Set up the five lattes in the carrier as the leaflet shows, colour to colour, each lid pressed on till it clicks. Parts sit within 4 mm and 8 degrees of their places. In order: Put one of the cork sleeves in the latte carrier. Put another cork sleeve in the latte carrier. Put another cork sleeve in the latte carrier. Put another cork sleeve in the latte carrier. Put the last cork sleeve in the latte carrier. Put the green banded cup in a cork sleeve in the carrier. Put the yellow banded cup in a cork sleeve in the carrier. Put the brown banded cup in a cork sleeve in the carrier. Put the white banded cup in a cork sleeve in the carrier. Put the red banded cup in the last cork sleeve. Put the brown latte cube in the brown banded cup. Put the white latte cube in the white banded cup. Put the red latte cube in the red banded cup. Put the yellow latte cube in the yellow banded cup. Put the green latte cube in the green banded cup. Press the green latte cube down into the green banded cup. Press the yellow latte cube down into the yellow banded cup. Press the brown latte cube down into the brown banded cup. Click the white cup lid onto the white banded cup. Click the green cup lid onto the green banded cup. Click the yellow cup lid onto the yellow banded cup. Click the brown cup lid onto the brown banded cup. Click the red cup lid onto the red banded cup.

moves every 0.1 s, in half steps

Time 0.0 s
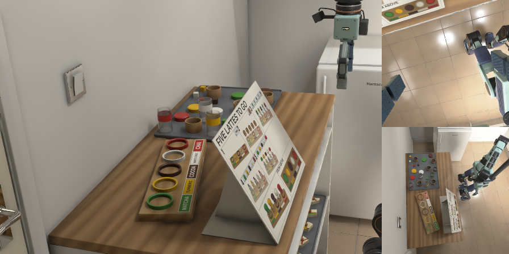C524 R592625603500600500534500594138e666546652

hold
B500501500
B502505500
B504511500
B505517500
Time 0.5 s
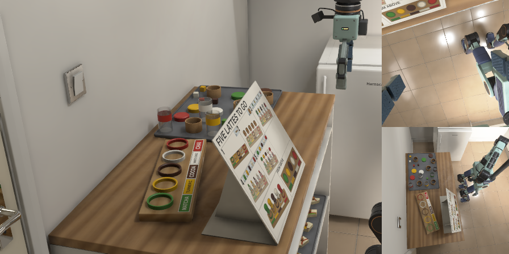C524 R591625602500600500534501594138e664546650

B506521499
B508525499
B510529499
B510532500
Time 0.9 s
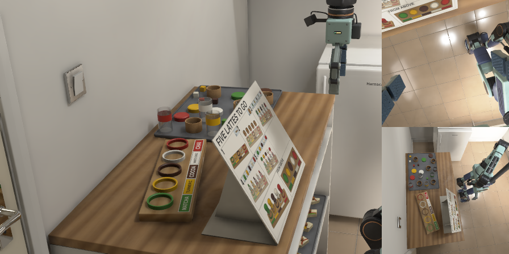C524 R584625593500600500534500594138e658546642

B511535500
B511536499
B512537499
B512537499
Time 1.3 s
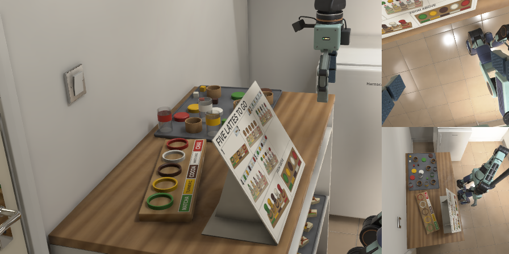C524 R574625580500600500534500594138e648546629

B512535499
B511534499
B510532499
B509529500
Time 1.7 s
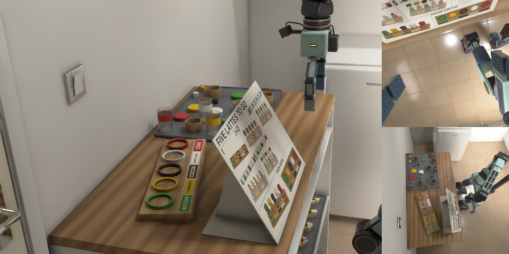C524 R564625568500600500534500594138e638546617

B508525500
B506520500
B505515499
B503510499
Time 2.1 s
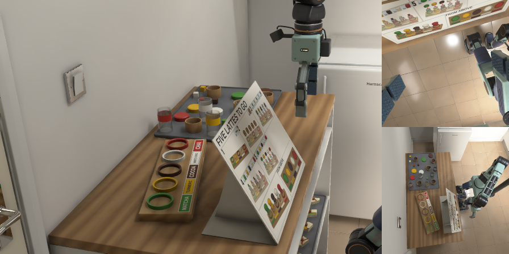C524 R558625561500600500534500594138e632546609

hold
hold
hold
hold
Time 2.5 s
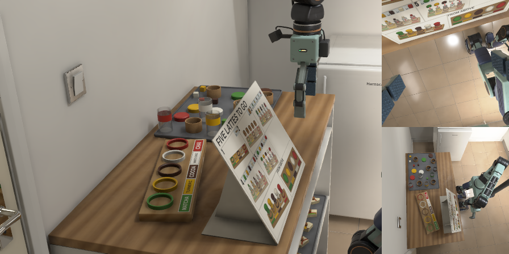C524 R558625560500600500534500594138e631546608

hold
R500498500
R500490500e500490500
R500476500e500474500
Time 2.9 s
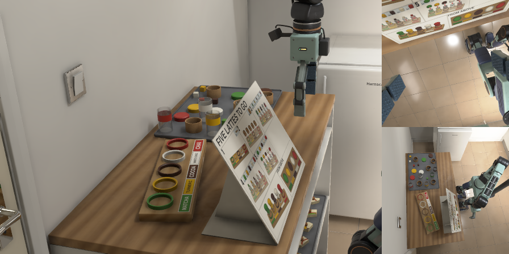C524 R558623560500600500534500594138e631545608

R500460500e500462500
R500450500e500458500
R500448500e500458500
R500456500e500458500
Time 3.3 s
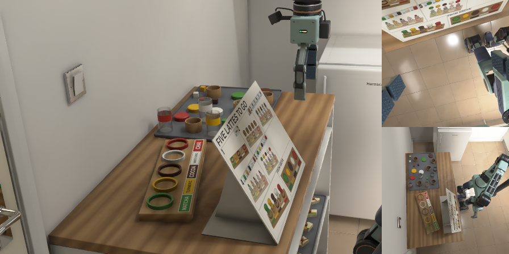C524 R558612560500600500534500594138e631536608

R500458500e500458500
R500462500e500458500
R500458500e500458500
R500458500e500458500
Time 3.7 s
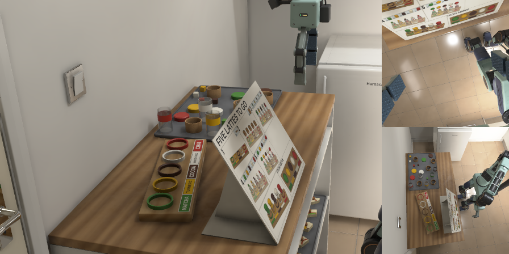C524 R558603560500600500534500594138e631527608

R500458500e500458500
R500466500e500458500
R500480500e497466499
hold
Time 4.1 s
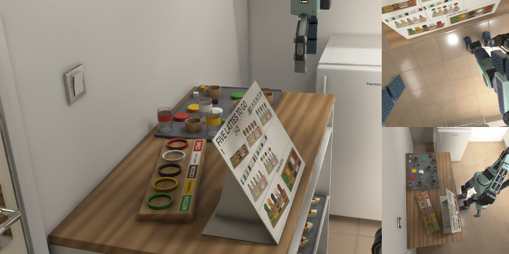C524 R558597560500600500534500594138e631519608

hold
hold
hold
hold
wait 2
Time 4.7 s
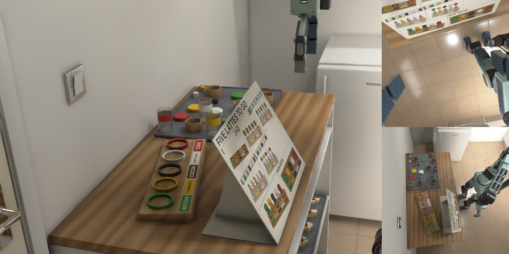C524 R558597560500600500534500594138e631518608

Re495500507
hold
Re494500510
hold
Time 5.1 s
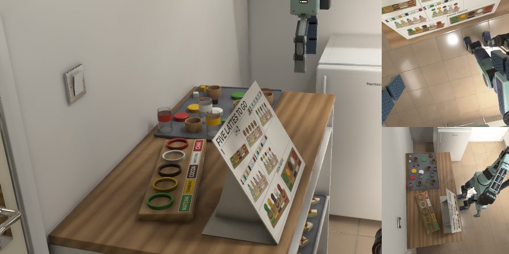C524 R558597560500600500534500594138e630518610

Re492500511
hold
Re489502514
hold
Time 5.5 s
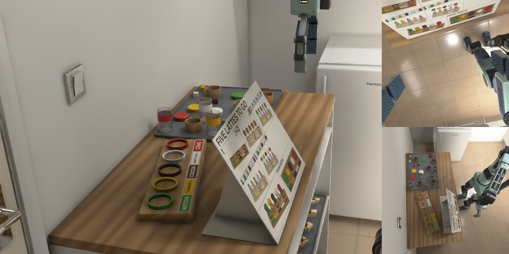C524 R558597560500600500534500594138e629518612

Re485502519
Re482504522
R498502501e478504524
R500502500e478506524
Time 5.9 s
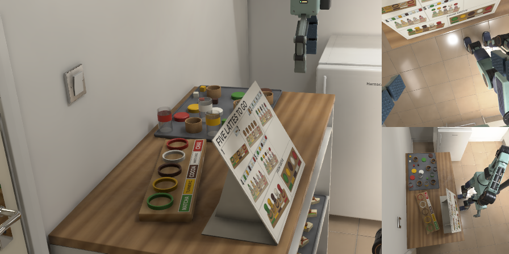C524 R558597560500600499534501594138e625519616

Re474508528
R501500502502500499460e471510532
R499494512500498500460e487504524
R498488528501494502460e518496514
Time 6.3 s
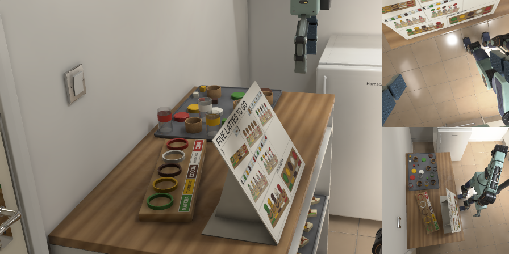C524 R558597560500600500534500594136e621521622

R500498549499492503460
R499516565499490503460
R495530576501488502468e537494522
R495538580501486502500e512504556
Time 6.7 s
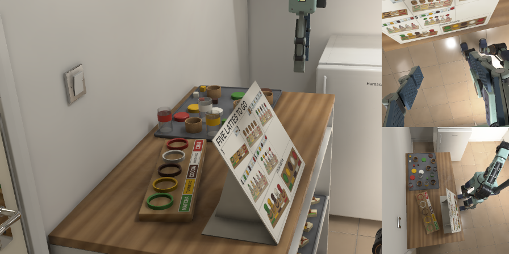C524 R557599574497600499526501596077e630519624

R496544587499484503500
R497548593500480504500
R497552593501478506500
R496552591501478506500
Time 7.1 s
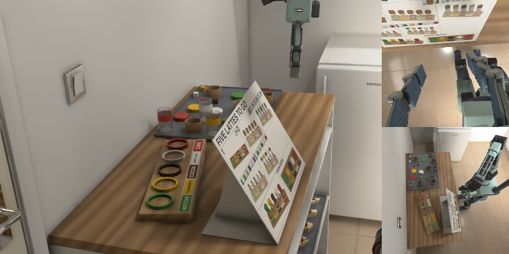C524 R556610593494600498512503599074e632522642

R497552593498478505500
R495552594498478505500
R492552593501476506500
R491552591501476506500
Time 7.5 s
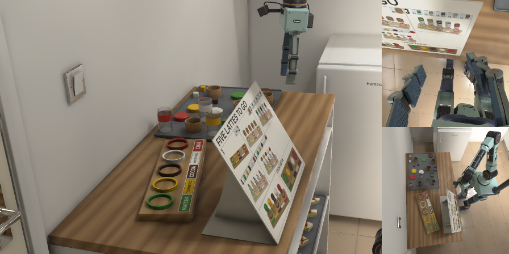C524 R555621613490599495494504600074e635529659

R489554592501476506500
R484552590499476507500
R480554590499474507500e508552567
R475552590501476506500e504554563
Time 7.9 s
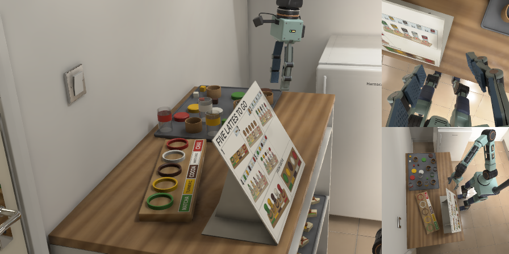C524 R551633633486599492476504597074e638539674

R471554590502476508500e501556557
R466552586500478509500
R462552586499478507500
R456552584501478506500
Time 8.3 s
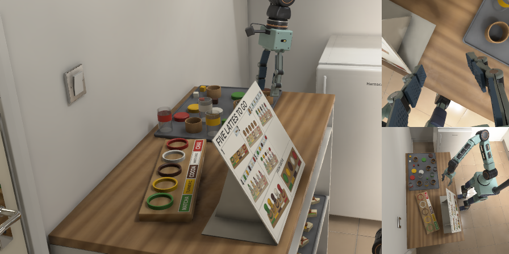C524 R544645652483598488459504591074e637552686

R456552582501480506500
R455550580501482506500e478566537
R453550581501482506500e476568534
R451550577501484506500e471564528
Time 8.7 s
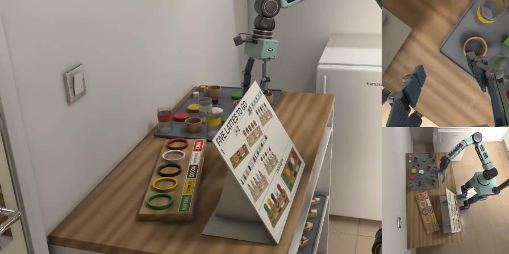C524 R536655668481597485447502584074e632567695

R455546571503488505500e472556520
R466532554502494504500
R477520536501498502500
R488508517
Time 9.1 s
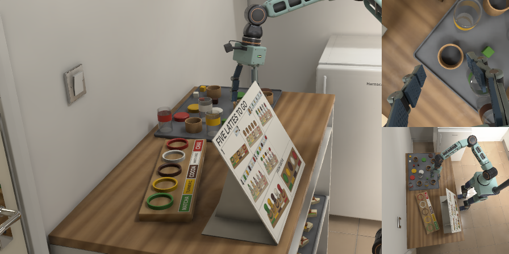C524 R527664682480597483440501580074e627577698

hold
R500498500
hold
hold
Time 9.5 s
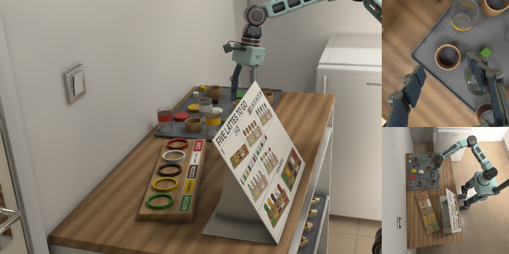C524 R527665683480597484440501580074e627577698

hold
R497518499501500502500
R496542500
R492568497e484534508
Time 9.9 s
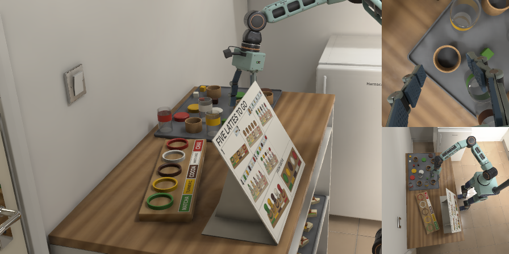C524 R526671683479597484440500580074e626579698

R489580496500502500500e479542508
R491572495e480536505
R494550496e486526503
R496532497503500501500e492516502
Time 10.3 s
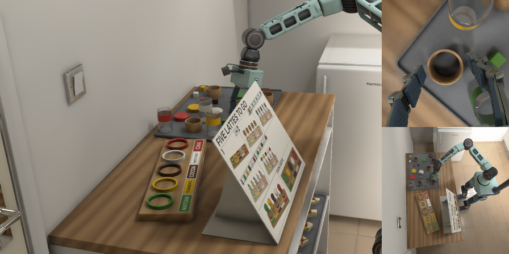C524 R524684682479597484440500580074e622587700

R497520499
hold
R500502500
R500500500500500500477
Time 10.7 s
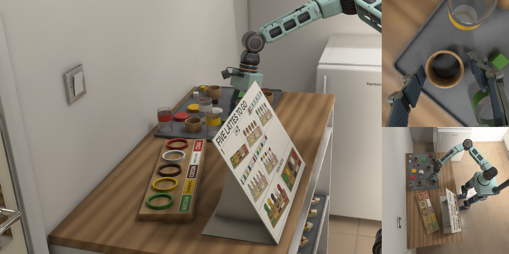C524 R524686682479597485440499580074e621588700

hold
hold
hold
hold
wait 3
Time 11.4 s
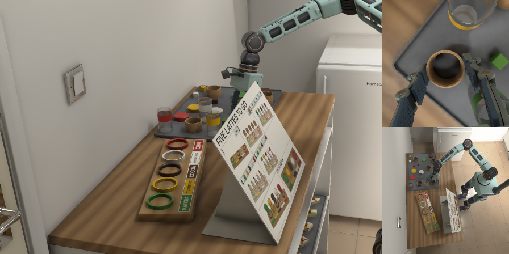C524 R524686682479597485440499580059e621588700

R500478500
R500454500
R500426500
R500408496e513458491
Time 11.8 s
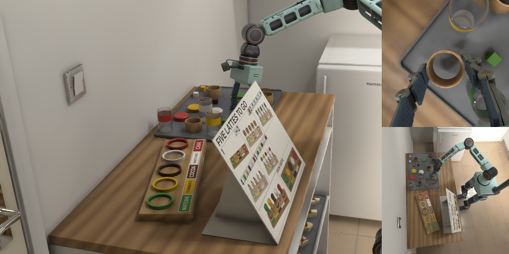C524 R524677682479597485440499580059e623583699

R490398485e506454486
R481408469e491458482
R465430446e469466477
R452456425e449476474
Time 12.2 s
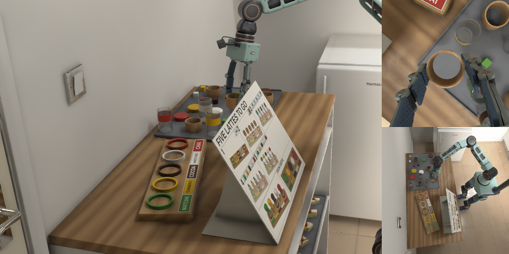C524 R521659677479597485441499580059e621574695

R443482415500502500500e437486471
R442500413e434496470
R441510411
R443514410
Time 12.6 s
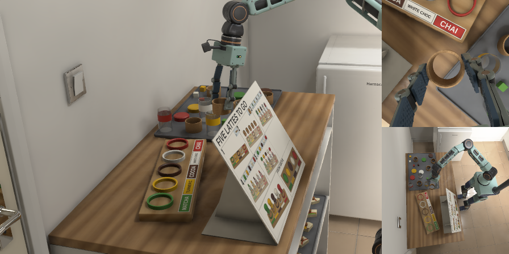C524 R508656656479597485441500581059e606572688

R443514412
R443514410499502503500e431514460
R443514412e432518457
R444514409e433516450
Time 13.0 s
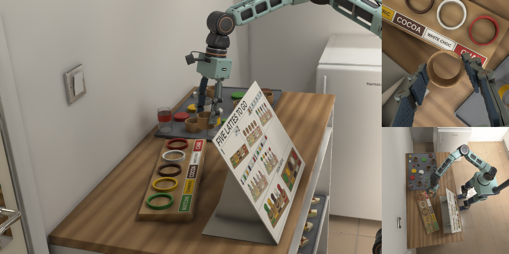C524 R496660637479597485442500581059e591574679

R446514408e437514444
R449516409e440516441
R451514408499502503500e441518438
R454512407e446516435
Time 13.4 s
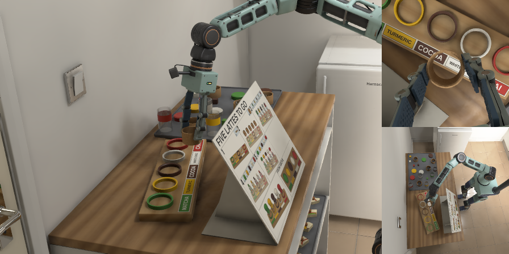C524 R484663617479597485442500582059e577578665

R455514404e445522429
R456514401e450522424
R460514404e456522424
R462514405501502502500e458526418
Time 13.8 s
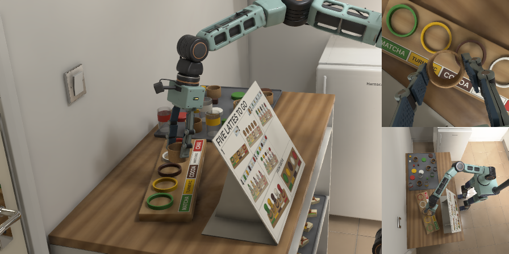C524 R475666596479597485442500582059e566583649

R463514402e462530414
R463514402
R467514405
R468512413
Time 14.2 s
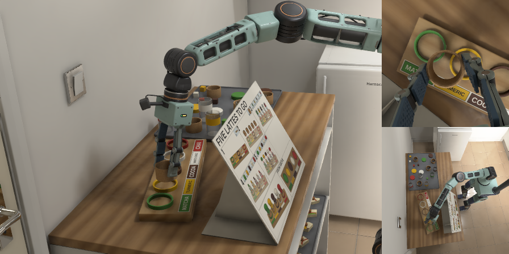C524 R468669575479597486443500582059e558590628

R476508434
R485504461
R492502484
R498500496498500501500
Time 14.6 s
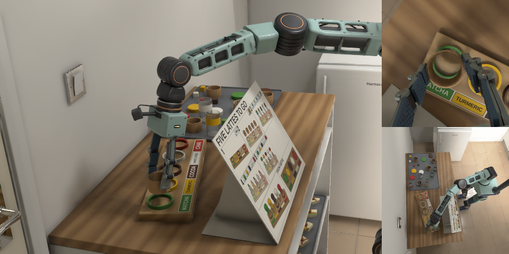C524 R464671565479597486443500582059e556594616

hold
hold
R498514501
R496530502
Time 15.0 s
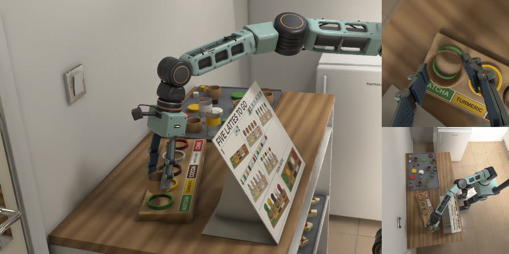C524 R464672565478597485443500582059e556595616

R498538501
R499534503
R499526503
R498520501
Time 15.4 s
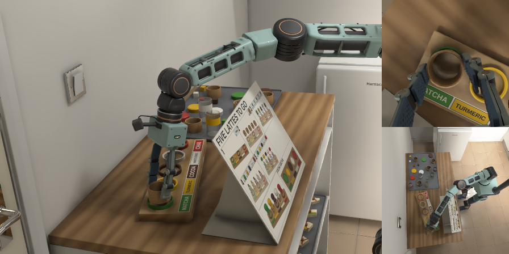C524 R464679565479597485443500582059e556598616

R500516500
R500514500
hold
R500502500
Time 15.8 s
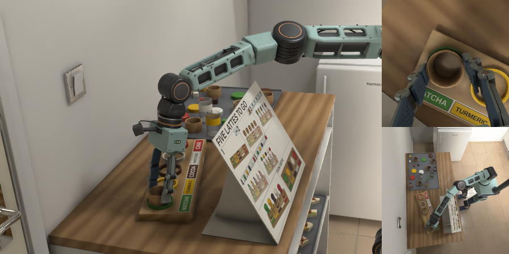C524 R464682565479597485443500582059e556600616

hold
hold
R500500500500500500512
hold
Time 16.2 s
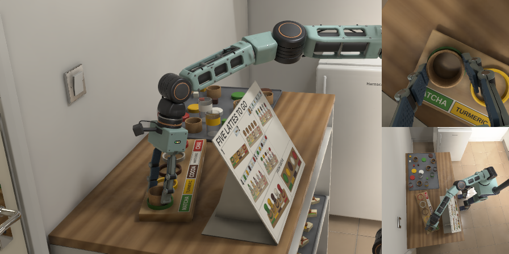C524 R464682565479597485443500582059e556600616

hold
hold
hold
hold
R500478500e500496504
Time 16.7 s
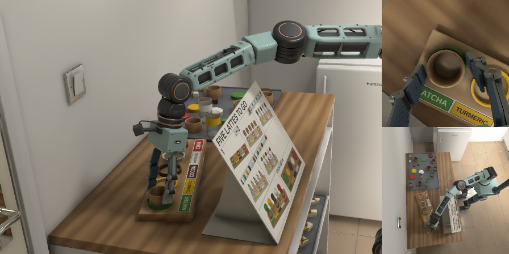C524 R464682565479597485443500582071e556600616

R501456506
R506442535500504500500
R513446567500506500503
R517462594501508497500
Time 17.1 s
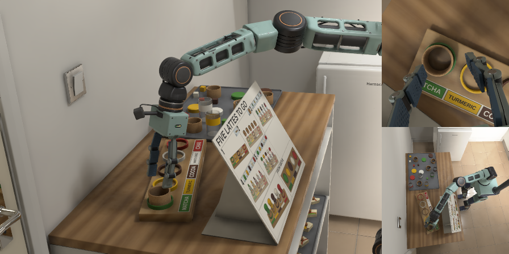C524 R465671572478596486445499584071e557592624

R520478604500510496500
R522490608500510496500e524480584
R522496609501510497500e524486582
R522496609501512497500e528486575
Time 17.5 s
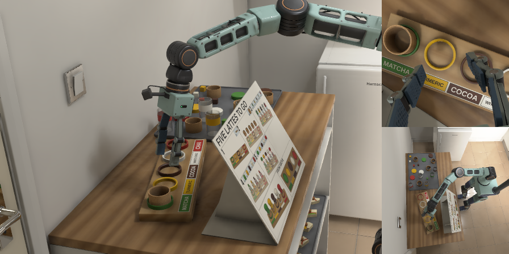C524 R469668595478597488452500588074e562586643

R522496608500512496500
R522496608500512496500
R522496608503512496500
R522496608503512496500e530492552
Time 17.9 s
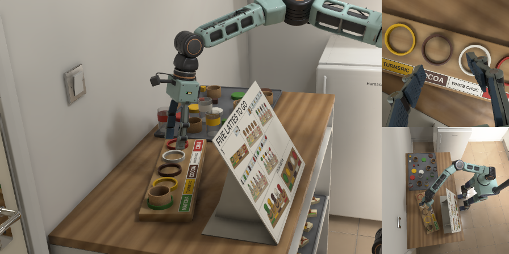C524 R474667619479597490460500592074e570583656

R519496607501512497500e530500552
R520498608500514496500e532500547
R522496608500514496500e531496540
R521494606503512496500e530500539
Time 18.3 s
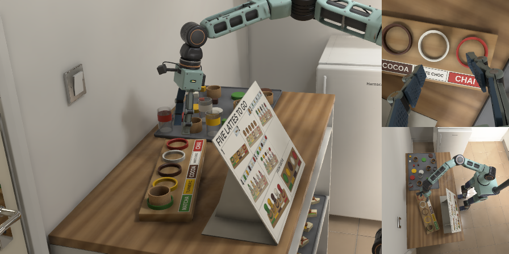C524 R478666642480598493469501595074e576582667

R522496608503512496500
R522498608501512497500
R521496610502510499500
R520494608502510499500
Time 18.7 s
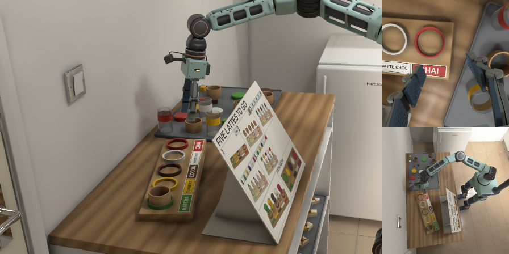C524 R483665666481598495477501597074e583582675

R520494608501510497500e519514524
R520496599501508497500e512518521
R517498594502508499500e508516516
R512498570
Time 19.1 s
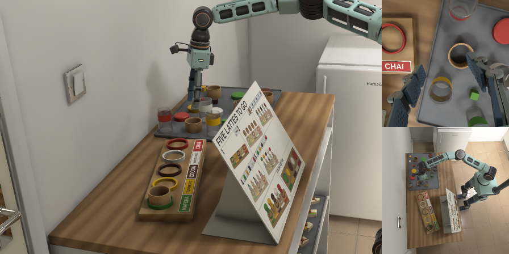C524 R487664688482598497484501599074e586585679

R509498545502502499500
R504500518
R500500504
hold
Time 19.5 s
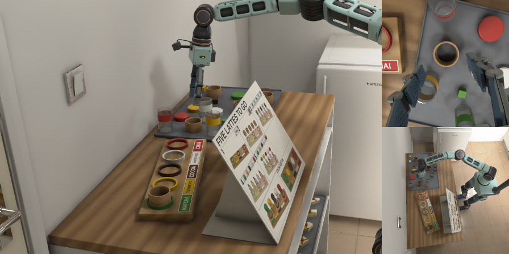C524 R488664694483598497484500599074e586586680

hold
R497520499
R494544501
R491574500
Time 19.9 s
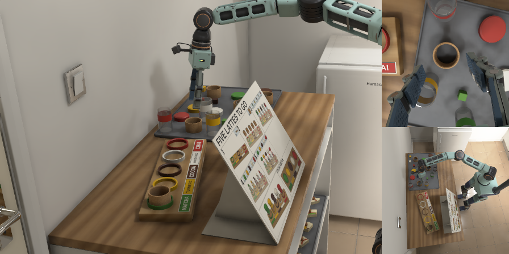C524 R488669694483599497484500599074e585589679

R488586499
R490576498
R493554499e495534498
R497534499e496524500
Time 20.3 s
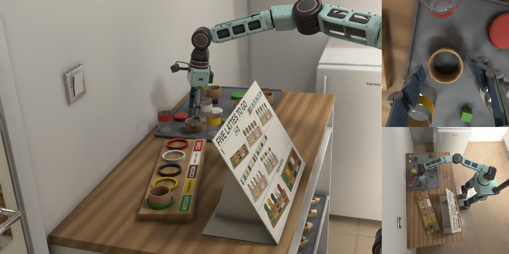C524 R486684693483599497484500599074e582598678

R497522499e498518501
Re501510502
hold
R501500502
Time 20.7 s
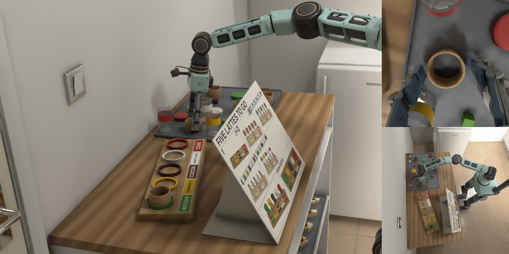C524 R485687693483598497484500599074e582600678

R500500500500500500477
hold
R500500500
hold
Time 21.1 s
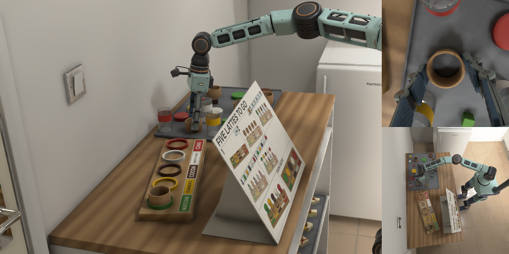C524 R485687693483598498484500599058e582600678

hold
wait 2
R500500500500500500490
hold
hold
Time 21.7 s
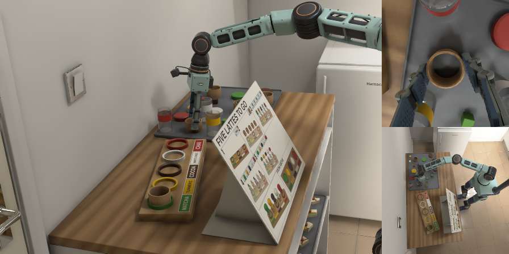C524 R485687693483598498484500599058e582600678

hold
hold
R499478498
R498454492
R494436465500498500500
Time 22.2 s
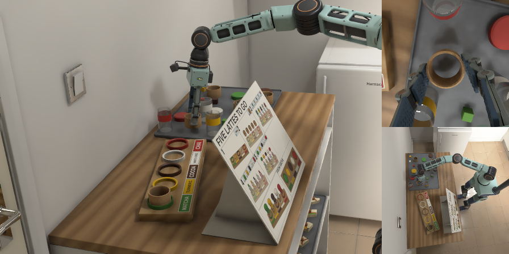C524 R485681692483598498484500599058e582597678

R490436434
R483452410500496500500
R481474398499494498500
R480490392499494498500
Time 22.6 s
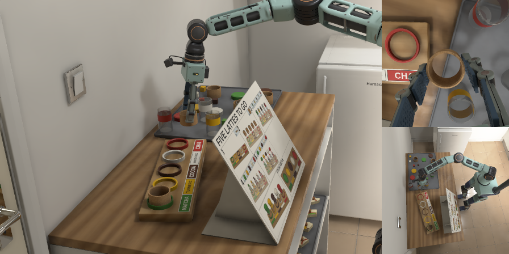C524 R481672672483599497481500598058e581588674

R479496390500494500500e479490470
R481498389498494501500
R480500392498494501500
R478500392498494501500
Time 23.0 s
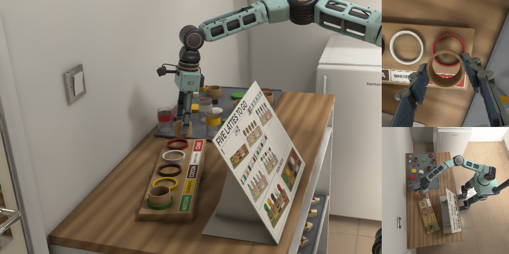C524 R477671648483598496477500597058e575586667

R479500388500494500500e467502451
R479498390500494500500e466504448
R480500392500494500500e468504444
R479500390498494501500e468504440
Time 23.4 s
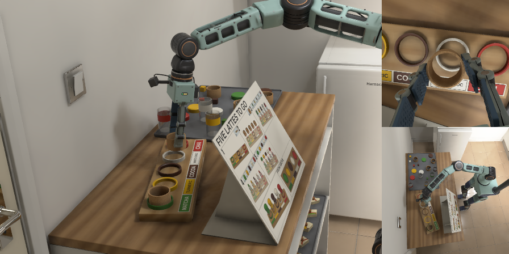C524 R473671624484599495472500596058e568586655

R479500388498494501500e468508435
R479498390e468512431
R480500392501496502500e470512426
R479500394501494502500e473516422
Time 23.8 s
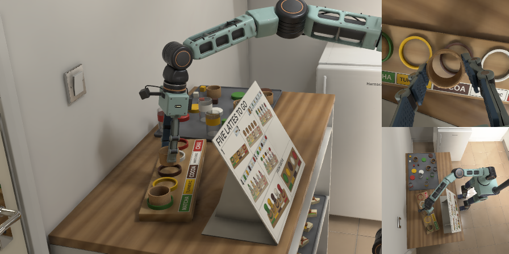C524 R469671604484599495470500595058e561589640

R481498402e478518424
R487500428
R491500455
R495498480
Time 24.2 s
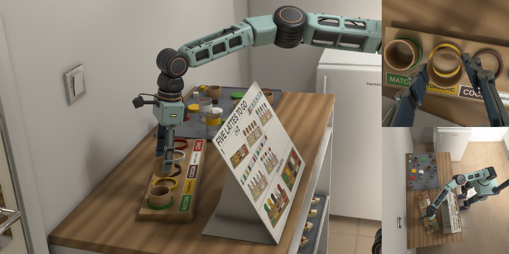C524 R466671587484598495468500595058e558592626

hold
hold
hold
R498514501
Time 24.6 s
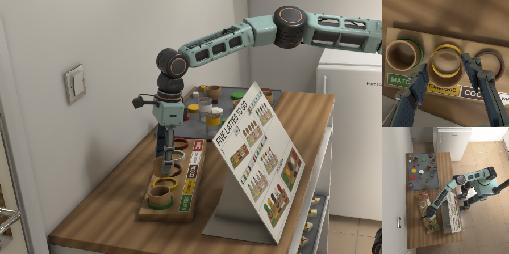C524 R466671587483598494468500595058e558592626

R498530501
R500536500
R502532499
R501526502
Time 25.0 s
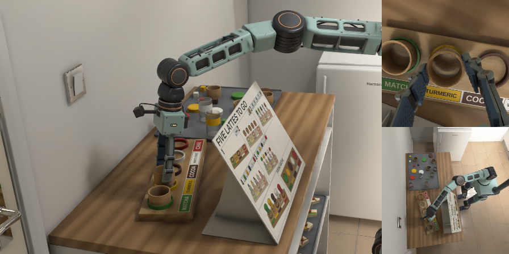C524 R466679587483598494468500595058e557595626

R500522500
R500518500
R500514500
hold
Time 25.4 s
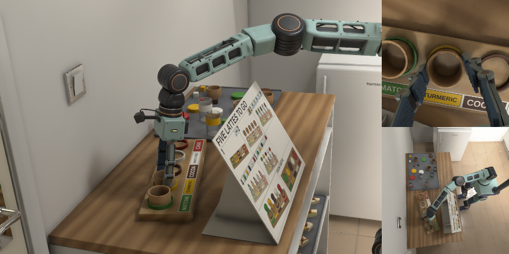C524 R466682587483598494468500595058e557597626

R500502500
hold
hold
R500500500500500500513
hold
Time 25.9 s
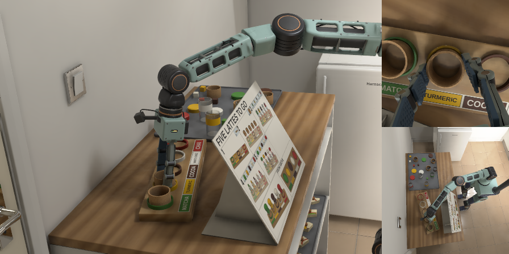C524 R466682587483598494468500595062e557597626

hold
hold
hold
hold
R500480500
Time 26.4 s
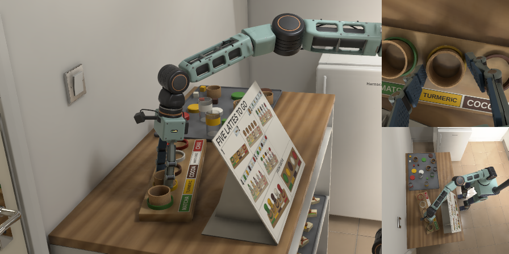C524 R466682587483598494468500595071e557597626

R502456504
R509432518e509464527
R518424538500502500503
R528438566
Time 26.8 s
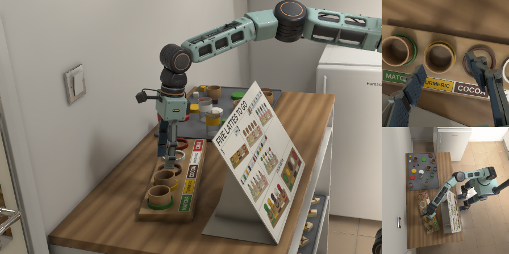C524 R468667593482598495469500595074e559589632

R540460585499504498500
R545482596
R546494598499504498500e542472586
R545500596499504498500e541482580
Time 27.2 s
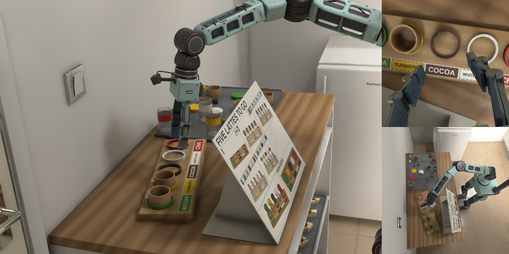C524 R478664613482598495471500596074e567579650

R546500598499506498500e546482575
R546502598501506497500e549482567
R545502596501504497500e548486561
R545502596499504498500e551486559
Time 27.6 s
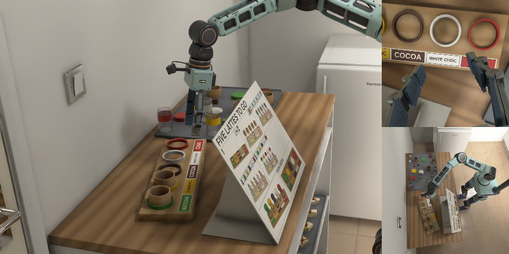C524 R487664634483598496475500597074e578575666

R545502596499506498500e554488556
R547500600e554490551
R545500596501504497500e554494547
R545502596501506497500e555496544
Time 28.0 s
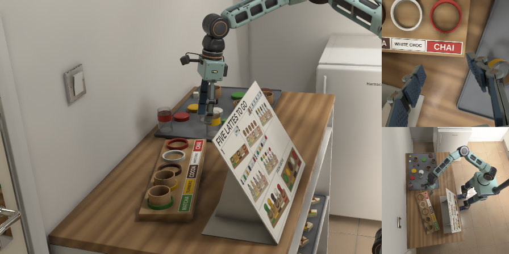C524 R497664655483598496479500598074e591573677

R546502598500506500500e554496542
R546502598500506500500e554498538
R545502596499506498500e551504535
R544502594501506497500e549504532
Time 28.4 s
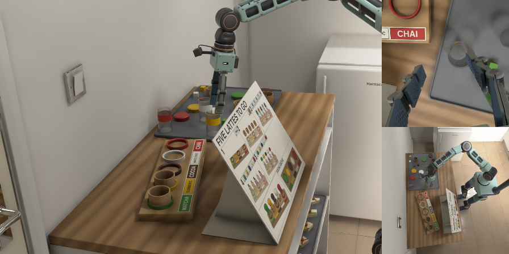C524 R507664676483598496483501599074e603573686

R546502598e550504529
R545502596500504500500e546506526
R546500598500506500500e545508525
R545500596e542510522
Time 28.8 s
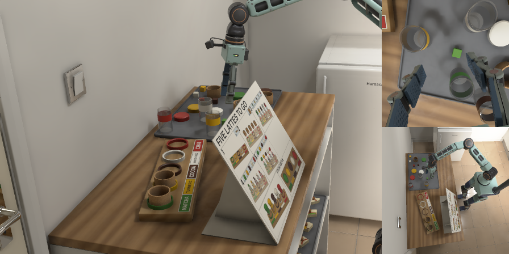C524 R516664695482598497486500599074e613574692

R544500594500504500500e537512520
R543502597500506500500e533514517
R544502594e528518517
R542502591502502499500e525518515
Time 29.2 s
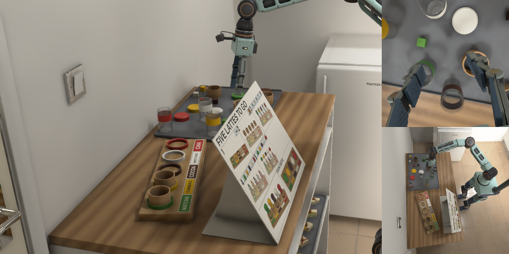C524 R526665718482598497489501599074e621577697

R540500585502502499500e520518513
R528500562
R517500539502502499500
R508500516
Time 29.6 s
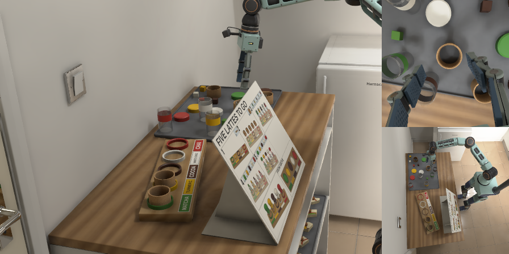C524 R532665730483598498490501600074e624581698

R502500504
hold
hold
R499520503
R498542505
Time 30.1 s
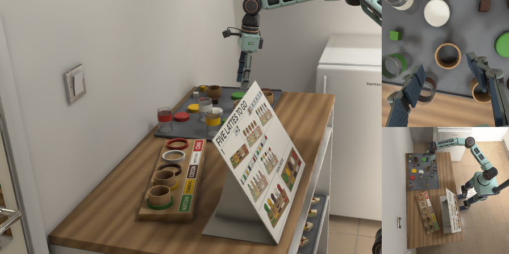C524 R532666730483599498490500600074e624581699

R495570504500502500500
R491582504e488546508
R493574504e490546507
R495554503
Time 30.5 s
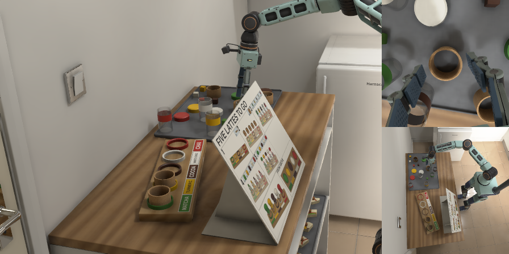C524 R531682731483599498491500600074e621590700

R497530499
R497518499
R500510500
hold
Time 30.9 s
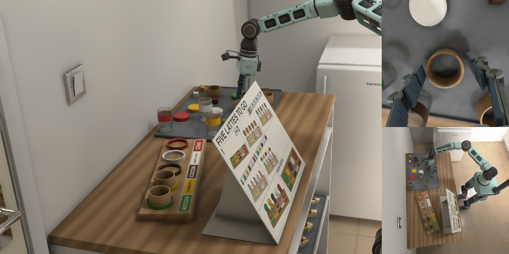C524 R530687731483599498491500600074e620592700

hold
R500500500500500500477
hold
hold
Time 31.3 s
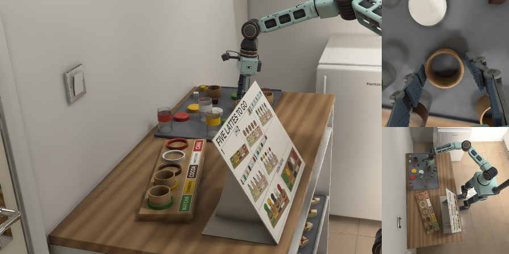C524 R530687731483599499491500600065e620592700

hold
hold
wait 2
R500500500500500500490
hold
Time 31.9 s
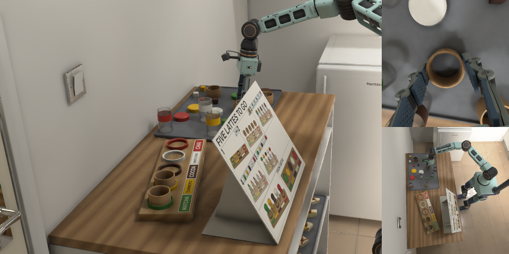C524 R530687731483599499491500600058e620592700

hold
hold
hold
R500478500
R500454500
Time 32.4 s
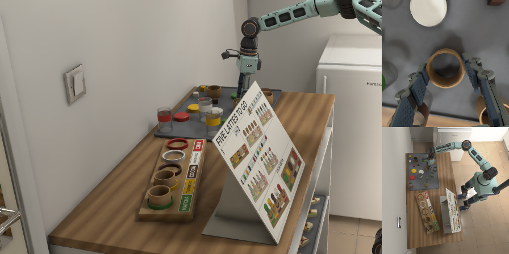C524 R530684731483598499491500600058e620591700

R500424500
R499404498e512458492
R500396496
R497400488
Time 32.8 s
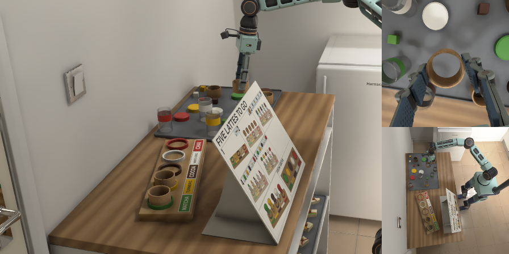C524 R530664731483598499491500600058e622582698

R483410466500498500500
R469426442500496500500
R459458422500496500500e480472483
R454484411497496499500e474484484
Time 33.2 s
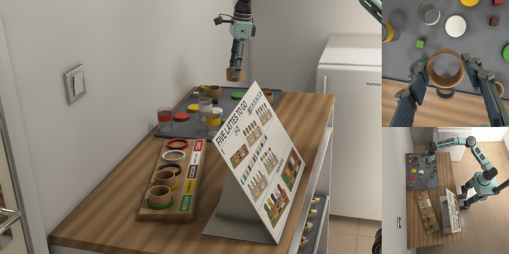C524 R524650720482598499489499599058e620572694

R452506407497494499500e468490485
R452514406500494500500e465494484
R452518407500494500500e463498483
R452520407498494501500e460500482
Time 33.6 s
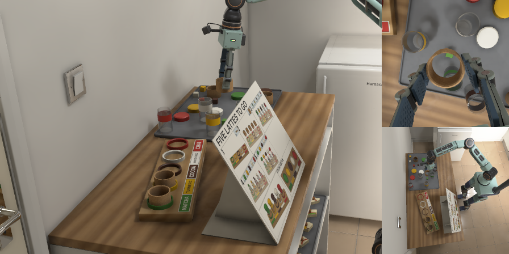C524 R513653697483599497485500599058e612571690

R452520406498494501500e457502481
R452520407501494502500e454504478
R452518407501494502500e452506475
R452518407500494500500e447508470
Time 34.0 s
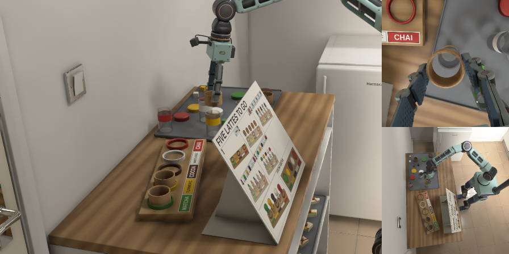C524 R502658676483598497480500598058e602572685

R452520406500494500500e444510467
R452520408500494500500e447512466
R452518407498494501500e446514462
R452518407499494503500e447516459
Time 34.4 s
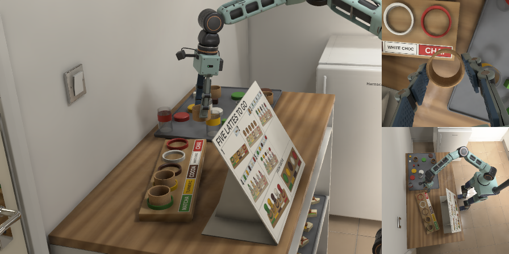C524 R492662656484599496476500597058e590574677

R452518406501492502500e446516453
R452518407501494502500e444520449
R452518406498494501500e444522445
R452520406498494501500e446524440
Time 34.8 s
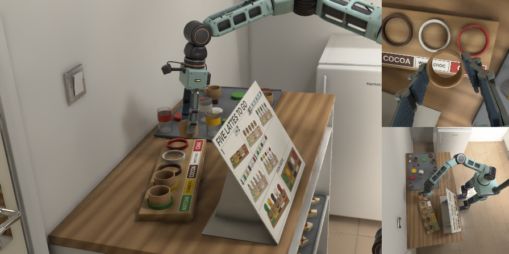C524 R481666636484599495471501596058e577579666

R452518406501494502500e449526436
R452518406501496502500e450530431
R453518409501496502500e456530428
R459516420e462530432
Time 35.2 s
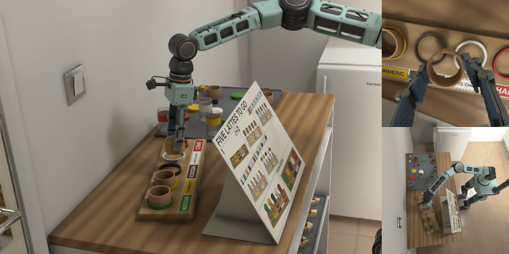C524 R472670616484599495468500595058e566585651

R468510440499498503500
R482506462
R490502485
hold
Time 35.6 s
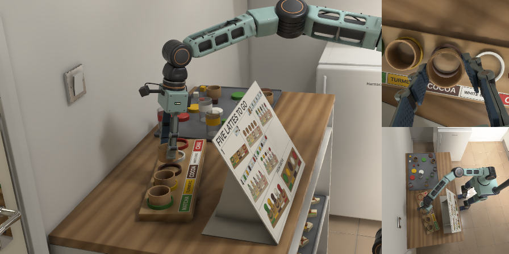C524 R468671609483598494468500595058e562589642

R500500500
hold
R500502500
R500514500
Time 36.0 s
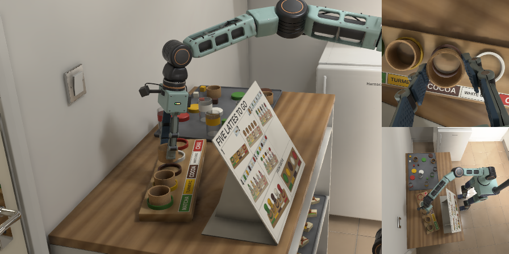C524 R468671609483598494468500595058e562589643

R500528500501500497500
R500536500
R500534500502500499500
R500526500
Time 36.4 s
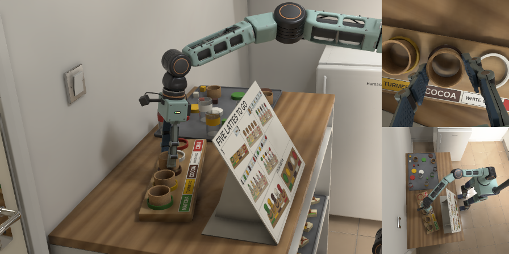C524 R468679609484599495468500595058e561593641

R502520499
R500516500
R500514500
hold
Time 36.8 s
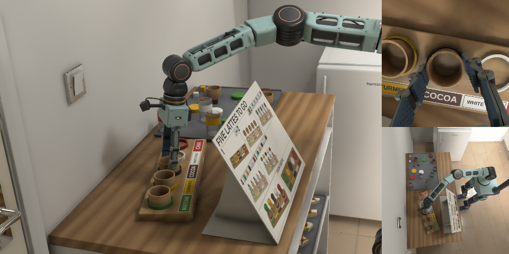C524 R468682609484599495468500595058e560594641

R500502500
hold
hold
R500500500500500500512
hold
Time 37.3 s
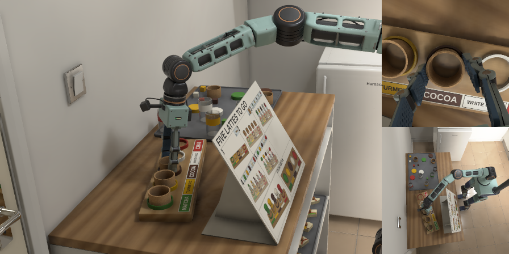C524 R468682609484599495468500595065e560594641

hold
hold
hold
hold
R500478500
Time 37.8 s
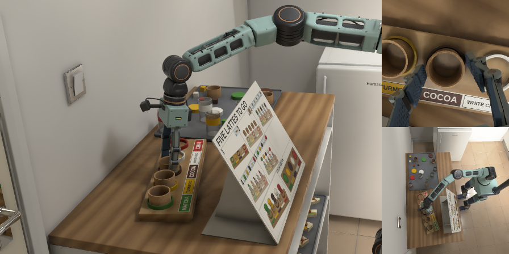C524 R468682609484599495468500595070e560594641

R502454504500500500503
R512428521500504500500e513460522
R527422540500510500500e526448545
R541436565500514500500e541444565
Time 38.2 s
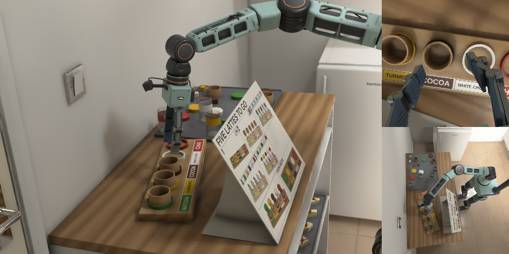C524 R472667615483599496472499596074e564586646

R553464581499514498500e550452576
R557484590499516498500e556460577
R561494593499518498500e558466572
R562500594499518498500e559470567
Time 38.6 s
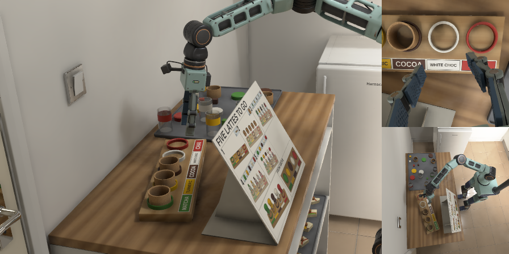C524 R484663634483599498484499599074e576576663

R562502594499518498500e561472561
R561502593499520498500e560474553
R561502593499520498500e562478550
R561500593499520498500e562480545
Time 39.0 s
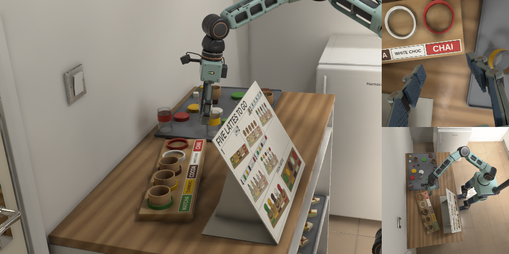C524 R498664654483599500499500600074e589570675

R562500594500520500500e562480541
R561500593502522499500e561480534
R560502591501522497500e558486532
R558502592499522498500e558488527
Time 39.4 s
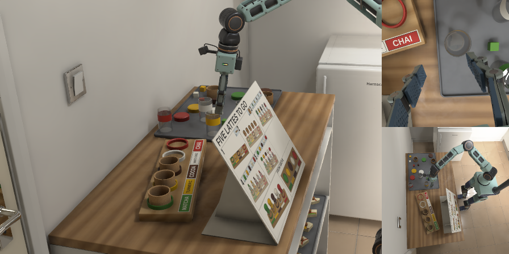C524 R511664674483599503515500599074e603566683

R562502594499522498500e560490526
R562500594500522500500e559492525
R559500593500520500500e555492522
R561502593502520499500e554496518
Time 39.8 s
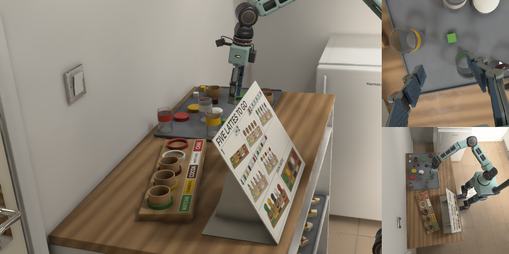C524 R524664695483598505530500595074e616564689

R561502593502520499500
R561500593500520500500
R559500593500520500500
R558502592499518498500e541510516
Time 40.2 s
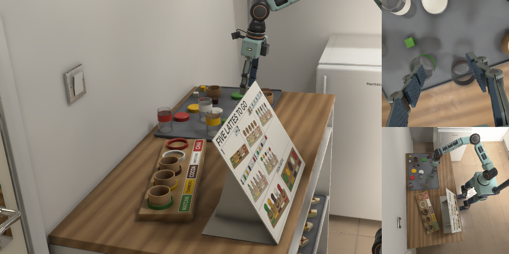C524 R537664715484598507544500590073e627564692

R559500593500518500500e542514517
R561500593500516500500e541514516
R561500593502516499500e535514512
R557502588502514499500e530516512
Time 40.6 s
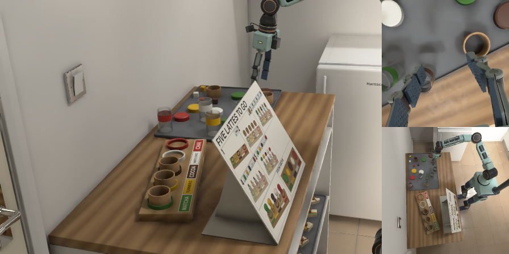C524 R550664735485599509555500584073e636567695

R554502583502512499500e526518512
R542500562
R526500539500504500500
R509500518
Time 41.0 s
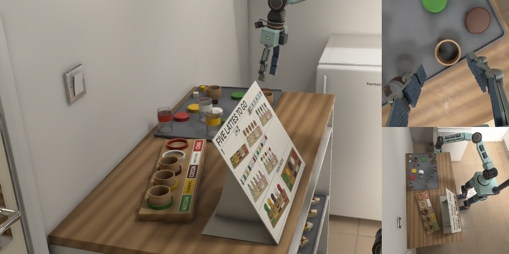C524 R557664747486599509559501581074e640570697

R503500505
hold
hold
R496520502
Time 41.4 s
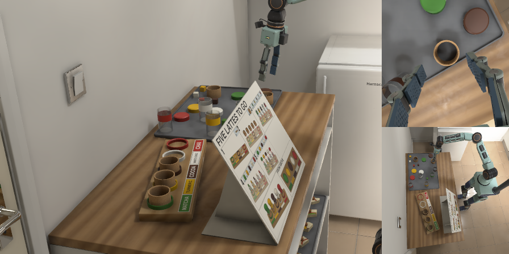C524 R557665747486599510559500581073e640570697

R494544505502500499500
R491570509
R490584512e486550516
R493576508
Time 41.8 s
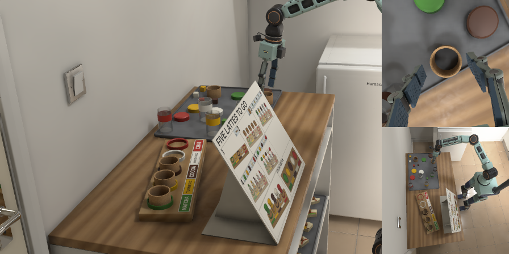C524 R556680749486599510559500581074e637578700

R495556504
R496532502503500501500
R499518503
R500510500
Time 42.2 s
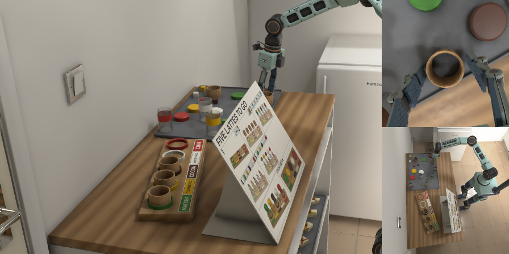C524 R555687750486598511559499581074e635583701

hold
hold
R500498500500500500477
hold
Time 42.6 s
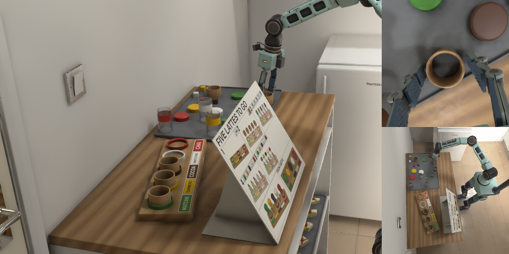C524 R555687749486598511559499581072e635583701

hold
hold
hold
hold
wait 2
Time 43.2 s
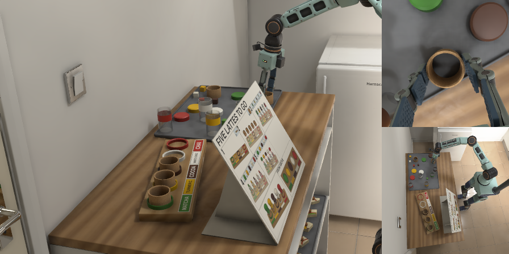C524 R555687749486598511559499581059e635583701

R500480500
R500454500
R498424496e513464489
R492408488
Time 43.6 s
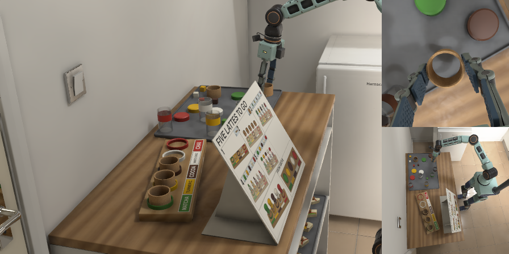C524 R555675749486598511559499581059e636578700

R478408469
R463422447
R450446429e476460478
R441466420e469472482
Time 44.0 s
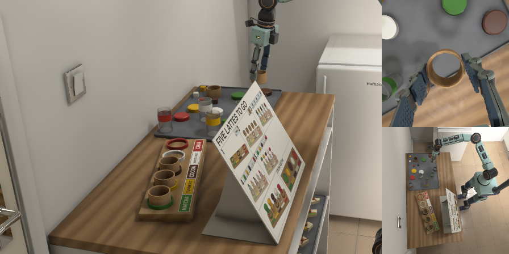C524 R546660736486598511559499581059e634567695

R438486415e463480483
R438496415
R437500413
R436500411
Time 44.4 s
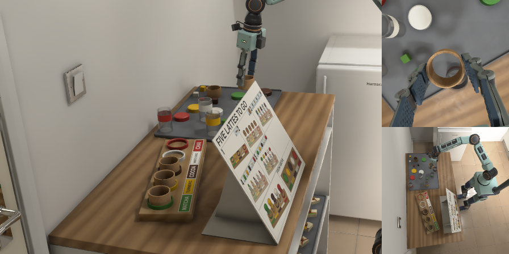C524 R532659717486598511559499581059e625562691

R436500411e450494480
R437500413e451500482
R438500415e447500479
R436500411e445500474
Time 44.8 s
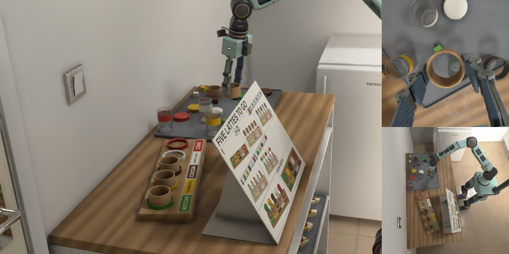C524 R519659699486598511559499581059e613561686

R436500411
R437500413
R437498413499500503500
R437500413e443510466
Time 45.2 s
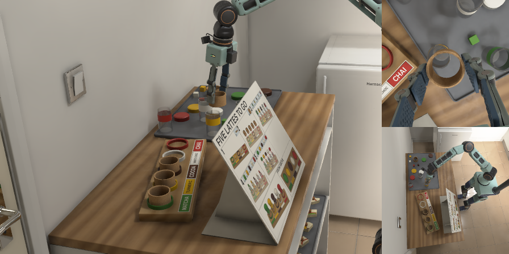C524 R505659679486598510559500581059e600562678

R437500413e440518465
R437500413e440518458
R437500413e440518454
R437500413e440522449
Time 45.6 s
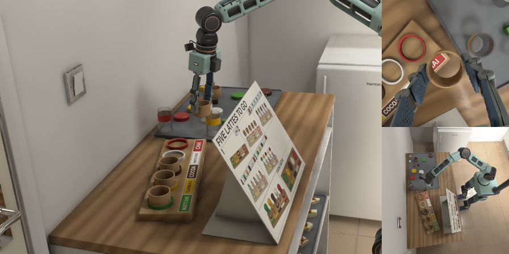C524 R491659660486599510559500581059e587566669

R437500413e440524445
R437502413e441528440
R437508413e441534435
R441518415e443542434
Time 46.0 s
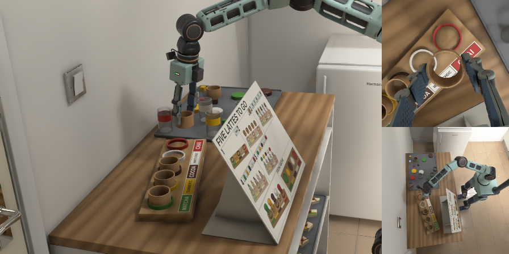C524 R478660641487599510559500581059e573573656

R446536426
R456550442
R474548466
R489536487
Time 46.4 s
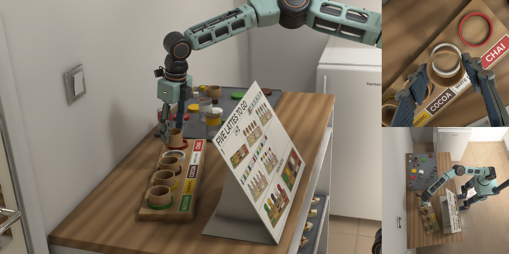C524 R470670630486598511559499581059e564583644

R499520498
hold
R500500500
hold
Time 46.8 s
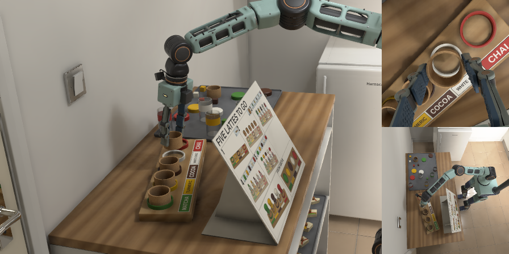C524 R470671630486598510559500581059e564583644

R500502500
R498514501
R498526501
R498532501
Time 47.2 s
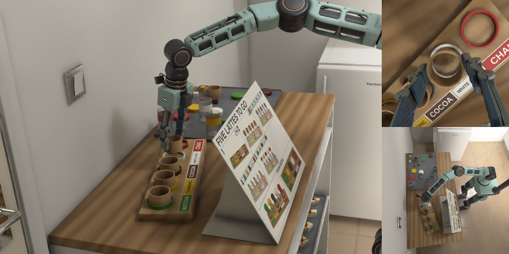C524 R470675630486598510559500581059e563585644

R499530503
R501526502
R500522500
R500516500
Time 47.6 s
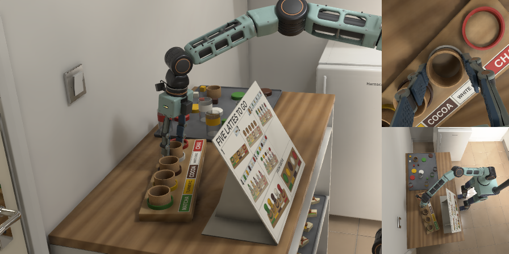C524 R470680630486598510559500581059e563588644

R500512500
R500508500
hold
hold
hold
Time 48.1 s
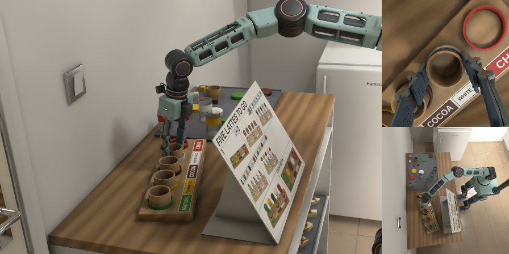C524 R470682630486598510559500581059e562589644

R500500500500500500512
hold
hold
hold
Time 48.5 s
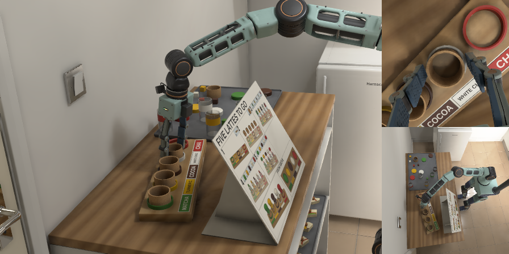C524 R470682630486598510559500581071e562589644

hold
hold
R500478500
R501456506e509480509
R510442533501500502500e519466529
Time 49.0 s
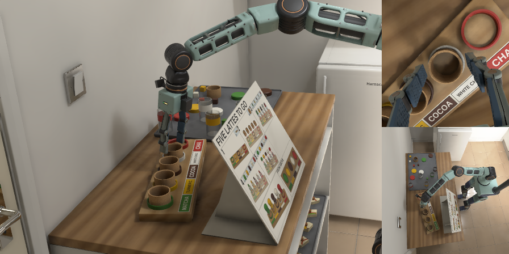C524 R470676632485598511559500581071e563587644

R520444564502502504503e532454547
R526460585504502505500e538458555
R530476597504502505500e542466559
R530488601504502505500e542474558
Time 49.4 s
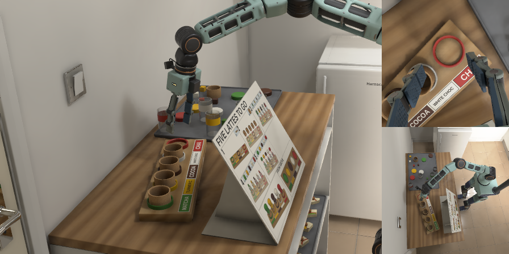C524 R476668651482597514560500580074e571578656

R530490606505504506500e544474554
R531492603505504506500e545480551
R531492605505504506500
R531494605505502506500
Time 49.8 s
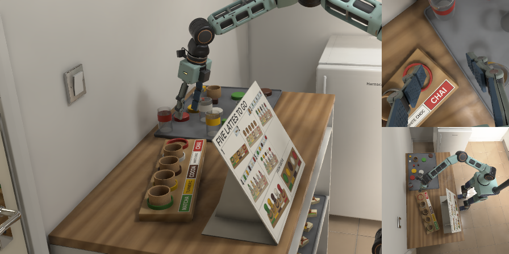C524 R482666673477596518562500579074e581573667

R531494603507502505500
R531494603508504507500e542490540
R531492605506504508500e544494541
R530492603506504508500e543496537
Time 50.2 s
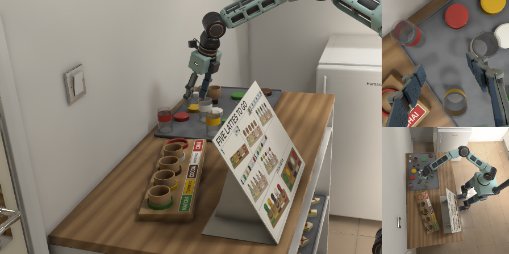C524 R489665696472593523564500577074e591570676

R530492603508504507500e541498533
R530494601506504508500
R531494603506504508500
R531492603508504507500
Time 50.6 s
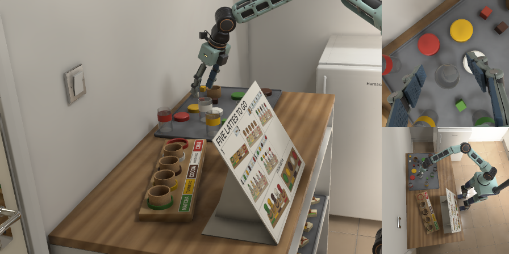C524 R496663718468590529566500575074e599570683

R531492603508502507500e536512529
R530494606506502508500e537518531
R532494607506504508500e534520528
R530492601506504508500e530522525
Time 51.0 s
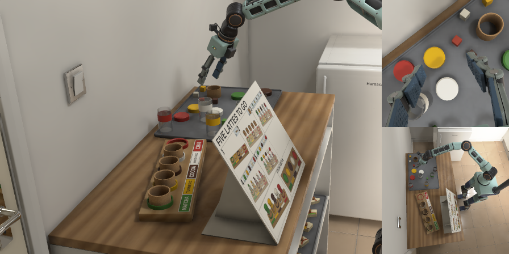C524 R502662741464587534567500574074e606574689

R530494601506502508500e523526524
R529502604506502508500e520534523
R529512600507504505500e515544522
R525530588507502505500
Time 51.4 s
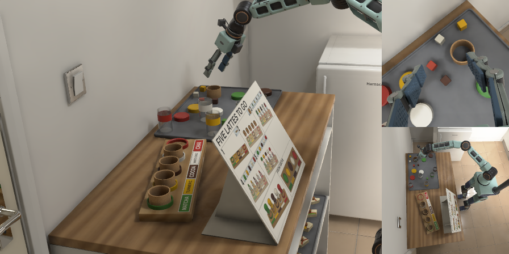C524 R509663763460584538569500572074e611582694

R521546574504502505500
R512546543
R503536514
R498518501503500501500
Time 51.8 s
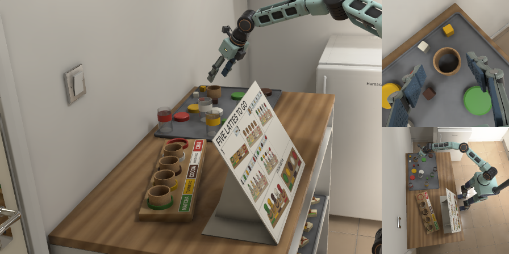C524 R511672771459582539569500572074e611591697

hold
hold
hold
R495512504
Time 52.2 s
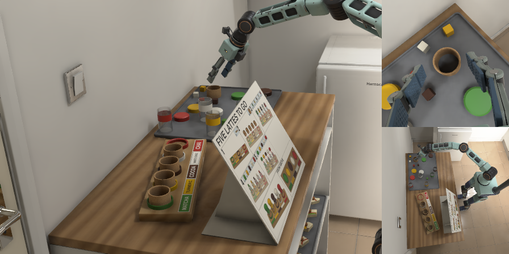C524 R511672771459582540569500572074e611591697

R491528509
R486548512
R486554516
R486546513501502502500
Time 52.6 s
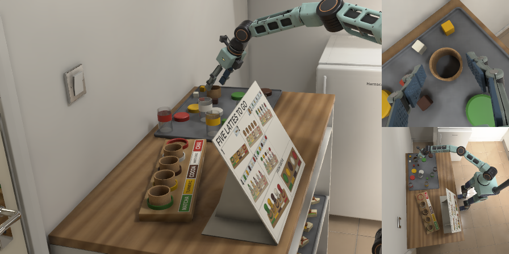C524 R508682774459582539569500572074e605600695

R489530510
R494518505
R497514504
R499508503
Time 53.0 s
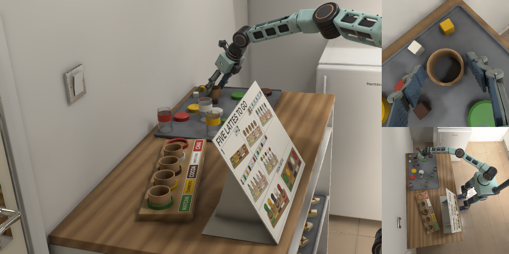C524 R507686775459582540570500572074e602605694

hold
hold
R500500500500500500477
hold
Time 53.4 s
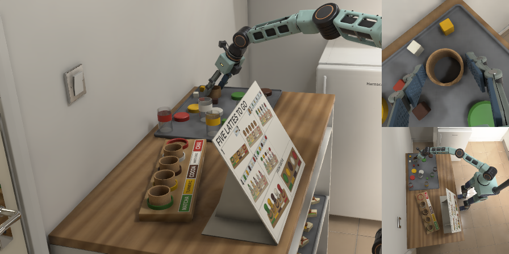C524 R507686775459582540570500572067e602606694

hold
hold
hold
hold
R499476498
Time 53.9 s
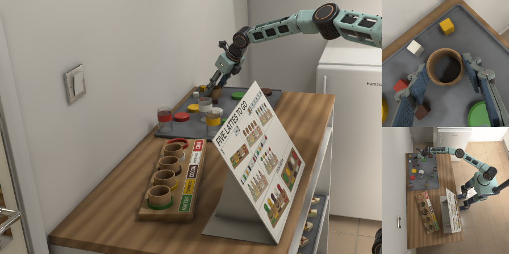C524 R507687775459582540570500572058e602606694

R499450498500500500490
R500420500
R498400496500498500500e515448504
R495394480500494500500
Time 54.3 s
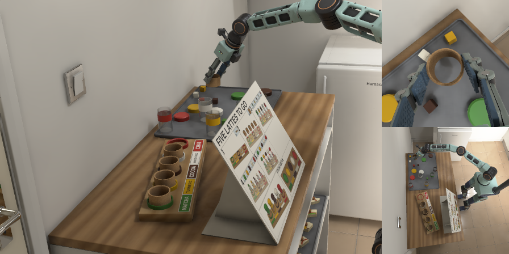C524 R507671775458582540570500572058e605596695

R490404458500488500500
R481432429499482498500
R475458408499478498500
R473484395499474498500e529458499
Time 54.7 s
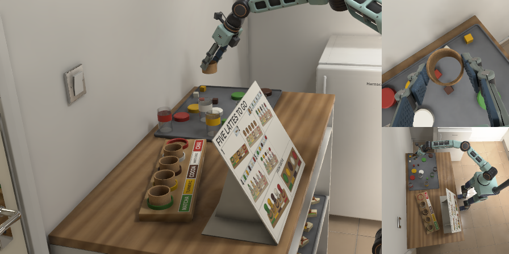C524 R503655761454582535560499580058e611581694

R472500393497472499500
R471510392498470501500
R470514390498470501500
R471514392497470499500e504496500
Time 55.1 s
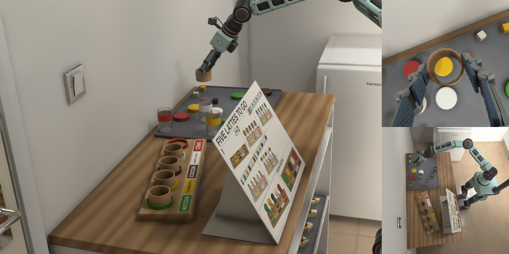C524 R497656738448582525542499591058e614575693

R470514392497468499500e501504502
R470514392500466500500e498506501
R470512390500466500500e493508499
R471512392499468498500
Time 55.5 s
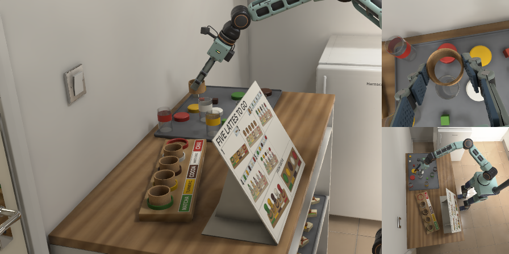C524 R491659714444582512519499598058e613576693

R471512392497468499500
R470512394498468501500
R471512392498468501500e477520498
R471512392500470500500e473522495
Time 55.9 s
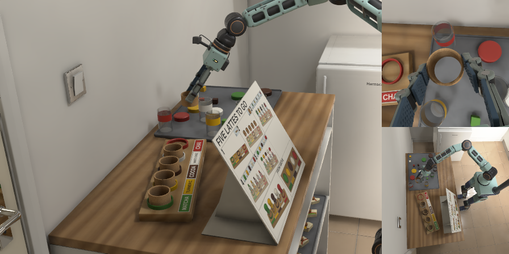C524 R484661690443582498496500600058e609578692

R472512393500472500500
R472514393500474500500
R471516392500474500500
R473524400498478501500e458524483
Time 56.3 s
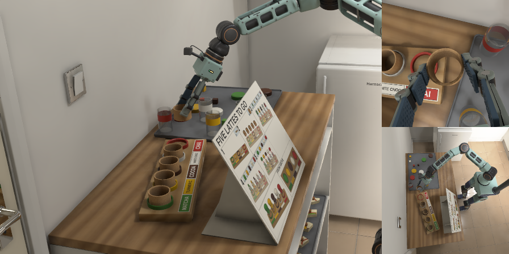C524 R478664667444582487476499597058e600581688

R477530413498482501500e461526484
R485532443e472522489
R492528470500496500500
R499518489
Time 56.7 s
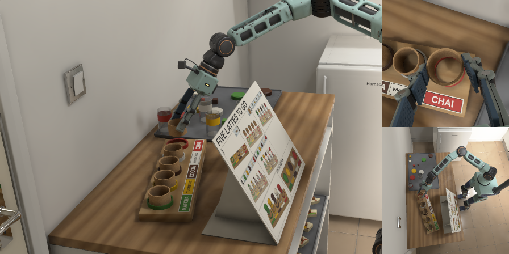C524 R475671654446582482467500595058e594586686

R499506498
hold
hold
R497512499
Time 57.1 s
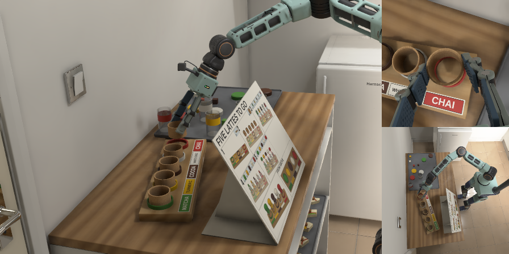C524 R474672653446582481467500595058e594586686

R497524499
R497530499
R498526501
R498522501
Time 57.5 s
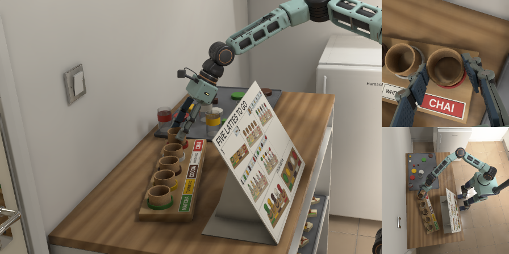C524 R474678653446582481467500595058e592589685

R500518500
R500516500
R500514500
hold
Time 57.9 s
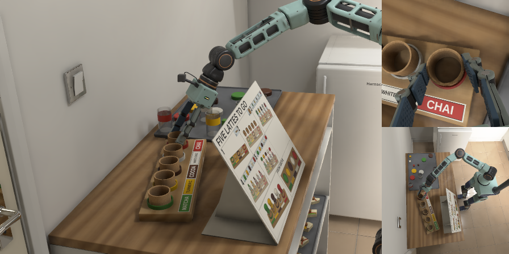C524 R474681653446582481467500595058e591591685

hold
hold
R500500500500500500512
hold
hold
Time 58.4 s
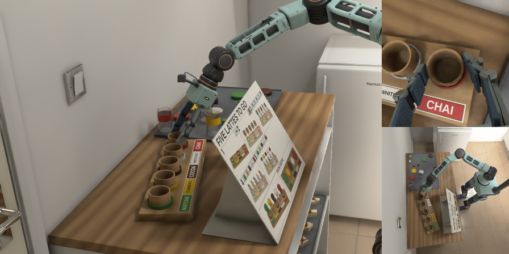C524 R474681653446582481467500595067e591591685

hold
hold
hold
R500478500
R504452503500500500496
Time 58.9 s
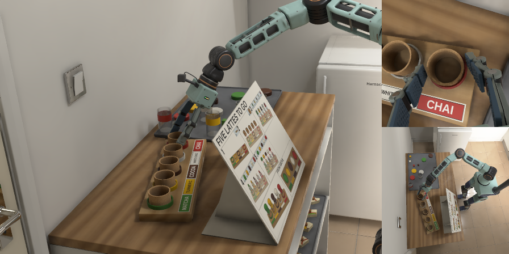C524 R474679653446582481467500595071e592590685

R519428515501500497500e525466510
R536422529501500493500e541458516
R557434548503500492500e553460523
R575458561504500489500e565468528
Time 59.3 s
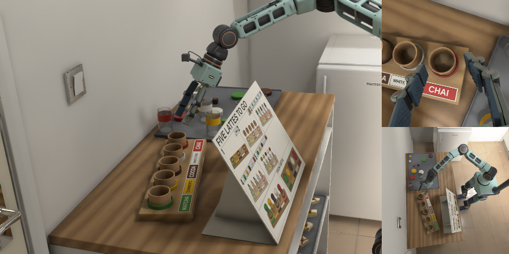C524 R481664659449584483468499595067e600581688

R584478570504500489500e570476530
R586490571501500488500e570484528
R586496571501500488500e566490526
R587498573503500487500e566490521
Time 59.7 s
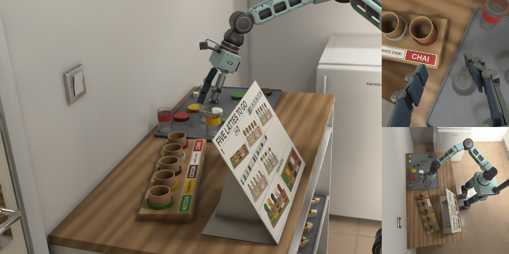C524 R499661674455588485468500595067e615576694

R586498571505500487500e564490517
R589498572505500487500
R588500570503500487500
R586498571501500488500
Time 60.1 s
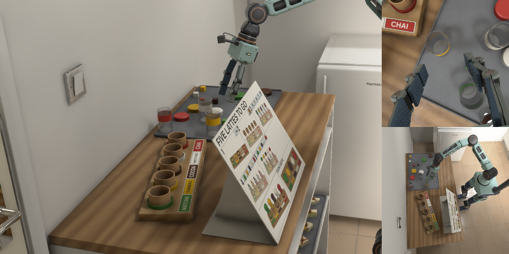C524 R518660690462592488468499595067e629574697

R583498569502500490500e560498509
R574498564503500492500e555502507
R557498548e542502504
R535498530e525500501
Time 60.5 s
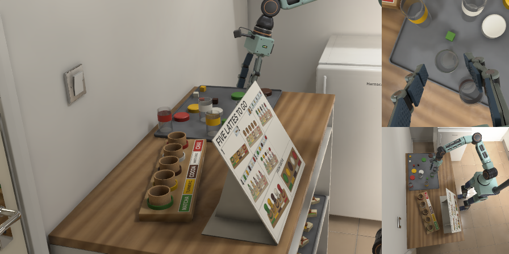C524 R533659703467594489468500595067e642574699

R515500513e511498499
Re502498499
hold
R500500500
R500504500
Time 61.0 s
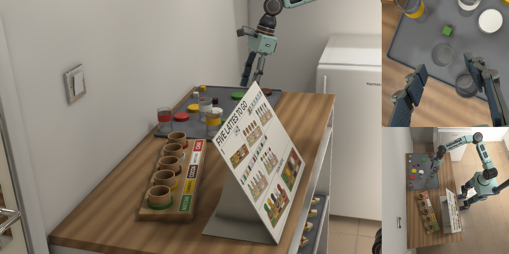C524 R535659705467594489468500595067e643573699

R496514495
R488530490
R482550486
R479562488e467532510
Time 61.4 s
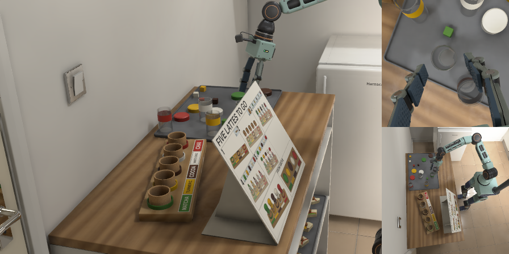C524 R533666703467594489468500595067e640576699

R481556494501502497500e473532509
R487538495e480522505
R492522497e490512503
R495514498501500502500e496508502
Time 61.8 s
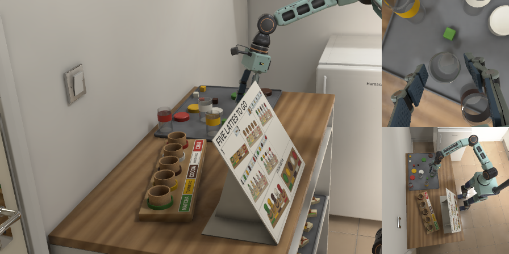C524 R530675702469594489469500595067e635581701

Re498502501
R500502500
R500500500
R500502500500500500474
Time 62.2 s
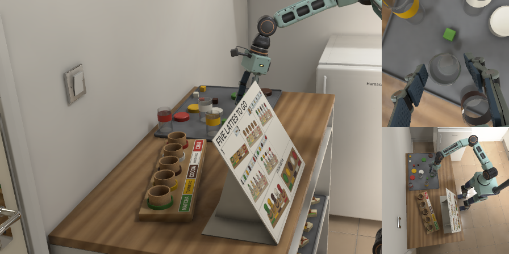C524 R530676702468594490469500595067e635581701

R500500500
hold
hold
hold
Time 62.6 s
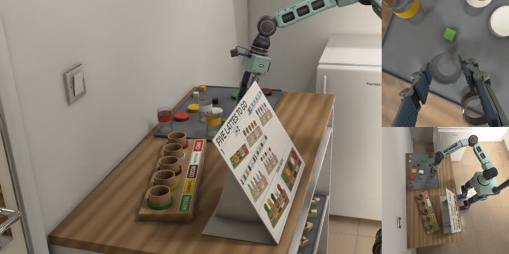C524 R530676702468594490469500595050e635581701

hold
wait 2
R500478500
R500452500
R500420500
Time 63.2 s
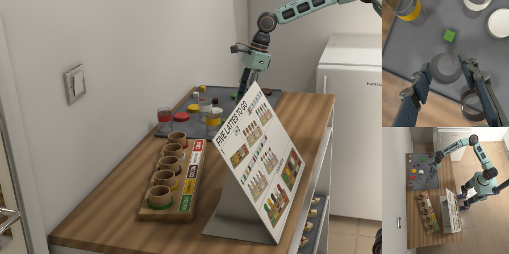C524 R530671702468594490469500595049e636578700

R498400496e510456484
R489396483e503458483
R478404464500498500500
R461428439500496500500
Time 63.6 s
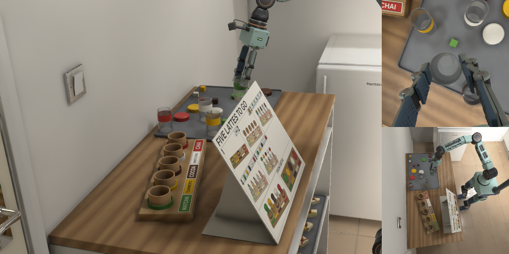C524 R528650698468594490468500595049e636569696

R449454418
R440480409500496500500e441484480
R438496406498496501500e438494482
R440506405498496501500e435498481
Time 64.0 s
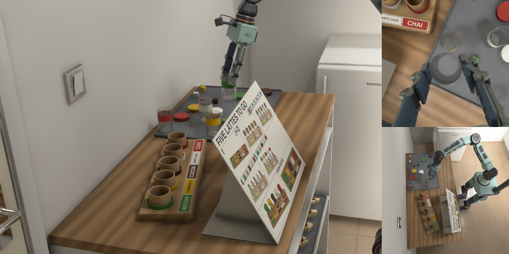C524 R516644679469594489466500594049e625564691

R440508405498496501500e433498477
R443508406501496502500e433500473
R443508406501496502500
R447508406501496502500
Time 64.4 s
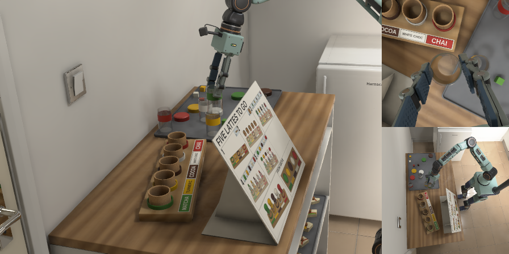C524 R505646661469594488463500593049e610564685

R448508403498494501500
R450508402e434508461
R449508400499496503500e435510458
R452508399501494502500e435510454
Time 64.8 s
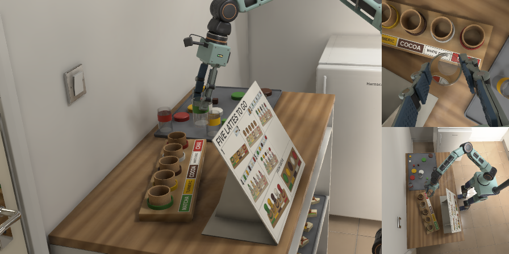C524 R492648637469594486460500592049e595565676

R455508399e438512450
R456508397499496503500
R460508400499494503500
R461506397
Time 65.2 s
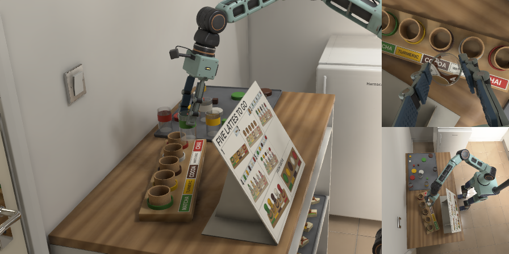C524 R482650615470594485456500590049e581568664

R459506398501496502500e445520433
R461508397501496502500e446526431
R461508397498496501500e450526426
R460506395498496501500e453526418
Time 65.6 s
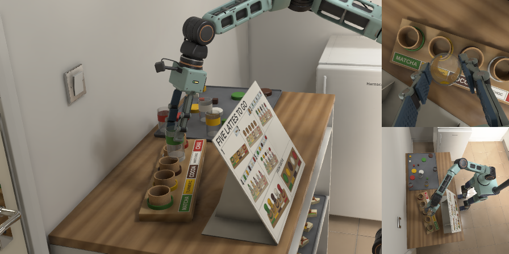C524 R474652593471594484454501589049e569573648

R461506397e459530416
R461508399499498503500e461534412
R465508410499498503500e469530415
R474504433e481522434
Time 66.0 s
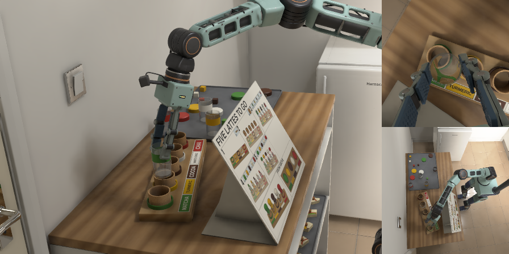C524 R466654571471594483452501588049e561580629

R484502459e489516459
R491500482
R497498495
R500498500501498502500
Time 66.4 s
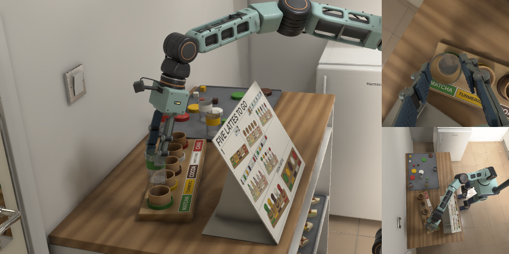C524 R463654565470594483452501588049e559582623

hold
R501502502500500500500
R501514502502500499500
R500528500
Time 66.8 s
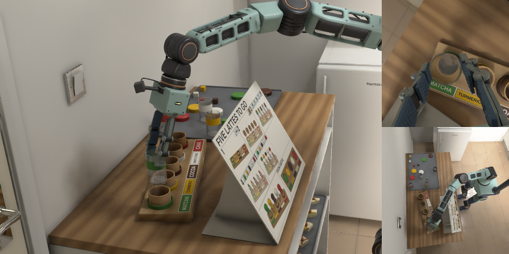C524 R464656566470594484451500587049e559583623

R501534497503500501500
R502532499
R502526499502500499500
R500524500
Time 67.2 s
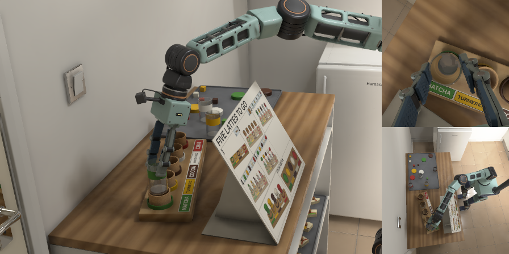C524 R464662565470594485451498587049e559585622

R500522500
R500522500
R501522502
R500522500
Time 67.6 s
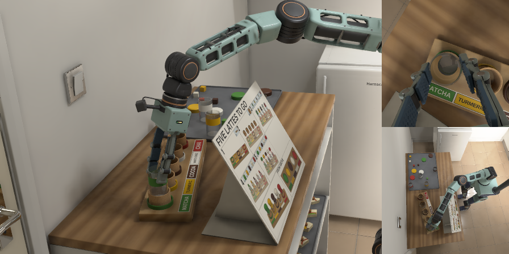C524 R464667565470594485451498587049e558587622

R500520500
R500516500
R500508500
R500502500
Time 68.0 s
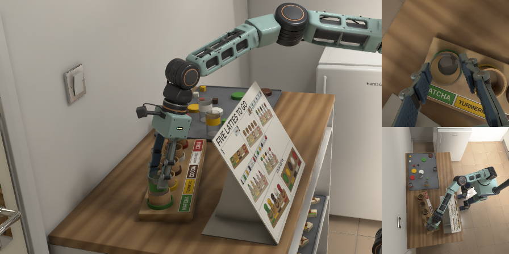C524 R464671565470594485451498587049e558589622

hold
hold
R500500500500500500512
hold
hold
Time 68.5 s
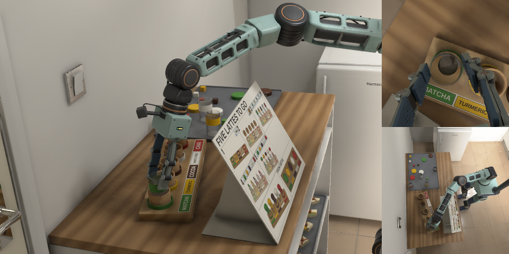C524 R464671565470594485451498587061e558589622

hold
hold
hold
R500478500e504496507
R502458504
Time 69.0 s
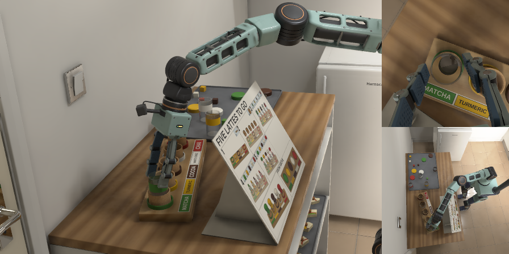C524 R464668565470594485451498587062e558589622

R511442526500502500500
R520440550499504498505
R528458580499506498500
R535482594501508497500
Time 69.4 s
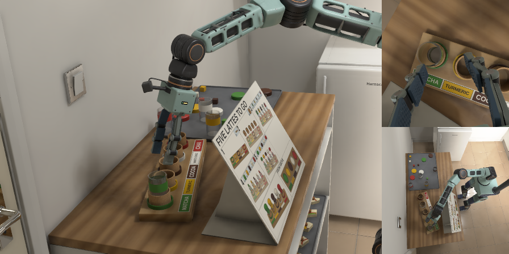C524 R468658578470594486454498589067e562579632

R538496600501508497500e532472583
R538500600500508496500
R538502600500508496500
R538502600500508496500
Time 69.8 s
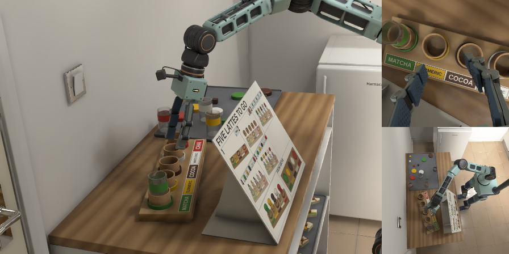C524 R476658600471595488460499592067e570573650

R539504599500508496500e544484567
R538504600501510497500e545488565
R538504600501510497500
R538502600500510496500
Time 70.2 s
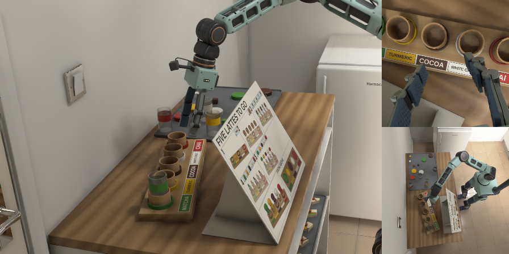C524 R484658618471595490466499594067e580569664

R538502600500510496500
R538504600500510496500e548494548
R538502600501510497500e548498548
R539502601501508497500e548498543
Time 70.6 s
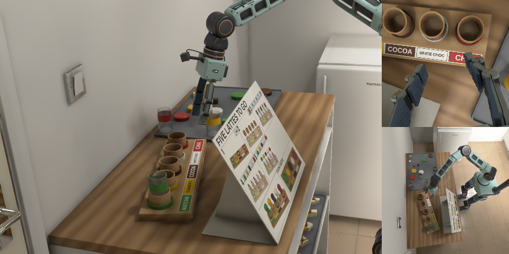C524 R493659643472596492474500596067e591567674

R538502600501508497500e548498539
R538502600501508497500e547502537
R537502598501508497500e544504534
R537502598501508497500e543506533
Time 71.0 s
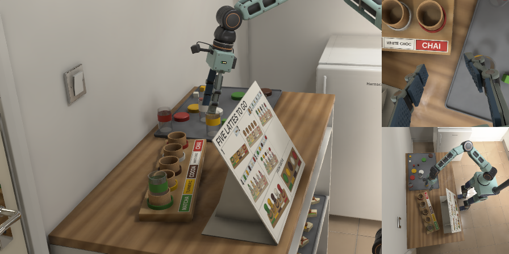C524 R501659665473596494479500598067e602567683

R536502596501506497500
R532504584501506497500
R524504562
R515502539
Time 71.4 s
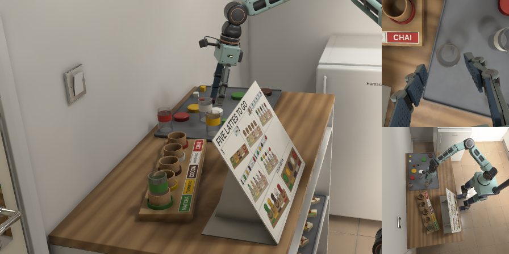C524 R507660681474597495482500598067e609568688

R507500519
hold
hold
R492514497
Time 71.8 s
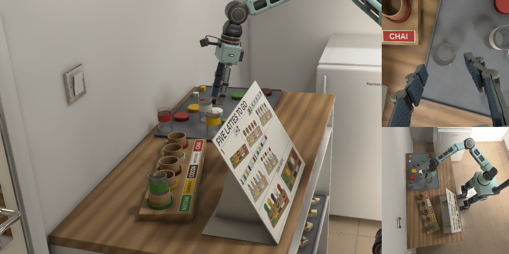C524 R508660682474597496483500598067e610568688

R486530494
R481550494e476534505
R482562495500498500500
R485556496
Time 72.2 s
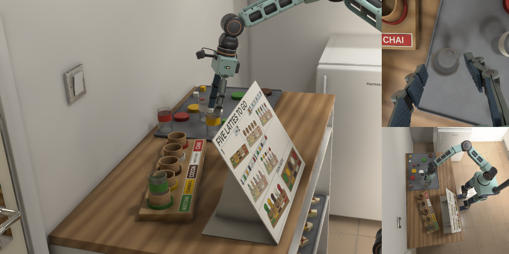C524 R504671681475597495482500598067e606574689

R487538497
R495522498
R497514499
R498508501
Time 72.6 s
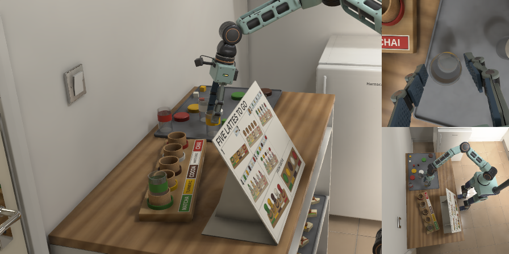C524 R502676681475597495482500598067e603578689

hold
hold
R500500500500500500474
hold
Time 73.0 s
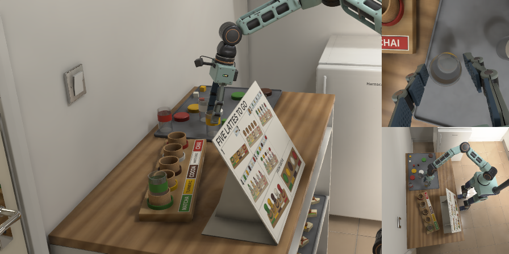C524 R502676681475597495482500598060e603578689

hold
hold
hold
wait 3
R500478500
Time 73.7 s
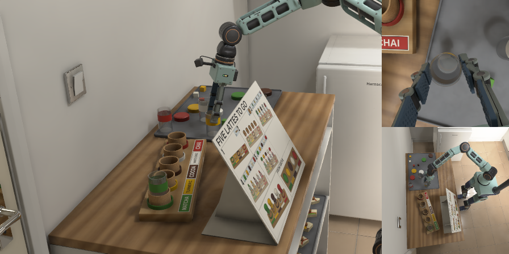C524 R502676681475597495482500598050e603578689

R498452496
R493426481e505466487
R486416462e497462479
R475426439500502500500e481464469
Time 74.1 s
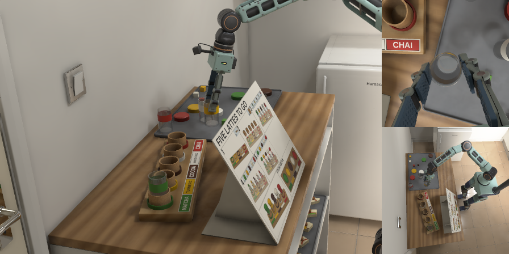C524 R501662677474597495482500598050e604571686

R466446417e466470463
R461472403e456482459
R460486400500500500500e449490456
R461496401e448496454
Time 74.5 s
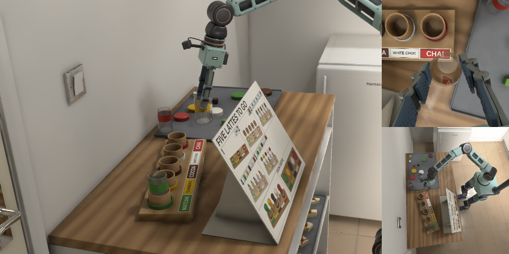C524 R493655657475597496483500598050e595567677

R459498398e448500452
R459500398e449502450
R459500398501502502500e447506446
R461500397
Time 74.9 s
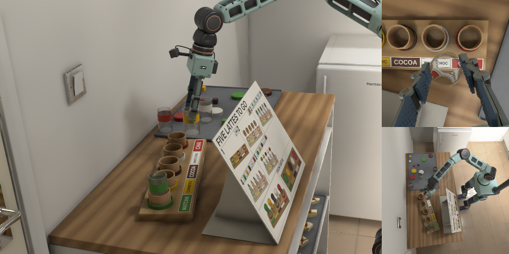C524 R484655635475597496483500599050e583567666

R460500400
R460500400498502501500
R459500398e451520433
R461498397e454524429
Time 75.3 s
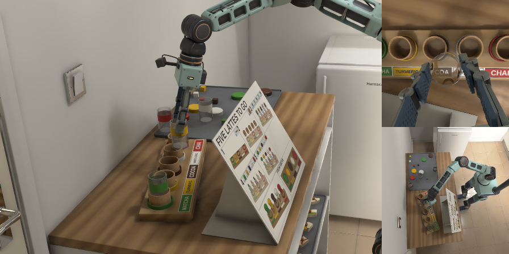C524 R476655613475597496485500599050e572570652

R460498400e456526424
R461500403e461526421
R465500410e467528423
R475500435
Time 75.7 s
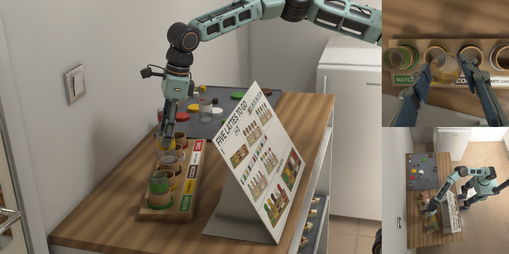C524 R468655594475597496485500599050e563577634

R484498459
R492498484
hold
hold
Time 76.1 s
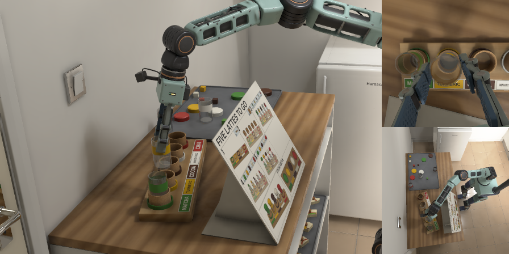C524 R465655587475597496485500599050e561579629

R500498500
R500502500
R502518499
R503534501
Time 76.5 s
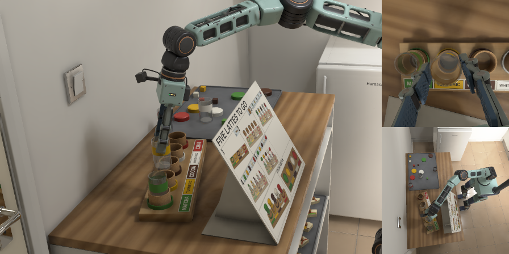C524 R465656587475597496485500599050e561579629

R501538502
R501532502
R500528500
R500526500
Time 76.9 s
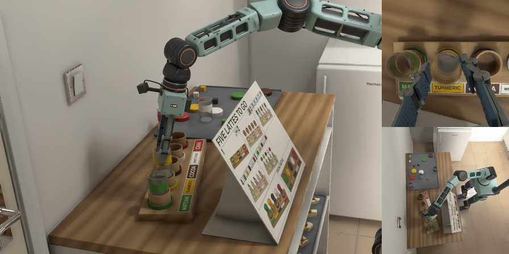C524 R466664587475597496485500599050e561582630

R500526500
R502528499
R502526499
R500520500
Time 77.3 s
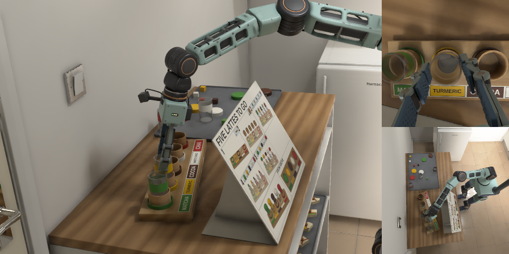C524 R466670587475597496484500599050e560584630

R498510501
hold
hold
hold
R500500500500500500512
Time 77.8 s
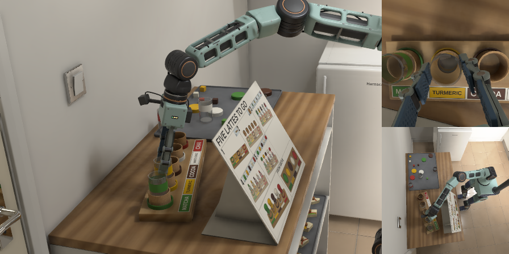C524 R465671587475597496485500599050e560585630

hold
hold
hold
hold
hold
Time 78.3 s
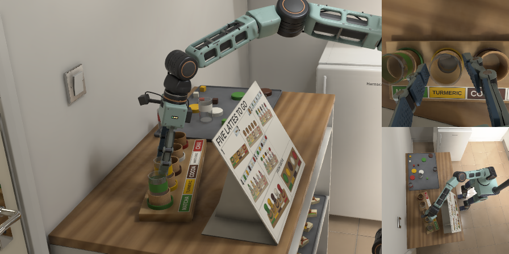C524 R465671587475597496485500599062e560585630

R500480500e502494504
R503456501e505482506
R505426506500502500500e512466507
R512408516500502500505e517450512
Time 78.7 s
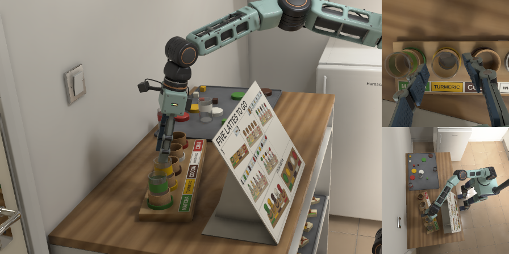C524 R466660588474597496485500599062e561581631

R525414537500502500500e528442535
R539434561501502497500e539444557
R552462579501504497500e544450572
R557484585501504497500e549458578
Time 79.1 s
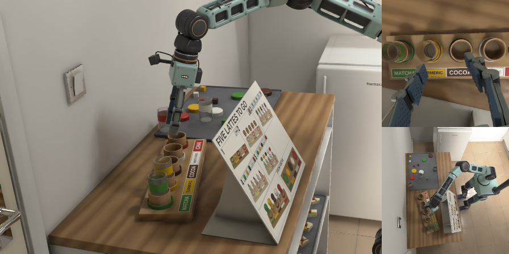C524 R475648602474597497488499599067e569568642

R560500591500504496500
R557508590498504496500
R559512589498506496500
R561512588500506496500e554480560
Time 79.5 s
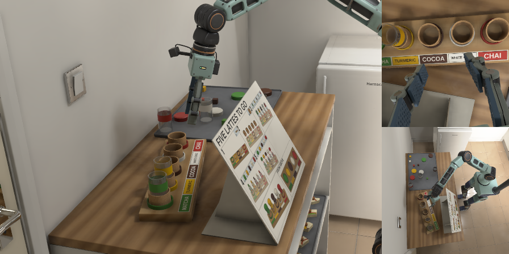C524 R488649621476597498491500600067e581561657

R560510591500506496500e555484558
R557510590500506496500e557486552
R559510589e559486547
R561512588501506497500e560488546
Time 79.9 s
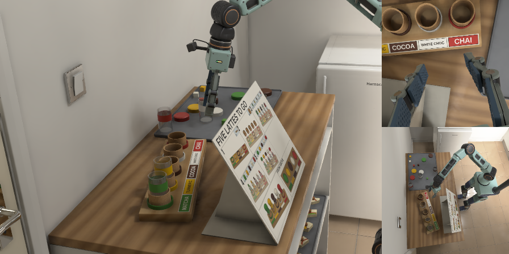C524 R501651640477597499495500600067e594557669

R559512589501506497500
R560512591500506496500
R559510589500506496500
R558510587500506496500e557500534
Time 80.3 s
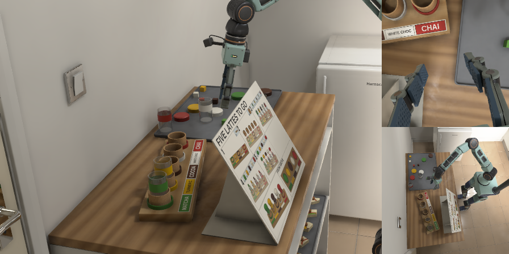C524 R514653660479598500500500600067e607555678

R558510587501506497500e559504534
R557512590501506497500e557504530
R559512589500504496500e555504526
R559512589500504496500e554506525
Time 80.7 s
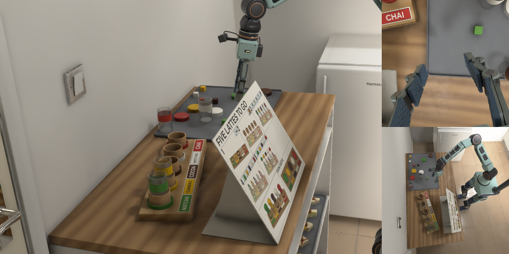C524 R526656679481598500503500600067e620555684

R559510589499506498500e555508522
R559510589499506498500e555508522
R558510587501504497500e552510519
R557510588501504497500e548514516
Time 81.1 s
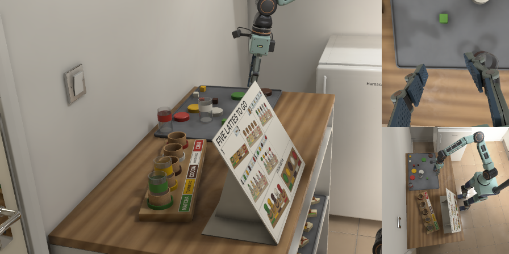C524 R539658698482598501507500600067e632557689

R557510584501504497500e545516516
R551510577e540514514
R536508556502502499500e527510509
R522504536
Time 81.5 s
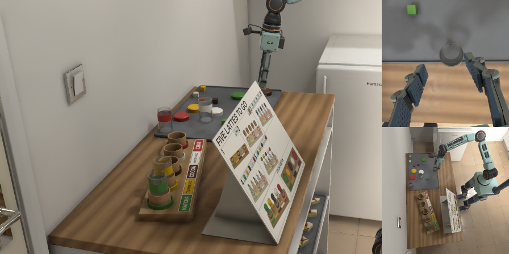C524 R548660713482598501509500600067e641561692

R510502515
R504500505
R500500500
hold
R497502499
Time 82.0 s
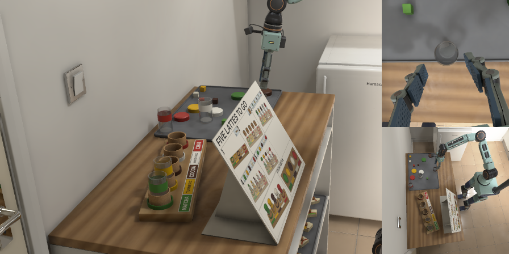C524 R549660714483598502509500600067e642561693

R495514503
R489530505
R486550507
R485560505
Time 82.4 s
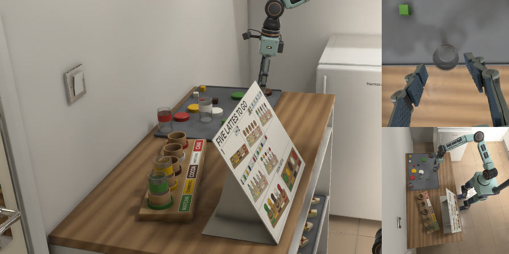C524 R547666715483598502509500600067e639564694

R490552503e483532515
R494536501
R496524502
R497516499
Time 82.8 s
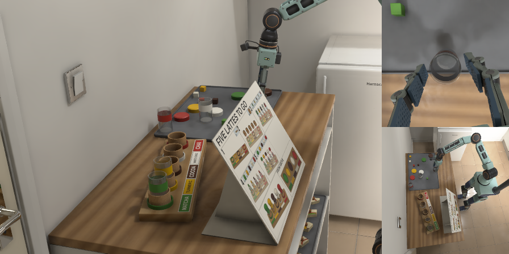C524 R546675715483598502509500600067e636570697

R498508501
R500502500
hold
R500498500500500500474
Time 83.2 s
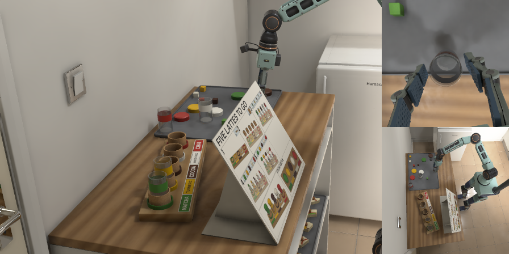C524 R545676715483598502509500600067e636570697

hold
hold
hold
hold
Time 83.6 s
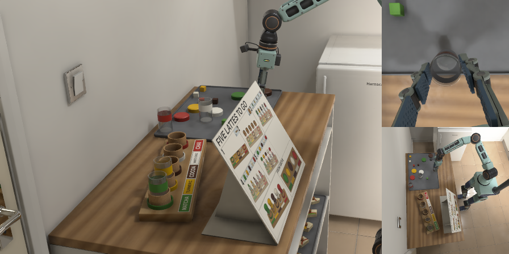C524 R545676715483598502509500600050e636570697

hold
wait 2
R499478498
R495454494
R480436472
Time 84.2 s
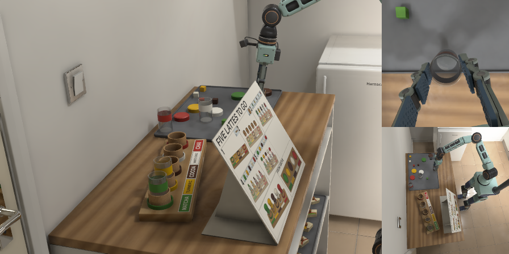C524 R545670714483598502509500600050e636567695

R464434449e480466478
R446448426e463472478
R439468416e449480478
R434484410e440486478
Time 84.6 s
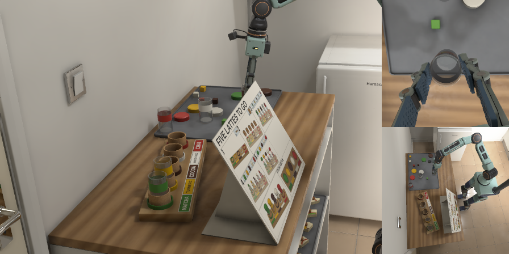C524 R533660699483599502509500600050e629561691

R434492410e438490477
R434494410e437494475
R434494410498502501500e435498472
R434494410e434500470
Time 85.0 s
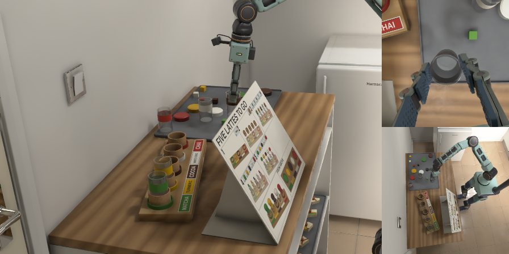C524 R518659679483599501510500600050e615560685

R434494412e435502467
R434494412501500502500e434504465
R434496410e432508462
R434496412e432510457
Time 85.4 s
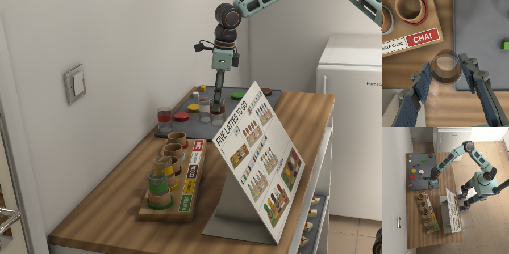C524 R504658659483599502510500600050e600561677

R434494412e433516455
R434494410e435516449
R434494410e435520445
R434494410e435522440
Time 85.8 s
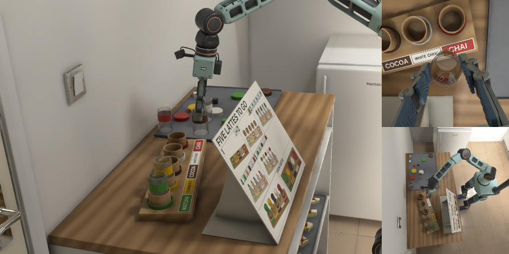C524 R490657640484599502510500600050e585565666

R434494412e438526437
R434494410499502503500e440528432
R434494410e441532424
R437494413e443536421
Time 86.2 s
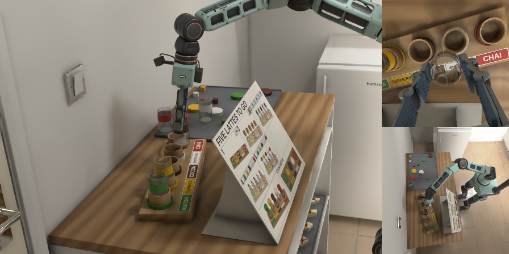C524 R477656623484599501511501599050e571571651

R443496421e453538423
R456496442
R473496464
R488496486
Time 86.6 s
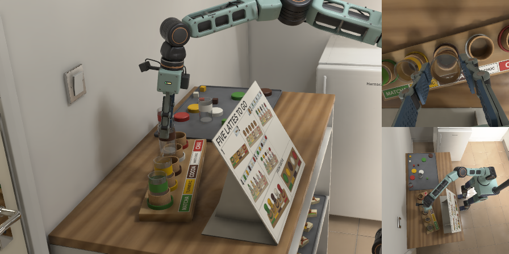C524 R468655609483599501511500599050e563578637

hold
R500500500
hold
R500502500
R500514500
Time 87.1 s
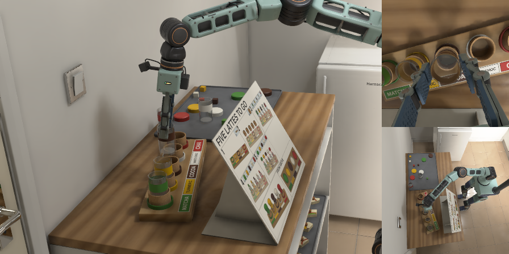C524 R468655609483598501511500599050e563578636

R502526499
R501530497
R502528499
R502526499
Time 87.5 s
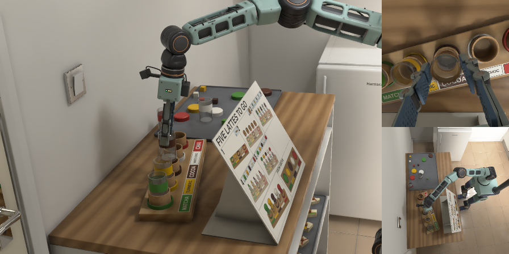C524 R468661609483599501511500599050e562580637

R500524500
R498522501
R500522500
R500522500
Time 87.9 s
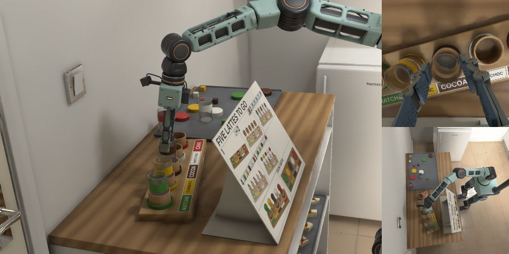C524 R468666609483599501511500599050e562583637

R500522500
R500520500
R500516500
R500510500
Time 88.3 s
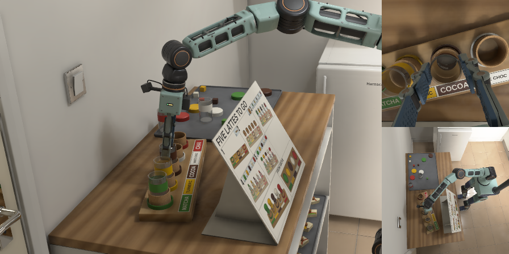C524 R468671609483599501511500599050e561584637

hold
hold
R500502500500500500512
hold
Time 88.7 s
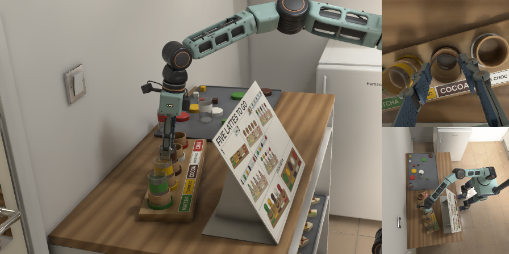C524 R468671609483598501511500599051e561585637

R500500500
hold
hold
hold
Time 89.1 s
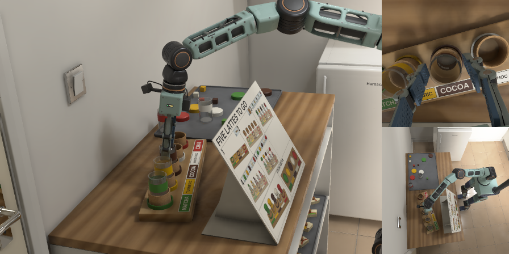C524 R468671609483598501511500599062e561585637

R500478500
R503454505e505482506
R510440530e512472525
R519444562500502500505e524462544
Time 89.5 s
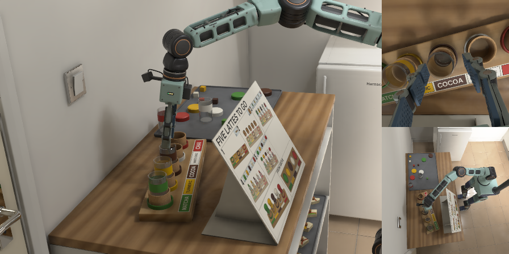C524 R469662613483598502511500599062e563581639

R525460588500504500500e534464559
R533482600e535474567
R534496606499504498500e538482568
R532500607e538486564
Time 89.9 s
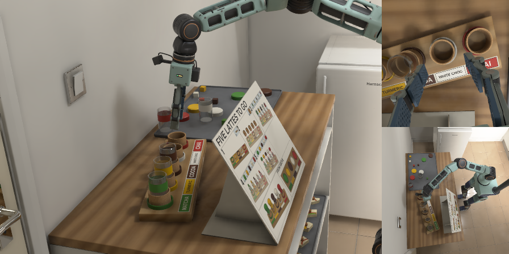C524 R476658635482598502514500599067e571574653

R533504608501504497500e540492558
R534504606502504499500e538494555
R533502604500504500500e539496552
R533500608500506500500e539496548
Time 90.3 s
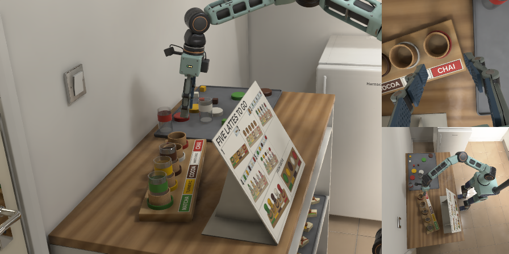C524 R483658658482598503517500599067e580572666

R534502610e535502545
R533502608502504499500e535506543
R533502604500506500500
R533502604
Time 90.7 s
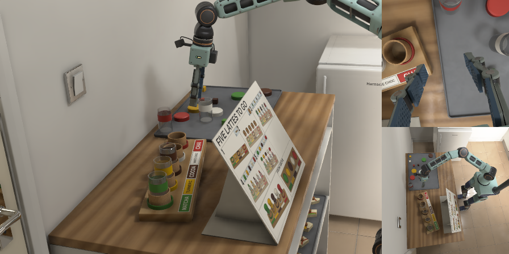C524 R490659681482598503520500598067e588573676

R534504606501504497500
R531504605501504497500e522520527
R530504601500504500500e524524531
R529502595e521522525
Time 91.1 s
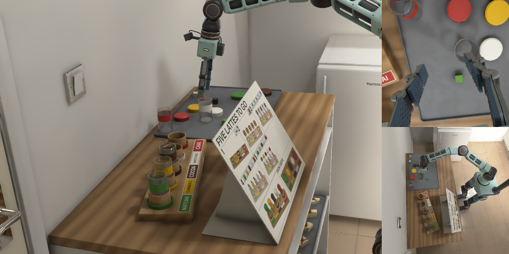C524 R497659704483598503523500597067e594577682

R524500571
R513500545
R505500520
hold
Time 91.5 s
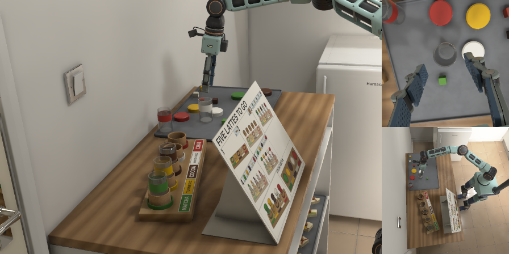C524 R500660712483598503523500597067e595579684

hold
R500500500
R500502500
R496516502
R492532502
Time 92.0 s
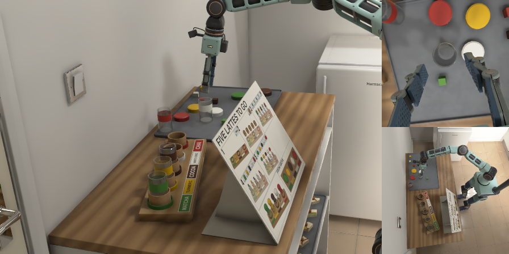C524 R500661712483598504523500597067e595580684

R487552502
R486562503
R490558503
R493538504
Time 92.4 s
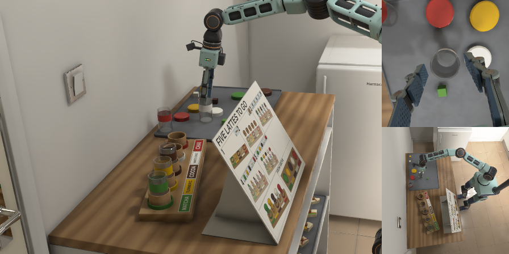C524 R497673713483599504523500597067e591587684

R496522502
R498516501
hold
hold
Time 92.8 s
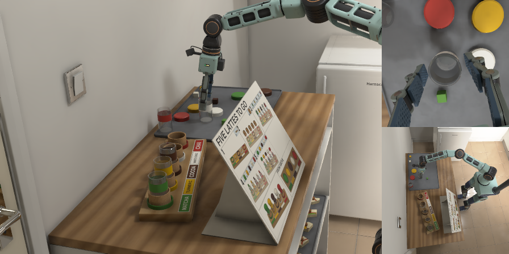C524 R497677713483599504523500597067e590589684

R500498500500502500474
R500500500
hold
hold
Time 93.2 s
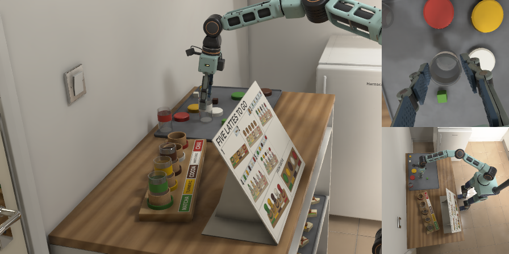C524 R496676713483599504524500597050e590589684

hold
hold
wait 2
R499482498e505496502
R497462490
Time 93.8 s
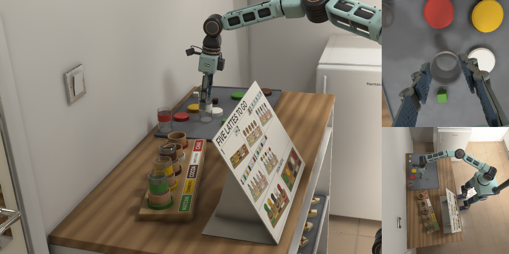C524 R496675713483599504523500597049e591589684

R489448463
R478448433500498500500
R472458411
R472468407500498500500e486470476
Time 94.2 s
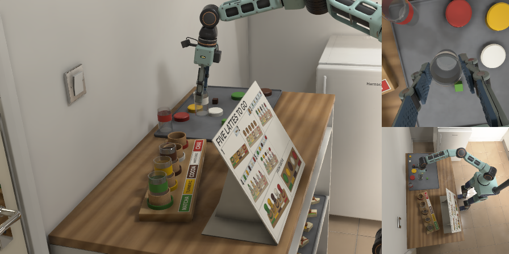C524 R493665701483598504523500597049e589581680

R470476403500498500500e480478472
R469478404e475480468
R469478404500498500500e472482465
R471478405e473484464
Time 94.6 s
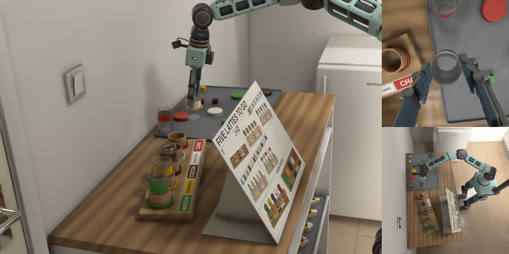C524 R486660680483598505522499598049e584576673

R471480405498498501500
R470478403
R471480405500498500500
R469480404500498500500
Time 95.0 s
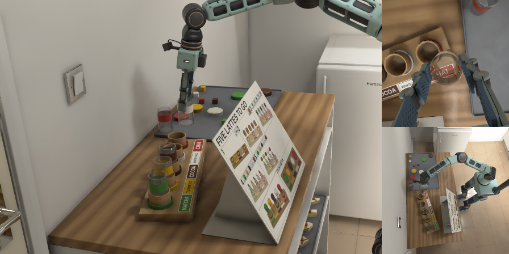C524 R480656659483598504520500598049e578573664

R469480404500498500500e466502450
R470484403e466506450
R472494411e466510450
R474502419
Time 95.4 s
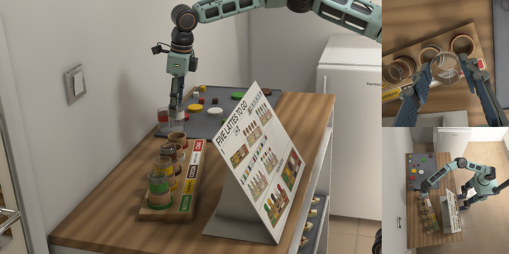C524 R473652638483599504520499598049e571574653

R482514444498498501500
R490518471
R496512493
hold
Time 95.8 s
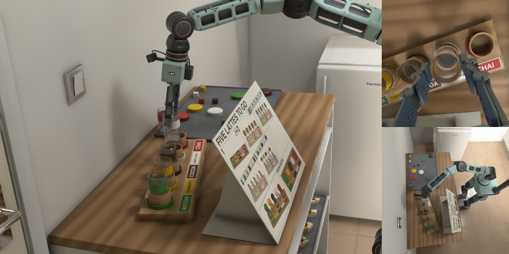C524 R471655630483599503519500598049e568576648

hold
hold
R498518501
R498534501
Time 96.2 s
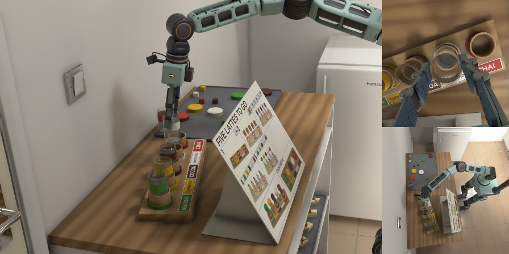C524 R470658631483599503519500598049e567577648

R498538501
R498530501
R500526500
R500526500
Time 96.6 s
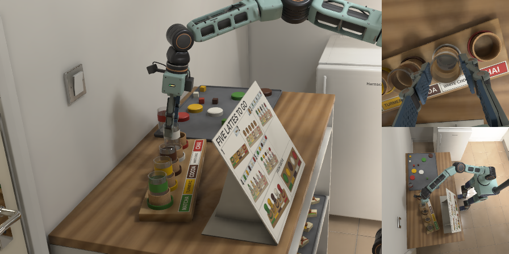C524 R470665631483598503519500598049e566580648

R502526499
R502526499
R500524500
R500520500
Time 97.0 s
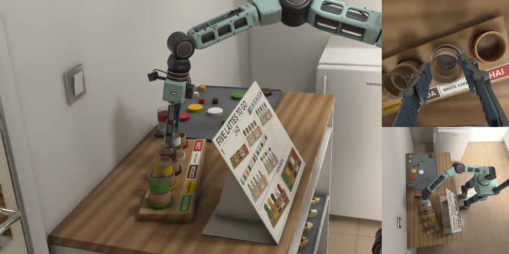C524 R470671631483598503519500598049e566582649

R500512500
R500504500
hold
hold
R500502500500500500512
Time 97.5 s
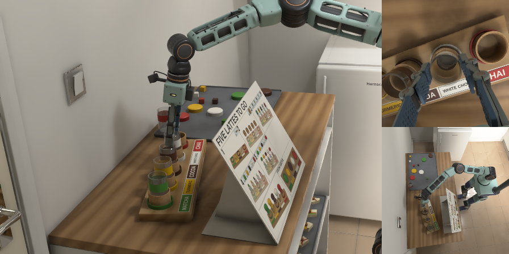C524 R470671631483598503519500598049e566583649

hold
hold
hold
hold
hold
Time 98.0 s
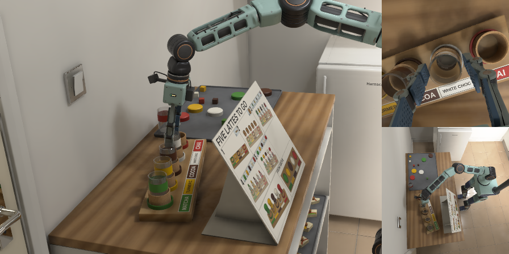C524 R470672631483598503519500598062e566583649

R500482500e502496504
R500462504e506486504
R501444524502502504500e515472513
R501440547504502507505e527466527
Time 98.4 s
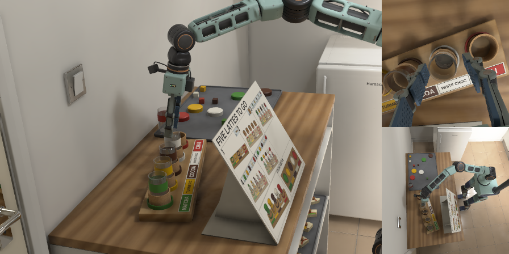C524 R470663634481598504520499598062e567580650

R501454575503502512500
R503480592503502514500
R502496599503502516500
R501500602503502519500
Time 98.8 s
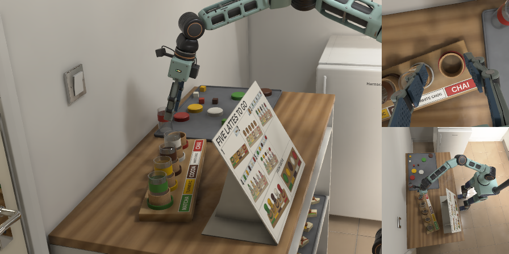C524 R470658653470595507521499598067e575574660

R502502599503502519500e544496558
R504502603504502518500e545500556
R503504601504502518500e542502549
R501504598503502516500e539506543
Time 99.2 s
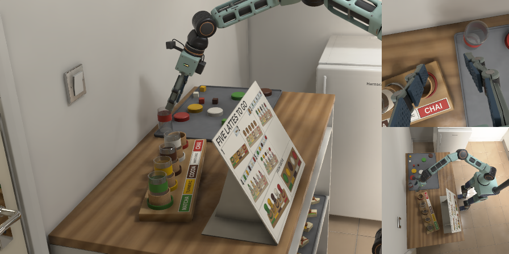C524 R471659676458590510523499597067e585573672

R501504593503502514500
R501502584502502513500
R501502562
R501500539
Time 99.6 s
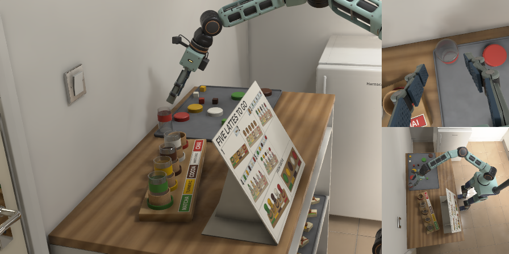C524 R471660691452587511523500597067e590576679

R499500516
hold
hold
R491514500
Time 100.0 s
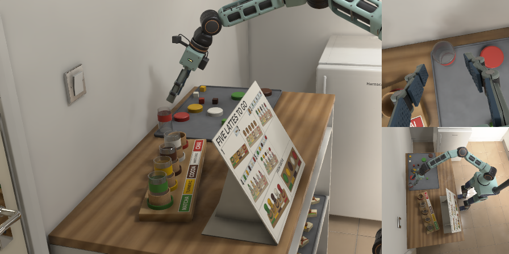C524 R471660693452587512524500597067e590577679

R479530502
R467552505503498501500
R461562508
R466556508e468562489
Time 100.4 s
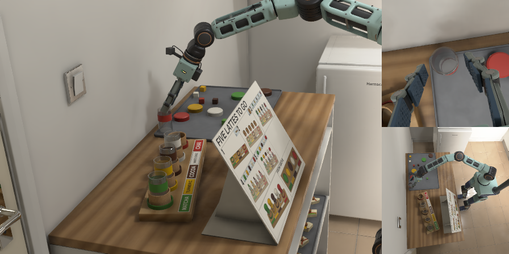C524 R464671694452587512523499597067e584586677

R476540505e478546491
R487522504
R492514502
R494508501
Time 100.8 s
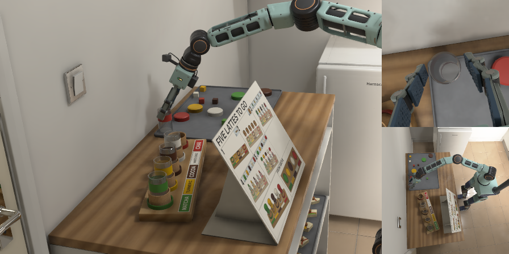C524 R461676695451587512523499597067e580593675

hold
hold
R503498501500500500474
R501500502
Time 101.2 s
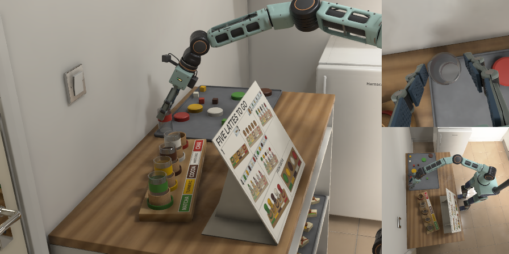C524 R461676695451586512523499597062e580593675

R500500500
hold
hold
hold
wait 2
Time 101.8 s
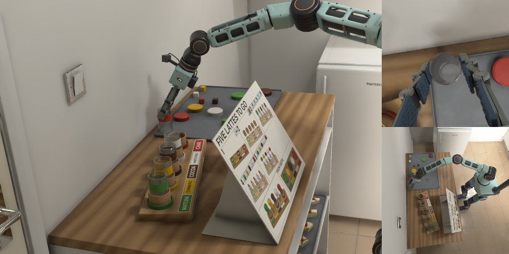C524 R461676695451586512523499597049e580593675

R501480497
R504458489
R511438463
R521434434498498501500
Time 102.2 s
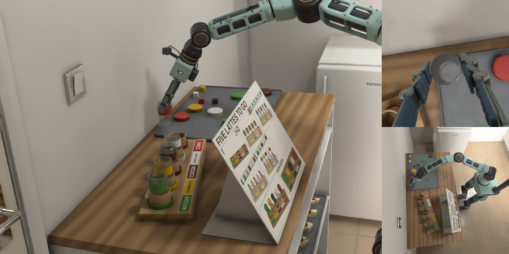C524 R463667689451586512523499597049e582587675

R527440413
R528450406499496498500e521434488
R528458404e516442483
R528462404497498499500
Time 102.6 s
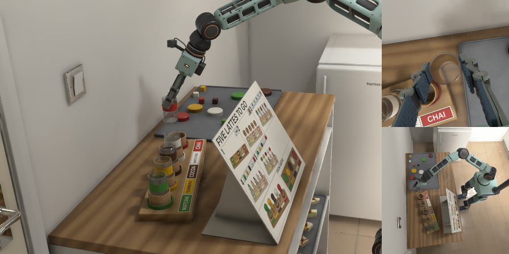C524 R469656669451586511521500598049e586571672

R528470402497498499500
R526484412
R517502438499498498500
R509514464
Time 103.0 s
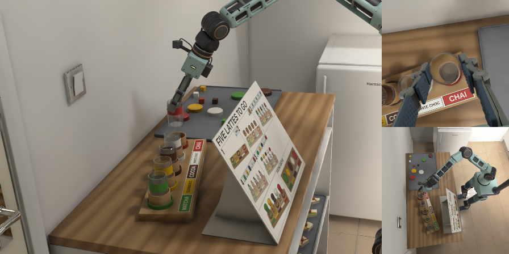C524 R473654653451587510520500598049e588561666

hold
R501504497
hold
hold
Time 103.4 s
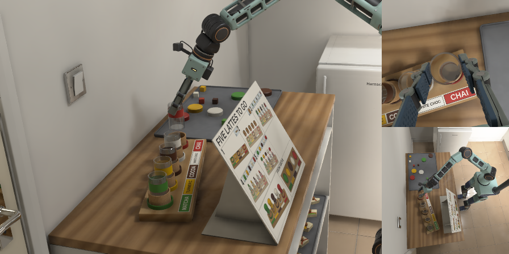C524 R474655652451587509519500598049e587561666

R496516497503500501500
R494532496
R496536497503500501500e487516500
R501528502
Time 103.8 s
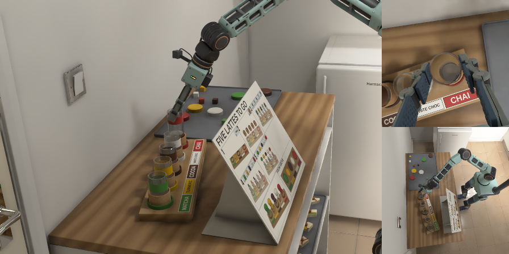C524 R473661652451586511520499598049e585563665

R501524502
R499526498
R499528498
R500528500
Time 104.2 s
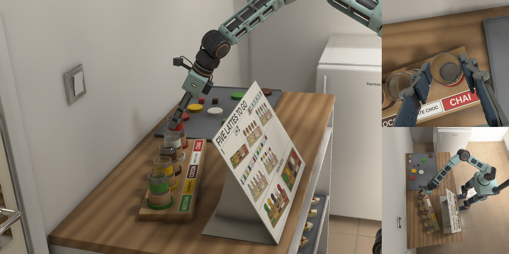C524 R473667652451586511520499598049e583566665

R500522500
R501520502
R500512500
R500504500
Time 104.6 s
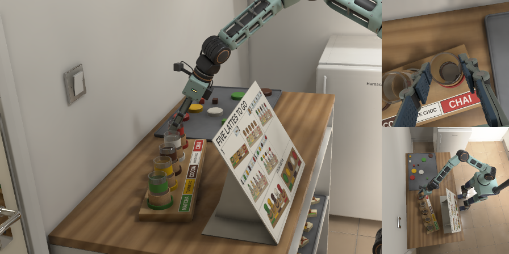C524 R473671652451586511520499598049e582568665

hold
hold
R500500500500500500512
hold
hold
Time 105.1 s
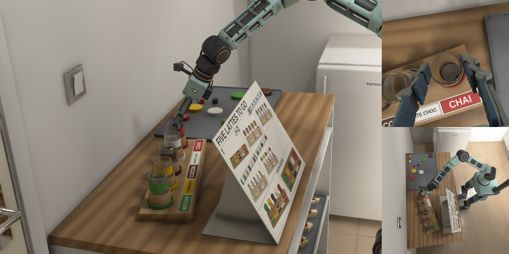C524 R473671652451586511520499598059e582568665

hold
hold
hold
R500480500
R501456502
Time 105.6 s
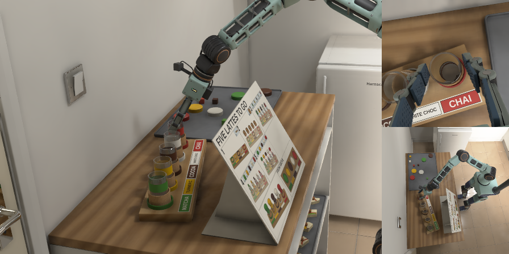C524 R473669652451586511519499598061e582567665

R507430514e528474511
R515422535500500500476e539472521
R525444564499500498500e545480533
R533476586e543496543
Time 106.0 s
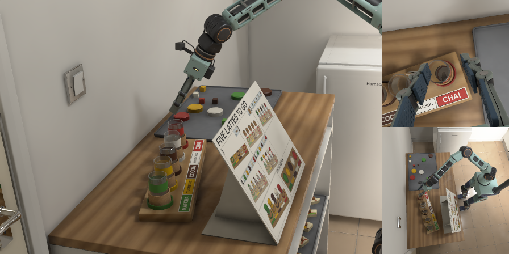C524 R476655659451586511520499598050e590561669

R535502599498500496500e543508548
R538512600e539518548
R537518598498502496500e538522546
R538522600e536524542
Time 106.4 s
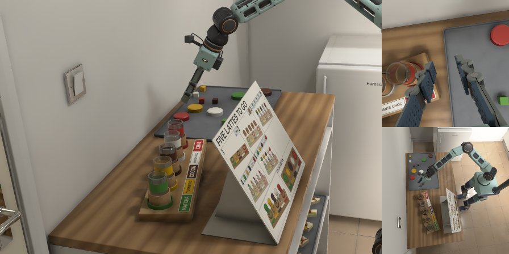C524 R484656681453587510520499598037e599564679

R535522599501502497500e535528541
R537522598500500496500
R536520596498500496500
R537522598
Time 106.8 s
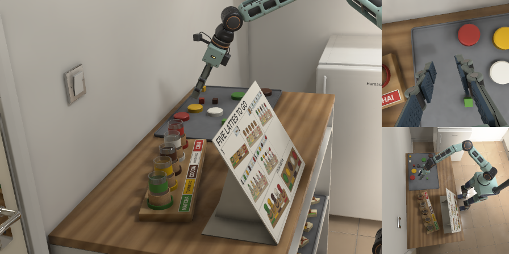C524 R492661702455589510520499598037e606571688

R537522598499502498500
R536522596e521542530
R536520596500502496500e519546526
R538520600e516546523
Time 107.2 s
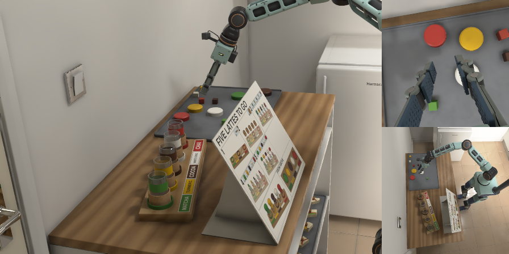C524 R500666723457590510521500598037e612580694

R535520599e510544520
R535522599499502498500e505550515
R534520592
R532518583
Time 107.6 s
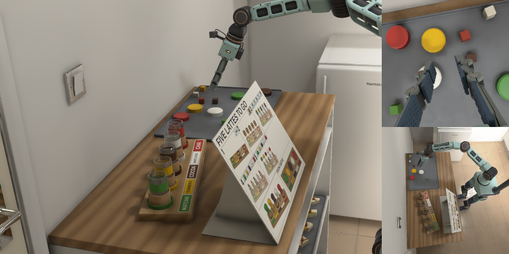C524 R507670744458590509522501598037e613591697

R523512560
R513508540
R504504518502500499500
hold
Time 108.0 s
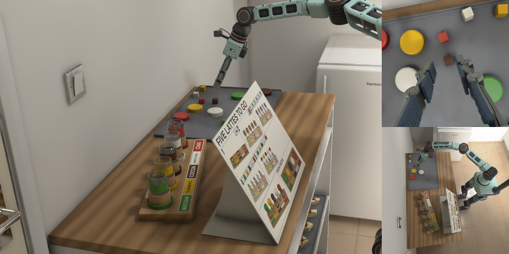C524 R511672754458590509522500598037e612595698

hold
hold
R497514504
R494532505
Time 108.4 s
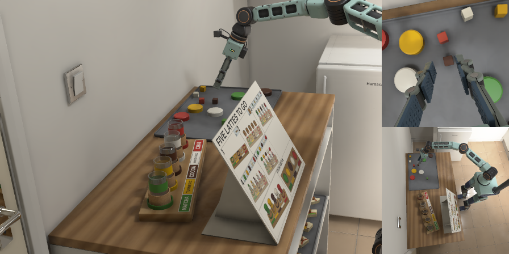C524 R511673754458590510522500598037e611596698

R487552506500502500500
R485562510
R487554504
R490536503
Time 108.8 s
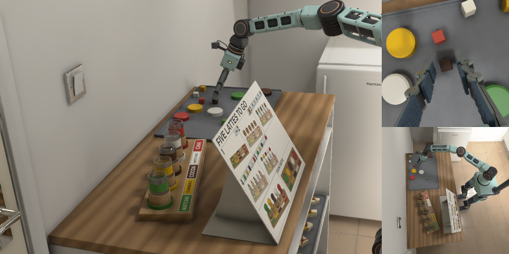C524 R508685755459591510523500597037e605605696

R495522503
R496516502
hold
hold
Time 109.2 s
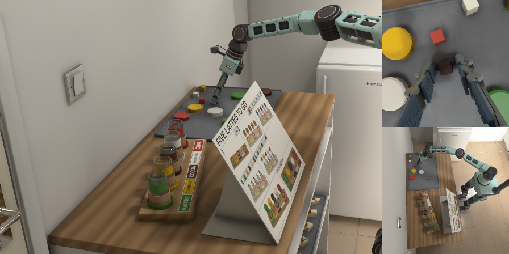C524 R507689755459591510523500597037e603607695

hold
R500500500500500500482
hold
hold
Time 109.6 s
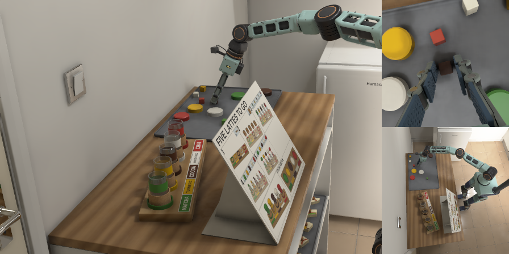C524 R507689756459591510523500597026e604607695

hold
hold
hold
R498480496
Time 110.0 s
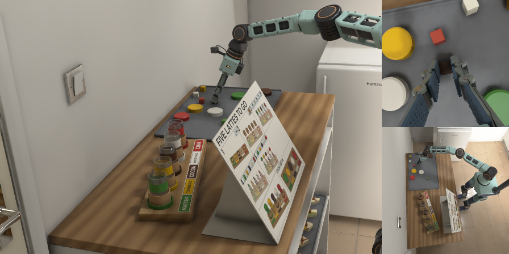C524 R507688755459591510523500597021e604607695

R496458487
R488444457e523450511
R480448423499498498500e528438506
R475458403e520432499
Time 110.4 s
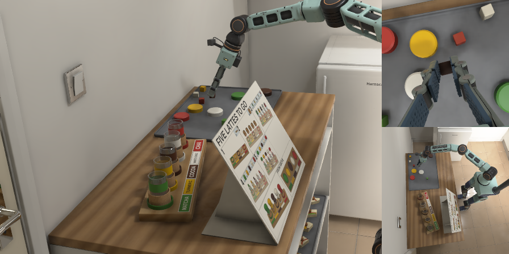C524 R504677744459591510522499598021e608597696

R474466397e513438494
R473472395500498500500
R473474395498496501500
R472474393497496499500
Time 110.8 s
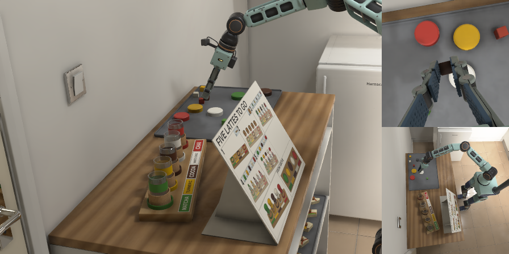C524 R498671721459591509521499598021e609583694

R473474395497496499500e482458478
R470474394e479462475
R471476396500496500500e475464472
R470474394e473464468
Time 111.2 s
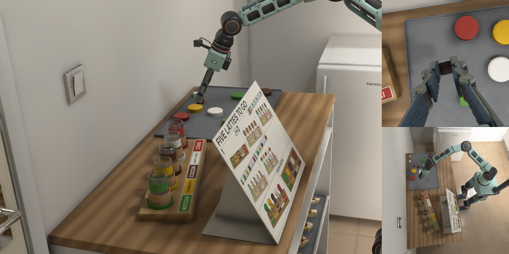C524 R492666698458591508518499598021e605574688

R472474393499496498500
R473474395
R471476396498496501500
R470476394498496501500e468476462
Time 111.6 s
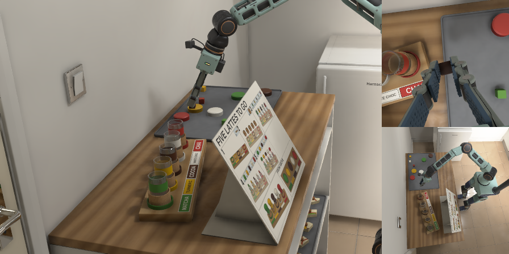C524 R486660675458591507516500599021e598566679

R471474396e467482460
R472474393500496500500e465482455
R473474395e464484453
R470474394e463486451
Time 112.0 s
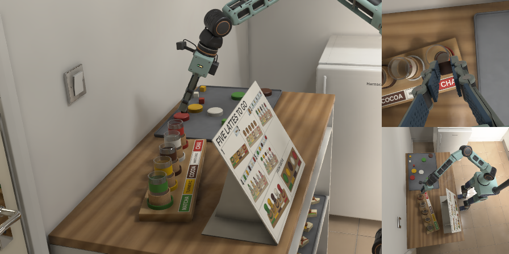C524 R480655655458591506514500599021e590562670

R470474394498496501500e462490450
R470474394e464494449
R471474396e463496447
R470480394500498500500e459502444
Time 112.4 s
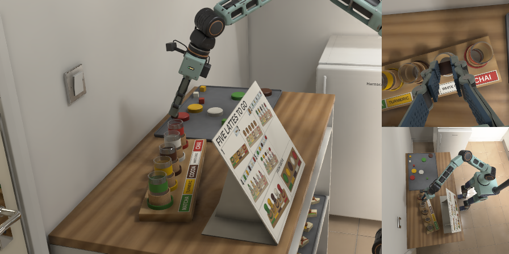C524 R473649629458591505512500599021e582560659

R472490393e458508442
R475512403500498500500
R477532418
R484540450499498503500
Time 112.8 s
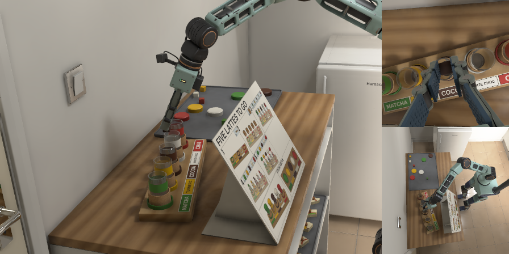C524 R468653610459591505511500599021e573564646

R494534478
R501520497
hold
hold
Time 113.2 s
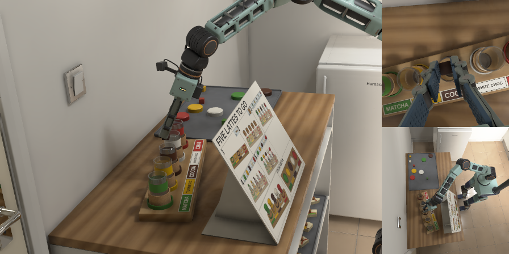C524 R468656609458591504511500599021e571566645

hold
hold
hold
R502512499
R504522498502502499500
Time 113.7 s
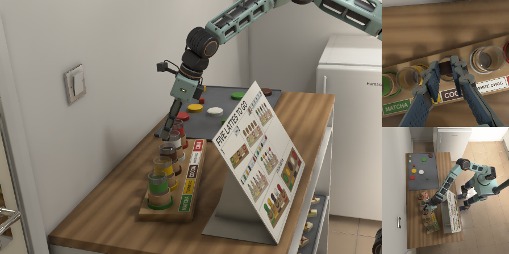C524 R468658609458591504511500599021e571566645

R502526499
R502522499
R501520502
R500516500
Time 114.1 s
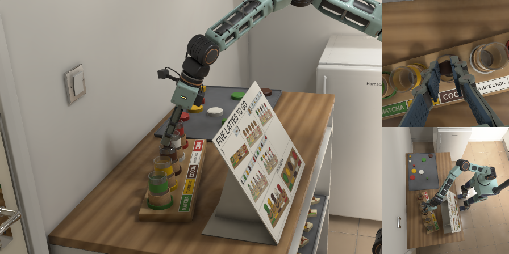C524 R468663609458591505512500599021e570567644

hold
hold
hold
hold
R500500500500500500505
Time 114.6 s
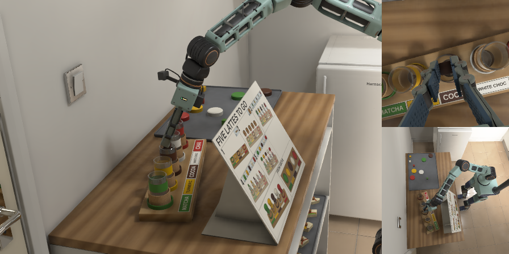C524 R468663609458591505512500599021e570568644

hold
hold
hold
hold
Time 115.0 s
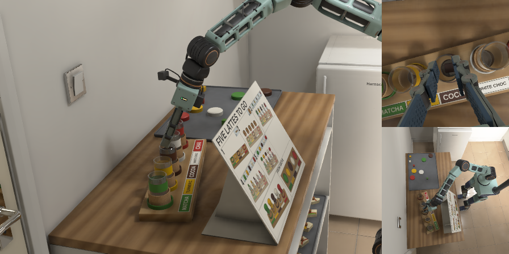C524 R468663609458591505512500599026e570568644

hold
R501478502e505496506
R502454508500500500512e512486512
R502434532
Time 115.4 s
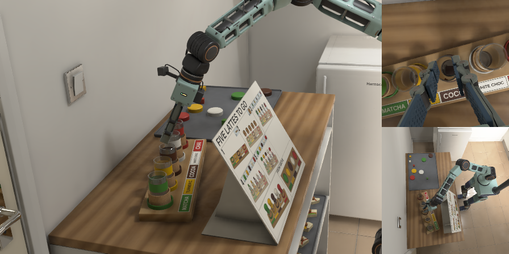C524 R469659609458591505512500599026e571566645

R504432558499500503500
R506454586
R507486601500500504500e536492556
R506512608e534504559
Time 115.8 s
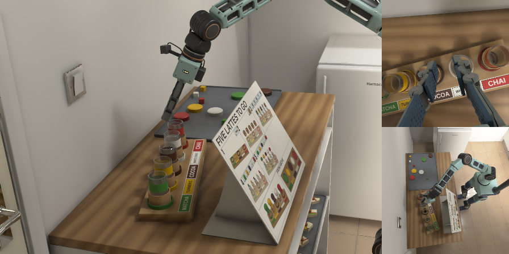C524 R470649626456590505512500599034e579561655

R507522606500500504500e530510557
R509526609500500504500e529514555
R510528607501500506500e528518553
R508528607e529522550
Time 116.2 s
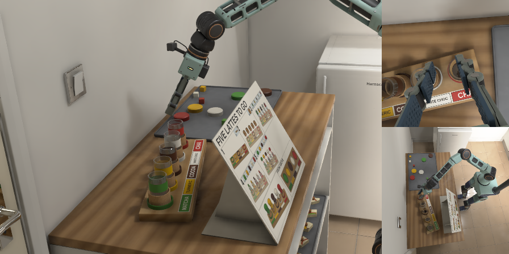C524 R471654649453588505512500599038e585564667

R507528606501500506500e528524549
R508528607e528528549
R510528607503502505500e527534547
R507528606501502506500e526538543
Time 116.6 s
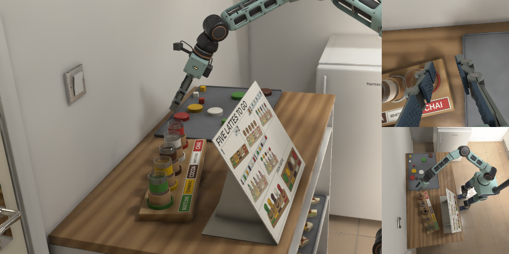C524 R473660672449586506512500599038e591571677

R507528606501500506500e526542543
R507526606501500506500e524542540
R508528607e522550536
R508528607500500504500e519556533
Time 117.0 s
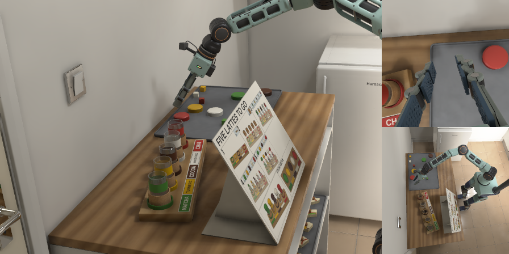C524 R475666695446584506512500599038e596581686

R507528606501500506500e517558530
R507526601e513558522
R505522591502500504500e504554513
R504516567e501540506
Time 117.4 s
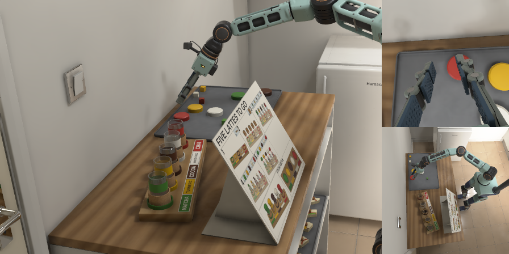C524 R476672717444582506512501599038e599594691

R504512545
R502506521
hold
hold
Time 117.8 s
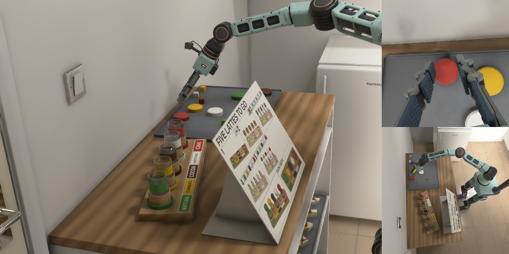C524 R477673723443582506512500599038e598598691

hold
hold
B500497500
B500492500
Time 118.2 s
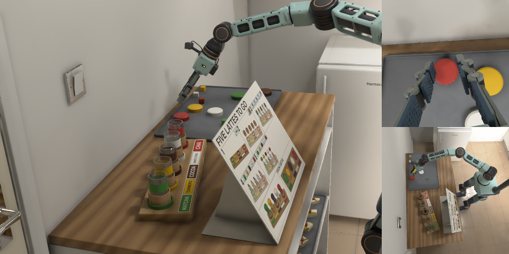C524 R477673724443582507512500599038e598597691

B500487500
B500482500
B500478500
B500474501
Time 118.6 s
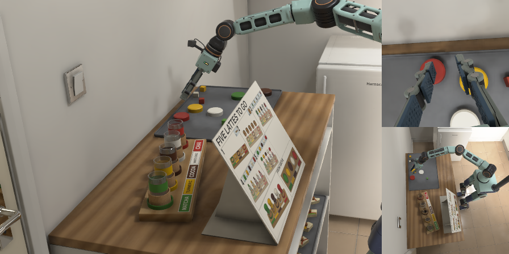C524 R480673732443582507512500599038e601597698

B501470501
B501467501
B501465500
B500464500
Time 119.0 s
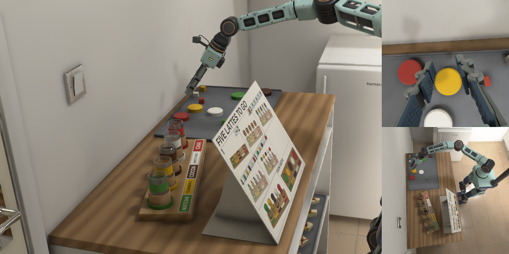C524 R485673745443582507512500599038e605597711

B500463500
B500464501
B501465501
B501467500
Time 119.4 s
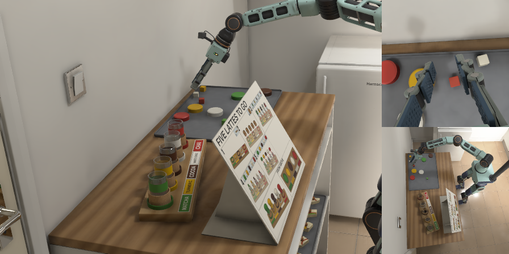C524 R490673759443582507511500599038e610597726

B500469500
B500472500
B500476501
B500481501
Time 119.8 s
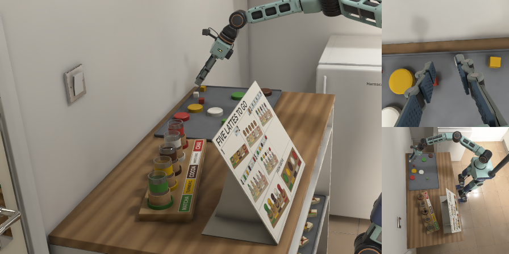C524 R493673770443582506511500599038e615597738

B500485500
B500490500
hold
hold
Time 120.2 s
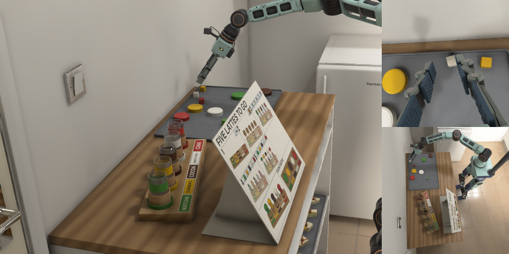C524 R495673773443582506511500599038e616597742

hold
hold
hold
R496510511
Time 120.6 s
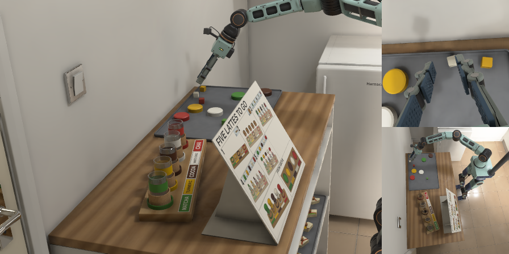C524 R494673773443582506511500599038e616597742

R492522520500498500500
R484546517
R476560510
R478554504
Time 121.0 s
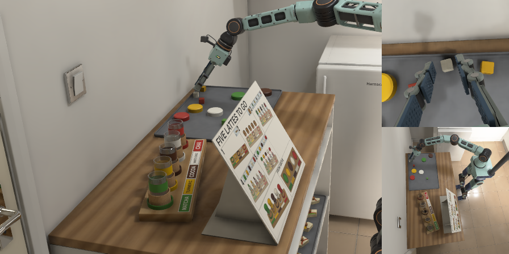C524 R491684776444582505510501599038e610607738

R483538502
R490522503
R494514501
R498508501
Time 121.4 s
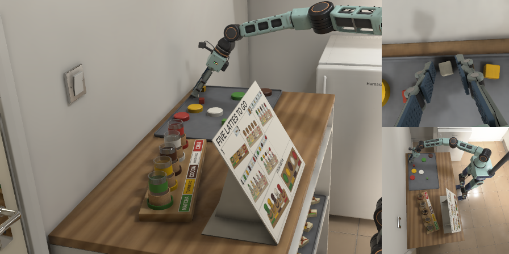C524 R489688777443582506510500599038e606612735

hold
R500500500
R500498500501500502480
hold
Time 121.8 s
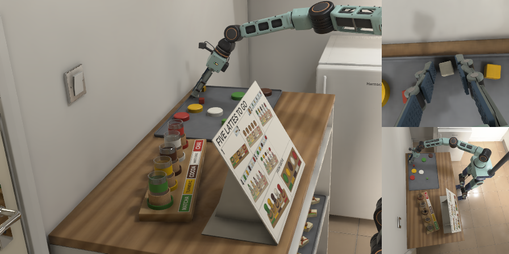C524 R489689776443582506510500599034e606612735

R500500500500500500500
hold
hold
hold
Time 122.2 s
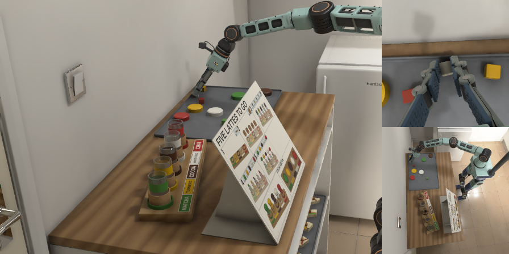C524 R489689777443582506511500599021e606612735

R499480498
R499460489
R496448460
R493452426e518436514
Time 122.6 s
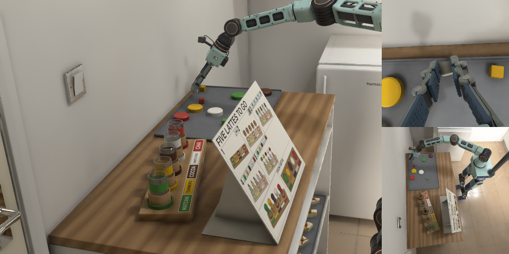C524 R488680771443582506511500599020e608605737

R489460403e513434505
R489470399e502440495
R488476397e495442485
R489478394e487444477
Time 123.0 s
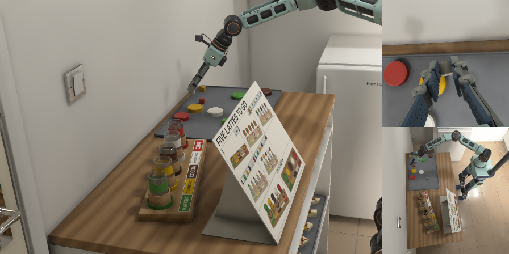C524 R485674749443582507511500599020e609591736

R491480398e485450474
R487480395e479452466
R488480397499502498500e475456461
R487478395e475456457
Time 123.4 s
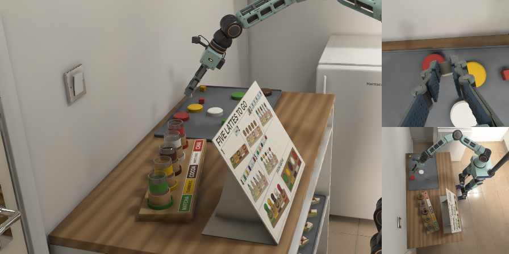C524 R483669726443582507511500599020e605580729

R488480397e476460454
R487478395
R488480397
R487478395
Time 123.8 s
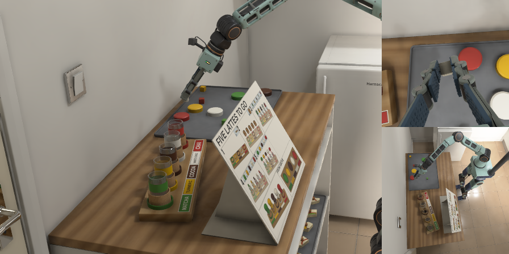C524 R480665704443582507511500599020e599572718

R488480397e476478450
R487478395e476482450
R488480397e475486448
R488478397e476488445
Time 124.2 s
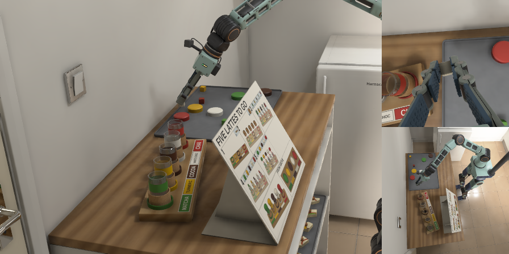C524 R478660681443582506511500599020e594567706

R488480397e477492444
R487480395e476496441
R488480397e476500441
R486478398e478502440
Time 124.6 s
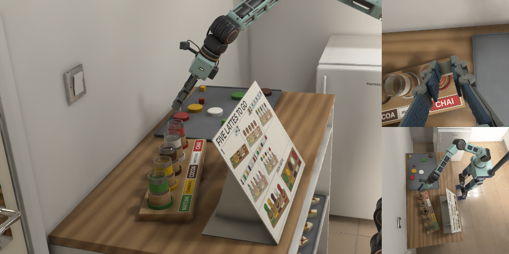C524 R475656658444582506511500599020e588566694

R487480395499500503500e477506438
R488486397e476512436
R488494401e478518435
R488502410e478522437
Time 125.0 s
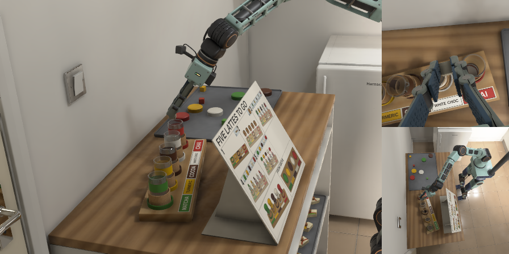C524 R472653637443582506511500599020e583569680

R493512439e483520455
R497520470e490516478
R498514492
hold
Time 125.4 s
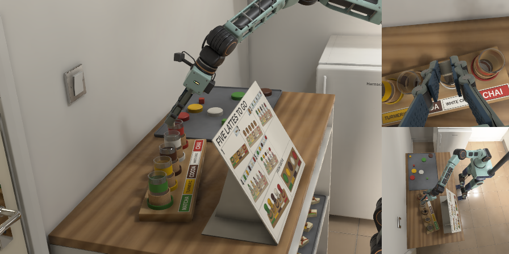C524 R472656630443582507512500599020e581573673

R501500497500500500500
hold
hold
R500512500
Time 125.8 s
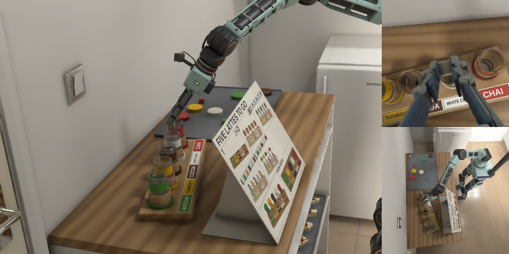C524 R472657630443582507512500599020e581573673

R499524498500498500500
R501528497
R500522500
R500518500
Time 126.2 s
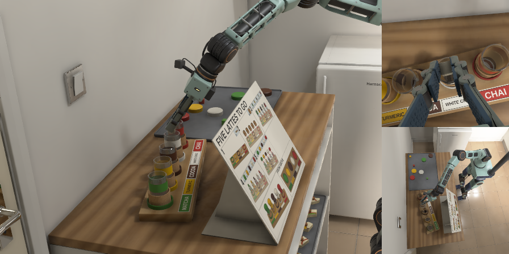C524 R472662630443582506511500599020e580575673

R500514500
R500508500
hold
hold
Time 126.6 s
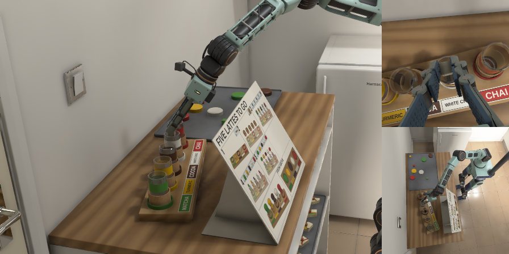C524 R472663630443582506511500599020e580575672

R500500500500500500505
hold
hold
hold
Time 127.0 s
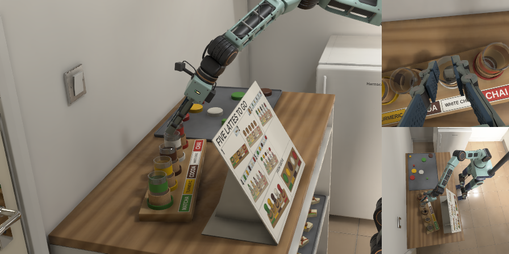C524 R472663630443582506511500599026e580575672

hold
hold
R502480504
R502460514499500498512
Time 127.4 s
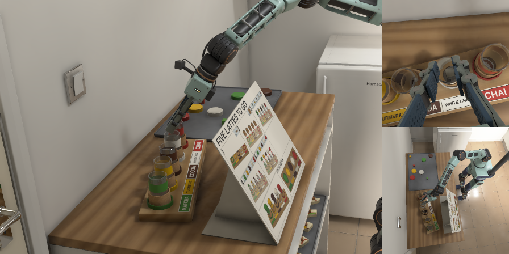C524 R472661630443582506511500599026e580575673

R509450547
R518458578499500498500e523464562
R521478599500500496500e527472574
R522498605499500494500e527482574
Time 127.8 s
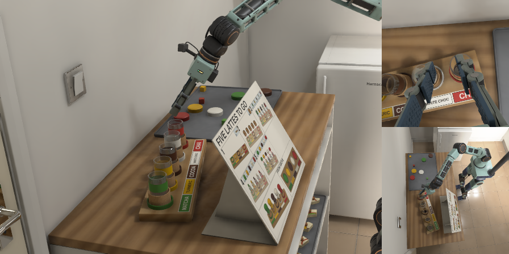C524 R476654648445583506511500599038e585567684

R522514605e525490570
R523518607500500496500
R521520608499500494500
R523520607499500494500
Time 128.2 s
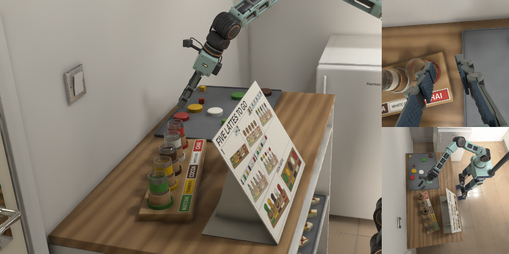C524 R480657671447585505511501599038e591565699

R522520605500502496500e527506560
R522518605500502496500e527512560
R521520603499500494500e526518558
R523520607499500494500e527518556
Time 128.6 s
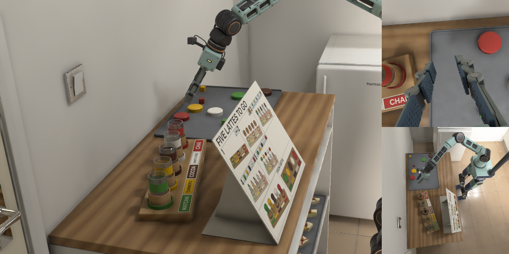C524 R485662693451587505511500599038e597568712

R523520607499500494500e528520553
R522518605500500496500e529522550
R522520605500500496500e528528549
R522520605500502496500e526530545
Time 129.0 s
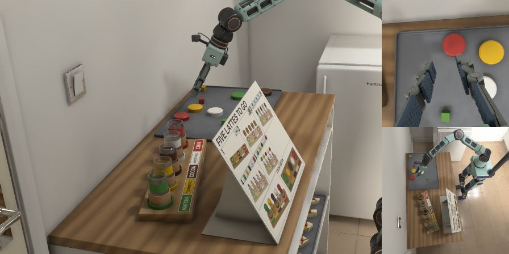C524 R490666716454589505511500599038e603573723

R523520607500502496500e525532543
R522518605500500496500e524534540
R522518605500500496500e522538536
R521520603
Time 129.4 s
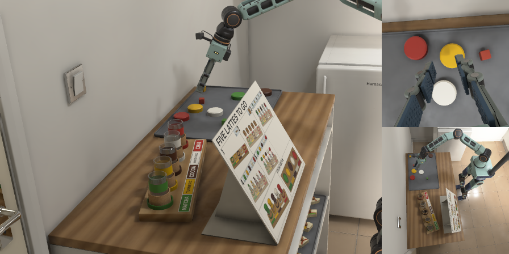C524 R494670739457590505512500599038e609580732

R519518600501500497500
R518516591
R513512569
R509508542500502500500
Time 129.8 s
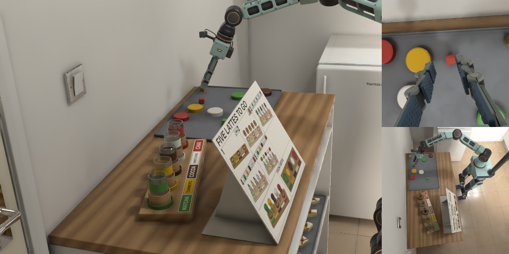C524 R498673756458590505511500599038e611588736

R504502518
hold
hold
hold
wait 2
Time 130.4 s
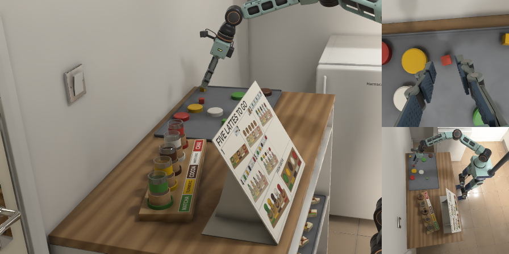C524 R498673758458590505512500599038e612588737

R499500498
hold
hold
hold
R496514500500498500500
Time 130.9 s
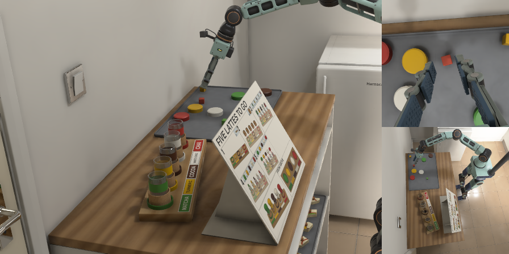C524 R498673758458590505512500599038e611588737

R491530500
R485550501499498498500
R483558502e473552491
R485552501
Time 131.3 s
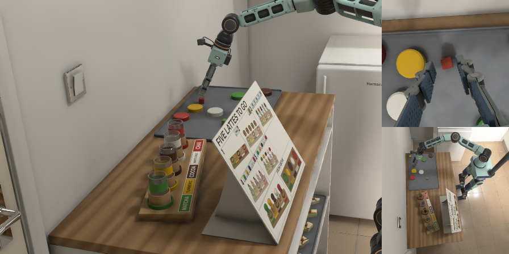C524 R495683758459591504511501599038e607596735

R489536501
R494522501
R496514500
R498506501
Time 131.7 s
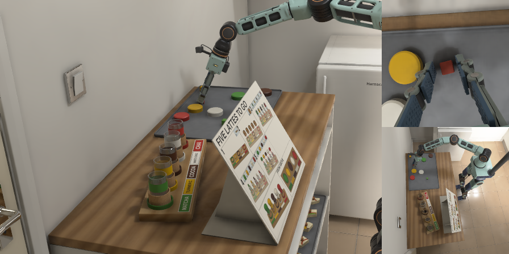C524 R494688758459591504511501599038e605601734

hold
hold
R501500502500500500481
hold
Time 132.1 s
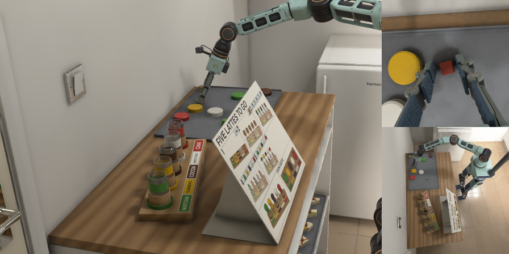C524 R494689758458591504511500599035e605601734

R500500500
hold
hold
hold
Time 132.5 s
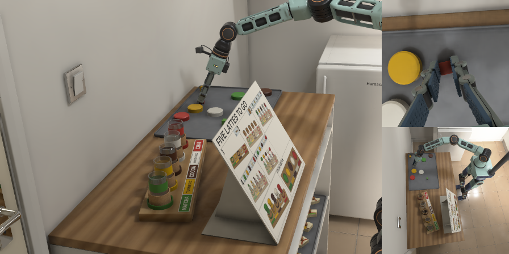C524 R494689758458591504511500599021e605601734

R499480498500500500497
R499458494
R497436475
R491428449
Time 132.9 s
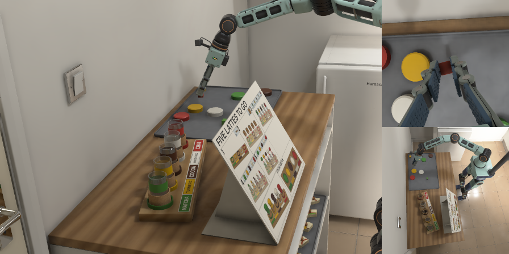C524 R493679754458591504511500599020e606595734

R486434425e499442485
R482452409e492454479
R482466402e488460475
R481474400e483462468
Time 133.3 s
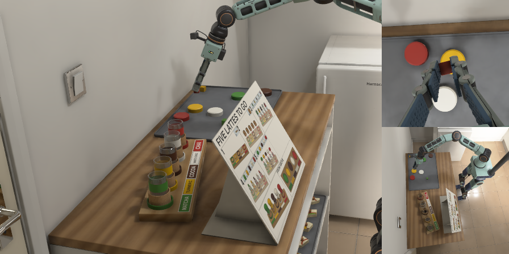C524 R489668735458591504511500599020e604584729

R482476398500500500500e479466466
R482478398e477470462
R479478397500498500500e476474459
R480480399e472478456
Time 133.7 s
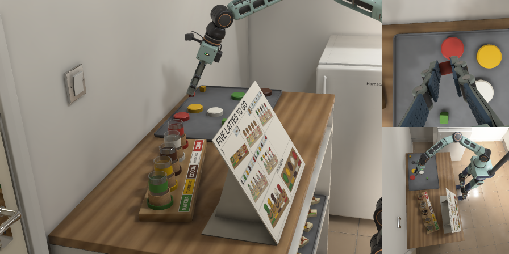C524 R485664712458591504510500599020e599577721

R480480399e473480453
R482478398500500500500e472482451
R482478398e473486449
R480478399e472490447
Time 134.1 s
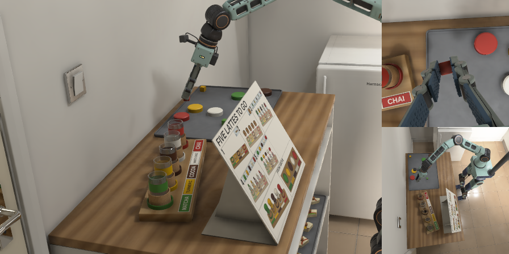C524 R481659690458591505510500599020e593573710

R479478397e470494443
R480478399e472496442
R481482396e472500438
R481484400501500502500e472504438
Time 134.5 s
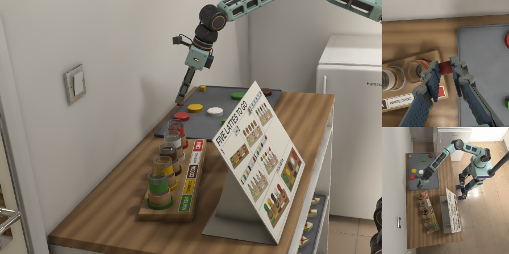C524 R477655668458591505510500599020e587572698

R482492402
R482502413
R486514440
R493520472
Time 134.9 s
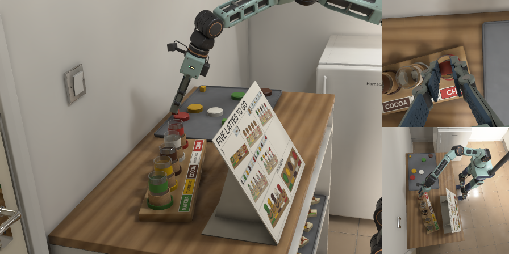C524 R474656652458591505510499599020e582575685

R497514490
hold
hold
hold
hold
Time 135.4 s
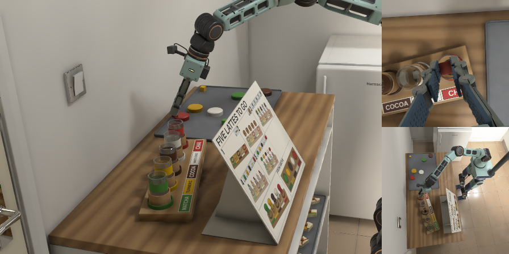C524 R474657651458591505510500599020e581576684

hold
R499510503
R498522505499500498500
R498526505
R499522503
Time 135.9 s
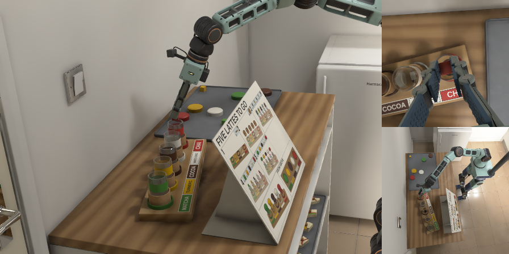C524 R473661652459591504510500599020e581578684

R500516500
R500512500
R500508500
hold
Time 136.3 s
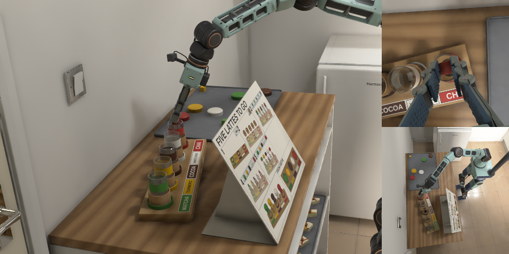C524 R473664652459591504510500599020e580579684

hold
R500500500500502500505
hold
hold
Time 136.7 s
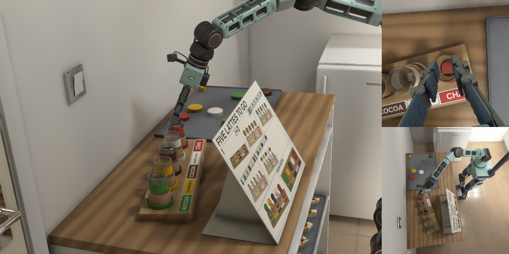C524 R473664652459591505511500599026e580579684

hold
hold
hold
hold
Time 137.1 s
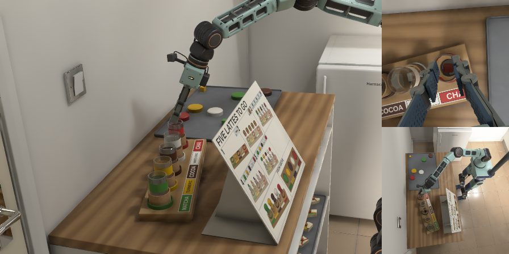C524 R473664652459591505511500599026e580579684

hold
R503482512
R508468530498502501512
R513472565499504503500e522476549
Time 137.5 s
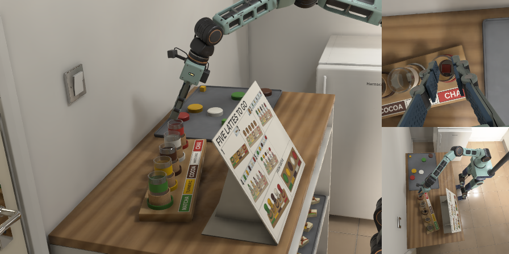C524 R474660655458591505512500599026e582576686

R519488595501506502500e529478564
R522502609501508502500e532480567
R523508611502508504500e533482564
R523512611502510504500e535486559
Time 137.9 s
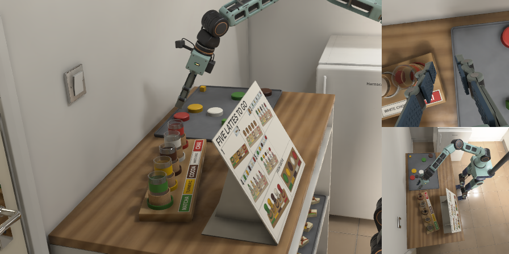C524 R478659677456590508517500599038e588572700

R524514609502510504500e532490553
R523514607502510504500e532492549
R523512607502510504500e532496547
R522514609502512504500
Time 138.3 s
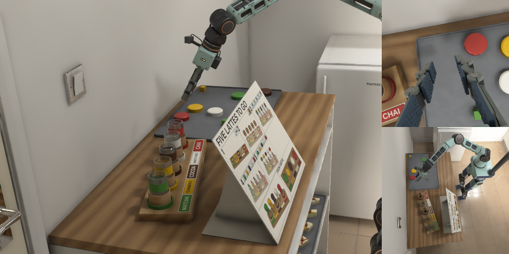C524 R483662701454588512524499597038e596570712

R522514609500512504500
R524514609500512504500
R524514609502512504500e529508542
R521514608502510504500e528514540
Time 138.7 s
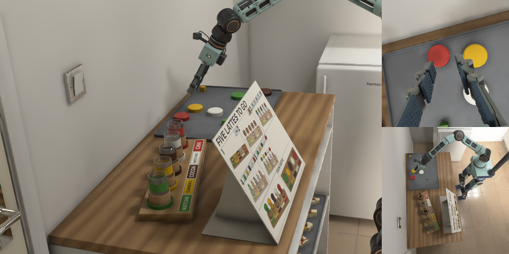C524 R488665725452586517533500594038e602570720

R522514609503510505500e527514538
R523512611503512505500e526516536
R524512609502512504500e523520533
R522514609502510504500e525524533
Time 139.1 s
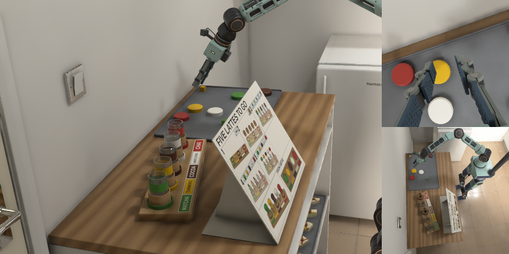C524 R493668749451585522541500591038e608574729

R521512608503510505500e520528532
R524514609502510504500
R523514607502508504500
R521512603502508504500
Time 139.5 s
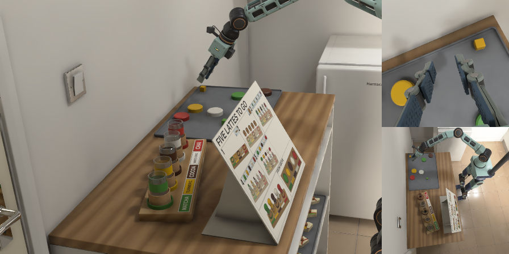C524 R498671772451583526547500588038e613582735

R518510598502506504500
R514508571
R510506548501502502500
R502502519
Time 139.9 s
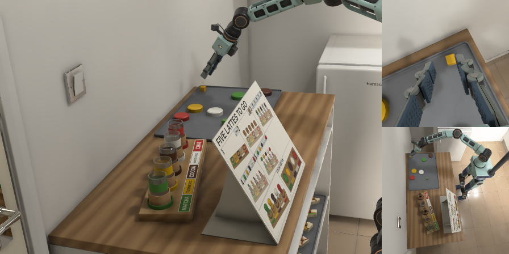C524 R501673788450582527549501587038e615589739

hold
R500500500
hold
R500502500
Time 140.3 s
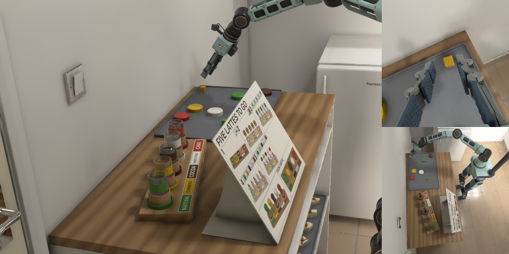C524 R501673789450582528549501587038e615589739

R495514504
R489528510502498499500
R484546512e481556498
R480556514500496500500e477570493
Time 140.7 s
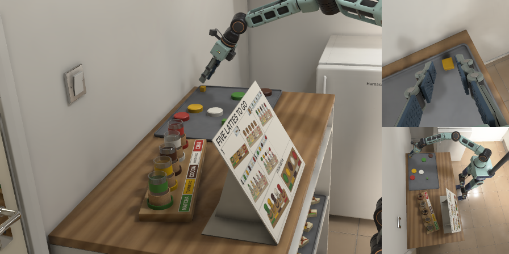C524 R499681791450582527548500588038e612596739

R485552514
R486534509
R493520503
R495512503
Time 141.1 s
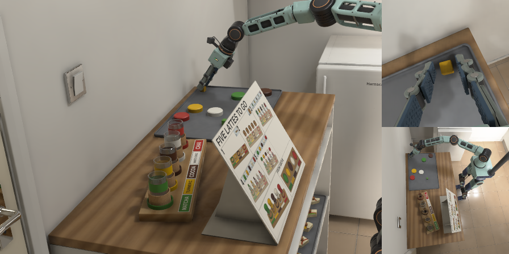C524 R496688793450582527547500588038e608606736

R497508504
hold
hold
R500500500502500499481
R500500500
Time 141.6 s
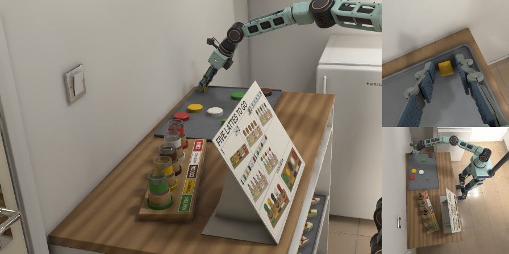C524 R496688793450582527547500588037e607607736

hold
hold
hold
hold
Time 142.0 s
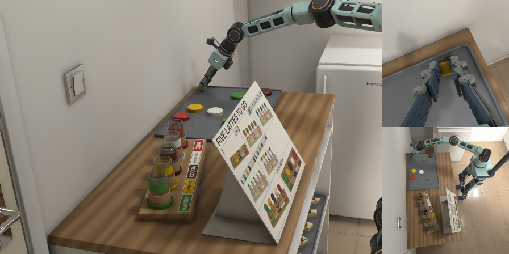C524 R496688793450582528547499588020e607607736

R500500500500500500497
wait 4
R500478496500498500500
R500458487500492500500
R501448455500480500500
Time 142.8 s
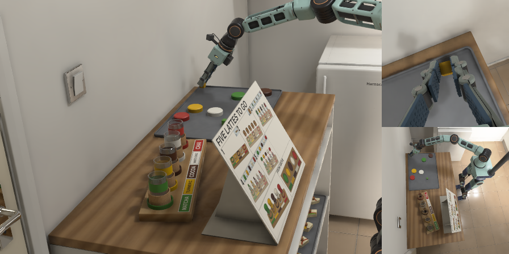C524 R496682791449582526543499590020e608603737

R499454425498470501500
R498464412500466500500
R499474411500464500500e534478519
R498482412497462499500
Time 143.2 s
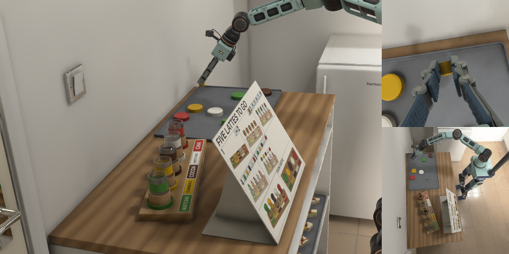C524 R496675772444582512519499598020e616593741

R499486420497462499500
R498488423498462501500
R498488423498462501500
R499488429499462498500
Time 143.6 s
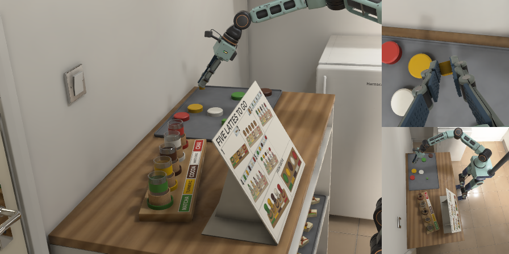C524 R495672755442582496491499600020e620593743

R498488428499462498500
R497488430498462501500
R498488432498462501500e498524501
R499488434500464500500e490522498
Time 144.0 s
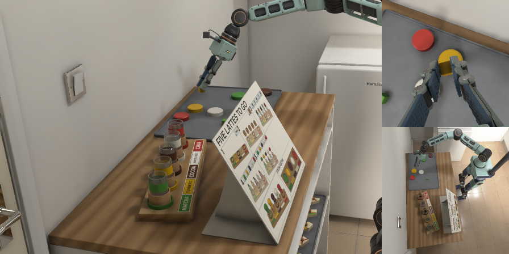C524 R495669740446582480464499593020e619596744

R498488432500464500500
R500488431499462498500
R501488433499462498500
R499488434498464501500
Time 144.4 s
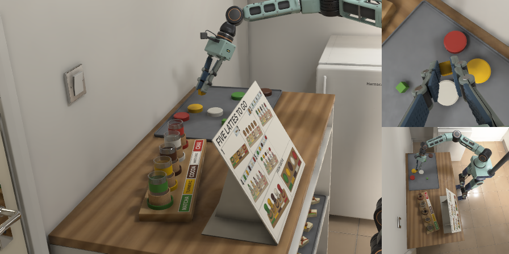C524 R495667726454582466440499580020e615599741

R498488432498464501500
R499488429500462500500
R499486429500464500500
R501486428500464500500e462510472
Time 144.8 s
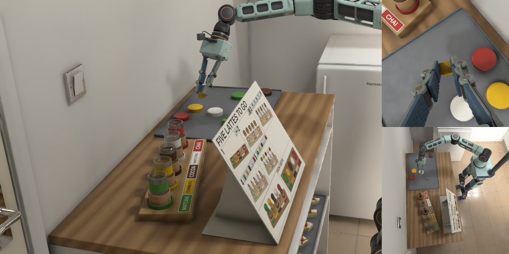C524 R495664710465582455420499560020e608600737

R501486428499464498500e457514465
R498486423499462498500
R499486420500462500500
R500486413500462500500
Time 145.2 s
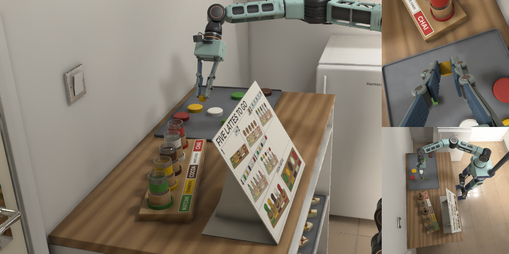C524 R495661694479582446407500536020e599602728

R499482411500464500500
R498482408500466500500
R499482410500470500500
R500488431500480500500
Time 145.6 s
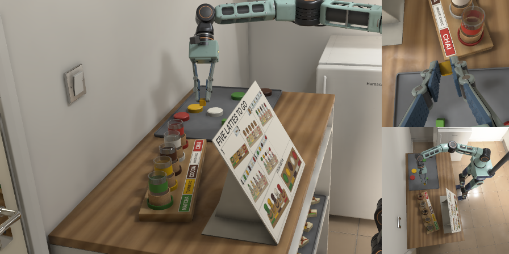C524 R495657674492582443401500512020e589600716

R500492458
R500496482
hold
hold
R500500500
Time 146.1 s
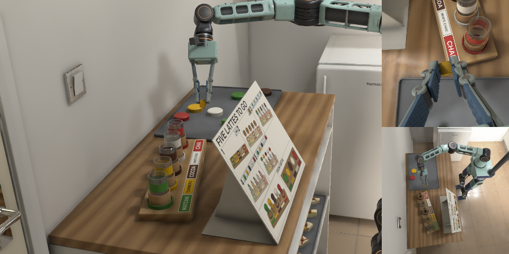C524 R495657671493582443401500511020e588600714

hold
B500502500
B500505500
B500509500
B500513500
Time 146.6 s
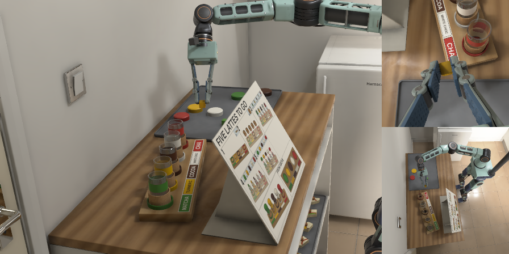C524 R494657669493582443401500511020e587600712

B500516500
B500519500
B500522500
B500526499
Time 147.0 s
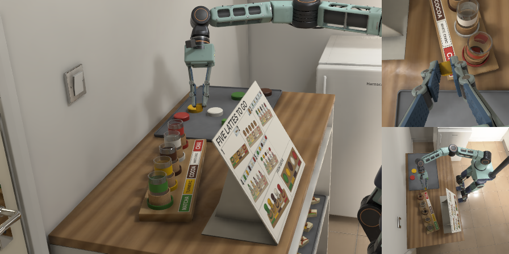C524 R492657661493582443401500511020e584600704

B500529499
B500531500
B500532500
B500534500
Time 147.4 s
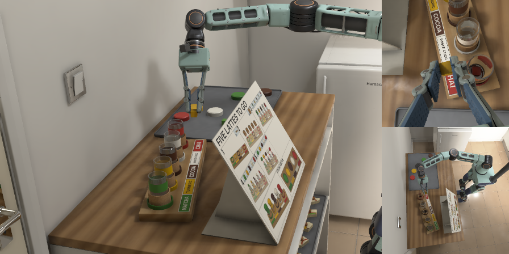C524 R487657649493582443401500511020e580600692

B501536499
B501538499
B500538500
B500539500
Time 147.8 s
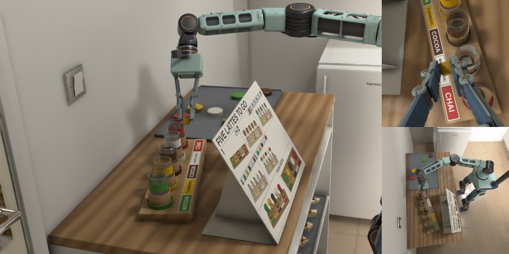C524 R481657635493582443401500512020e574600677

B500539500
B500539499
B500538499
B500538499
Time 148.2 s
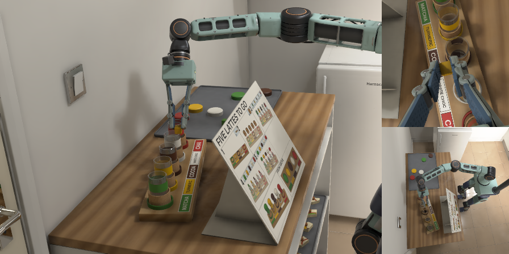C524 R475657619493582443401500512020e568600661

B500536500
B500535500
B500533500
B500531500
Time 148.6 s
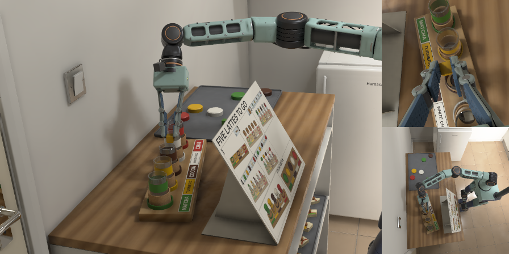C524 R470657605493582443401500512020e563600647

B500528500
B501526499
B501523499
B500520500
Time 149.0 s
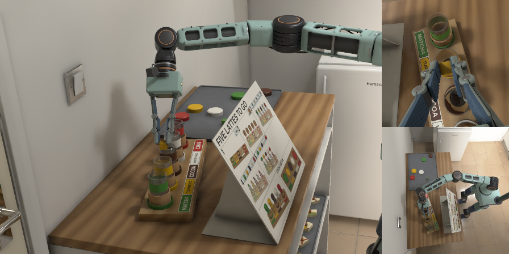C524 R466657594493582443401500512020e559600637

B500516500
B500513500
B500509500
B500505500
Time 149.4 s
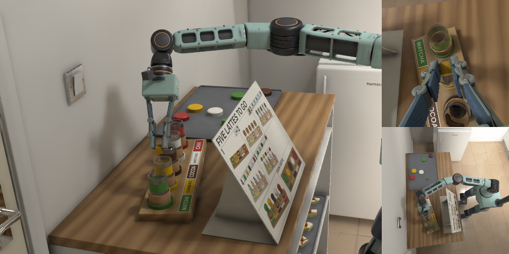C524 R464657589493582443401500512020e557600631

hold
hold
hold
hold
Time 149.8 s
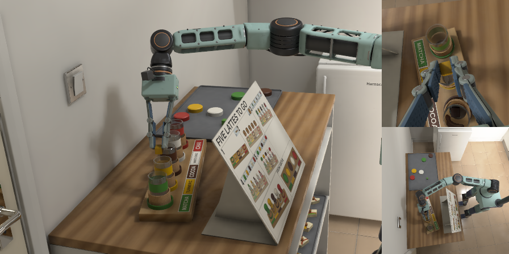C524 R464657589493582443401500512020e557600631

R505512502
R510522506500498500500
R510526506
R505522502499498498500
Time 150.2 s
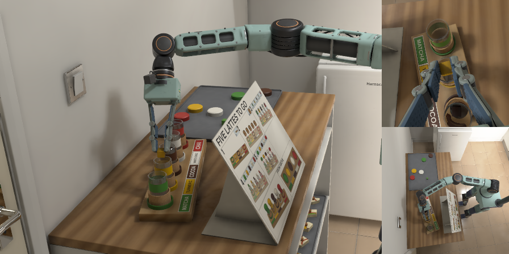C524 R465660589493582443401499511020e558601633

R503520501
R500516500
hold
hold
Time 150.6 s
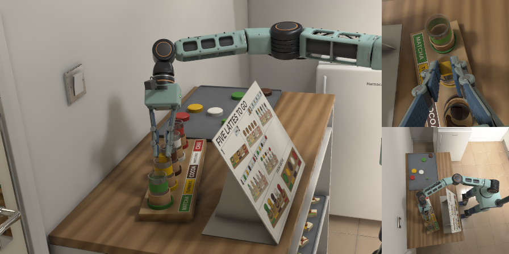C524 R466663589494582443401500511020e558603632

R500500500
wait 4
R501500502
hold
hold
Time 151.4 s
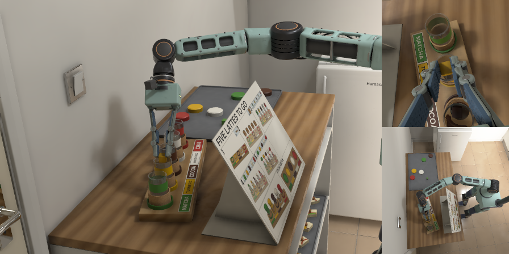C524 R466664590494582443401500511020e558603632

hold
R500500500500500500505
hold
hold
hold
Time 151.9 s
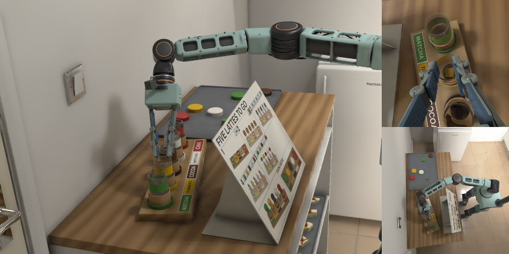C524 R466664590494582443401500511026e558603633

hold
hold
R502478504502506499500
R506458513503512496512
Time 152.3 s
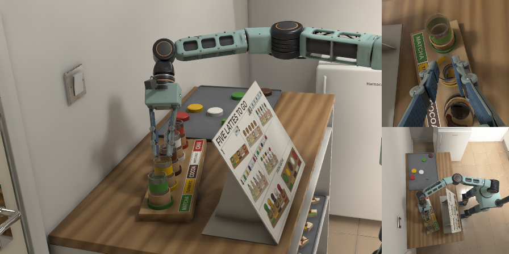C524 R466662590494582443401501512026e558602633

R519450544504520494500
R531460572505530491500e551464559
R537478589506534490500e560470564
R538498586506534490500e560480558
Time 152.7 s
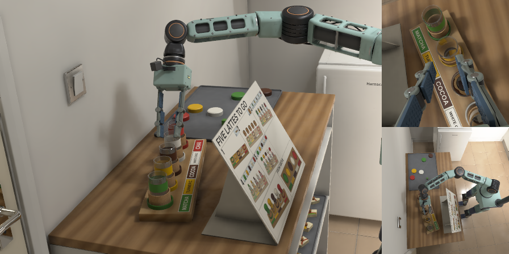C524 R471654604487585449405505532038e568594644

R534510579506534490500
R532514578506536490500
R532514574505534488500
R532516574505536488500
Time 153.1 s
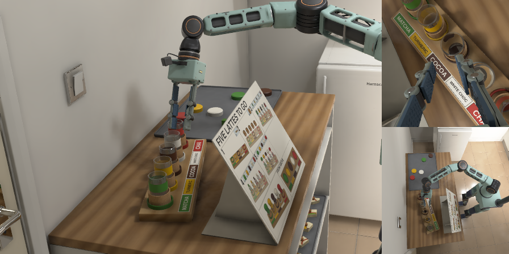C524 R479656620481588457418510556038e580589653

R530516570506536490500
R530514570508534489500e536480518
R529512568508534489500e532484515
R528514566505536488500
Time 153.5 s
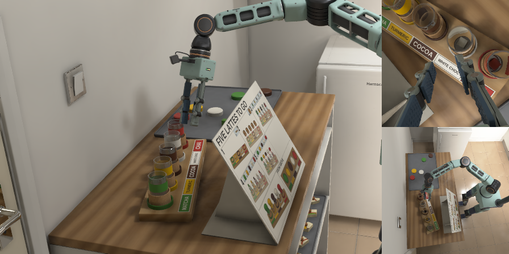C524 R485659635478592467436512576038e588585658

R530514565506536490500
R529512568508536489500
R529512568508534489500
R528514566506534490500e518486505
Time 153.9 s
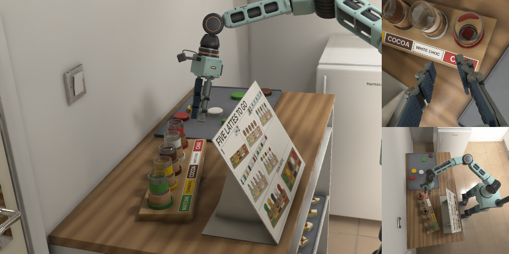C524 R491662650477595477460512591038e594580659

R531514567506536490500e516490505
R532514569508536489500
R531514572508536489500
R532514574506536490500
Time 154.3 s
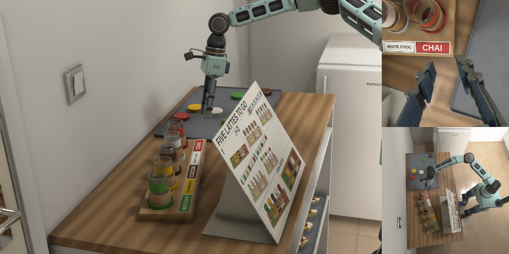C524 R497665662479597486483510598038e597577660

R533514575506536490500
R534514579508534489500e501502502
R536516583508534489500e500508504
R539518588505536488500e497512504
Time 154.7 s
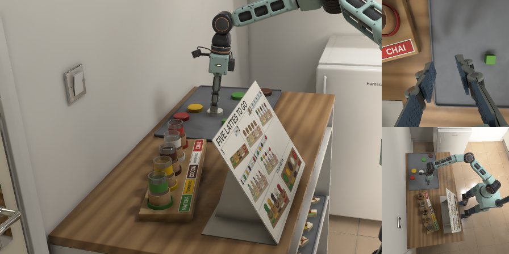C524 R505669682485599497513505599038e598577660

R539518588506532490500e495514503
R537518584507528492500e495516503
R528514566506518495500e495516504
R517506543503508496500
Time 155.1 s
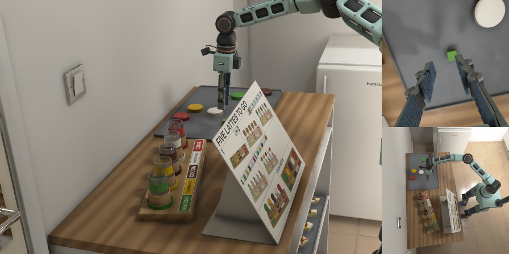C524 R513672699491600503533500594038e597581661

R509504518
R503502505
hold
hold
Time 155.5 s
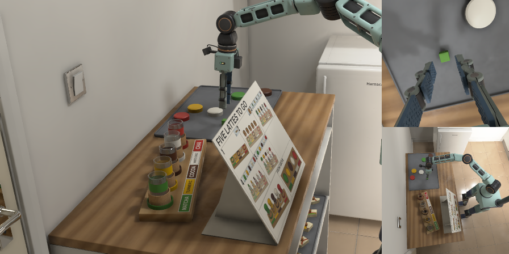C524 R514673702492600503534500594038e596582661

R499514498
R498532496500502500500
R496554497
R496562500501502502500
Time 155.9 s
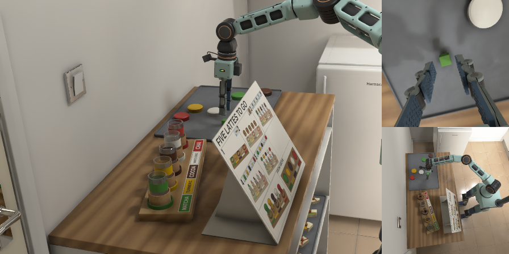C524 R513681701492600503535500594038e595585662

R497556499
R498536501
R500524500
R498514501
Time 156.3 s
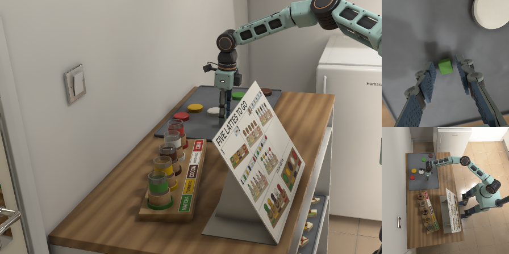C524 R513689701491600503535500594038e594590662

R500508500
hold
hold
R501498502500502500481
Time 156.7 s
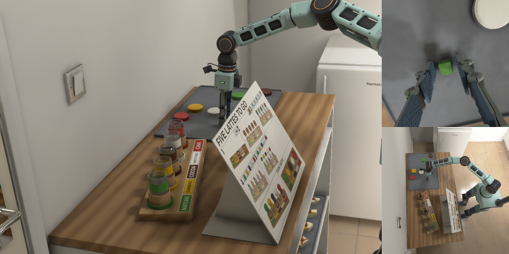C524 R513689701491600504535500594038e594590662

hold
R500500500
hold
hold
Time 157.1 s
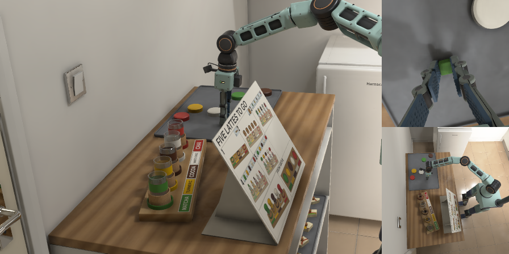C524 R513689701491600504536500593021e594590662

hold
R498480496500498500497e504492500
R495460489e508480498
R485446461500498500500e503462492
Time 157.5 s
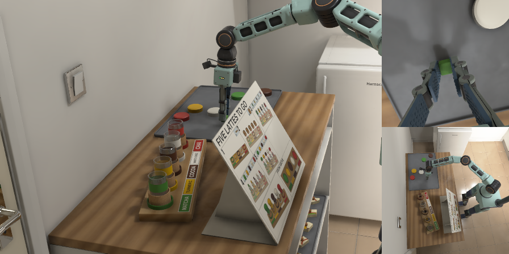C524 R512683700491600504535500594020e595588662

R474448428e497452486
R466454408499496498500
R466464403499494498500
R465472401500494500500
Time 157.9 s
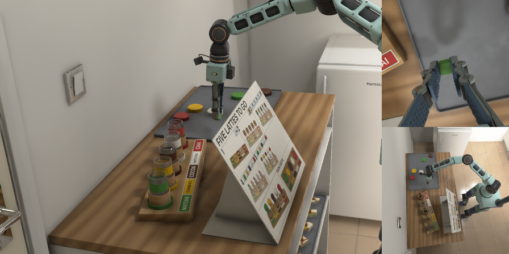C524 R505674680492600504532499595020e593578658

R463474402500496500500e477472476
R464474404499496498500
R465476401497494499500
R464474400498494501500
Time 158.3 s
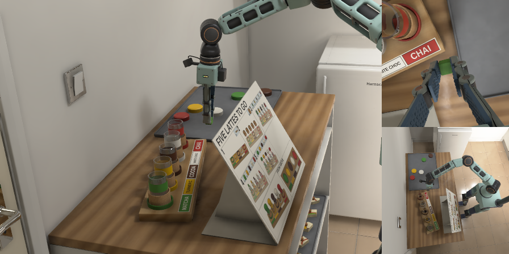C524 R497669659492600503528499596020e587571652

R464474400498494501500e469482468
R463474402500494500500e467488469
R463476402500494500500
R463476402497492499500
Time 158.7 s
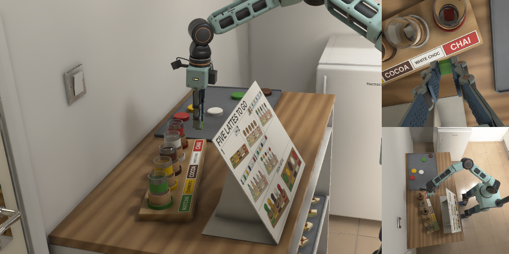C524 R490663637491600503524499597020e580567644

R465474401497492499500
R463474402500494500500e464494458
R463474402500494500500e461500457
R463476402498494501500e462500454
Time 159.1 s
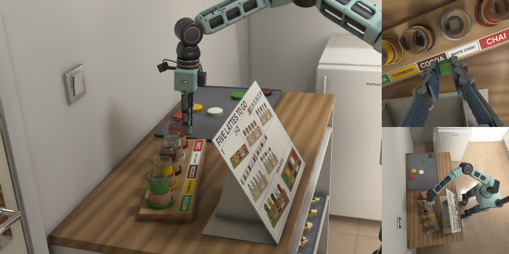C524 R482658616492600502519500598020e572566635

R463476402498494501500e462500450
R465474401500494500500e460502446
R465474401500494500500e458506442
R463474402500494500500e461508439
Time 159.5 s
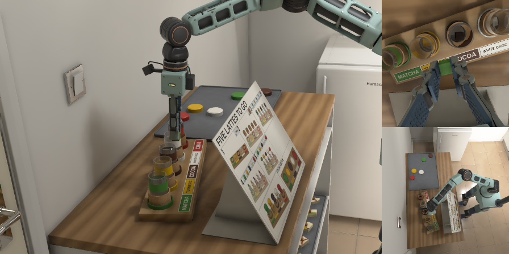C524 R474652594492600501515500599020e563566623

R463476402e461512434
R463482402499496503500e460516433
R462492400499494503500e462522427
R468514413e462530432
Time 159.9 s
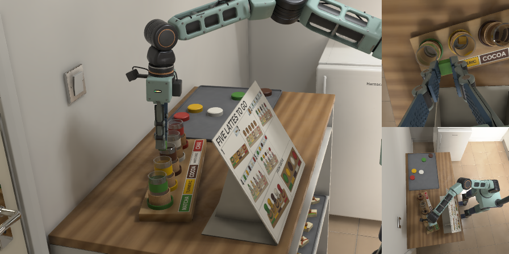C524 R466649573492600501511500599020e554570608

R473532426500496500500e469536442
R483540457e479530466
R493534481e490518489
R498518496
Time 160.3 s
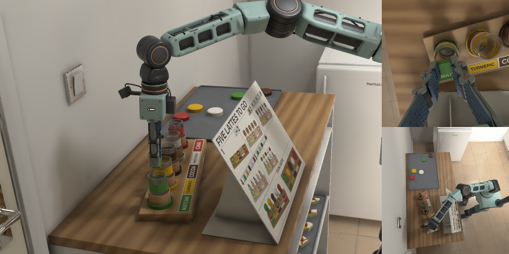C524 R463657565492600501510500600020e549577599

hold
hold
hold
R499512503499500503500
R498524505
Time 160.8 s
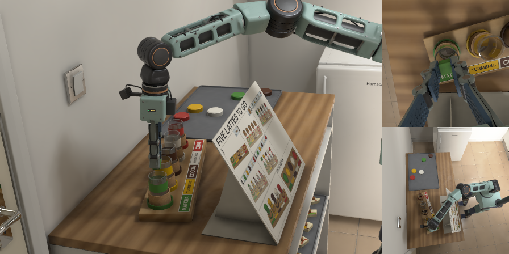C524 R463658565491600500510500600020e549577600

R498528505
R498524501501502502500
R500520500
R500514500
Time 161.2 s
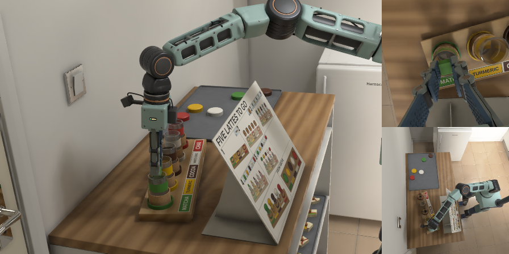C524 R463663565490600501511500599020e549578601

R498508501
hold
hold
hold
R500500500500500500505
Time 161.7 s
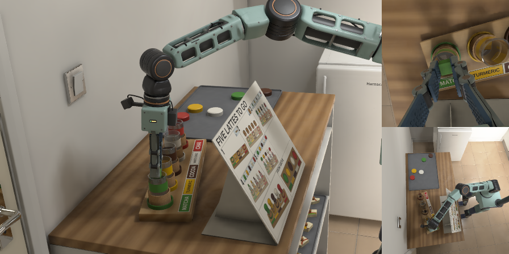C524 R463664565490599501511500599020e549579601

hold
hold
hold
hold
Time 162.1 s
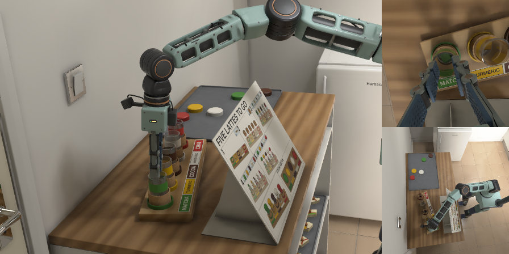C524 R463664565490599501511500599026e549579601

hold
R497488504493498499500
R492476506485498501503
R483472515478498500500
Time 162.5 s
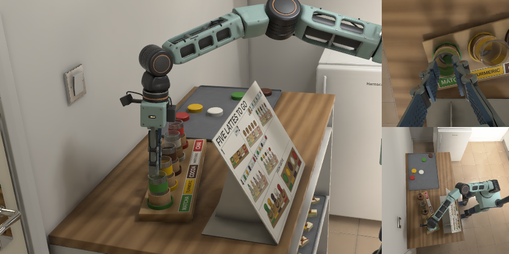C524 R462662566490599496510505599026e549579603

R476474519473498500500
R471478523470498499500
R469480524473498500500
R473484522484498499500
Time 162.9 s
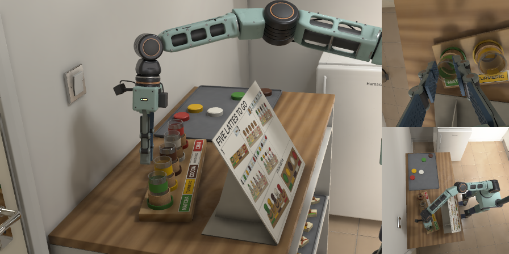C524 R456656571491597476509525596029e549585607

R480490514
R491494504500500500500
hold
hold
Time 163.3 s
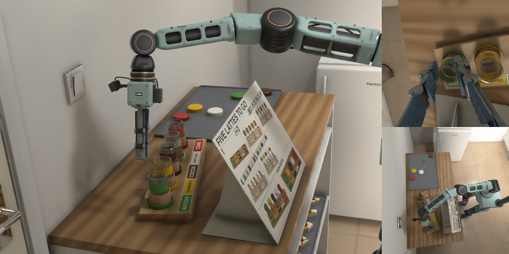C524 R454655573491596473508528596029e547588604

hold
R507504488507494501506
R517508476513488500500
R523508466521484498500
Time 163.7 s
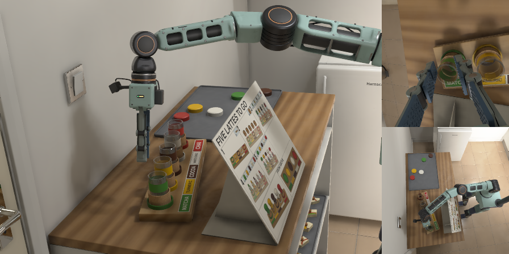C524 R455656571492597477504523597035e547586603

R524508463525482497500
R525508465527480496500e495492458
R525512465527478496500
R523518466527480496500
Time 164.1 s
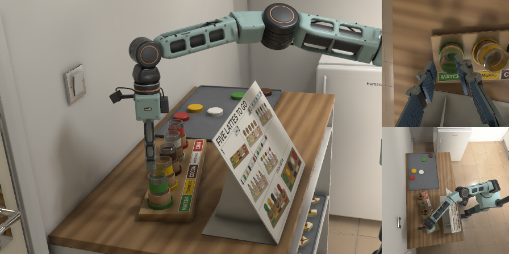C524 R461658563496600496490504599035e546583595

R524528468525480497500
R516544483517488498500
R508558498
R502566508502498499500
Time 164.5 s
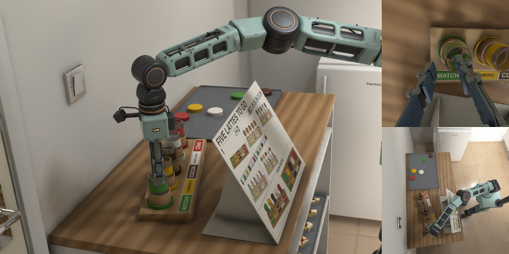C524 R464667559498600508480491598035e545585589

R501564506
R501550502
R501536502
R499524503e499516507
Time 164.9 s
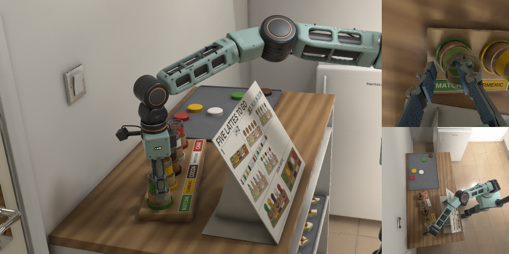C524 R465678560498600509479491597035e544590589

R498516501
R497510499
R495504498
R492504497
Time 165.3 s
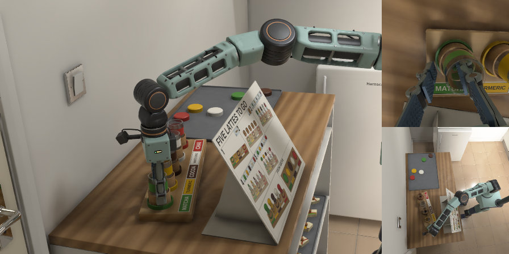C524 R464680560498600509480491597035e544592589

R492504497
R495498498
R499490498
R501472497
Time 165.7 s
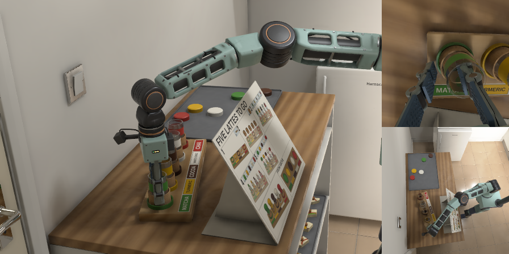C524 R463679559498600509480491597035e544593588

R502454499
R503438496
R505430496500502500500
R497430504495508503500
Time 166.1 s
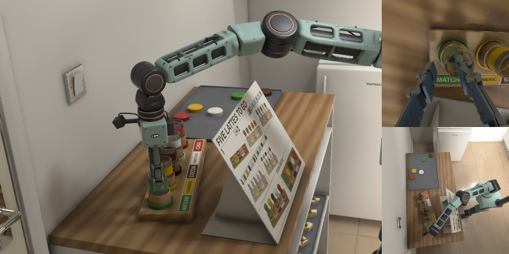C524 R464667559498600508480491598035e545586588

R488438517490516503500
R480460532484522503500
R472478538480526505500
R469488542480530505500e501516538
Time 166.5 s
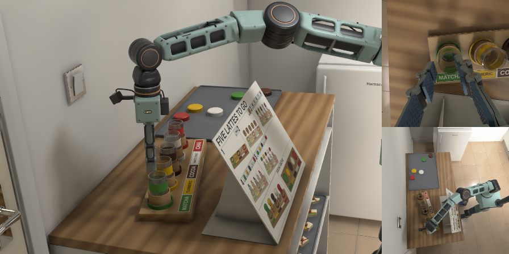C524 R460657565495600498495501600035e547582594

R469490542480528505500
R474492537484522503500
R481492529490516503500
R489496514
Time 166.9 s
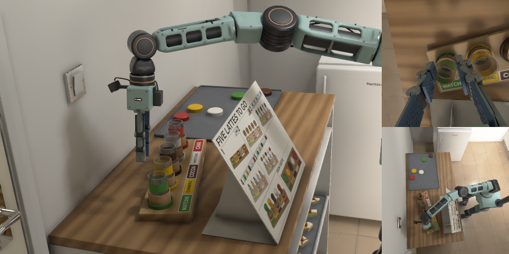C524 R454655573491599488513513598035e546586599

R495498504498502501500
hold
hold
R513504514502508499500
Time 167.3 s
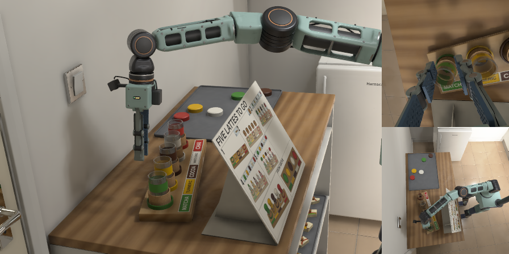C524 R453655573491599487514514598035e546586599

R526508530501518497500
R535508543500526496500
R536510547502534495500
R537510544502536495500
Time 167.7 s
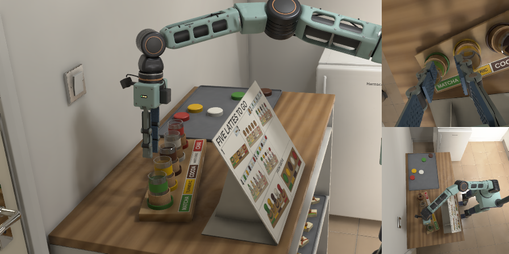C524 R460657581491599490532512594035e551580610

R537510544501536493500
R537514549501536493500e521484539
R535520543501532493500
R524540531500524496500
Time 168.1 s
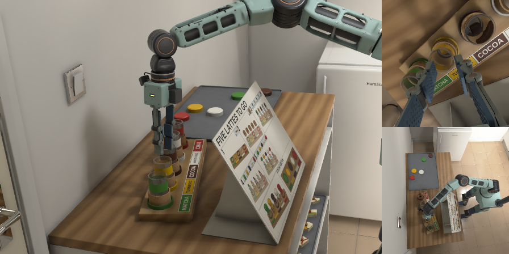C524 R468660591494600493556510582035e556575618

R507558514501512497500
R497570504
R492566497
R494554496500500500500
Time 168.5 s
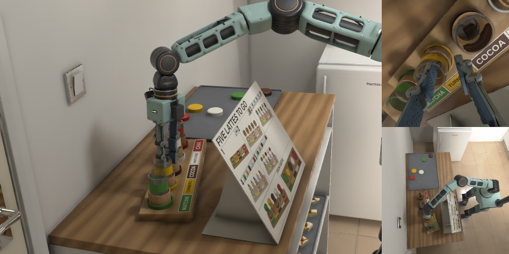C524 R468674592495600494560508579035e554581619

R496540497e492528502
R498528501
R501518502
R504508498
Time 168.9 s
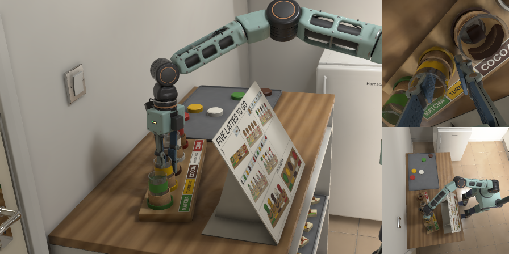C524 R468680592494600493561509579035e553585619

R507508496
R510508493
R510506493
R506502495
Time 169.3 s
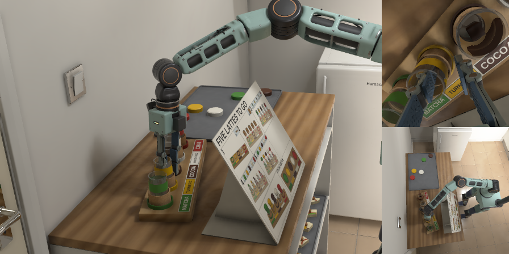C524 R469680591494600493561509579035e554583619

R505494497
R504474500
R502452504
R500436504
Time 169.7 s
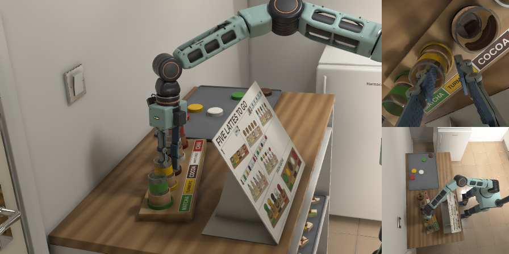C524 R469675591494600494560509579035e555580619

R500426509
R490422516495494503500e514478511
R480426523487488506500e512494521
R462434532483482511500e506512522
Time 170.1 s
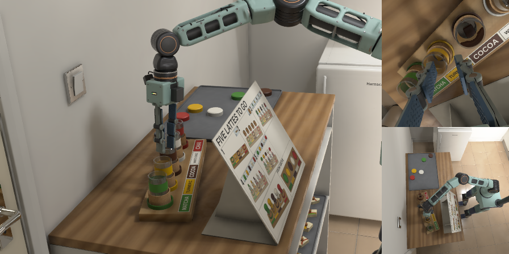C524 R467658595492599489557514581035e558575622

R454448534479478512500
R459464529483482511500
R470476521490490507500
R486488507
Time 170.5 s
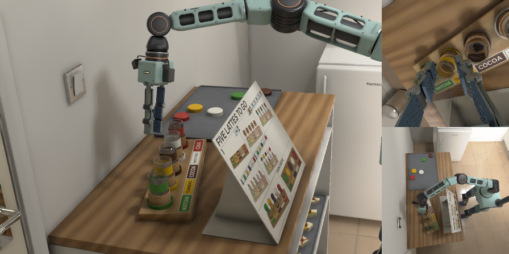C524 R459649601487596476545527585035e556580623

R496498502500498500500
hold
hold
R506508513504492500494
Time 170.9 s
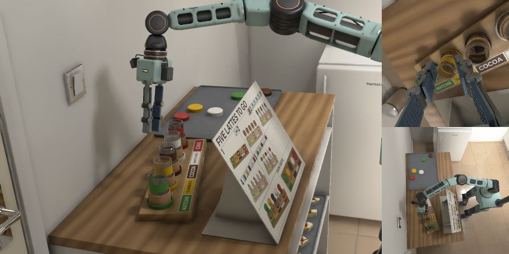C524 R459649601487596476544527585035e556581622

R515516526510484497500
R520524532513478496500
R522524531515472495500
R522524531518470496500
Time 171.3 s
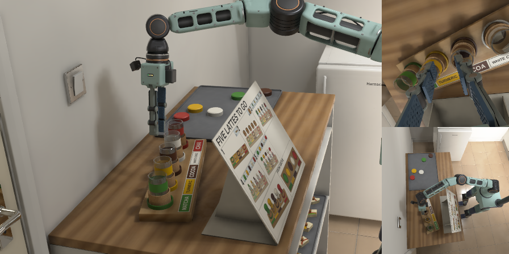C524 R463653607493598483530518594035e556582622

R522524531520470495500
R522530531520472495500
R518538527517474494500
R513552518512482496500
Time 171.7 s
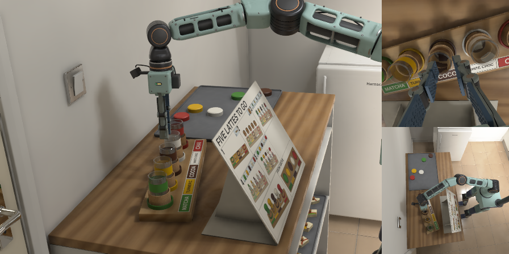C524 R467660614499600496510505599029e556582622

R508562507505490497500e497526508
R505568502e495532509
R502564499e495532507
R499550498
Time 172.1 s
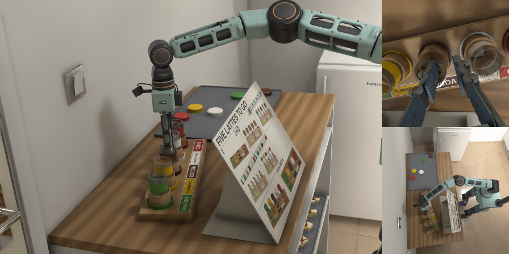C524 R468674615500600498505502600029e555588624

R500536500
R500524500
R500518500
R497510499
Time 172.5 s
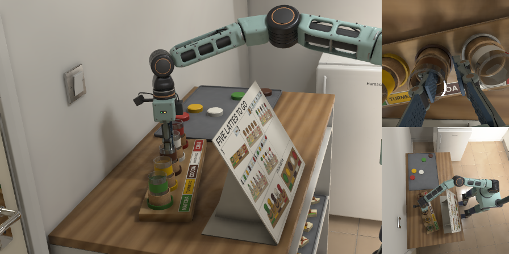C524 R468680614500600498506502600029e554591624

R496508500
R492508502
R491506500
R496502500
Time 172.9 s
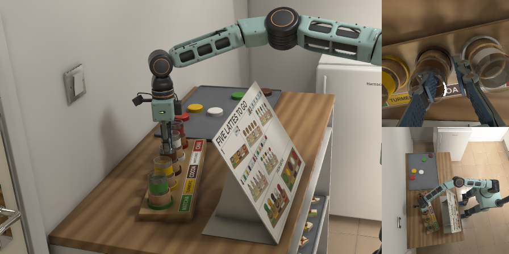C524 R467680615500600497505503600028e553592623

R497494499
R498478501
R500458500
R503440501
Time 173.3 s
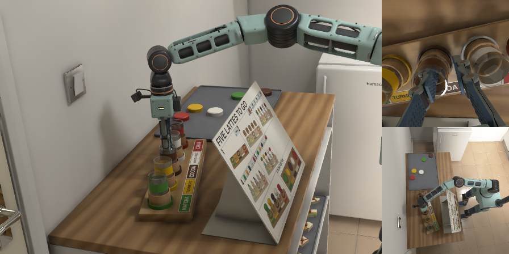C524 R467675615500600498505502600029e554589622

R503432501
R501434502496504502500
R496448502492508502500
R492464502484514503500e504504513
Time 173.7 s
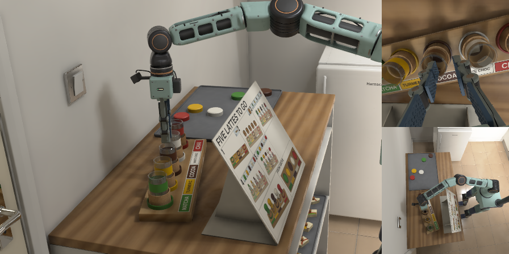C524 R467662615499600495508505600029e556583623

R484476503478520504500
R483486506474522506500
R482490504472522507500
R482490504474522506500
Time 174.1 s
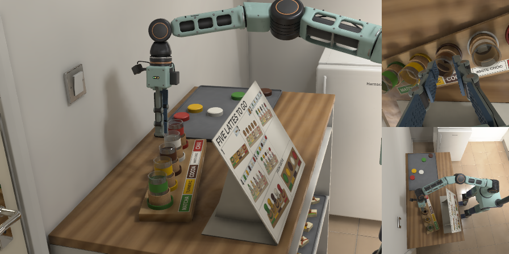C524 R464658616492597478523523595029e557586627

R480490505476522505500
R478492504478520504500
R480494505480516505500
R488498504
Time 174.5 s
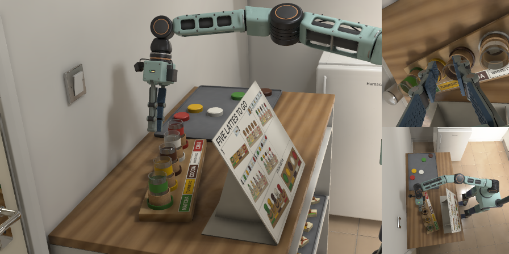C524 R459656617485592464535539585029e557591629

hold
R499500498500500500500
hold
hold
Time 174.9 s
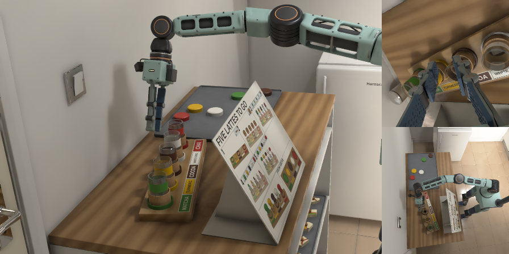C524 R459656617484591463536541584029e557591628

R500494513498506501500
R501486529497512504500
R501480547494518505500
R500478554492524506500
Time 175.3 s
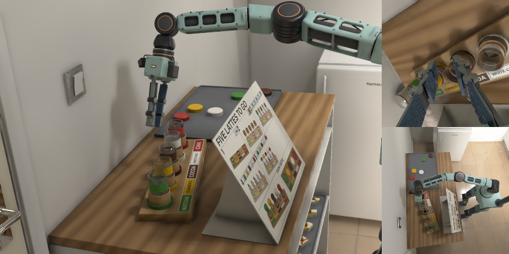C524 R459653623479590462542543580029e560590633

R500480554490528507500
R501480553489528505500
R501480555489526505500
R499480556492522506500e526502530
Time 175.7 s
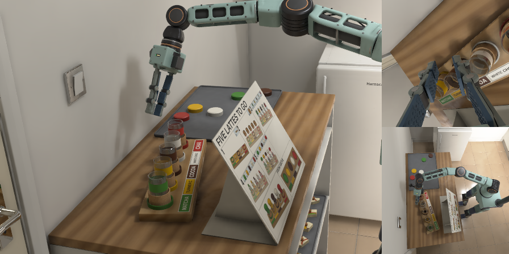C524 R459649635468586461555551566029e567587641

R500484545495514504500
R500490527
R499496512
hold
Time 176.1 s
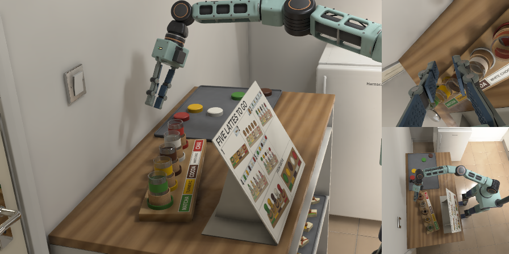C524 R459646641463585461558553562029e568588643

hold
R511506517504502498540
R521512539506502499540
R536520565510502497540
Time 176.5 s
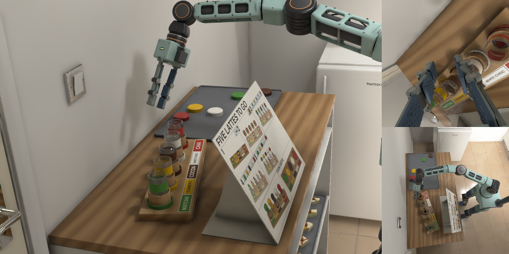C524 R461648645464586464559551563040e570588645

R547528582514502497534
R553532590518502496500
R553532590520504495500e540494532
R552532588522504494500
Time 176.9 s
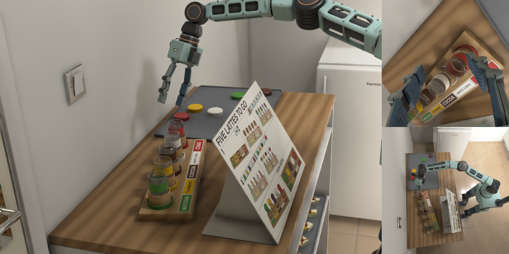C524 R471654664465590475561542567074e578586652

R554534592524504495500
R553532590524504495500
R551532591524504495500
R551532591524504495500e529496517
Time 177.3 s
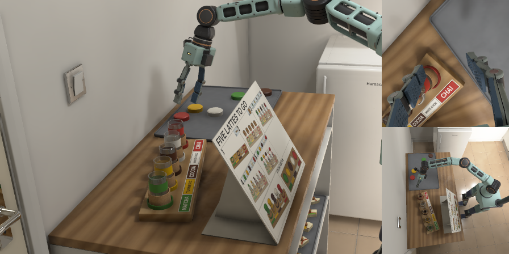C524 R483661683468595492564527571074e586583656

R553532590524504495500e529500519
R554532592523504493500
R553532590522504494500
R550532587521504497500
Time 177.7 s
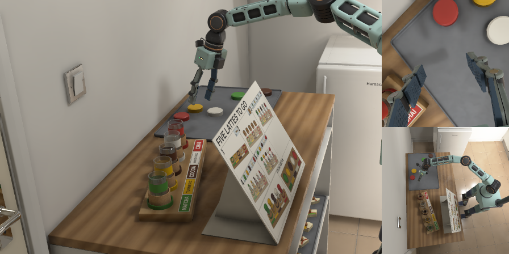C524 R494668703472596509567512573074e592584659

R552532588521504497500
R550530584518504496500
R545528578514502497500e514522515
R533520557508502498500e512522512
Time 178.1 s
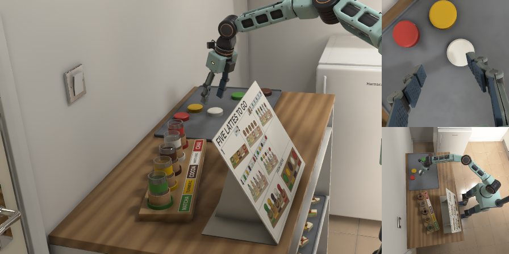C524 R505675721475594522569501572074e596586662

R522512536e508516507
R508504516502500499500
R503502505502500499500
hold
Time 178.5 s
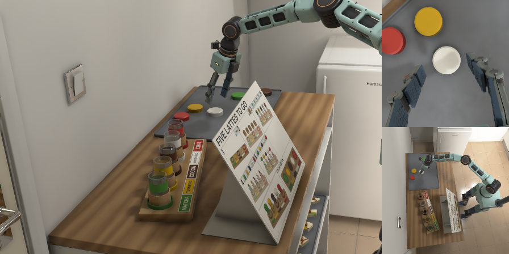C524 R508677726476594523569500572074e596589663

hold
R496522502
R492544506
R490556507
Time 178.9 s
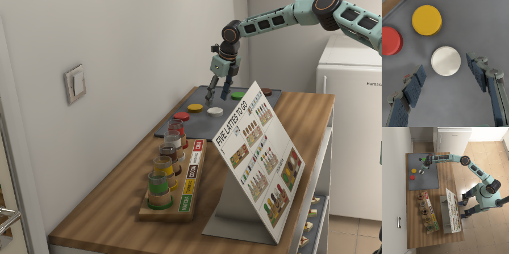C524 R507681727476594524569500572074e595592663

R491552509
R495538507
R495522504
R498508501
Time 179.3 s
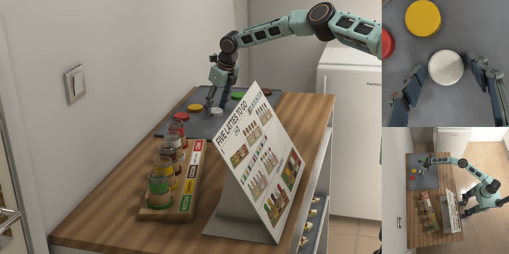C524 R506690728476594524569500572074e591599662

hold
hold
R500500500501500502476
hold
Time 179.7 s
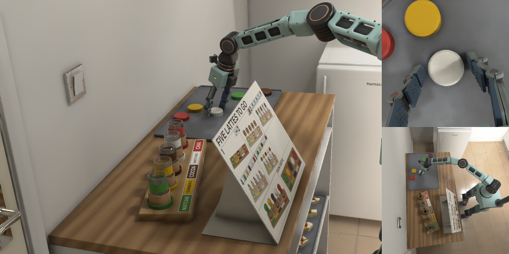C524 R506690728475594524569500572073e592598662

R500500500500500500500
hold
hold
R500500500
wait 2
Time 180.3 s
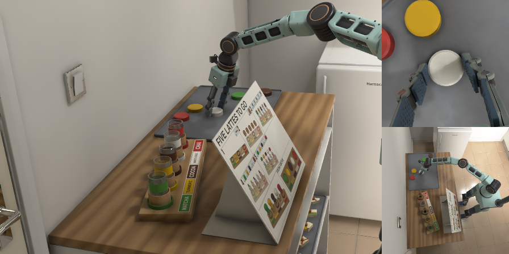C524 R506690728475594524569500572058e592598662

R499478498
R499452494
R490428471
R481424443e513436494
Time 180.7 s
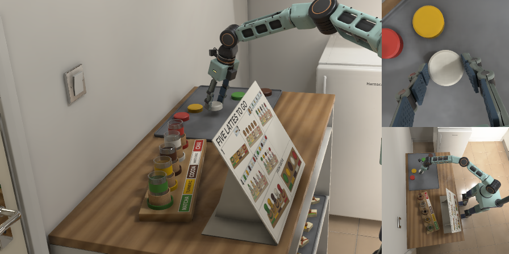C524 R505681726475594524569500572058e593591662

R473434422499498498500
R468448409
R465462401
R463472398497498499500
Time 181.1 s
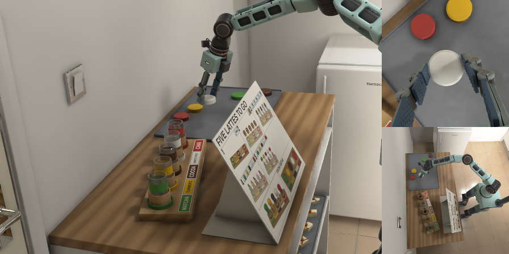C524 R498669707475594524569500573058e593577658

R463474398e482460473
R462474396500498500500e482464473
R463474398500496500500
R460474397
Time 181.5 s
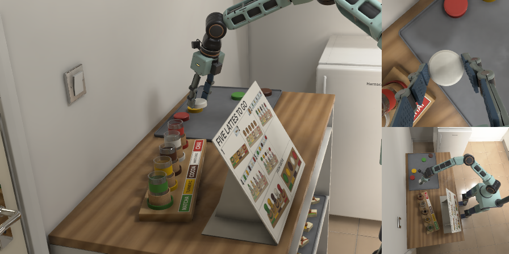C524 R490663684474594524567500574058e589568651

R462474400
R463474398
R462474396500498500500e471480463
R462474396
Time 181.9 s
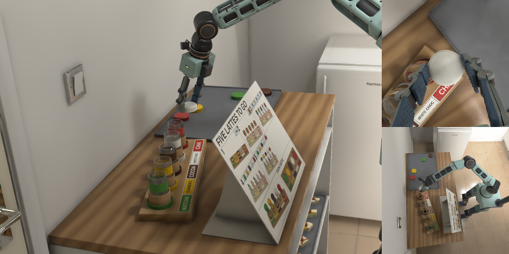C524 R482657662474594523567500575058e582562643

R464476400500498500500
R464480400
R462486400498498501500e464498460
R466496408e465508466
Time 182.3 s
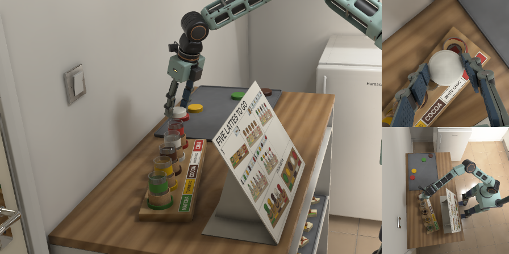C524 R474653640474594523566500575058e575559633

R477510435
R489520468500498500500
R495516489
hold
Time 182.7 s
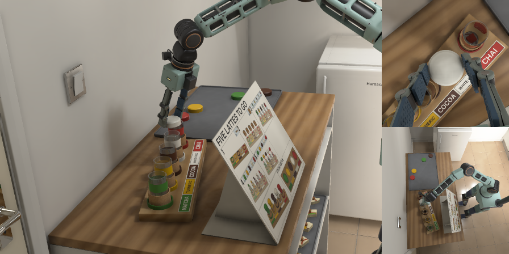C524 R470656630474594522565500576058e571561629

hold
hold
R501516497
R501530497
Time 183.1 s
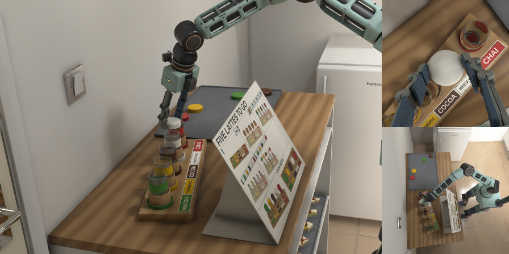C524 R470658630474594522565500576058e570562629

R499536498
R500530500
R501526502
R500520500
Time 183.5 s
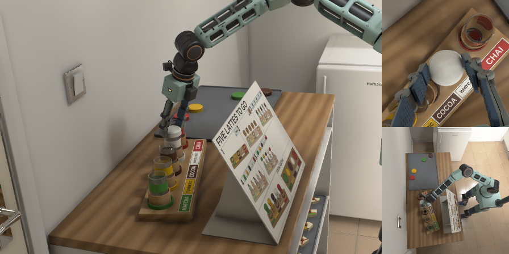C524 R470665630474594522565500576058e569564629

R502520499
R502520499
R502522499
R500526500
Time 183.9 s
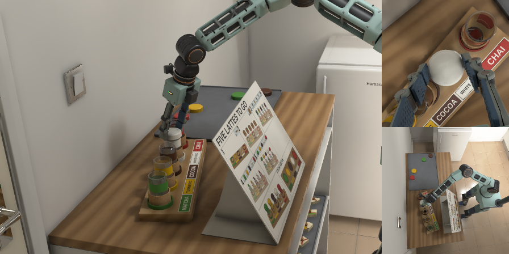C524 R470666630473594522565501576058e568565629

R500512500
R502498499e503502505
R503494501499500498500e504500507
R504494503
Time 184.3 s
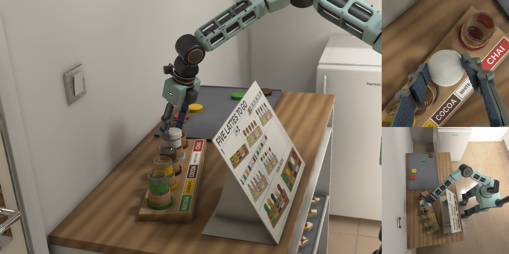C524 R471666630474594522565500576058e568565630

hold
hold
hold
hold
R502498499500500500513
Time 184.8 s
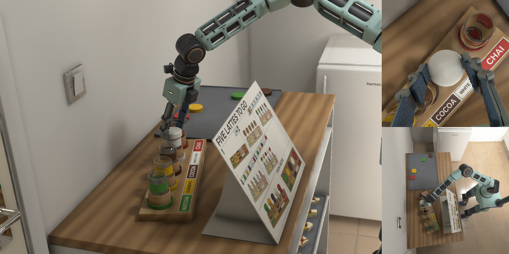C524 R471666630474594522565500576058e569565630

hold
hold
hold
hold
hold
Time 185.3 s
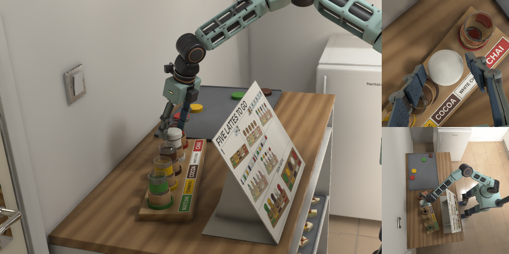C524 R471666630474594522565500576071e569565630

R500480500
R503458505500500500503
R513438527503502501500
R526438552
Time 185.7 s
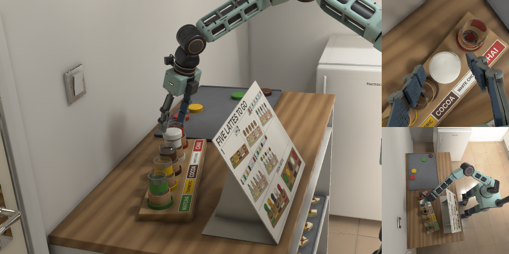C524 R472658632474594523566500576074e572560630

R537458575503502501500e549474532
R545486592504504503500e551486540
R545508596504504503500
R546516593504504503500
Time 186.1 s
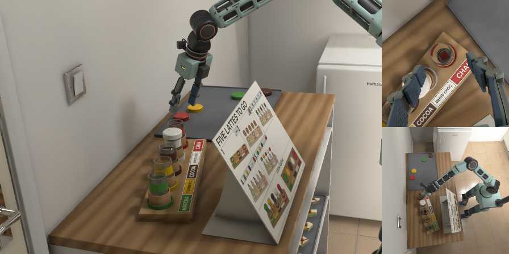C524 R481653651472593526567500574074e582556637

R547518595504504503500
R547520595504504505500e542502535
R545520596504504505500e540506536
R545520592504504505500e538508532
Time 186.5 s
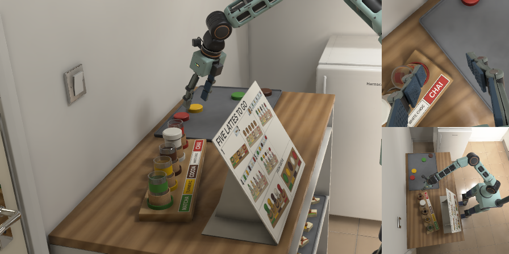C524 R491657671470591529569500572074e591556645

R547520595504504505500
R547520595504504505500
R546520593504504505500
R546520593504504505500
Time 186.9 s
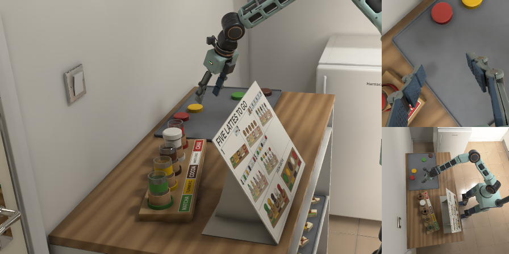C524 R501662692468589533571500570074e599558651

R544520594504506505500e533522531
R547520595506506504500e533526531
R546520593506504504500
R545518592504504505500
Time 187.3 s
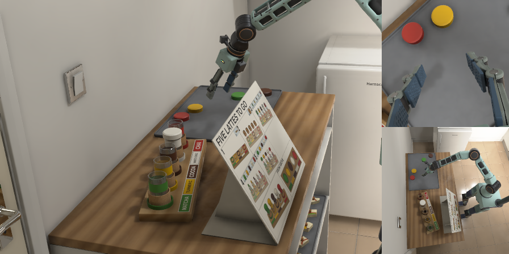C524 R510666712467587537574499567074e606564657

R545518596504504505500
R547520595504504505500e530540530
R547520595506504504500e533546531
R546520593506504504500
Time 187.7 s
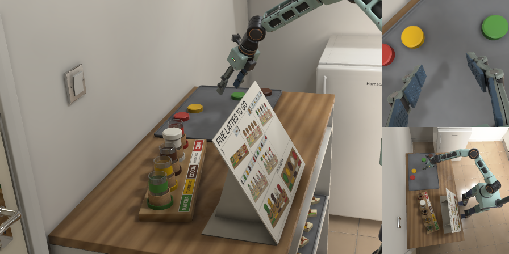C524 R521670733466585541576499565074e613573664

R543518592
R543518592504504503500
R542518591504504505500
R539518583
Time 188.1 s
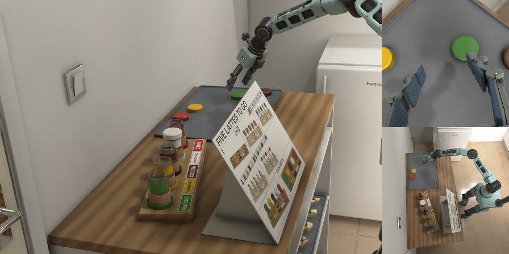C524 R530674753465583544577500563074e617585669

R530512561
R518508536
R506502517
hold
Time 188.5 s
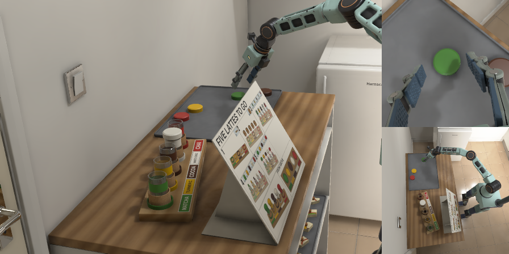C524 R535677762464582544577500563074e617592670

hold
hold
hold
R495512504
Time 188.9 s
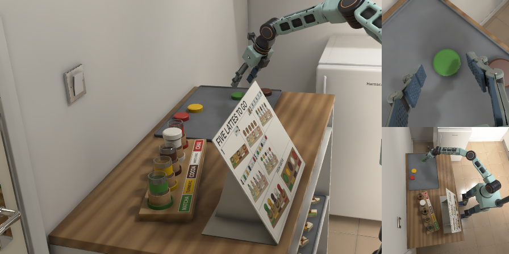C524 R535677762464582544578499563074e617592670

R491526509501500502500
R486542513
R487548515
R488542512
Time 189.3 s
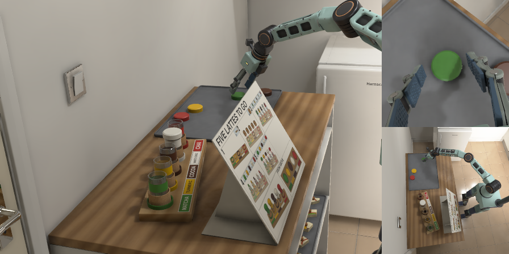C524 R532684765464582544578500563074e613600670

R491528509
R496518506
R497512504
R499508503
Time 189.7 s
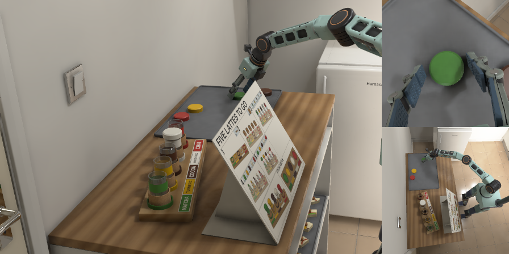C524 R531689766464582545578500563074e609606670

hold
hold
R500500500501500502474
hold
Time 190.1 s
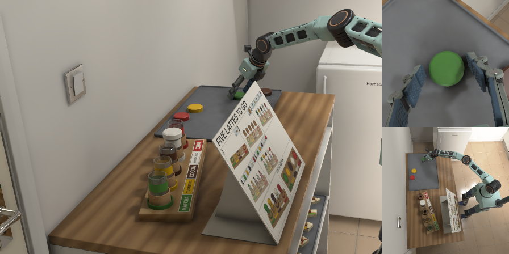C524 R531690766463582545578500563073e609606670

hold
hold
hold
hold
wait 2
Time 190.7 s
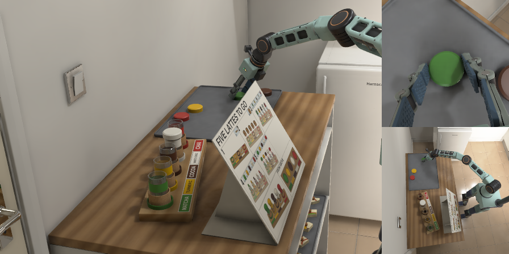C524 R531690767463581545578500563058e610606670

R500476500e504490505
R498452496e514468502
R493424481500494500500e526444503
R487414460499486498500
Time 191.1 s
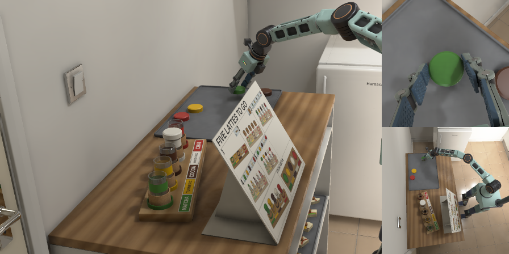C524 R530680765462581545577500564058e613599670

R480420436499482498500
R471440414497480499500
R464462400498476501500e531436491
R465478397498474501500e530454492
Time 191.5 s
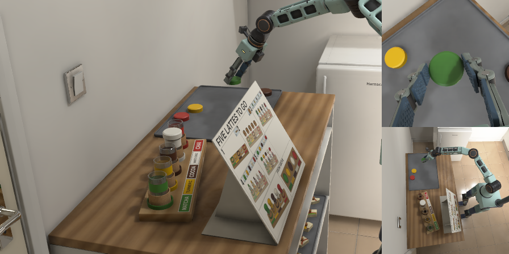C524 R525667748457581539567499575058e620582669

R463488393498472501500e525464492
R463490393497472499500e516470492
R462492392497470499500e513476494
R461492394497470499500e511484495
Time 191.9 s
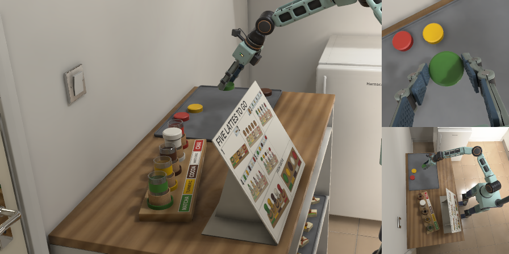C524 R517664725450582529550499587058e624574666

R462492392498468501500e509488496
R462492392498468501500e505492497
R462492392499466498500e502496499
R462492396499466498500e498502501
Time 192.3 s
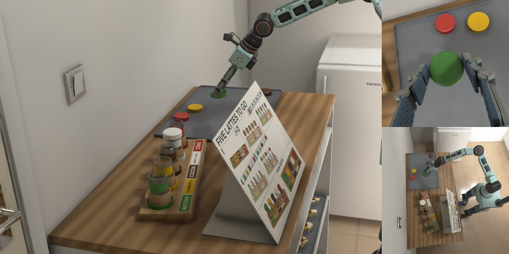C524 R509662702445582517528499596058e625571665

R463492393498466501500e496506502
R463490393498466501500e493510504
R463490393497466499500e488512504
R464492395497466499500e481514503
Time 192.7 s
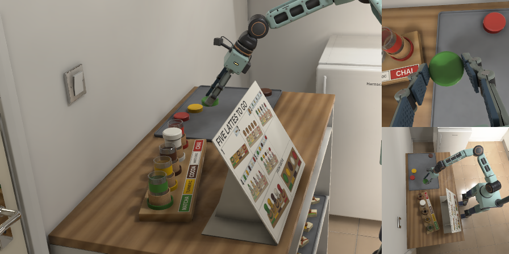C524 R501660679443582502503500600058e623572666

R463492393500466500500e477516503
R465490392500466500500
R464490395498466501500
R463492393498464501500
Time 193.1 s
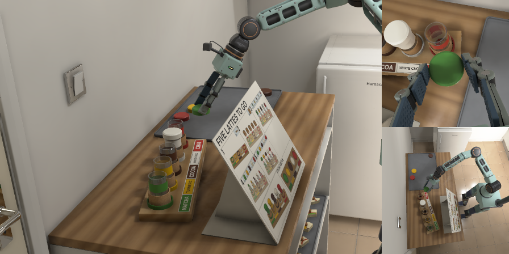C524 R493658656444582488478500598058e617575666

R463492393500466500500e454524498
R466490394499466498500
R466490394497468499500
R465490397498468501500
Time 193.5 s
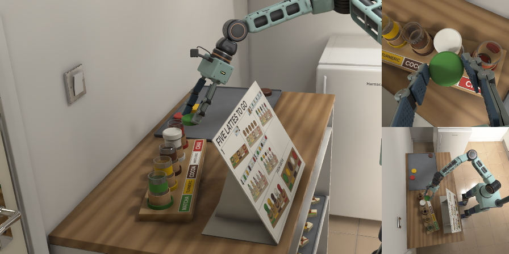C524 R485656633450582473454500589058e606579664

R464492395500470500500e438518483
R463490393500470500500e434520479
R464490395501472502500e433516473
R464490395499472503500
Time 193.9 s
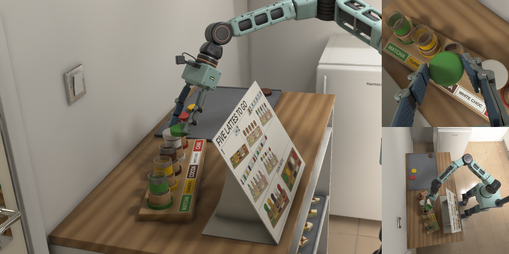C524 R478654610457582463435500576058e592583659

R465488397498474501500
R464490395500474500500
R466494394500476500500e430516452
R465496397500478500500e432520449
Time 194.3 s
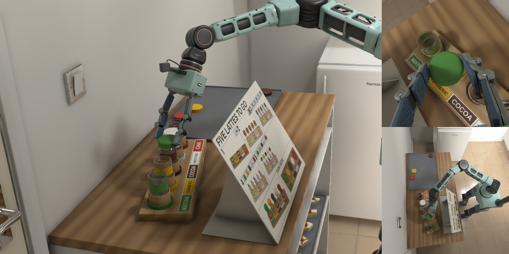C524 R470652587465582455421501562058e576586650

R465502401499480503500e435518445
R468512409499484503500e442518446
R481520438501492502500e463520465
R491522469500496500500e480516481
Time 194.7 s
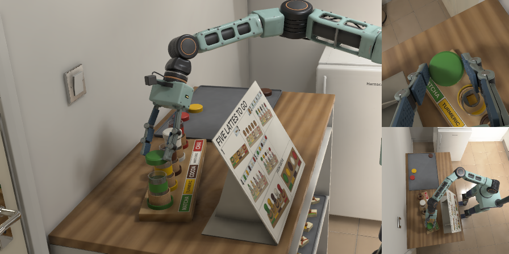C524 R464654568471582451414500552058e564590639

R496514491
hold
hold
hold
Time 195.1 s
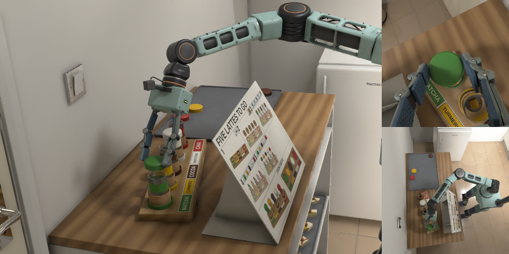C524 R463656567471582451414500551058e563591638

R502514499498500501500
R504530498
R504534498498500501500
R502528499498500501500
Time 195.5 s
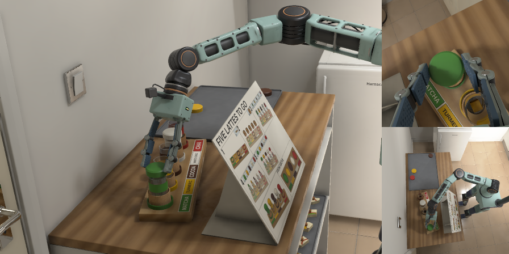C524 R464662567471581450414501551058e564594639

R500522500
R500520500
R500520500
R500520500
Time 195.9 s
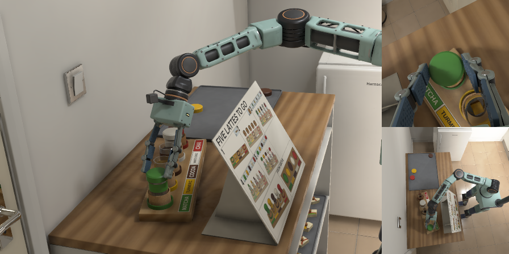C524 R464665567470581449414500551058e563596639

R503522501
R501526502
R502514499
R502500499e499498498
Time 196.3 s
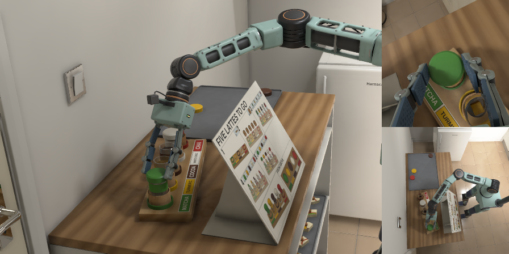C524 R464666567470581449414500552059e564596640

R504496498502510499500e507486505
R507496496502522499500
R505496497500526500500
R504496498500526500500
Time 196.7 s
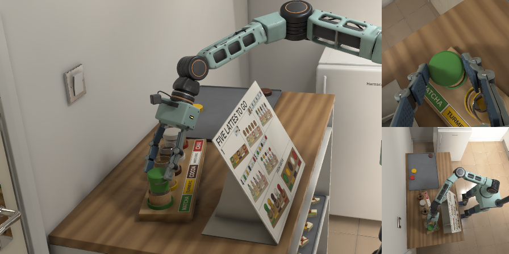C524 R465665566462581455423500564058e565591640

R502498499500526500500
R504498498500524500500
R502498499499514498500
R502498499499504498500
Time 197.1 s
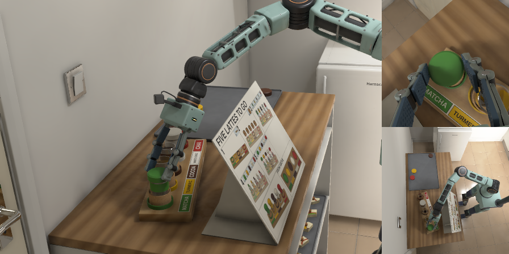C524 R465665566457581461433500574058e566582639

hold
hold
R502500499499500498512
hold
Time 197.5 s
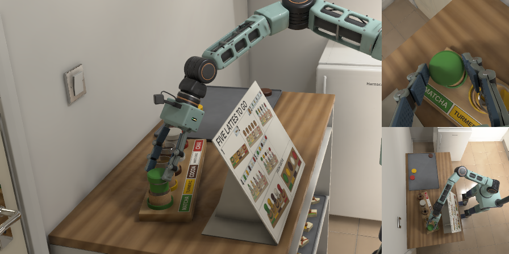C524 R465665566457581460433500574064e566582638

hold
R499500503500500500500
hold
hold
hold
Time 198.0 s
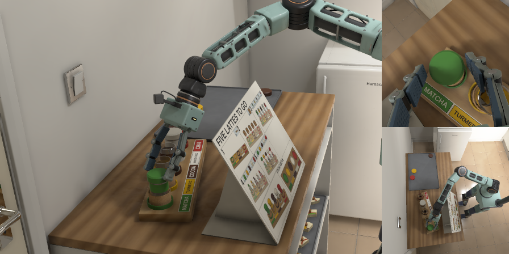C524 R465665566457581460433501574071e566582639

R500478500
R500454504500502500503e511480504
R505436529501510502500e527464514
R510436557501516502500
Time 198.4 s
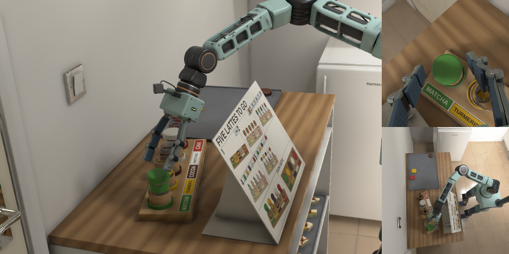C524 R465657568455581462435500576074e569578640

R514454587500518500500
R516478601500520500500
R516498610500522500500e554484538
R518506609500524500500e553490536
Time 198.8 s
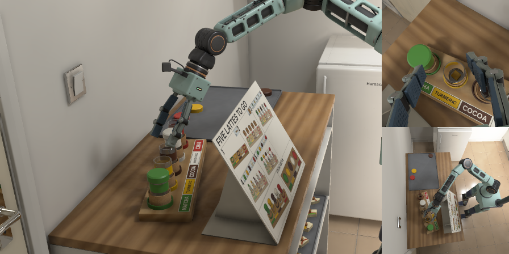C524 R468650586450581468446499584074e581571647

R516510610498526501500
R517510607501526502500
R517510607501526502500
R517510607501528502500e538484515
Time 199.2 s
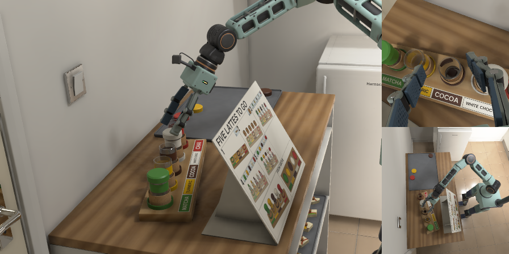C524 R472652613443580480465499594074e591567652

R518512609500530500500
R518510609500530500500
R516510610501530502500
R517510612501532502500e523484502
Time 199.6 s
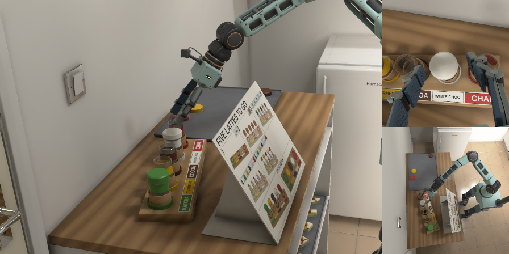C524 R476655637440579493487499599074e598564654

R518508609501530502500e519488502
R518510609503530501500e513490500
R518510609503532501500e508492498
R518510609501532502500
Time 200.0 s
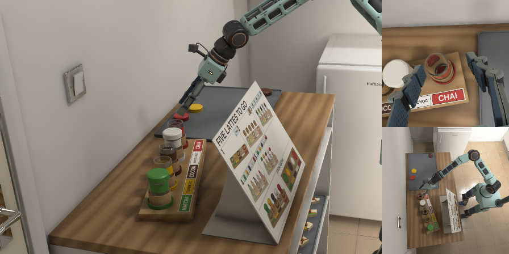C524 R480657660439579507510499600074e602562655

R519510611501532502500
R519508611501532502500
R517508607501530502500e498510505
R518510609501528502500e498518510
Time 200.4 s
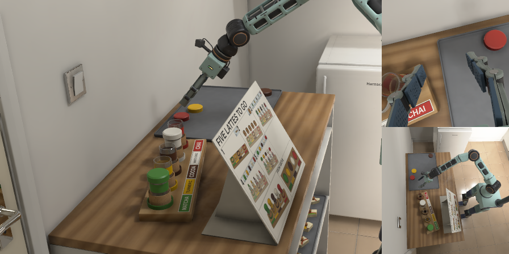C524 R484659684441578521532499595074e602563656

R519512611501528502500e495522509
R517510612503528501500e492526511
R518510609503526501500
R518510609501524502500
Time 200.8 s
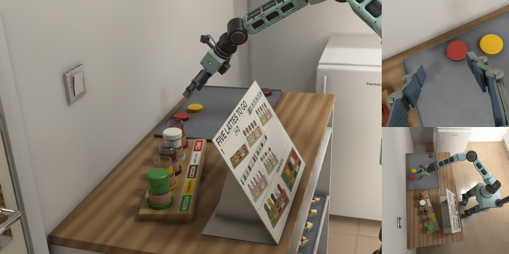C524 R488662708446577532550499586074e601570659

R518518609501524502500
R517528603501522502500
R515546589503520501500e479562512
R509556569503516501500
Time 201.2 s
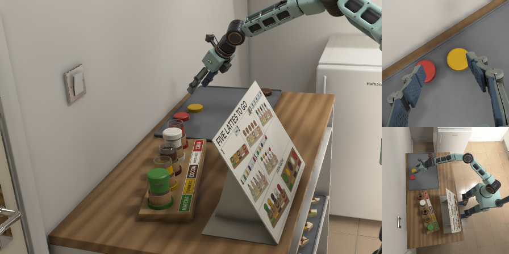C524 R492668730451577541564500577074e598582662

R504552540503510501500
R500536518
R499520503
hold
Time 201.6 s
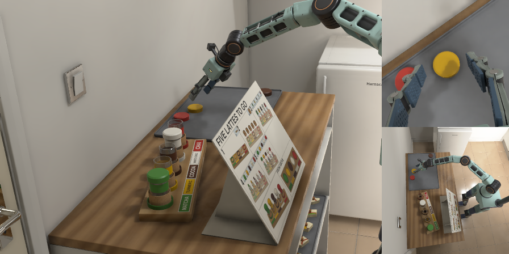C524 R493676736453577543567500574074e595589663

hold
R500500500
R498504501
R495514503498502501500
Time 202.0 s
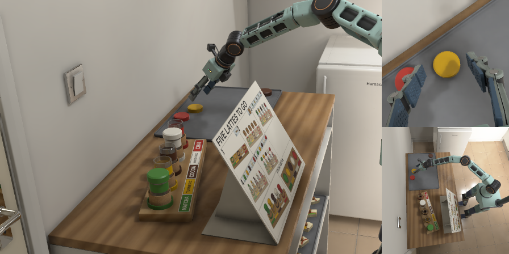C524 R492677736453577544567499574074e595589663

R489526505
R484540512
R480548514
R483542511
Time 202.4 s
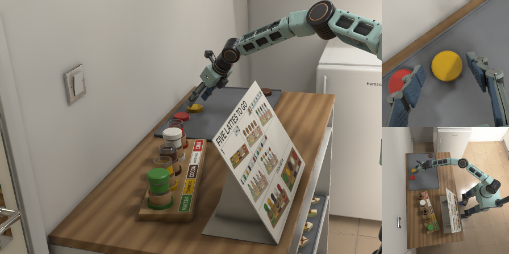C524 R490683737453577543568500574074e591599662

R488528508
R494516505
R498512505
R497506504
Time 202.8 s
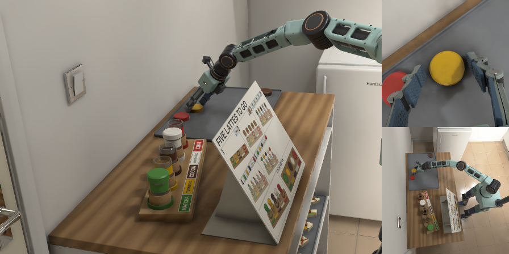C524 R488689739453577543568500574074e588605661

R498502501
hold
R500500500500500500474
R500500500
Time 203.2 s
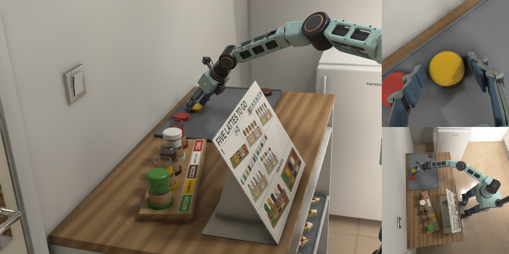C524 R488690739453577543568500574073e588605661

hold
hold
hold
hold
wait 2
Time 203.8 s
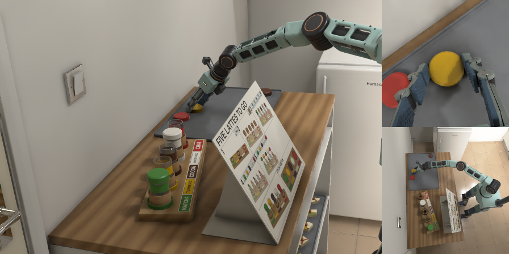C524 R488690739453577543568500574058e588605661

R500478500
R500452500
R502418499
R502402495500498500500e523440506
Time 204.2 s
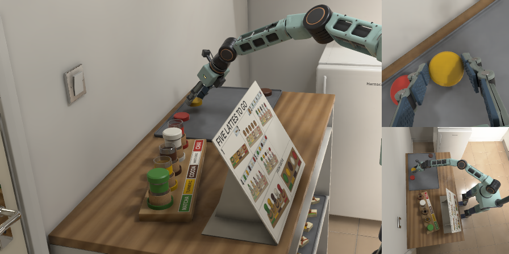C524 R488680739453576544568500574058e589598661

R497394481500492500500
R494402461498486501500
R491422433499482498500
R489446410499478498500
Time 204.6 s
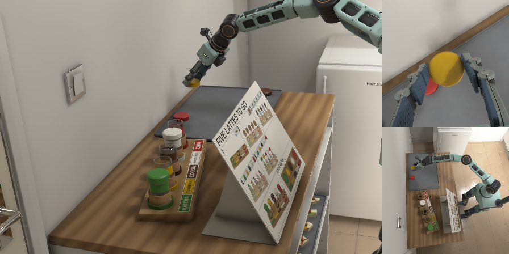C524 R487659731449576539561500579058e596582661

R485472396498474501500e535450498
R484488390498470501500e531464500
R485498387497468499500e526474498
R485502387497468499500e521484501
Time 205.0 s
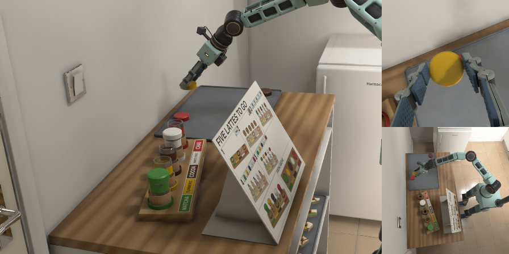C524 R483655708442576528544500590058e602572660

R482502386498468501500e517490503
R483502388500466500500e515496504
R485502387499464498500e512504505
R484502385497464499500e508510507
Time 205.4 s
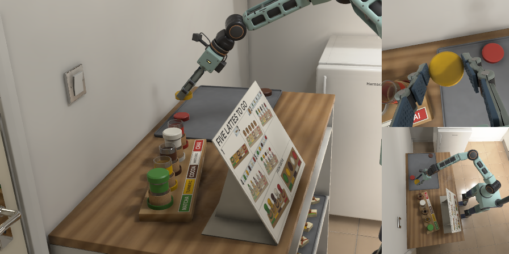C524 R480655684437577513520500598058e605570660

R485502387498464501500e504516509
R485502387498464501500e500520509
R486502389500464500500e495524509
R485500387500464500500e487524506
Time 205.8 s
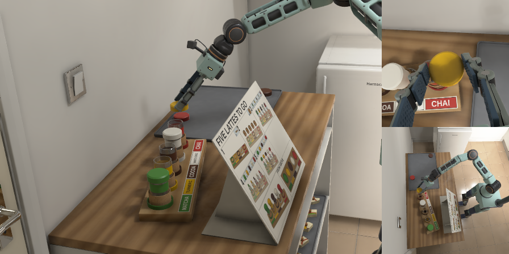C524 R477655659436576496494500600058e605573662

R485502387499464498500
R486500389497466499500
R485502387498466501500
R485500387500466500500e467528496
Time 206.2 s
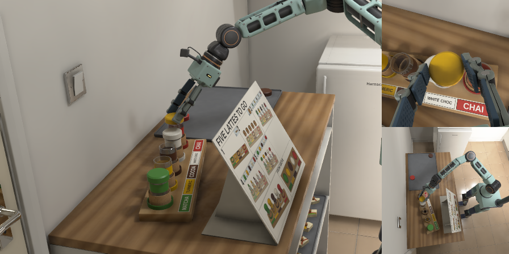C524 R473655635439576480469500595058e600577661

R486500389500468500500e463528494
R486500389498470501500e461520488
R486500389498472501500e456518484
R486500389500474500500e451514477
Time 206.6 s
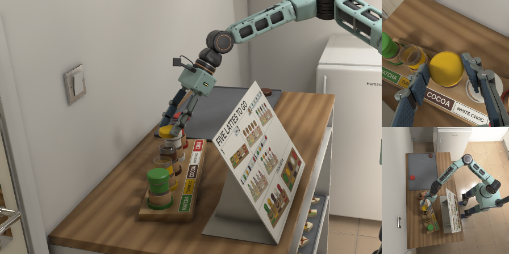C524 R470655611445576466448500585058e591582659

R486500395500478500500e452512475
R487500402498482501500e454510474
R491500427500488500500e464504477
R494500456
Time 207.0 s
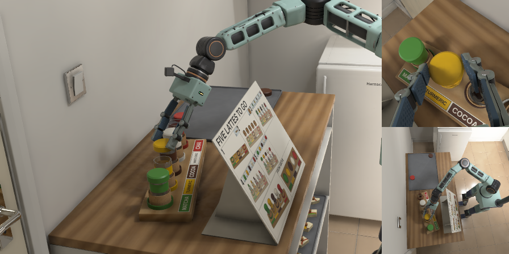C524 R468656591450577460437500578058e582583653

R497498481
hold
hold
R500500500
R500502500
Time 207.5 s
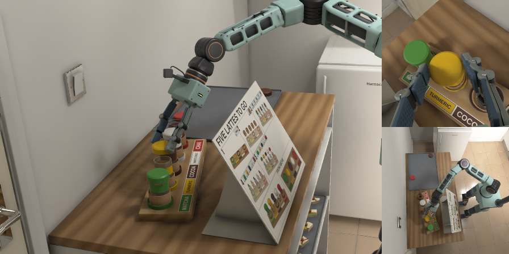C524 R467655588450577459437500577058e581583652

R497516499
R494530501
R494534501
R498532501
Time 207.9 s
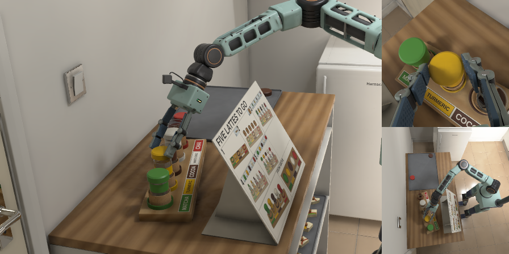C524 R466660588450577459437500577058e579585652

R500526500
R500522500
R501520502
R503522501
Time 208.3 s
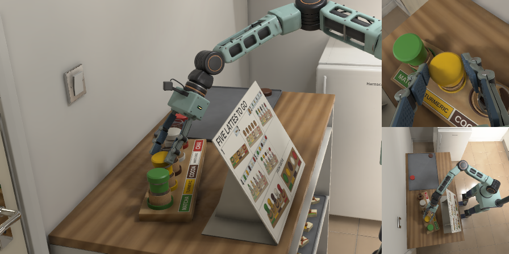C524 R466664588449576459437499577058e579587652

R500528500
R499524498
R500514500
R500500500501496497500
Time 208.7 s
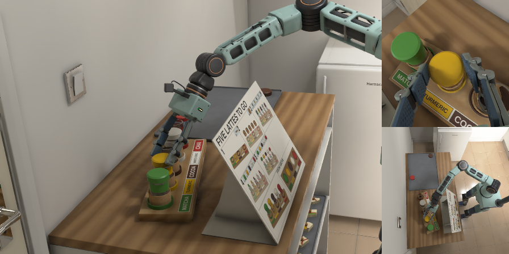C524 R466666588449576459437499578058e579588652

R501498497501486497500e499532507
R501496497499474498500
R498496501500468500500
R498498501498470501500
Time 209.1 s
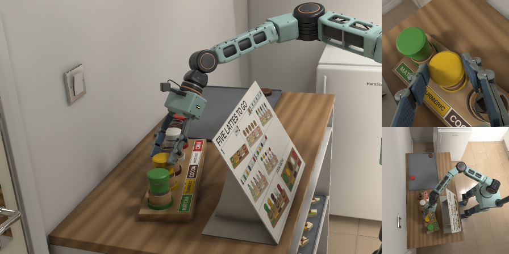C524 R466665588458577452425500566058e577597653

R500498500498482501500
R500498500
hold
hold
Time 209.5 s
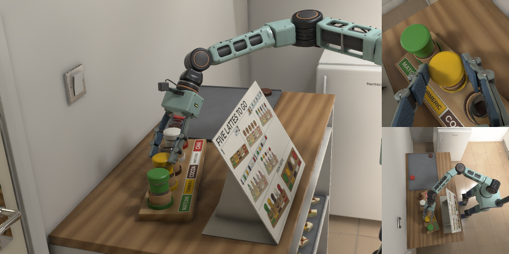C524 R466665588461576448420500560058e576600653

R500500500500500500512
hold
hold
hold
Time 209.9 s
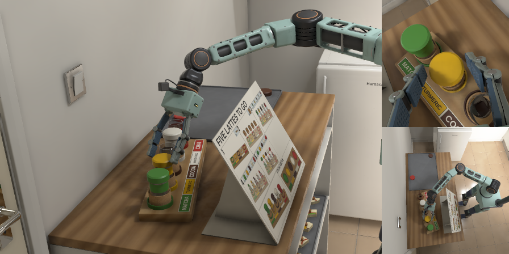C524 R466665588461576448420500560070e576600653

hold
hold
R500478500
R503454505502504499503
R513436531502512499500
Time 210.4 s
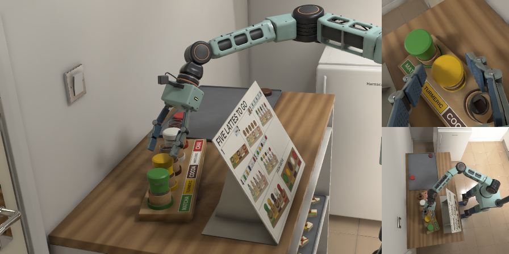C524 R467659589460577450421500562073e577596653

R525436559499518498500e549454527
R535456585498524496500e565466537
R539484597498526496500e570476537
R541504602499528498500e573480535
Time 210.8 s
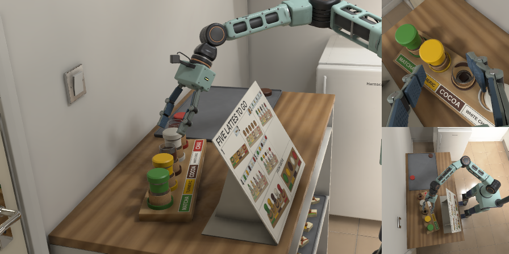C524 R474651608453577457434501575073e590588660

R542512604501530497500e573482531
R541514602500530496500
R542516604500532496500
R543518606498534496500
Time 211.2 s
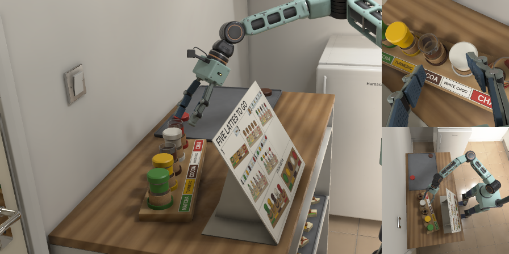C524 R483654631446578469454503589073e605583665

R543516601498534496500e558476509
R542516604500536496500e554474505
R544514603502538495500e547472501
R544514599500538496500e541470498
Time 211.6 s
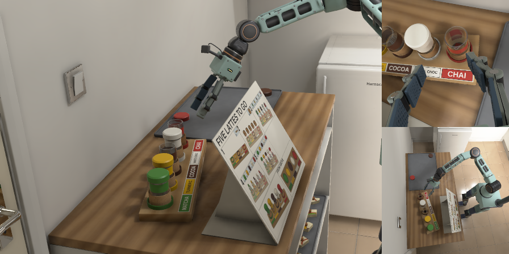C524 R493658653442580484480504598073e617578667

R544514599500538496500
R546516598500536496500
R544514594500536496500
R547514595500538496500e519468488
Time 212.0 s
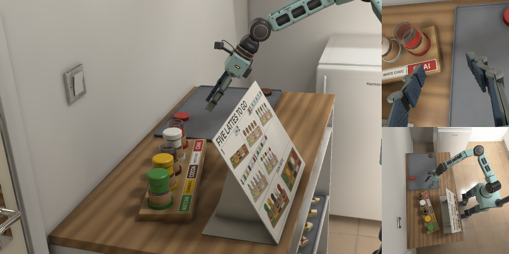C524 R503661674442581500508506600073e624571665

R548512592500538496500e514470488
R552514592500538496500e512472488
R553514594502538495500e505472487
R553514594503538496500e500476487
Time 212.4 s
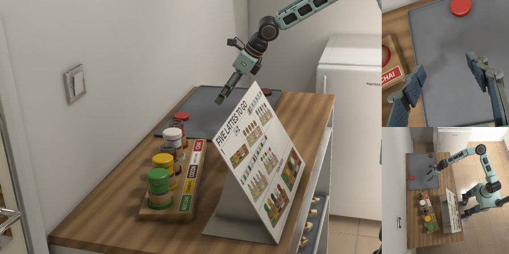C524 R514664694446583516535505593073e627566663

R556514595501538497500
R558514594500538496500
R558514594500538496500
R557514592500536496500e493500499
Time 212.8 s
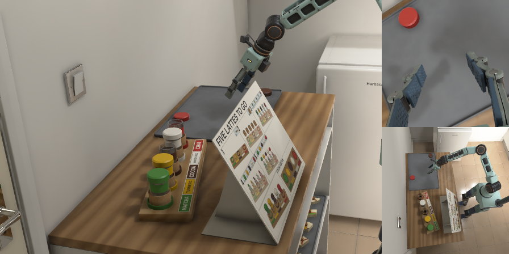C524 R526667715455584529560504580073e626563661

R558514596500536496500e494510505
R561514597500536496500e493514508
R558514594502534495500e491518509
R558516596503532496500
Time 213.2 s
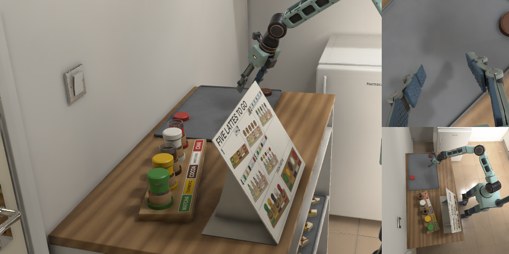C524 R539670736467586539579502562073e626567663

R558514596501530497500
R558514594501528497500
R558514594501526497500
R553514590501524497500e491552518
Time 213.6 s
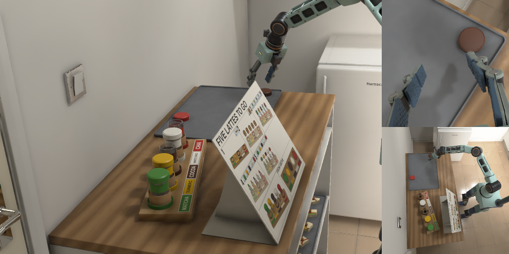C524 R552674756477586544589501545073e624575667

R553514585501522497500e489558519
R537510562501514497500e494544510
R521506539
R509502518
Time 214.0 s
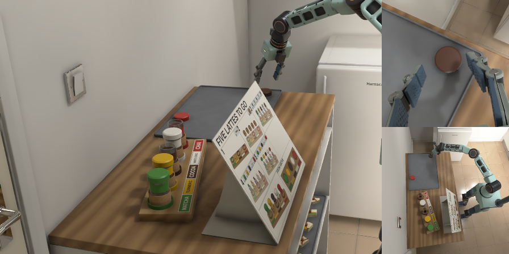C524 R559676768482587546593500537073e623586670

hold
hold
hold
R500500500
R499506503
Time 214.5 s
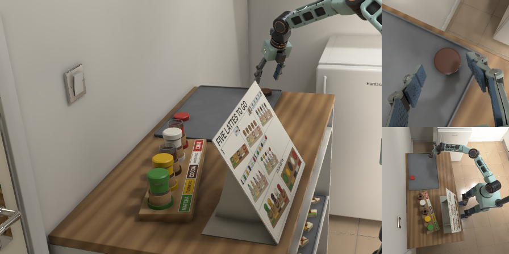C524 R559676768482587546593500537073e623586670

R497518508
R495536513
R494550519503500501500
R494552519
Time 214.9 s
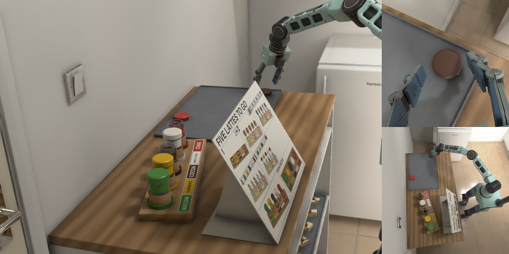C524 R558683771481586547593500537073e620593671

R495538513
R497524508
R498516505
R497510504
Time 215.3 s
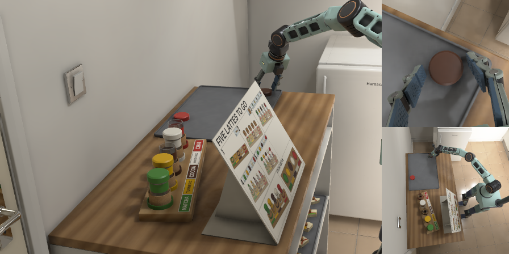C524 R558689773481586547593500537073e617599671

hold
hold
R500500500500502500474
hold
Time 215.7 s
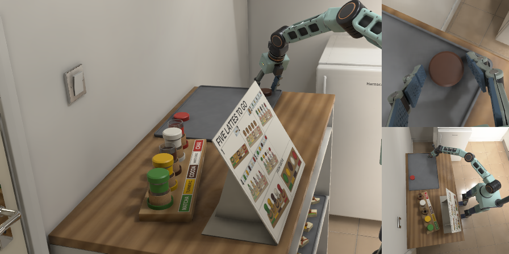C524 R557690773482586547593500536073e616600671

hold
hold
hold
hold
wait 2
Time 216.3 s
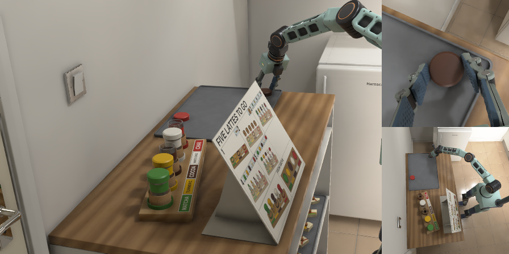C524 R557690773482586547593500536058e616600671

R498480496
R494458487500498500500
R478446460
R463454429e511418486
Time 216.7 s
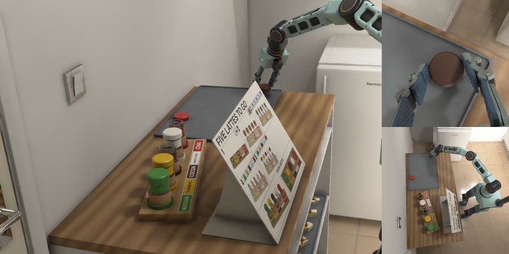C524 R555682770481586548593500537058e618591670

R454464411499498498500
R452472408497496499500
R451478406497496499500
R448482403497496499500
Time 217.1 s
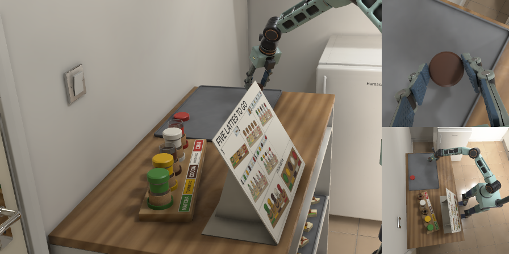C524 R545676750480586547592500539058e616573665

R448482403e473444469
R448482403497496499500e473450469
R450482407e470454466
R449484405500496500500e469458464
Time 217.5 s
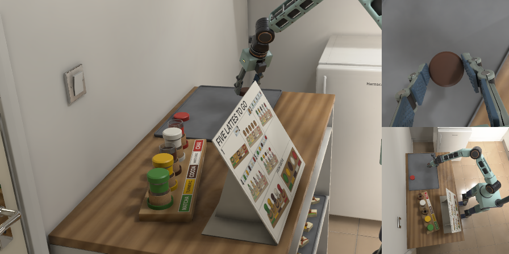C524 R534672729479586546591500541058e609561657

R449484405500496500500
R450482407498496501500
R449482405497494499500
R449482405
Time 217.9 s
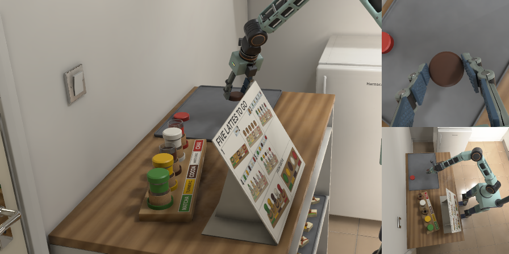C524 R523668708477586545589500545058e602553648

R448482403499496498500e469478464
R449482405500496500500e472482467
R449482405500494500500e472484467
R447482406
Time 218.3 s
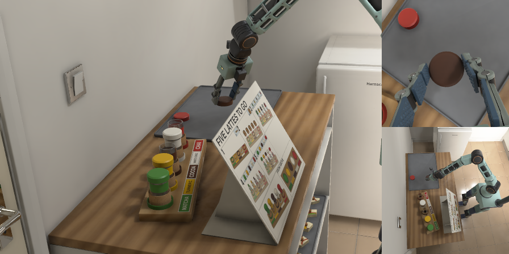C524 R512664688476586545588500548058e596548640

R448484403500496500500
R449482405498494501500
R450482407e471494472
R450482407499496498500e469500473
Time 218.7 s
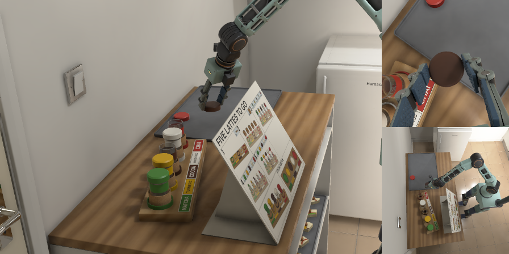C524 R500660666475587543586500550058e588546633

R448484408500496500500e466502468
R446482404500496500500e465502466
R448480403500496500500e464504467
R449482405498496501500
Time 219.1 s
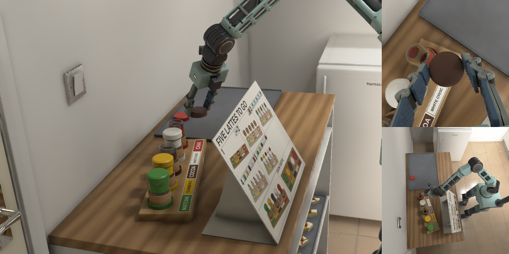C524 R489656646474587543585500553058e581547626

R449484405498496501500
R449482405500496500500
R449484405501496502500e459518462
R448486403501496502500
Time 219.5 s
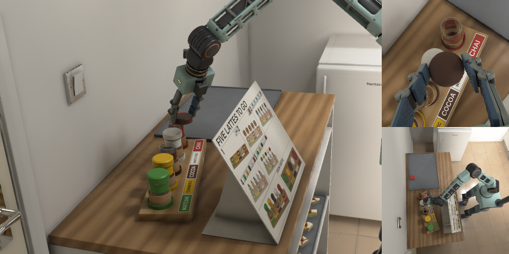C524 R478652625473587542584500555058e572549617

R449496409500496500500
R454504416500496500500
R467516443
R484520472
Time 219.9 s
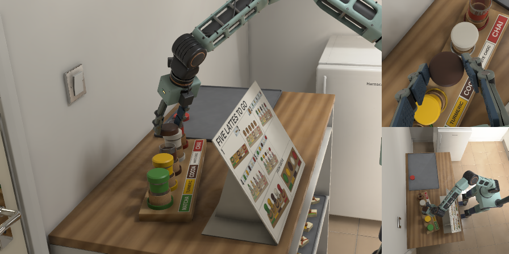C524 R469653608472587542582499557058e563555608

R496514491
hold
R500500500
hold
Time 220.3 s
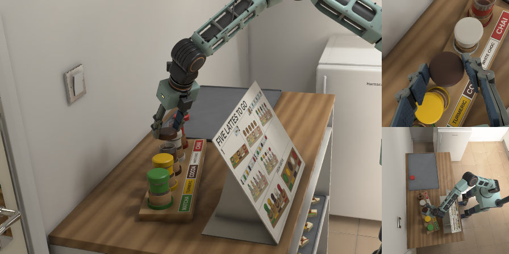C524 R469655607472587541582500557058e562556607

R498502501
R499516503
R498532505e490518507
R496538506e488522508
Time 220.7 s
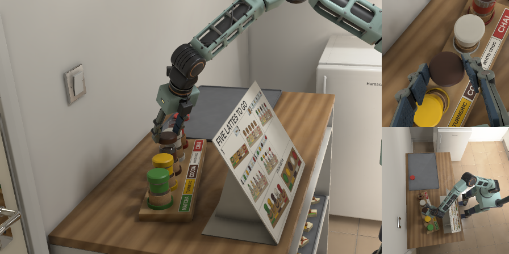C524 R468660608472587541582500557058e561558608

R497534504
R500526500
R500522500
R500520500
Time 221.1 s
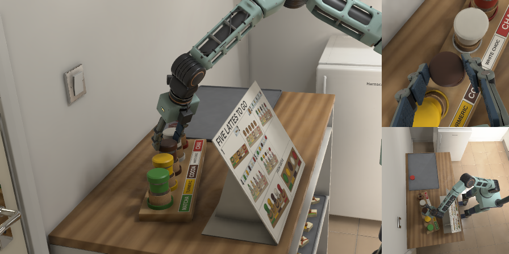C524 R468665608472587541582500557058e559561608

R500520500
R500524500
R500526500
R500514500
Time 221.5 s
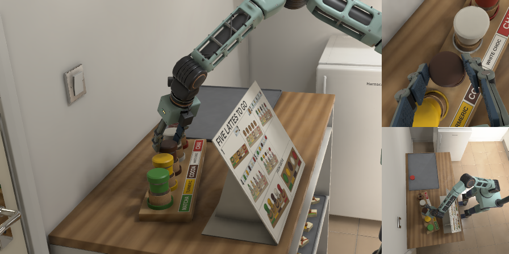C524 R468666608471586542582500557058e559562608

R500500500499498498500
R500496500497488499500
R498496501497476499500
R499496503500470500500e519486529
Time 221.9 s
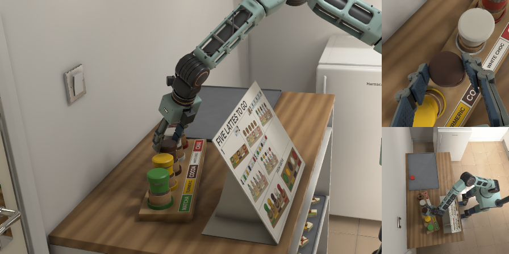C524 R468666608467587537575500567058e561560610

R500498500500470500500
R502498499500480500500
hold
hold
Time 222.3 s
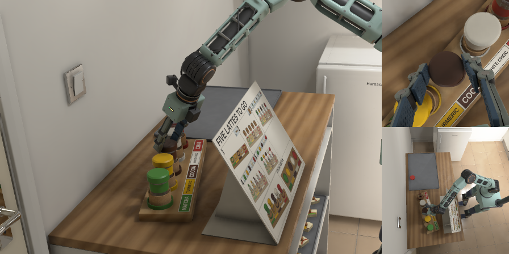C524 R468666608463587533566500575058e563558614

hold
R500500500500500500513
hold
hold
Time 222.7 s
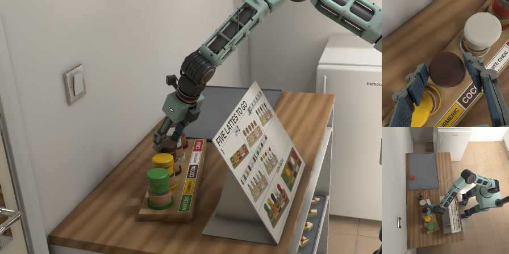C524 R468666608463587533566500575069e563558614

hold
R500500500
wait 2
R500480500
R501454502500502500503
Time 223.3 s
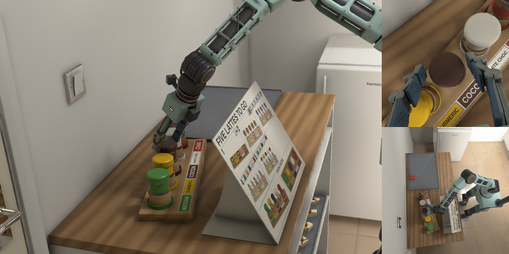C524 R468664608463587533566500575071e564557614

R502426504
R502408513500500500500e535464507
R503416538e539468521
R507436568500498500500e539474530
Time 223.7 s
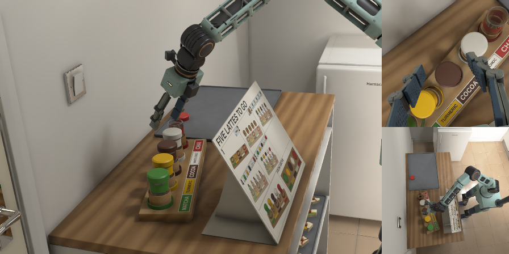C524 R468646612462586533566500575074e571550615

R508472589503498501500e534488537
R510502602503498501500
R512526601501498502500
R512534601501498502500
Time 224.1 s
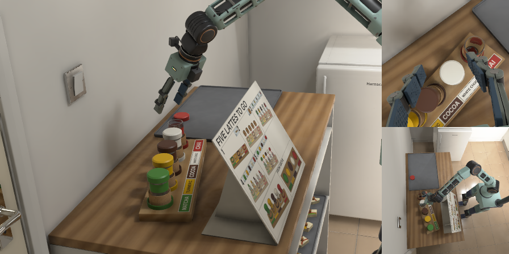C524 R470645632461586533565500576074e577549624

R514538600503498501500e516520546
R511538599504498503500e517524548
R509538600502496504500
R511536599
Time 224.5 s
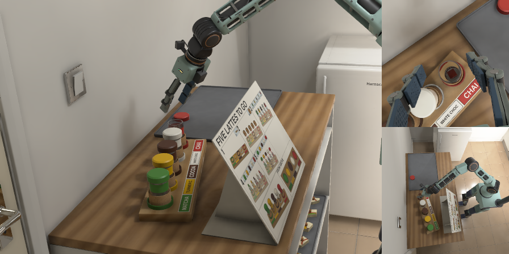C524 R473653654459585534563500577074e580554634

R512536601501498502500
R511536599504498503500
R511536599504496503500e516540546
R511536599502496504500e518548549
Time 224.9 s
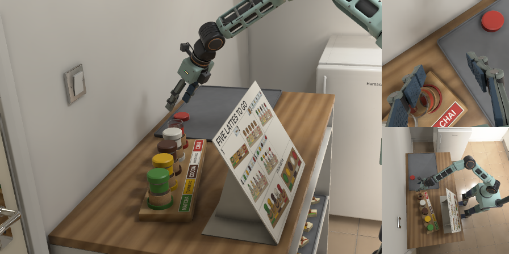C524 R475661676457584534562500579074e583562643

R513538603502498504500e516552546
R510536598e513554540
R509534596502498504500e512558539
R510534598e511562535
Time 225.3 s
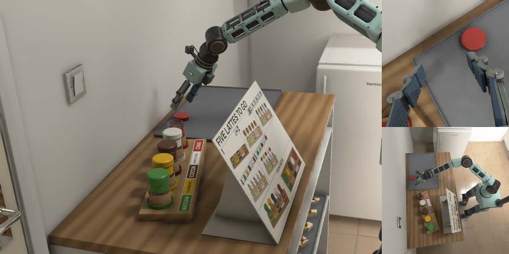C524 R477669698455583534560500580074e586575653

R511534595503498501500e509568531
R509532587503498501500
R507524564
R504514540
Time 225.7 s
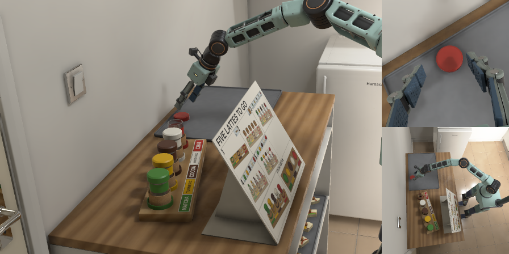C524 R480676716455583534559500580074e587589658

R500504518
hold
hold
hold
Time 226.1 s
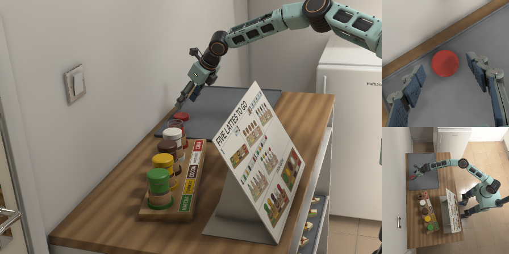C524 R480677718454582534560500580074e587590659

R494512501501500502500
R487526502
R482542504
R479548508500498500500
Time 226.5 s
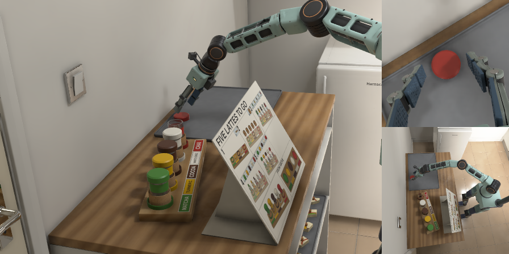C524 R478682719454582534560500580074e584595658

R484542508
R489530505
R493518504
R497514504
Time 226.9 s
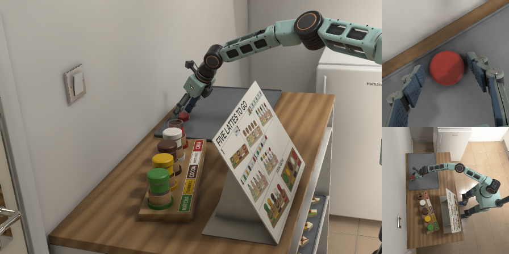C524 R475689720454582534559500581074e581603656

hold
hold
hold
R498500501500500500473
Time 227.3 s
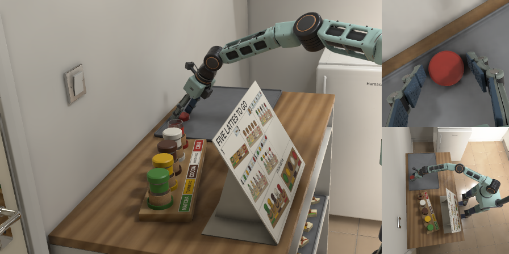C524 R475690720454582534559500581074e580604656

hold
hold
hold
hold
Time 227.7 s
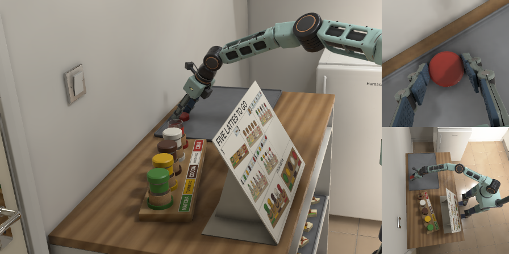C524 R475690720454582534559500581058e580604656

hold
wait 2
R501482497
R500462491501502502500
R499444467500506500500
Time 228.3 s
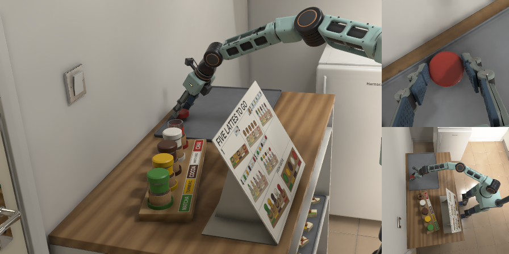C524 R475684719453581535560500580058e581600656

R499438440499508498500e510416493
R500442422499510498500e505408482
R501450415499512498500e497412470
R498454410499514498500e487418460
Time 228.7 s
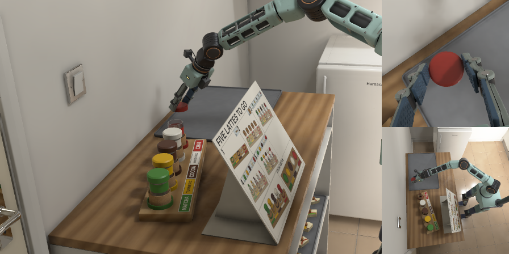C524 R474672702456581538566500575058e582581652

R497458408499516498500e483428452
R498458405499516498500e482432449
R499460407499516498500e482442449
R497460408500516500500e483448448
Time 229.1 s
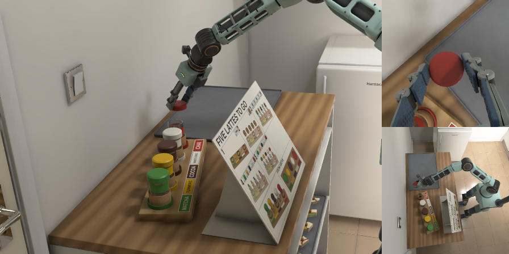C524 R474663682461581543574500567058e578566642

R496460406500514500500
R496460406499514498500
R496464406499514498500
R496474411499510498500
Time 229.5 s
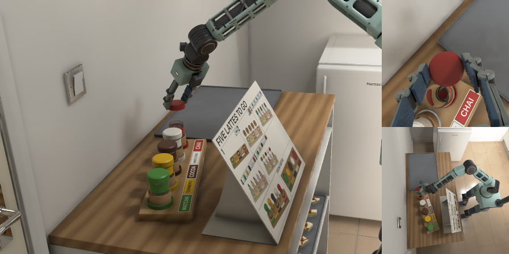C524 R473656664465582546580500560058e575556630

R496484419500508500500e487484464
R497500444
R498514470
R500514491
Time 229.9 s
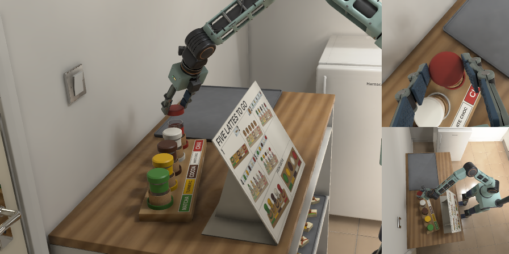C524 R473656651467582548582500557058e572555625

hold
hold
R497516499
R497532499
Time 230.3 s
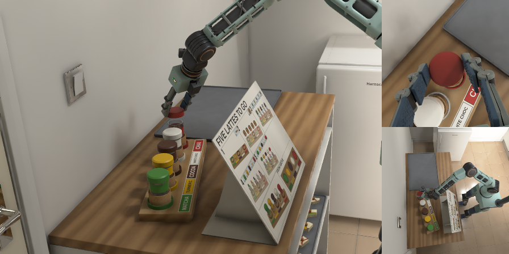C524 R473658651467582548582500557058e572555625

R497536499
R499530498
R500524500
R500522500
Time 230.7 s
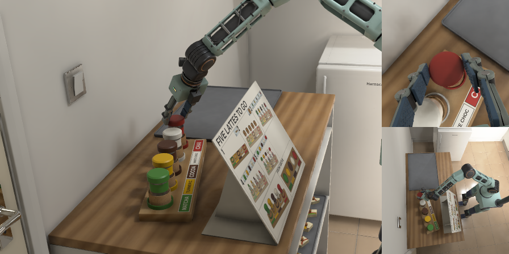C524 R473665651467582548582500557058e569559625

R500520500
R499518498
R499524498
R500526500
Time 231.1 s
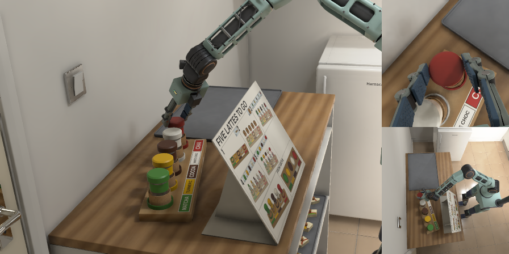C524 R473666651467581549583500556058e568560624

R500514500
R500502500496498497500
R501498502496484497500e519494520
R502498504499468498500
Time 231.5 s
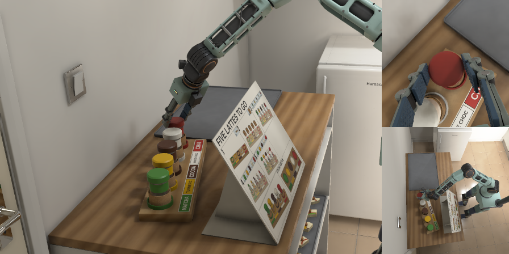C524 R472666651464582545578500563058e570559626

R504498503500462500500
R501498502500466500500
R500498500500478500500
hold
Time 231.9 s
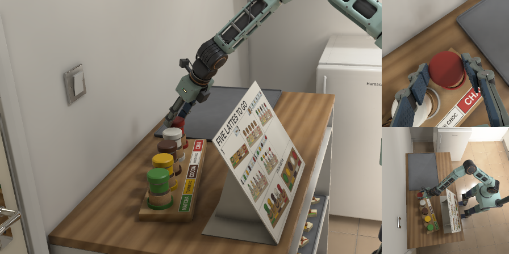C524 R473666652455582536563500578058e575557630

hold
R500500500500500500513
hold
hold
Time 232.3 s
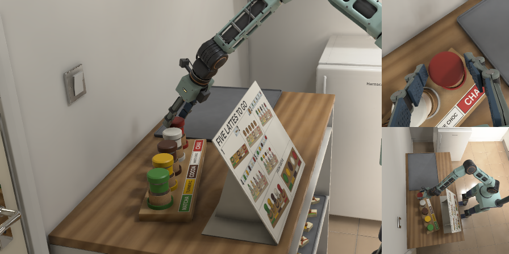C524 R473666652455582536563500578071e575556630

hold
hold
hold
R500482500
R501458502
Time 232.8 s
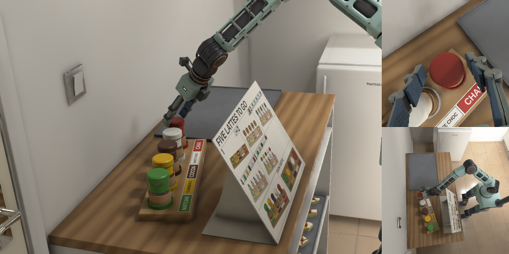C524 R473663652455582536563500578071e576556630

R504430507e531470505
R509414518e542466508
R520418541e549466514
R529432559e552472519
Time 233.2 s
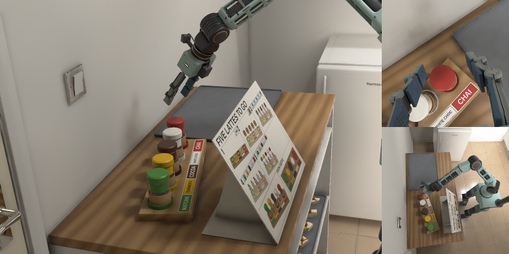C524 R476646658455582536563500578071e584549632

R534450570e549482523
R534462570e545490524
R526476554
R516486532
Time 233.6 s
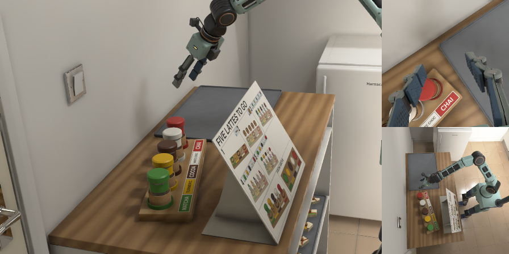C524 R482639671455582536563500578071e594546636

R505494515
hold
hold
hold
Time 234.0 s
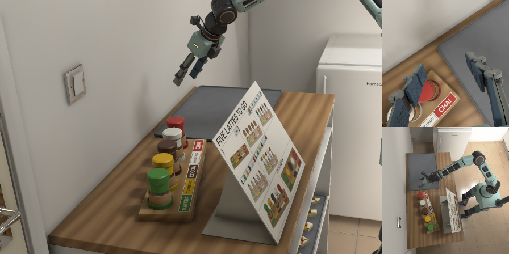C524 R483638672455582536563500578071e595546637

hold
hold
hold
hold
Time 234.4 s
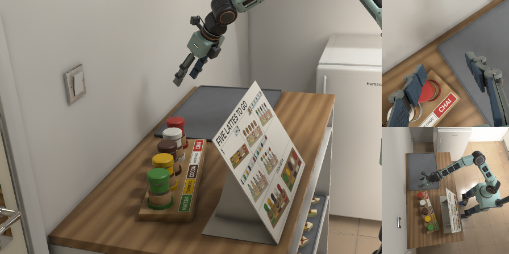C524 R483638672455582536563500578071e594546637

hold
hold
hold
hold
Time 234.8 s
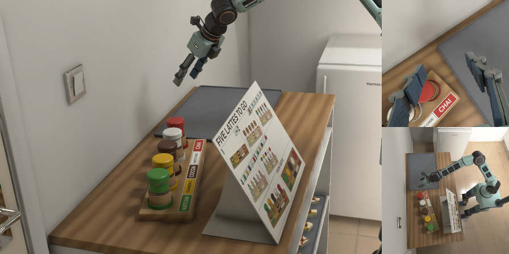C524 R483638672455582536563500578071e594546637

done
